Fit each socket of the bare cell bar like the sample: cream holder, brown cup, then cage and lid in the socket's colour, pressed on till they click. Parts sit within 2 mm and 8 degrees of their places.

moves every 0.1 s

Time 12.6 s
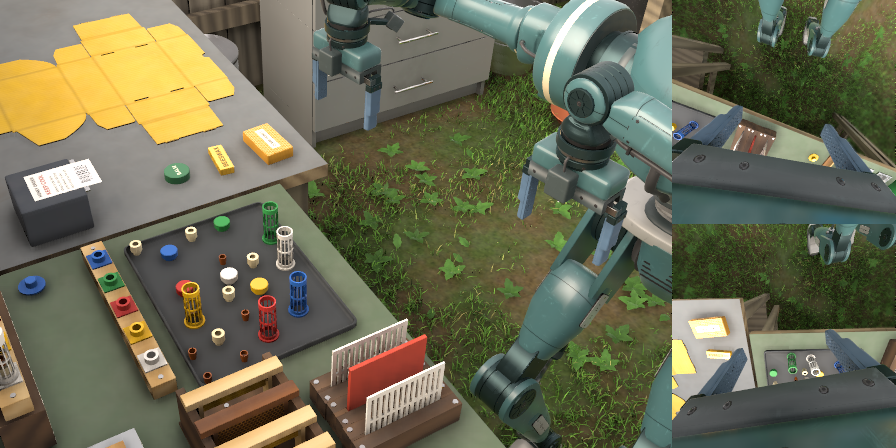C540 R509682538499600500566500425110e545656598 L579675453500600501567501426110e630632399

hold
B502498501
B507493504
B514487508
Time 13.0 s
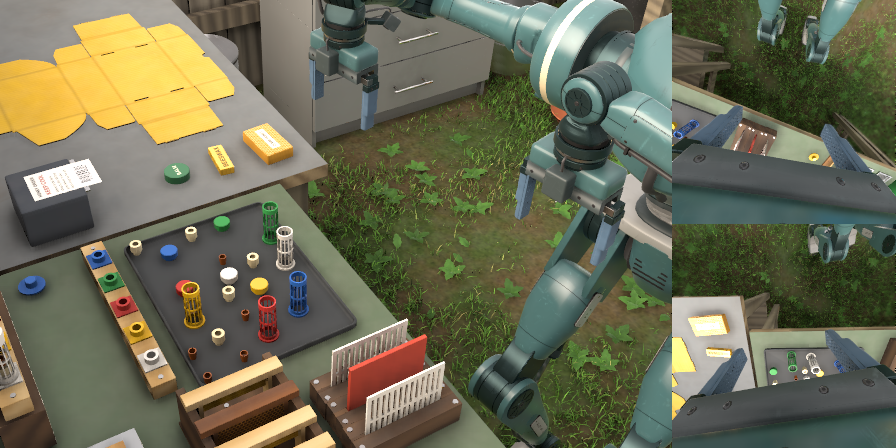C540 R506681537499600500567501426110e543656597 L577675453500600501567501426110e629632399

B520480511
B526475514
B531470517
B534468519
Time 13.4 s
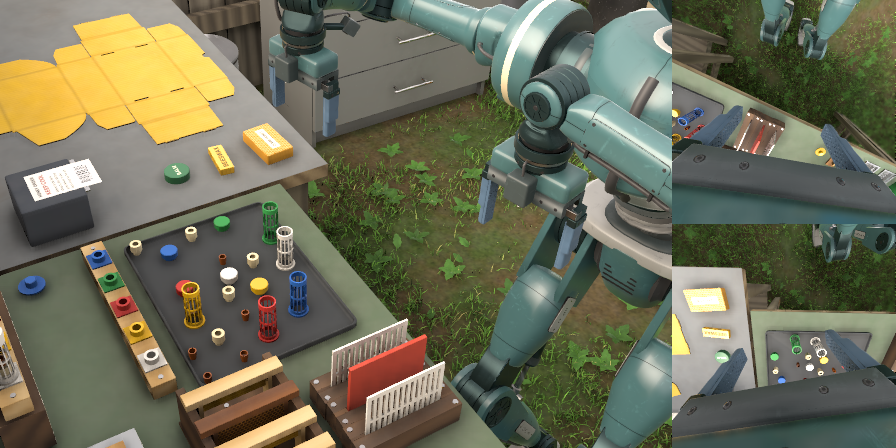C540 R489681531499600500570501429110e525656593 L563675450500600501571501429110e619632398

B536466520
B536466520
B535467520
B532469518
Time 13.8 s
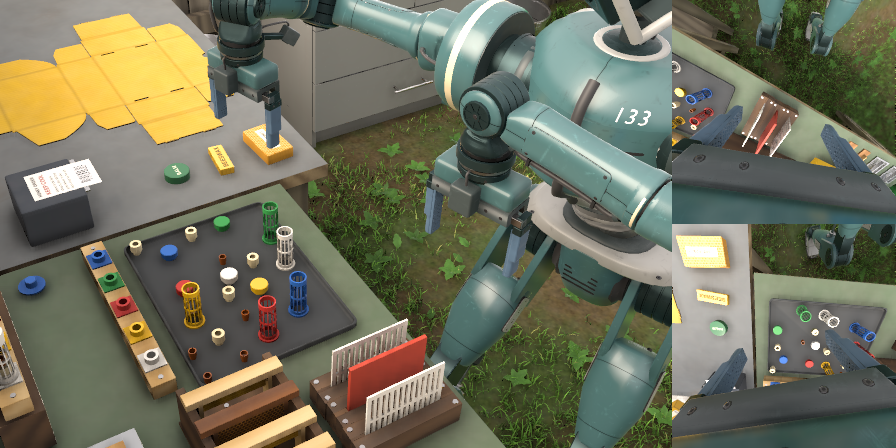C540 R467682522499600500574500433110e499656586 L546675446500600501575501433110e604632397

B528473516
B523478513
B517484510
B510490506
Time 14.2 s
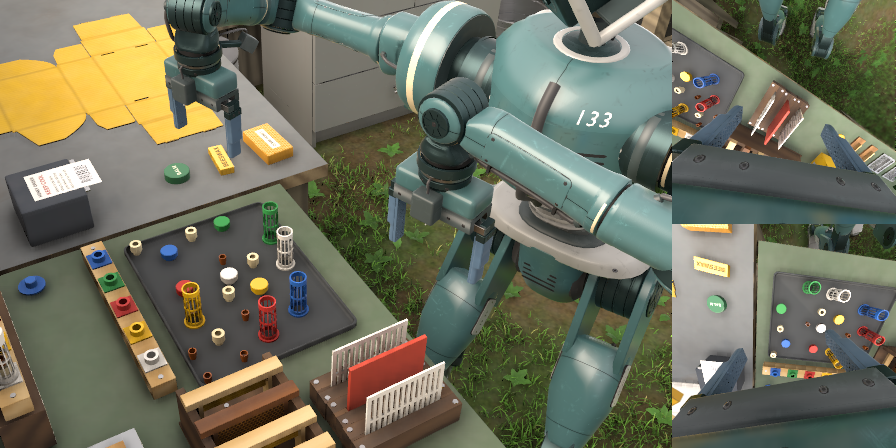C540 R454682516500600500577500436110e482656581 L535675442500600501577501436110e594632396

hold
hold
hold
hold
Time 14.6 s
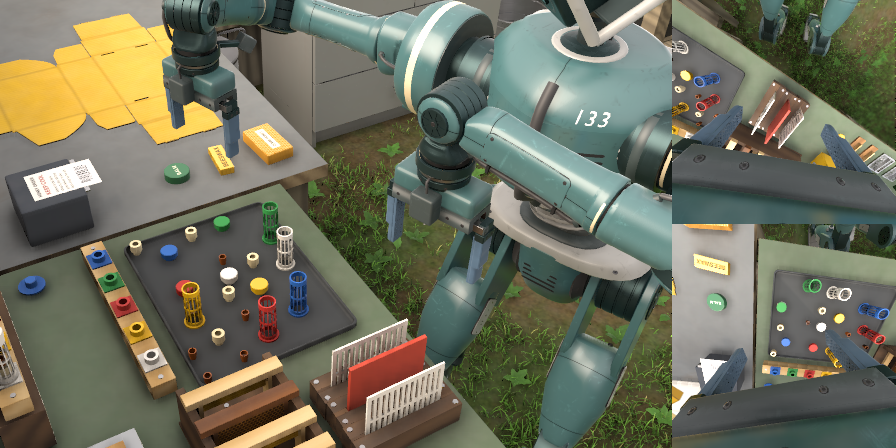C540 R454681516499600500577501436110e480656580 L535675443500600501577501436110e594632396

hold
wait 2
R501501499
R501502498
R502503498
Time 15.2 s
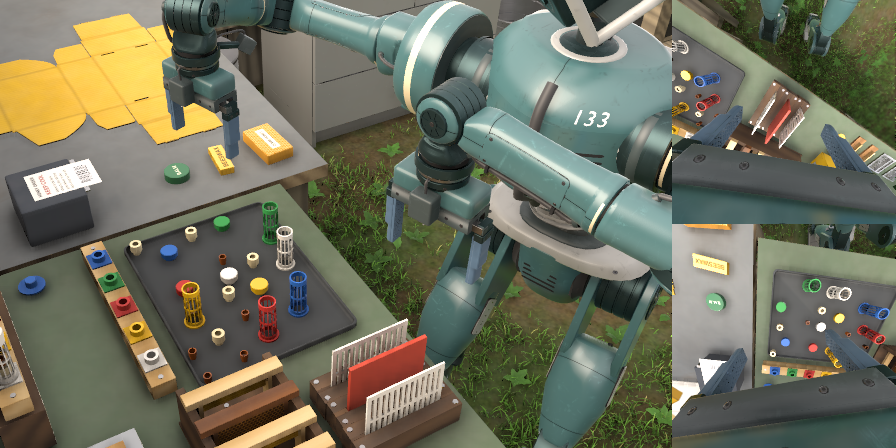C540 R454682516499600500577500436110e480656580 L535675443500600501577501436110e594632396

R502503497499501499500e499505499
R503504496e498505497
R503504494499500499500e498503498
R504505493499500499500e499502499
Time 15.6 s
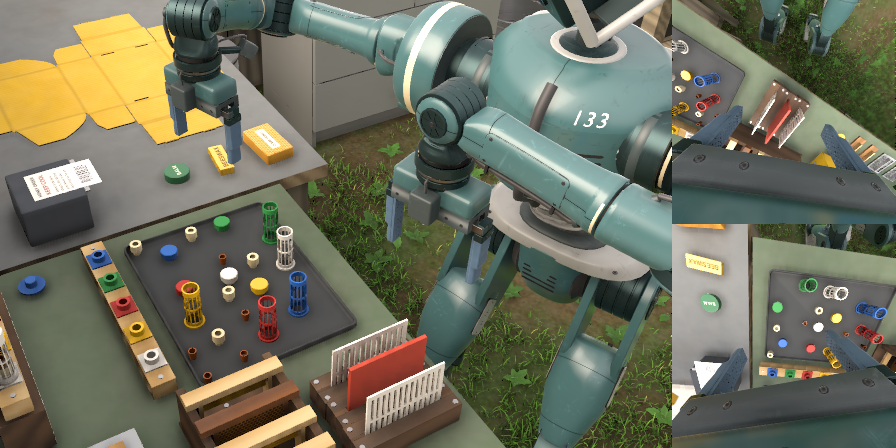C540 R455684514500600499576499435110e480657580 L535675442500600501577501436110e594632396

R505506493e498503497
R506506492499500499500e498502498
R506506490499500498500e496502496
R506506489499500498500e496503495
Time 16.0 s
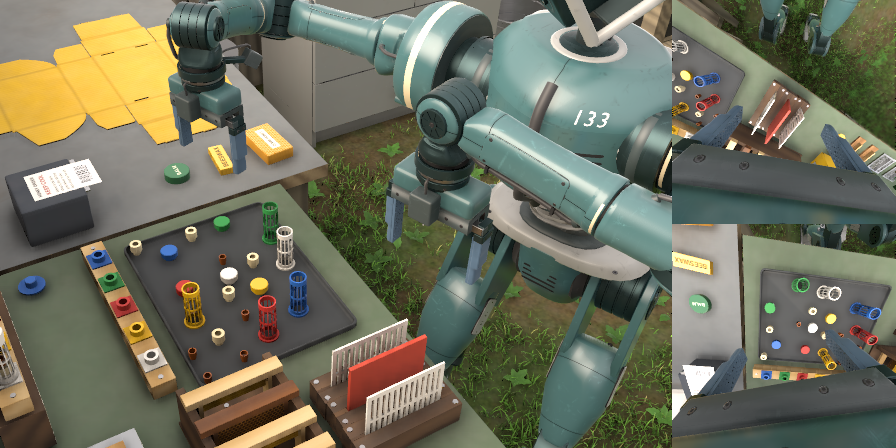C540 R457686511502600497576497435110e479658578 L535675443500600501577501436110e594632396

R507505489e496503495
R508506489499500499500e497503496
R508505488e496502495
R508505487e495499494
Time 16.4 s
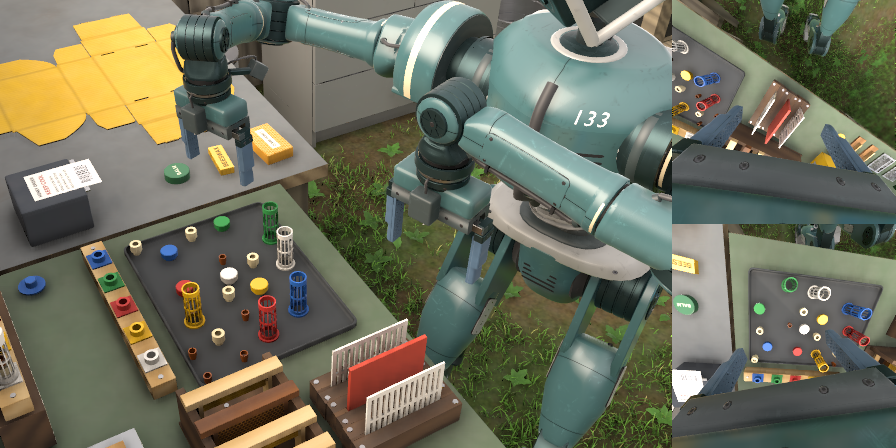C540 R460689506504600496576495435110e477659576 L535675443500600501577501436110e594632396

R508504487499499500500e495498492
R509504488e496499494
R509504489500499499500e495498493
R508503489e495496494
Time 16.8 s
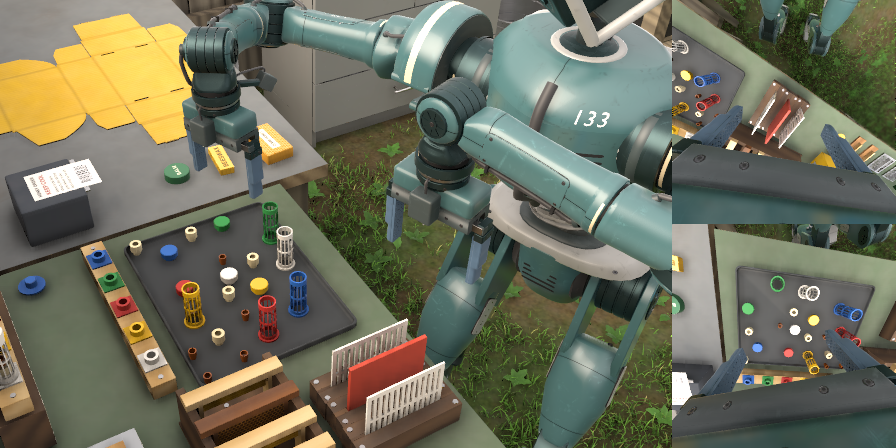C540 R464690501504600496576494436110e476659573 L535675443500600501577501436110e594632396

R507502490500499500500e495494493
R507502491501499501500e495494494
R507501492e496495494
R506501493501500501500e497494495 Le500500500
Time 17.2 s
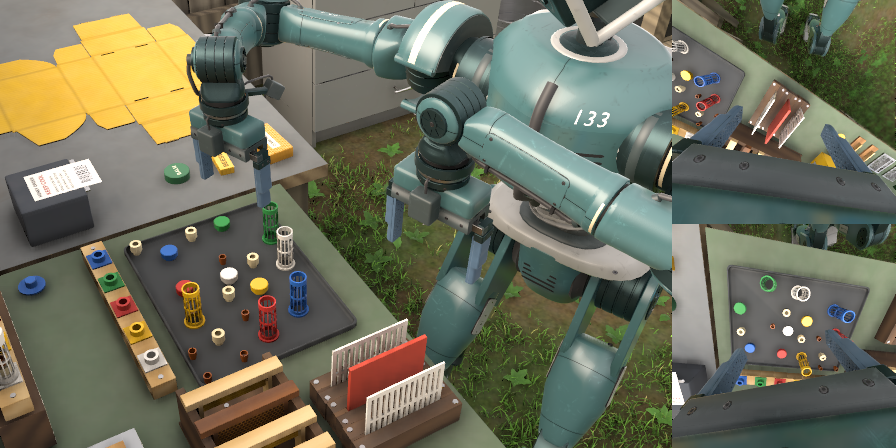C540 R467691497504600497577495436110e474656570 L535675442500600501577501436110e594632396

R505501495501500501500e497494496
R504501496501500502500e498494496 Le500501500
R504501497e499494497
R503500497501500501500e499494497 Le500501500
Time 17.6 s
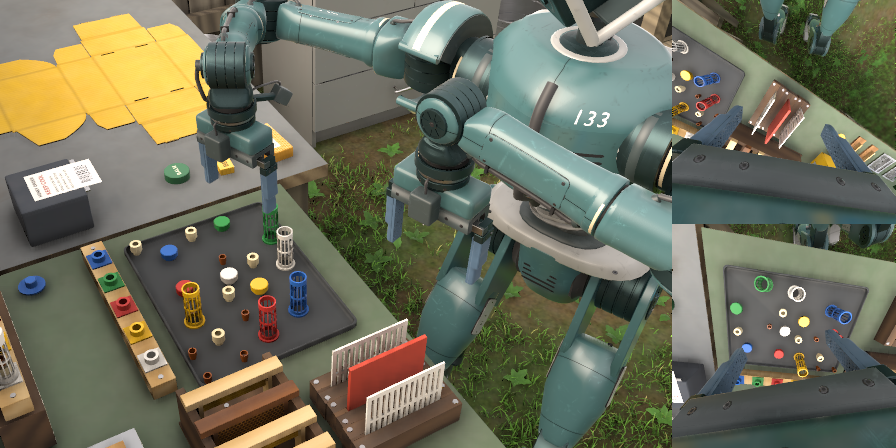C540 R469692495502600498577498436110e473654569 L535675442500600501577501436110e594632396

R503500498501500501500e499495497
R502500498501501501500e500495499
R502500499e500495499
Re500497499
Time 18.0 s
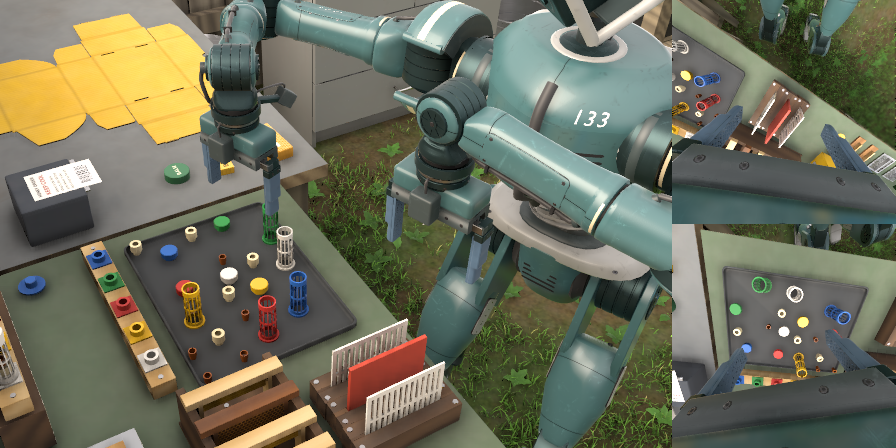C540 R470692494501600499577499436110e473652568 L535675442500600501577501436110e594632396

hold
R500500500500500501500
hold
hold
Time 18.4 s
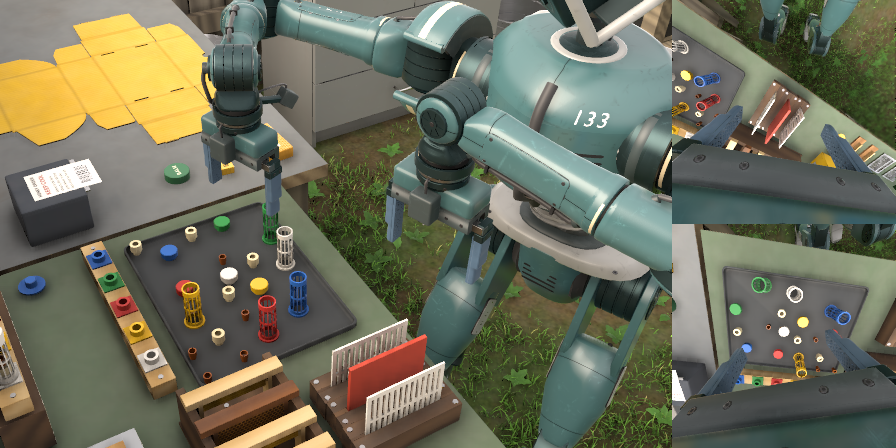C540 R470692494500600500577500436110e473651568 L535675442500600501577501436110e594632396

hold
R501508503501500499460
R503518506501500499460
R504530507500500500460
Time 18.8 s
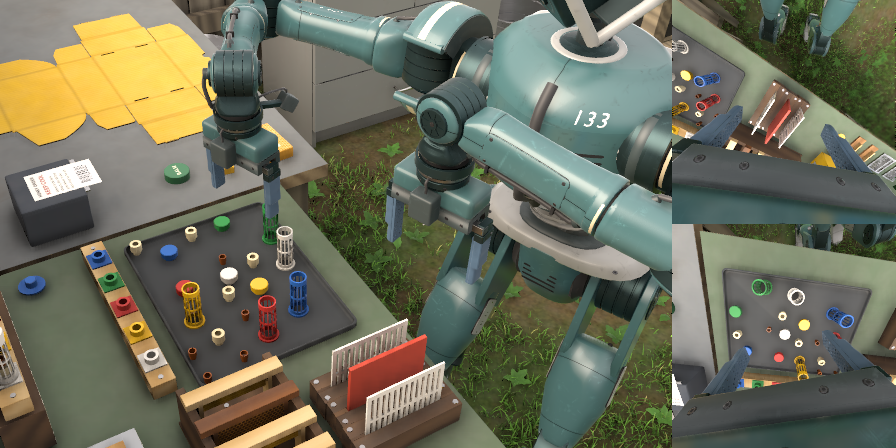C540 R470695495500600501577500436098e473652569 L535675442500600501577501436110e594632396

R504537507500500500460
R502533505500500500460
R501523502500500500460
R500513500500500500460
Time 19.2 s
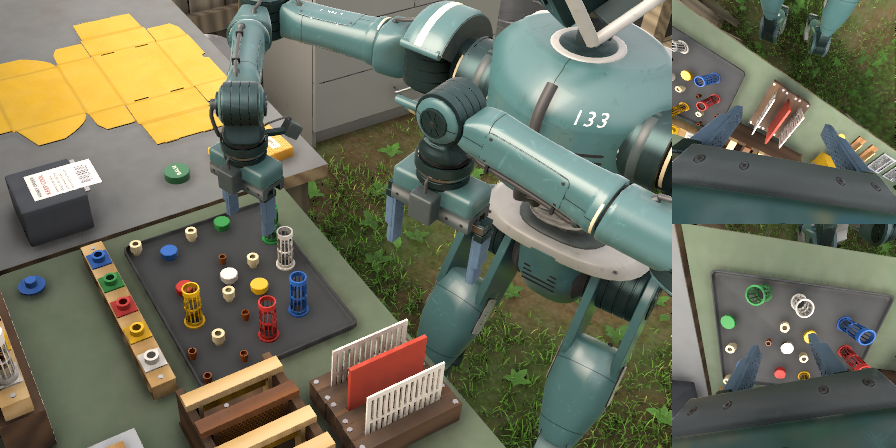C540 R471708497500600501577500436062e475655572 L535675443500600501577501436110e594632396

R500506500
hold
hold
hold
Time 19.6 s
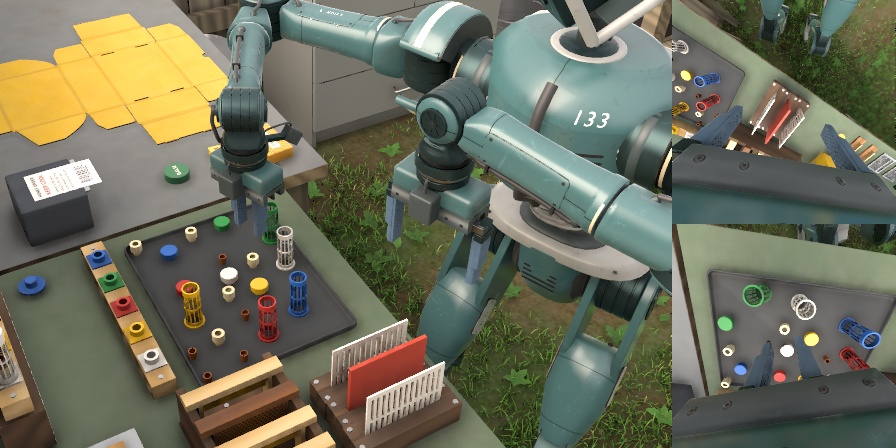C540 R471710497500600501577500436031e475655572 L535675442500600501577501436110e594632396

hold
R500509500
R501520500
R501531500
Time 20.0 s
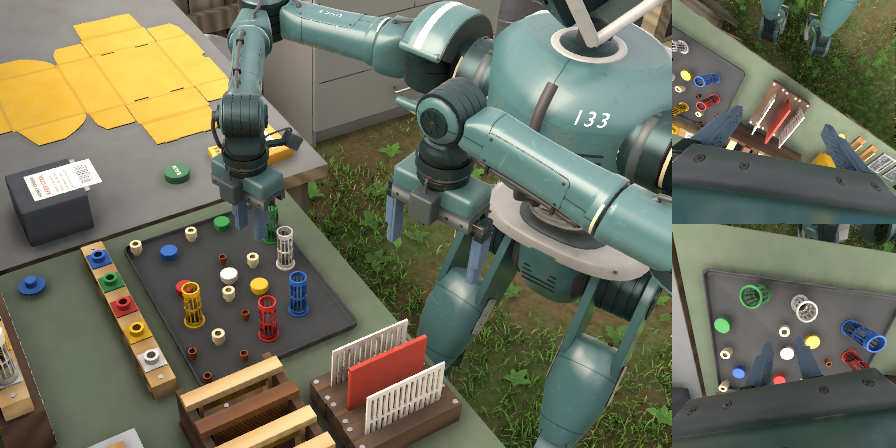C540 R471714497500600501577500436031e475656571 L535675442500600501577501436110e594632396

R501536500
R500531500
R500520500
R500510500
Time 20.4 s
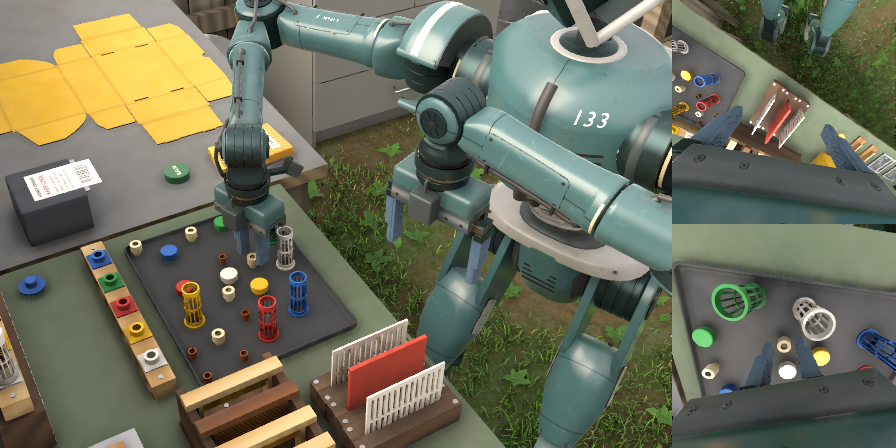C540 R472726497500600501577500436031e474658570 L535675442500600501577501436110e594632396

hold
R500501500
R500500500499500500485
hold
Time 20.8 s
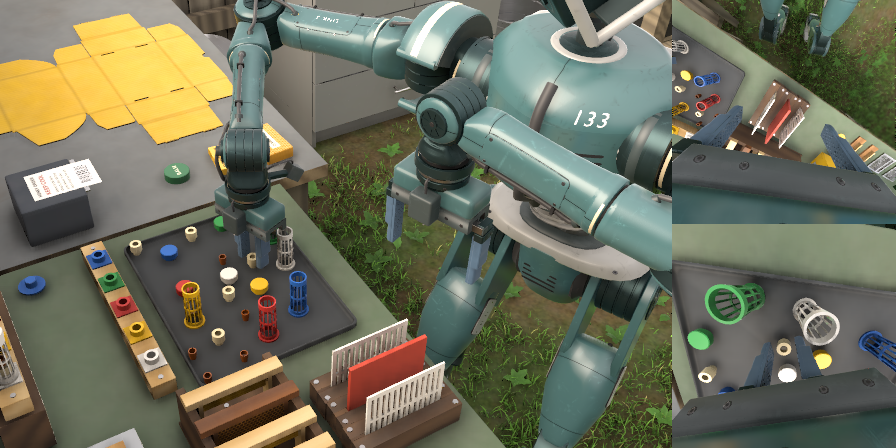C540 R472727497500600500577500436027e474658570 L535675442500600501577501436110e594632396

hold
hold
R500498500500500500491
R500488499500500500491
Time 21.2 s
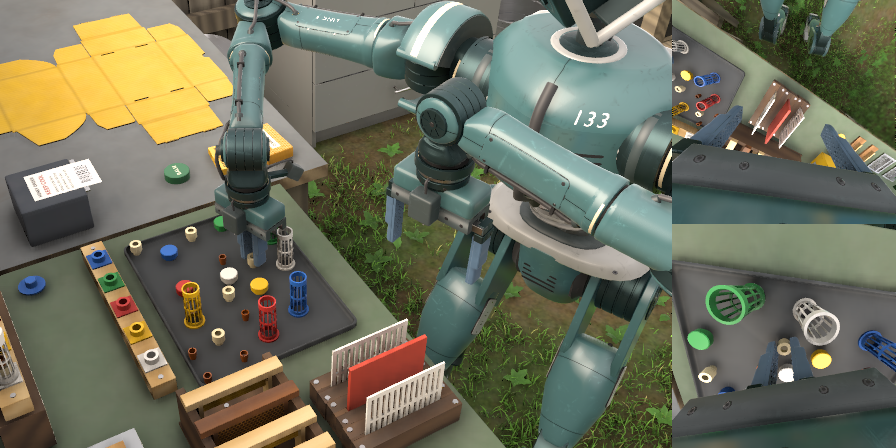C540 R472727497500600500577500436018e474658571 L535675442500600501577501436110e594632396

R498476497500500500491
R494465490500502500500e495492493
R488460480501504500500e490491482
R482467468501509500500e486493468
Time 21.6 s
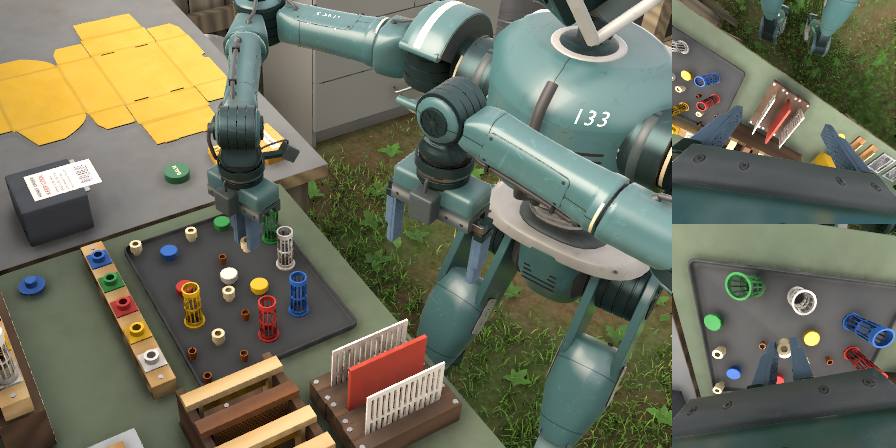C540 R469714493500600500575500434018e472655567 L535675443500600501577501436110e594632396

R477479459500513500500e485495459
R474488454500515500500e486494454
R472492452500515501500
R472493452500514501500
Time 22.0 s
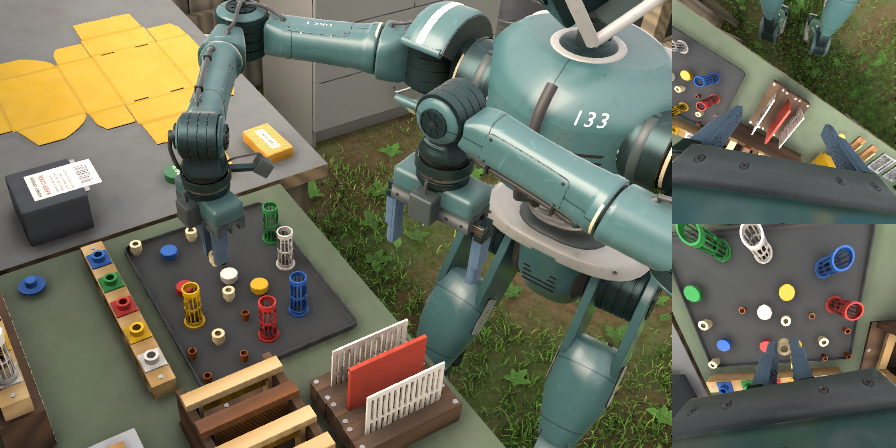C540 R458707474501600501560500420018e466653548 L535675442500600501577501436110e594632396

R472493452499514501500
R473495452499514501500
R473497453500514501500
R473502454500514501500
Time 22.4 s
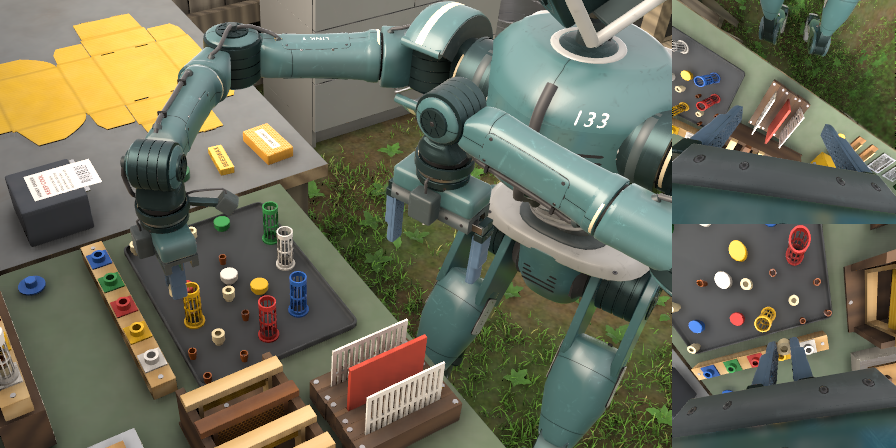C540 R447704454501600501542500409018e466652526 L535675443500600501577501436110e594632396

R476510459499513501500
R484517473499508501500
R491520487500503501500e504506483
R496515497e502503495
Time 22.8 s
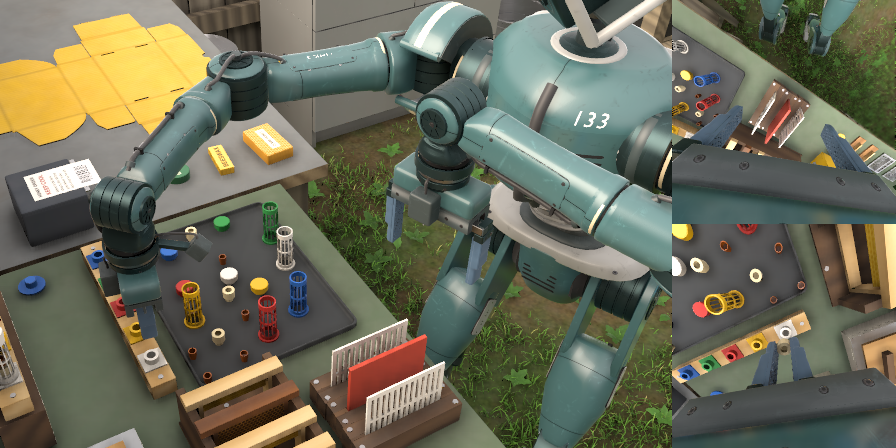C540 R440710442501600500530500405018e469655511 L535675442500600501577501436110e594632396

R499509500
R500505501
R500503500
hold
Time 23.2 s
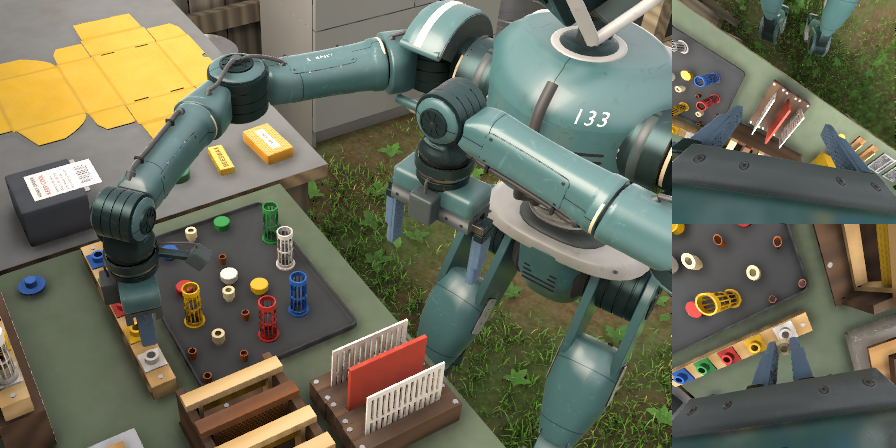C540 R440712442500600500530500405018e469655510 L535675442500600501577501436110e594632396

hold
hold
R501505499
R501510498
R501513499
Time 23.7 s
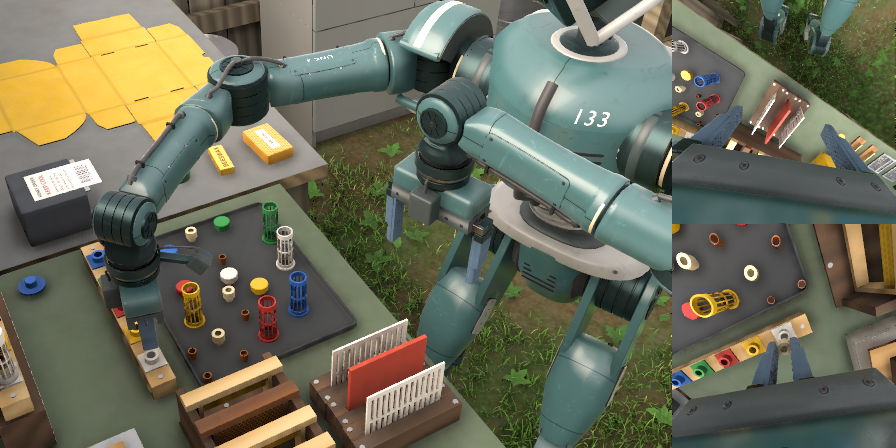C540 R440714441500600500530500405018e469656510 L535675443500600501577501436110e594632396

R500512500500501500500
R500509500500508500500
R500506500500515500500
R500506500500518500500
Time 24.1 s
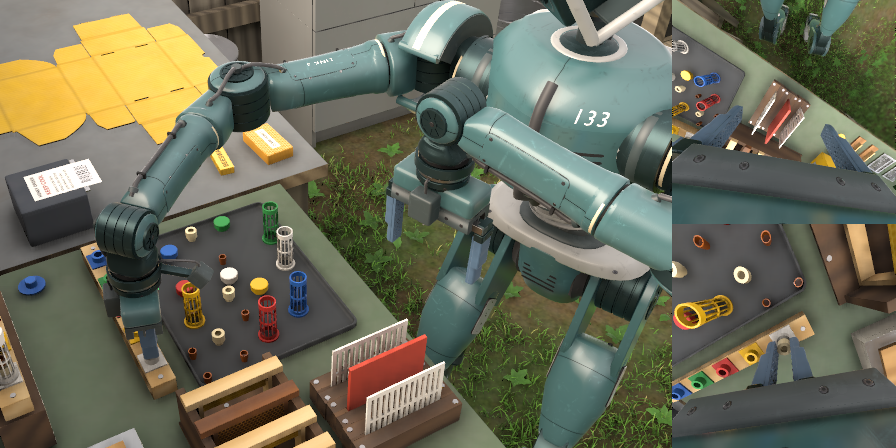C540 R440718441500600500520500402018e469658510 L535675442500600501577501436110e594632396

R500507500500518500500
R500511500500515500500
R500514500500511501500
R500519500500506500500
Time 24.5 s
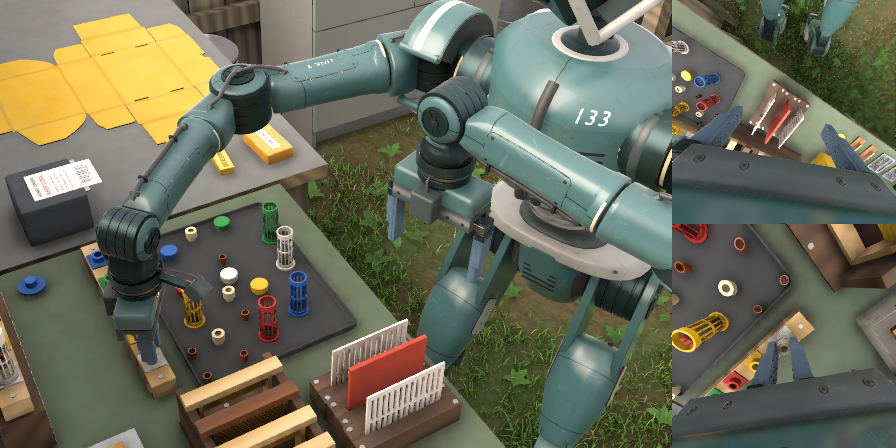C540 R440720441500600500497500400018e469660510 L536674443500600501577501436110e594632396

R500521500
R500512500
R500502500e500496502
R500499500
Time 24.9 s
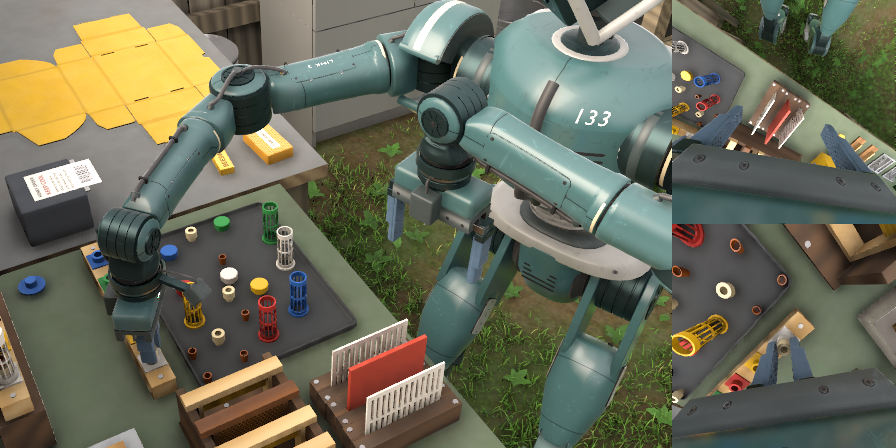C540 R440720441500600500495500400018e469659510 L535675443500600501577501436110e594632396

hold
hold
hold
R500499500500500500512
hold
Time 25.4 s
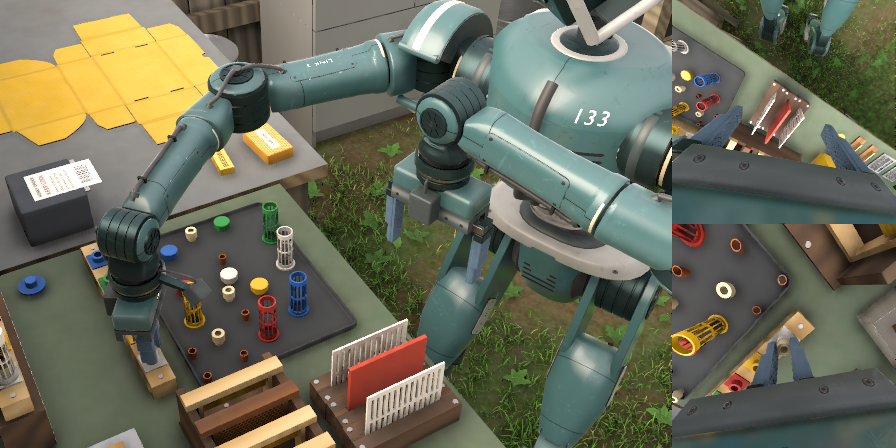C540 R440720441500600499496499400018e469659510 L535675442500600501577501436110e594632396

hold
R501500500
R501499500
R502490501
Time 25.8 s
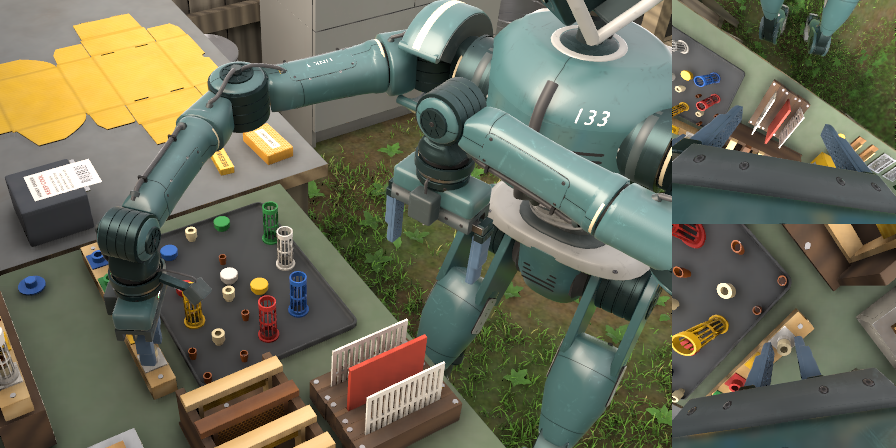C540 R440720441500600500496500400030e469659510 L535675442500600501577501436110e594632396

R505480503
R518474512
R531475521
R539484527
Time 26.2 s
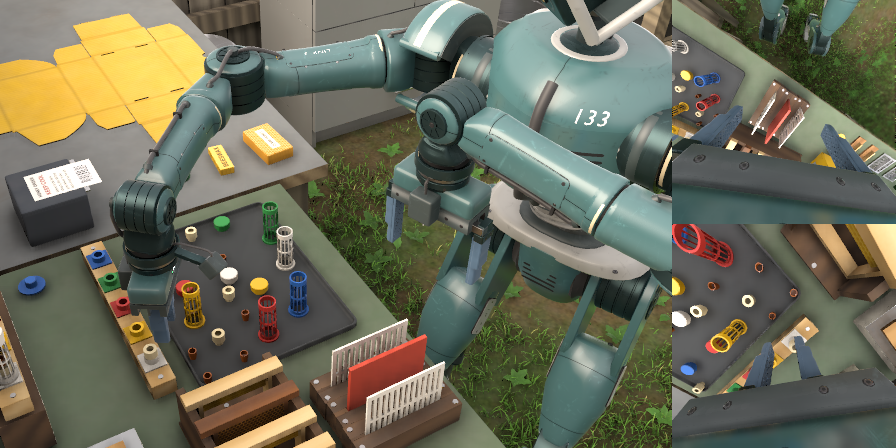C540 R447710446500600500496500400030e467655518 L535675442500600501577501436110e594632396

R540494527e495495534 Le501500500
R532502521
R522505514
R511506507
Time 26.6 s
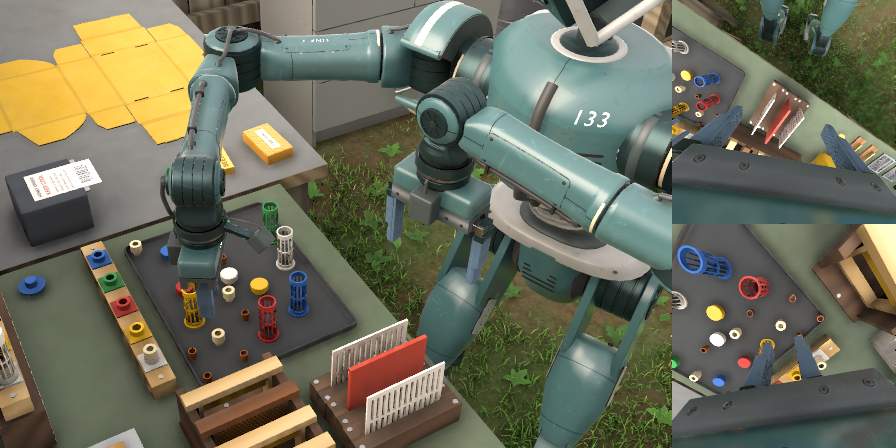C540 R461710454500600499496499400030e465654529 L535675443500600501577501436110e594632396

R503505502
R500503500
hold
hold
hold
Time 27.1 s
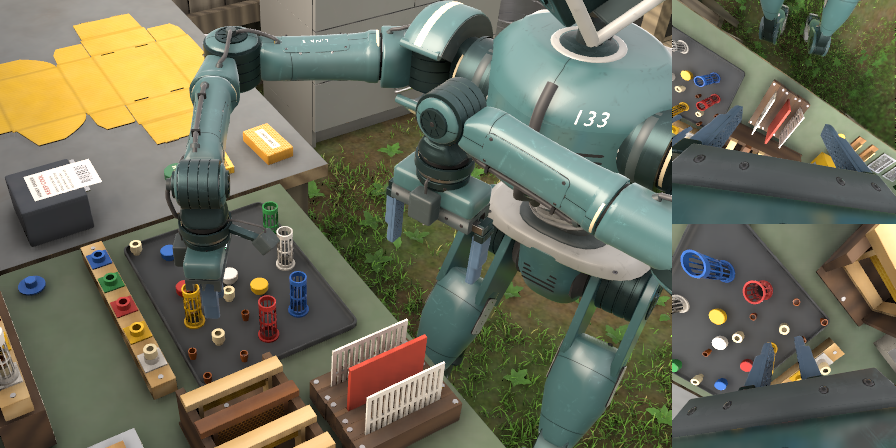C540 R461711455500600500496500400030e465654530 L535675442500600501577501436110e594632396

R501509500
R501518499
R501529499
R500534499
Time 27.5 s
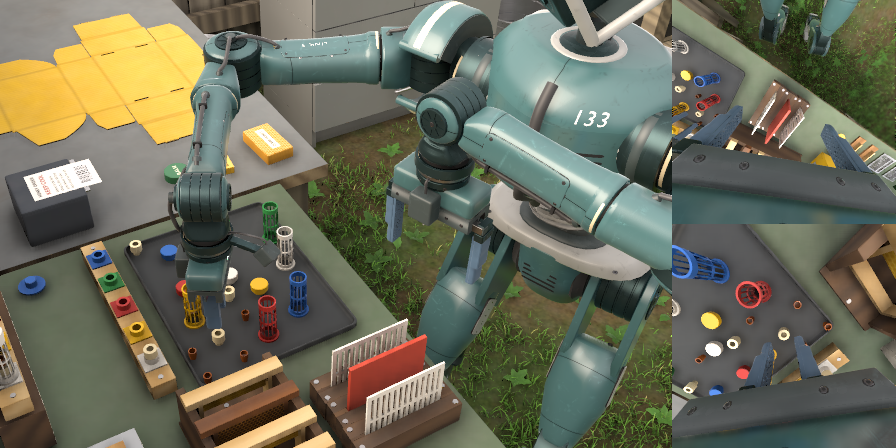C540 R462718455500600500496500400030e465657529 L535675443500600501577501436110e594632396

R500529500
R500519500
R500510500
hold
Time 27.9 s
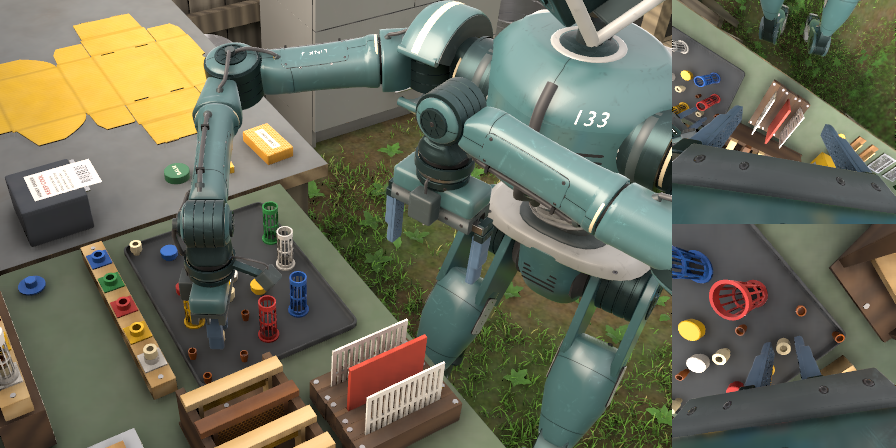C540 R462727455500600500496500400030e465661529 L535675443500600501577501436110e594632396

hold
R500500501500500500486
hold
R500500500
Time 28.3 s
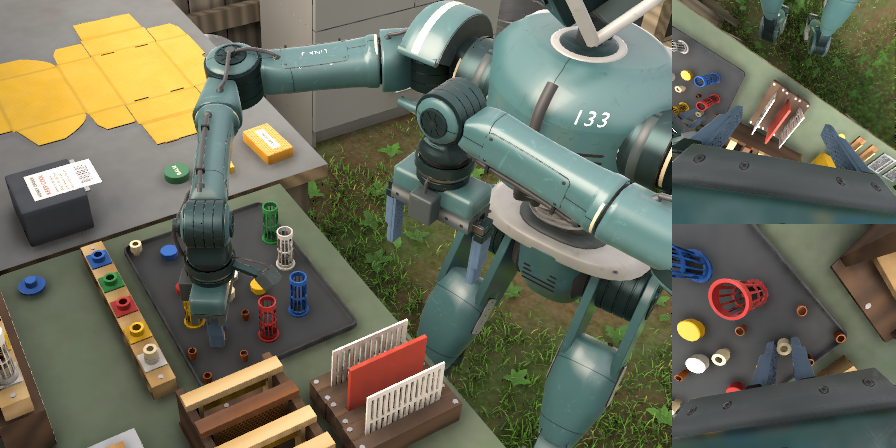C540 R462727455500600500496500400018e465661529 L535675443500600501577501436110e594632396

hold
R500498500500500500491
R499490500500500500491e499491499
R496479500500500500491e499487499
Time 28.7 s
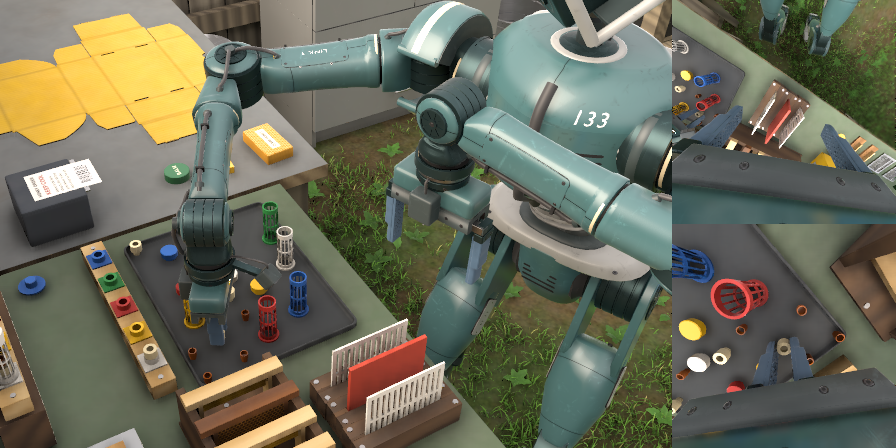C540 R462726455500600500496500400018e465660529 L535675442500600501577501436110e594632396

R488469499500497500500e500489502
R478465499500494500500e499488499
R466472499500489500500
R457479499501485500500
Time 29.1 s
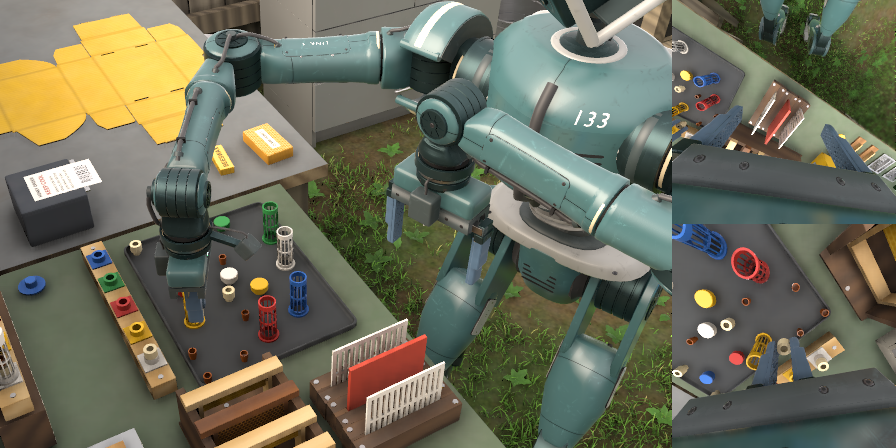C540 R453713455500600500505500400018e465655528 L535675443500600501577501436110e594632396

R453485499500484500500
R454492499500485501500
R465501499500488501500
R479507499500491501500
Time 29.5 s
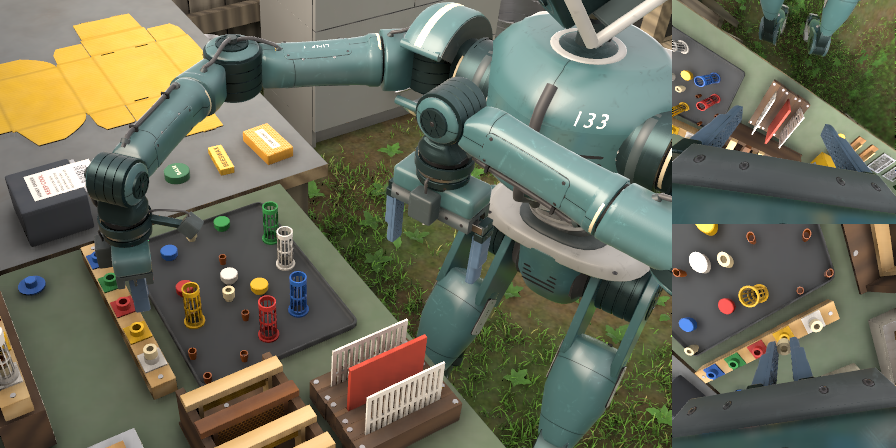C540 R435709454501600500525500403018e466654522 L535675442500600501577501436110e594632396

R490508499500495501500
R497505500
R500504500
R500503500500500500500
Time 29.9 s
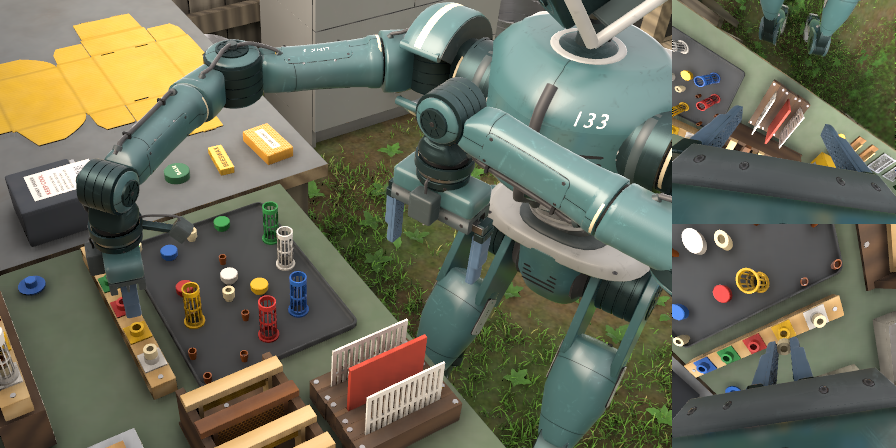C540 R432711454500600500530500405018e466655521 L535675443500600501577501436110e594632396

hold
hold
hold
R501506500
R501512501
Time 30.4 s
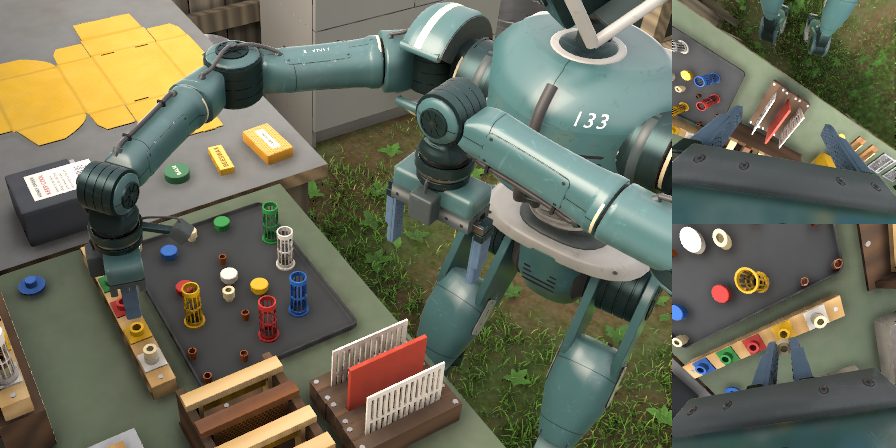C540 R433713454500600500530500405018e466656521 L535675443500600501577501436110e594632396

R500515501
R500513500500501500500
R500510500500508500500
R500507500500515500500e500500498
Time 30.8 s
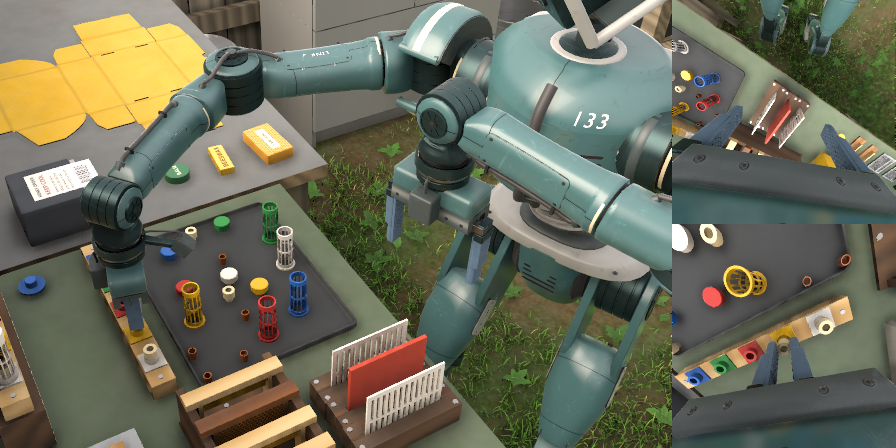C540 R433718454500600500525500403018e466658521 L535675442500600501577501436110e594632396

R500505500500518500500e500497499
R500506500500518500500
R500511500500515500500
R500515500500511500500
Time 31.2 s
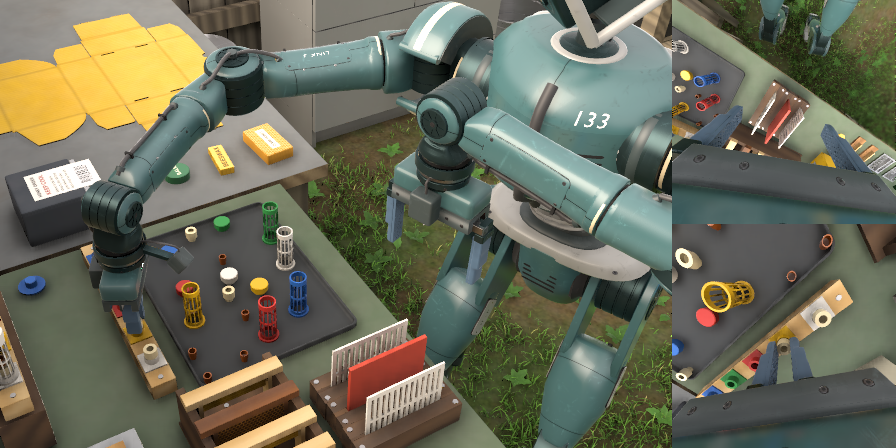C540 R432720454500600500501500400018e466658520 L535675443500600501577501436110e594632396

R500520500500506500500
R500522501
R500512501
R500502501
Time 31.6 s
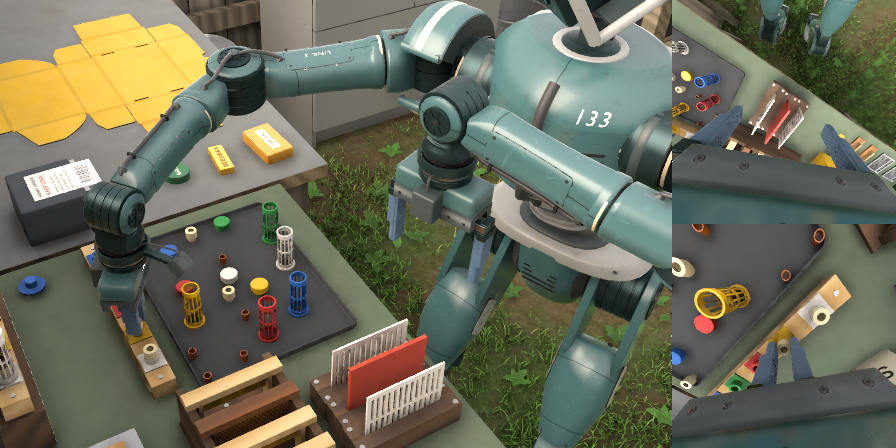C540 R432721454499600499495499400018e466659521 L536675443500600501577501436110e594632396

R500500500
hold
R500499500
hold
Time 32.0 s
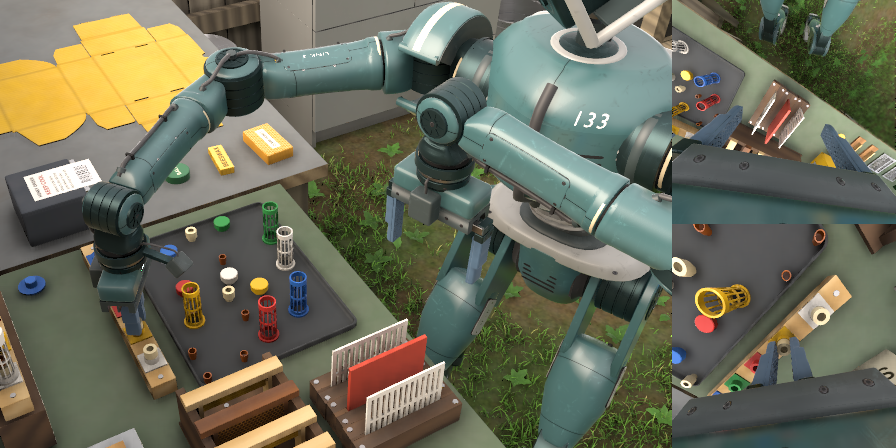C540 R432721454500600500495500400018e466659521 L535675442500600501577501436110e594632396

hold
hold
R500499500500500500512
hold
hold
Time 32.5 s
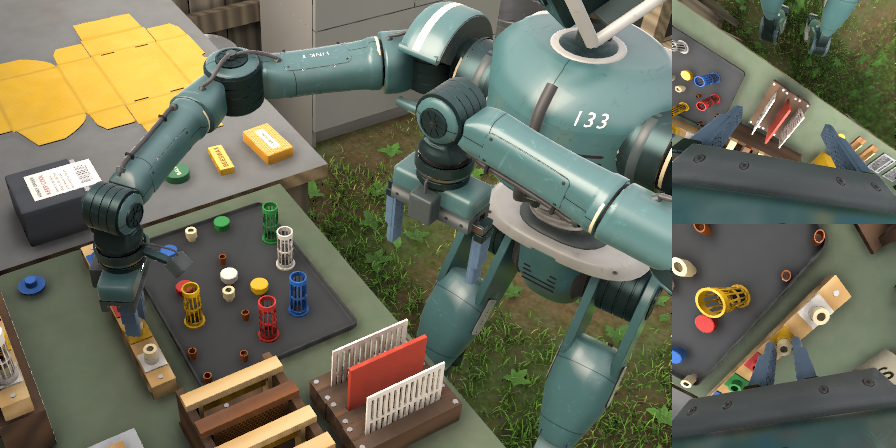C540 R432720454500600499495499400027e466659521 L535675442500600501577501436110e594632396

hold
R501495501
R502485501
R504477503500499500500
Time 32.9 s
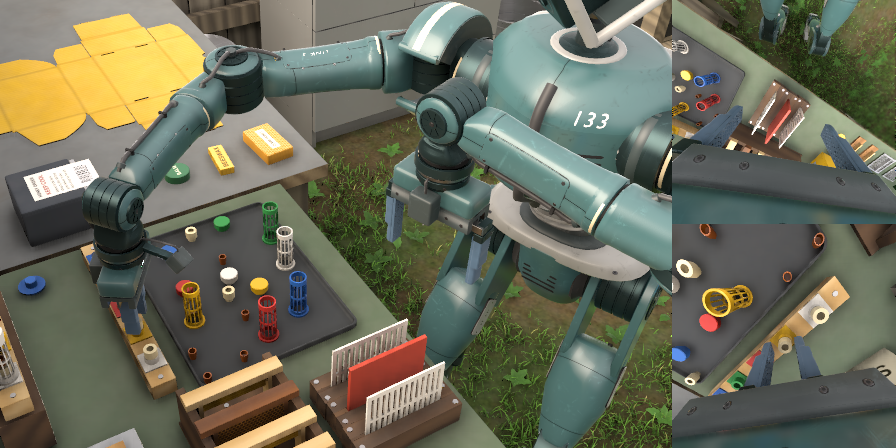C540 R433718454500600500495500400030e466658522 L535675442500600501577501436110e594632396

R509475506500497500500
R513480510501492500500
R515485513501487500500
R518491514500483499500
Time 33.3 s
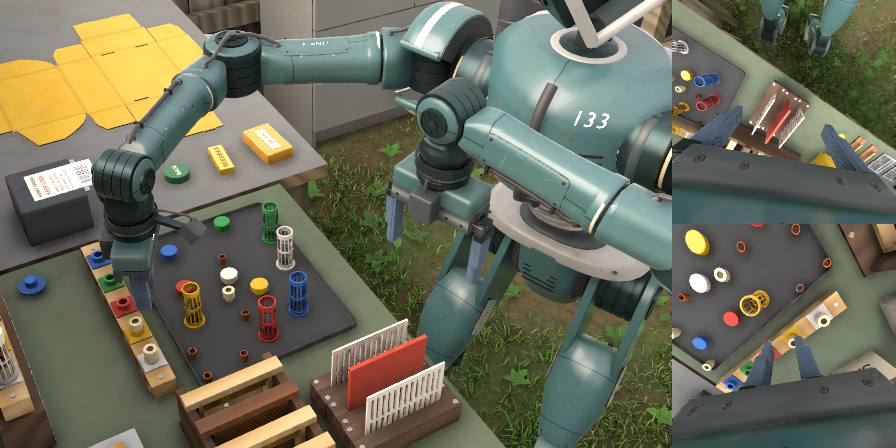C540 R438709458499600500506500400030e465654528 L535675442500600501577501436110e594632396

R521495516500482499500
R523498517500482500500e500497525
R524500518500482500500e500497523
R526501519500482499500e502499526
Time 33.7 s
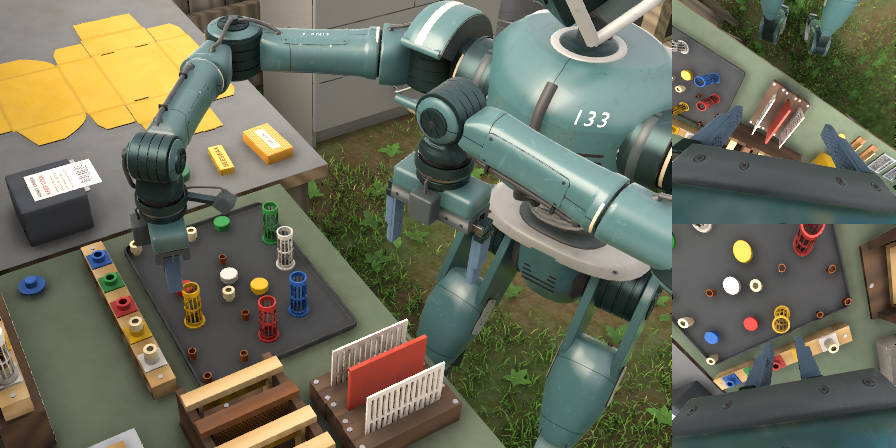C540 R447707465499600500532500405030e465653538 L535675442500600501577501436110e594632396

R529503522500483499500e502502525
R529503522500483499500e503502525
R527503521500483499500e504501522
R522504517500484499500e503502517
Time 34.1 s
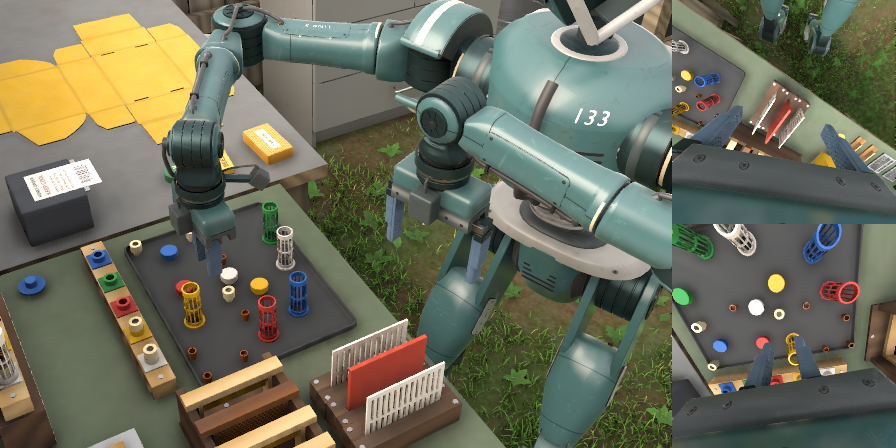C540 R459709474500600499555500417030e466654549 L535675443500600501577501436110e594632396

R515505512501485500500e503501511
R508505506501489500500
R503504502
R501503500
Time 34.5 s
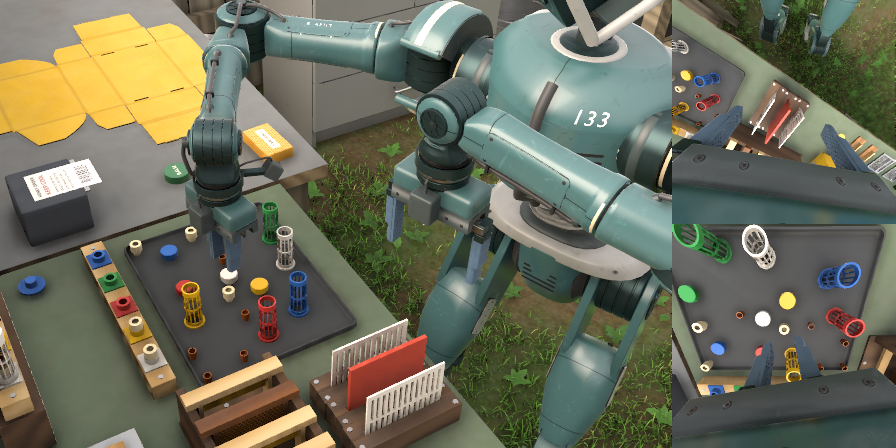C540 R463710478500600500568500426030e467654552 L535675442500600501577501436110e594632396

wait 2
R500500500
hold
R500505500
R500513500
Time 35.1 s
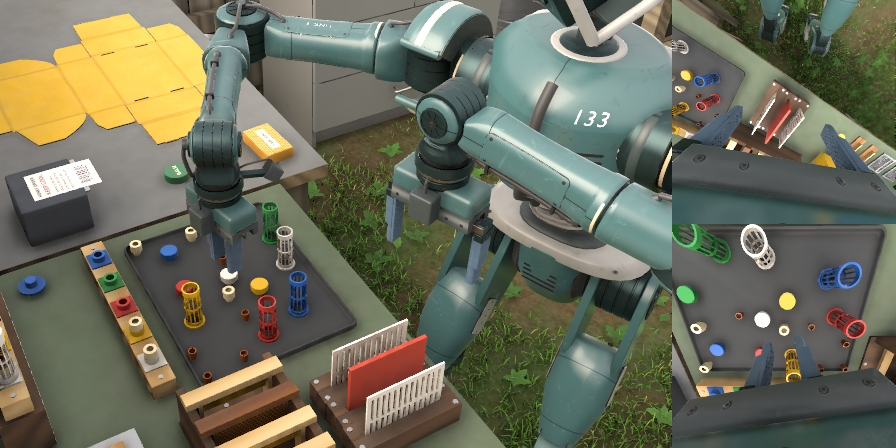C540 R464712478500600500568500426030e467654552 L535675442500600501577501436110e594632396

R500523500
R500532500
R501532500
R500524500
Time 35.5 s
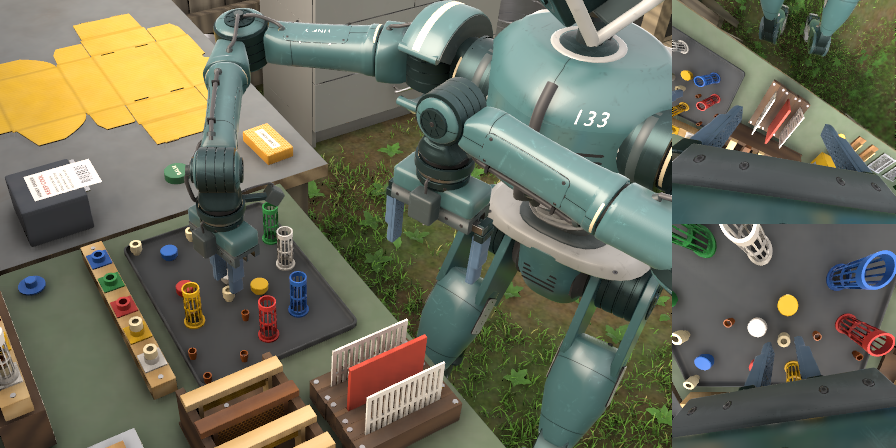C540 R464723478500600501567500426030e467658551 L535675442500600501577501436110e594632396

R500514500499500500500
R500507500
hold
hold
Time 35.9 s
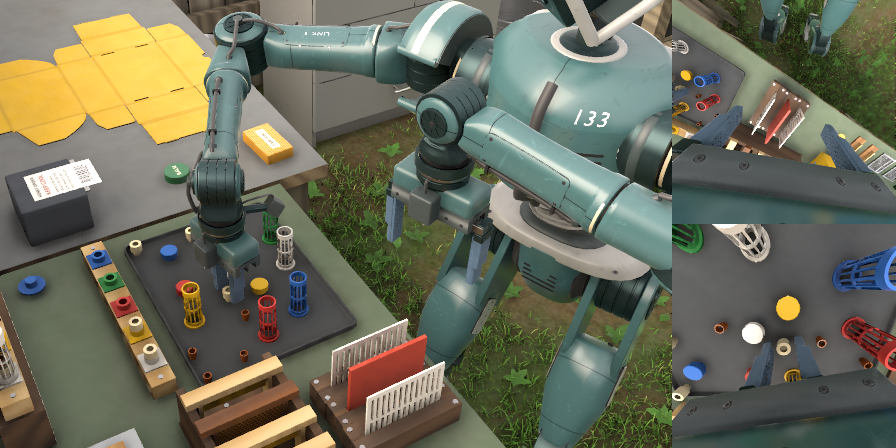C540 R463727477500600500567500426030e467659551 L535675443500600501577501436110e594632396

R500500500500500500486
hold
hold
hold
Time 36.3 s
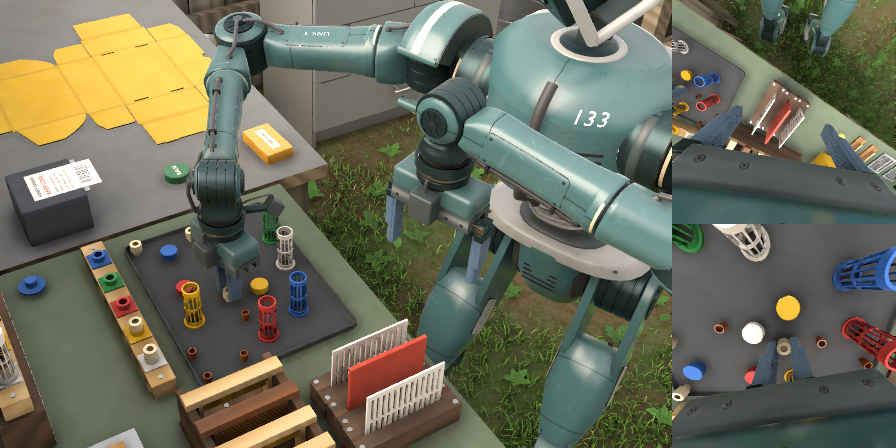C540 R463727477500600500567500426018e467659551 L535675442500600501577501436110e594632396

R500498500500500500491
R500488500500500500491
R499475500500500500491
R493462498
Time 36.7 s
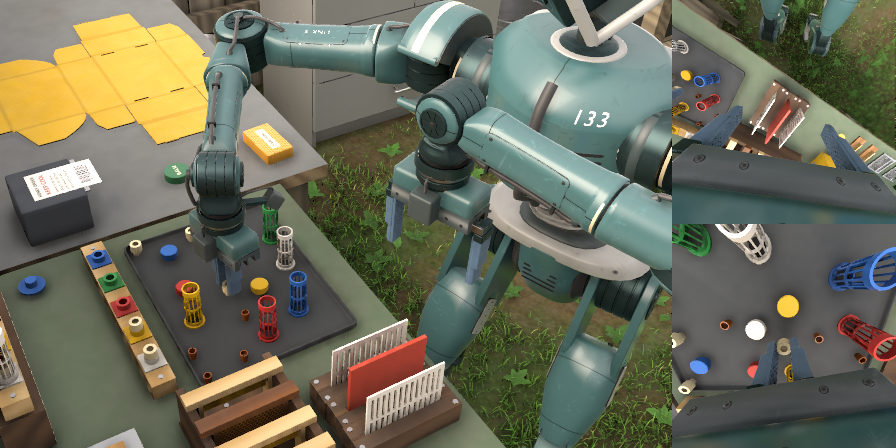C540 R463722477500600500567500426018e467658552 L535675442500600501577501436110e594632396

R485456496500501500500e498486497
R473463492500508500500e498488489
R462477489501515500500e497492484
R453490487501518500500e496497477
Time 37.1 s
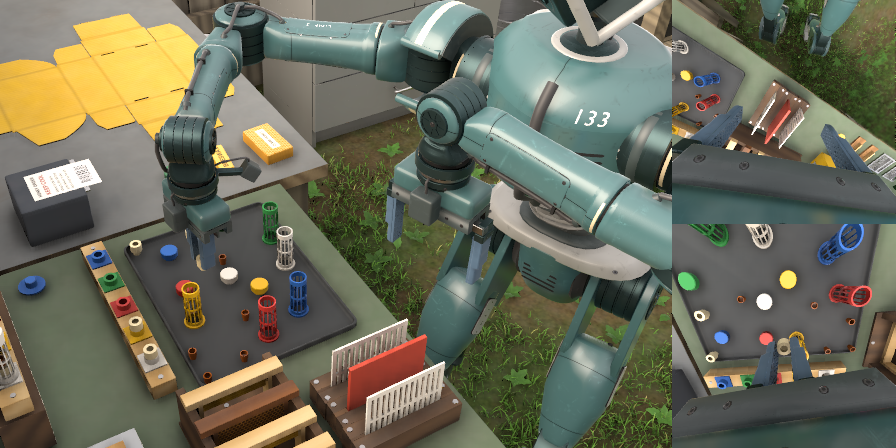C540 R453707475501600500559500419018e466653548 L535675443500600501577501436110e594632396

R447497486500518501500e496498472
R446503486500516501500e497500469
R449506487500515501500e498501466
R462510490500512501500
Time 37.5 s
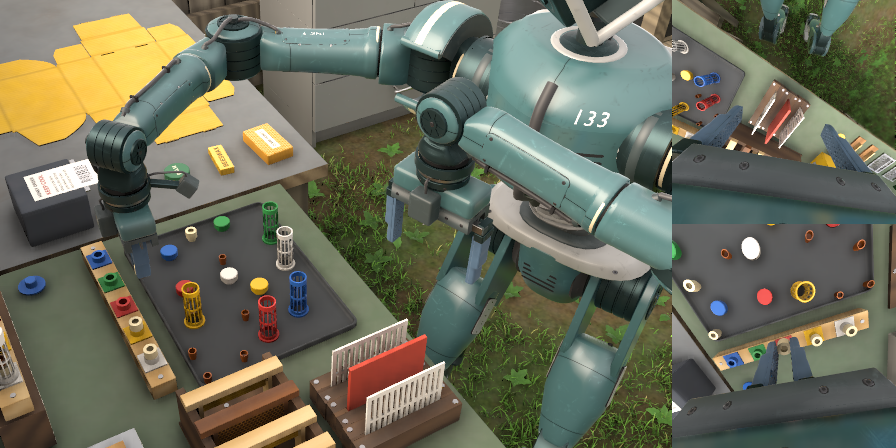C540 R431707469501600500538500407018e465653535 L535675442500600501577501436110e594632396

R477513494500509501500
R489511497
R496507499
R499504500500500501500
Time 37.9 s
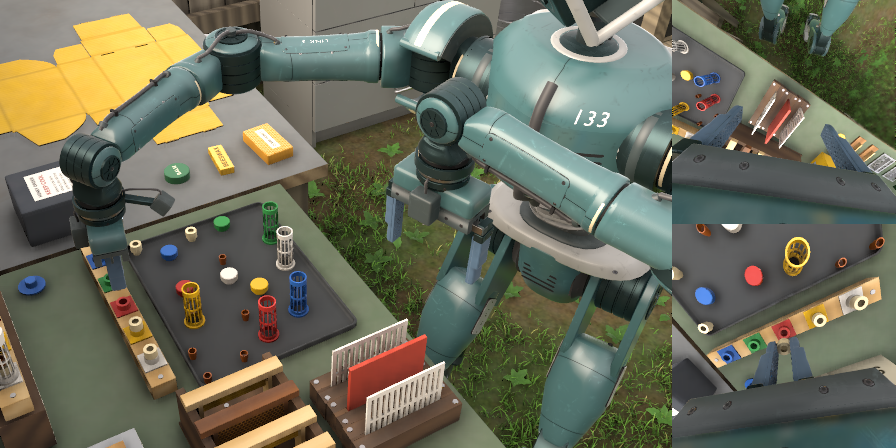C540 R425711467501600500530500405018e465655530 L535675442500600501577501436110e594632396

hold
hold
hold
R501506500
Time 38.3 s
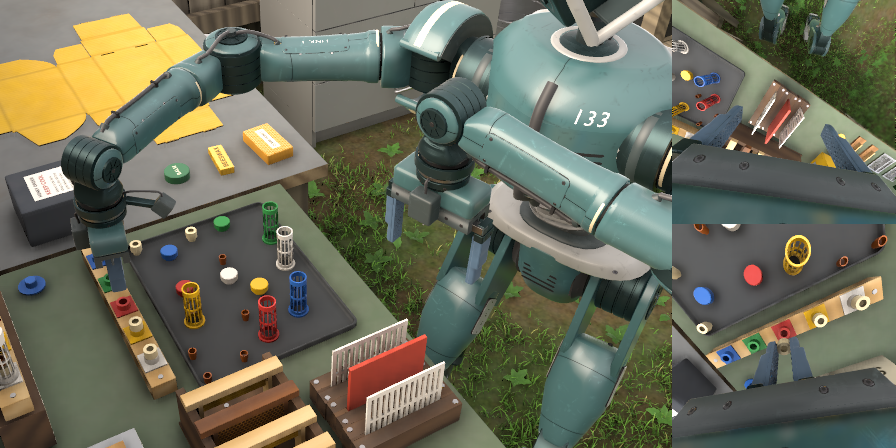C540 R425712467500600500530500405018e465655530 L535675442500600501577501436110e594632396

R501512500
R501515500
R500513500500501500500
R500509500500508500500
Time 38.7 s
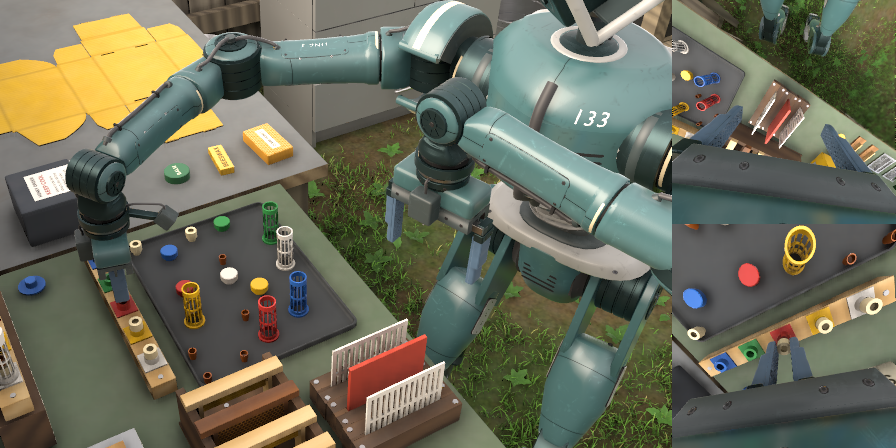C540 R425717467500600500528500404018e465657530 L535675442500600501577501436110e594632396

R500506500500515500500
R500506500500518500500
R500508500500518500500
R500514500500515500500
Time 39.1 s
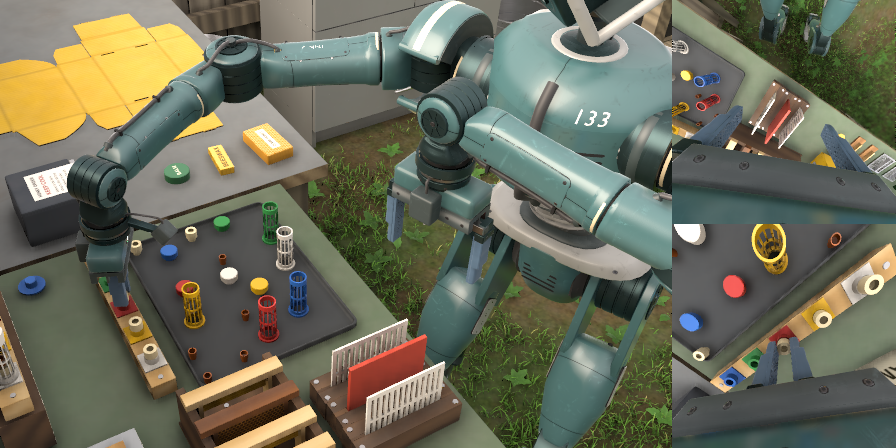C540 R425720467500600500503500400018e465658530 L535675443500600501577501436110e594632396

R500515500500511500500
R500519501500506500500
R500521501
R500512501
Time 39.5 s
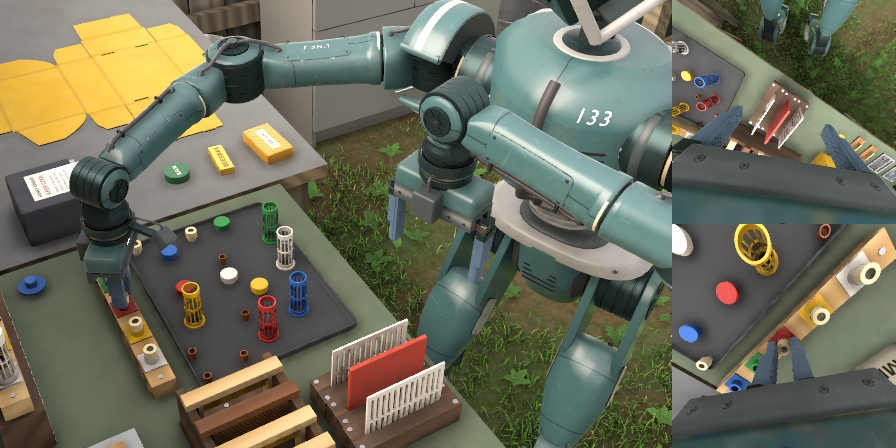C540 R425720467499600499495499400018e465659530 L536675443499600501577501436110e594632396

R500501500e500496500
R500499500
R500498500
hold
hold
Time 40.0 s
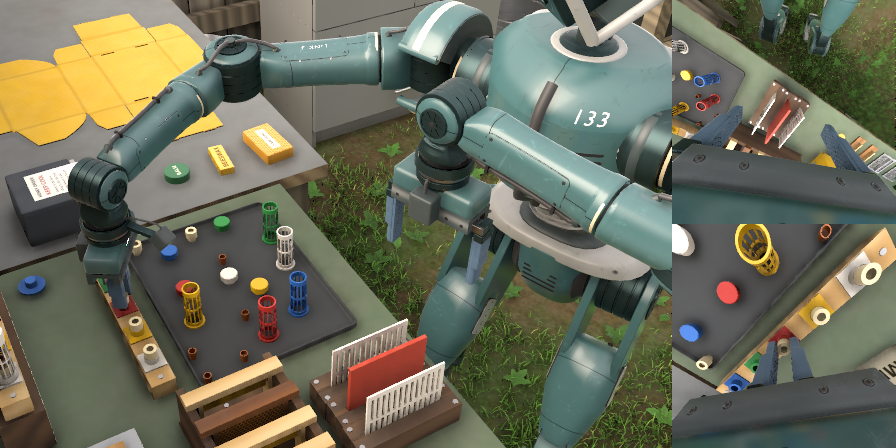C540 R425720467500600500495500400018e465658530 L535675442500600501577501436110e594632396

R500498500500500500512
hold
hold
hold
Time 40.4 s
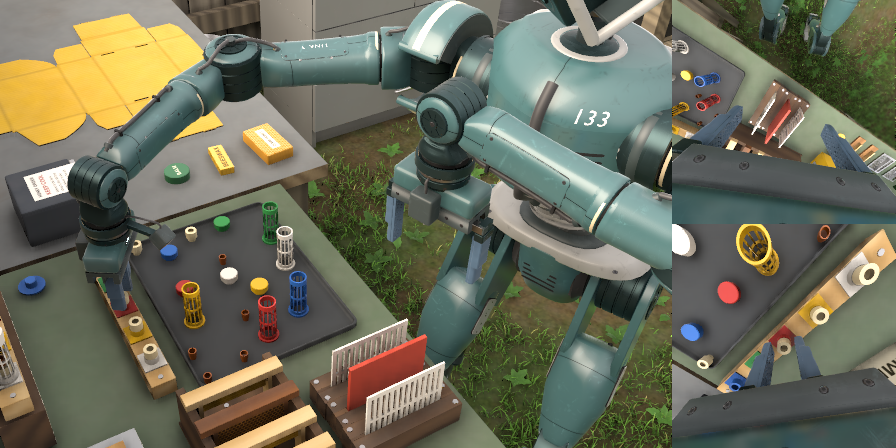C540 R425720467500600500495500400030e465658530 L535675442500600501577501436110e594632396

R500499500
R500489501
R502480505
R508482521
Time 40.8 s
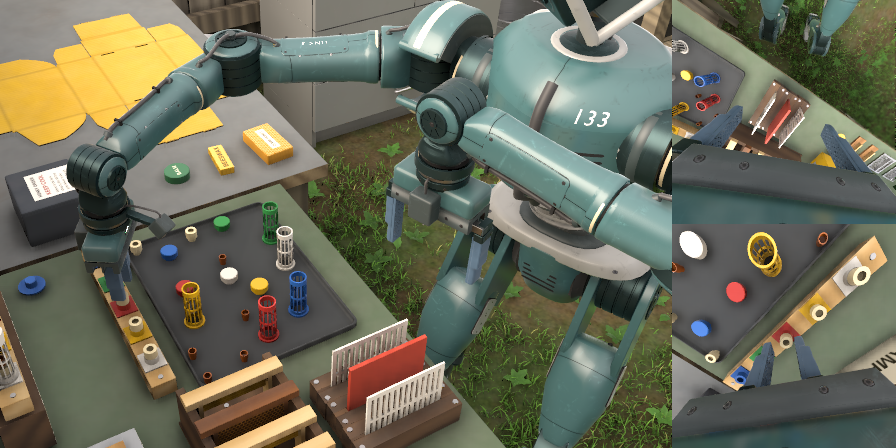C540 R426714469500600500496500400030e465657531 L535675442500600501577501436110e594632396

R516490538
R520498548
R522503551
R522506552
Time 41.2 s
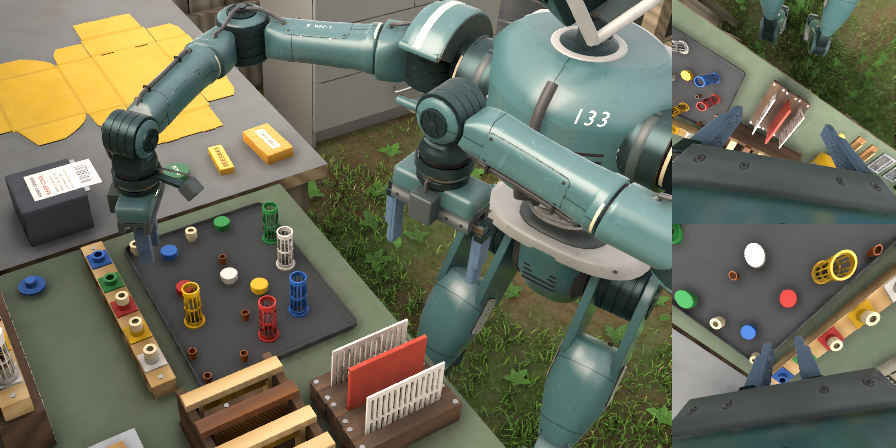C540 R434714489499600500496500400030e467656553 L535675442500600501577501436110e594632396

R522507552
R521506550
R520506546
R515508535
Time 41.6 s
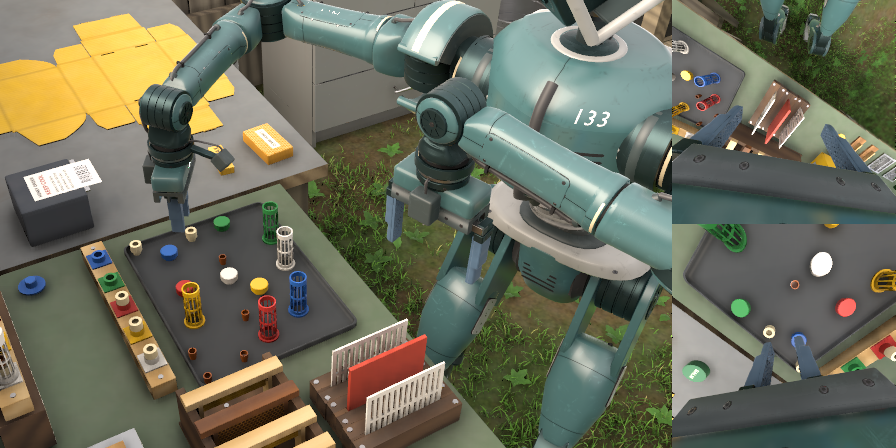C540 R443717509499600500495500400030e476656574 L535675443500600501577501436110e594632396

R510509522
R504507510
R501505503
R500503500
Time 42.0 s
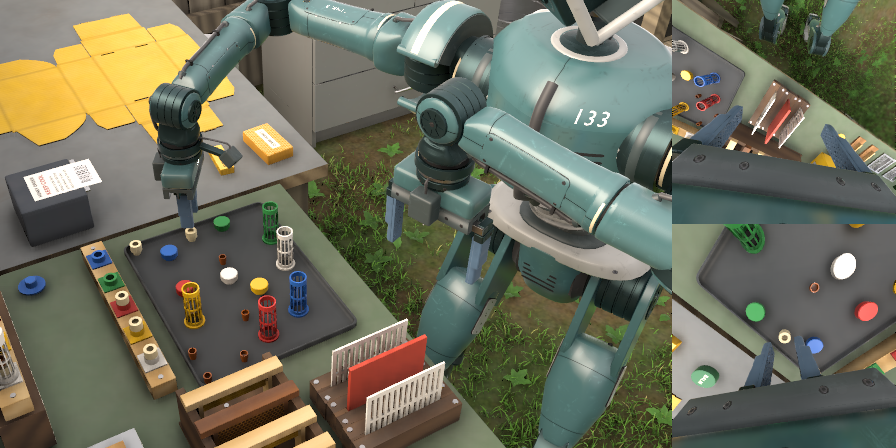C540 R444719513500600500496500400030e479655579 L535675442500600501577501436110e594632396

hold
hold
R500509500
R500517499
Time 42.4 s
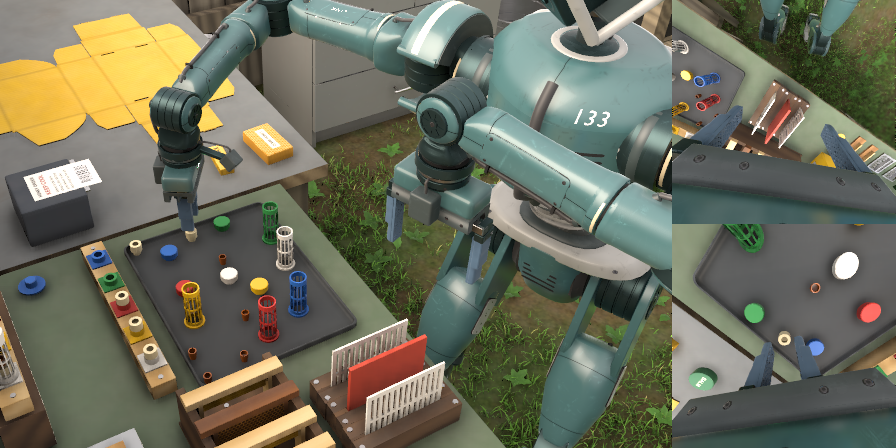C540 R444722513500600500495500400030e479655579 L535675442500600501577501436110e594632396

R500519500
R500516500
R500510500
hold
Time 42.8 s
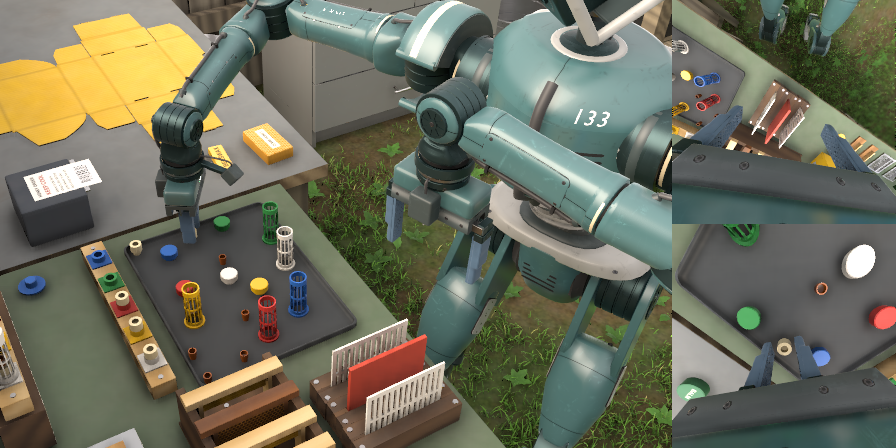C540 R444727513500600500496500400030e478656578 L535675442500600501577501436110e594632396

hold
R500500500500500500486
hold
hold
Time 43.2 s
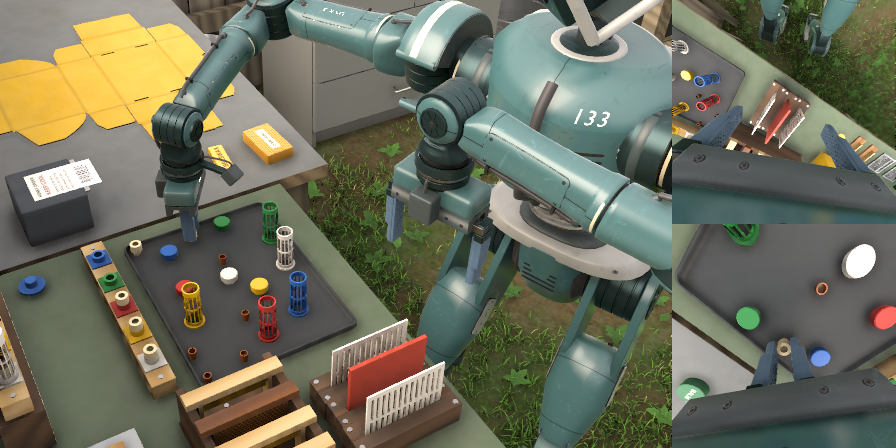C540 R444727513500600500495500400018e478656578 L535675442500600501577501436110e594632396

hold
R500499500500500500491
R498491498500500500491
R496482495500499500491
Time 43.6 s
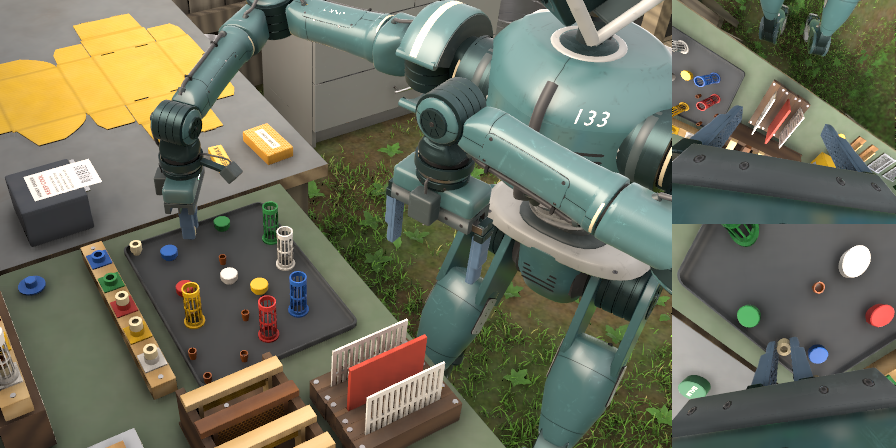C540 R444725512500600500496500400018e478656577 L535675443500600501577501436110e594632396

R488475485500495500500
R479473475500492500500
R473477467500490500500e481497465 Le500501500
R471482464500489500500e481495459
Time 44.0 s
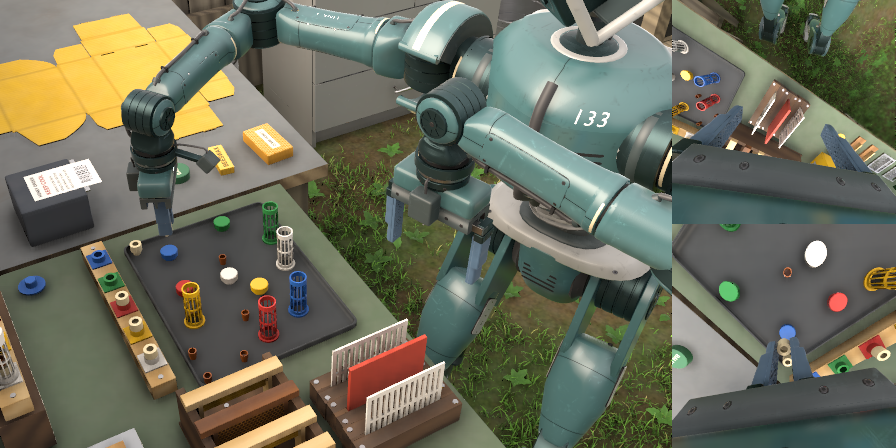C540 R435715501500600500508500400018e473656568 L535675442500600501577501436110e594632396

R469484462500489501500e481496455
R469487462500489500500e485498453
R470489464500490500500e488497452
R473493467500491501500
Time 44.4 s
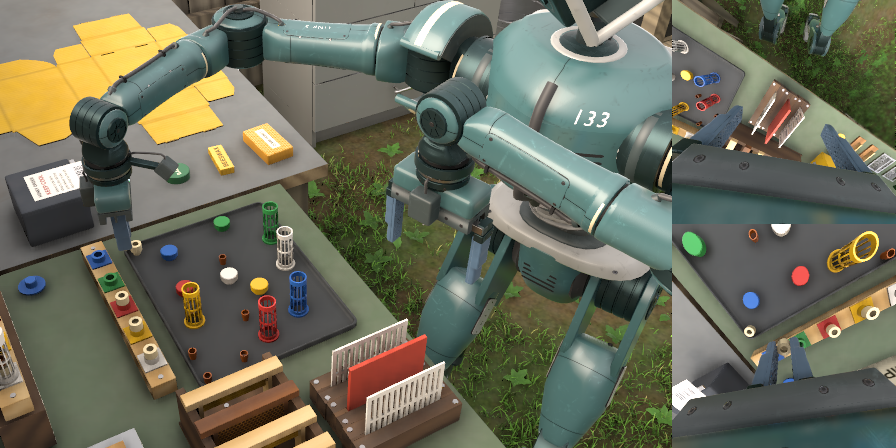C540 R422709486501600500523500403018e466654549 L535675442500600501577501436110e594632396

R480500476500492501500
R487506485500494501500
R494507494
R498506499
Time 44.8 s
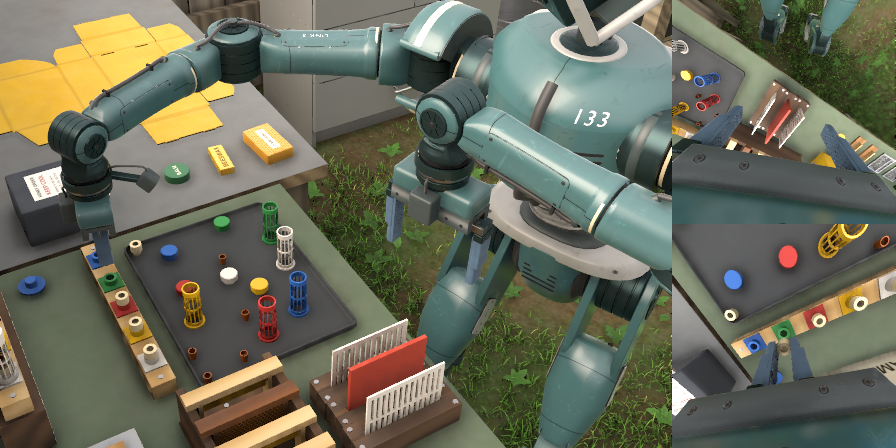C540 R418711480500600500530500405018e465655538 L535675442500600501577501436110e594632396

R500504501
R500502500
hold
hold
hold
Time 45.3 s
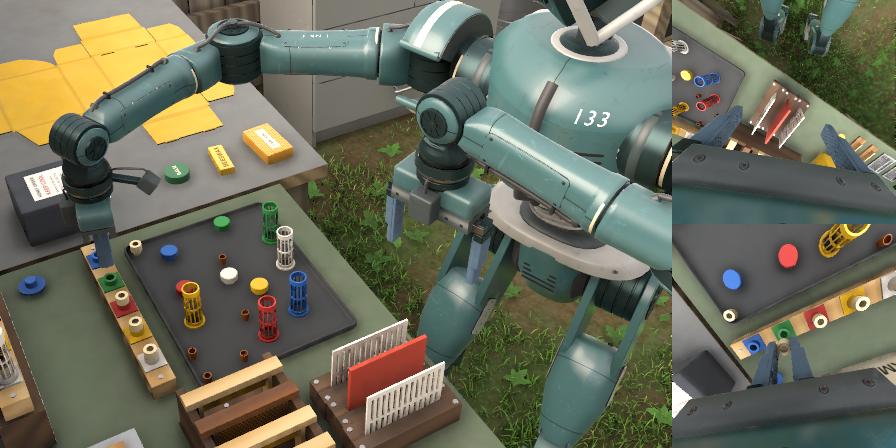C540 R417712480500600500530500404018e465655538 L535675442500600501577501436110e594632396

R500506500
R500512500
R500514500
R501513500500501500500
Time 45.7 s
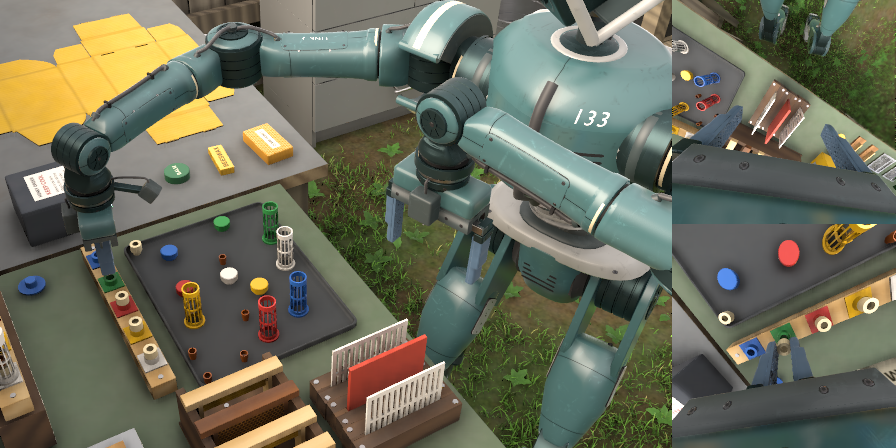C540 R417716480500600500529500404018e465657538 L535675442500600501577501436110e594632396

R500510500500507500500
R500507500500515500500
R500505500500519500500
R500507500500518500500
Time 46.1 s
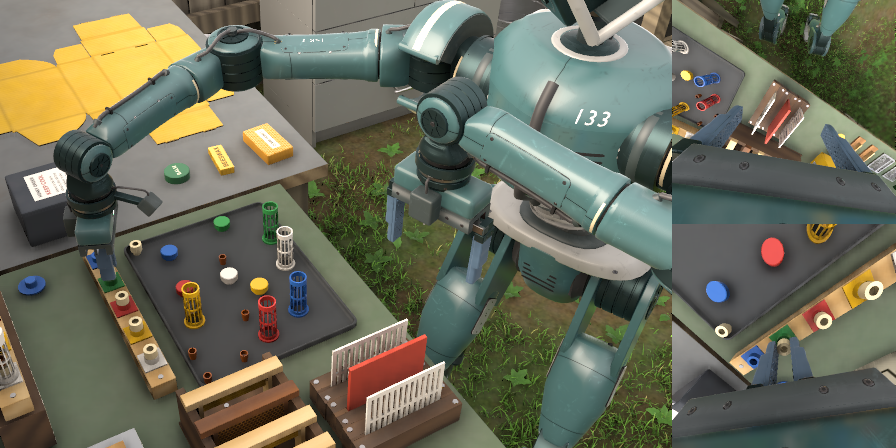C540 R418719480500600500509500400018e465658537 L535675443500600501577501436110e594632396

R500513500500515500500
R500515500500511500500
R500519500500506500500
R500521500e500504498
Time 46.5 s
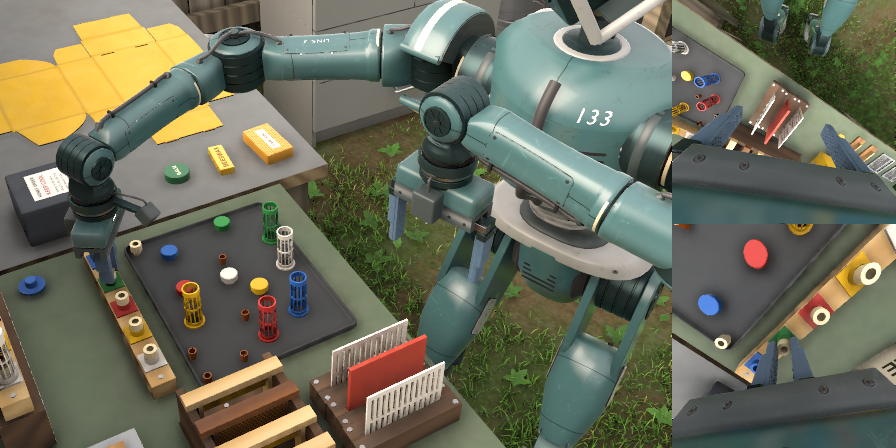C540 R418721480499600499495499400018e465659537 L536674443499600501577501436110e594632396

R500511500e500499500
R500501500
R500499500
R500498500
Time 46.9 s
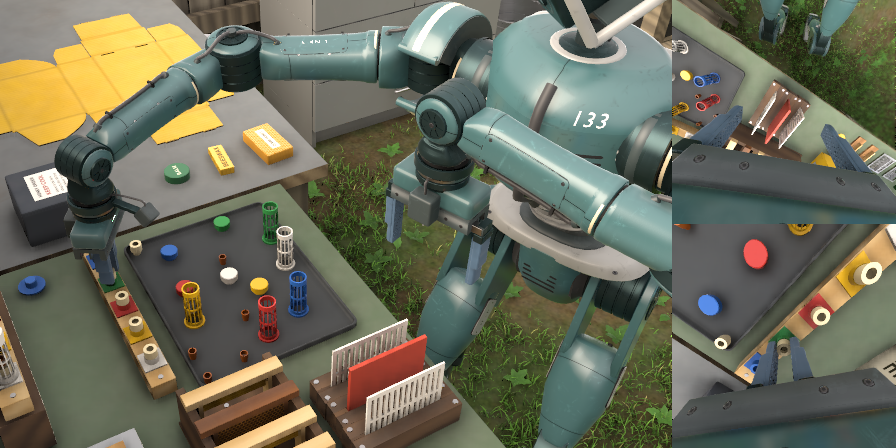C540 R418721480500600500495500400018e465658538 L535675442500600501577501436110e594632396

hold
hold
R500498500500500500512
hold
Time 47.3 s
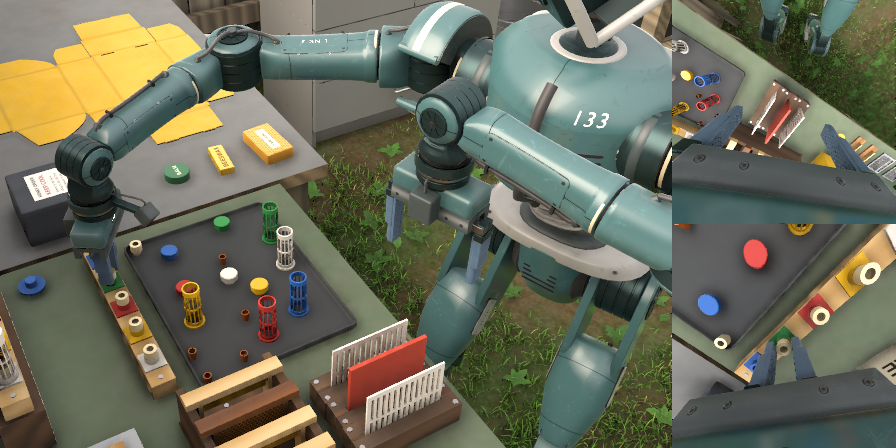C540 R418720480500600499495499400027e465658538 L535675442500600501577501436110e594632396

hold
hold
R500499500
R500490501
R501481505
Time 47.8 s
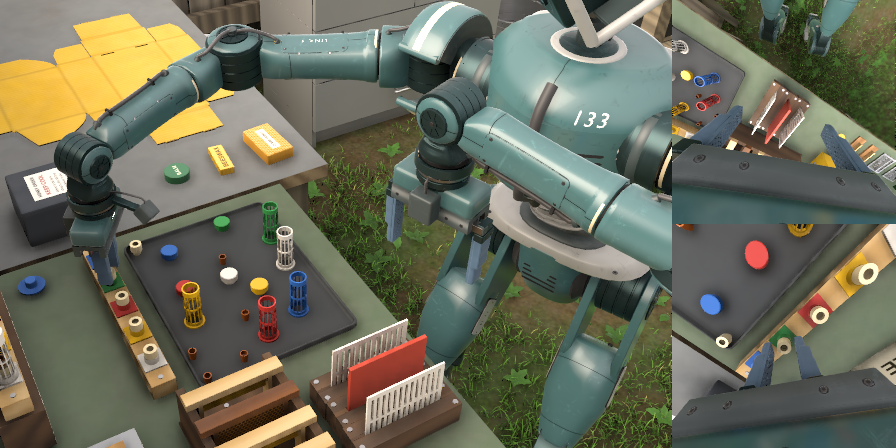C540 R418719480500600500495500400030e465657538 L535675442500600501577501436110e594632396

R505481522
R508489541
R509499551
R510506549
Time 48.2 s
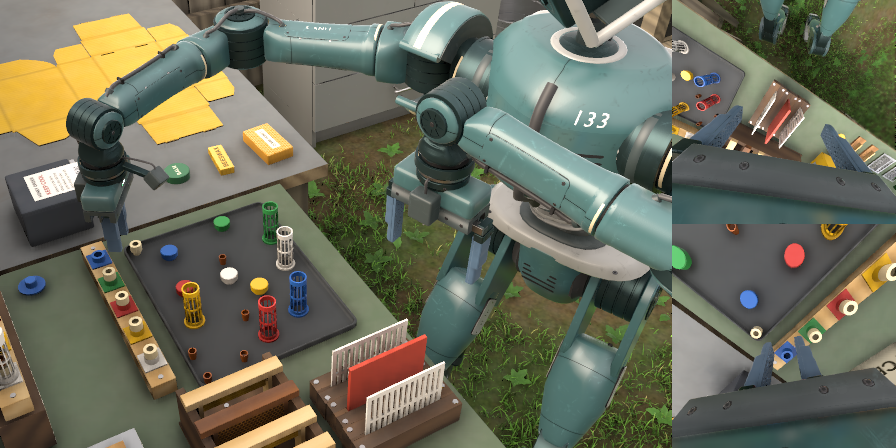C540 R420714495500600499495499400030e467656553 L535675443500600501577501436110e594632396

R508512533
R504515517
R501512506
R500507502
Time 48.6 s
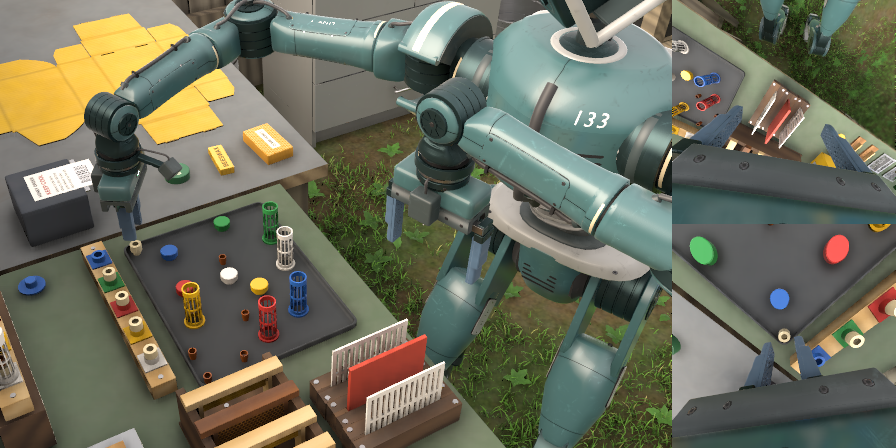C540 R422719504500600500495500400030e470657562 L535675442500600501577501436110e594632396

R500503500
hold
hold
hold
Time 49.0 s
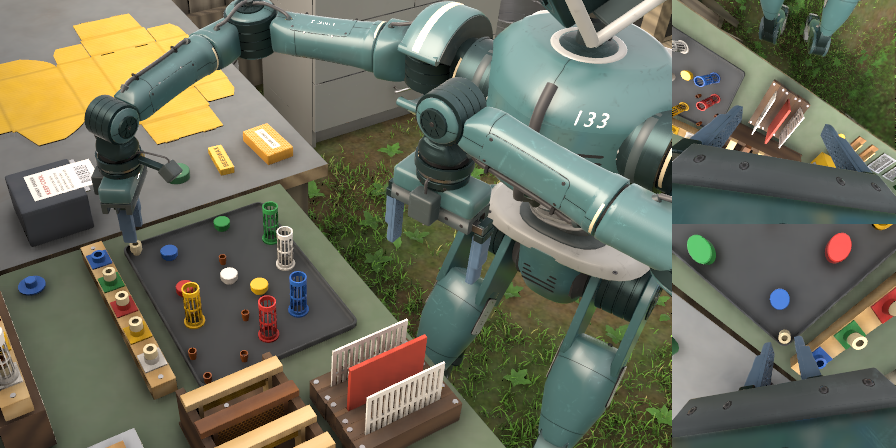C540 R422720504500600500495500400030e470657562 L535675442500600501577501436110e594632396

R500508500
R501516499
R501519499
R500516499
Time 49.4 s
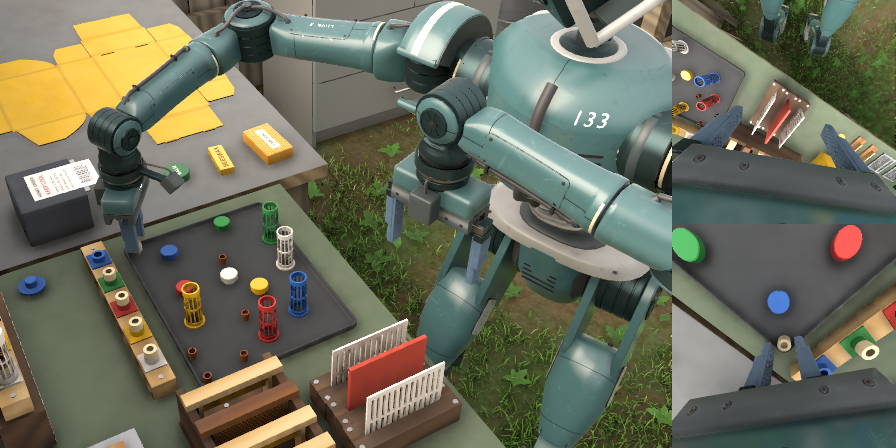C540 R423726504500600500495500400030e470658561 L535675442500600501577501436110e594632396

R500509500
R500504500e498497497
hold
hold
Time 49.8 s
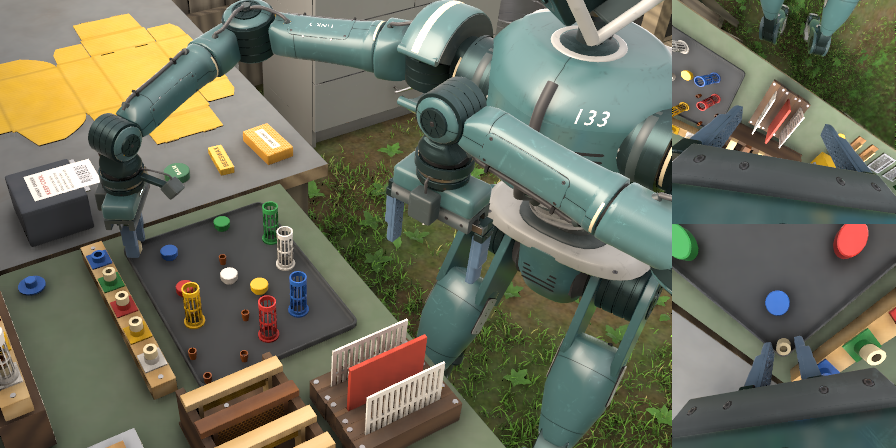C540 R423727504500600500495500400030e470658560 L535675442500600501577501436110e594632396

hold
R500500501500500500486
hold
hold
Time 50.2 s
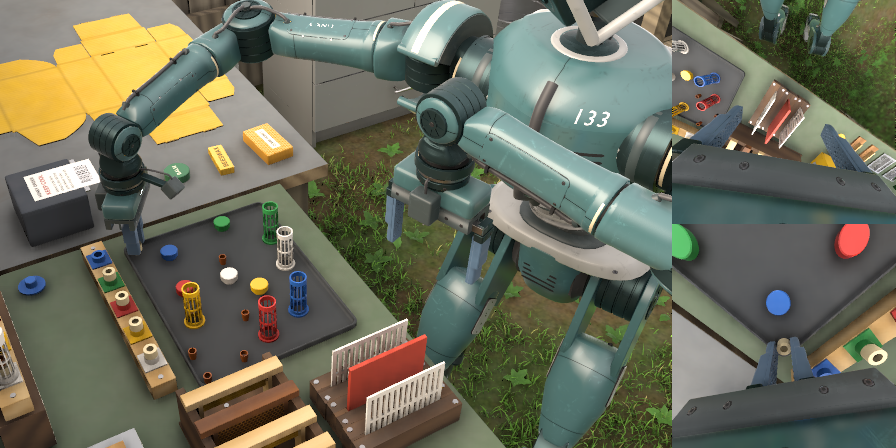C540 R423727504500600500495500400018e470658560 L535675443500600501577501436110e594632396

hold
R500495499500500500491
R499485499500500500491
R496476497500498500491
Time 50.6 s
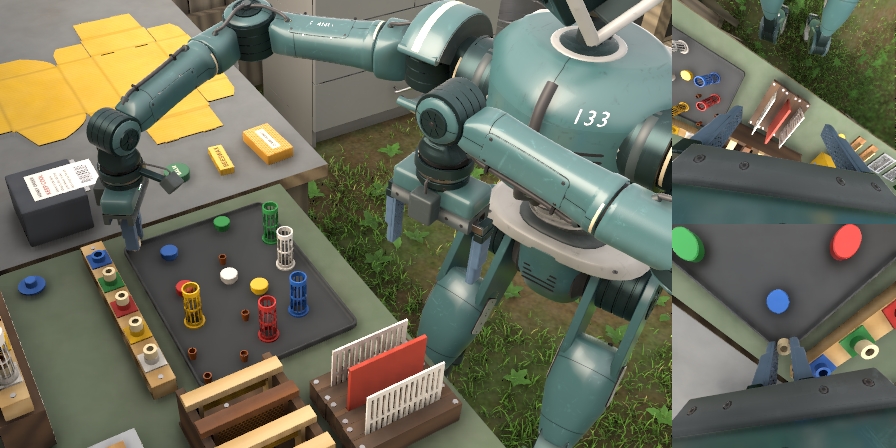C540 R422723504500600500495500400018e470657561 L535675442500600501577501436110e594632396

R492471493500496500500
R489472489500492500500
R485476487501487500500
R482481485501483500500
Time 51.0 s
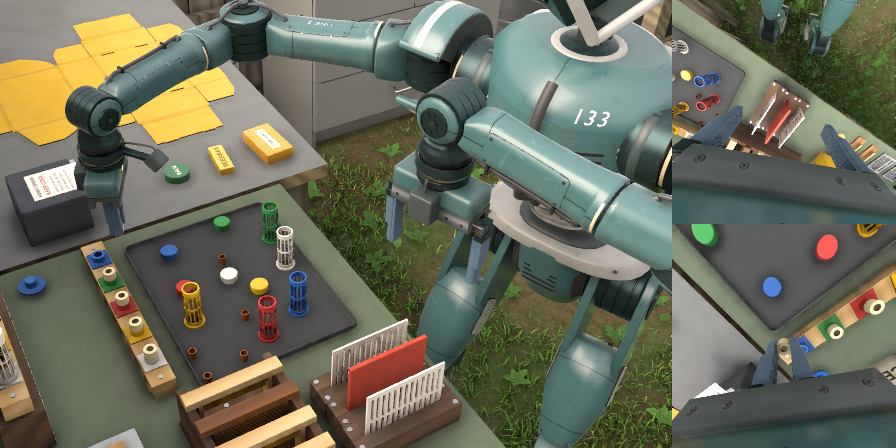C540 R417712499500600500510500401018e468655555 L535675443500600501577501436110e594632396

R479486482500483500500
R481492483500485500500
R488501489500489501500
R494506495500494501500
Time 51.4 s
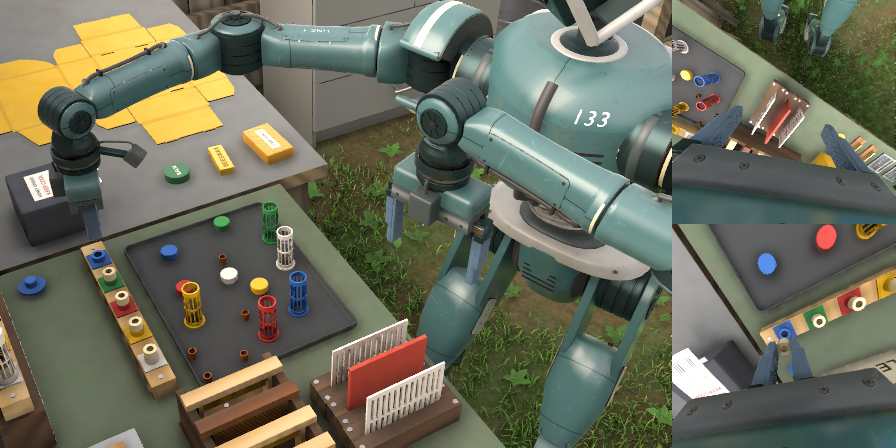C540 R411710493500600500529500404018e466655544 L535675442500600501577501436110e594632396

R497506499
R499504499
R500503500
hold
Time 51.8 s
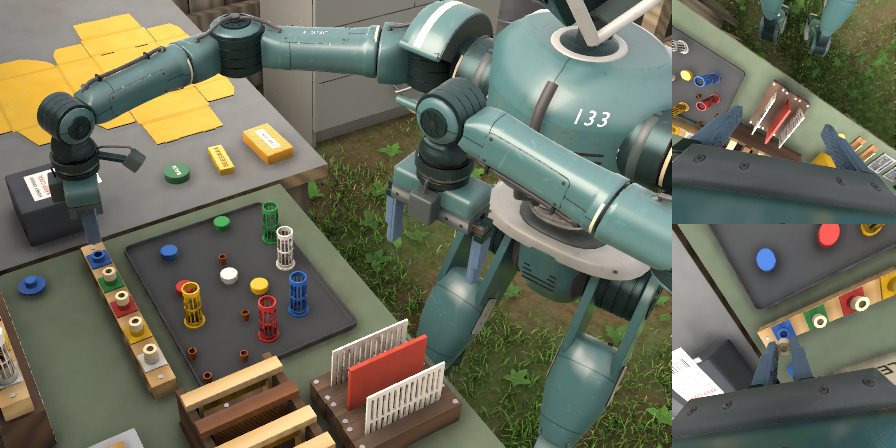C540 R410712493500600500530500405018e466655543 L535675442500600501577501436110e594632396

hold
hold
R500506500
R500512501
R500515500
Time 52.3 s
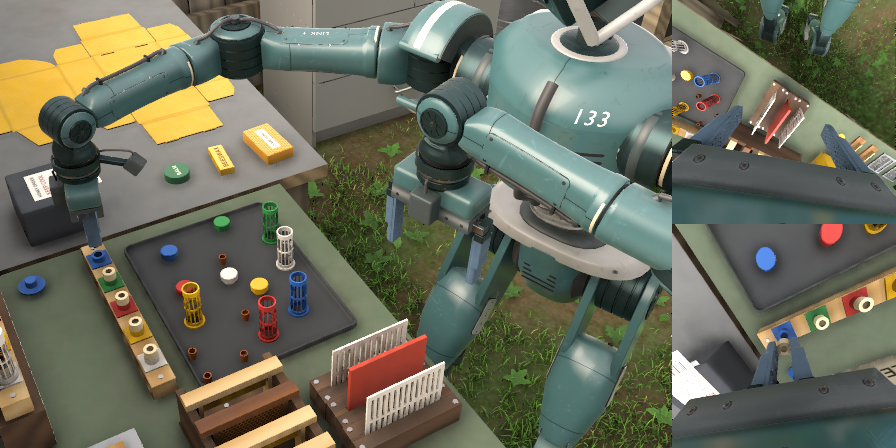C540 R410714493500600500530500405018e466656543 L535675442500600501577501436110e594632396

R500513500500501500500
R500509500500508500500
R500506500500515500500
R500505500500518500500e501498501
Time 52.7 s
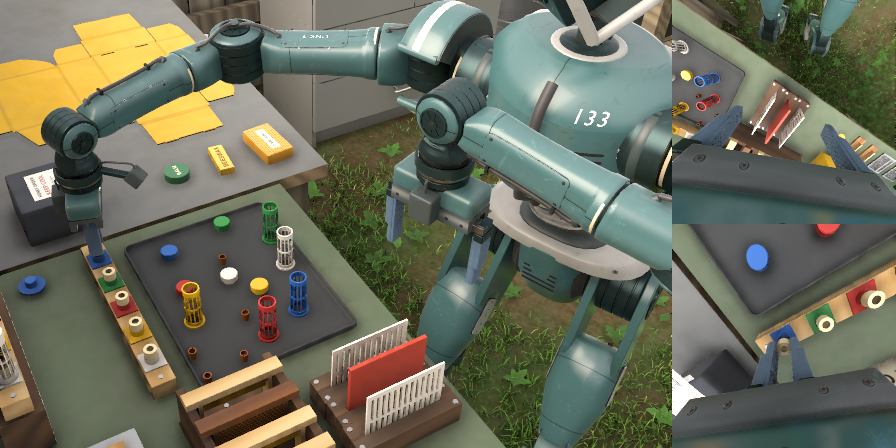C540 R410718493500600500519500402018e466658543 L535675442500600501577501436110e594632396

R500507500500518500500
R500511500500515500500
R500515500500511500500
R500519501500506500500
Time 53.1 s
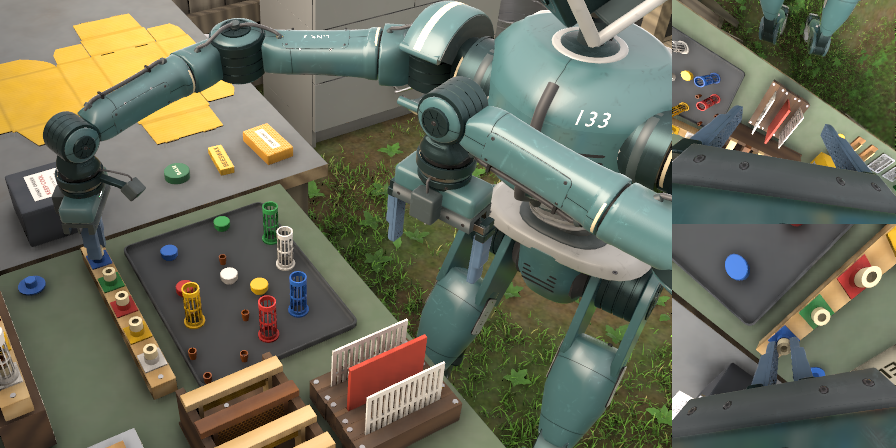C540 R410720493500600500497499400018e466658543 L536674443499600501577501436110e594632396

R500521501
R500511501
R500501501
R500499501
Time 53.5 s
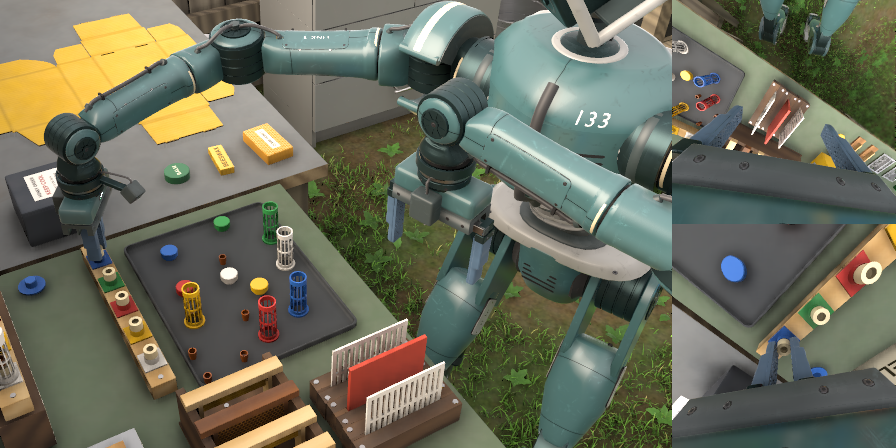C540 R410721493500600500495500400018e466658543 L535675442500600501577501436110e594632396

R500498501
hold
hold
R500498500501500500512
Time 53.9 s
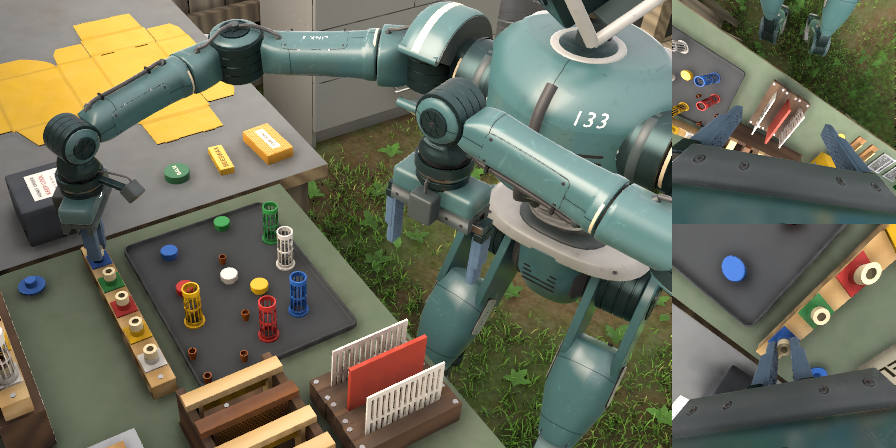C540 R410721493500600499495499400018e466658543 L535675442500600501577501436110e594632396

hold
hold
hold
R500499500
R502491499
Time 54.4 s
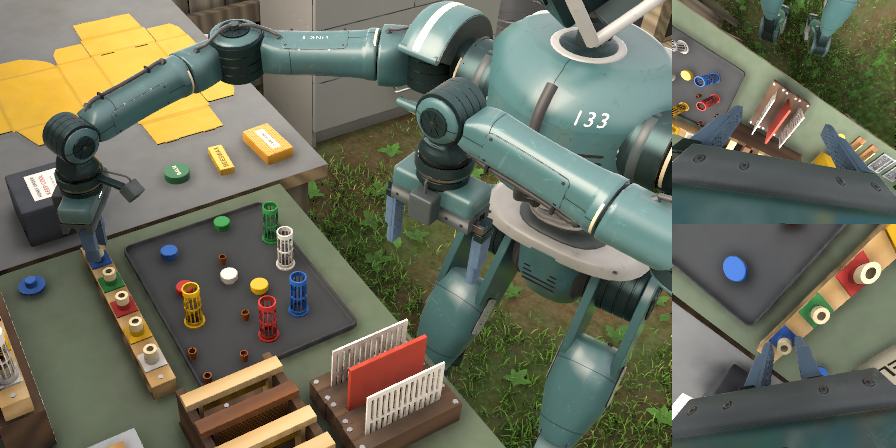C540 R410720493500600500495500400030e466658543 L535675442500600501577501436110e594632396

R505481496500499500493
R515475488500497500500
R526476480500496500500
R536484473500495500500e500493503
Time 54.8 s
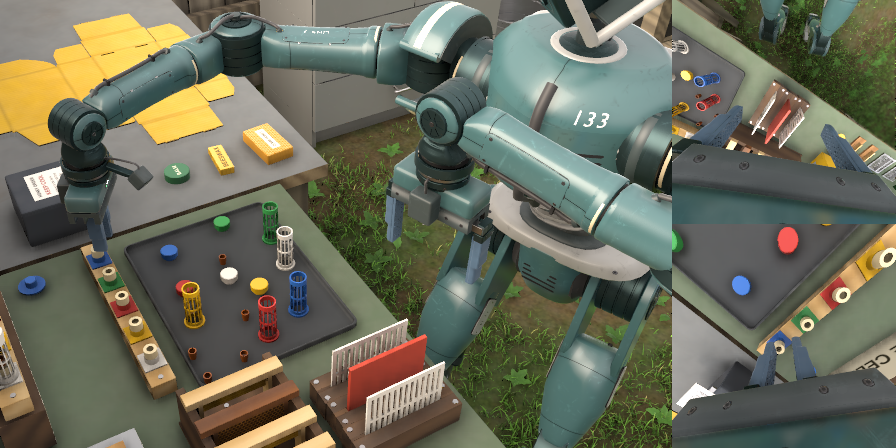C540 R416711489500600500499500400023e466655545 L535675443500600501577501436110e594632396

R540493470500494500500e501495500
R541498469500493499500e500498495
R541500469500493499500e500499492
R541500469500494499500
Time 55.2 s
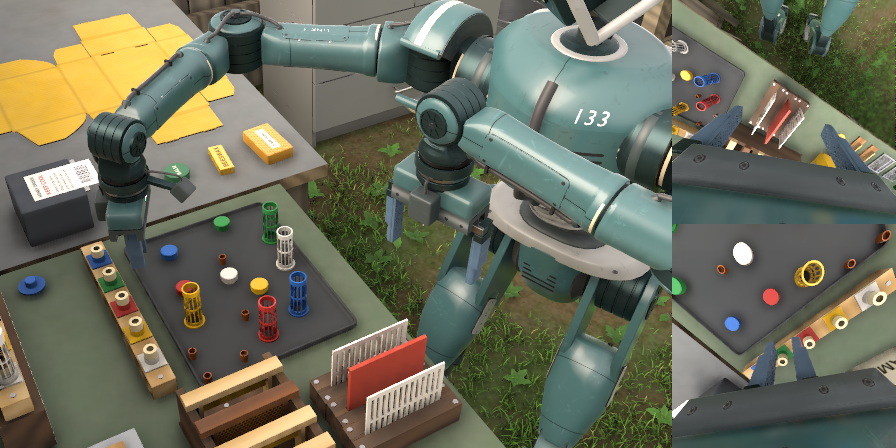C540 R433709476500600500508500400023e466654543 L535675442500600501577501436110e594632396

R541499469500494500500
R541499469500494500500
R541500469499494499500
R541500469499494499500e500498476
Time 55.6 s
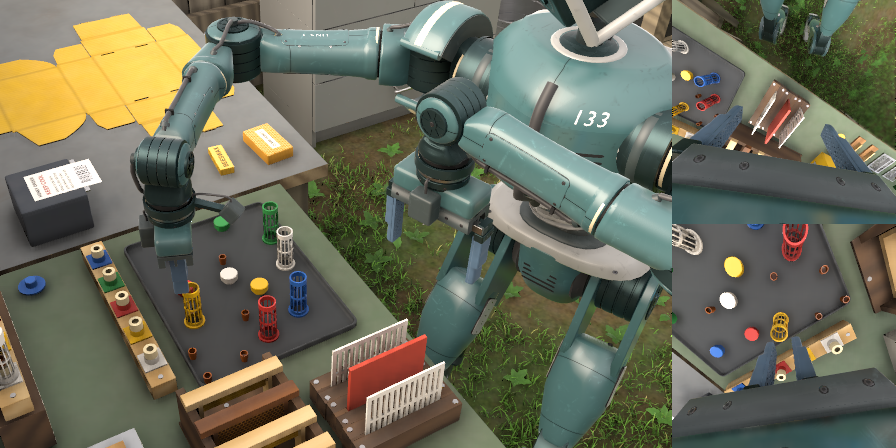C540 R451709462500600500517500401023e465654536 L535675442500600501577501436110e594632396

R541500469500494500500e500498474
R539500470500494500500e502499473
R536502473500495499500e502501474
R527504480500496499500e502501480
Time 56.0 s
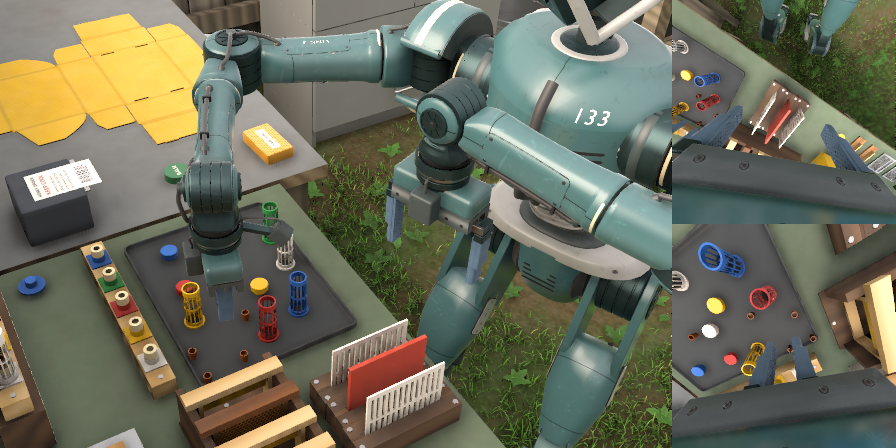C540 R467709450500600500525500403023e466654525 L535675442500600501577501436110e594632396

R518505487500496500500
R508505495
R502504499
hold
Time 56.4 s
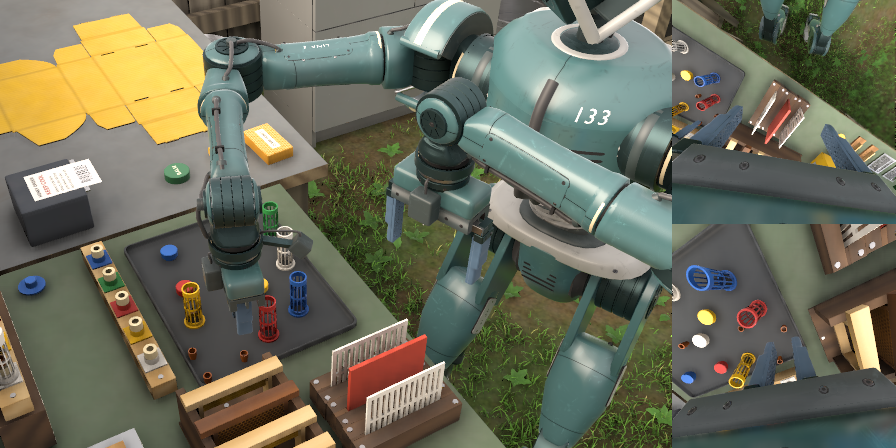C540 R472711447500600500528500404023e466654521 L535675442500600501577501436110e594632396

hold
hold
R500509500
R500520501
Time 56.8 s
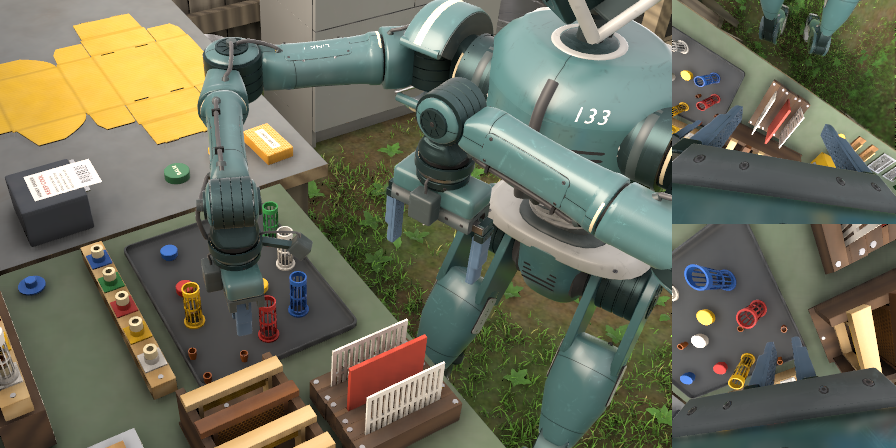C540 R472712447500600500528500404023e466655521 L535675442500600501577501436110e594631396

R500531501
R500537500
R500531500
R500521500
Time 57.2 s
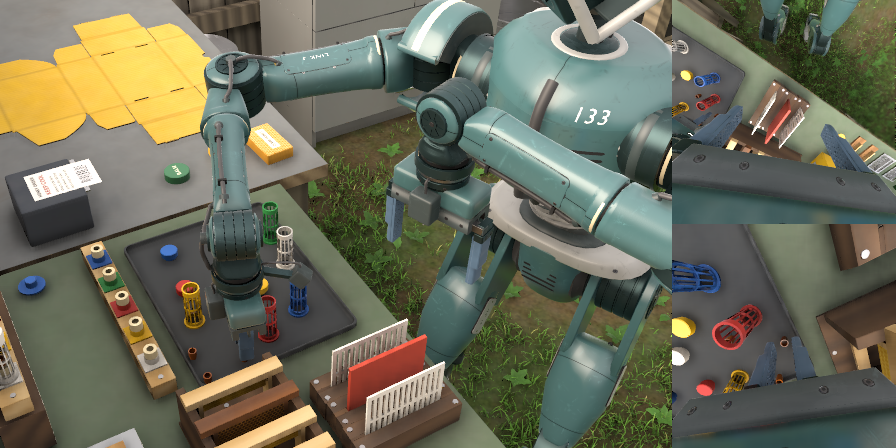C540 R472726447500600501528501404023e467661520 L535675442500600501577501436110e594632396

R500510500
hold
R500500500
R500500500500500500486
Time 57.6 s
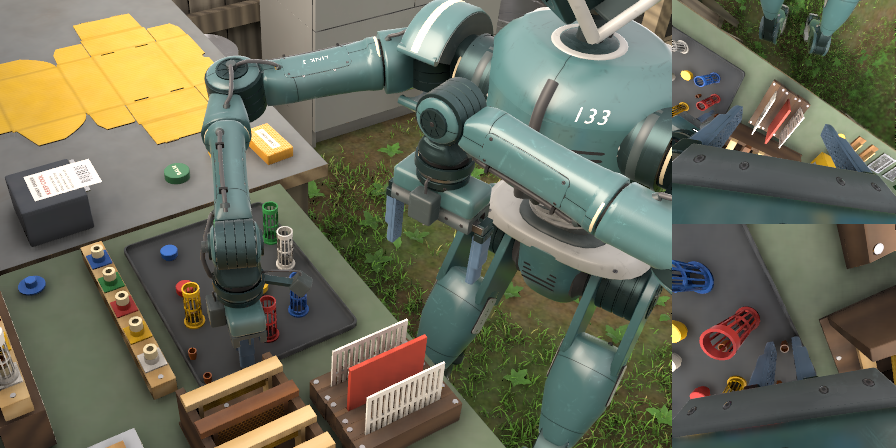C540 R472728447500600500528500404023e467662520 L535675442500600501577501436110e594631396

hold
hold
hold
R499499500
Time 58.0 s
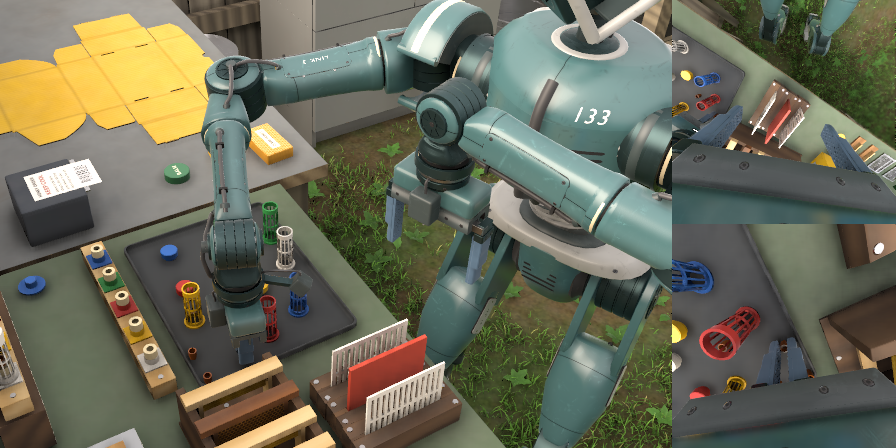C540 R472728447500600500528500404011e467662520 L535675442500600501577501436110e594631396

R497491499
R491482498e499490500
R479474496e499487498
R466471494e500487496
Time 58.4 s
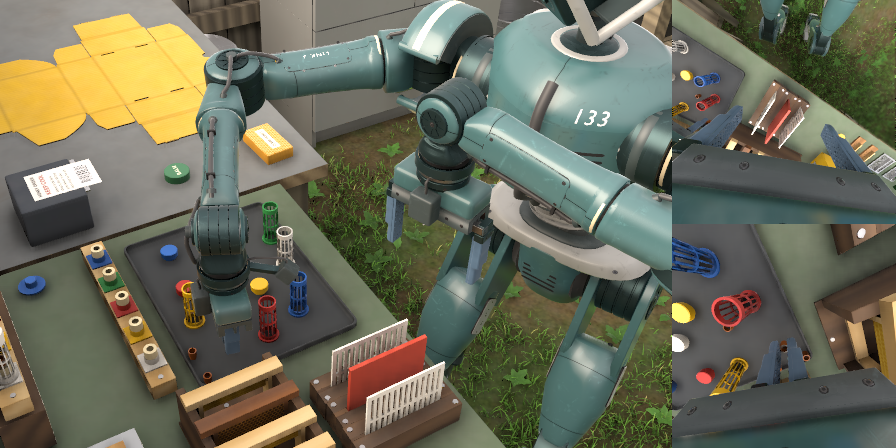C540 R466720446500600500528500404011e466659520 L535675442500600501577501436110e594632396

R458471492500499500500e501487491
R456474492
R455478492
R458482492
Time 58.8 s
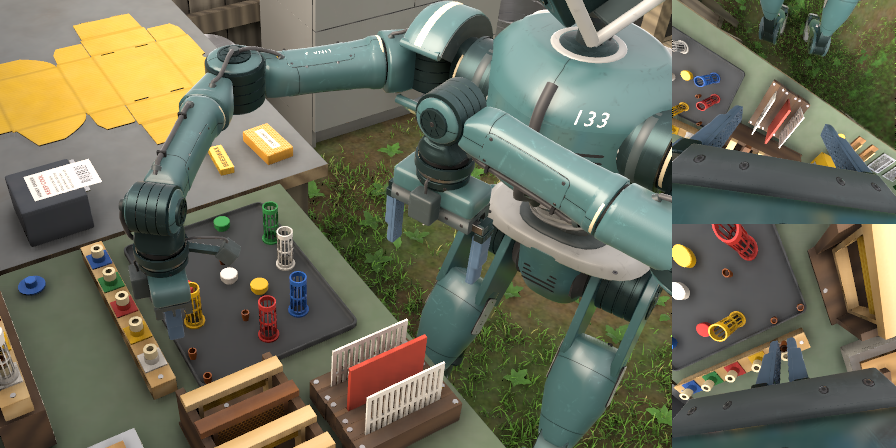C540 R447710442501600500529500404011e467654515 L535675443500600501577501436110e594632396

R469493495
R481503497
R491506498
R497504499
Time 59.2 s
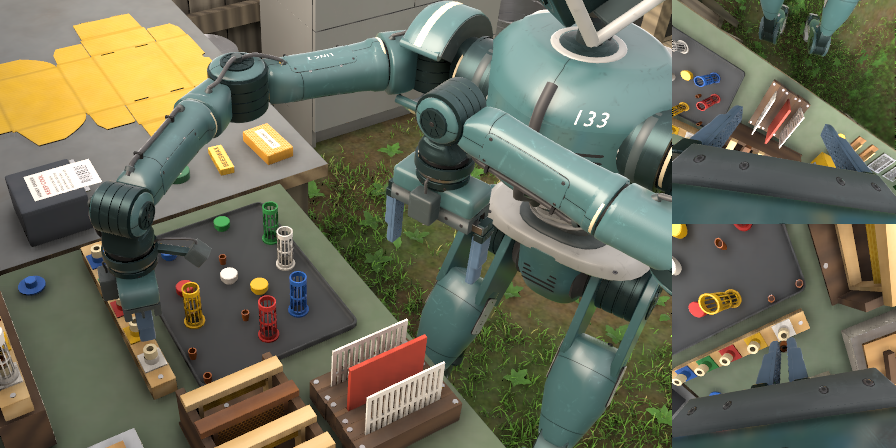C540 R440710441500600500529500404011e469654510 L535675442500600501577501436110e594632396

hold
hold
hold
R500506500500499500500
R501511500
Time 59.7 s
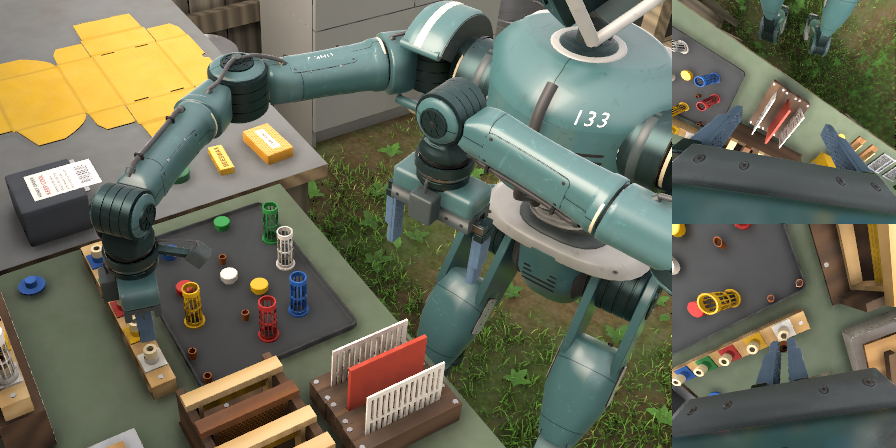C540 R440711441500600500530500405011e469655510 L535675443500600501577501436110e594632396

R501513500
R500511500500502500500
R500509500500508500500
R500507500500515500500
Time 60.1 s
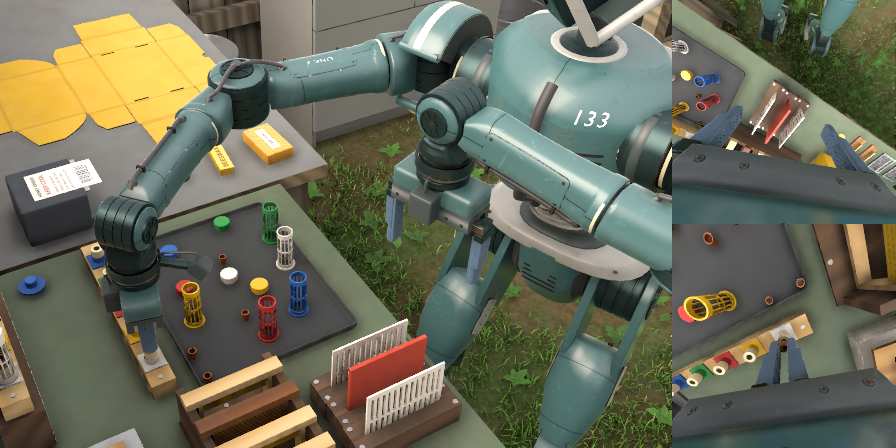C540 R440716441500600500526500403011e469657510 L535675442500600501577501436110e594632396

R500506500500518500500
R500505500500518500500
R500503500499513500500
R500500500500508500500e500496500
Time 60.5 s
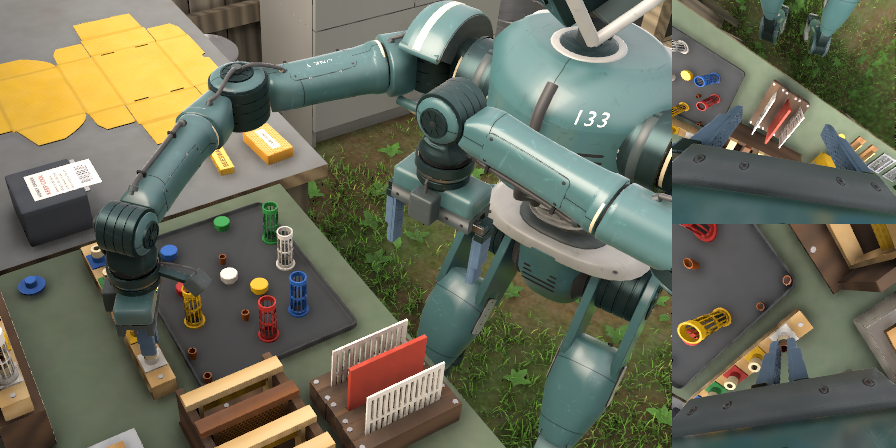C540 R440717441500600500502500400011e469659510 L535675443500600501577501436110e594632396

hold
hold
hold
hold
R500500500500500500512
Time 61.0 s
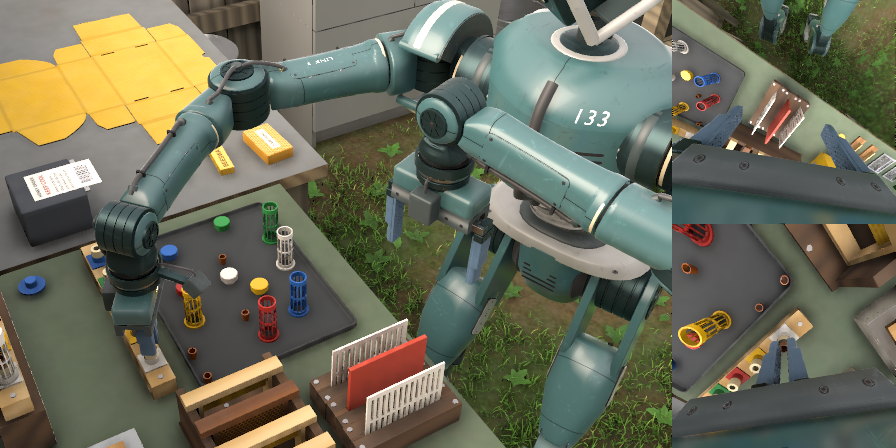C540 R440717441500600500499500400011e469657510 L535675443500600501577501436110e594632396

hold
hold
hold
R501494501
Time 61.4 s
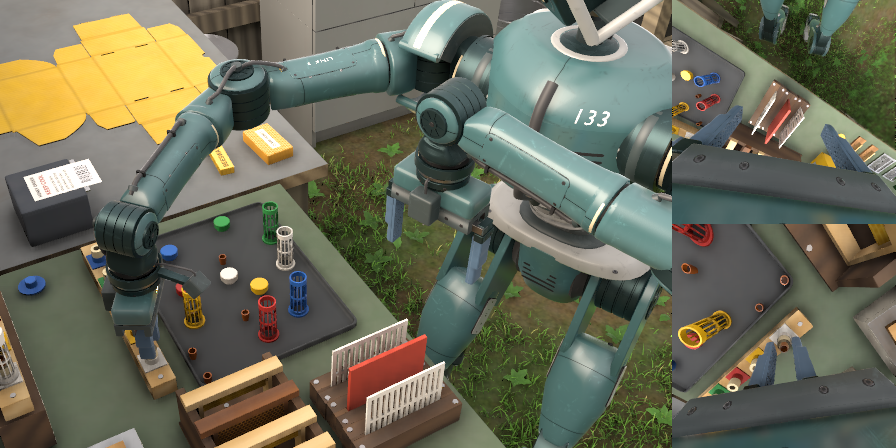C540 R440717441500600500499500400023e469657510 L535675442500600501577501436110e594632396

R503484503
R512477510
R527478522
R537484532
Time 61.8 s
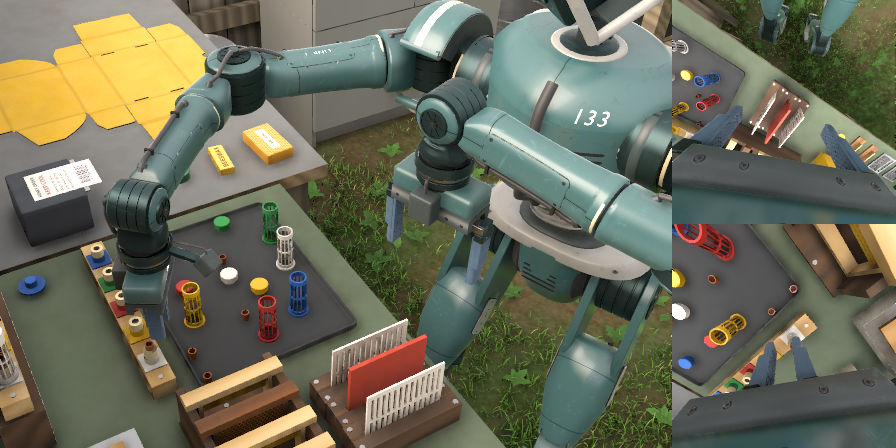C540 R446710446500600500499500400023e467654517 L535675442500600501577501436110e594632396

R542493536
R544500537e497498543
R543503536e499499540
R537504531500500499500e501499530
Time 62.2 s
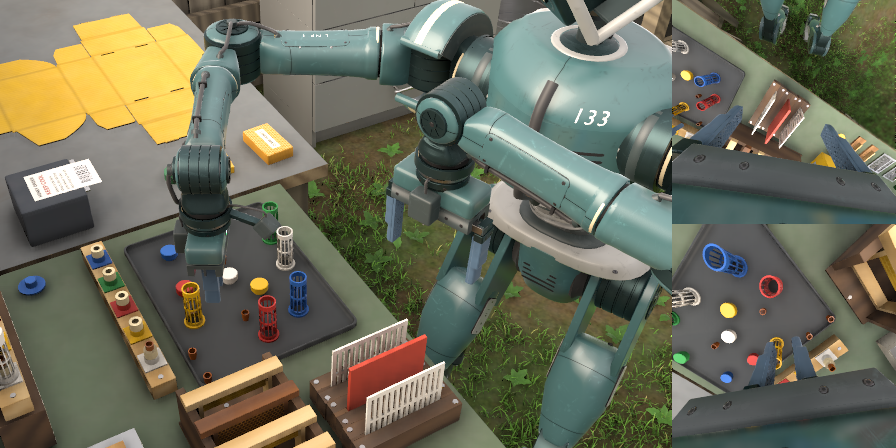C540 R463708461499600500499500400023e465653536 L535675442500600501577501436110e594632396

R526506522
R515506512
R506505505
R501504501
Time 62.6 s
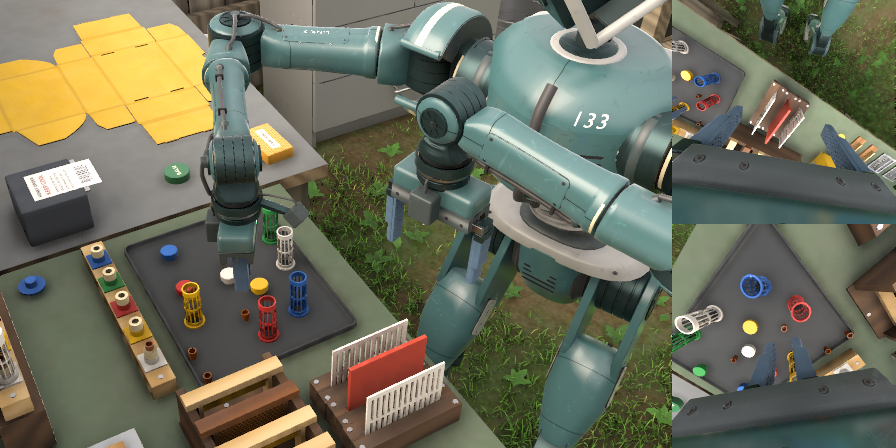C540 R471710467500600500499500400023e465654542 L535675443500600501577501436110e594632396

hold
hold
hold
R500510500
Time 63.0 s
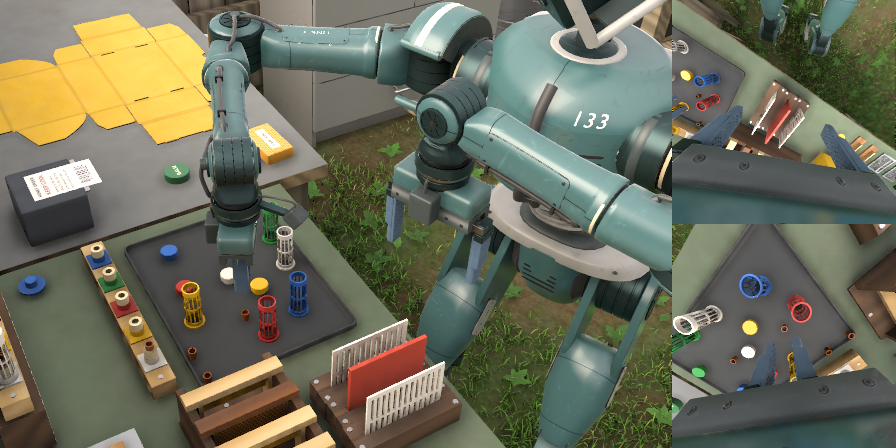C540 R471711467500600500499500400023e465654542 L535675442500600501577501436110e594632396

R500520499
R500532500
R500537500
R500531500
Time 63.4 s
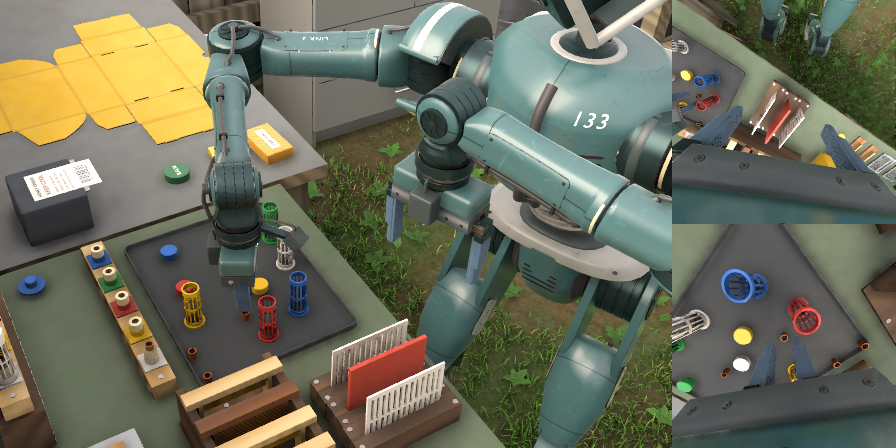C540 R471723467500600500499500400023e465658541 L535675443500600501577501436110e594632396

R500520500
R500510500
R500505500
R500501500
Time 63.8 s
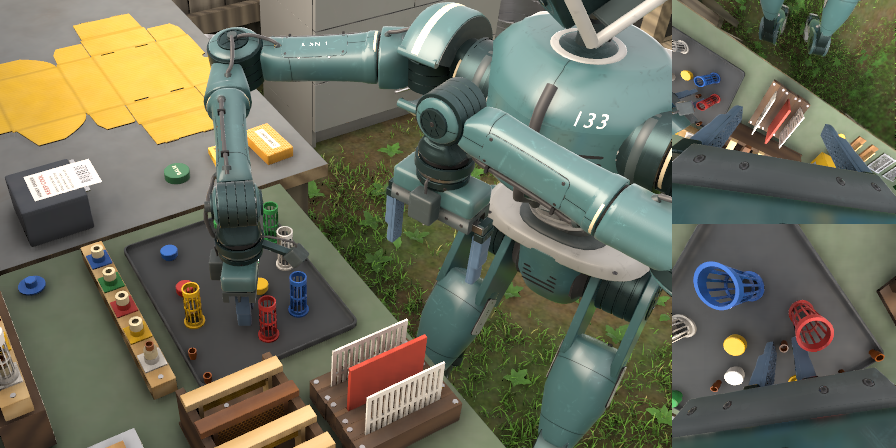C540 R471729467500600500499500400023e465661540 L535675443500600501577501436110e594632396

hold
R500499500500500500486
hold
R500500500
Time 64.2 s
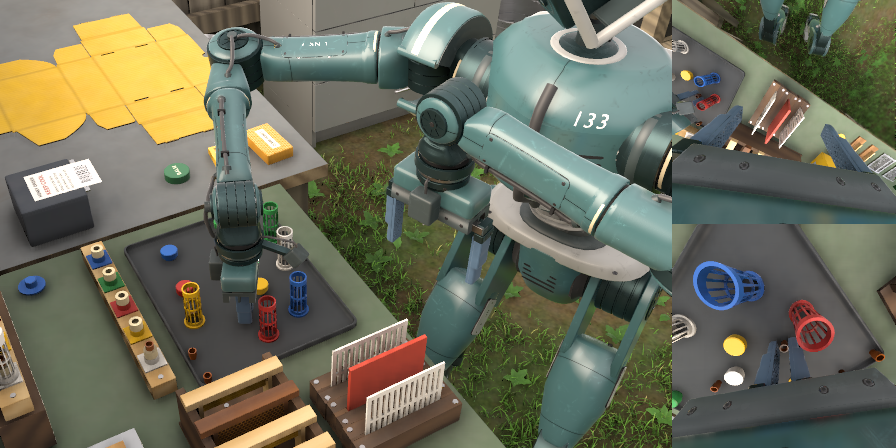C540 R471729467500600500499500400011e465661540 L535675442500600501577501436110e594632396

hold
R500498500
R500489500
R499476500
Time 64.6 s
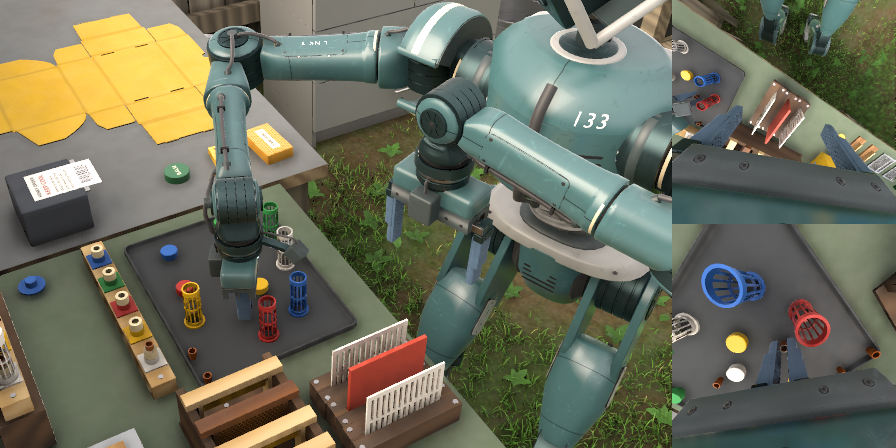C540 R471725467500600500499500400011e465660541 L535675442500600501577501436110e594632396

R494462498e499483501
R485455495500499500500
R471461490500494500500
R459473486500488500500
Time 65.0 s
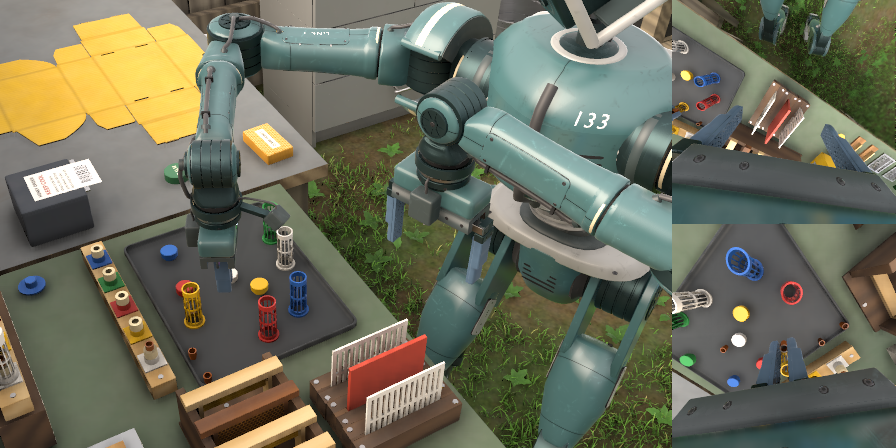C540 R462709464500600500505500400011e465654540 L535675443500600501577501436110e594632396

R450485483500486500500
R448493482500487500500
R448500482500489501500
R451504484500490501500
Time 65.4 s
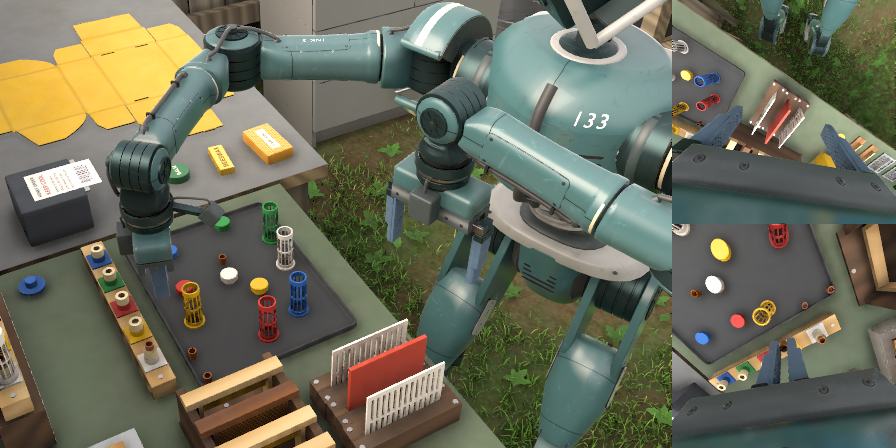C540 R440706457501600500523500403011e465653529 L535675442500600501577501436110e594632396

R464509488500491501500
R479512493500494501500
R491510497500497501500
R497506499
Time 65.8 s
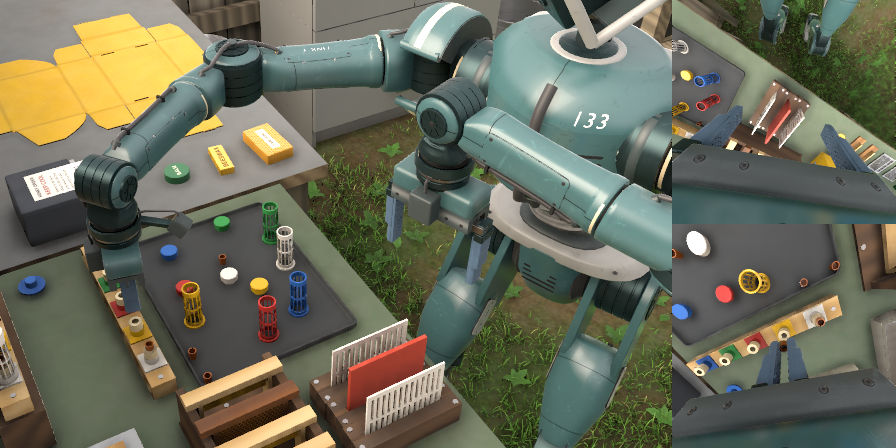C540 R432710454501600500530500405011e466655521 L535675443500600501577501436110e594632396

hold
hold
hold
R500505500e499498500
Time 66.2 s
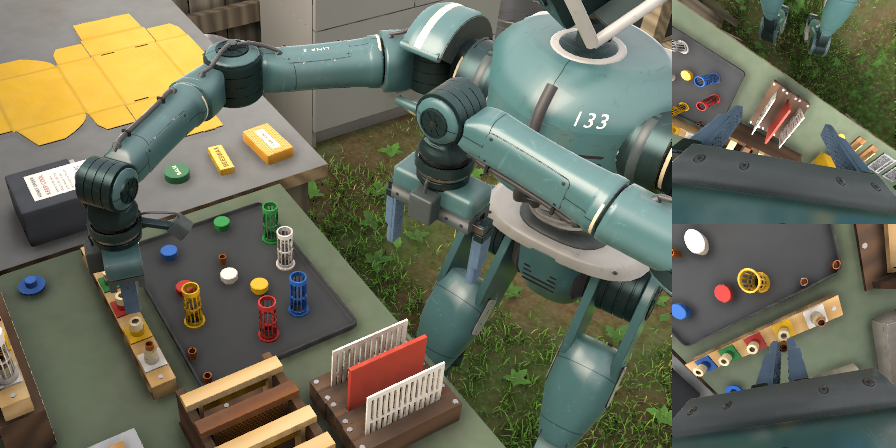C540 R432710454500600500530500405011e466655521 L535675443500600501577501436110e594632396

R500511500
R500513500
R500513500500501500500
R500509500500508500500
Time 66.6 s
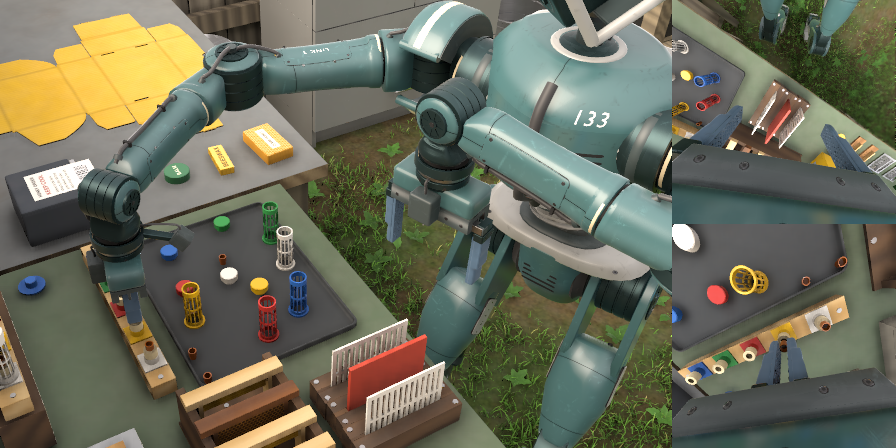C540 R432716454500600500528500404011e466656521 L535675442500600501577501436110e594632396

R500506500500515500500
R500505500500518500500
R500506500500518500500
R500503500500513500500
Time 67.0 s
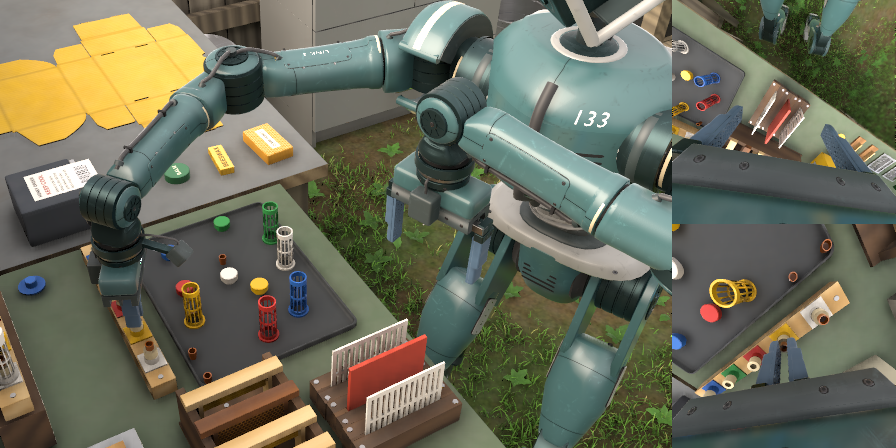C540 R432717454500600500503500400011e466658521 L535675443500600501577501436110e594632396

R500500500500508500500
hold
hold
R500500500500500500512
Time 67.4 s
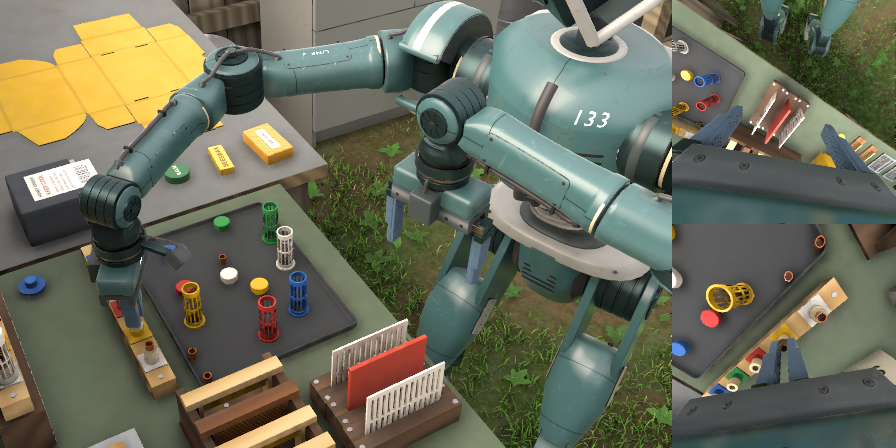C540 R432717454500600500499500400011e466658521 L535675442500600501577501436110e594632396

hold
hold
hold
R500499500
R501491501
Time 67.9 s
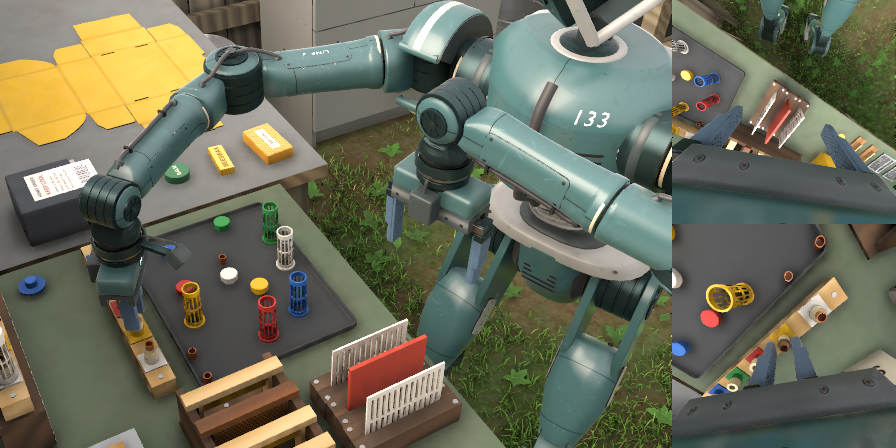C540 R432717454500600500499500400023e466658521 L535675442500600501577501436110e594632396

R503482505
R510479517500497500500
R518482530500495500500e496490540
R523491539500494500500e498493549
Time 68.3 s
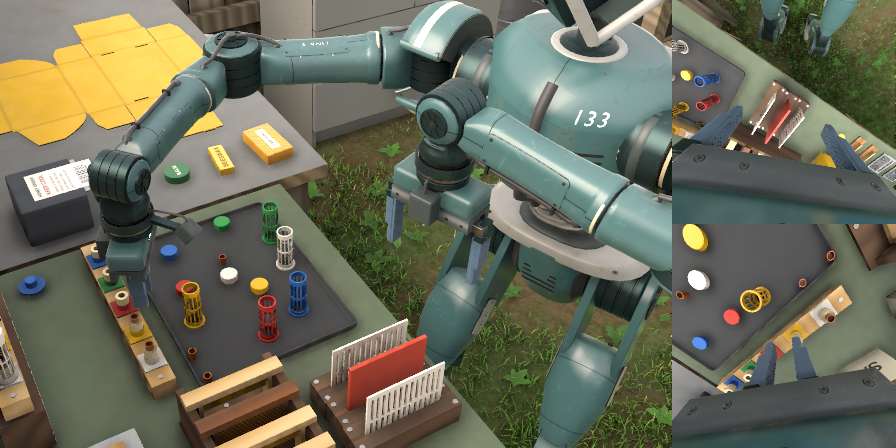C540 R436710461500600500503500400023e465654530 L535675442500600501577501436110e594632396

R526500542500494500500e501499550
R527506544500494499500e504503550
R526506544500494499500e507503548
R526506543500493499500e511502547
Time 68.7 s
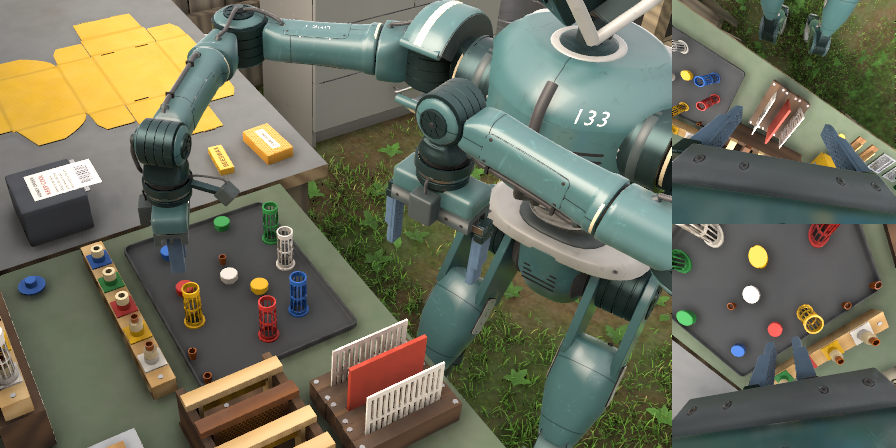C540 R447711479499600499511499401023e467654551 L535675442500600501577501436110e594632396

R526508542501493499500e513501544
R524513540501494499500
R521517535501495499500
R514518523500496500500
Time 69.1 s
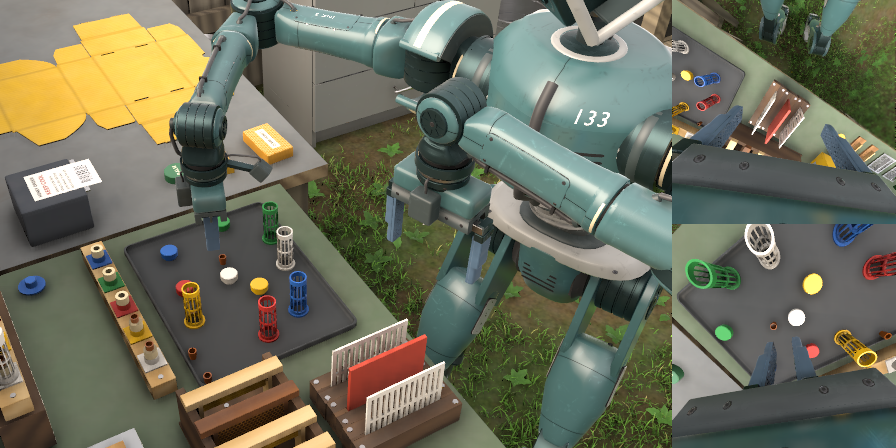C540 R457716495500600500520500402023e473655568 L535675443500600501577501436110e594632396

R507517511
R502512503
R501507501
hold
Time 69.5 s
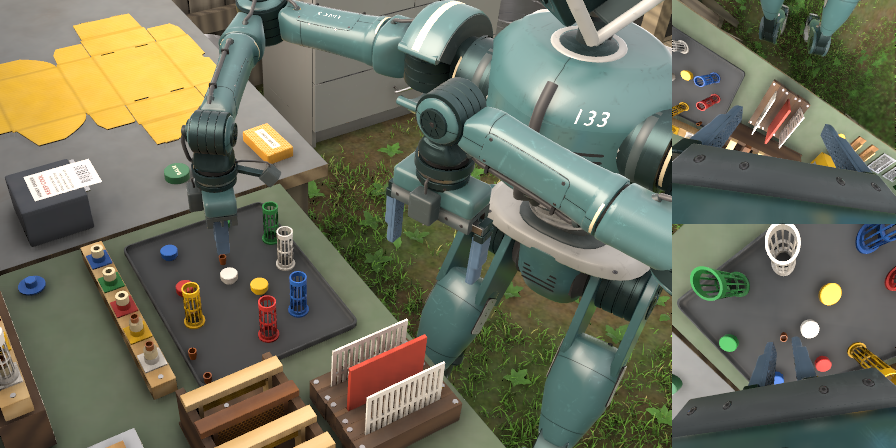C540 R459721498500600500522500402023e474656571 L535675442500600501577501436110e594632396

hold
hold
R499508500
R499516500
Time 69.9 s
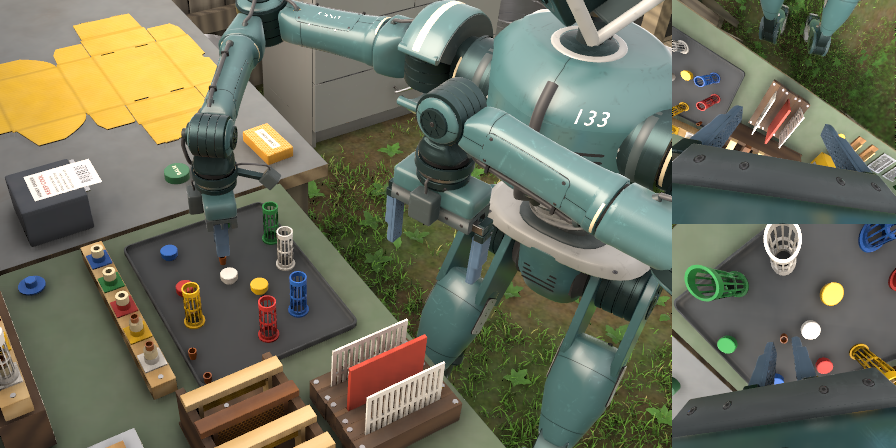C540 R459723498500600500522500402023e474656571 L535675442500600501577501436110e594632396

R500519501
R501515500
R500509500
R500504500
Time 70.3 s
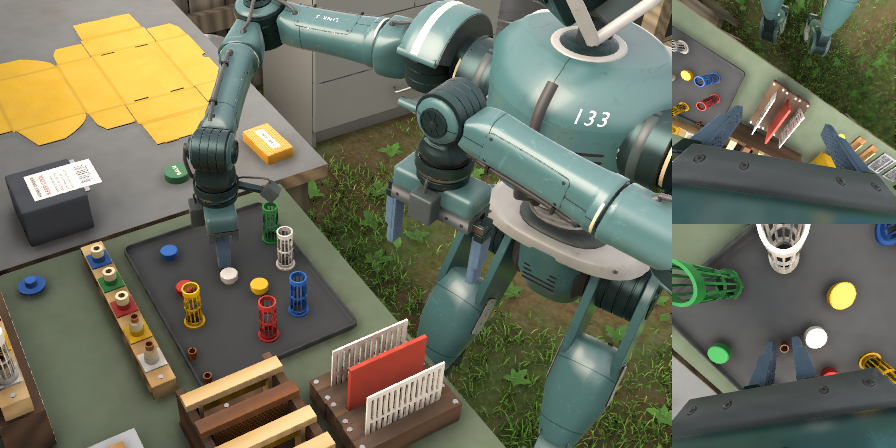C540 R459729498500600500522500402023e474657570 L535675442500600501577501436110e594632396

hold
hold
R500500500500500500486
hold
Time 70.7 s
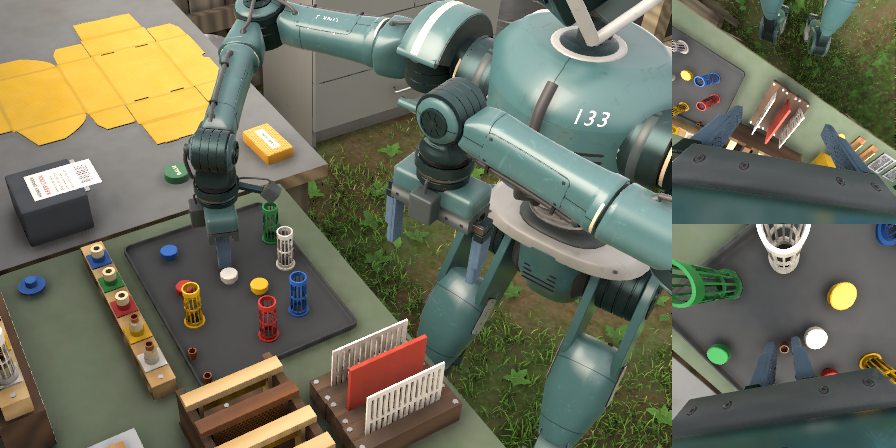C540 R459729498500600500522500402017e474657570 L535675442500600501577501436110e594632396

hold
hold
R499498500
R498489499
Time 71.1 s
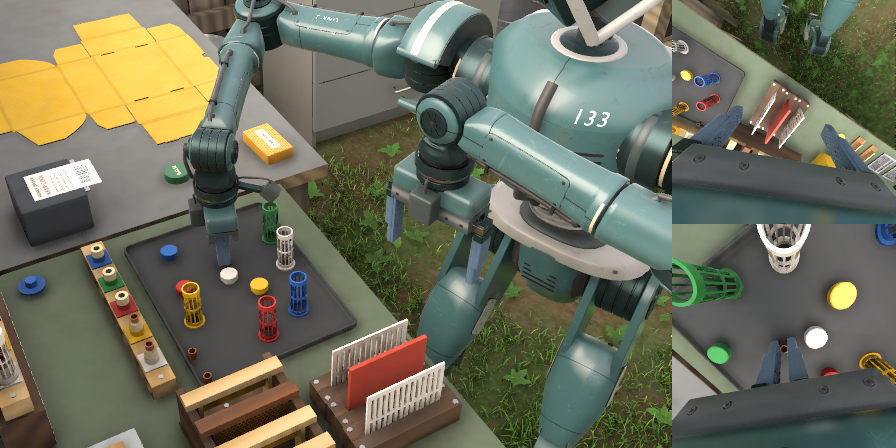C540 R459728498500600500522500402011e474657570 L535675442500600501577501436110e594632396

R495478496
R486470487500499500500
R476468477500498500500
R467473469500498500500e485494466
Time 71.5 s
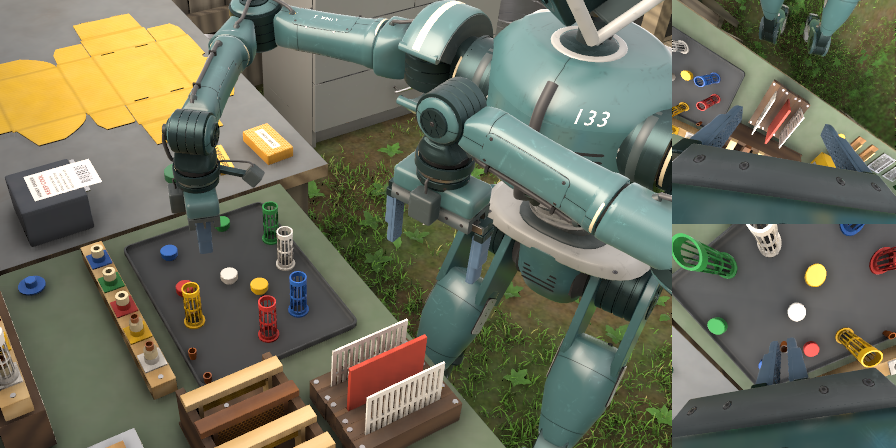C540 R452716492500600500523500403011e472656566 L535675442500600501577501436110e594632396

R463480465501497500500e484495459
R461484464501497500500e487496455
R461487464500497500500e490495453
R461489464
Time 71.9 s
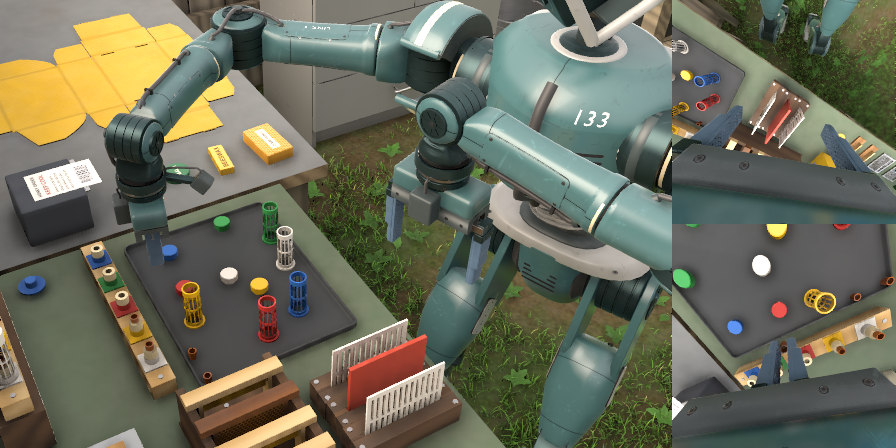C540 R435709476501600500527500404011e466654547 L535675442500600501577501436110e594632396

R463492467500498501500
R473501476500498501500
R484508485500498501500
R492509494
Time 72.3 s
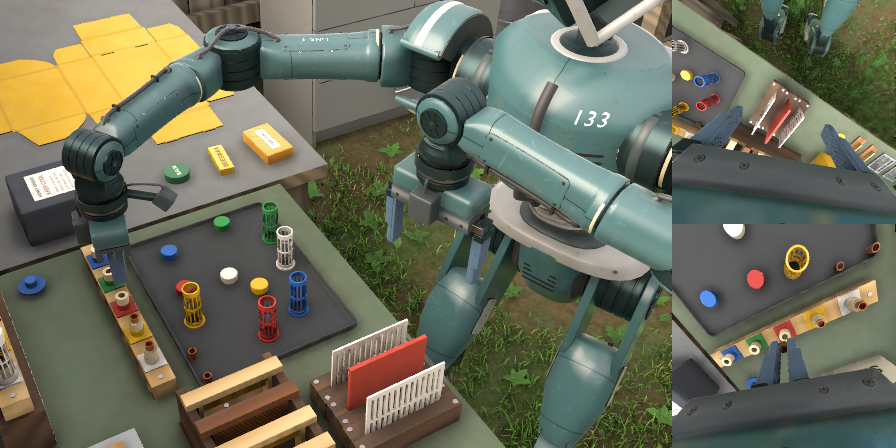C540 R425709467501600500530500405011e465654531 L535675442500600501577501436110e594632396

R497505498
hold
hold
hold
R500506501
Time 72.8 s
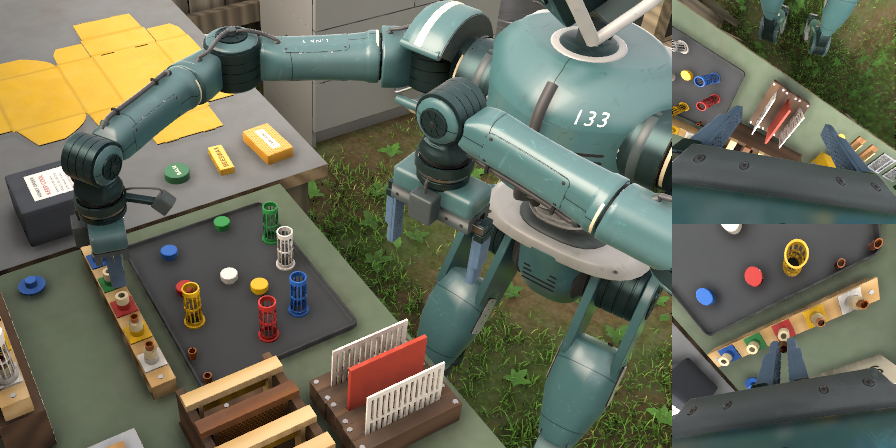C540 R425710467500600500530500405011e465654530 L535675443500600501577501436110e594632396

R501511501
R501514500
R500512500500501500500
R500509500500508500500
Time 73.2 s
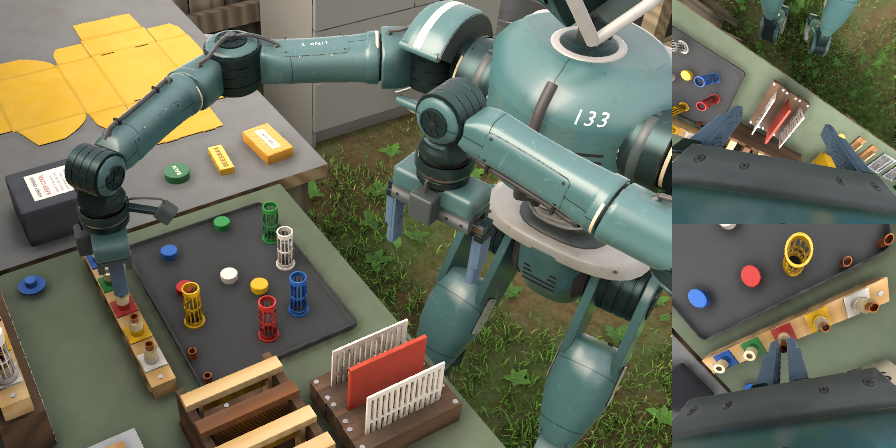C540 R425715467500600500529500404011e465657530 L535675442500600501577501436110e594632396

R500507500500515500500
R500506499500518500500
R500505499500518500500
R500502500500513500500
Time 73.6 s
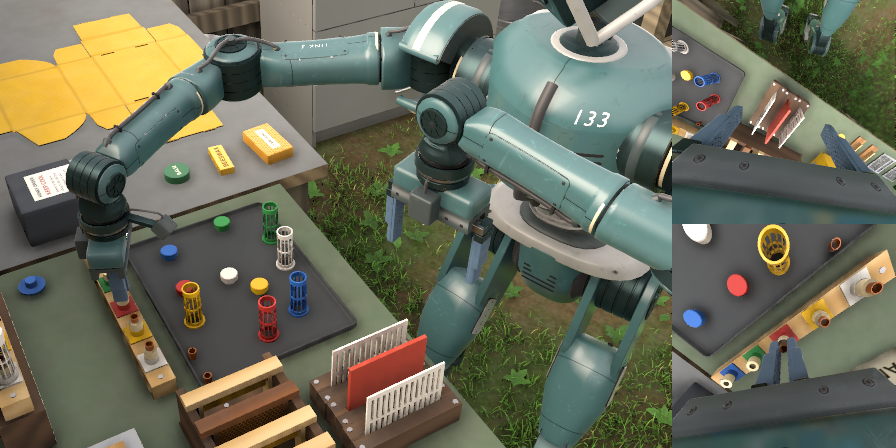C540 R425718467500600500506500400011e465658530 L535675442500600501577501436110e594632396

R500501500500507500500
R500500500500503500500
hold
hold
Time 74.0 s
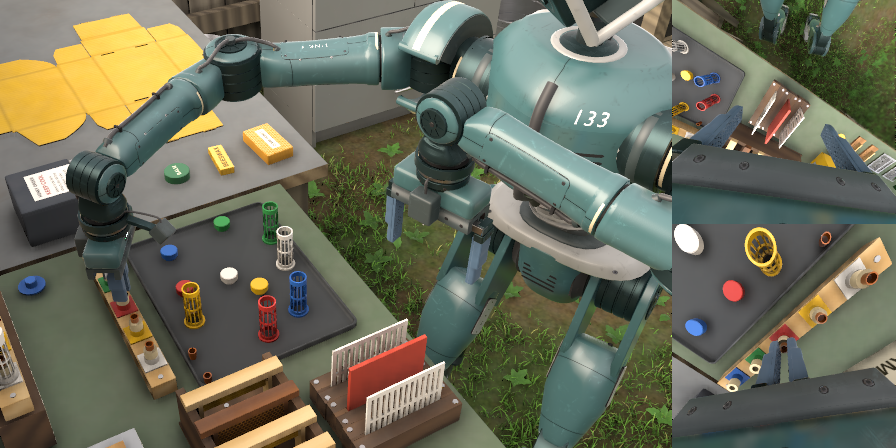C540 R425718467500600500499500400011e465658530 L535675442500600501577501436110e594632396

R500500500500500500512
hold
hold
hold
R500499500
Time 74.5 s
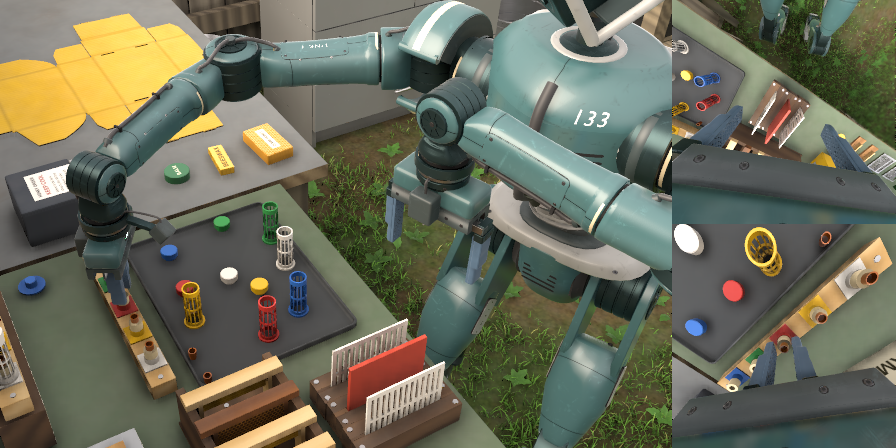C540 R425718467500600500499500400023e465658530 L535675442500600501577501436110e594632396

R502492498e500492501
R506484494500502500500e501490500
R513483488500508500500
R521488481500514500500
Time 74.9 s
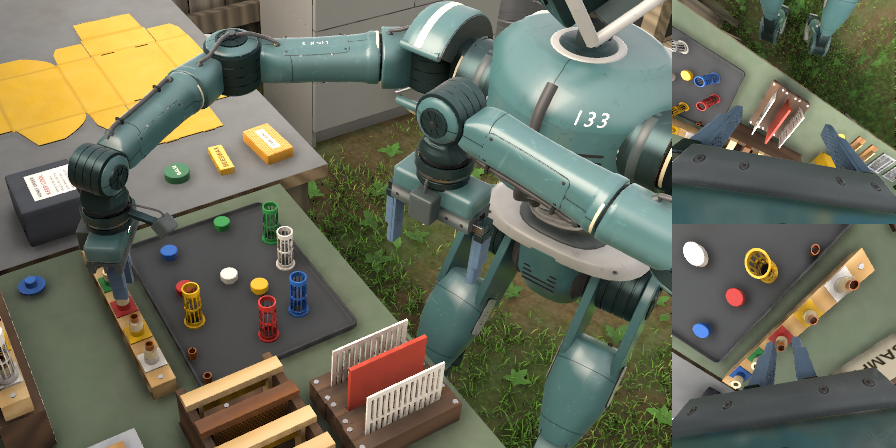C540 R428713465500600500494500400023e465655529 L535675443500600501577501436110e594632396

R528495475500518500500
R533499471500518500500
R534502470500518500500
R533504470500519500500e502499481
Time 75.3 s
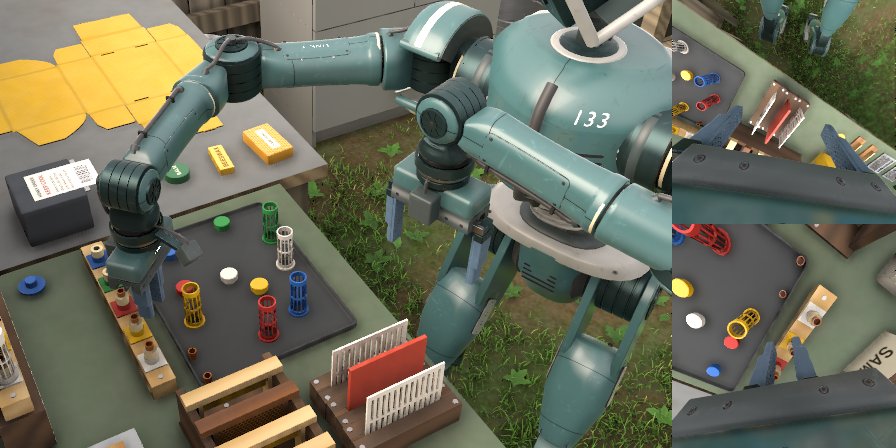C540 R441712453500600500468500405023e466655524 L535675442500600501577501436110e594632396

R534505470500519500500e504499479
R534505469500518500500e505500477
R531509473500518500500
R526513478500517500500
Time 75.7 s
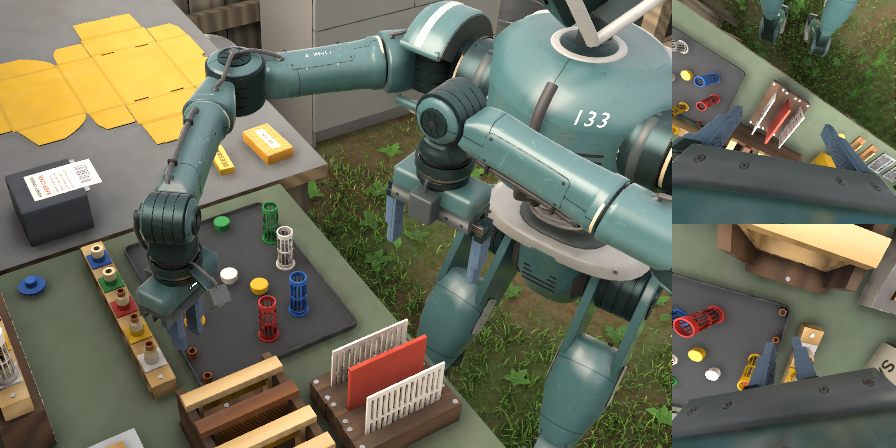C540 R455714441500600500444500417023e468655514 L535675442500600501577501436110e594632396

R517516485499511500500
R509516492499505500500
R503512497
R500506499
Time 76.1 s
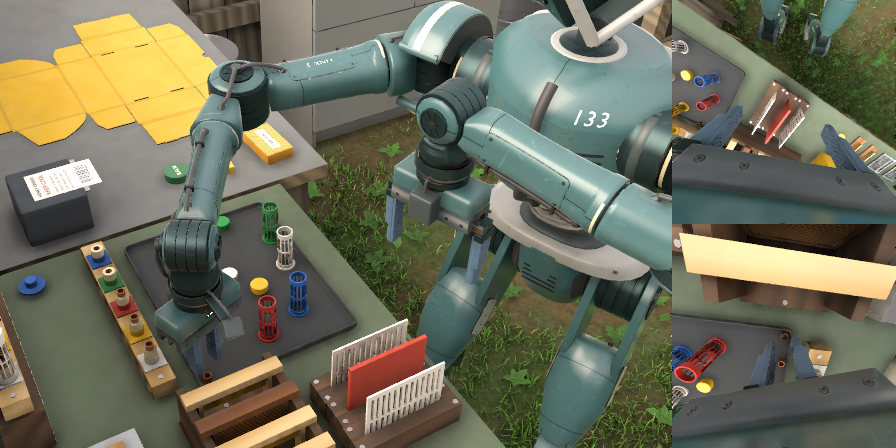C540 R460720436500600500435500424023e469659510 L535675443500600501577501436110e594632396

R500502500
hold
hold
hold
R500508500
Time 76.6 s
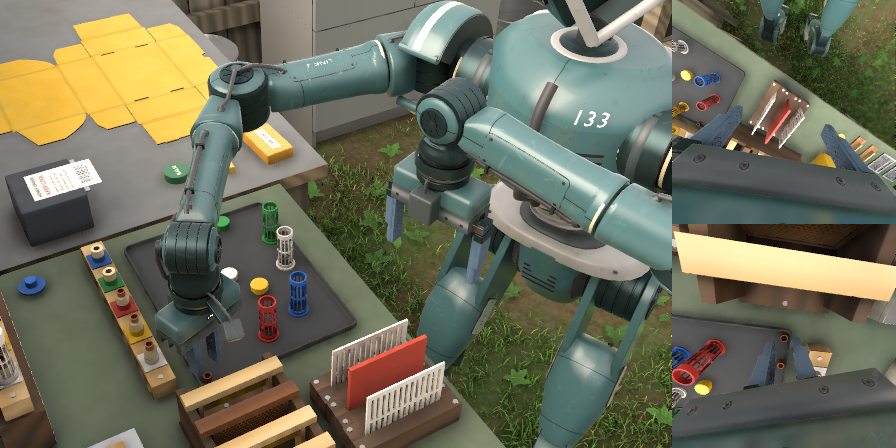C540 R460721436500600500436500423023e469659510 L535675442500600501577501436110e594632396

R500516500
R500518500
R500514500
R501509500
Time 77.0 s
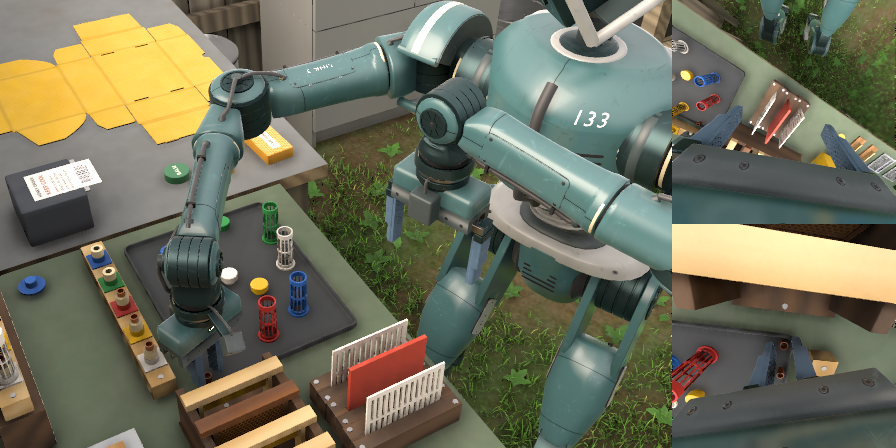C540 R460727436500600500436500423023e469662510 L535675442500600501577501436110e594632396

R500504500
hold
hold
R500500500500500500486
hold
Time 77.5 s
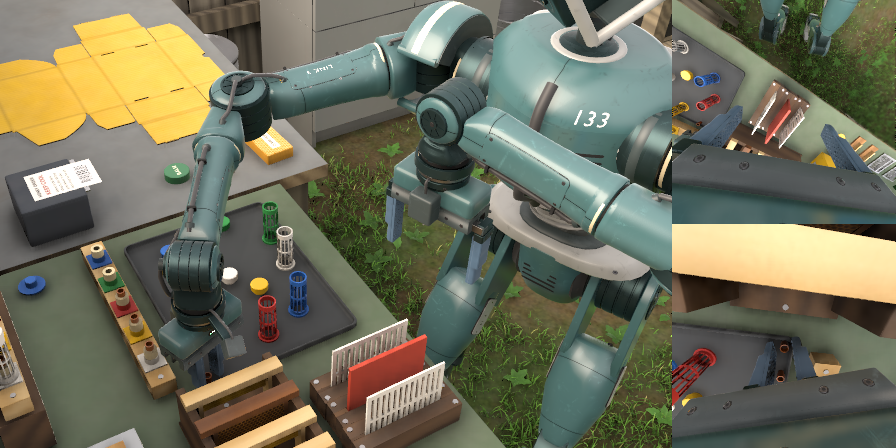C540 R460728436500600500436500423021e469663510 L535675442500600501577501436110e594632396

hold
hold
R499498500
R498490502
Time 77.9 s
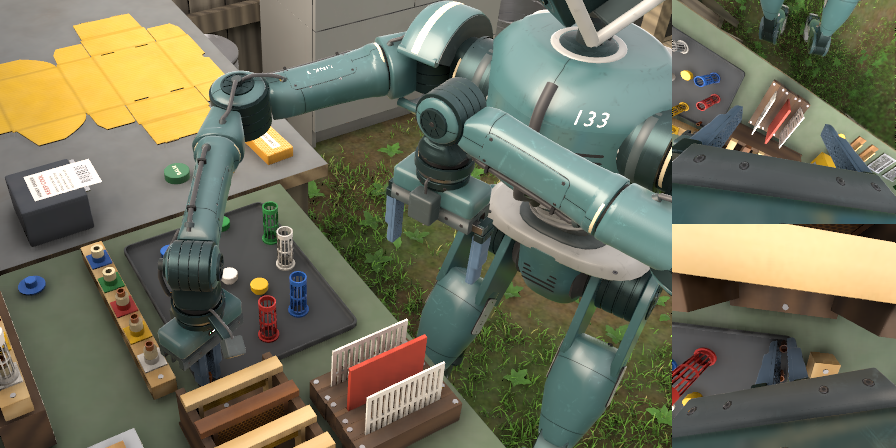C540 R460728436500600500436500423011e469662510 L535675442500600501577501436110e594632396

R495481505500499500500
R490477511500493500500
R484479517500486500500e495488517
R477482524500483500500e494489522
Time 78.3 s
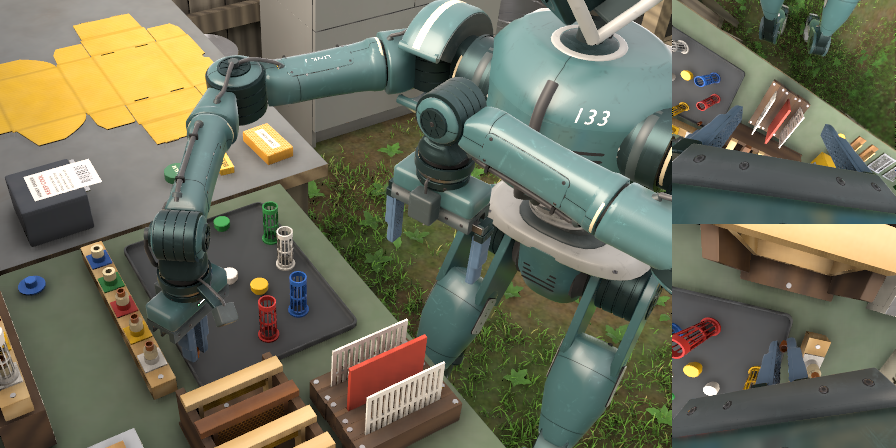C540 R454719442500600500447500415011e468659514 L535674442500600501577501436110e594632396

R473486528500482500500e494490524
R472490529501481500500
R472489528500481500500
R472490529500482500500
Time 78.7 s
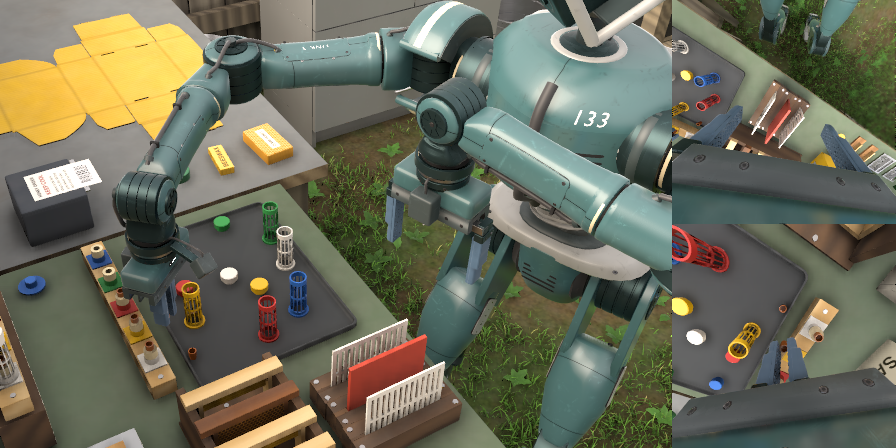C540 R443714454500600500471499404011e466656524 L535675442500600501577501436110e594632396

R472490529501482500500
R472490528501481500500
R472491528500481500500
R471491530500482500500
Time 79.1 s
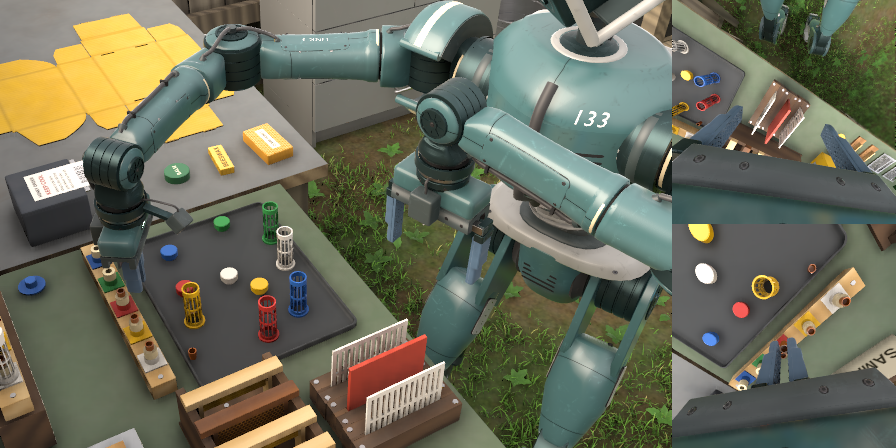C540 R431710466500600500498500400011e465655532 L535675442500600501577501436110e594632396

R471491531500482500500
R472493529501482500500
R474497526501482500500e501496507
R481503519500486500500
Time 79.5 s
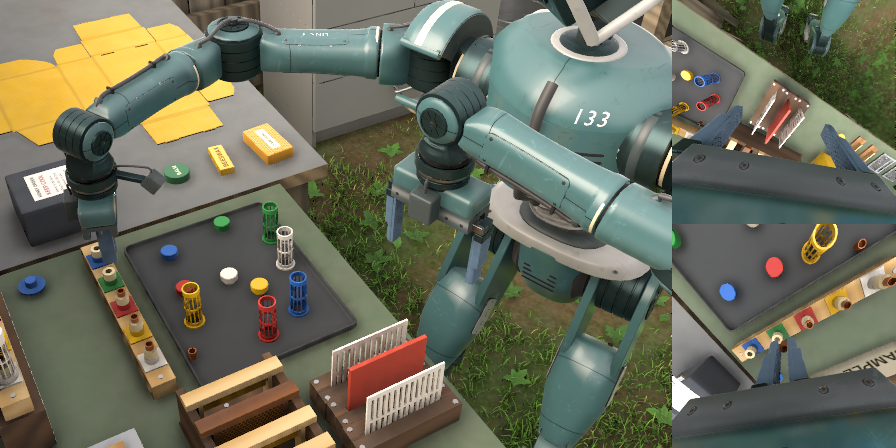C540 R419708478500600500524500403011e465654537 L535675442500600501577501436110e594632396

R489508512500490500500
R495508505500495500500
R499504501
hold
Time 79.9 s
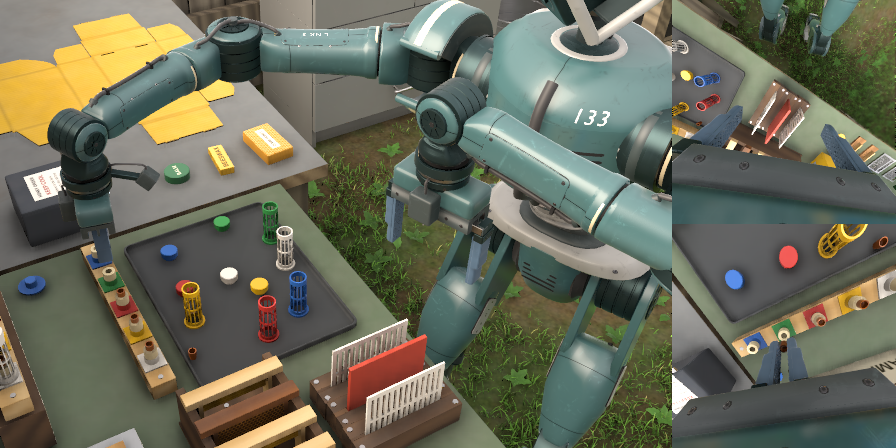C540 R418710480500600500530500405011e465654538 L535675442500600501577501436110e594632396

hold
hold
R500506500
R500511500
R500513500
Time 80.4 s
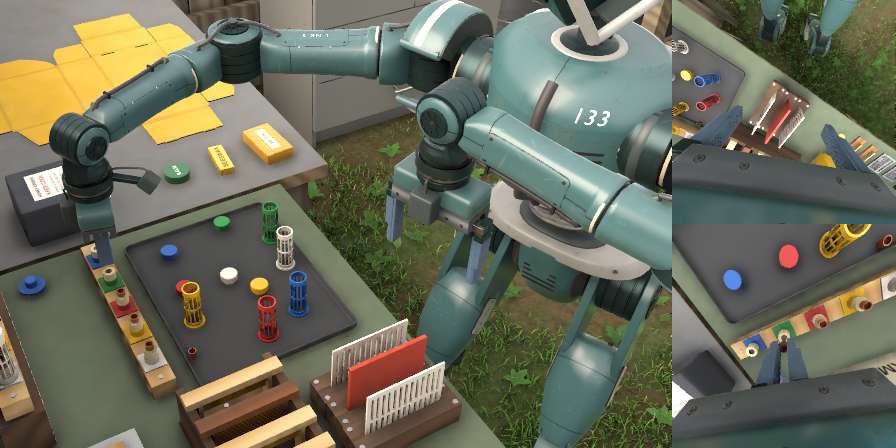C540 R418712480500600500530500405011e465655538 L535675442500600501577501436110e594632396

R500512500500501500500
R501509500500508500500
R500506500500515500500
R500506500500518500500
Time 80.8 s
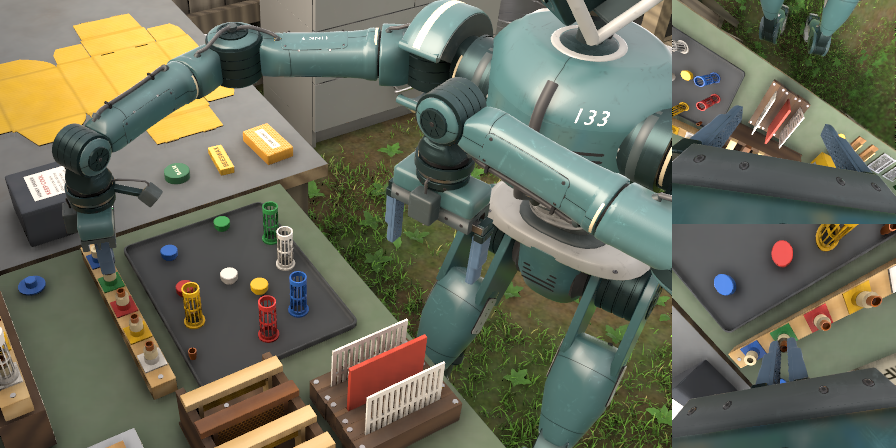C540 R418716480500600500519500402011e465657538 L535675442500600501577501436110e594632396

R500506500500518500500
R500503500500513500500
R500500500500508500500
hold
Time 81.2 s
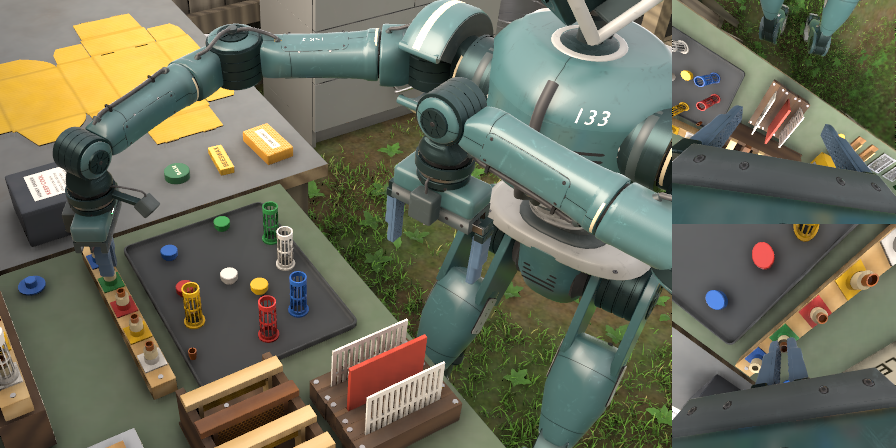C540 R418717480500600500499500400011e465658538 L535675442500600501577501436110e594632396

hold
hold
R500500500500500500512
hold
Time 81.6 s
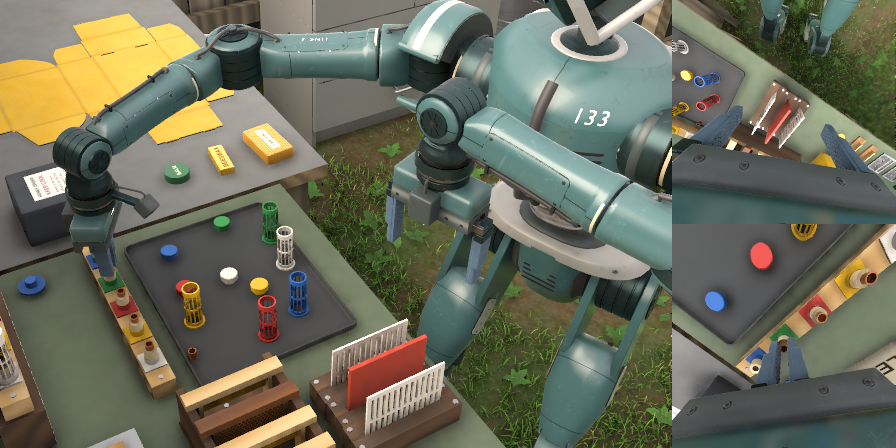C540 R418717480500600500499500400016e465658538 L535675442500600501577501436110e594632396

hold
hold
R501495499
R502485498
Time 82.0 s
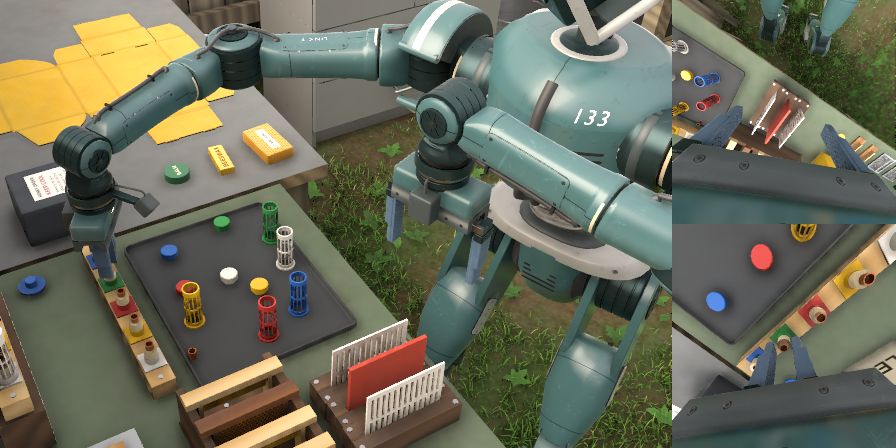C540 R418716480500600500499500400023e465657538 L535675442500600501577501436110e594632396

R510478490e499489500
R523477479e500488496
R533483469
R538492465
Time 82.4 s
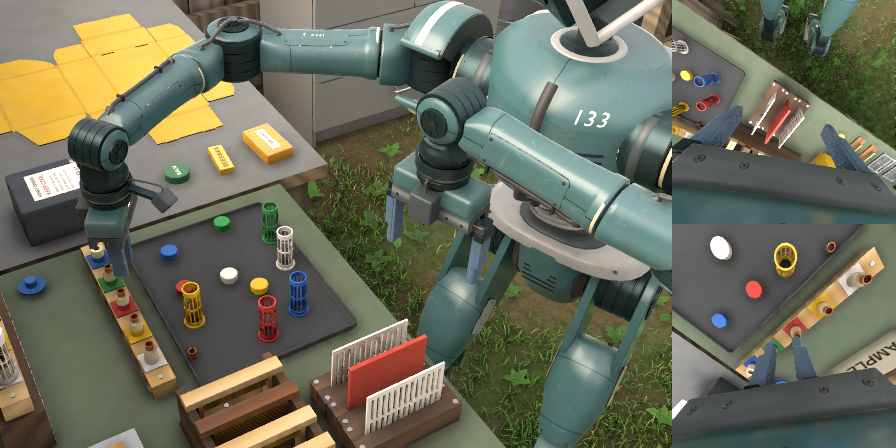C540 R428708470500600500499500400023e465653536 L535675442500600501577501436110e594632396

R540499464
R540502464500500500500
R539502464e501499477
R537502465e502498475
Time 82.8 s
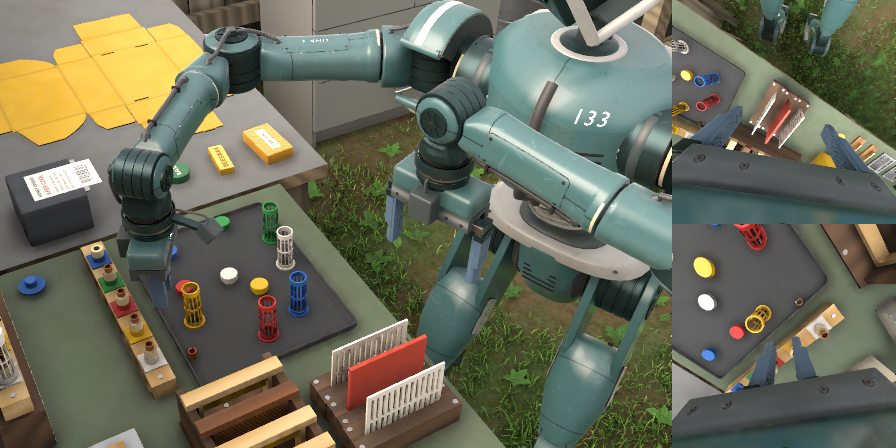C540 R445708455500600500499500400023e465654528 L535675442500600501577501436110e594632396

R531504471e502500478
R522506480e502503484
R512506489e502501491
R505505496
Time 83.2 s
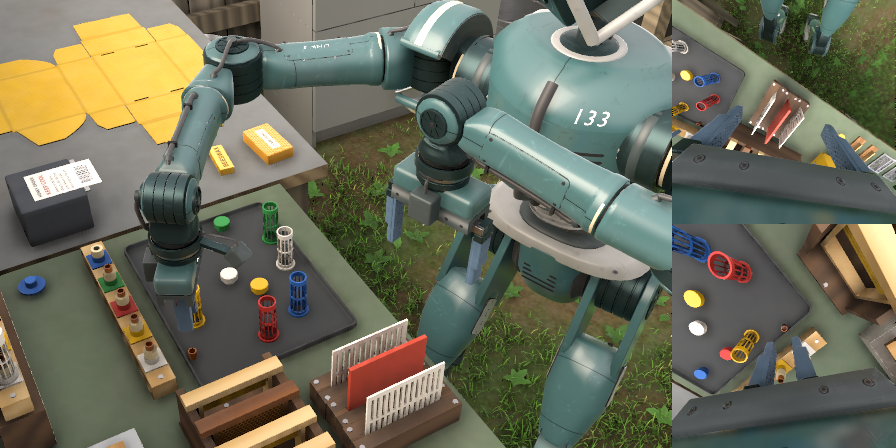C540 R453711448500600500499500400023e466654521 L535675442500600501577501436110e594632396

hold
R500501500
hold
hold
hold
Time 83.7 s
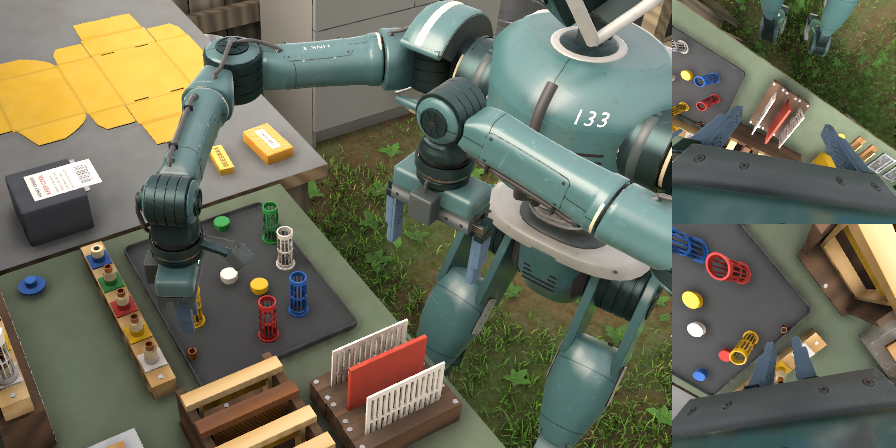C540 R453711447500600500499500400023e466654521 L535675442500600501577501436110e594632396

R500509501
R500519501
R500531501
R500536500
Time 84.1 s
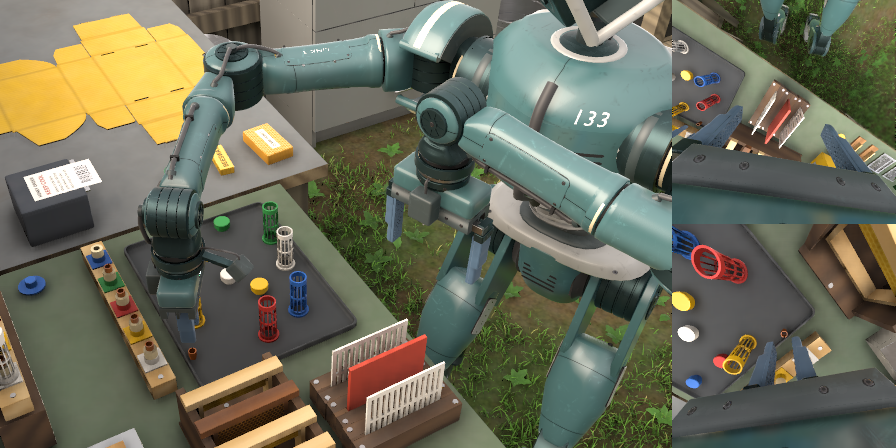C540 R453718448500600500499500400023e466657521 L535675443500600501577501436110e594632396

R500532500
R500521500
R500510500
R500504500
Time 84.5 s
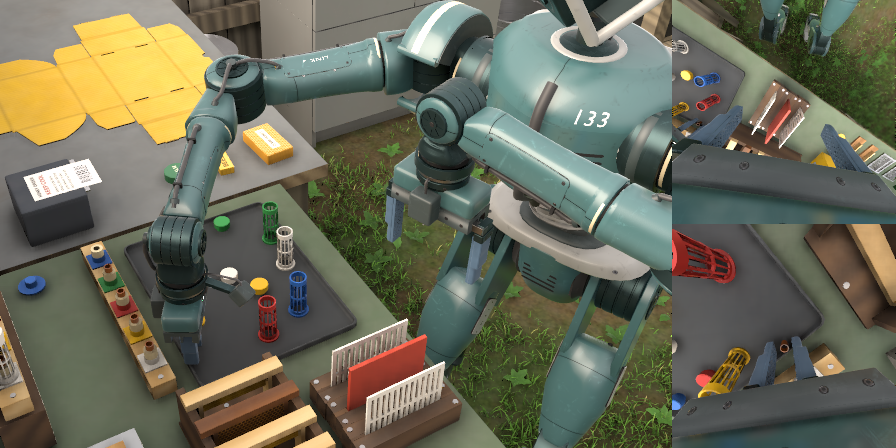C540 R453728448500600500499500400023e467662520 L535675442500600501577501436110e594632396

hold
hold
R500500500500500500486
hold
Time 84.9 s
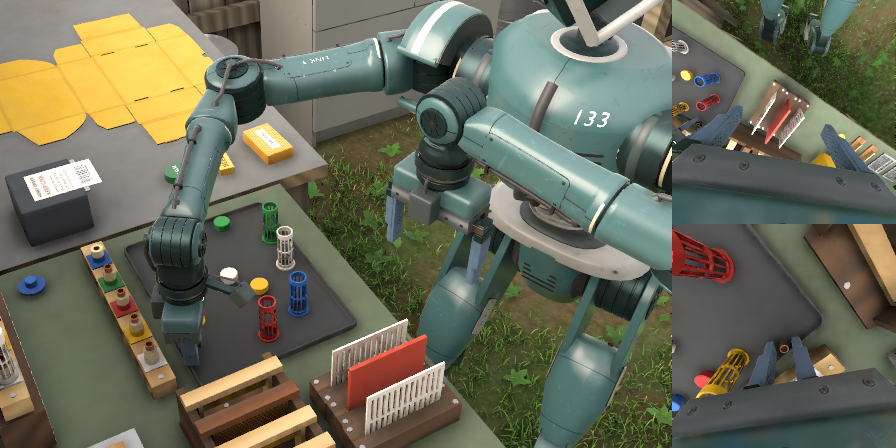C540 R453728448500600500499500400019e467662520 L535675442500600501577501436110e594632396

hold
hold
R500498500
R500489500
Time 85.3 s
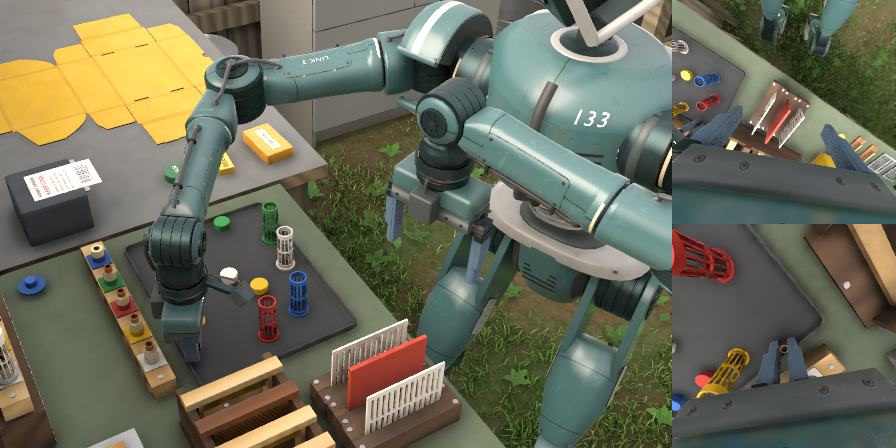C540 R453728448500600500499500400011e467662520 L535675442500600501577501436110e594632396

R499478501
R494467506500499500500
R487463513500497500500e497482513
R476472525500495500500e497486521
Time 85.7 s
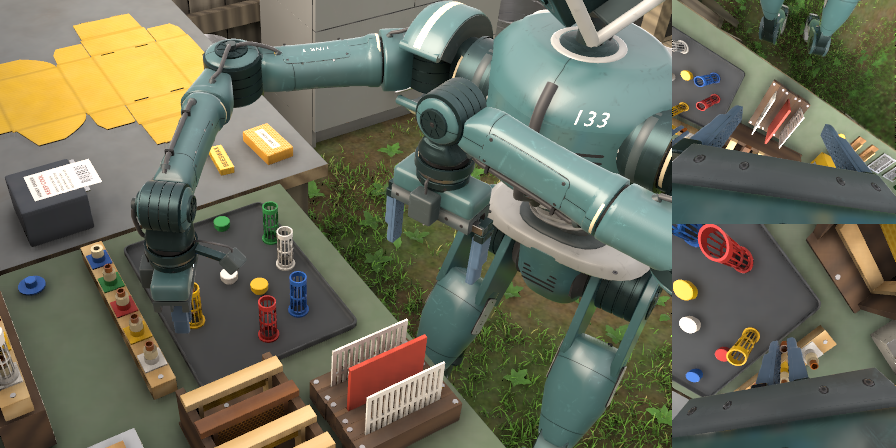C540 R449714451500600500502500400011e466657523 L535675442500600501577501436110e594632396

R467484534500493500500e497492527
R463491539500492500500e498497528
R463493539500492500500e499498524
R463493539501493500500e501497523
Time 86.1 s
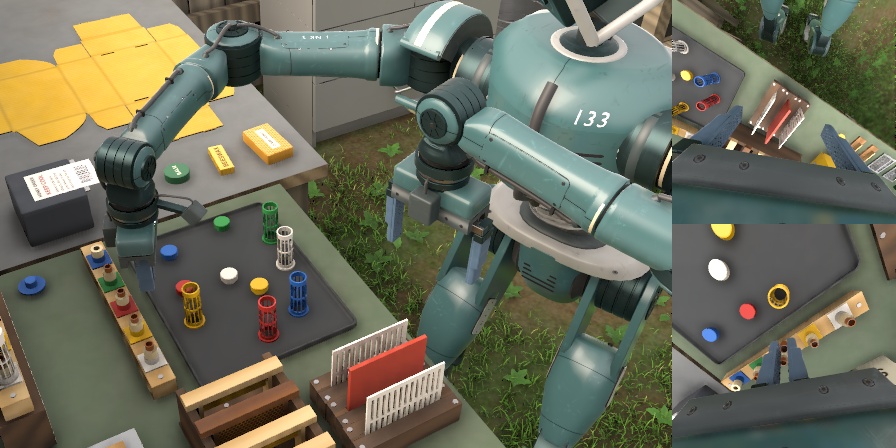C540 R434710468500600500513500401011e465654535 L535675443500600501577501436110e594632396

R464492538501493500500
R463492539500492500500
R463493539500492500500
R464494538500493500500
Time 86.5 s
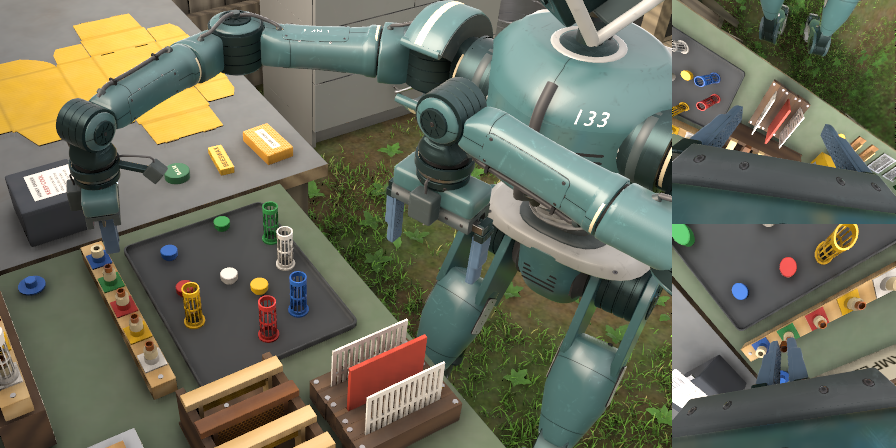C540 R418707484500600500524500403011e465654542 L535675443500600501577501436110e594632396

R468496534500493500500
R478504524501495501500
R488512513501497501500
R495511504
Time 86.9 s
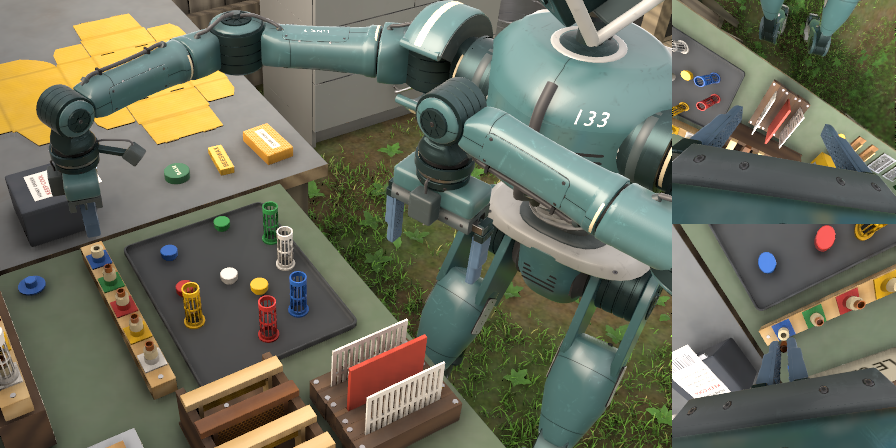C540 R410709493500600500530500405011e466655544 L535675442500600501577501436110e594632396

R499506501
hold
R500500500
hold
hold
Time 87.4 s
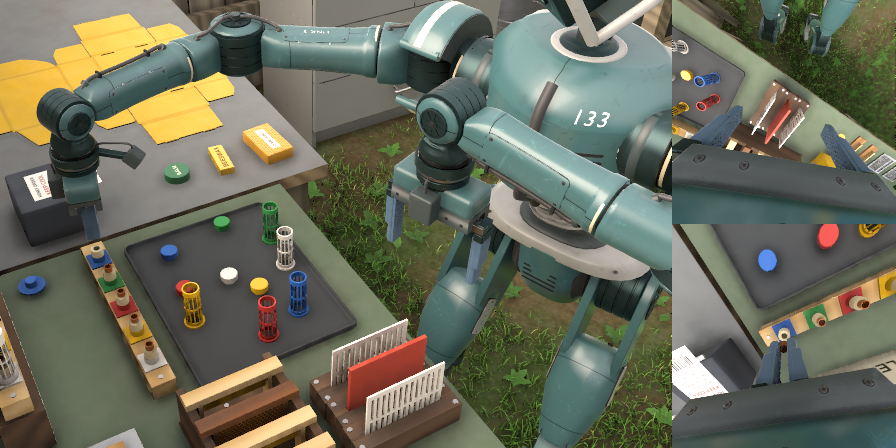C540 R410710493500600500530500405011e466655544 L535675442500600501577501436110e594632396

R500506500
R501511500
R501513500
R500512500500501500500
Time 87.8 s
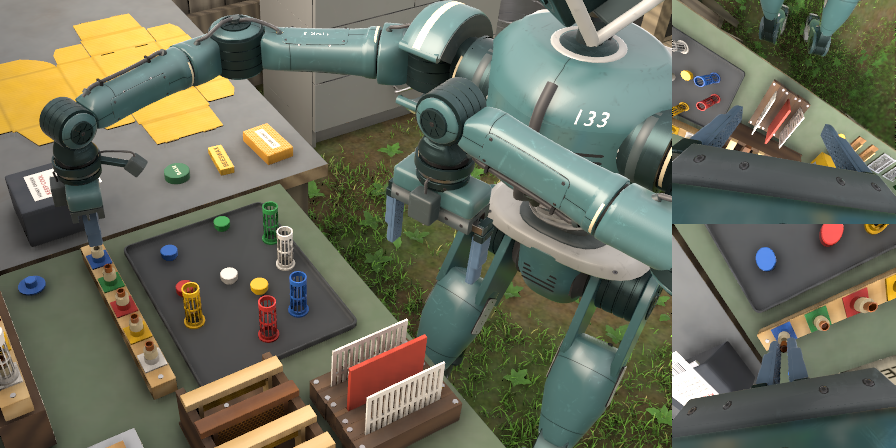C540 R410714493500600500530500405011e466656544 L535675442500600501577501436110e594632396

R500509500500508500500e500498500
R500507500500515500500e500498499
R500505500500518500500
R500506500500518500500
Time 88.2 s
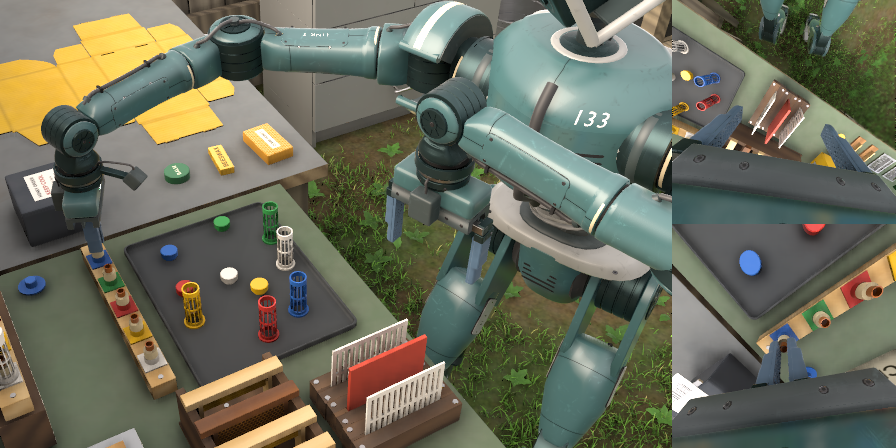C540 R410717493500600500509500400011e466656543 L535675442500600501577501436110e594632396

R500503500500513500500
R500500500500508500500
hold
hold
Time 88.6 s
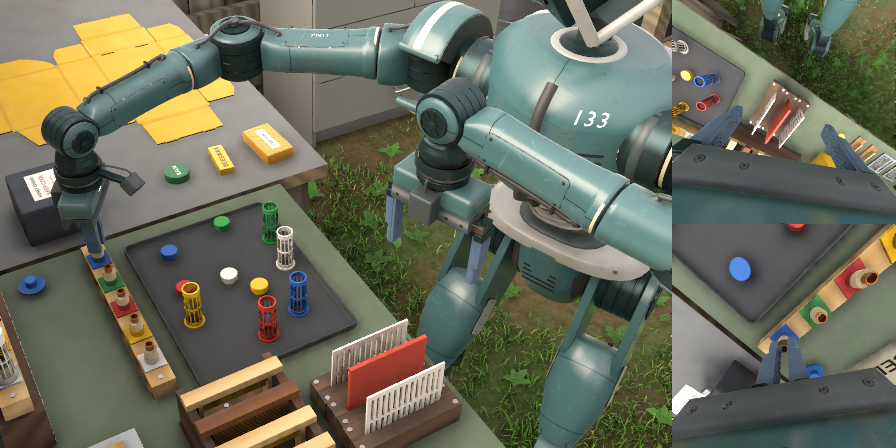C540 R410718493500600500499500400011e466657543 L535675443500600501577501436110e594632396

hold
R500500500500500500512
hold
hold
hold
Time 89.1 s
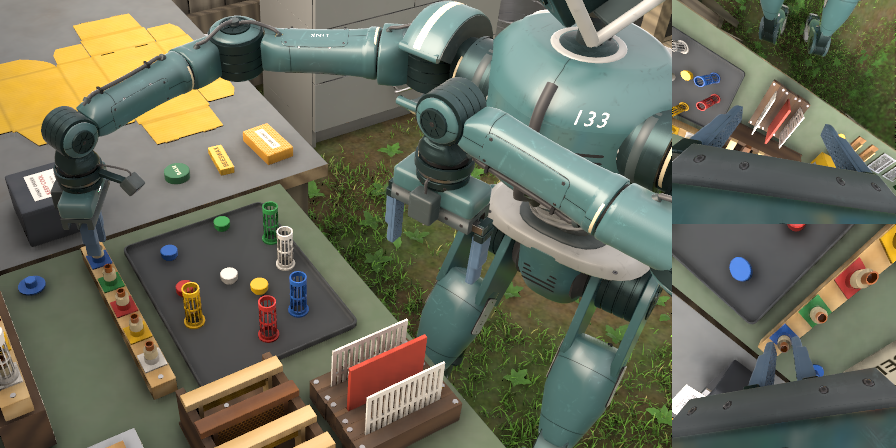C540 R410718493500600500499500400023e466657543 L535675442500600501577501436110e594632396

R503496500500500500514
R509488501
R522483502
R538485502
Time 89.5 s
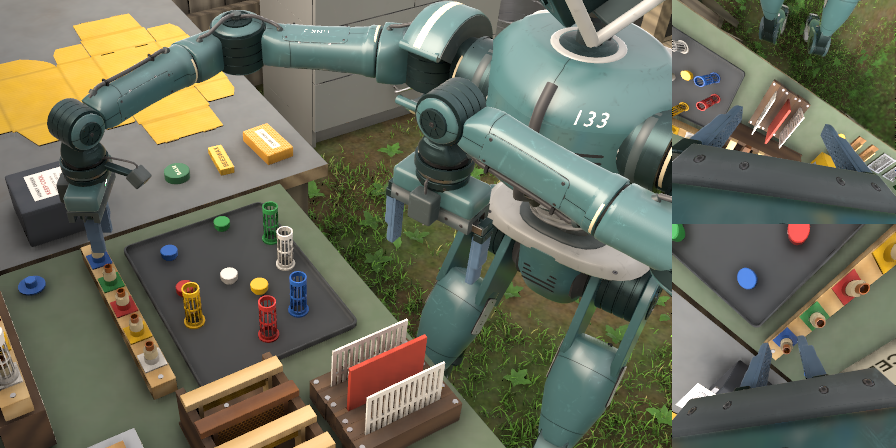C540 R415714493500600500499500400037e466655548 L535675442500600501577501436110e594632396

R548488503
R553491504
R555494504
R555494504
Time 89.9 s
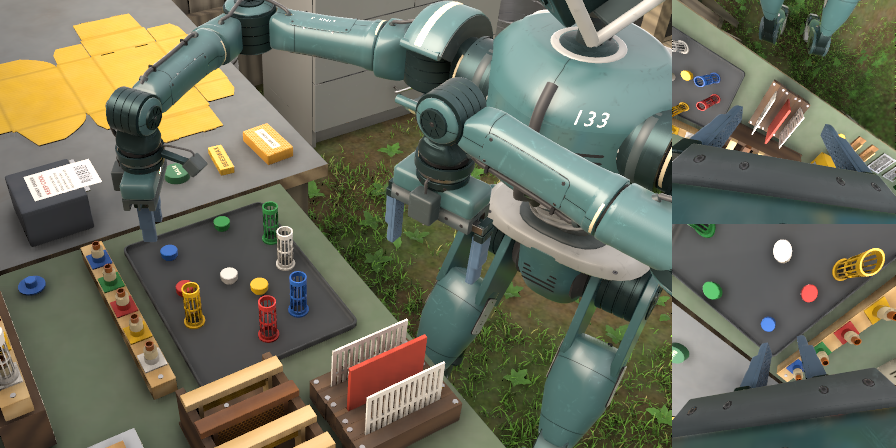C540 R436709495499600500499500400037e470655562 L535675442500600501577501436110e594632396

R555494504
R555494504499500499500
R555494504
R555494504
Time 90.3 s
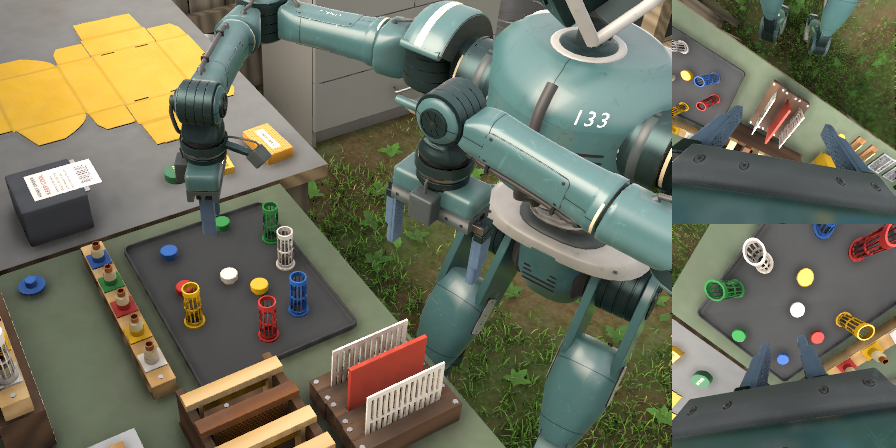C540 R459707497499600500499499400037e474655570 L535675443500600501577501436110e594632396

R553495504
R552496504
R544498503
R531501502
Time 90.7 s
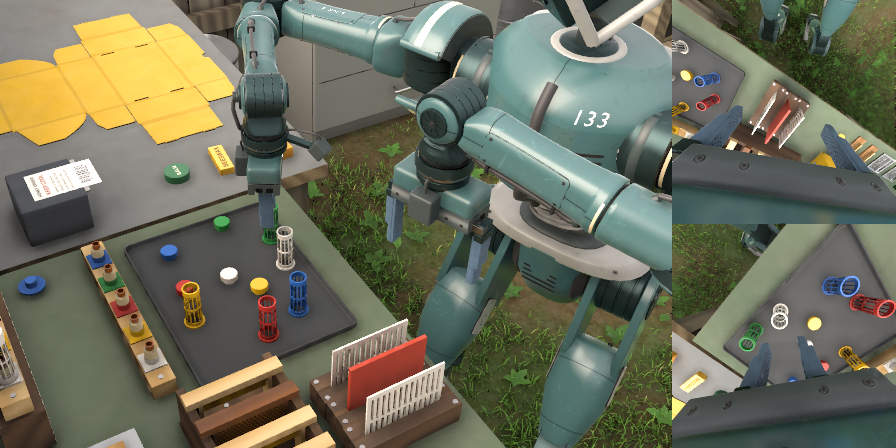C540 R480705498499600500499500400037e475654573 L535675443500600501577501436110e594632396

R518504501
R507504500
R501503500
hold
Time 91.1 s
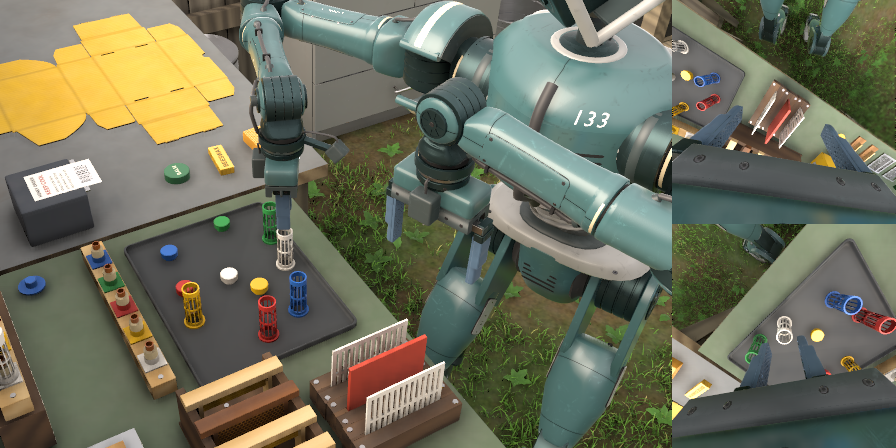C540 R485706499500600500499500400037e475655573 L535675443500600501577501436110e594632396

R500501500
hold
hold
R500505500
R500511500
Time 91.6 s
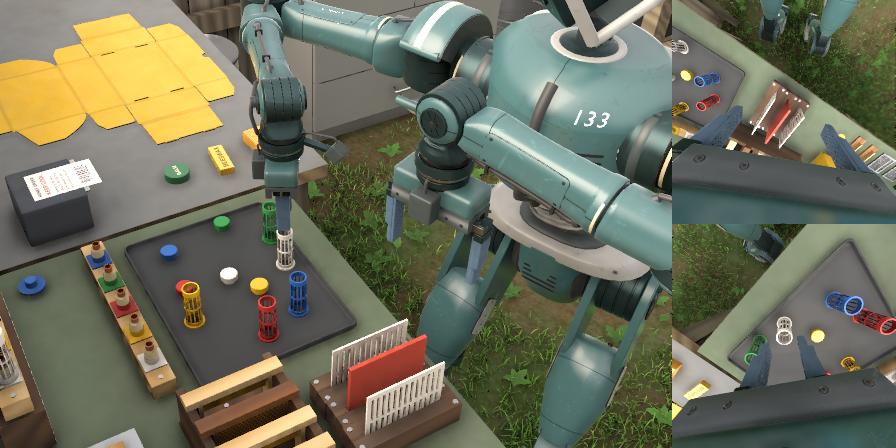C540 R485707499500600500499500400037e475655573 L535675442500600501577501436110e594632396

R500518500
R500521500
R500517500
R500511500
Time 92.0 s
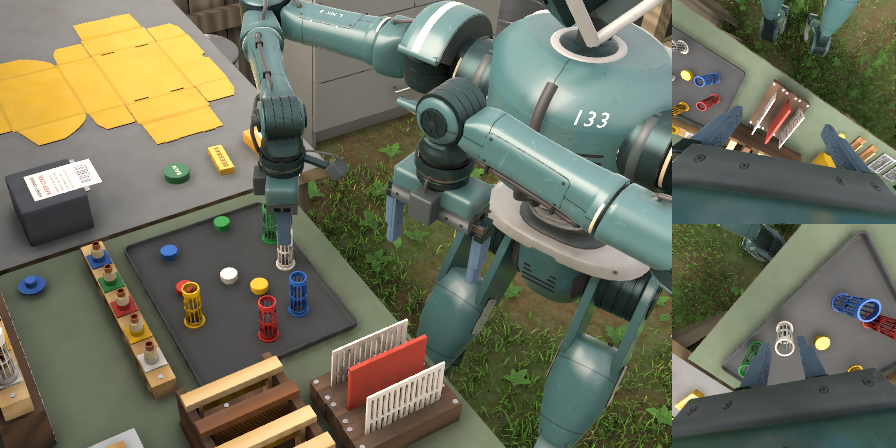C540 R485715499500600500499500400037e475656573 L535675442500600501577501436110e594632396

R500506500
R500503499
hold
R500500500
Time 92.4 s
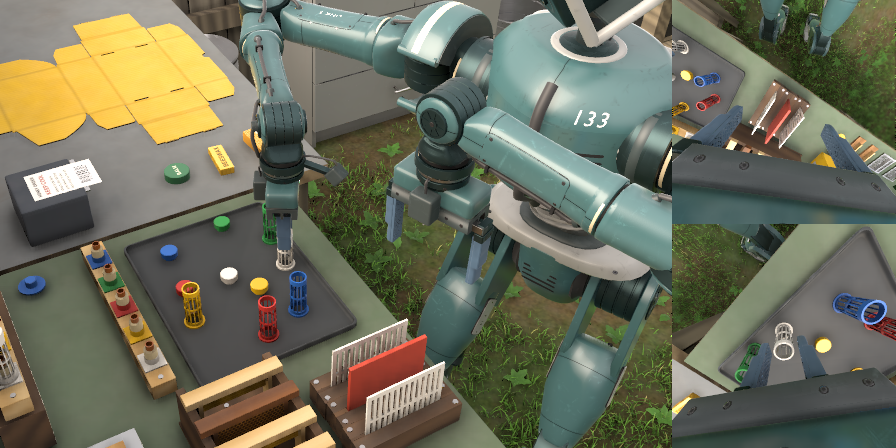C540 R485717498500600500499500400037e475656572 L535675442500600501577501436110e594632396

R500500501500500500485
hold
hold
hold
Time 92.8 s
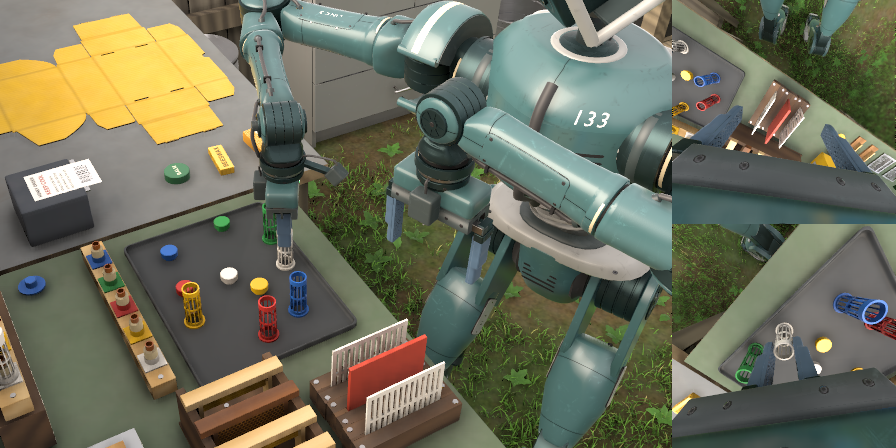C540 R485717498500600500499500400025e475656573 L535675442500600501577501436110e594632396

R500498499500500500490
R499490497500500500490
R495480494500499500490e496494495
R486474483500497500500e492491484 Le501498500
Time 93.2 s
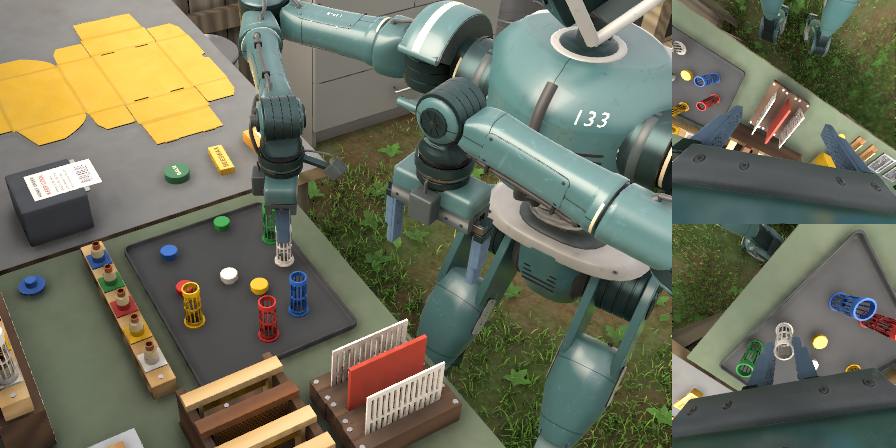C540 R484712497500600500499500400025e475655572 L535675443500600501577501436110e594632396

R478473472500495500500
R472477464501494500500
R470481461500494500500
R469484460500494500500
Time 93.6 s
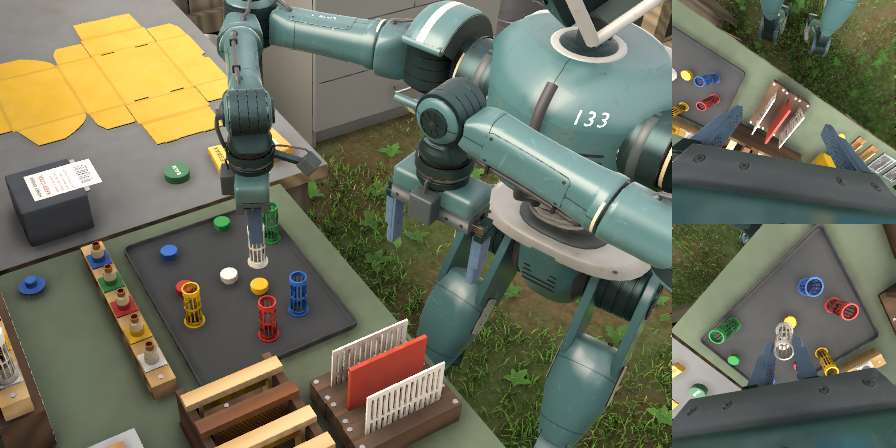C540 R473702483501600500507500400025e469652558 L535675442500600501577501436110e594632396

R469485461500494501500
R469485460499494501500
R469485460499494501500e495492459
R469485460500494501500e498489459
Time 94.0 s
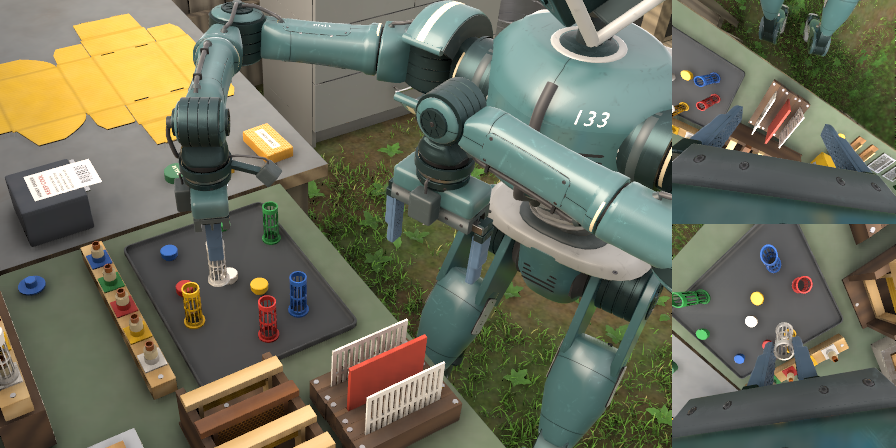C540 R460696467501600500516500401025e465650541 L535675443500600501577501436110e594631396

R468485460500494501500
R468486460500494501500
R469489461499493501500
R471502464499494501500
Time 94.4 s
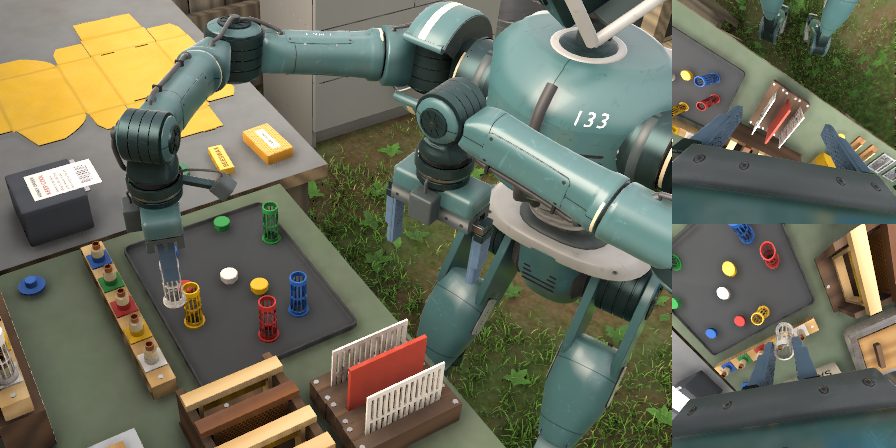C540 R447690450501600500525500403025e467646521 L535675442500600501577501436110e594632396

R475516470500495501500
R484523482500497501500
R493522492
R498514499
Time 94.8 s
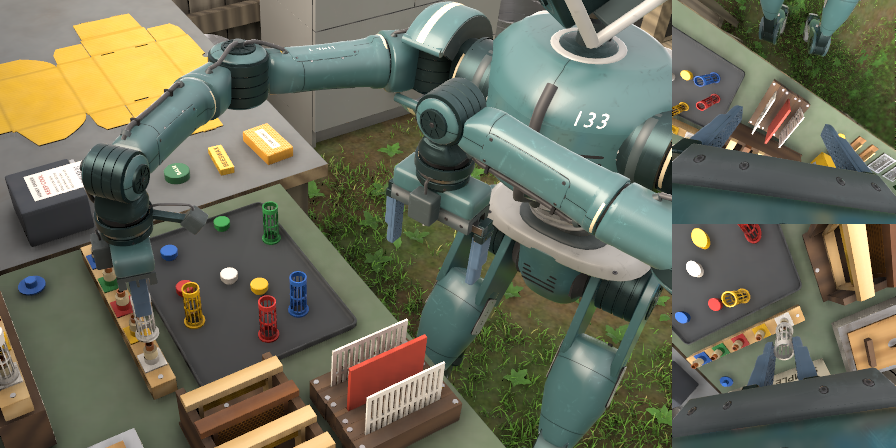C540 R440697441500600500530500405025e469650510 L535675442500600501577501436110e594632396

R499507500
hold
hold
hold
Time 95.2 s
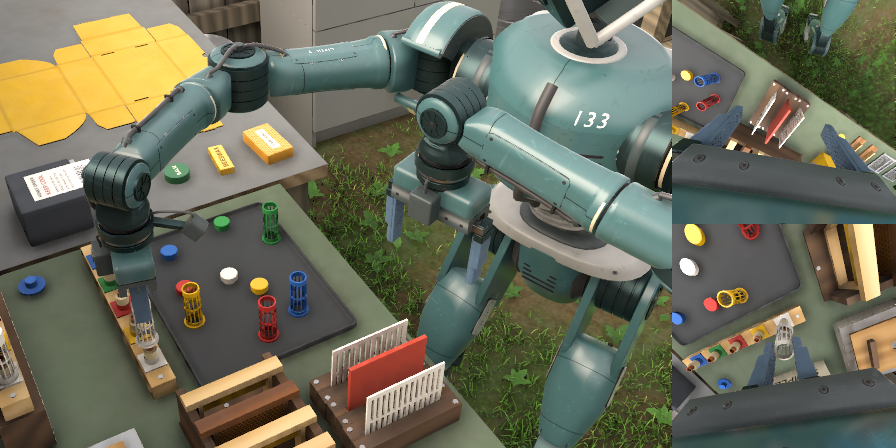C540 R440699441500600500530500405025e469650510 L535675443500600501577501436110e594632396

R500508501501500500500
R500516500
R500520500e500504501
R500517500500501501500e499505501
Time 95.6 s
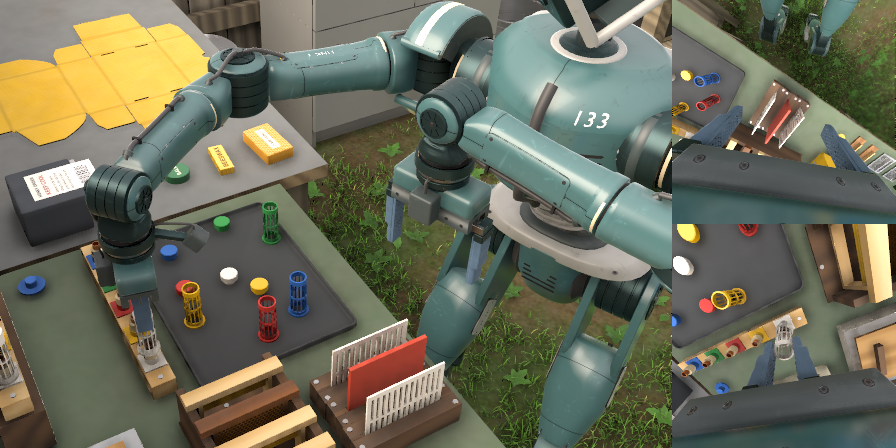C540 R440704441500600501530501405025e469652509 L535675442500600501577501436110e594632396

R500512501500508501500e499504500
R501508500500515500500
R500505500500518500500
R500507500500518500500
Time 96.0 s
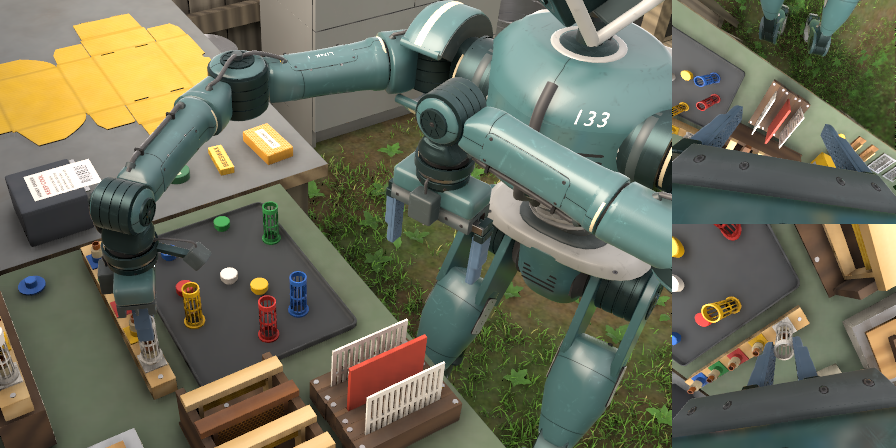C540 R440708441500600501512501401025e469654510 L535675442500600501577501436110e594631396

R500511500500515500500
R500516500500511500500
R500520500
R500522501
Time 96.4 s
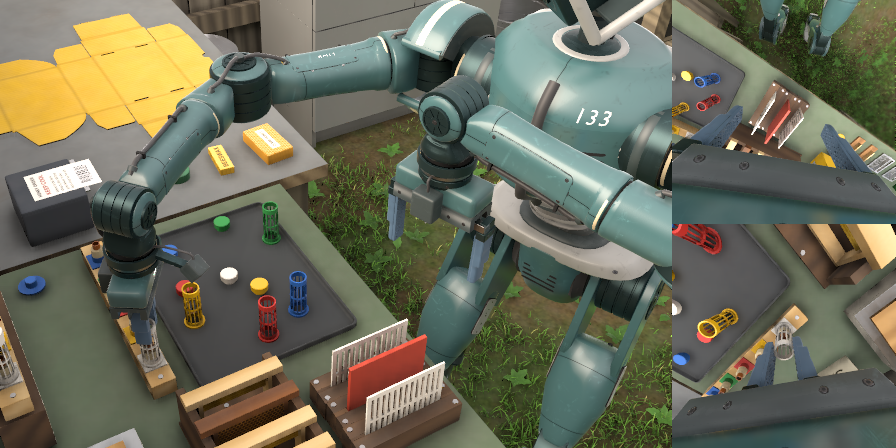C540 R440709441499600500496500400025e469655509 L536674443499600501577501436110e594631396

R499513501501500499500
R499502502
R499499501
R500499501
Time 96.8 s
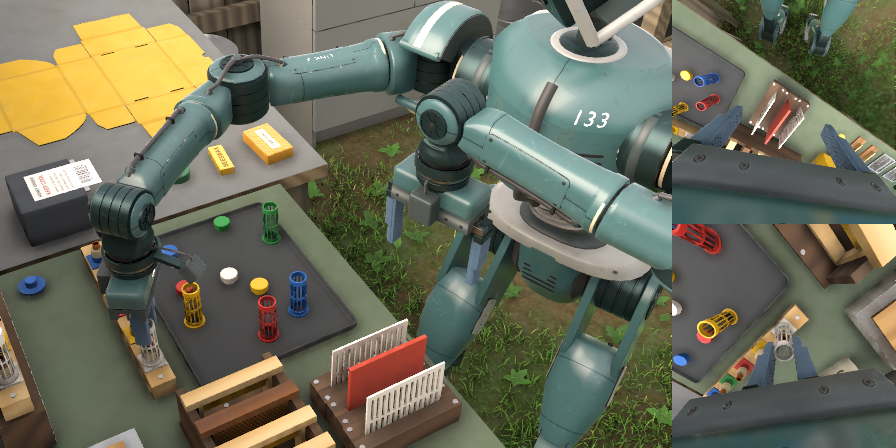C540 R440710441500600501495501400025e469655510 L535675442500600501577501436110e594632396

hold
hold
R500500501501500500510
R500500501501500500509
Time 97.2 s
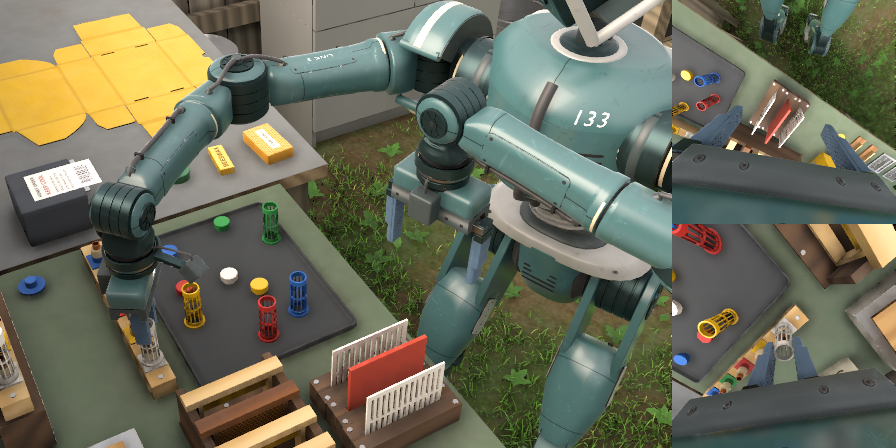C540 R440710441500600501496501400025e469655510 L535675442500600501577501436110e594631396

hold
hold
R500498499
R500491499499500500500
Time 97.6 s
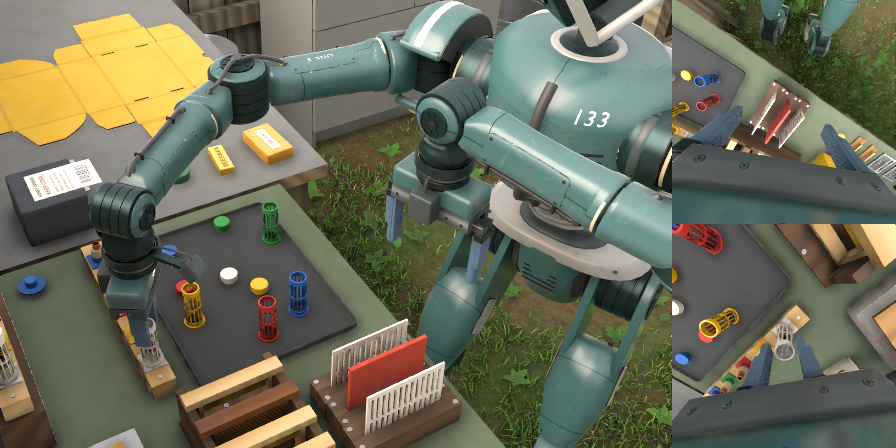C540 R440709441500600502496502400034e469655509 L535675443500600501577501436110e594631396

R500485500498500500500
R500486501
R500492500
R500496499
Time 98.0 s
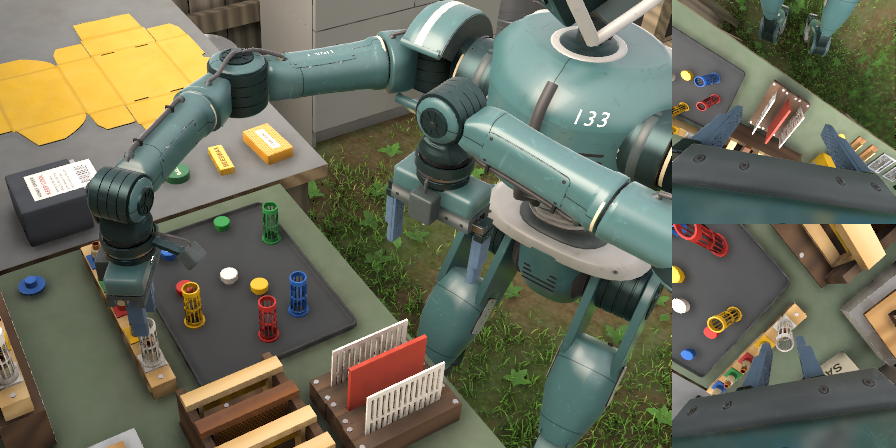C540 R440704441500600500496500400034e469653510 L535675443500600501577501436110e594631396

hold
hold
R500501500500500500480
hold
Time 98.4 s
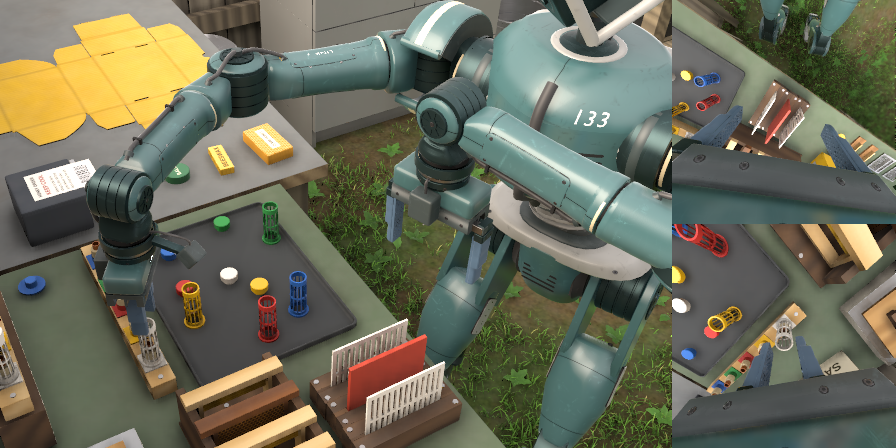C540 R440704441500600500496500400028e469653510 L535675443500600501577501436110e594631396

hold
hold
hold
R500503500
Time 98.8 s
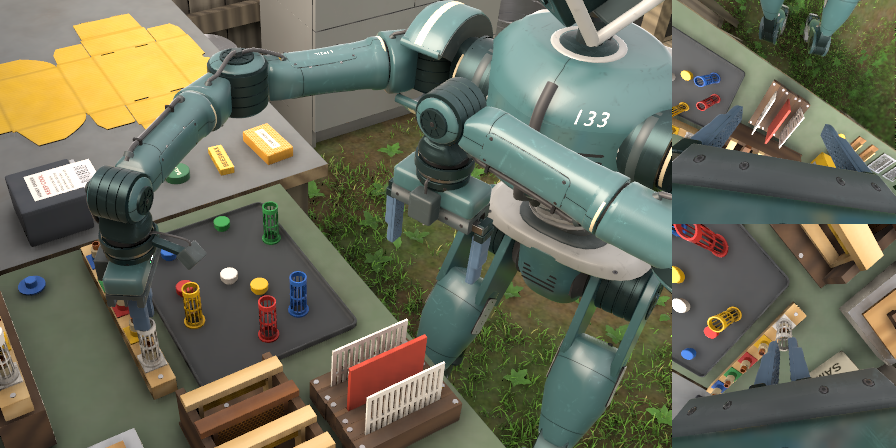C540 R440704441500600500496500400014e469653510 L535675443500600501577501436110e594631396

R500507500
R500514500e500503500
R500518500e499505500
R500523501e500509501
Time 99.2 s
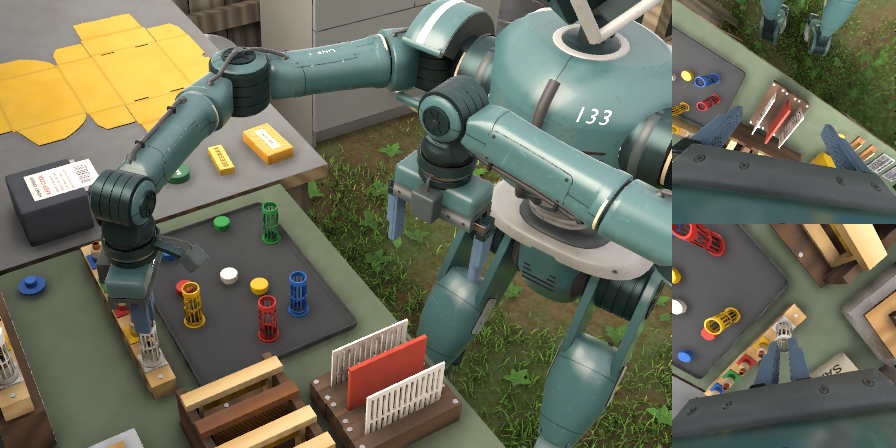C540 R440706441499600499495499400014e469653510 L536675443499600501577501436110e594631396

R500527501e499511499
R499523501
R500516500
R500505500
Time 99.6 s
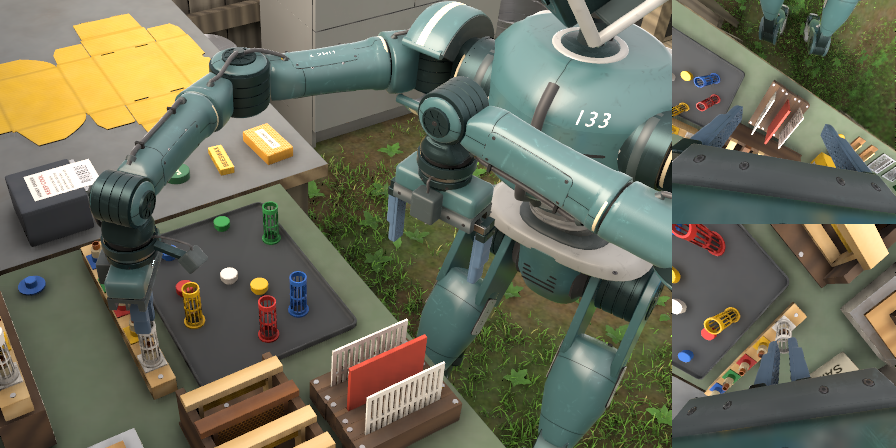C540 R440706441499600500495499400014e469653510 L536675443500600501577501436110e594632396

R500495500
R500493500
hold
hold
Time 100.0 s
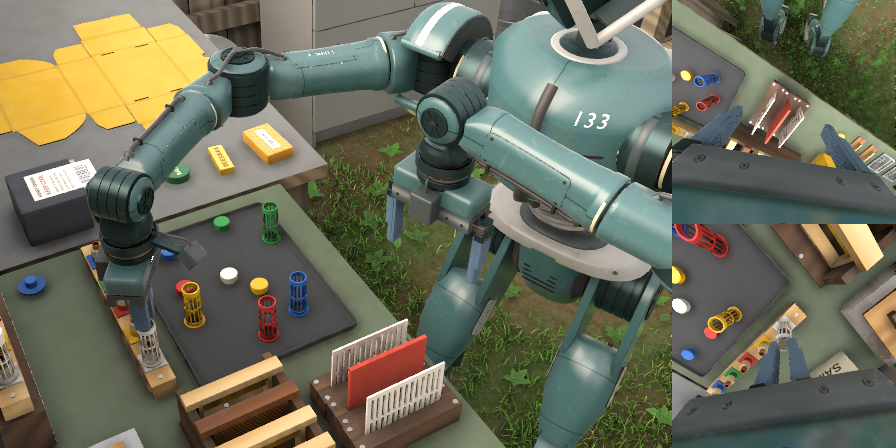C540 R440704441500600500496500400014e469652510 L535675443500600501577501436110e594632396

hold
R503496506500500500523
R507493515
R513495529
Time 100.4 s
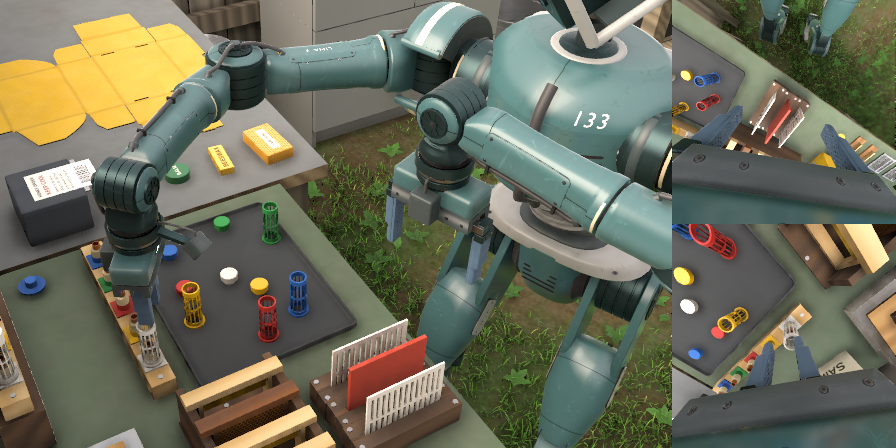C540 R442702445500600500496500400032e468652514 L535675442500600501577501436110e594632396

R518501539e491499547
R520505543e494499551
R519507541
R515509530
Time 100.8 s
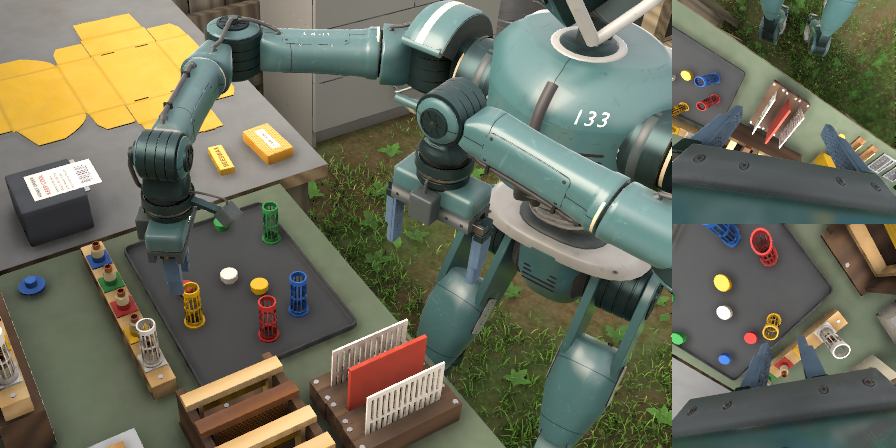C540 R450704463499600500496500400037e465652534 L535675443500600501577501436110e594632396

R509508519
R504506508
R501505503
hold
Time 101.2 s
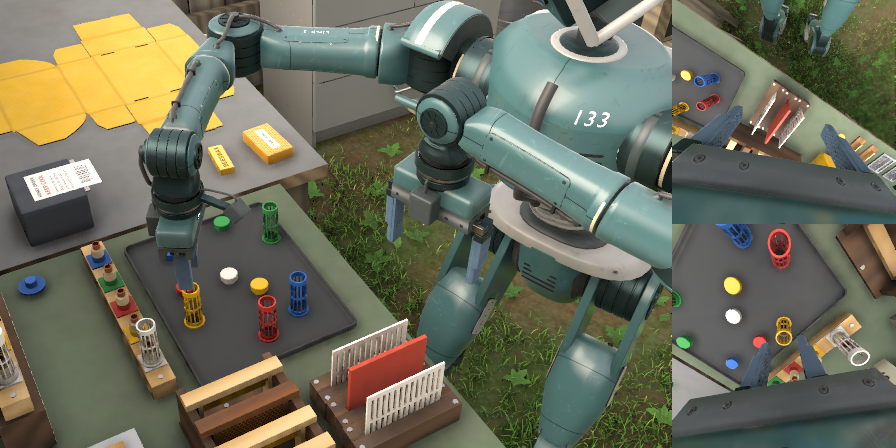C540 R451707466500600500496500400037e465653539 L535675442500600501577501436110e594632396

hold
hold
R500505500
R500511500
R500518501
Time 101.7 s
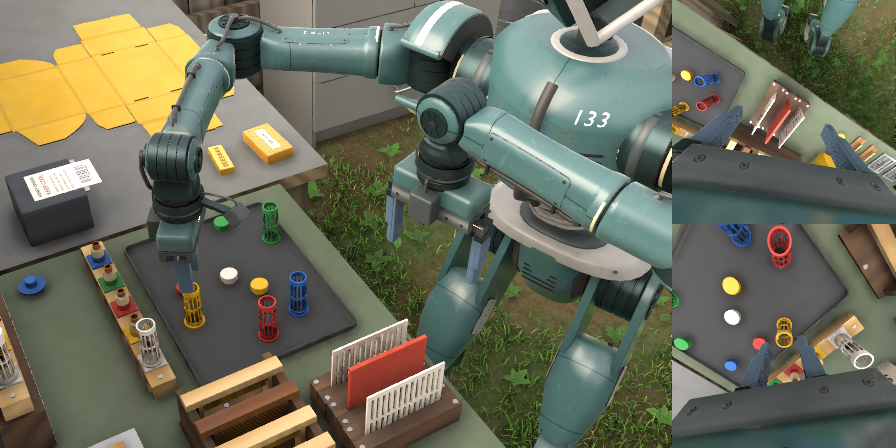C540 R451709466500600500496500400037e465654539 L535675442500600501577501436110e594631396

R500520501
R500517500
R500511500
R500506500
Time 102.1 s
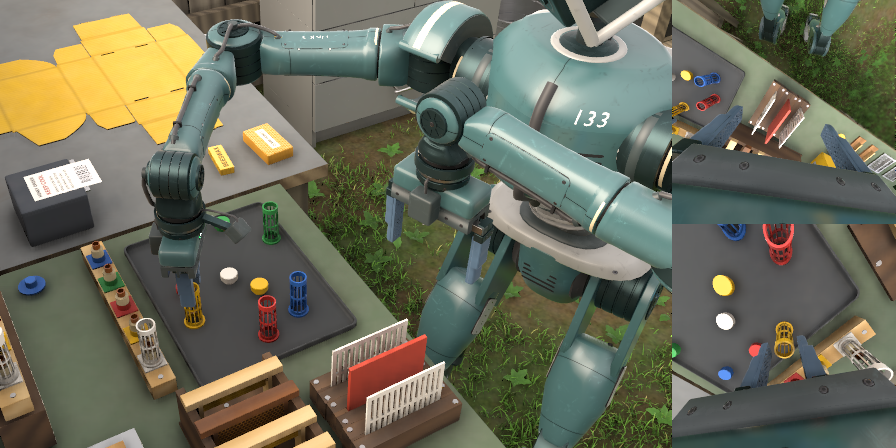C540 R451716466500600500496500400037e465657539 L535675442500600501577501436110e594631396

R500503500
R500501500
hold
R500500500500500500486
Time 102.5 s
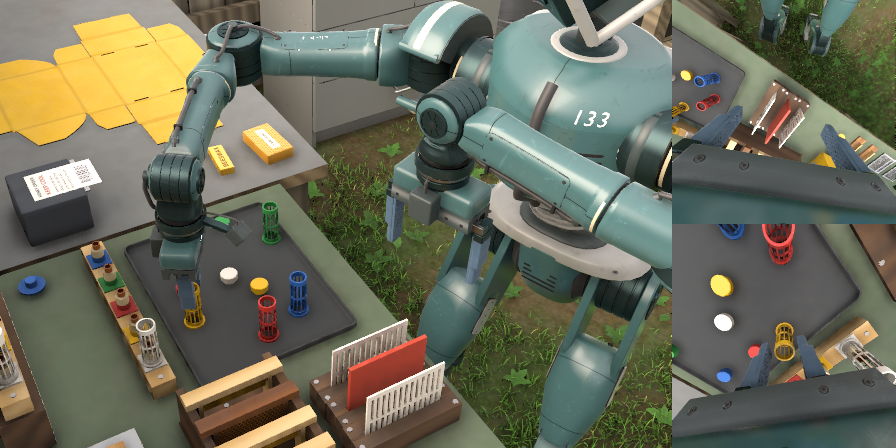C540 R451717466500600500496500400037e465657539 L535675443500600501577501436110e594631396

hold
hold
hold
R500498500500500500490
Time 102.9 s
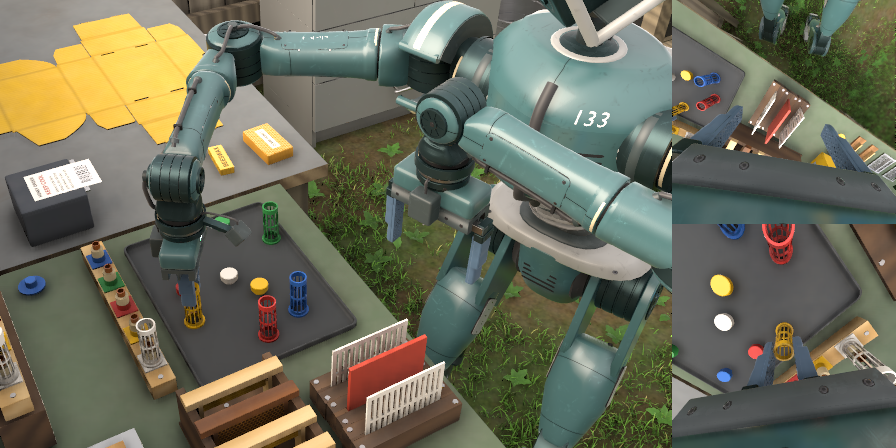C540 R451717466500600500496500400025e465657539 L535675443500600501577501436110e594632396

R499491500500500500490
R498481498500500500490
R492472494500497500500
R485468490500492500500
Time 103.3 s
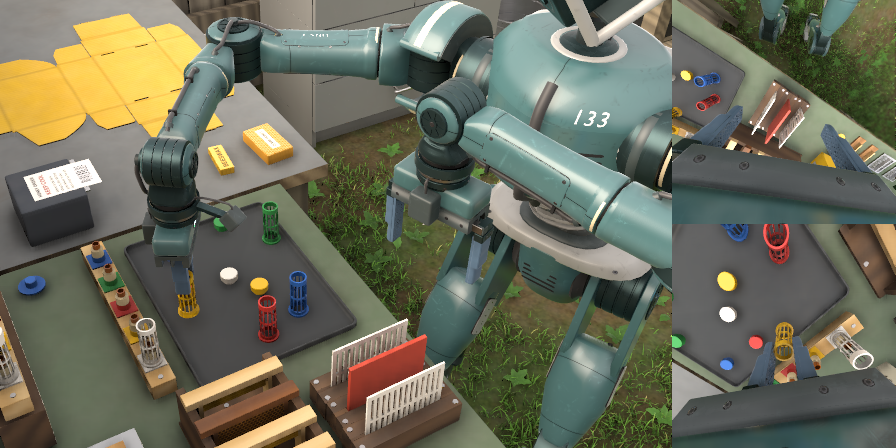C540 R449708464500600500499500400024e465655538 L535675443500600501577501436110e594631396

R477469486500488500500
R472474483500485500500e500487472
R469480481500484500500e502487469
R470486481500484500500
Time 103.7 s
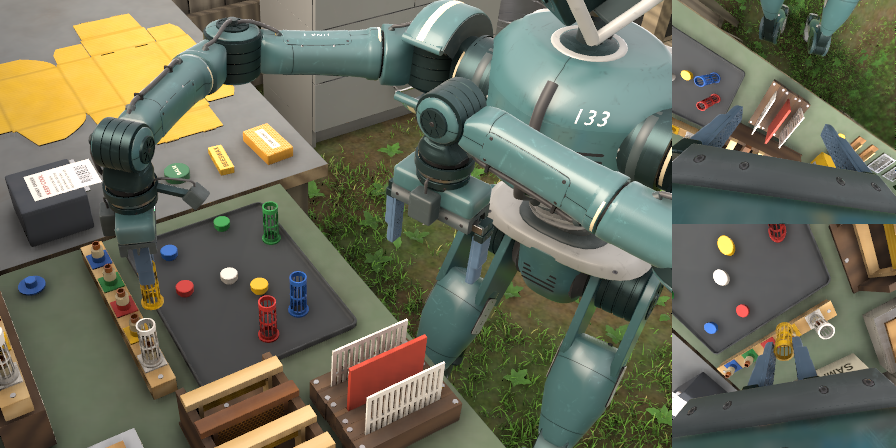C540 R437698457501600500520500402024e465650528 L535675443500600501577501436110e594631396

R478497487500488501500
R487504492500493501500
R495507497500497501500
R499505499
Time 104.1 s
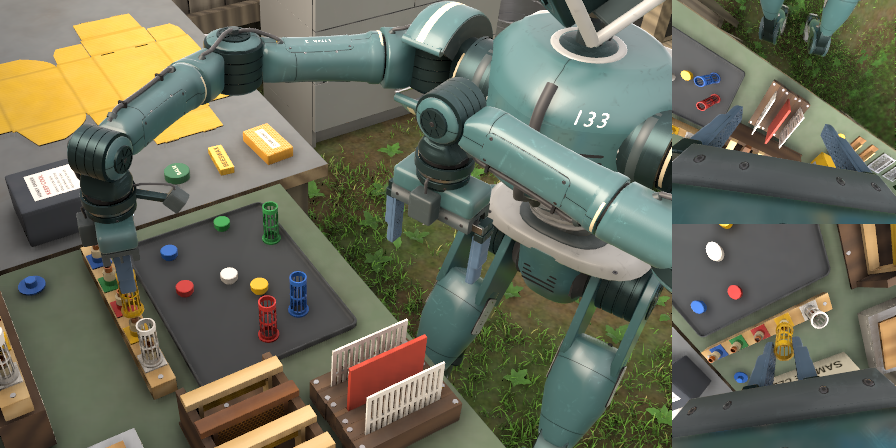C540 R432699454500600500530500404024e466650520 L535675442500600501577501436110e594632396

R500502500
hold
hold
R500508500501500500500
R500517500501500501500
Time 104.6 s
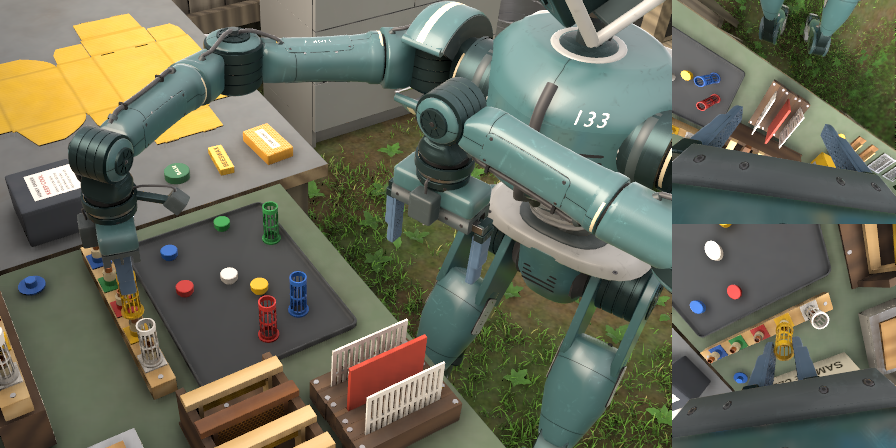C540 R432700454500600500529501404024e466650520 L535675443500600501577501436110e594632396

R500521500
R500518500501501501500
R500513500500507500500
R500508500500514500500
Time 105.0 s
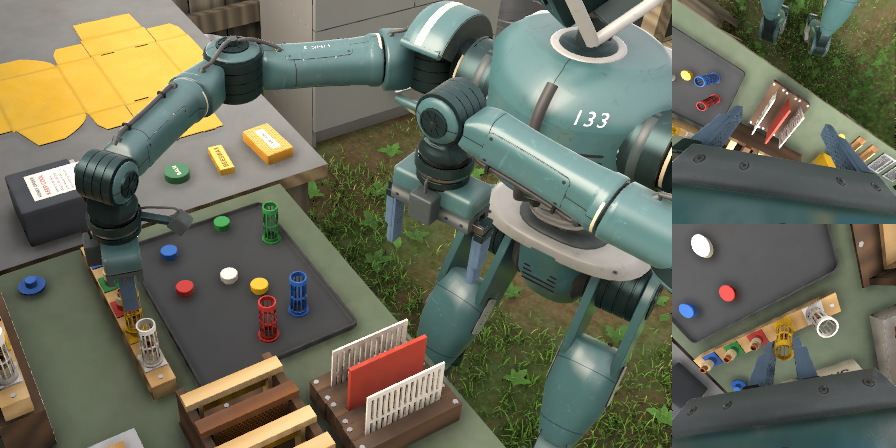C540 R432707454499600502526502403024e466654520 L535675443500600501577501436110e594632396

R500506500500519500500
R500506500500519500500
R500511500500515500500
R500516500500510500500
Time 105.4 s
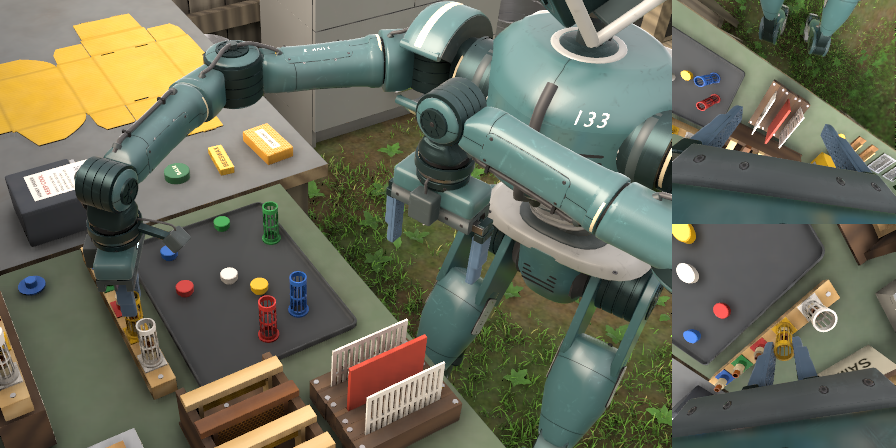C540 R432710454500600502500502400024e466655520 L535675443500600501577501436110e594632396

R500520501500506500500
R499522501
R499513501
R500502500e500497500
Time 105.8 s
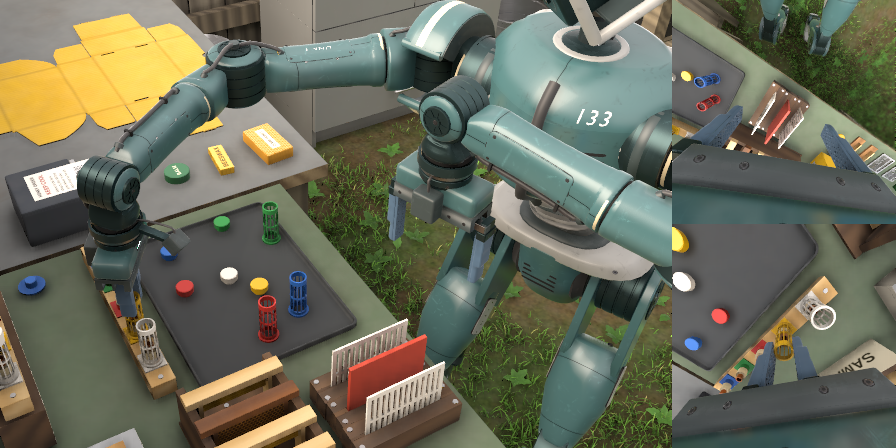C540 R432710454499600500495500400024e466656520 L536675443499600501577501436110e594632396

R500500500e499496499
Re500498498
hold
hold
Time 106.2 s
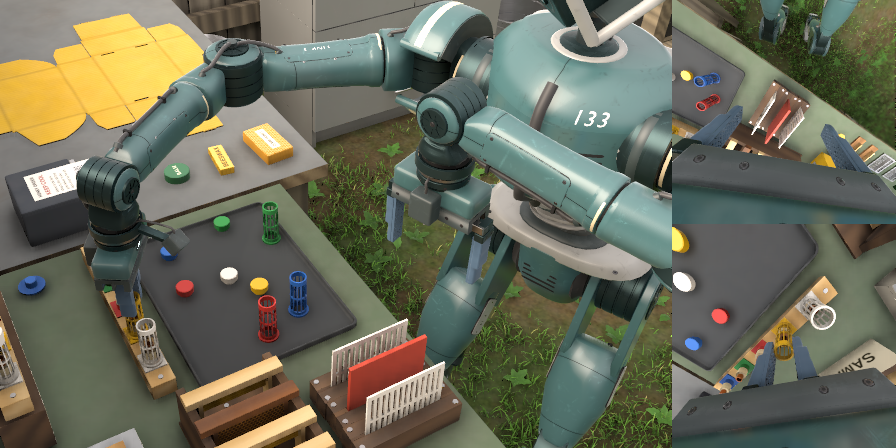C540 R432710454499600500495500400024e466655521 L535675443500600501577501436110e594632396

R500500500502499500513
hold
hold
hold
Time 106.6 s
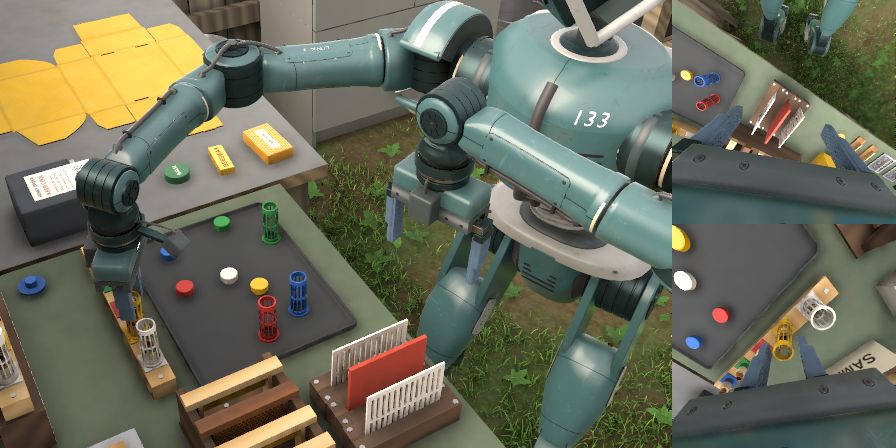C540 R432710454499600502496502400037e466655520 L535675442500600501577501436110e594631396

R500498500500500500500
R501488500
R505477501
R518470502
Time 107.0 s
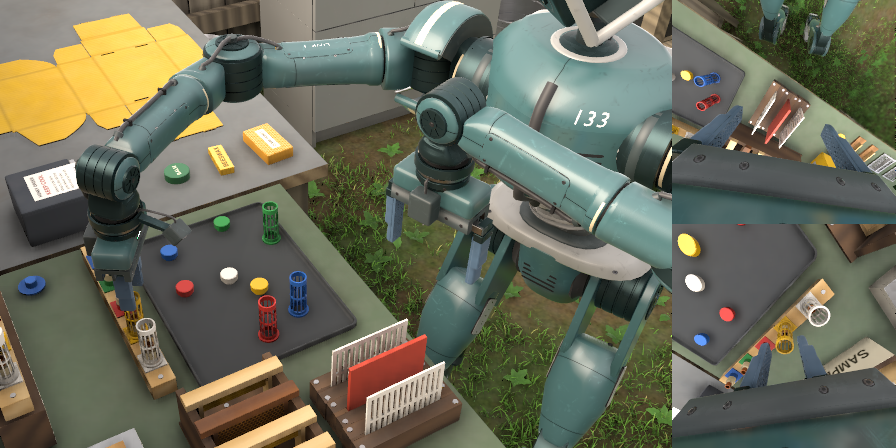C540 R434704454499600502495502400037e466653521 L535675442500600501577501436110e594631396

R533471503
R546485505500500499500e498492520
R553500506499500499500
R555509506
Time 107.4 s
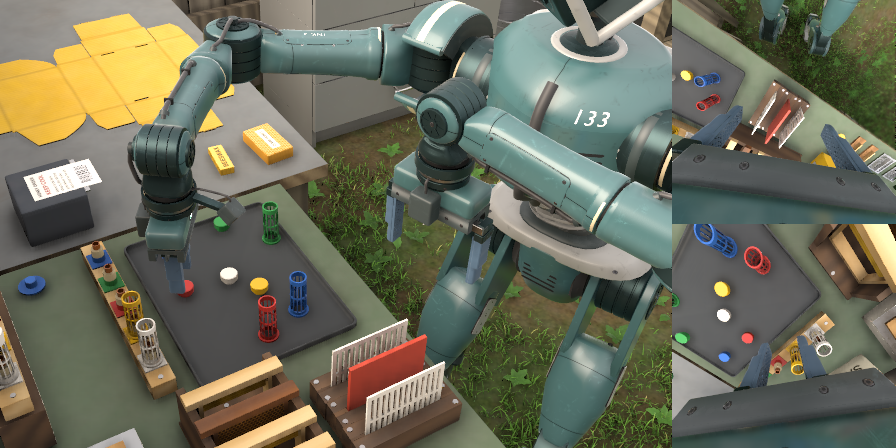C540 R454699456499600501496501400037e465650529 L535675443500600501577501436110e594631396

R556512506
R555513506
R551513506
R538512504499500498500
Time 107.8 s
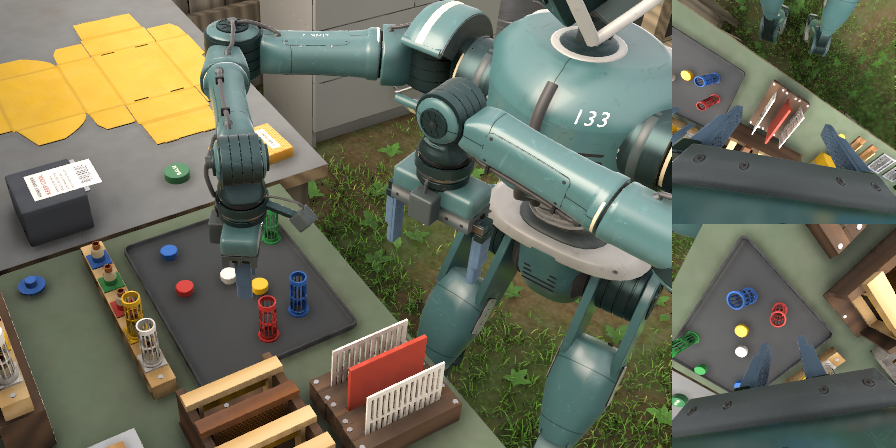C540 R475704459499600501496500400037e465652532 L535675443500600501577501436110e594631396

R524510503
R512508501
R504505500
R500503500
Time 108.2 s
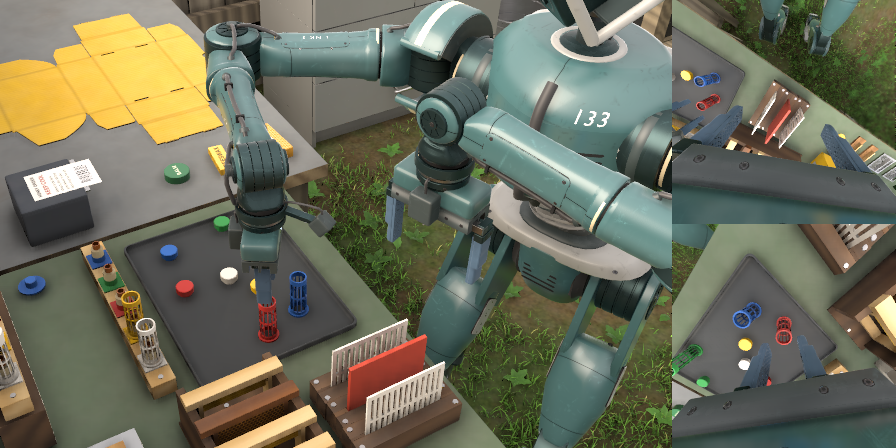C540 R480707459500600500496500400037e465654533 L535675442500600501577501436110e594631396

hold
R500500500
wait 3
R500505500
R501511500e501501500
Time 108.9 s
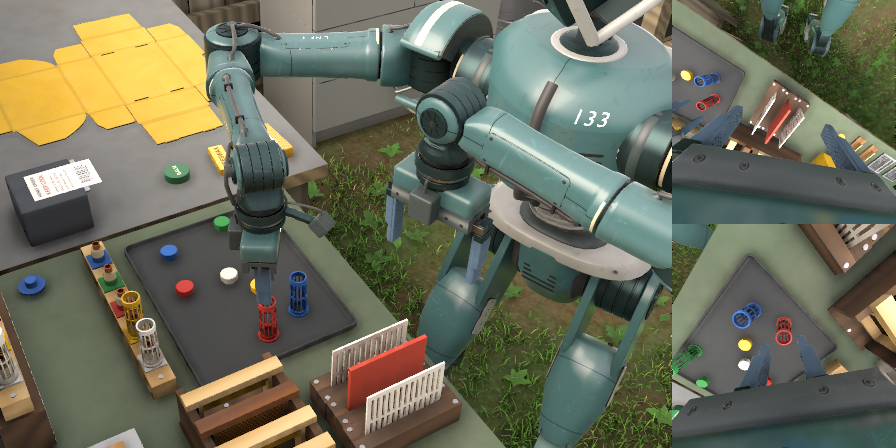C540 R480707459500600500495500400037e465654533 L535675443500600501577501436110e594631396

R501517500e500502499
R501519500
R500517500
R500512501
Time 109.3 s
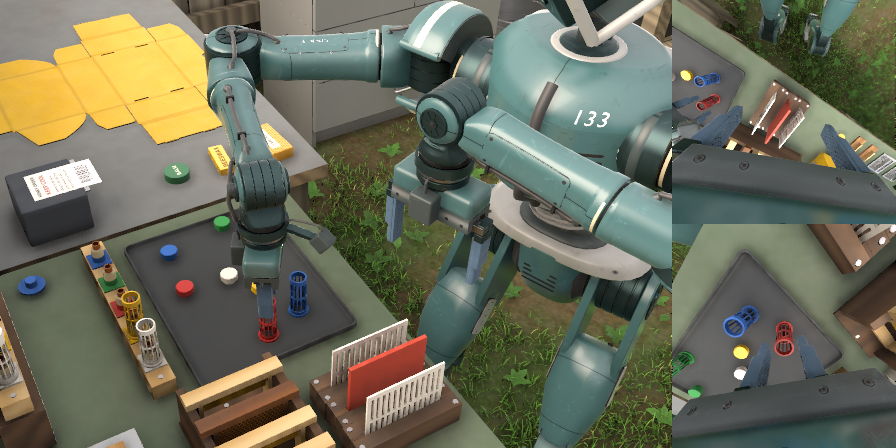C540 R480715459500600500495500400037e465656532 L535675442500600501577501436110e594631396

R500506500
hold
hold
R500500500500500500485
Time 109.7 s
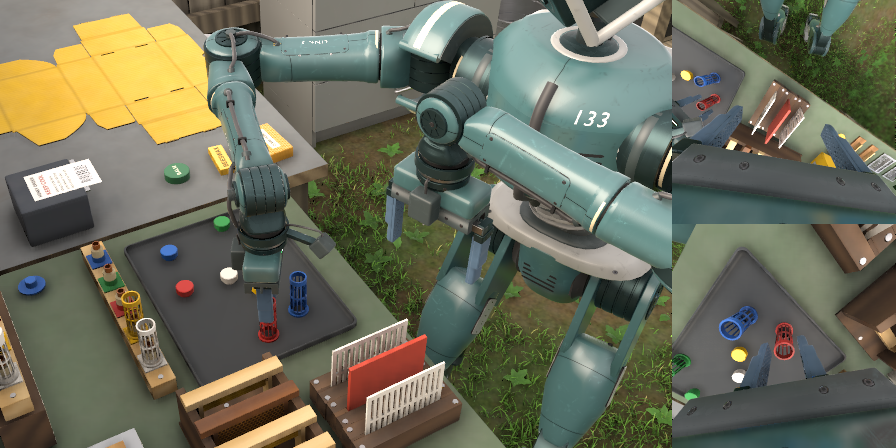C540 R480716459500600500495500400037e465657532 L535675442500600501577501436110e594631396

hold
hold
hold
R499499500500500500490
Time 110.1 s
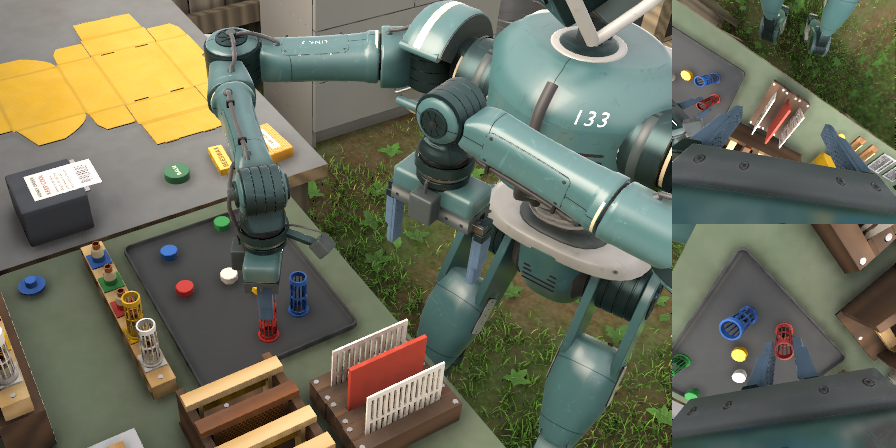C540 R480716459500600500495500400025e465657532 L535675443500600501577501436110e594631396

R496492501500499500490
R490483501500498500490
R476478503500496500500
R462478505500493500500
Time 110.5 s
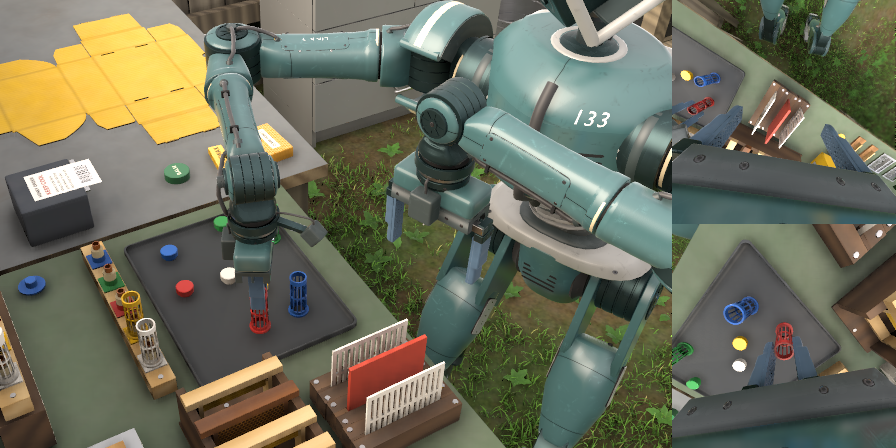C540 R475710460500600500499500400024e465655534 L535675442500600501577501436110e594631396

R454481507500492500500
R452483507500492501500
R451485507500491501500
R451486507500491501500
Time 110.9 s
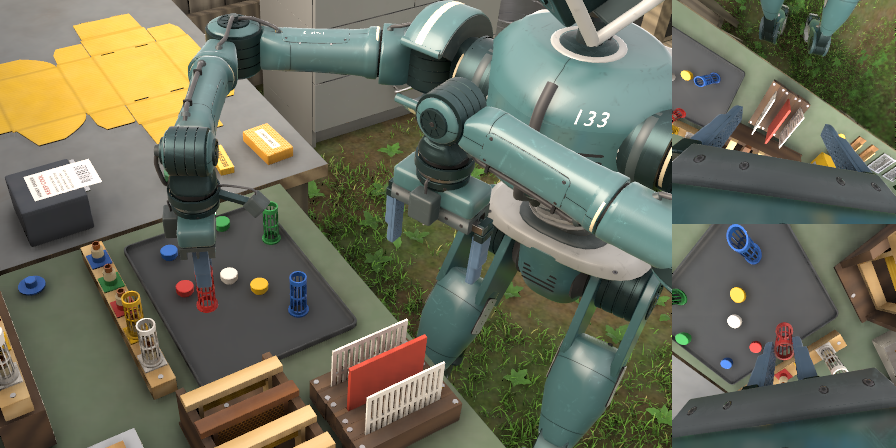C540 R455703463500600500511500401024e465653537 L535675443500600501577501436110e594631396

R451486507501491500500e501492496
R451486506500491500500e500490490
R452488506500492501500
R456493506500493501500
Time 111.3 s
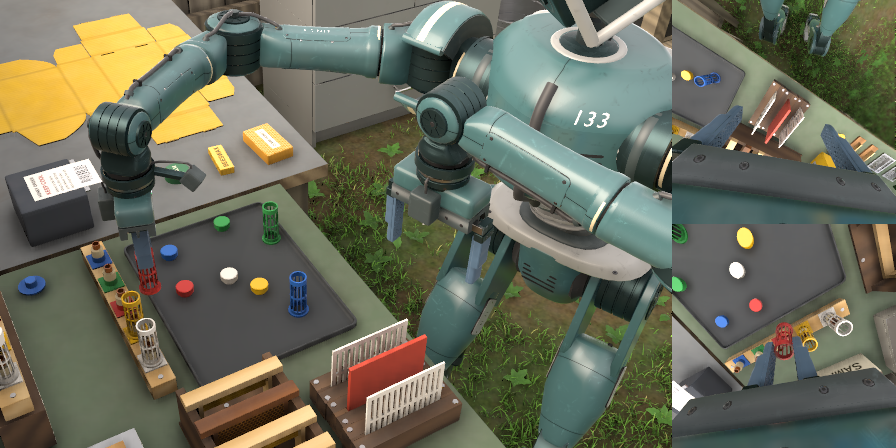C540 R434697466501600500523499403024e465649533 L535674442500600501577501436110e594631396

R468501505500494501500
R481507503500495501500
R492508501
R498505500
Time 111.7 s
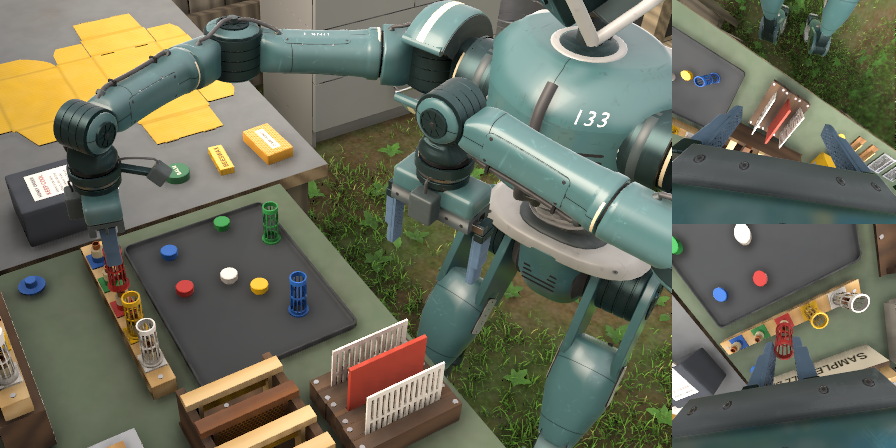C540 R425698467500600500530500405024e465650530 L535675443500600501577501436110e594631396

hold
hold
hold
R500508500501500500500
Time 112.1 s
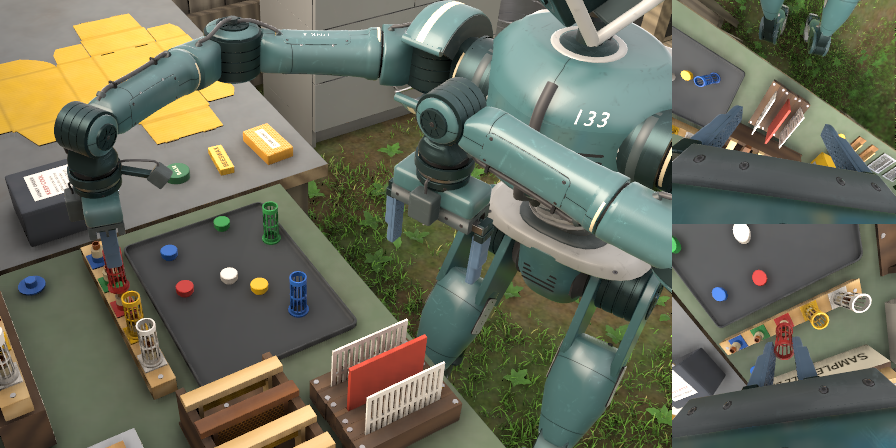C540 R425699467500600500530500405024e465650530 L535675443500600501577501436110e594631396

R500515500
R500519500
R500517500500501500500
R501512500500508500500
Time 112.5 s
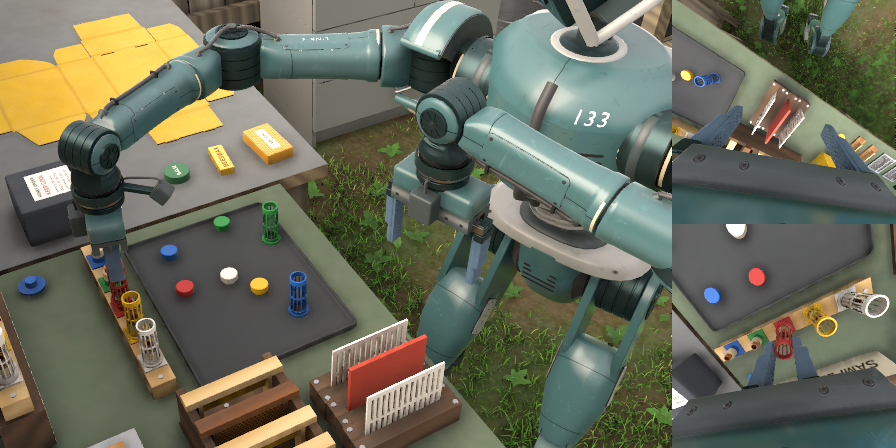C540 R425706467500600501528501404024e465653530 L535675443500600501577501436110e594631396

R500508500500515500500
R500506500500518500500
R500507500500518500500
R500511500500515501500
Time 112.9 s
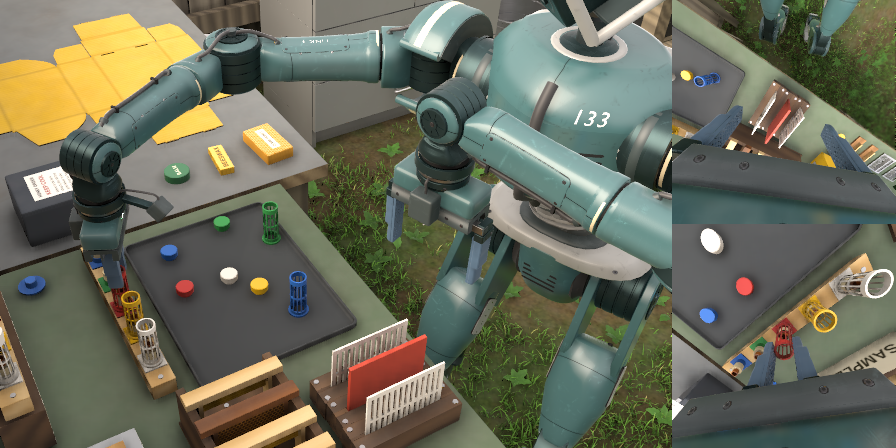C540 R425709467500600501503501400024e465655530 L535675443500600501577501436110e594631396

R500515500500511501500
R500520500500506500500
R499522501
R500512500e500500500
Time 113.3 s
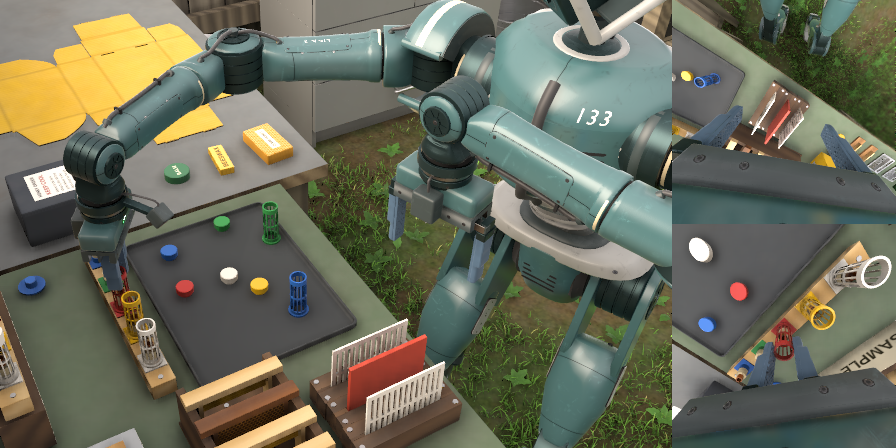C540 R425710467499600500495499400025e465656530 L536675443499600501577501436110e594631396

R500501501
R500498500
hold
hold
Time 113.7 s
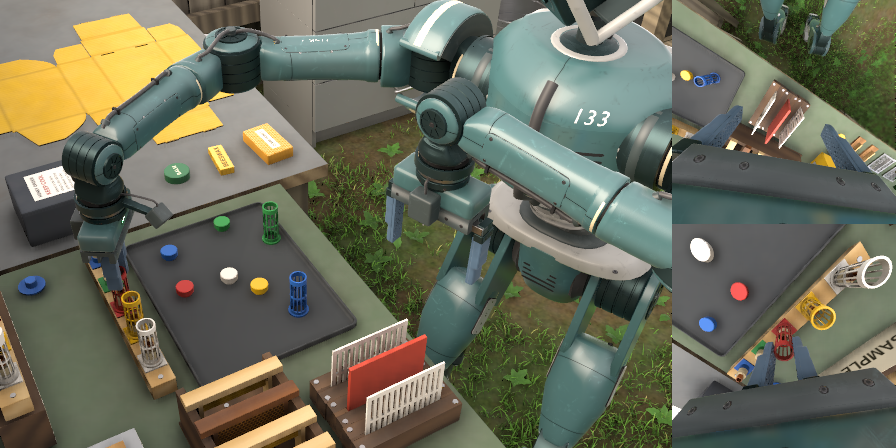C540 R425710467500600500495500400024e465655530 L535675442500600501577501436110e594631396

hold
R500500500500500500500
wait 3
R500500500500500500512
hold
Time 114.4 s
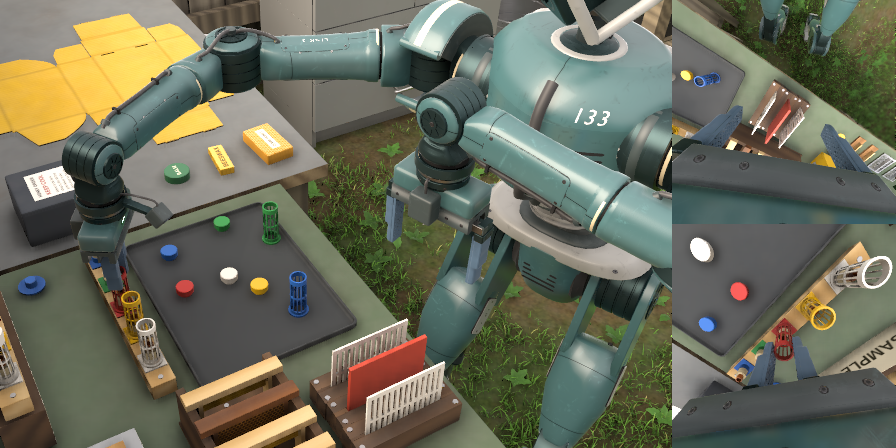C540 R425710467500600500495500400027e465655531 L535675442500600501577501436110e594631396

hold
hold
R500499500
R500490500501500500500
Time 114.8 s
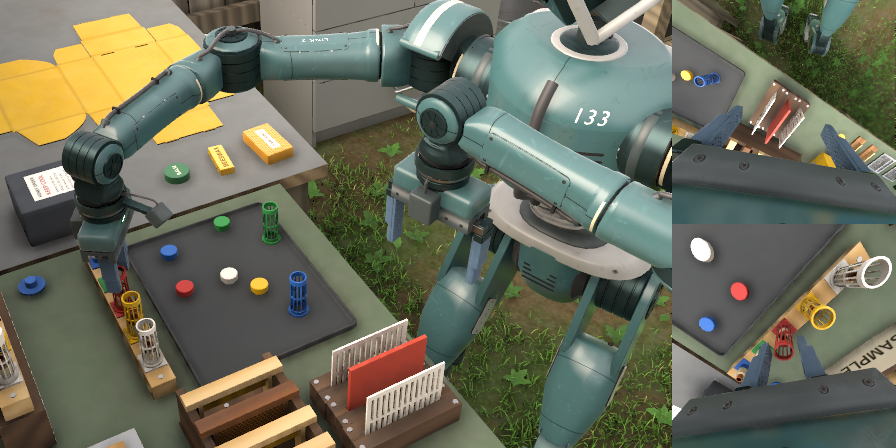C540 R425710467500600500495500400036e465655531 L535675443500600501577501436110e594631396

R501478501
R511475509
R524479522
R534489531
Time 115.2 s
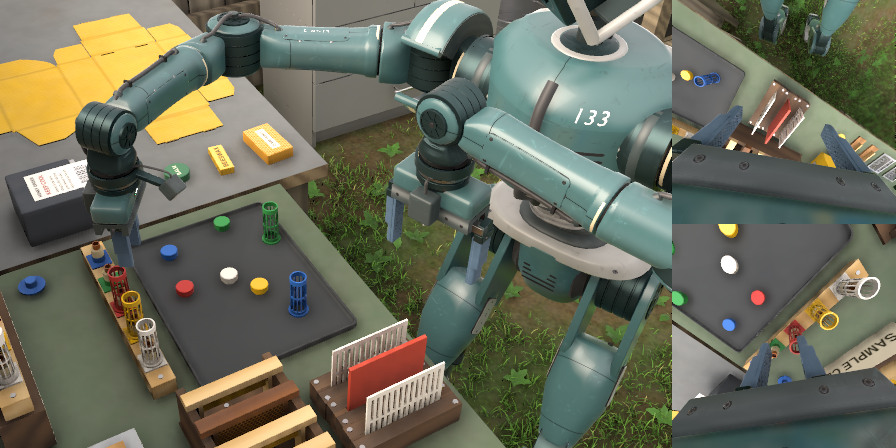C540 R432700473499600501495501400036e465652537 L535675442500600501577501436110e594631396

R540498535500500499500
R542504537
R542505537
R542505537500500499500
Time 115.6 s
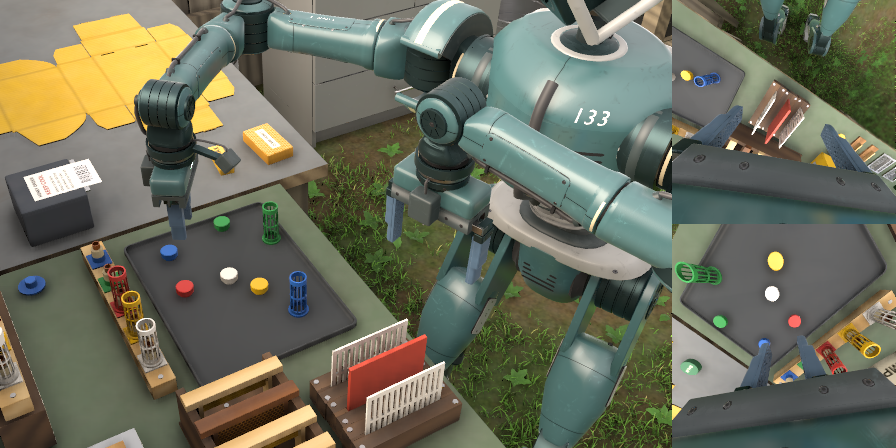C540 R449701488499600501495501400036e469653557 L535675443500600501577501436110e594631396

R542505537
R542504537
R543504537500500499500
R542505536
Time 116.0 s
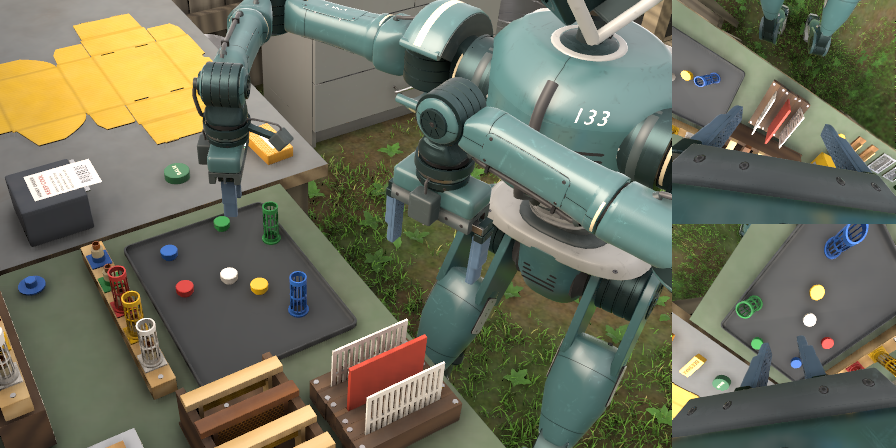C540 R467703504499600500495500400036e477654575 L535675442500600501577501436110e594631396

R539505534
R531506527500500499500
R521508518e517504519 Le500500500
R510507509
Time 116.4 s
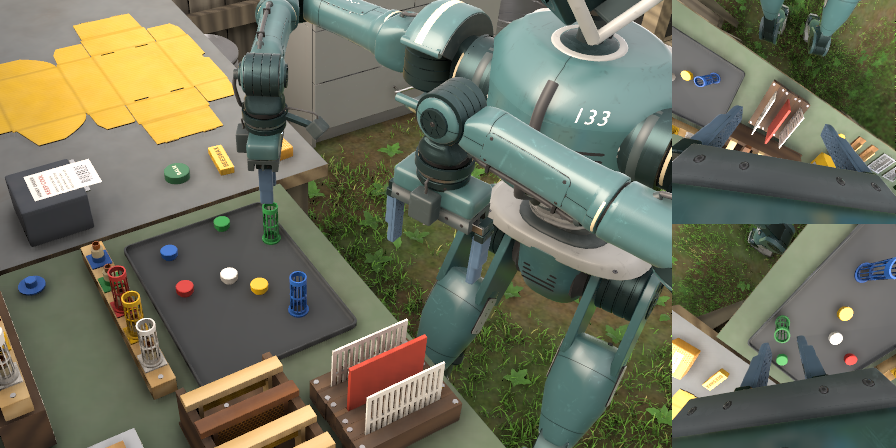C540 R478706514500600500495500400036e486654588 L535675443500600501577501436110e594631396

R503505502
hold
R500502500
hold
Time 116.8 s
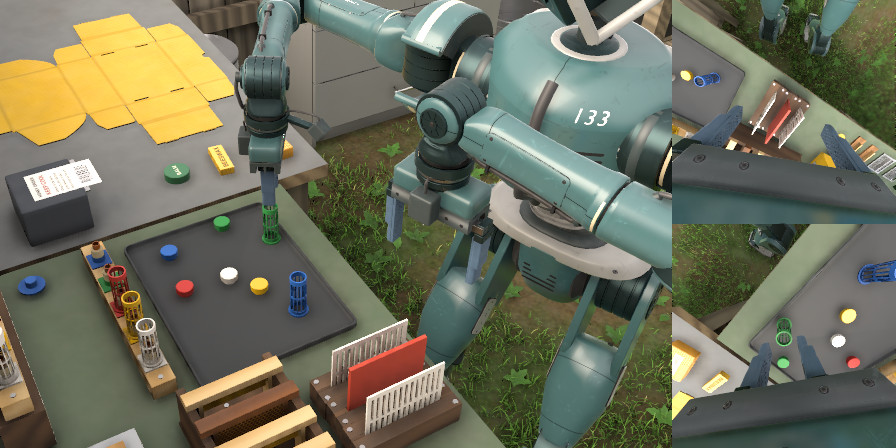C540 R478707514500600500495500400036e487655588 L535675442500600501577501436110e594631396

hold
R500505500
R500510501
R499517501
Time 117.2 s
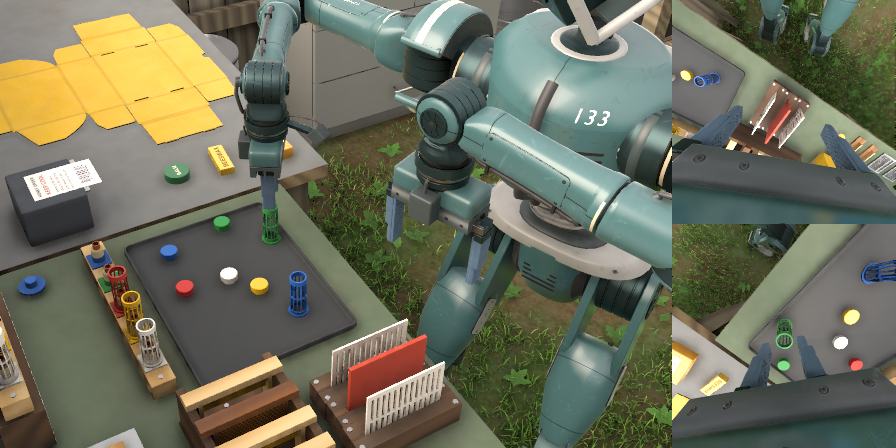C540 R478710514500600500495500400036e487655588 L535675442500600501577501436110e594631396

R499520500
R500517500
R500511500
R500506500
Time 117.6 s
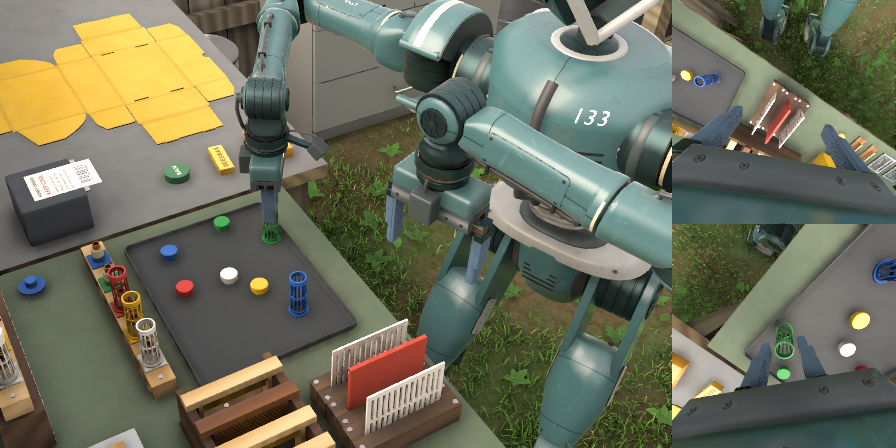C540 R478716514500600500495500400036e487655588 L535675443500600501577501436110e594631396

hold
hold
R500500500500500500486
hold
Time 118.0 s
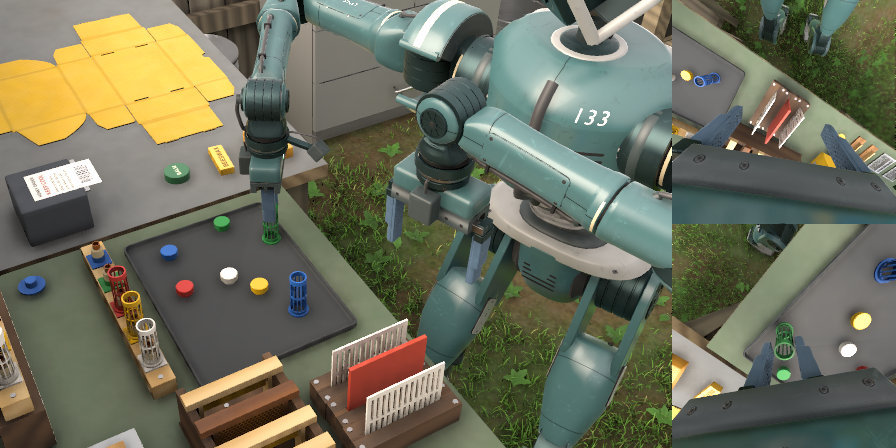C540 R478717514500600500495500400026e487655588 L535675443500600501577501436110e594631396

hold
hold
R499499499500500500490
R496491498500499500490
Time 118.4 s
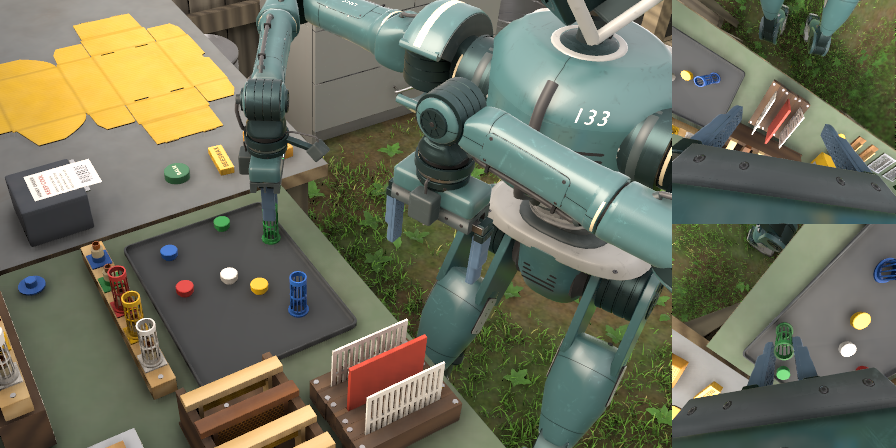C540 R478716514500600500495500400025e487655588 L535675443500600501577501436110e594631396

R490483494500498500490
R477479487500496500500
R465480480500494500500
R458483476500493500500
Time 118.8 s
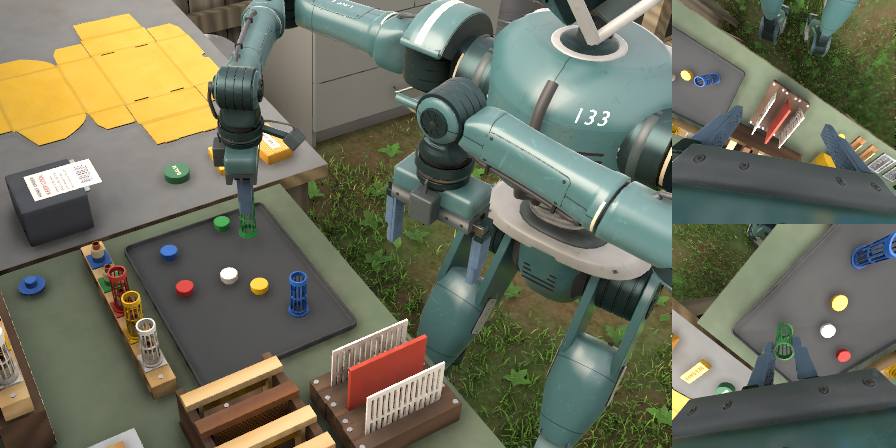C540 R467708508501600500502500400025e482654583 L535675442500600501577501436110e594631396

R456486475500493500500
R455487475500493501500
R455488474500493501500
R455488474500492501500
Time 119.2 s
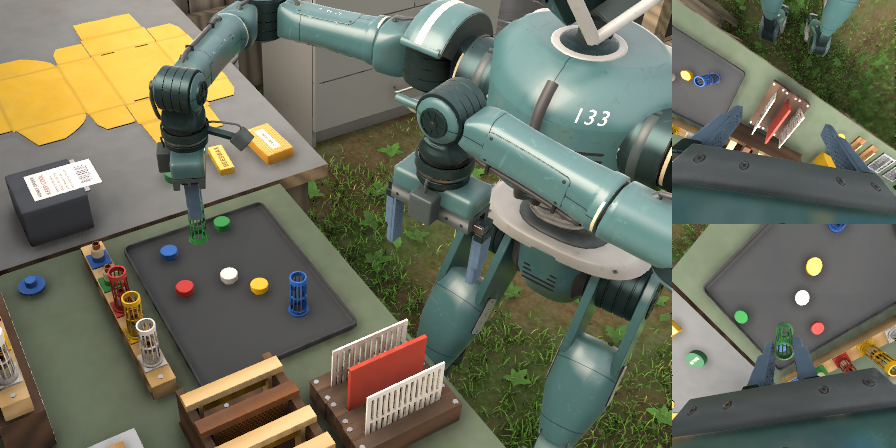C540 R448702497501600500513500401025e473654569 L535675443500600501577501436110e594631396

R455488474500492501500e485495463
R455488475500493501500e487492462
R455488475500493501500
R455491476500493501500
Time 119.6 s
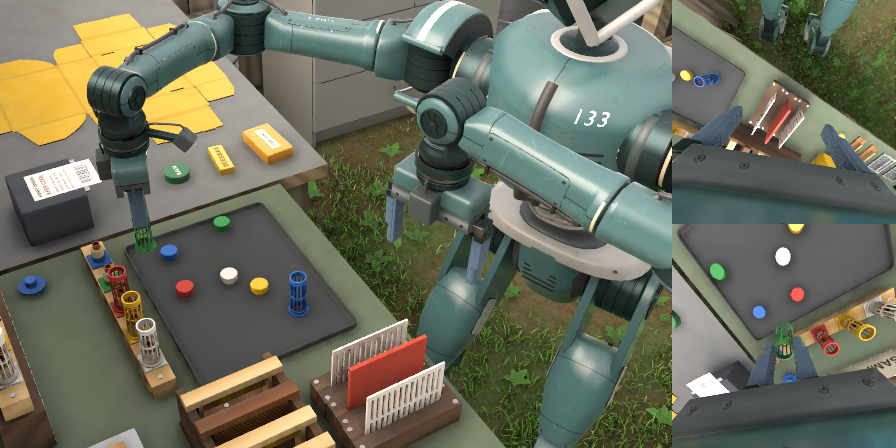C540 R429697486501600500524500403025e467651552 L535675442500600501577501436110e594631396

R459495478500494501500
R470502484500495501500
R482508490
R491508496500498501500
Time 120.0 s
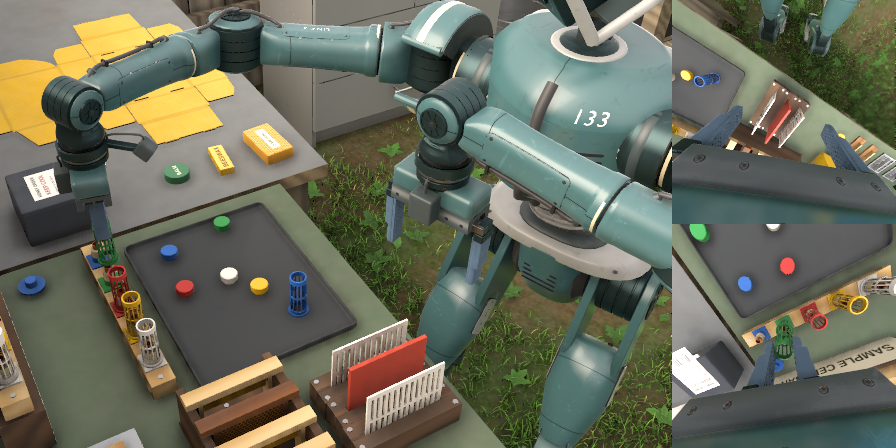C540 R418698480501600500529500404025e465651538 L535675442500600501577501436110e594631396

R497505499
hold
hold
hold
R500508501
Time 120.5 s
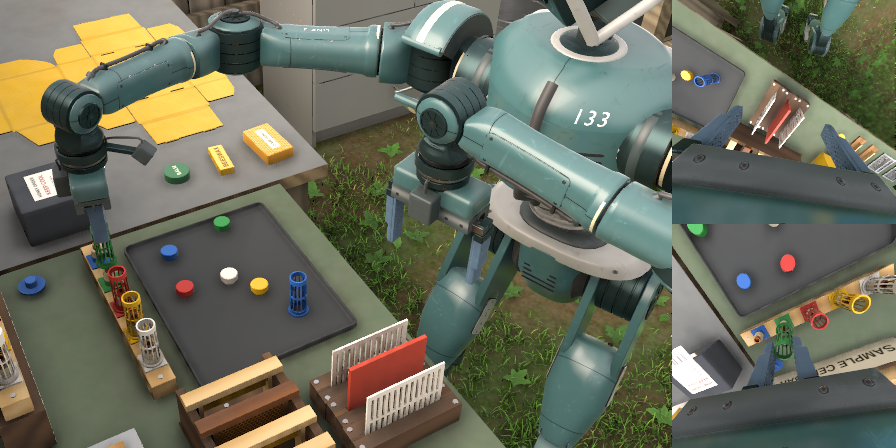C540 R418699480500600500530500405025e465651537 L535675443500600501577501436110e594631396

R500516501501500501500
R500520500
R500517500501502500500
R500512500500508500500
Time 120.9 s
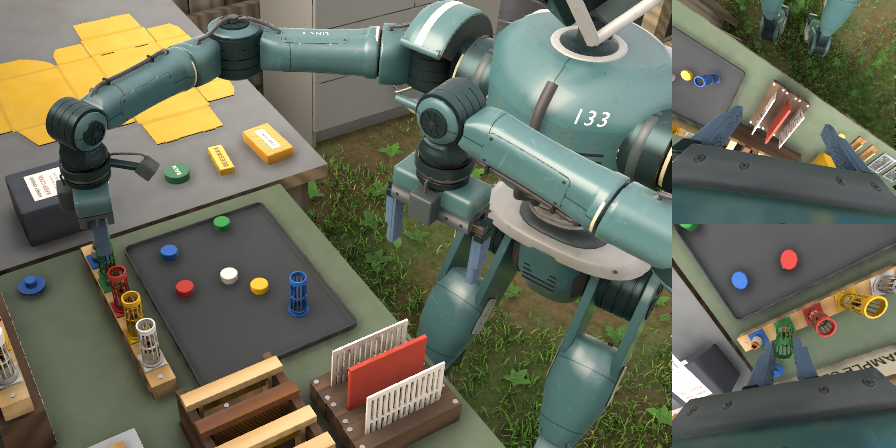C540 R418706480500600502529502404025e465654538 L535675442500600501577501436110e594631396

R500507500500515500500
R500506500500518500500
R500507500500518500500e499500499
R500511500500515500500e500500500
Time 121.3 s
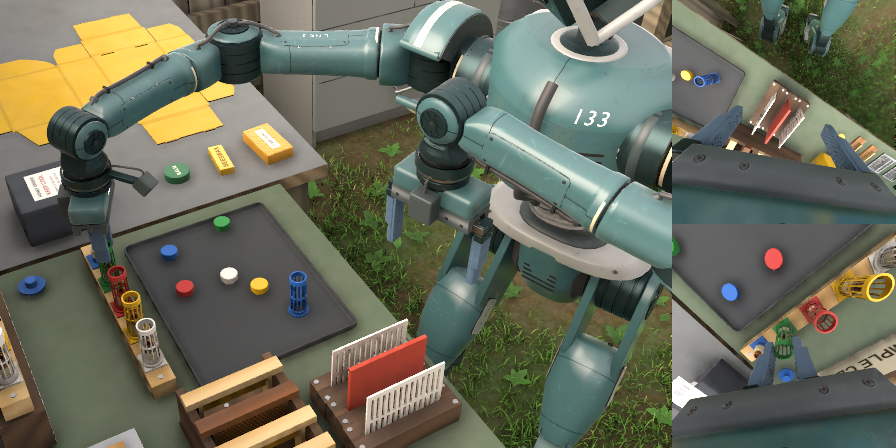C540 R418709480500600502506502400025e465655537 L535675442500600501577501436110e594631396

R500515500500511500500
R500520500
R500521501
R500511501501500499500
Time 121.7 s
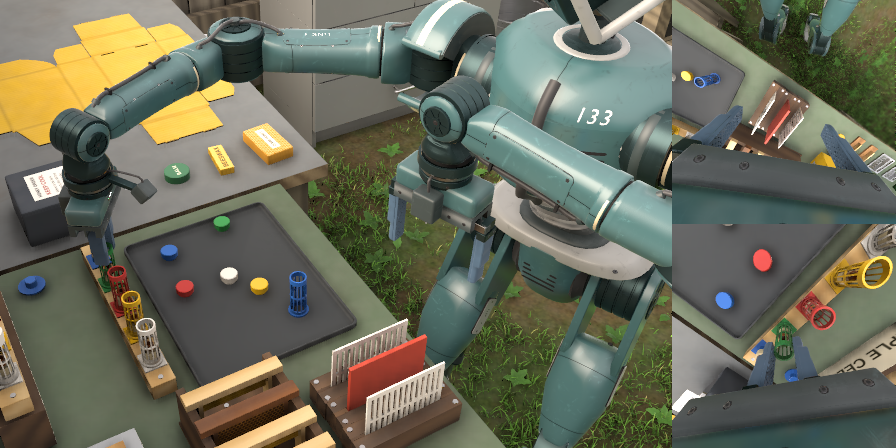C540 R418710480499600500495500400025e465655537 L536674443499600501577501436110e594631396

R500500501
R500498501
hold
hold
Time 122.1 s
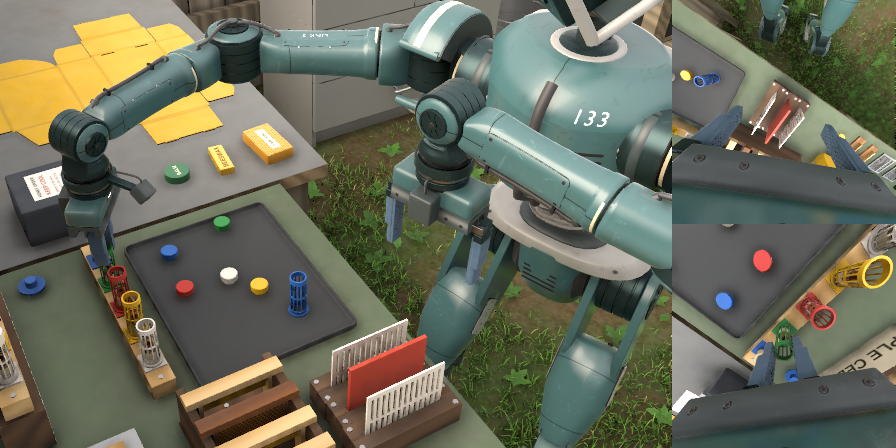C540 R418710480500600500495500400024e465655538 L535675442500600501577501436110e594631396

R500498500
R500500500500500500500
hold
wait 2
R500500500500500500512
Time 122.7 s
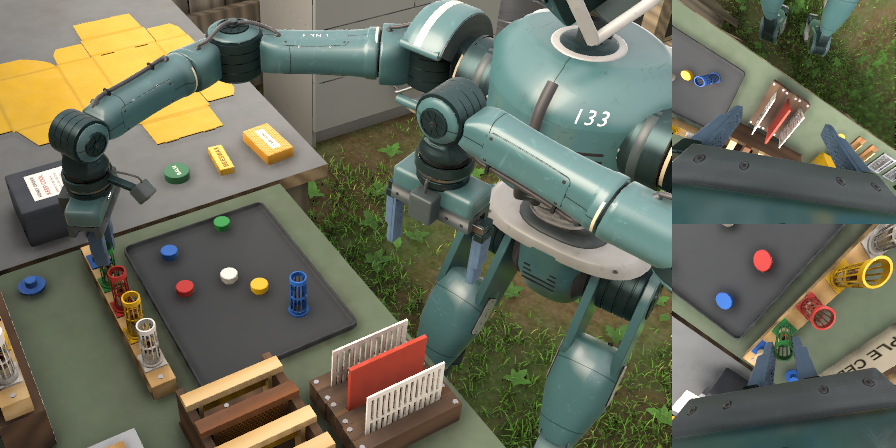C540 R418710480500600500495500400024e465655538 L535675442500600501577501436110e594631396

hold
hold
hold
R500499500
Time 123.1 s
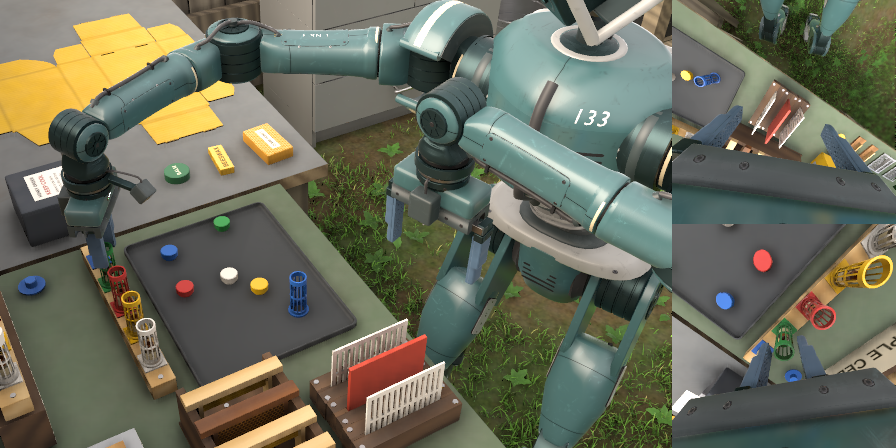C540 R418710480500600500495500400036e465655538 L535675443500600501577501436110e594631396

R500489500501500500500
R502477500
R516475498
R534480496
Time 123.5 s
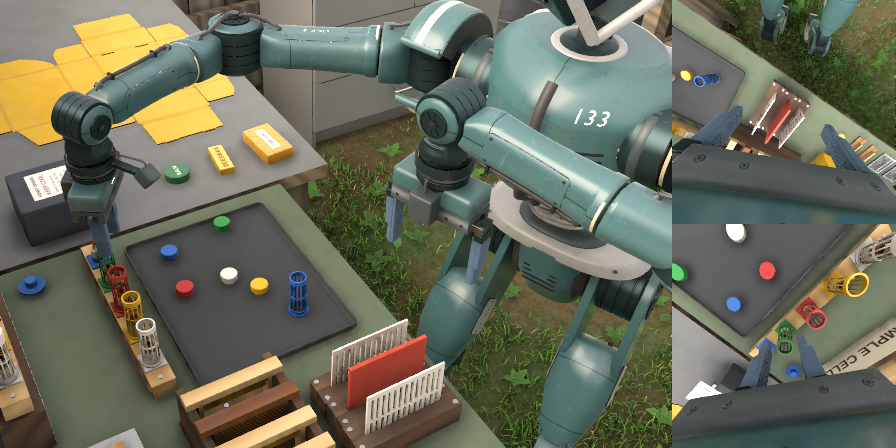C540 R422702480500600501495501400036e465653539 L535675442500600501577501436110e594631396

R548490495
R554499495
R557504494500500499500
R557505494e503499513
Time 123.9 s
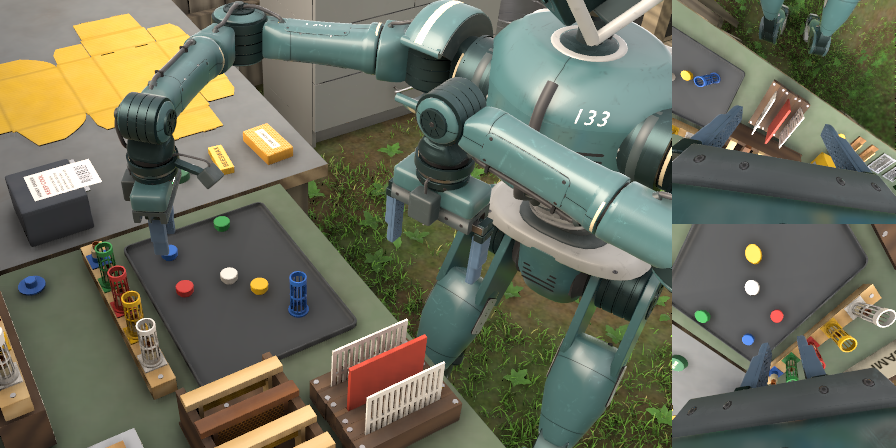C540 R445701477499600501495501400036e466653548 L535675443500600501577501436110e594631396

R558505494
R558504494499500499500
R558504494
R557505494
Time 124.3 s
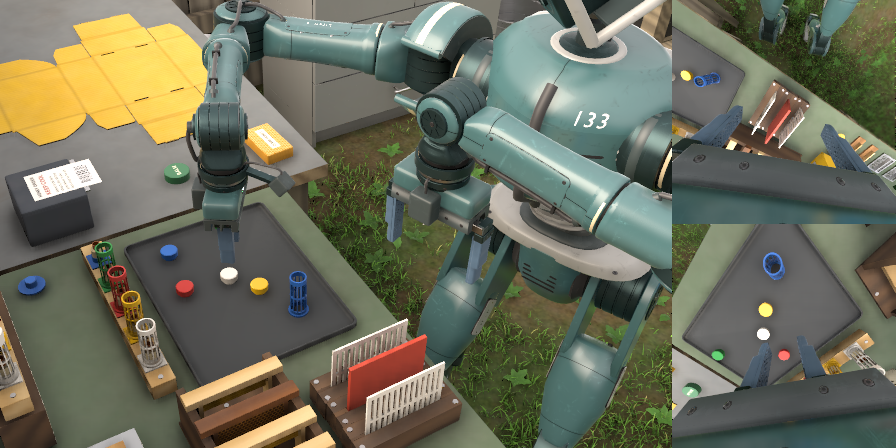C540 R469703475499600500495500400036e467653550 L535675443500600501577501436110e594632396

R556505493
R554504494
R542506496
R528508497
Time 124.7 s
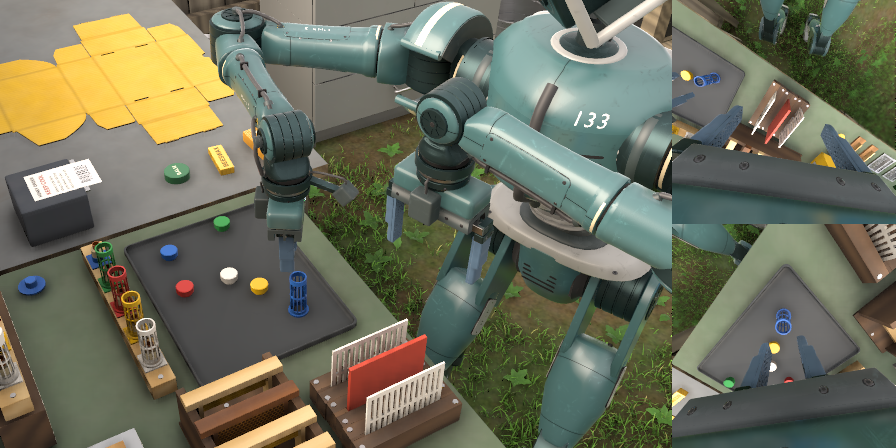C540 R489705473499600500495500400036e466654544 L535675442500600501577501436110e594632396

R514508498
R505505499
R501503500
hold
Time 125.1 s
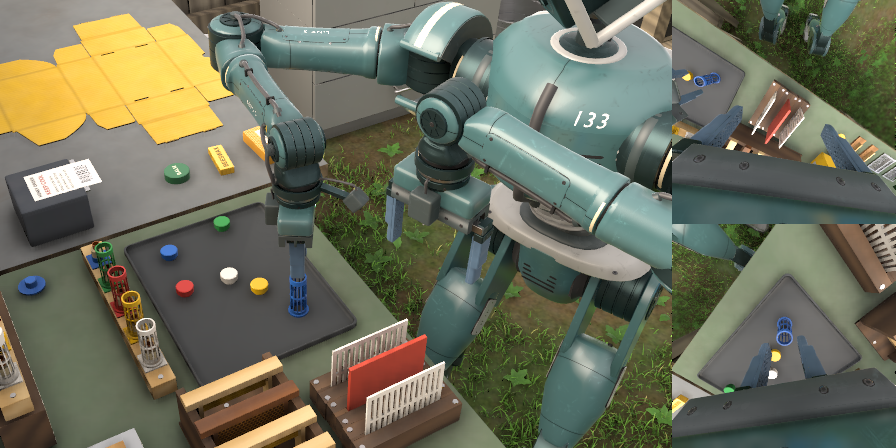C540 R491707472500600500495500400036e465654542 L535675443500600501577501436110e594632396

hold
hold
R500505500e500498500
R500511500
R500517500
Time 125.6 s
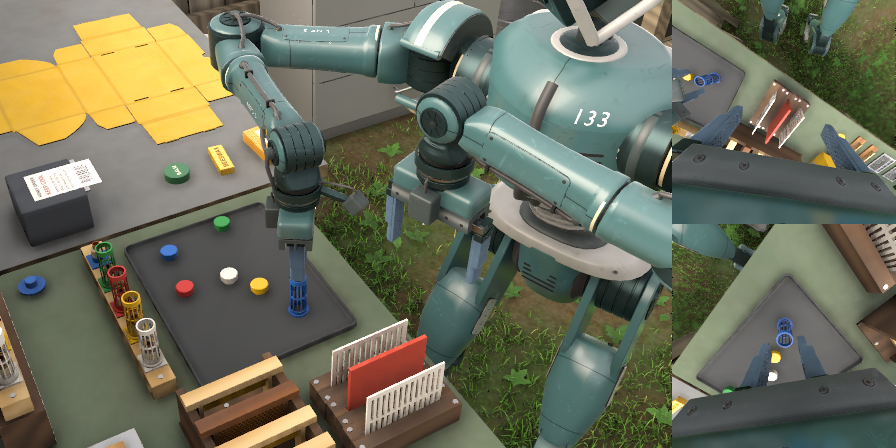C540 R491709472500600500495500400036e465654542 L535675443500600501577501436110e594631396

R500520500
R500516500
R500511500
R500506500
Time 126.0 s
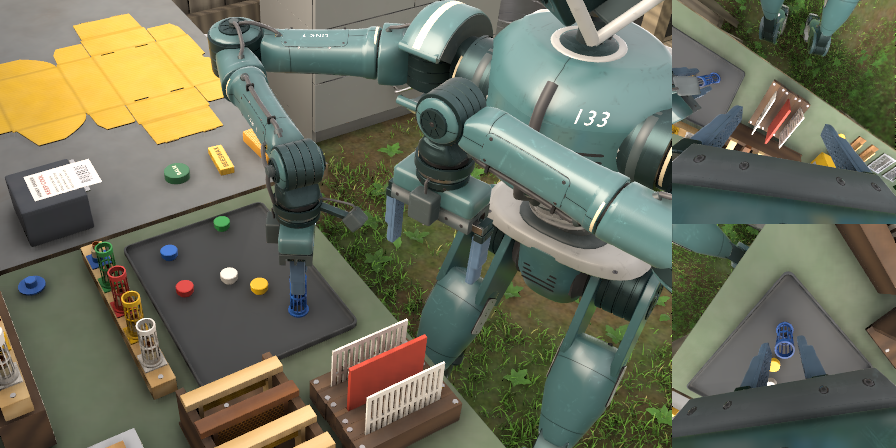C540 R491716472500600500495500400036e465657542 L535675443500600501577501436110e594631396

R500503500
hold
hold
R500500500500500500486
hold
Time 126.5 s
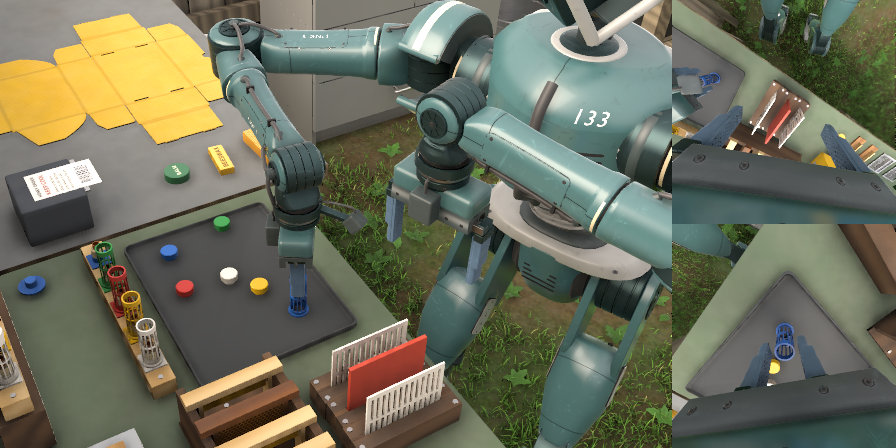C540 R491717472500600500495500400036e465657542 L535675442500600501577501436110e594631396

hold
hold
R498495501500500500490
R493486502499499500490
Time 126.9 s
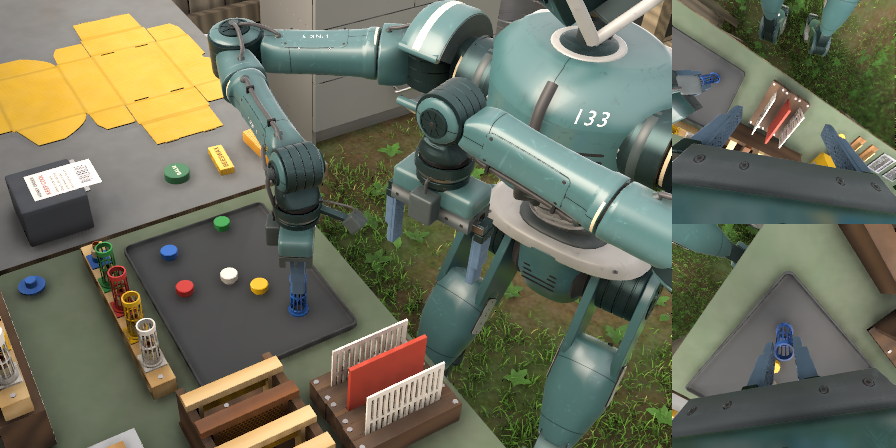C540 R491716472500600500495500400025e466657543 L535675442500600501577501436110e594631396

R481480505500497500490
R465480509500495500500
R454483511500494500500
R449487513500494500500
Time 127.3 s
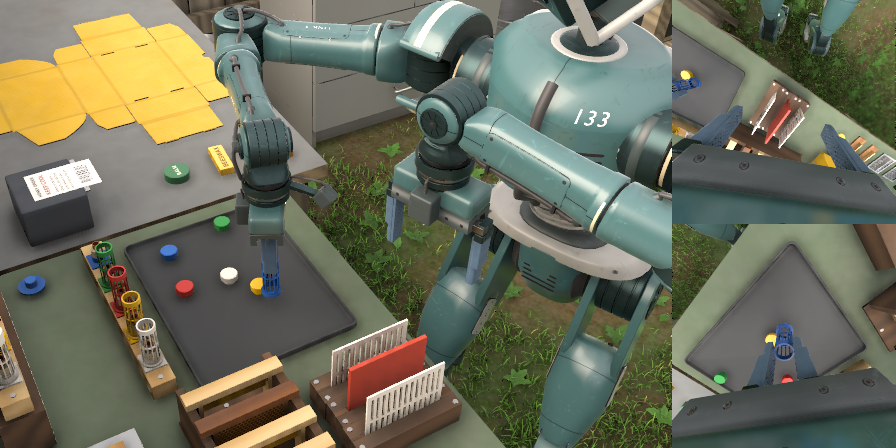C540 R478708476500600500502500400025e467655550 L535675443500600501577501436110e594631396

R448489513500494500500
R448489513500494500500
R448489513500494501500e502494507 Le500500500
R449490513500494501500
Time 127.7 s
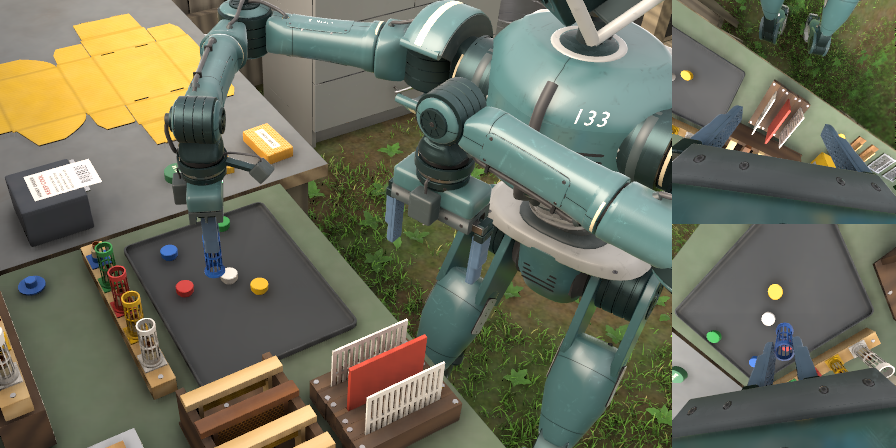C540 R456703481501600500510500401025e468653555 L535675443500600501577501436110e594631396

R449490513500493501500
R448490513501493501500
R448489513501494501500
R449489513500494501500
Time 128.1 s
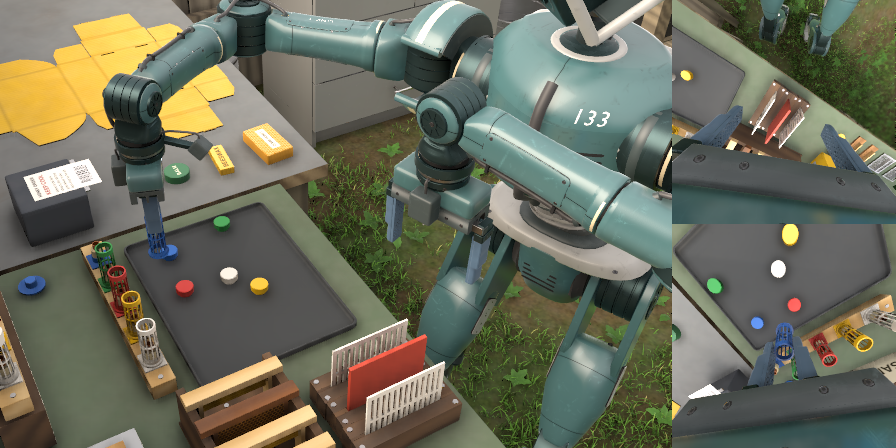C540 R434699487501600500519500402025e467652553 L535675442500600501577501436110e594631396

R450491513500494501500
R450494512500494501500
R458499510500495501500
R472506506500496501500e498498485
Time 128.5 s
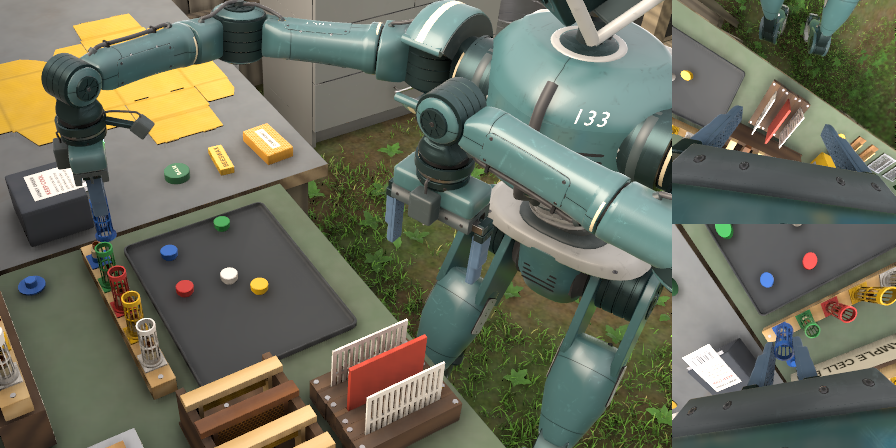C540 R414696493501600500527499404025e466651545 L535675442500600501577501436110e594631396

R486509503501497501500e499498491
R495506500
R499503500500500500500
hold
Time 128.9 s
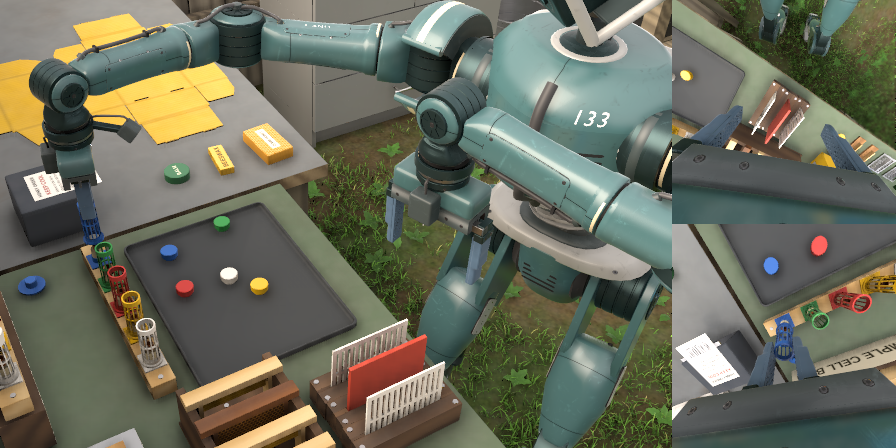C540 R410699493500600500530500405025e466651543 L535675442500600501577501436110e594631396

hold
hold
R501508499501500501500
R501516500
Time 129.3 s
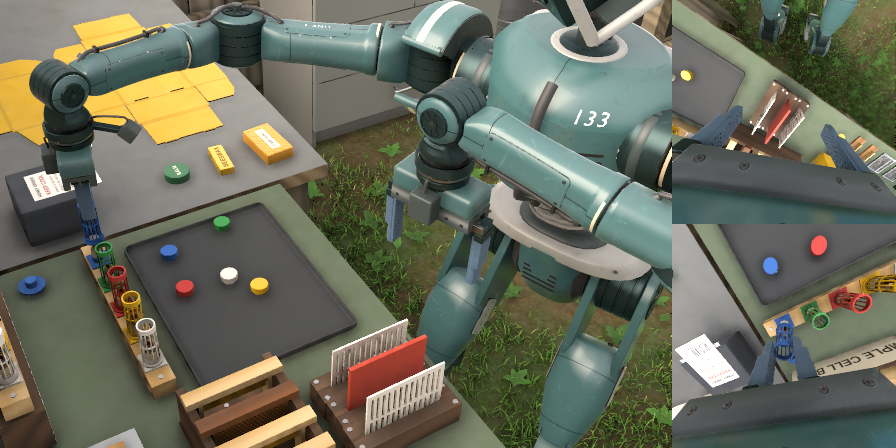C540 R410700493500600500530500404025e466652543 L535675442500600501577501436110e594631396

R500519500
R500518500501501500500
R501513500501507500500
R500508500500515500500
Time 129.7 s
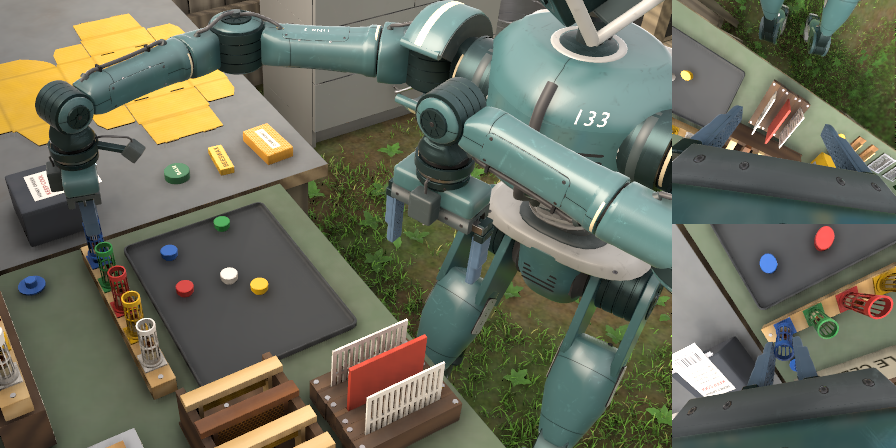C540 R410707493499600502526502403025e466654543 L535675442500600501577501436110e594631396

R500505500499519500500
R500507500500518500500
R500511500500515500500
R500516500500511500500
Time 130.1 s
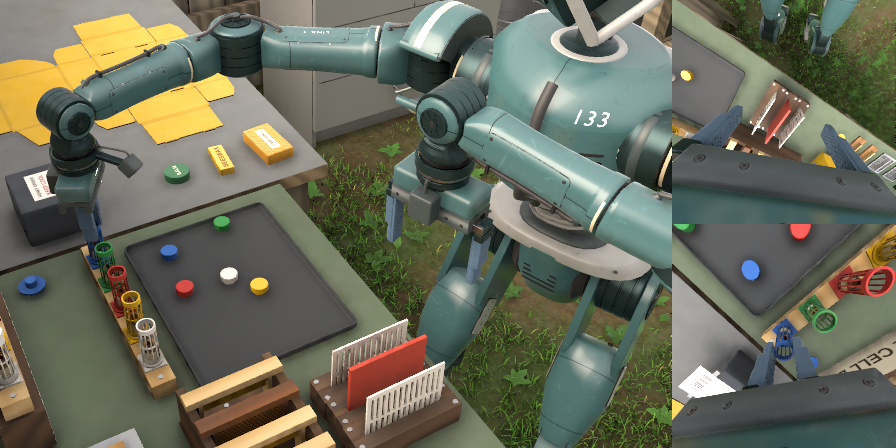C540 R410710493500600501500501400025e466655543 L535675443500600501577501436110e594631396

R500519501
R500520501501502500500
R500511501
R500501501
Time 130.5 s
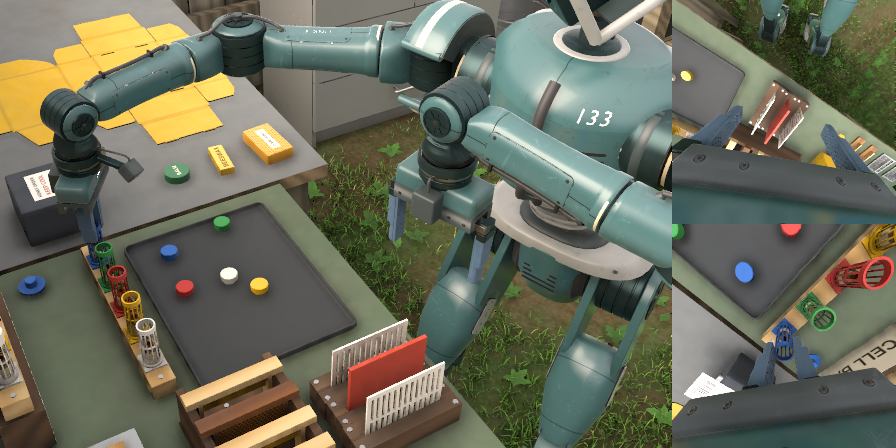C540 R410710493498600501495501400025e466656544 L536675443499600501577501436110e594632396

R500498501
hold
hold
hold
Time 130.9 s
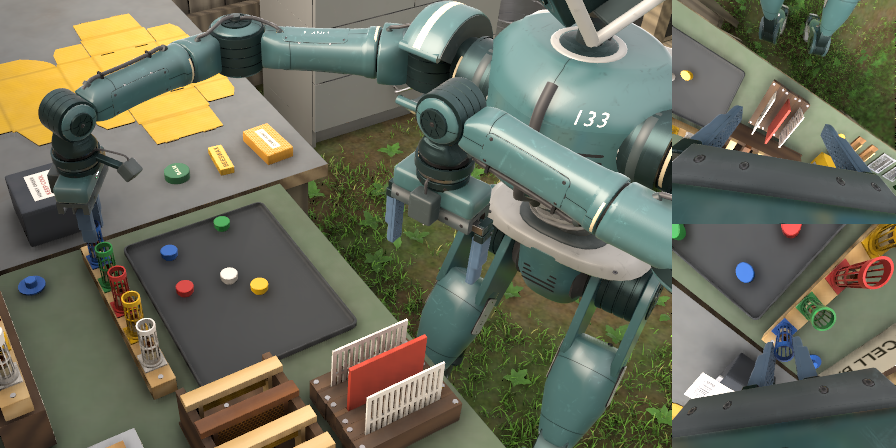C540 R410710493499600501495501400025e466656544 L535675442500600501577501436110e594632396

R500500500500500500500
hold
hold
hold
R500500500500500500512
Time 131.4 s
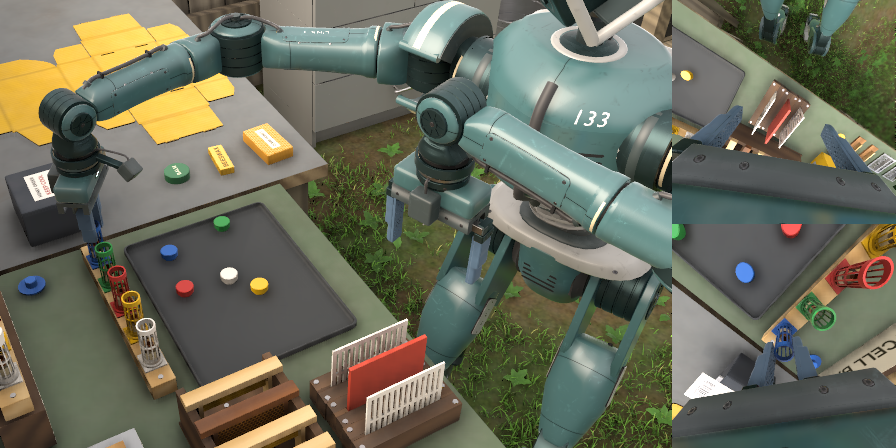C540 R410710493499600500495500400025e466656544 L535675442500600501577501436110e594631396

hold
hold
hold
R500499500
R500490500501500499500
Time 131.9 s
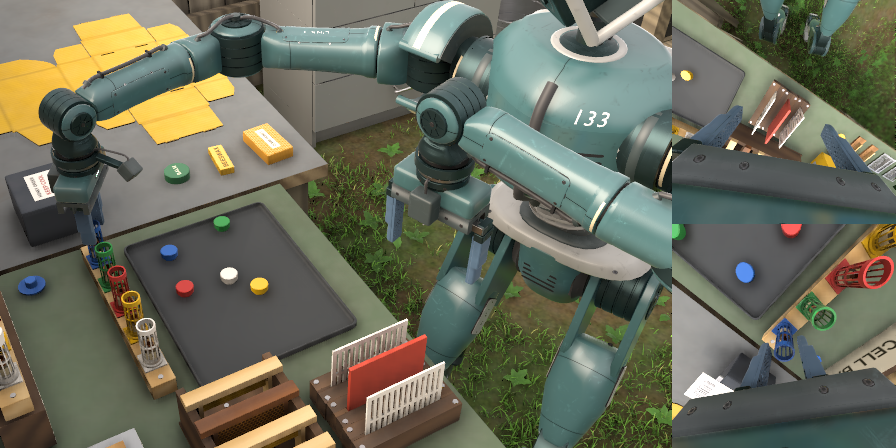C540 R410710493499600500495500400037e466656544 L535675443500600501577501436110e594631396

R501479500
R511475498501499500503
R524478498500500500500
R537493497
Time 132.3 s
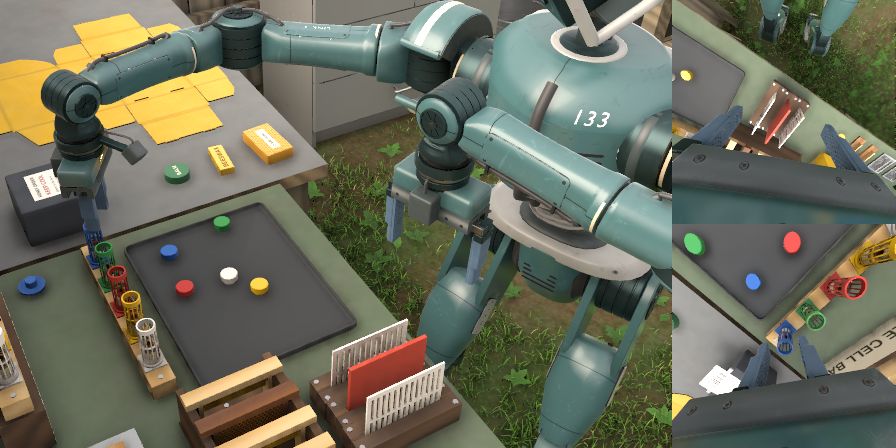C540 R415701493499600501495501400040e466653547 L535675442500600501577501436110e594631396

R546510497
R551520496
R552522495499500499500
R552521495
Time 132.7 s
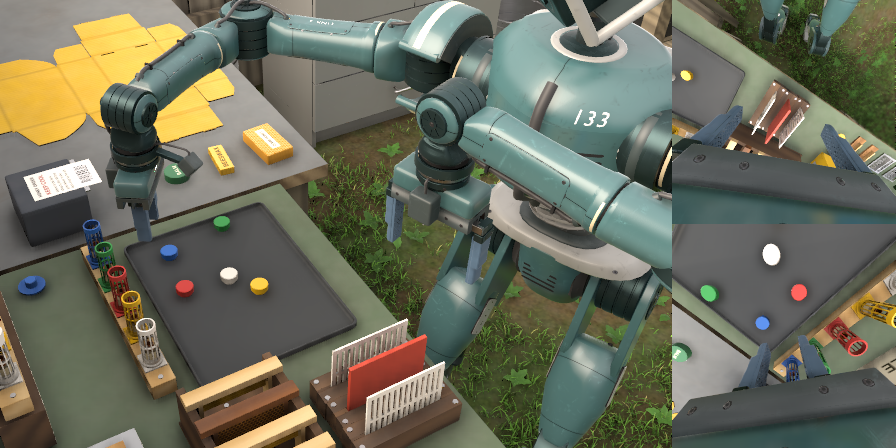C540 R435707491499600501495501400040e469656558 L535675443500600501577501436110e594631396

R551521496
R550521496
R548521496499500499500
R537518497e501500504
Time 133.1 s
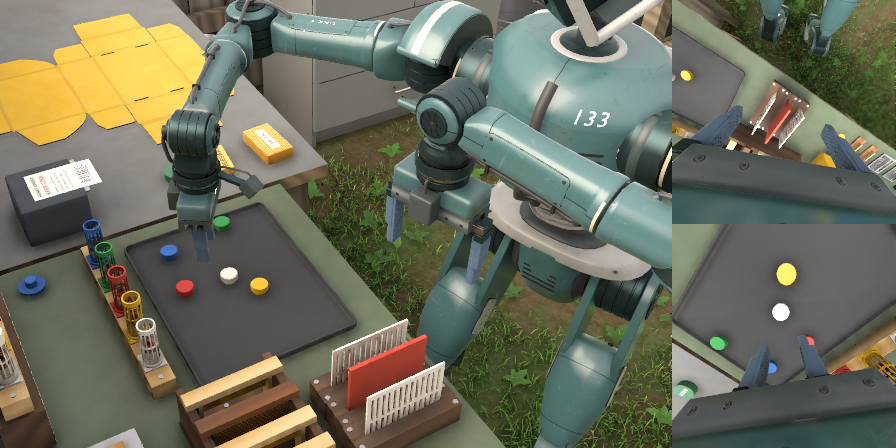C540 R456716489499600500495500400040e470658562 L535675442500600501577501436110e594631396

R523515498
R511510499
R504507500
R500503500
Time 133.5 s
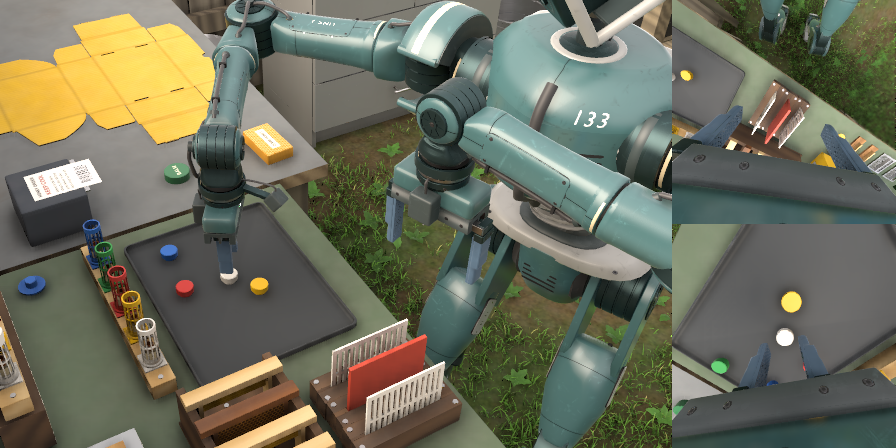C540 R463720489500600500495500400040e470658563 L535675442500600501577501436110e594632396

hold
hold
R499509500
R499517499
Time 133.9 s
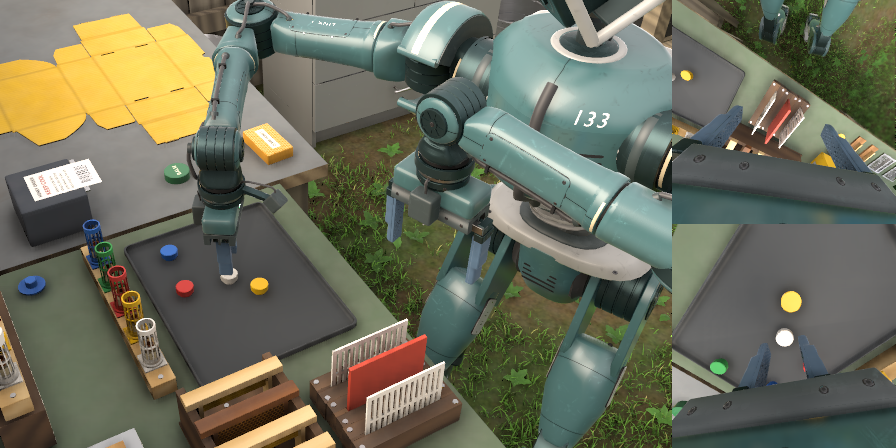C540 R463722489500600500495500400040e470658562 L535675443500600501577501436110e594632396

R500519499
R500515500
R500510501
R500504500
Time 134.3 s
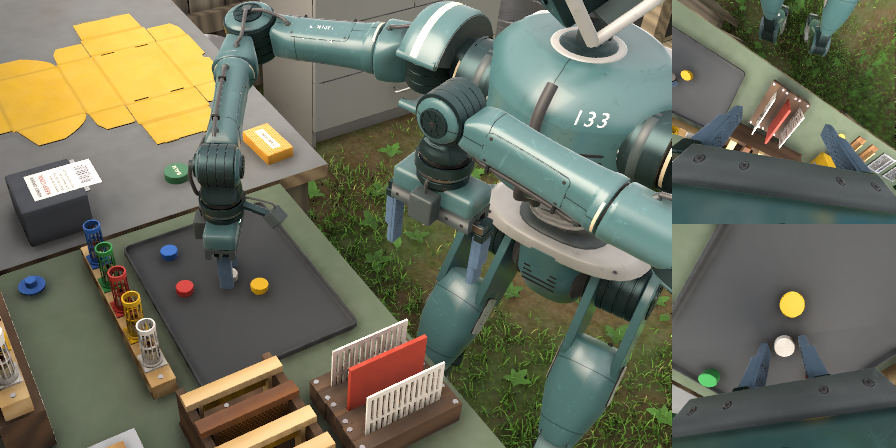C540 R462728488500600500495500400040e470660562 L535675443500600501577501436110e594632396

hold
R500500500500500500485
R500500500
hold
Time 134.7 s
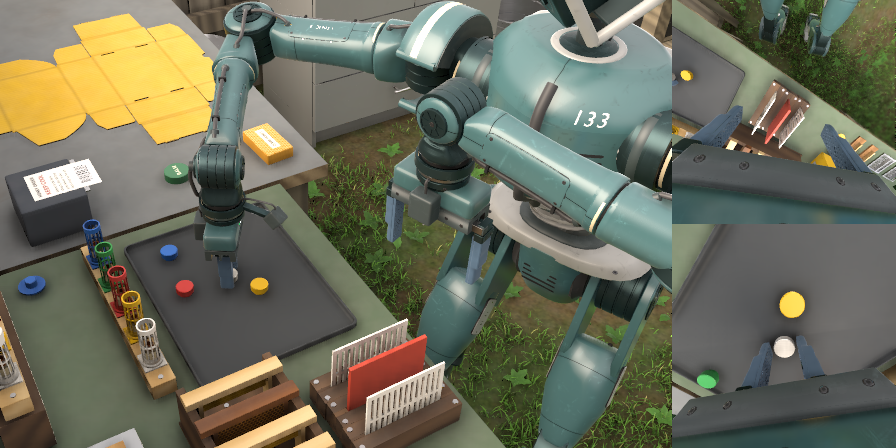C540 R462729488500600500495500400030e470660561 L535675443500600501577501436110e594632396

hold
R500498499500500500490
R498490497500499500490
R496481492500498500490
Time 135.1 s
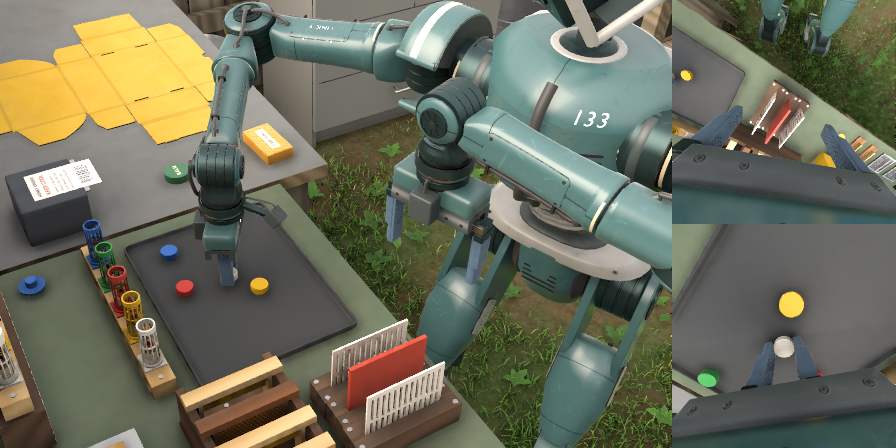C540 R462727488500600500496500400026e470659561 L535675443500600501577501436110e594632396

R491474480500495500500
R485470469500493500500
R481470462500492500500
R481472459500492500500
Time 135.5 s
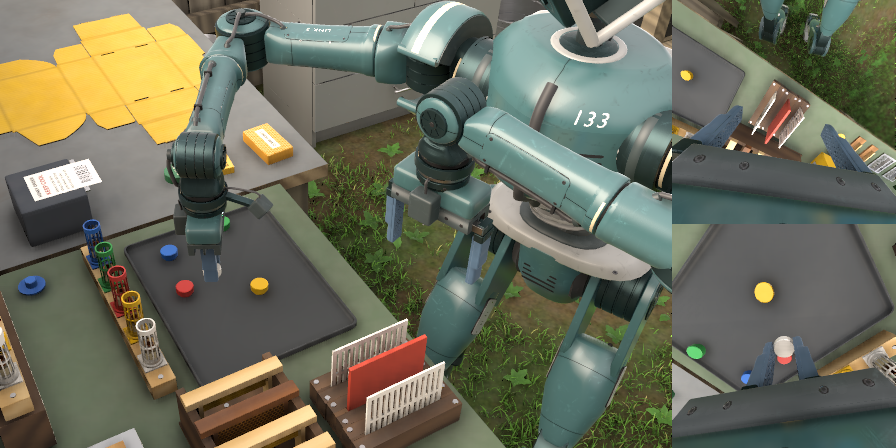C540 R457715476500600500505500400026e467658551 L535675442500600501577501436110e594632396

R480474458500492500500e493490456
R480474458500491500500
R480474459500491501500
R481474459500491501500
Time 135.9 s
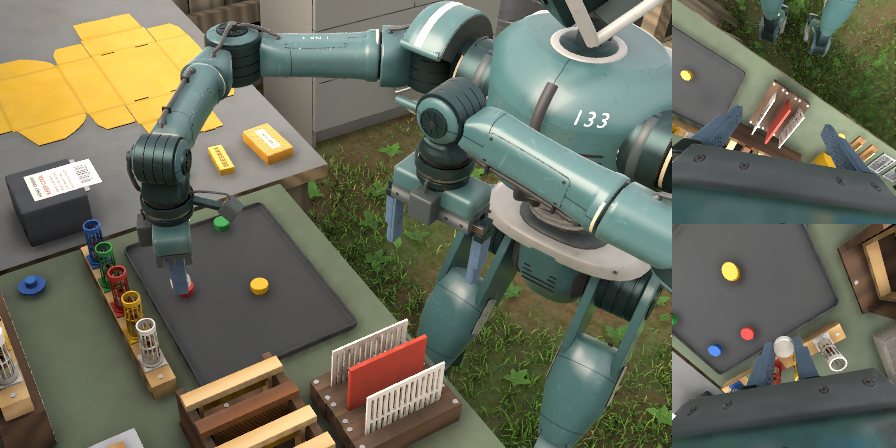C540 R448704459501600500517500402026e465654531 L535675442500600501577501436110e594632396

R480476459500492501500
R481481461500493501500
R486492471499494501500
R491502483499496501500
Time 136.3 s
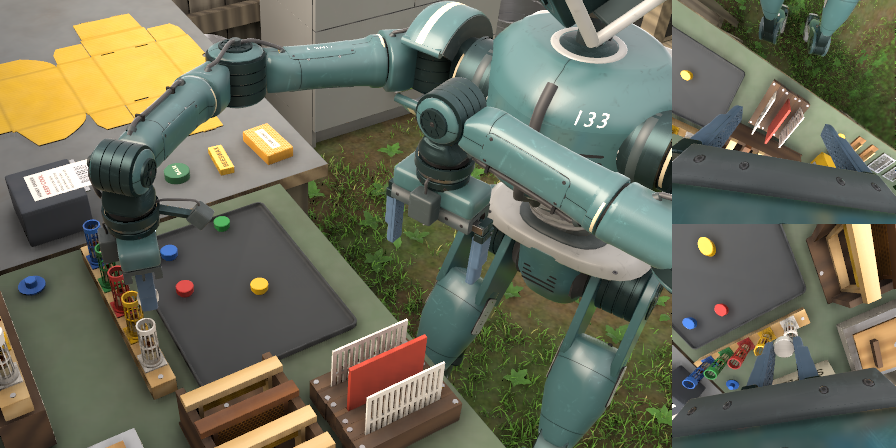C540 R441696443500600500528500404026e468651512 L535675442500600501577501436110e594632396

R495506493
R498504498500499500500
hold
hold
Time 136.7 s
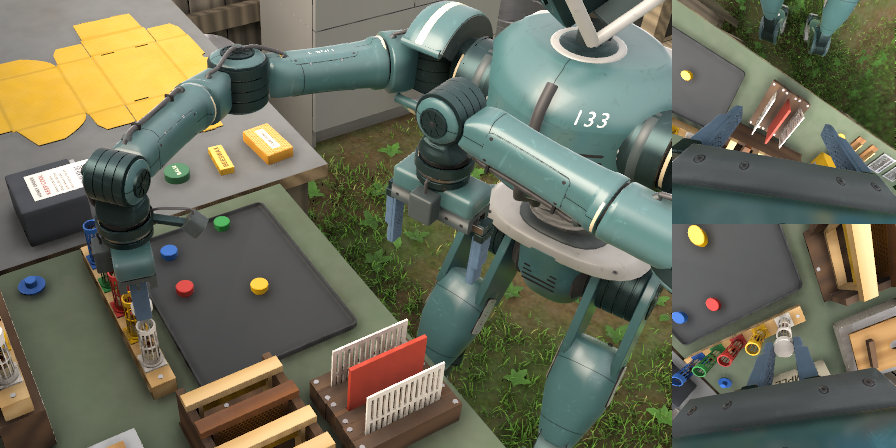C540 R440698441500600500530500405026e469651510 L535675443500600501577501436110e594632396

R500506500
R500512500
R500514500
R500512500500502500500
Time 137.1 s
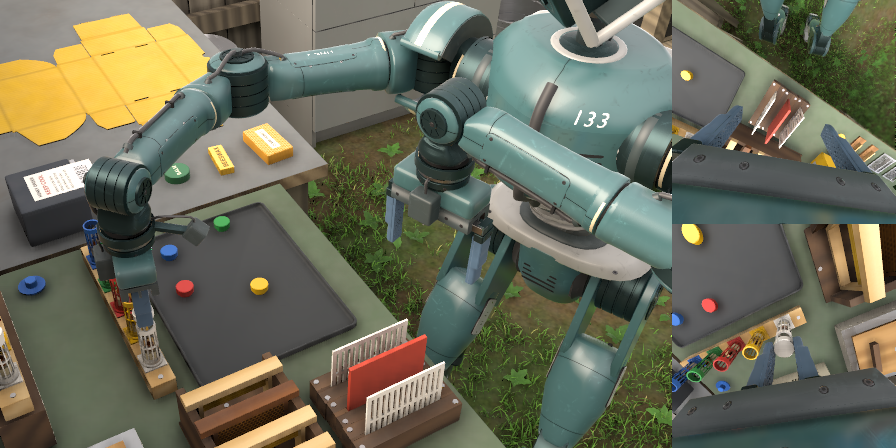C540 R440701441500600500530500405026e469653510 L535675442500600501577501436110e594632396

R500509500500508500500e500500500
R500507500500515500500
R500505500500518500500
R500507501500518500500
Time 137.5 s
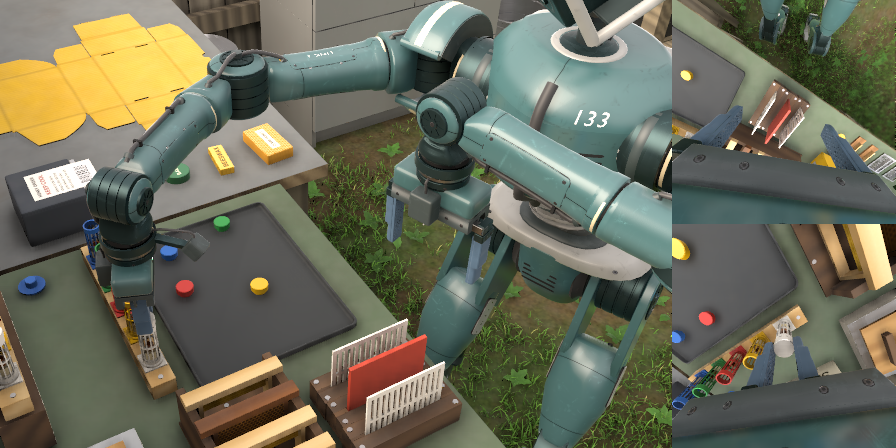C540 R440705441500600500512500401026e469654510 L535675443500600501577501436110e594632396

R500510500500515500500
R500514500500511500500
R500519500500506500500
R500521501
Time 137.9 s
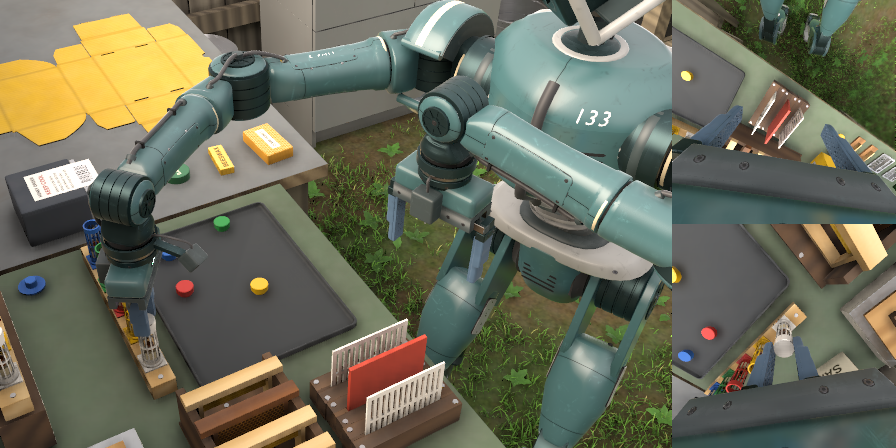C540 R440706441499600499495499400026e469655510 L536674443500600501577501436110e594631396

R500511500
R500502500
R500500500
hold
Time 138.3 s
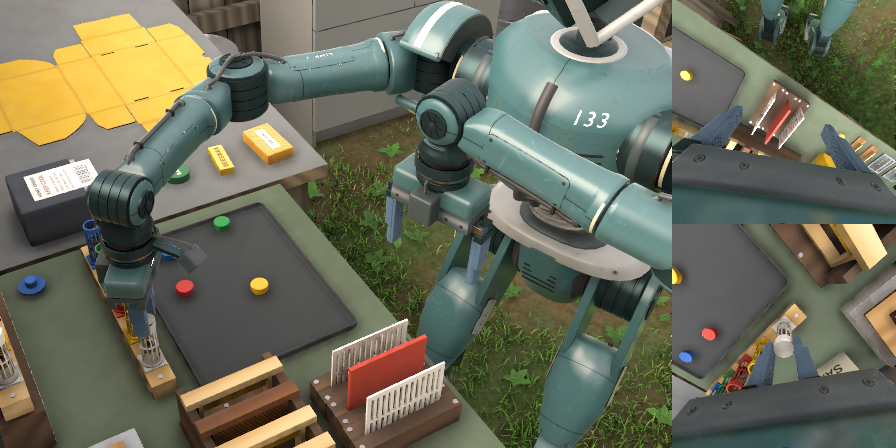C540 R440706441500600500495500400026e469655510 L535675442500600501577501436110e594632396

hold
hold
R500500500501500500513
hold
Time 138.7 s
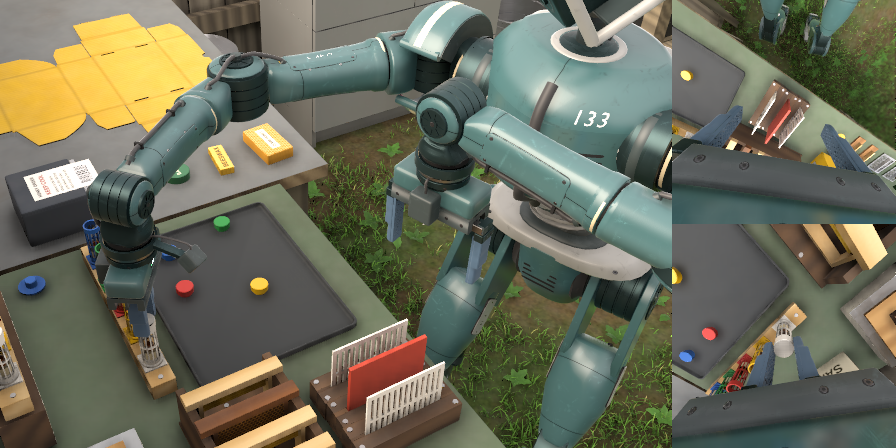C540 R440706441500600500495500400031e469655510 L535675442500600501577501436110e594632396

hold
hold
R500498500
R500489500
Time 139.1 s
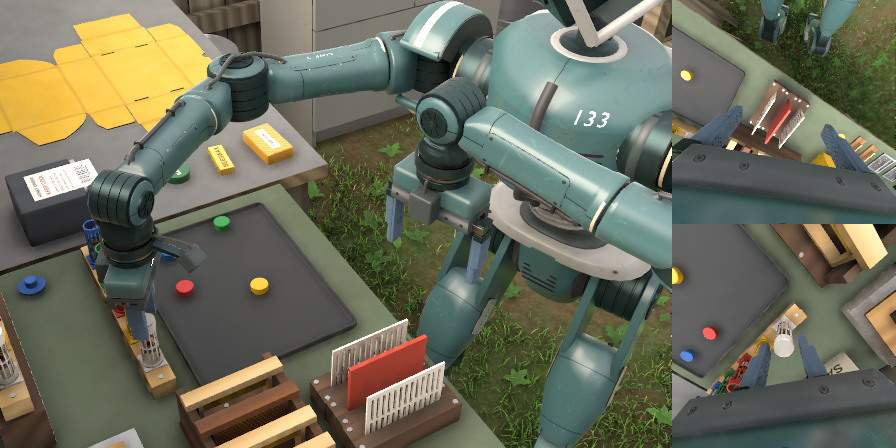C540 R440705441500600500495500400039e469654510 L535675443500600501577501436110e594632396

R502480502
R511482513
R522492526e491494537
R529506535
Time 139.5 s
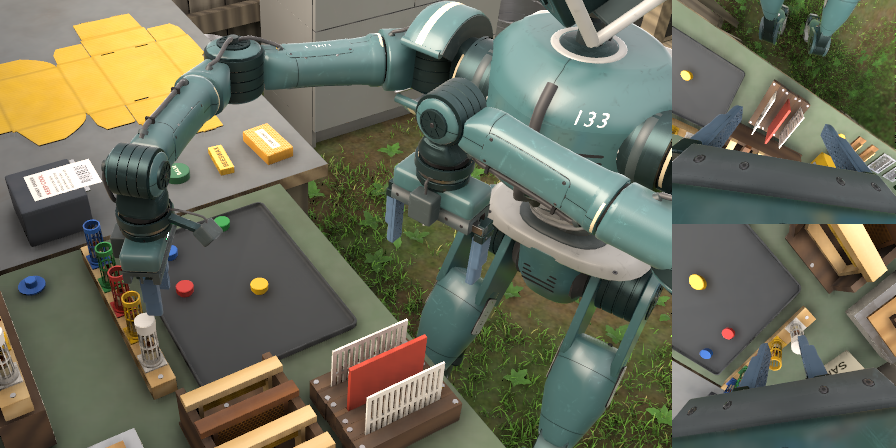C540 R446699448499600500495500400039e467652518 L535675443500600501577501436110e594632396

R532516538500500499500
R533521539
R533522539
R533522539
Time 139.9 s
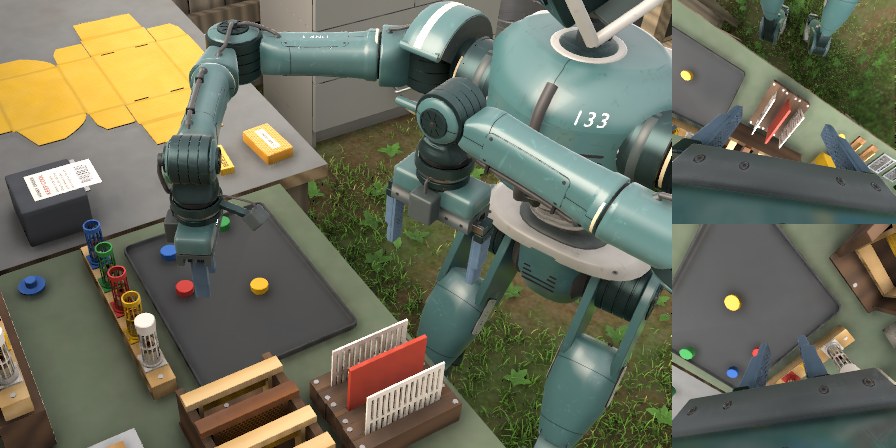C540 R460708465499600500495500400039e465655537 L535675443500600501577501436110e594632396

R533522540
R533522539
R530521535500500499500
R522518525
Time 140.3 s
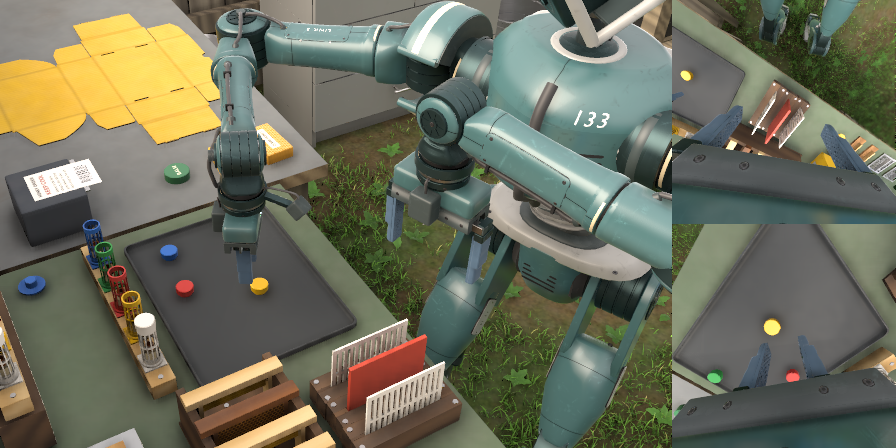C540 R472717480500600500495500400039e467658553 L535675443500600501577501436110e594632396

R514515516e504500515
R506510507
R502505502
R500503500
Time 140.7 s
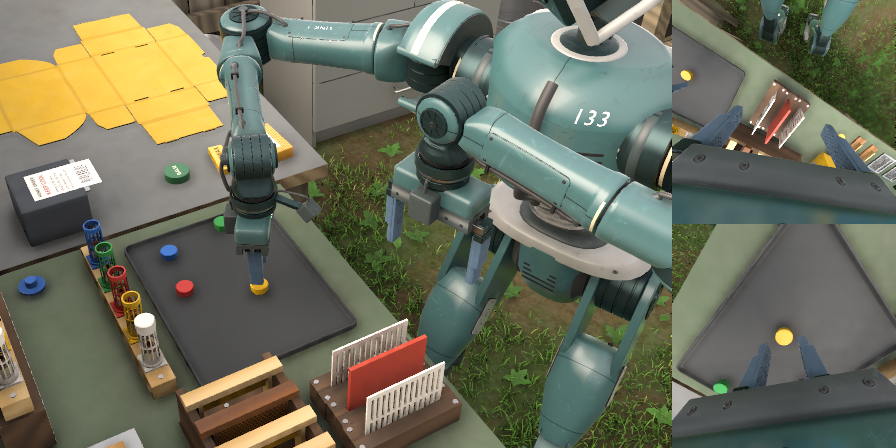C540 R475720483500600500495500400039e469659557 L535675442500600501577501436110e594631396

hold
hold
hold
R500508500
R500517500
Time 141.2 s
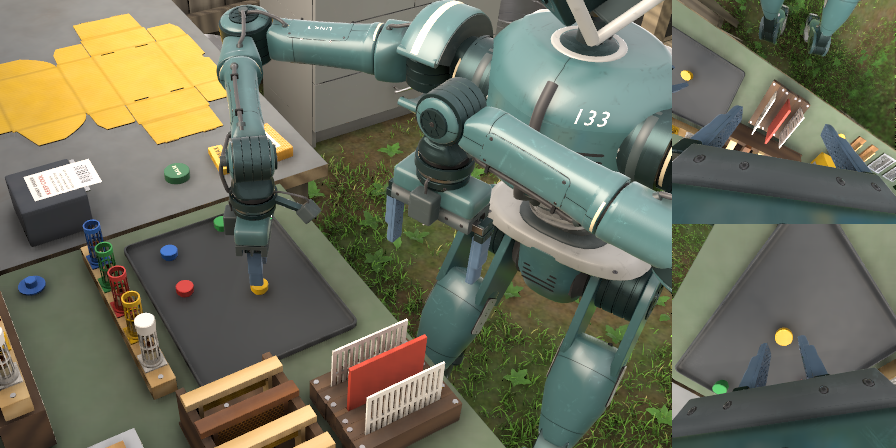C540 R475722483500600500495500400039e468659557 L535675442500600501577501436110e594631396

R500520500
R500516500
R500510500
hold
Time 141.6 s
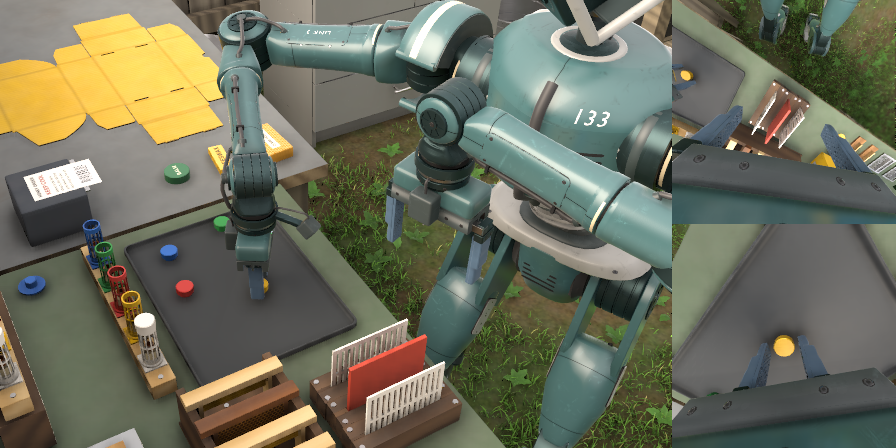C540 R475729483500600500495500400039e468661556 L535675442500600501577501436110e594631396

R500501500
R500500501500500500485
hold
R500500500
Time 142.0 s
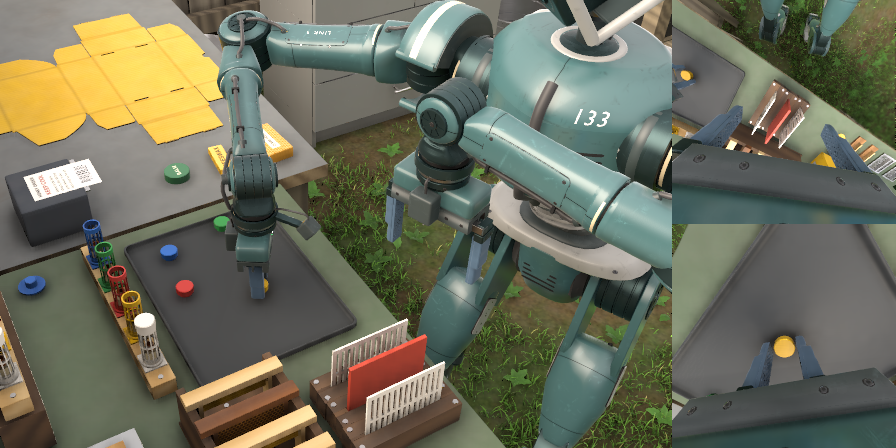C540 R475729483500600500495500400028e468661556 L535675442500600501577501436110e594631396

hold
R500499499500500500490
R497491498500499500490
R493481495500498500490
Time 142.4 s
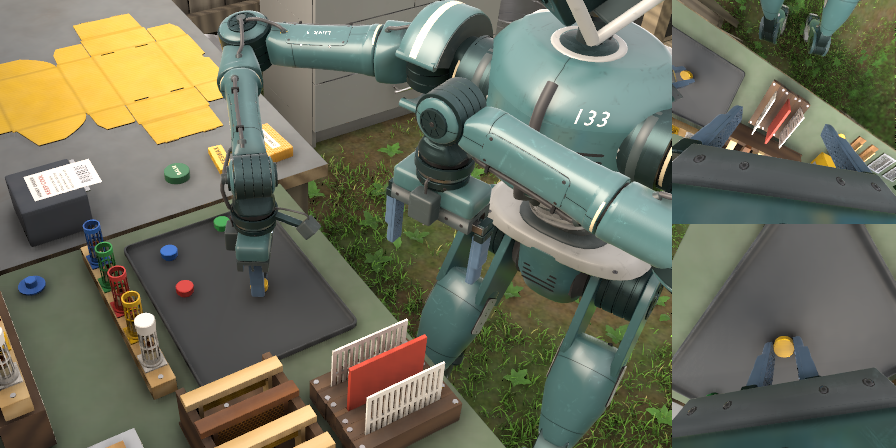C540 R474727482500600500496500400026e468661556 L535675442500600501577501436110e594631396

R482473488500496500500
R472470482500493500500
R466470477500492500500
R464472475500492500500e494489474
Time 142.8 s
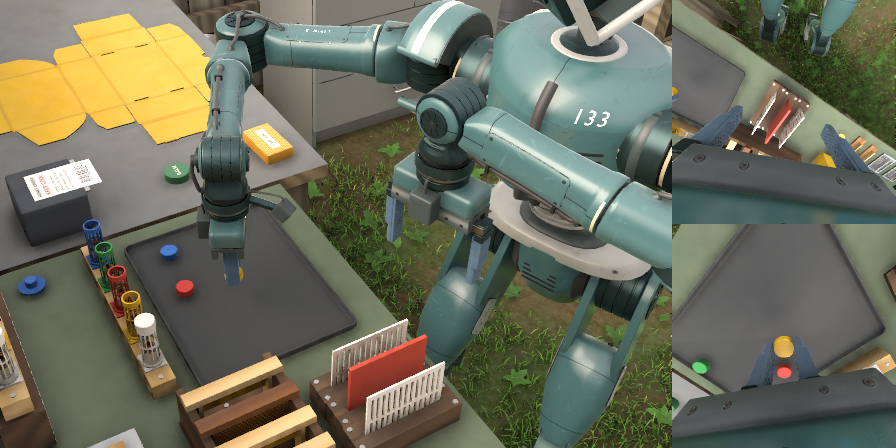C540 R464715476501600500504500400026e467658550 L535675443500600501577501436110e594631396

R462473474500492501500
R462473475500491501500
R462474475500491501500
R462475475500491501500
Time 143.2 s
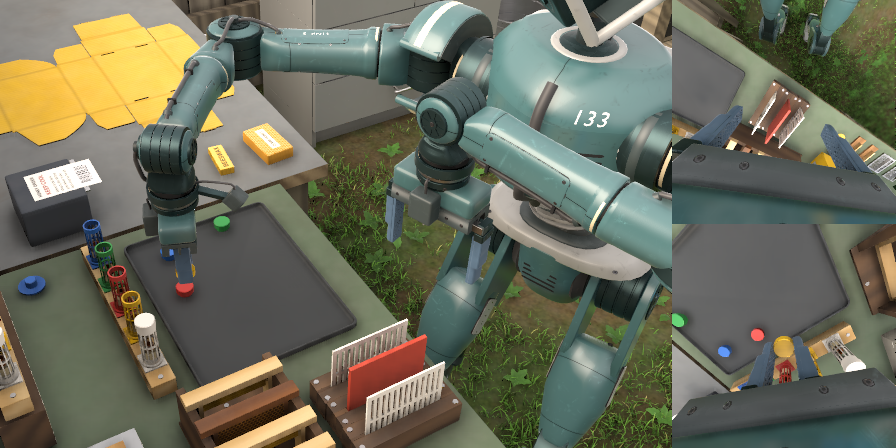C540 R448704465500600500517500401026e465654537 L535675443500600501577501436110e594631396

R463477475500492501500
R466481477500493500500
R474492483500494500500
R483502489500495501500
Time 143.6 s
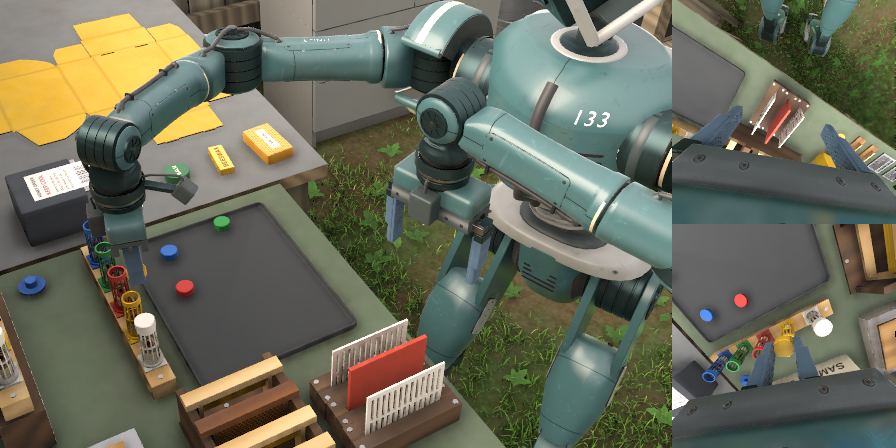C540 R435696456501600500528500404026e466651522 L535675442500600501577501436110e594631396

R491506495
hold
R500502500
hold
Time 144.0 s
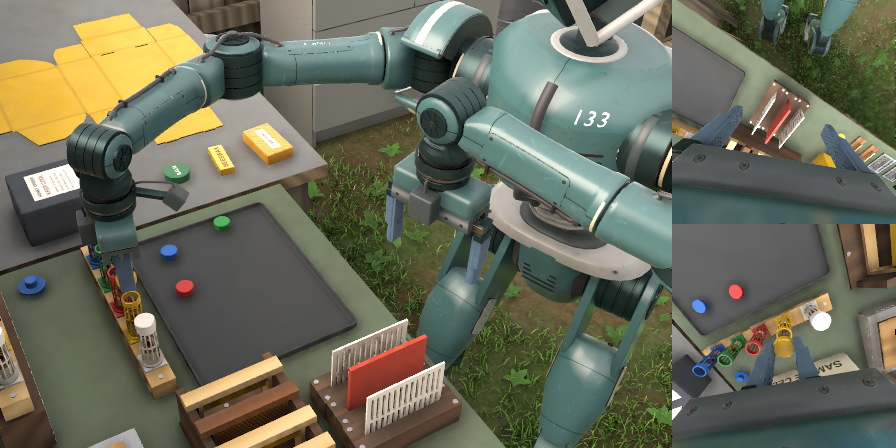C540 R432698454500600500530500405026e466652520 L535675443500600501577501436110e594631396

hold
hold
R500506500
R500511500
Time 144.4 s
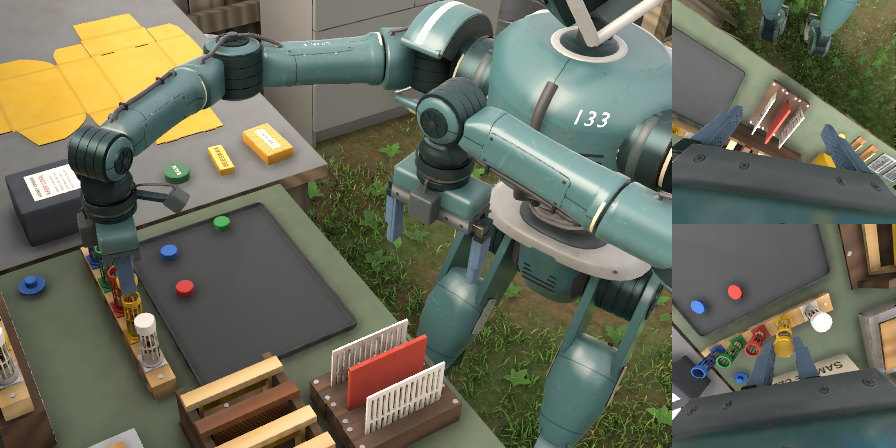C540 R432699454500600500530500405026e466652520 L535675443500600501577501436110e594632396

R500513500
R500512500499501500500
R500509500499508500500e500501502
R500507500500515500500e500499500
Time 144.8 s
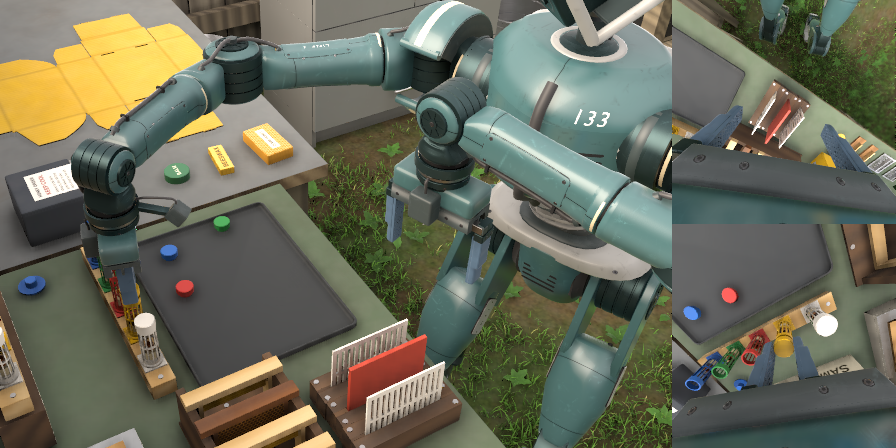C540 R432704454500600500522500403026e466654521 L535675443500600501577501436110e594631396

R500505500500518500500
R500506500500518500500
R500510500500515500500
R500514500500511500500
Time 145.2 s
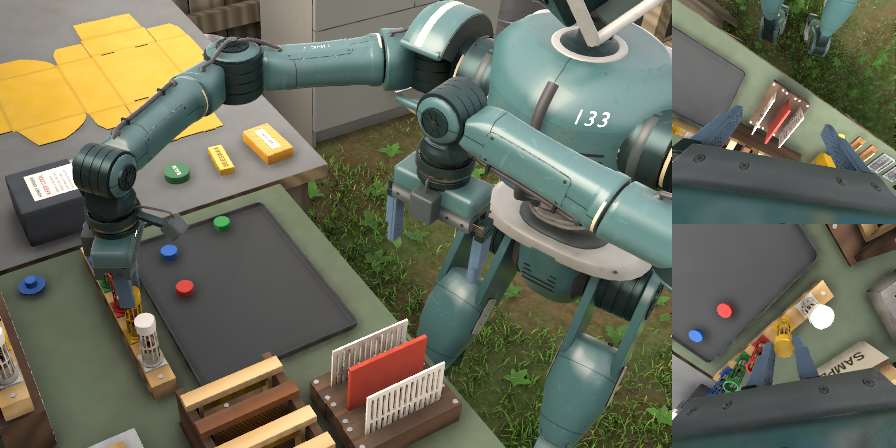C540 R432705454500600499499499400026e466654521 L535674443500600501577501436110e594632396

R500519501501506500500
R500520501
R500511501
R500502501
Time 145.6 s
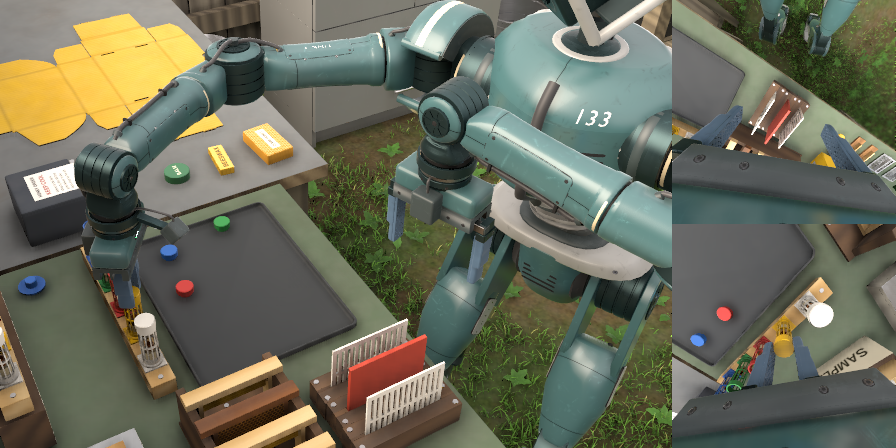C540 R432706454500600500495500400026e466655521 L535675443500600501577501436110e594632396

R500500500
hold
R500500500500500500500
hold
R500500501500500500513
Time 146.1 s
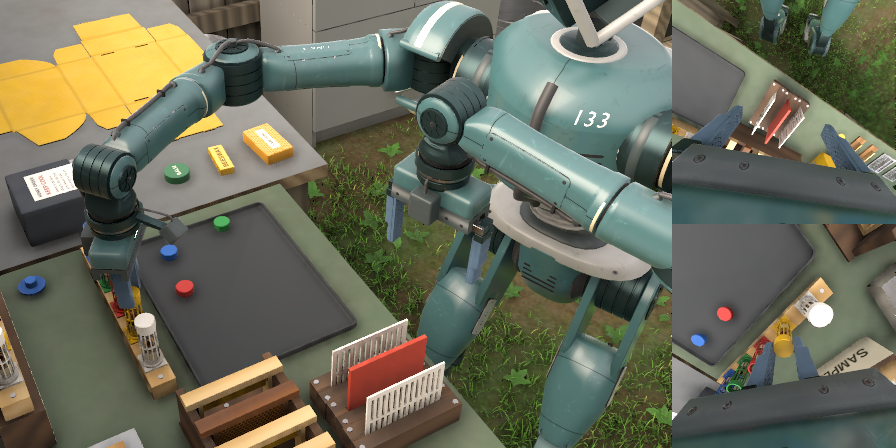C540 R432706454500600500495500400026e466655521 L535675442500600501577501436110e594632396

hold
hold
hold
R500498499
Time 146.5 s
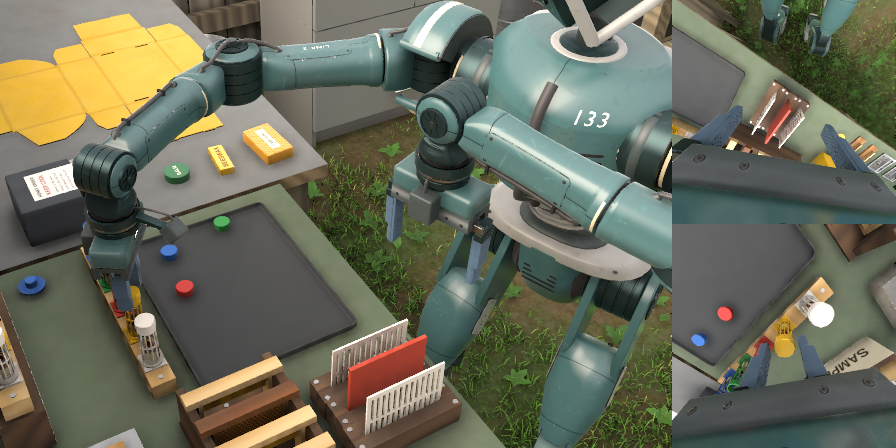C540 R432706454500600500495500400039e466655521 L535675443500600501577501436110e594632396

R501491500
R502484503
R507481514
R512484526
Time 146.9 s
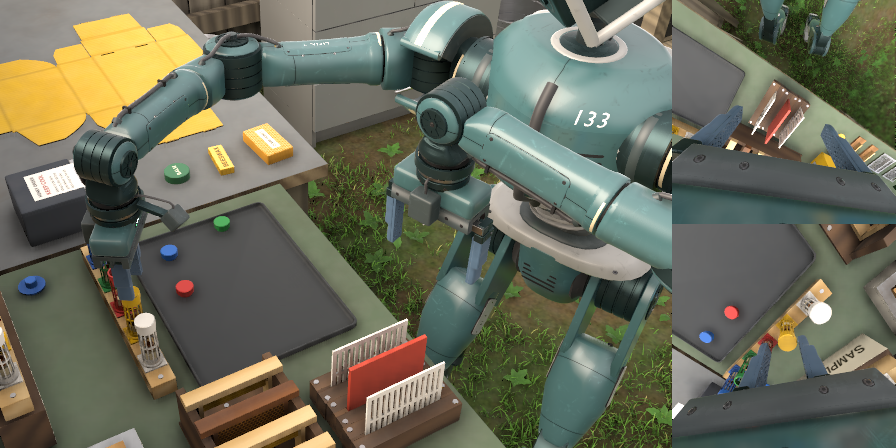C540 R434700457500600500495500400039e466653524 L535675442500600501577501436110e594632396

R516499534e498498543
R518515537
R519526536
R517529534
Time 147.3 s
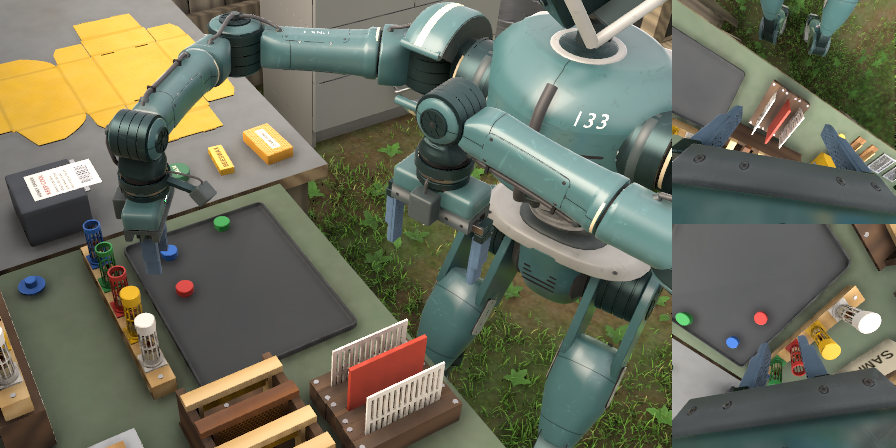C540 R441704471499600500495500400039e465654542 L535675442500600501577501436110e594632396

R514532528
R511533521500500499500
R506529512
R502521505
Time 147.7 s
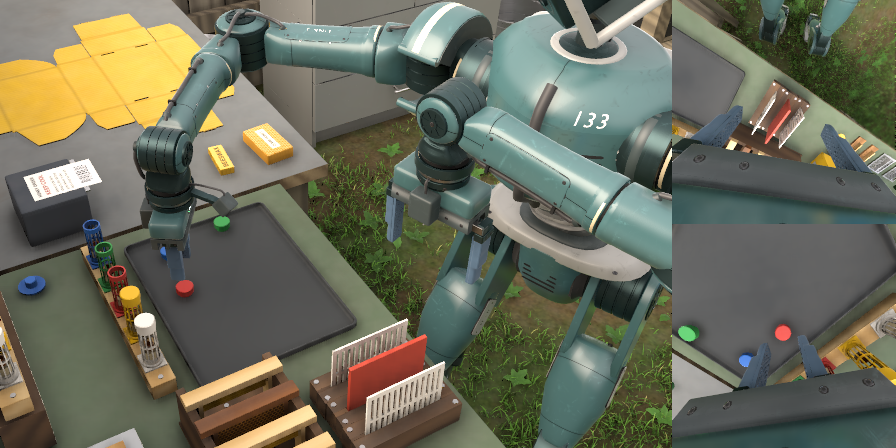C540 R446717481500600500495500400039e467658552 L535675443500600501577501436110e594632396

R500512501
R500506500
hold
hold
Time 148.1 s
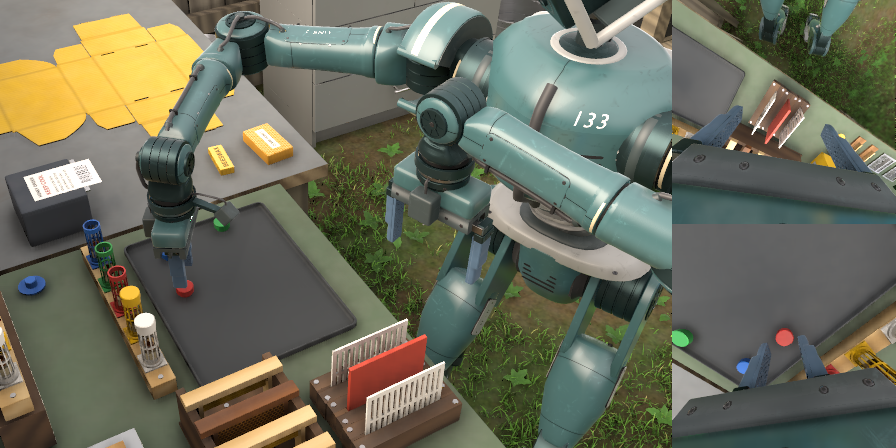C540 R446721481500600500495500400039e467659552 L535675442500600501577501436110e594632396

hold
R500508500
R500517500
R500520500
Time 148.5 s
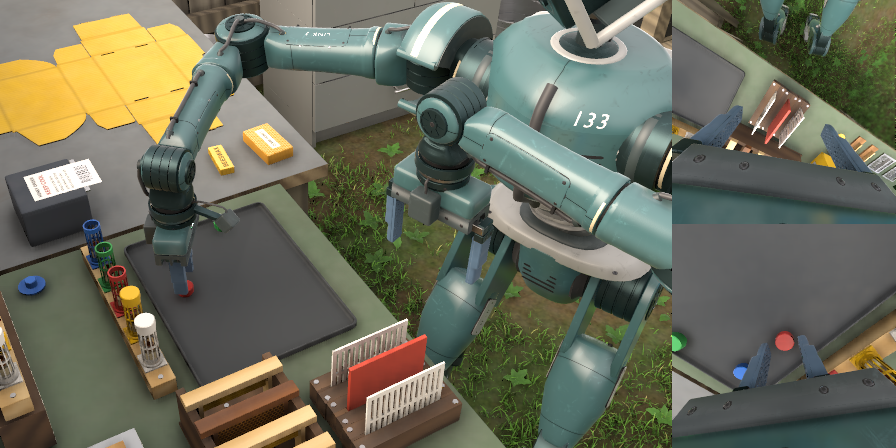C540 R446725481500600500495500400039e467660552 L535675443500600501577501436110e594632396

R500516499
R500510500
R500504500
hold
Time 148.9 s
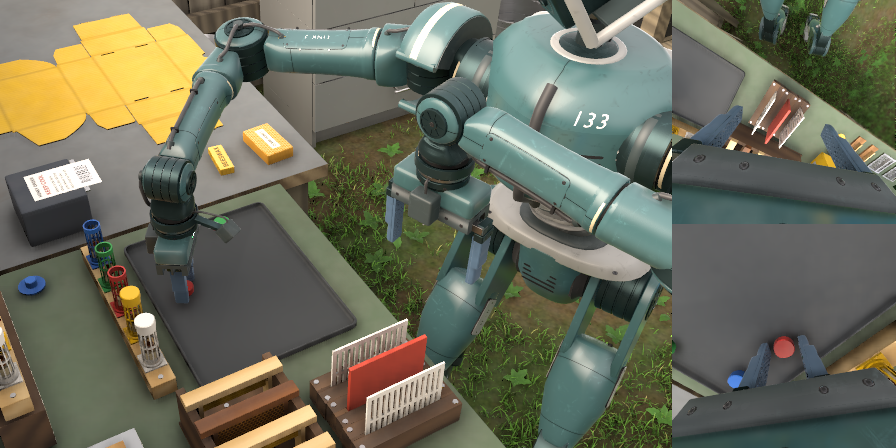C540 R446729481500600500495500400039e467662551 L535675443500600501577501436110e594632396

hold
R500500500500500500485
hold
hold
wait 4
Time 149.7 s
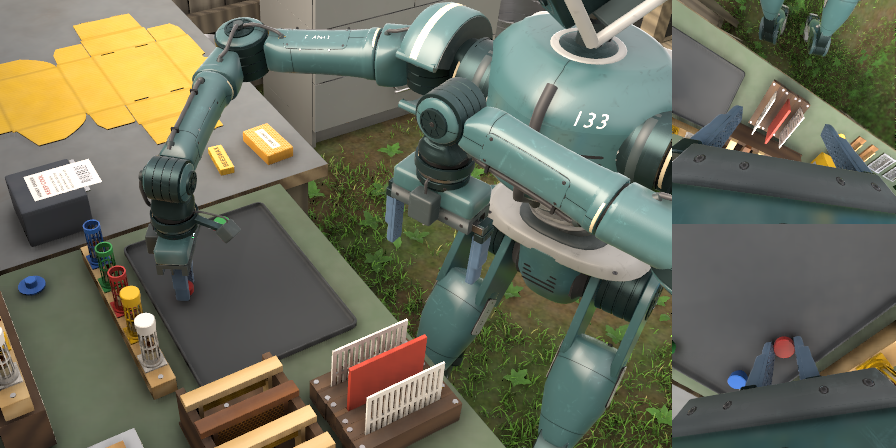C540 R446729481500600500495500400027e467662551 L535675443500600501577501436110e594632396

hold
R500498500500500500490
R499488500500500500490e500494501
R497476498500499500490e499489499
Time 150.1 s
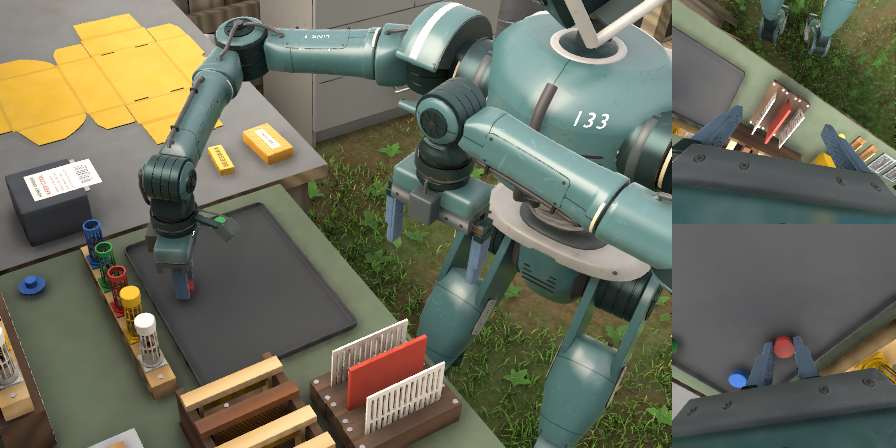C540 R446727481500600500495500400026e467661552 L535675443500600501577501436110e594632396

R491462494500497500500
R485454490500493500500
R476453484500488500500
R470457480501485500500
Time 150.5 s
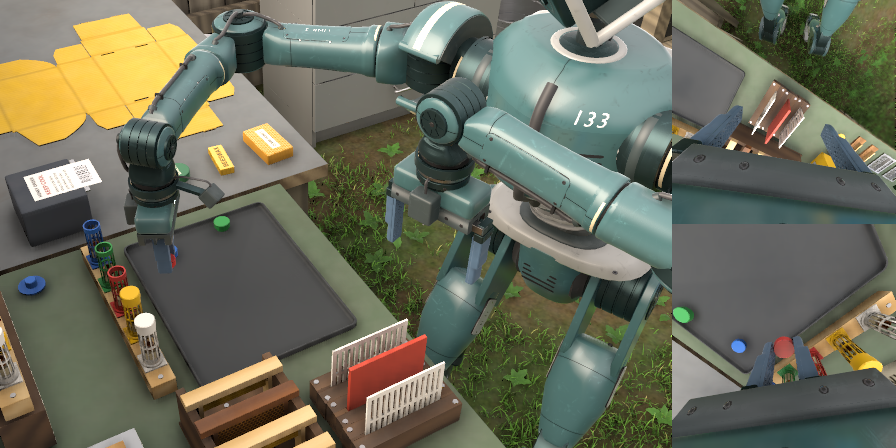C540 R439709477500600500506500400026e466656547 L535675443500600501577501436110e594632396

R467463478501485500500
R468470479500486501500
R476484484500488501500
R484497490500491501500
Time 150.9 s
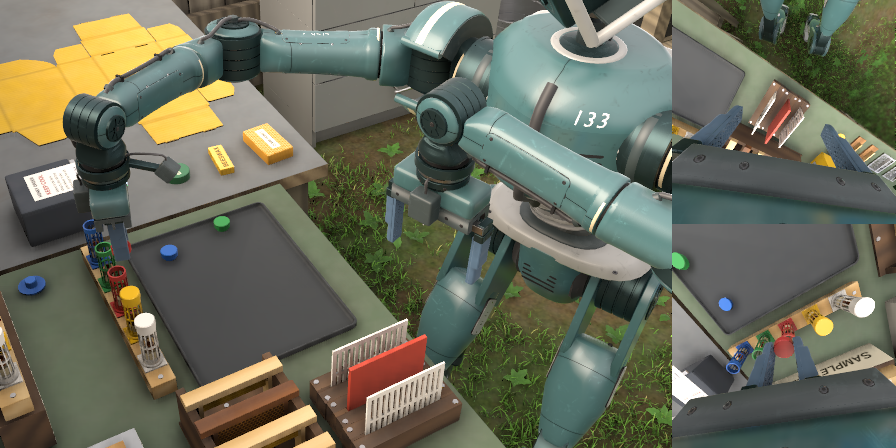C540 R427697469501600500526500403026e465652532 L535675442500600501577501436110e594632396

R492503495
R497504499
hold
hold
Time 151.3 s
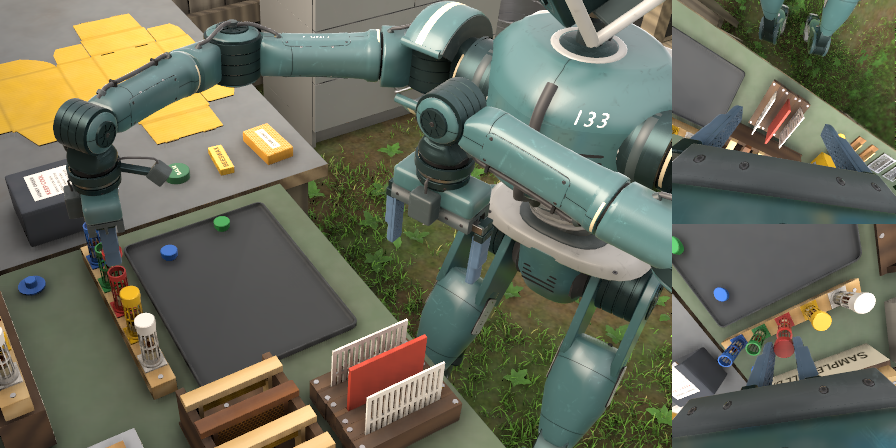C540 R425698467500600500529500404026e465652530 L535675443500600501577501436110e594632396

hold
R500506500
R500512500500499500500
R500514500
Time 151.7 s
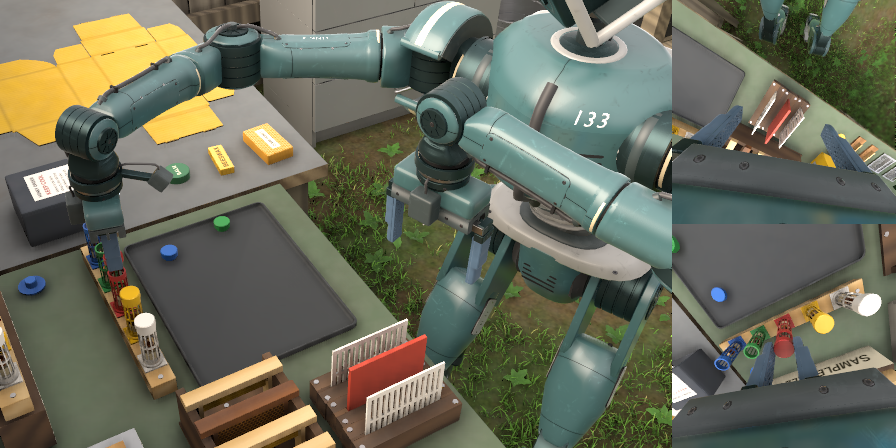C540 R425701467500600500530500405026e465653530 L535675443500600501577501436110e594632396

R500512500500501500500
R500509500500508500500
R500507500500515500500e499500501
R500506500500519500500e499500501
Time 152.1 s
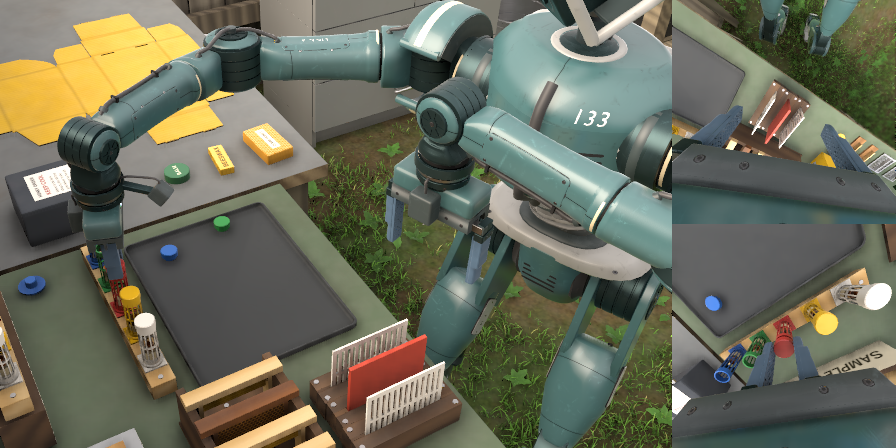C540 R425705467500600500516500401026e465654530 L535675442500600501577501436110e594631396

R500506500500518500500e499501501
R500511500500515500500e500503501
R500514500500511500500
R500519501500506500500
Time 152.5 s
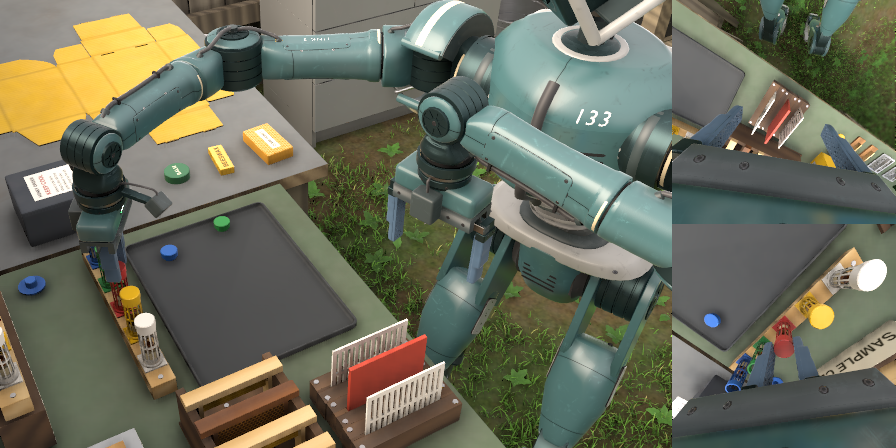C540 R425706467499600499496499400026e465654530 L536674443500600501577501436110e594631396

R500520500
R500512501
R500502501
R500500500
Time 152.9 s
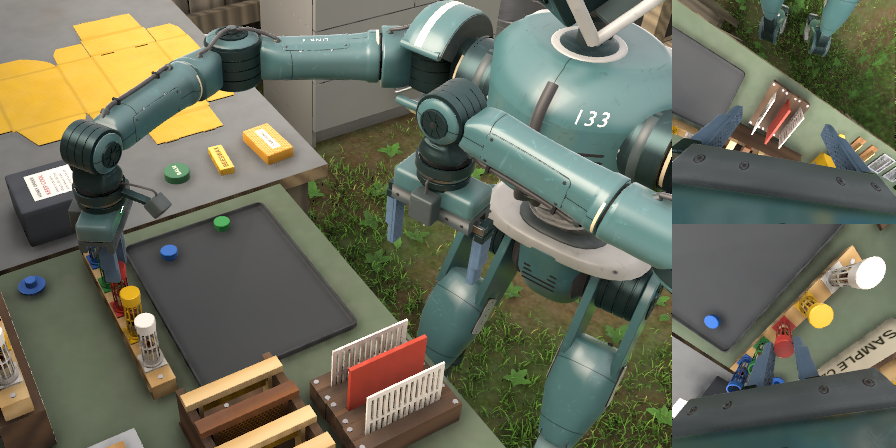C540 R425706467500600500495500400026e465655531 L535675442500600501577501436110e594632396

R500500500
hold
hold
R500500500501500499513
hold
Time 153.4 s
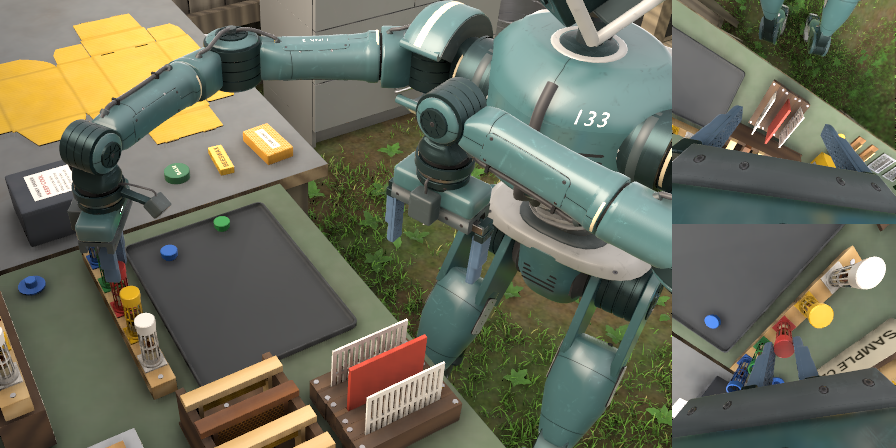C540 R425706467500600500495500400029e465655530 L535675443500600501577501436110e594631396

R500500500500500500500
hold
R500498500
R500489500
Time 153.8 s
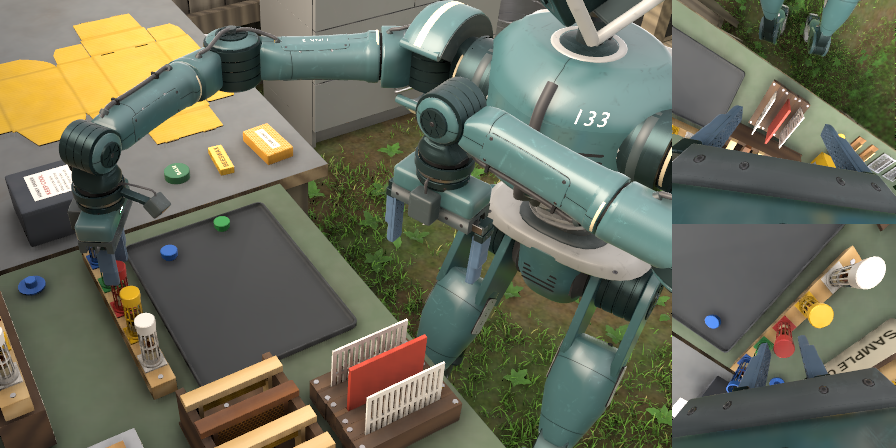C540 R425706467500600500495500400039e465655530 L535675443500600501577501436110e594631396

R501480502
R507480511500504500500
R513487523500508500500
R519501534500512500500
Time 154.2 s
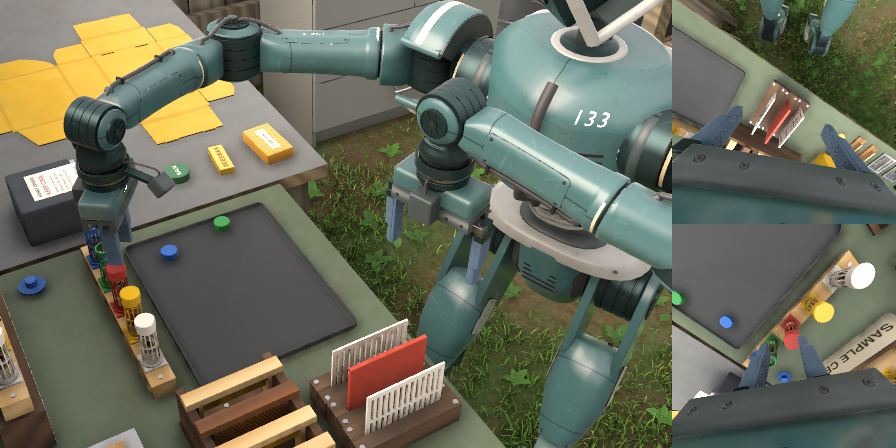C540 R428698472500600500490500401039e465652537 L535675442500600501577501436110e594631396

R523513540500514500500
R526519543500515499500
R526519543500515499500
R525518543500516499500
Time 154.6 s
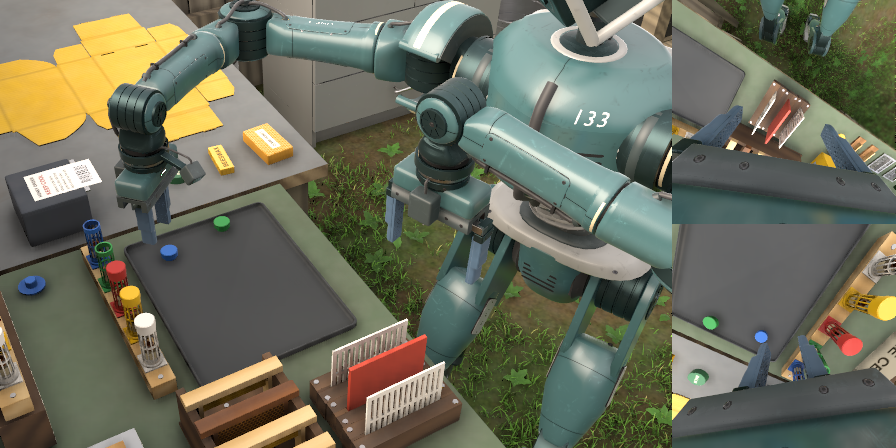C540 R438705489500600500469500405039e469655558 L535675443500600501577501436110e594631396

R525518543500516499500
R526518543500515499500
R526519543501515500500
R524518542501514500500
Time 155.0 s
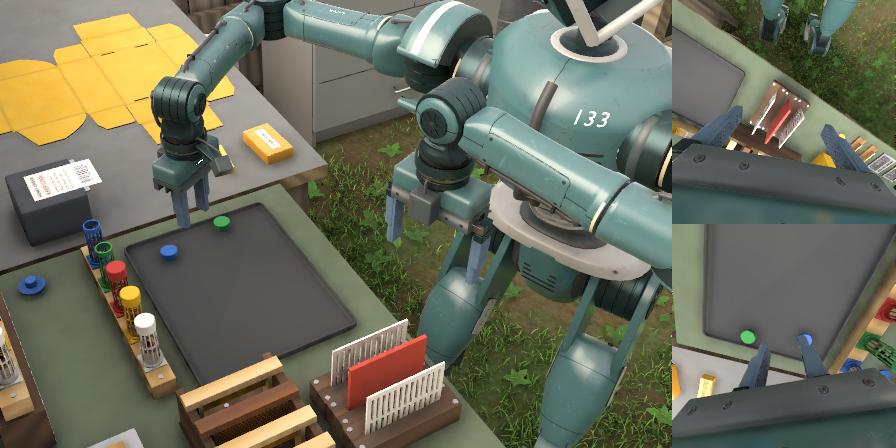C540 R449713508500600500448500415039e478655577 L535675443500600501577501436110e594632396

R522517538500513499500
R517516528500510499500e520498525
R511513517500506500500e512500514
R504509507500503500500e505501506
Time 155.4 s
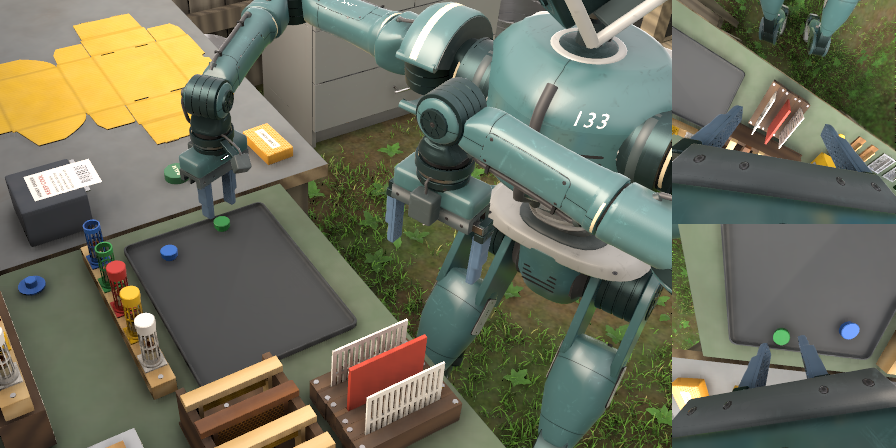C540 R456719520500600500436500423039e486654588 L535675443500600501577501436110e594632396

R501505502e500500501
Re499500500
hold
hold
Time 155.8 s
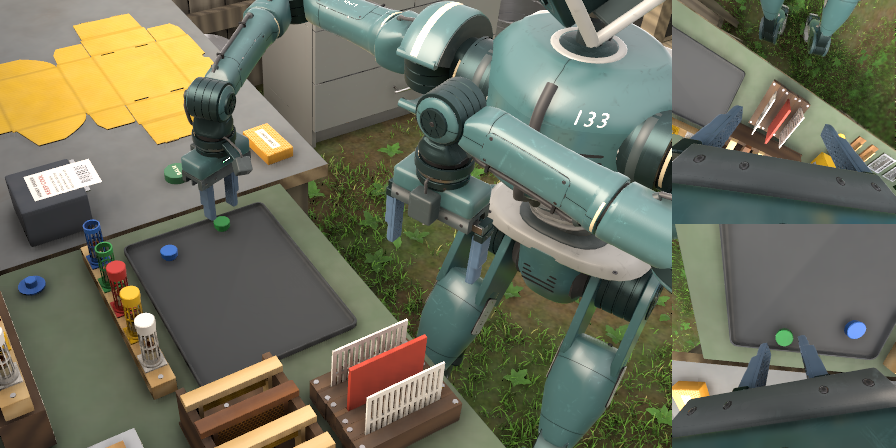C540 R457721521500600500435500424039e487654588 L535675443500600501577501436110e594632396

hold
R499508500
R499517500
R500519501
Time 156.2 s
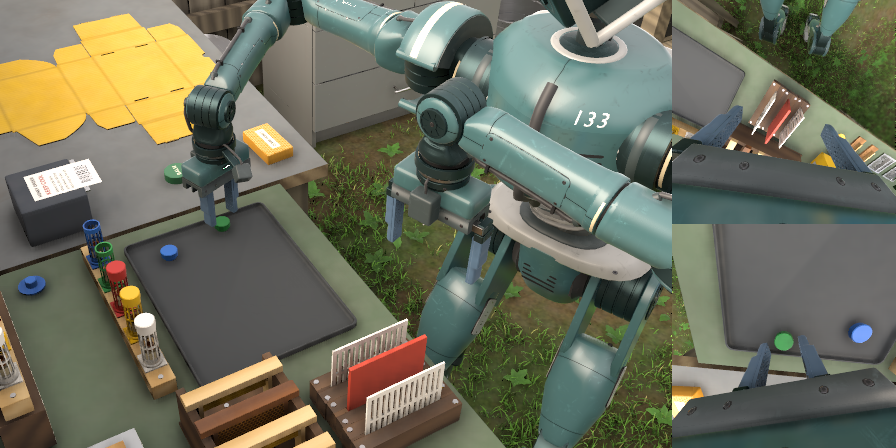C540 R456725520500600500435500424039e486654588 L535675443500600501577501436110e594632396

R500516500
R500509500
R500504500
hold
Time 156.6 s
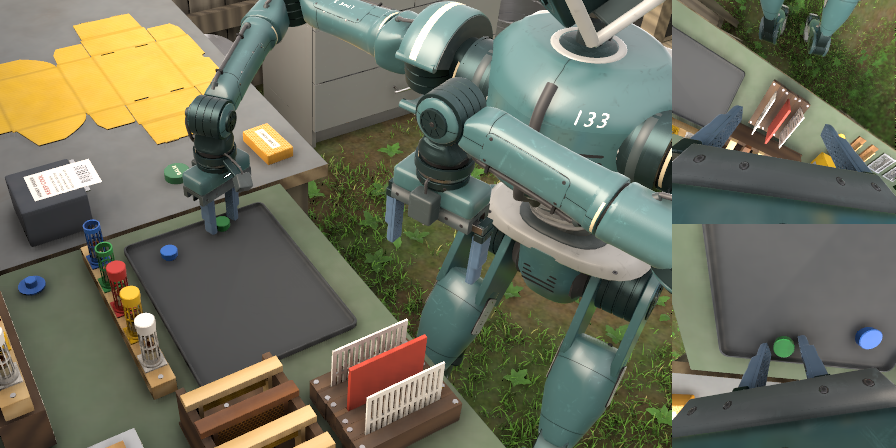C540 R456729520500600500435500424039e486654587 L535675442500600501577501436110e594632396

hold
R500500500500500500485
hold
hold
hold
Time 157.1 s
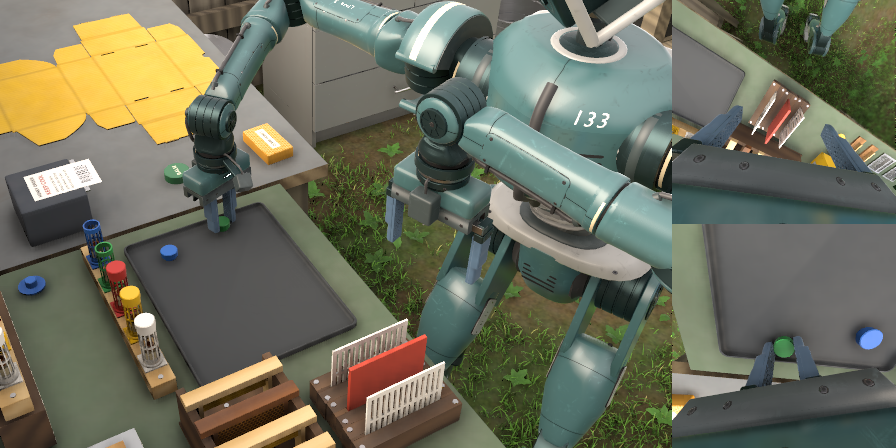C540 R456729521500600500435500424027e486654587 L535675442500600501577501436110e594632396

R499498500500500500490
R498491498500499500490
R495483495500496500490
R489478488500490500500
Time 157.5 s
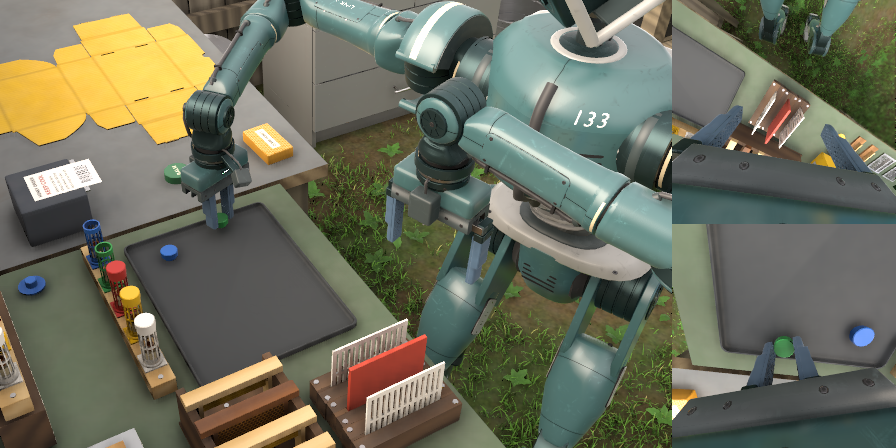C540 R455725520500600500437500422026e485654587 L535675443500600501577501436110e594632396

R482476481500485500500
R477477476500483500500
R474478473500482500500
R475479473500482500500
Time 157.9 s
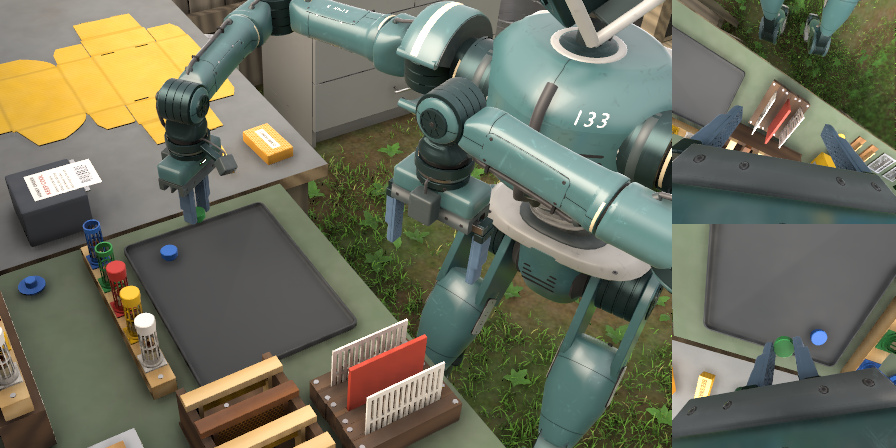C540 R446715510500600500457500410026e478656578 L535675443500600501577501436110e594632396

R475480473500482500500e481499471
R475481474500482500500e483497470
R475482475500482501500e484497469
R476482475500482501500e486497469
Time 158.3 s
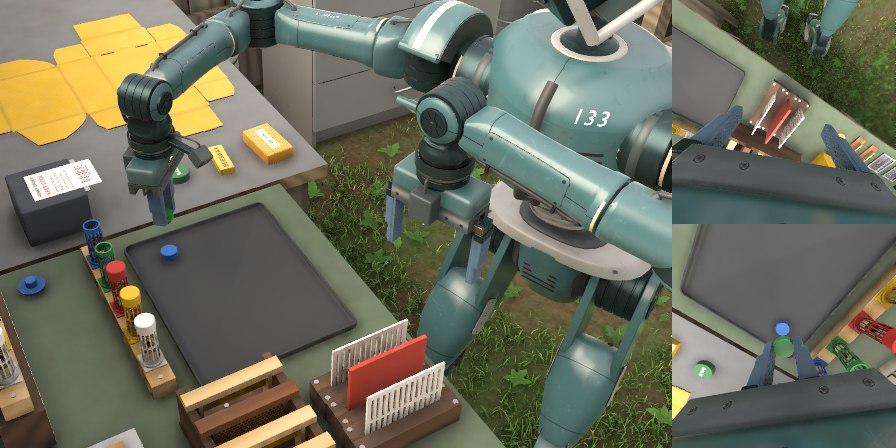C540 R436707499501600500482500402026e471655565 L535675443500600501577501436110e594631396

R475481474500482501500e489496467
R475481473500482500500e489493463
R474481473500482500500
R474484474500482501500
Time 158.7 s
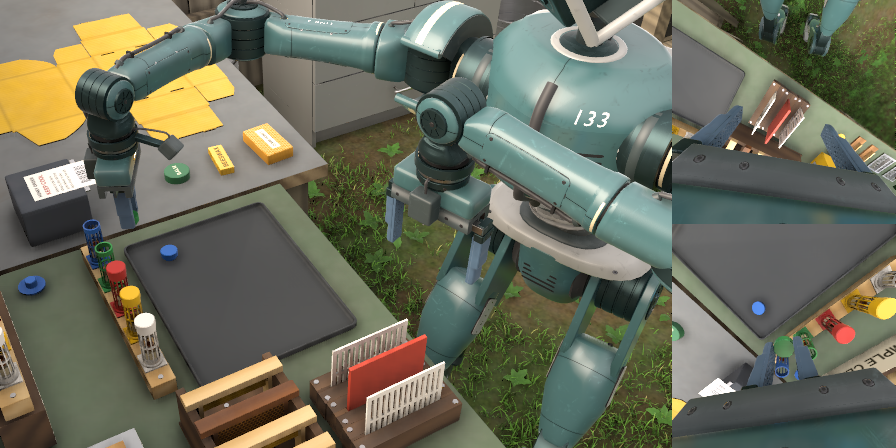C540 R425699488501600500509500400026e467653550 L535675442500600501577501436110e594632396

R477489476500483501500
R483497483500486501500
R490504490500491500500
R496506496500496500500
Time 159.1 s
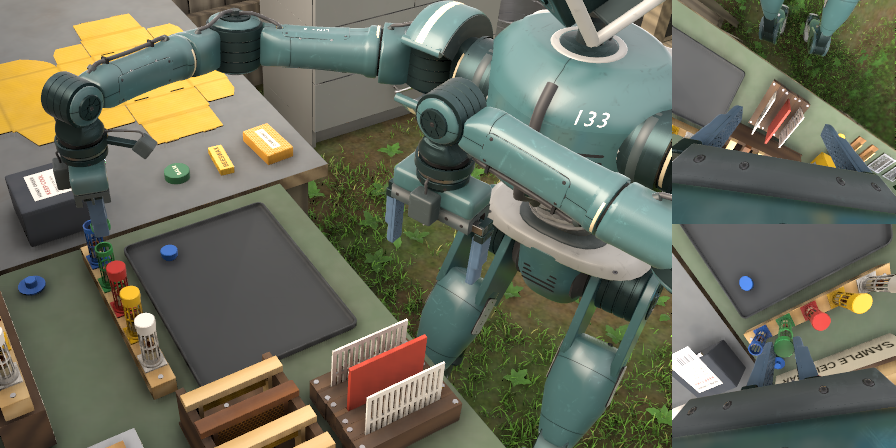C540 R418697481500600500529500404026e465652538 L535675442500600501577501436110e594631396

R499504499
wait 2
R500500500
hold
R500501500
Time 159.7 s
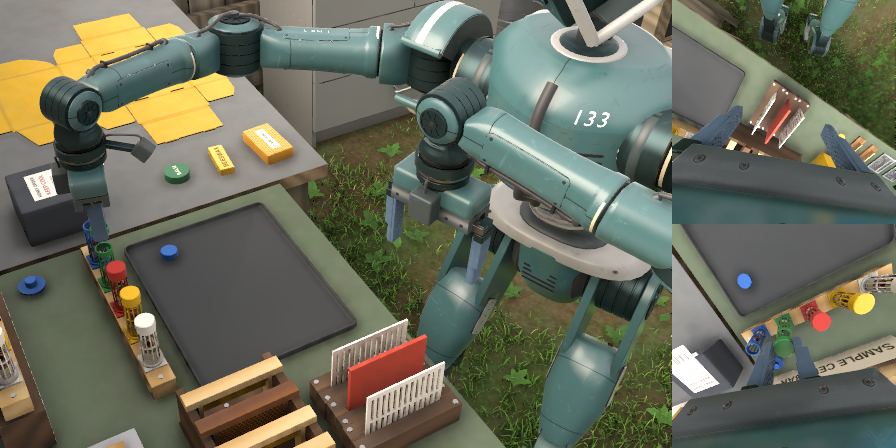C540 R418698480500600500530500404026e465652537 L535675443500600501577501436110e594632396

R500506500
R500511500
R500513500
R500512500500501500500
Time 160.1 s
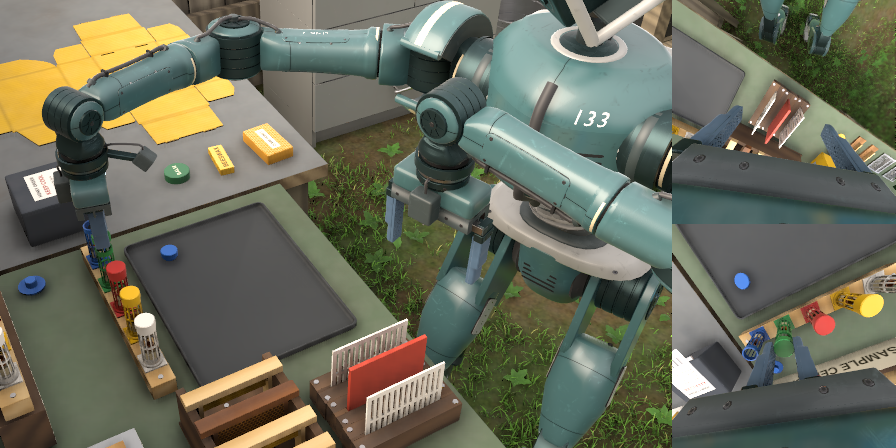C540 R418702480500600500529500404026e465653537 L535675443500600501577501436110e594632396

R500509500500507500500
R500506500500515500500
R500506500500519500500
R500507500500518501500
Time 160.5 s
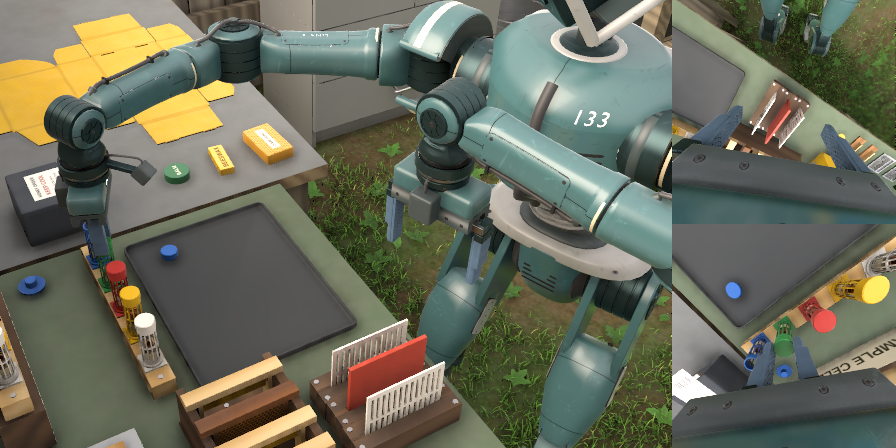C540 R418705480500600500509500400026e465655538 L535675442500600501577501436110e594632396

R500510500500515501500
R500514501500511500500
R500519501e500503501
R500521501
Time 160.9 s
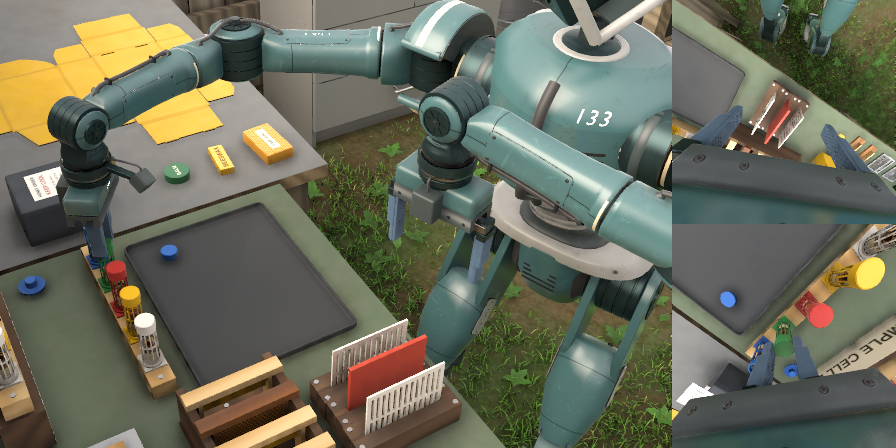C540 R418706480499600499495499400026e465655538 L536674443499600501577501436110e594631396

R500511501501500499500
R500502501
R500499500
R500499500
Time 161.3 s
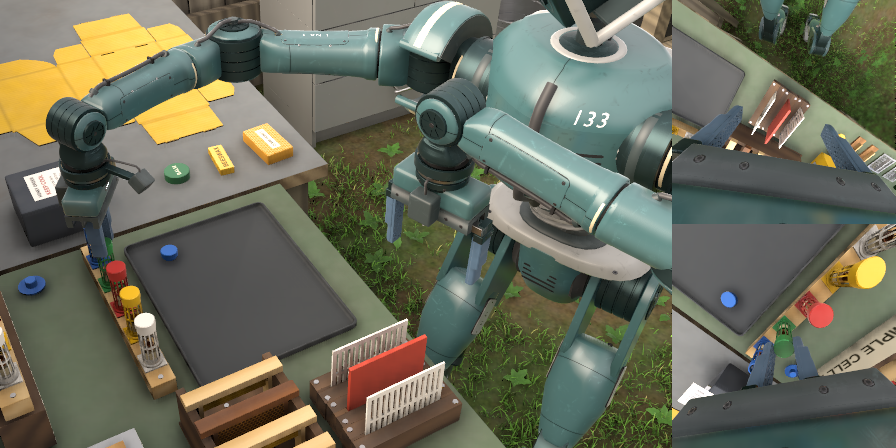C540 R418706480500600500495500400026e465655538 L535675442500600501577501436110e594632396

hold
hold
R500499500500500500513
hold
hold
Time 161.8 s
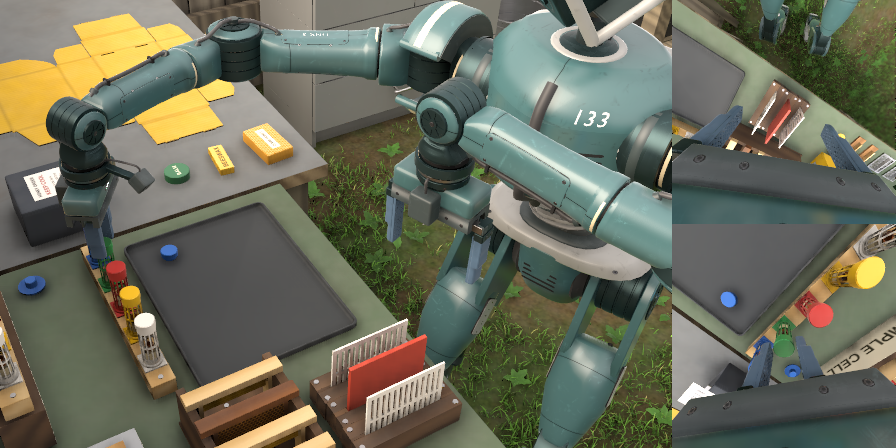C540 R418705480500600500495500400037e465655538 L535675442500600501577501436110e594631396

hold
R500498500
R501489501
R504480505
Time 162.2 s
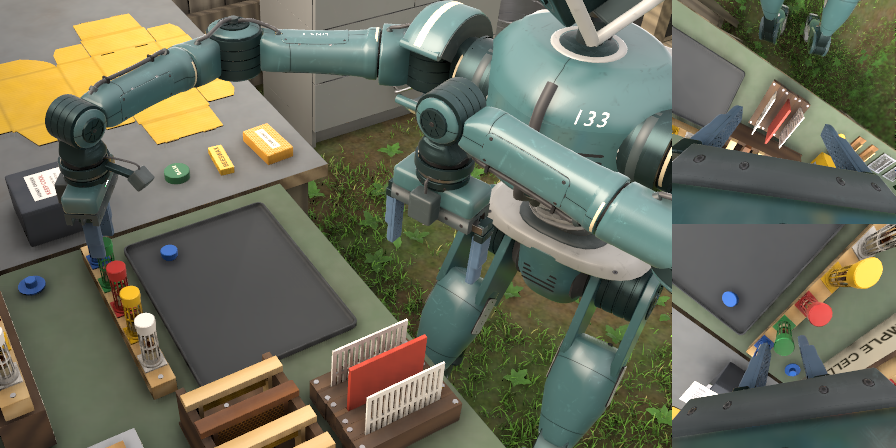C540 R418704480500600500495500400039e465654538 L535675442500600501577501436110e594631396

R515483517
R526494529
R531511536500500499500
R531526536
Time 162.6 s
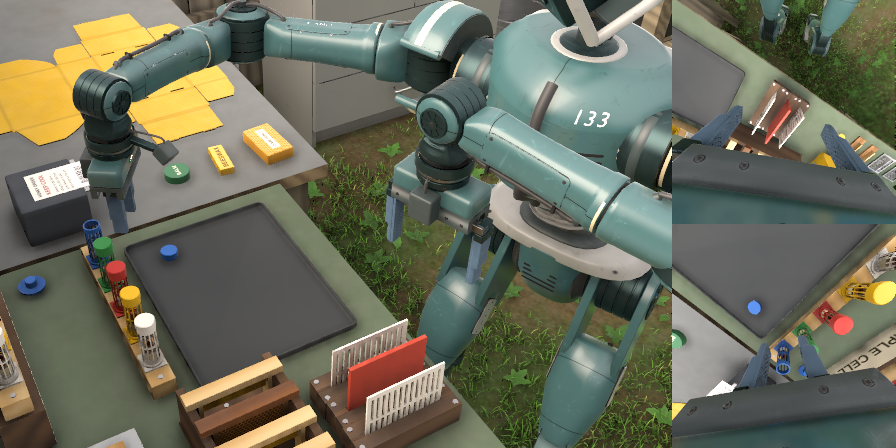C540 R427701491499600500495500400039e467654553 L535675443500600501577501436110e594632396

R528537531
R523540525
R514535516
R507526507
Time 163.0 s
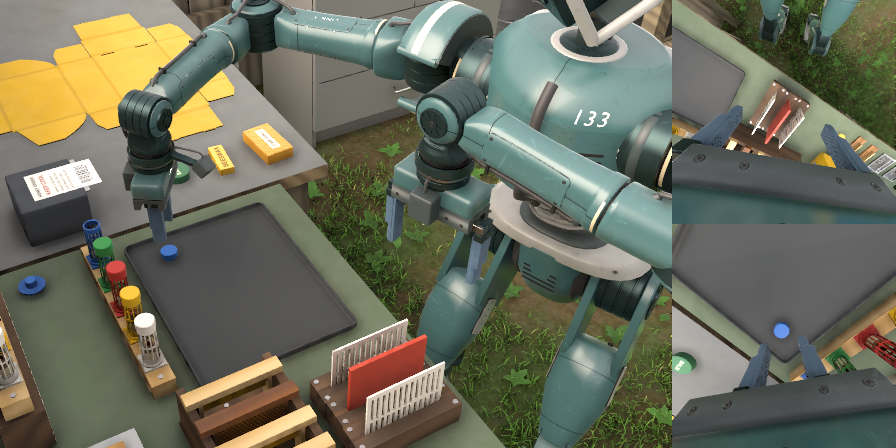C540 R436716501500600500495500400039e472657567 L535675443500600501577501436110e594632396

R502515502
R500507500
hold
R500501500
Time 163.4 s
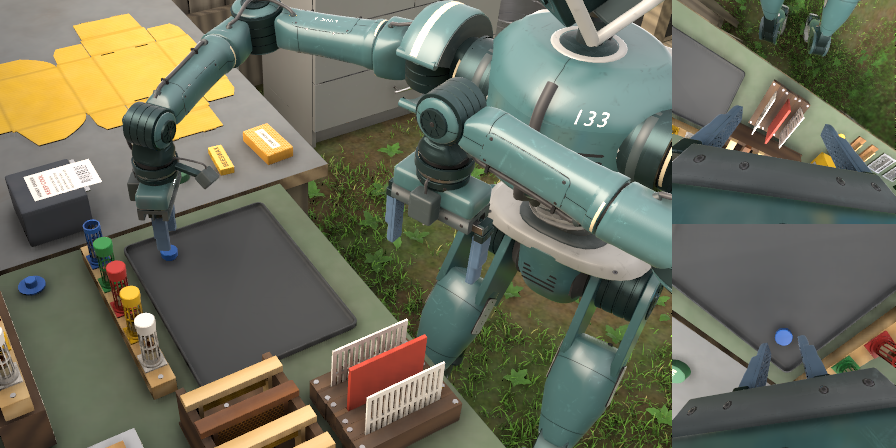C540 R436720502500600500495500400039e472658567 L535675442500600501577501436110e594631396

hold
hold
R500509500
R500517501
R500519501
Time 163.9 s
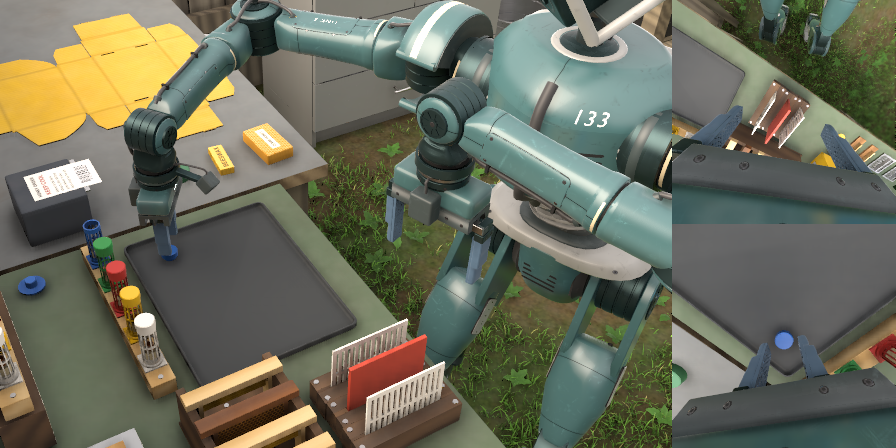C540 R437724502500600500495500400039e472659567 L535675442500600501577501436110e594631396

R500516500e499499499
R500510500
hold
R500501500
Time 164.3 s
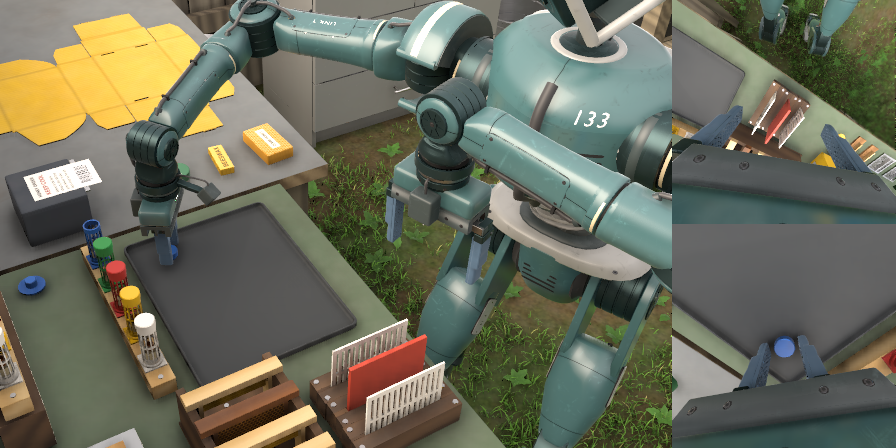C540 R437728502500600500495500400039e472658566 L535675442500600501577501436110e594632396

R500501500500500500485
hold
hold
hold
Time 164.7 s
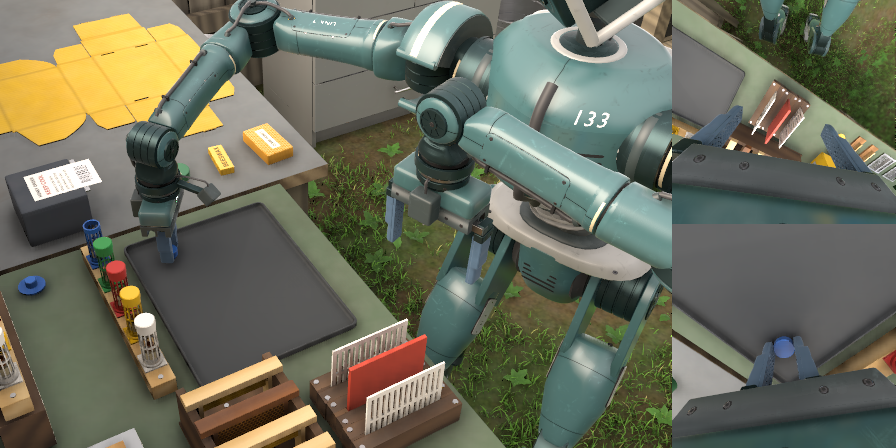C540 R436729502500600500495500400027e472659566 L535675442500600501577501436110e594632396

R500498500500500500490
R499491499500500500490
R497482499500499500490
R492471497500497500500
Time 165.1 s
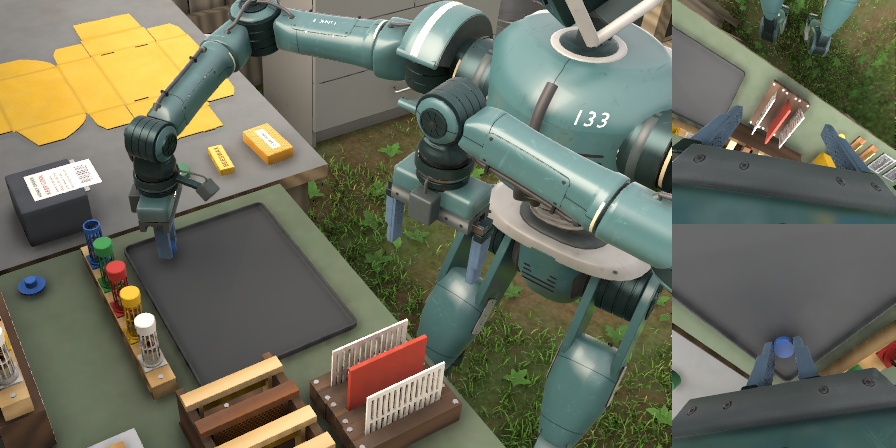C540 R436725502500600500496500400026e472658566 L535675443500600501577501436110e594632396

R485463495500495500500
R477461492500491500500
R472463490500489500500
R468466489500488500500
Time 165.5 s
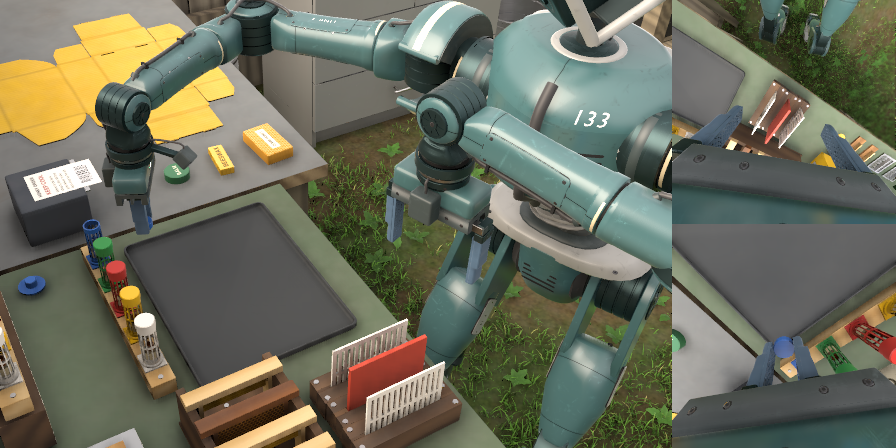C540 R427709499500600500508500400026e470656561 L535675443500600501577501436110e594632396

R466468489500488500500
R467472490501489501500
R470477490501489501500
R479489493500491501500
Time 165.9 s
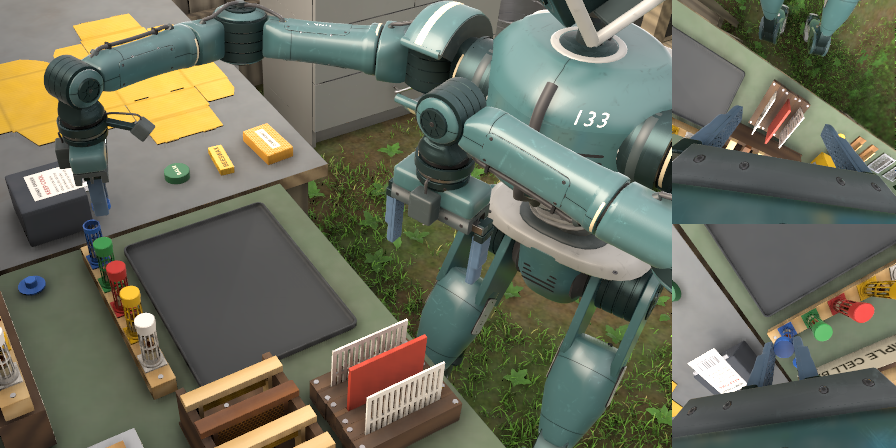C540 R414697494501600500524500403026e466653547 L535675443500600501577501436110e594632396

R487501496500494501500
R493505499
R498503499500499500500
R500502500
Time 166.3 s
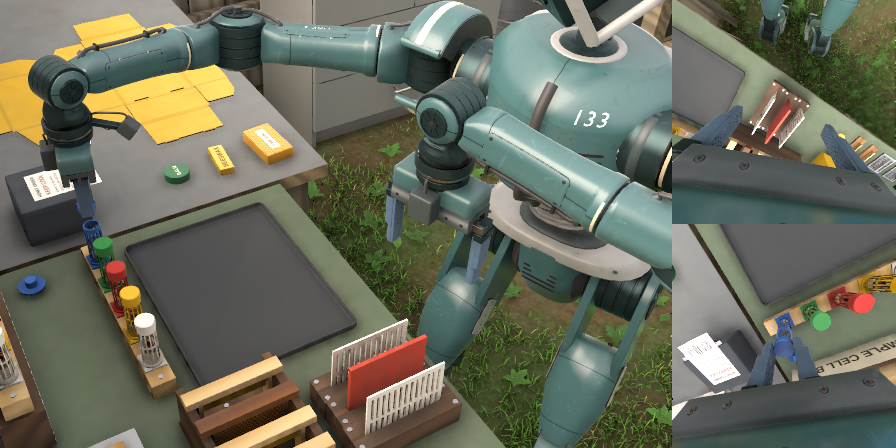C540 R410698493500600500530500405026e466652543 L535675442500600501577501436110e594632396

R500501500
hold
hold
R500506500
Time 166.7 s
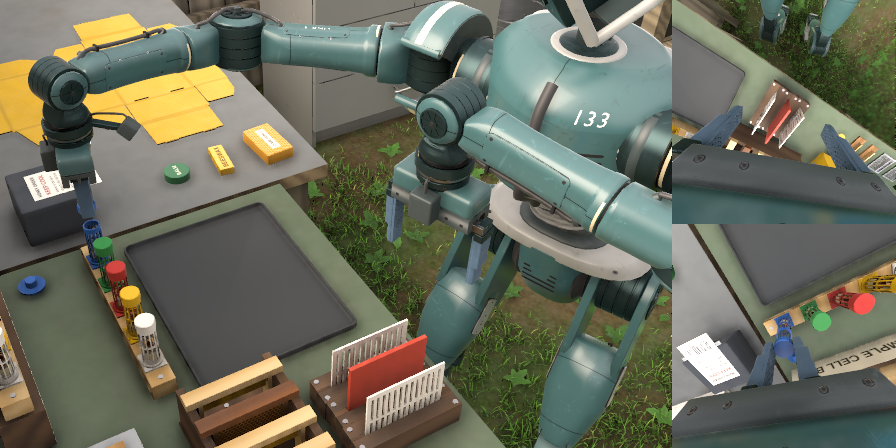C540 R410698493500600500530500405026e466653543 L535675443500600501577501436110e594632396

R501511500
R501514500e501502503
R500512500500501500500e500499500
R499510500500508500500e500501500
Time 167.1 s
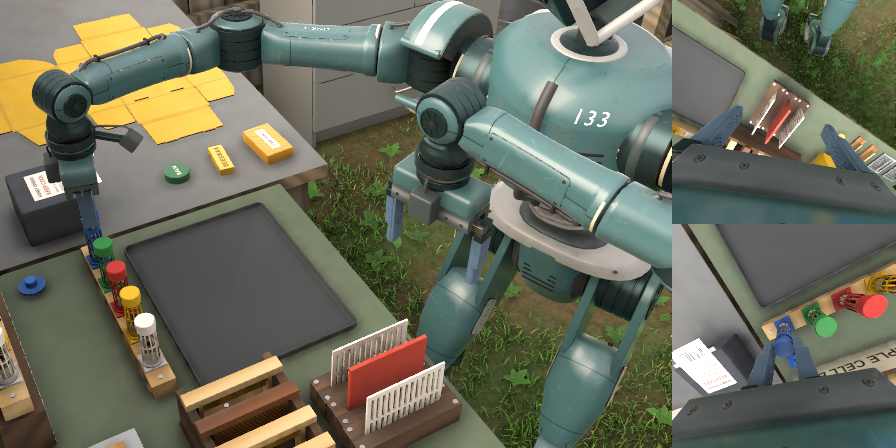C540 R410703493500600500528500404026e466653543 L535675443500600501577501436110e594631396

R500507500500515500500
R500506500500518500500
R500506500500518500500
R500509500500515500500
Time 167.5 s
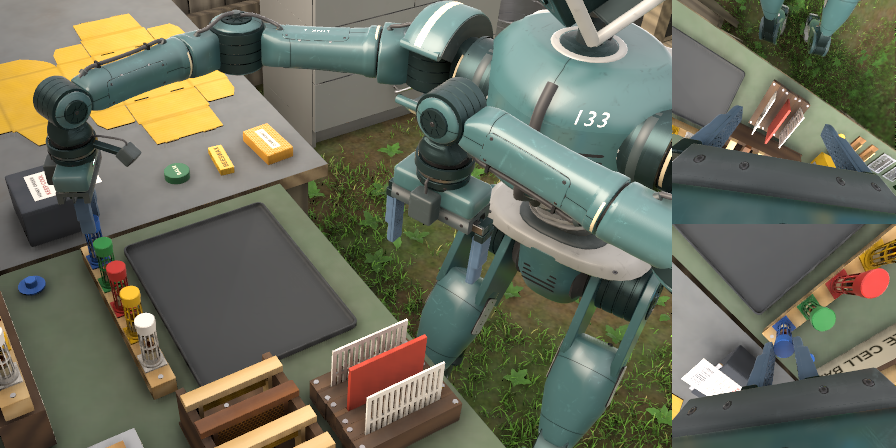C540 R410705493500600500503500400026e466654543 L535675443500600501577501436110e594632396

R500514500500511500500
R500519501500506500500
R500520501
R500511500
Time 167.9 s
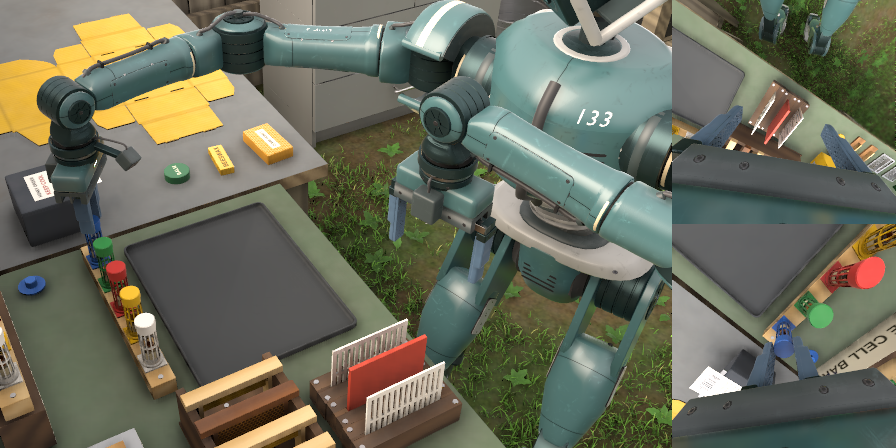C540 R410706493499600499495499400026e466655544 L536675443499600501577501436110e594631396

R500502500
R500500500
hold
hold
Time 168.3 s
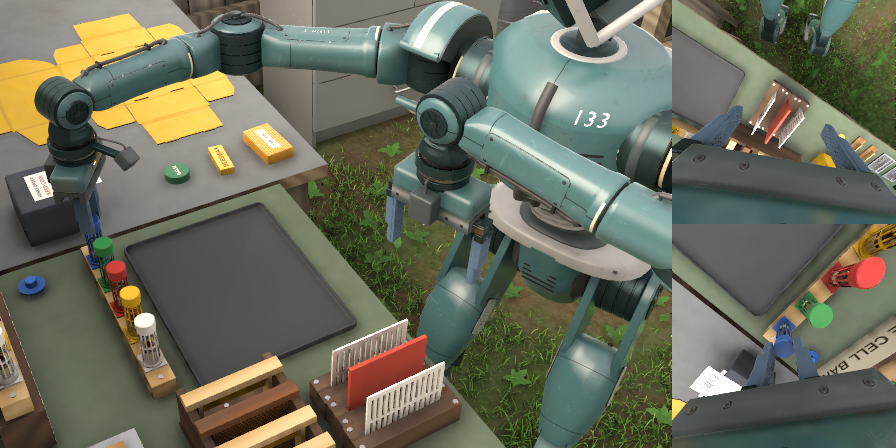C540 R410706493500600500495500400026e466655544 L535675442500600501577501436110e594632396

hold
R500500500501500500513
hold
hold
hold
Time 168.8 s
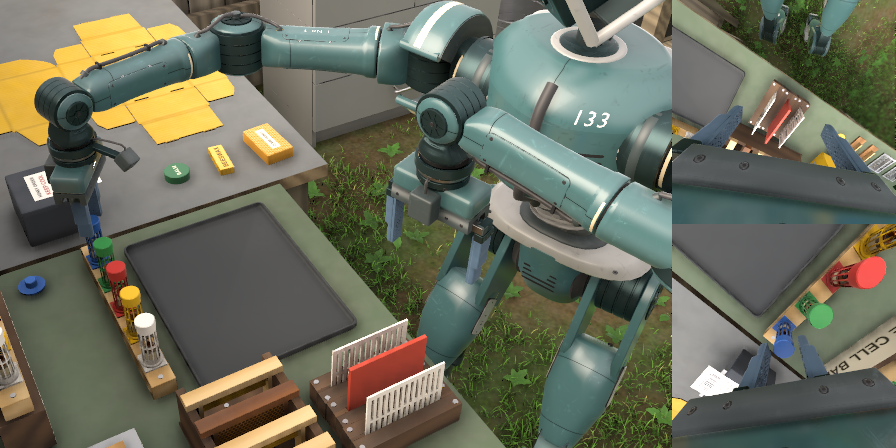C540 R410706493500600500495500400039e466655544 L535675442500600501577501436110e594632396

R500498500
R500490500
R502480501500500500504
R511469503
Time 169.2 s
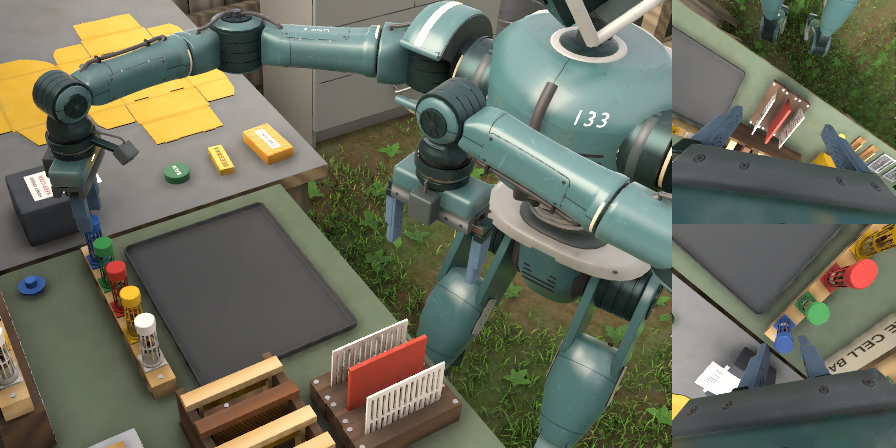C540 R410702493500600500495500400043e466654544 L535675442500600501577501436110e594632396

R522464507500500500507
R534470511
R542479513499500499507e509495536
R545485514
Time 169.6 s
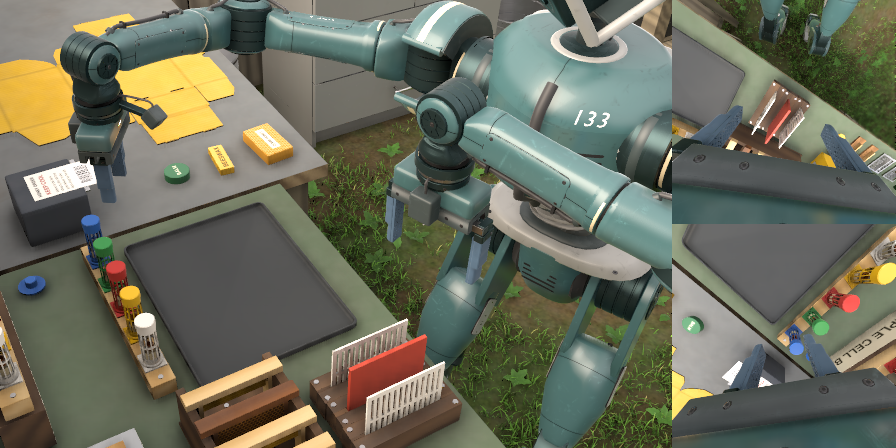C540 R423689497499600500495500400057e468651556 L535675443500600501577501436110e594632396

R544487513500500499503
R534490510
R523493507
R512497503
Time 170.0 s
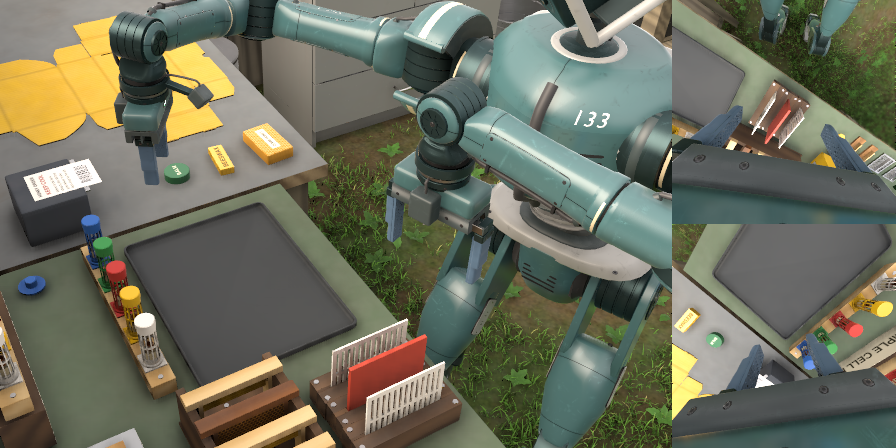C540 R438685502499600500495500400060e472651565 L535675443500600501577501436110e594632396

hold
hold
hold
hold
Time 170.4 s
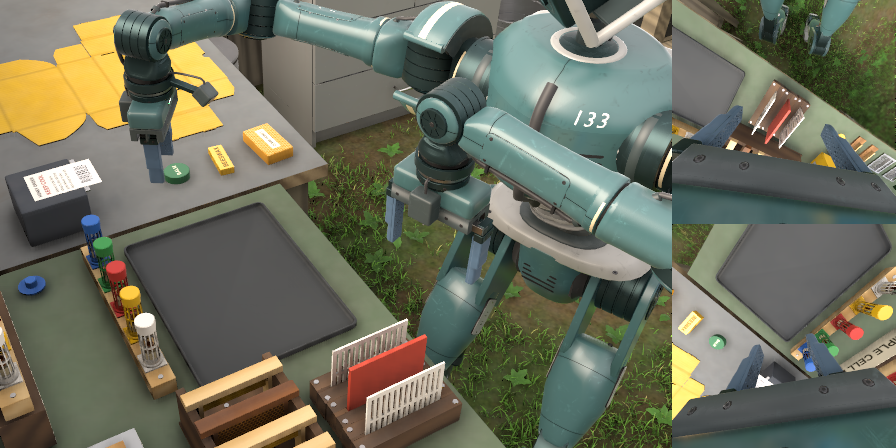C540 R439684502500600500495500400060e472651566 L535675442500600501577501436110e594632396

hold
hold
hold
hold
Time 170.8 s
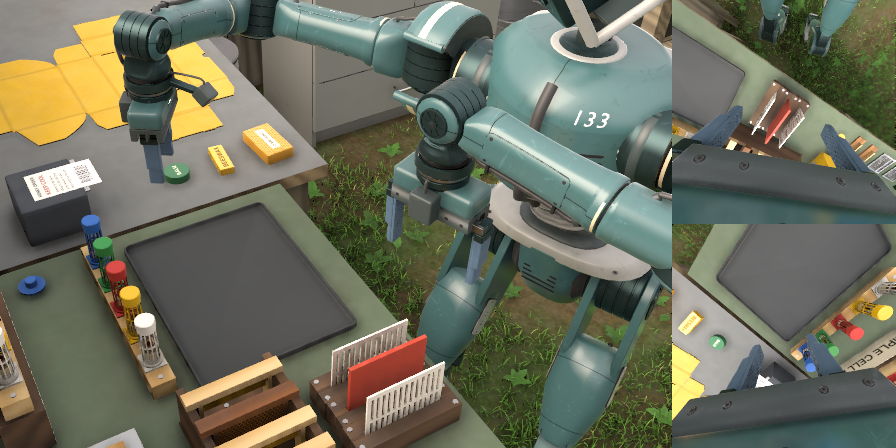C540 R439684502500600500495500400060e472651566 L535675443500600501577501436110e594632396

hold
hold
hold
hold
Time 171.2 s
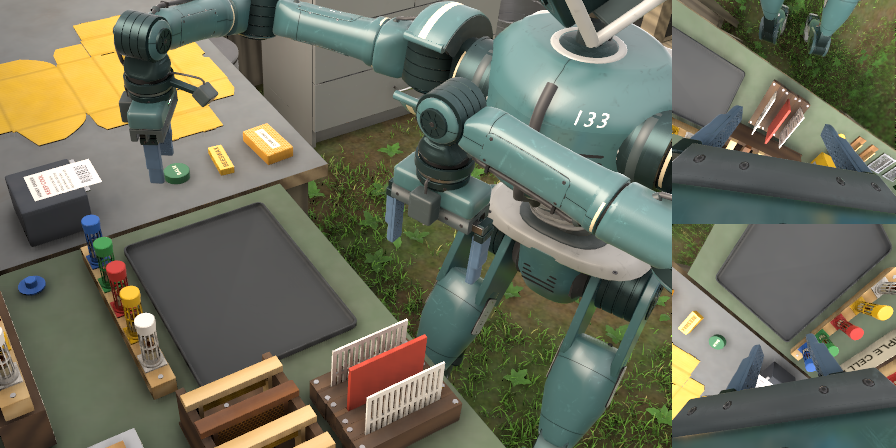C540 R439684502500600500495500400060e472651566 L535675443500600501577501436110e594632396

done
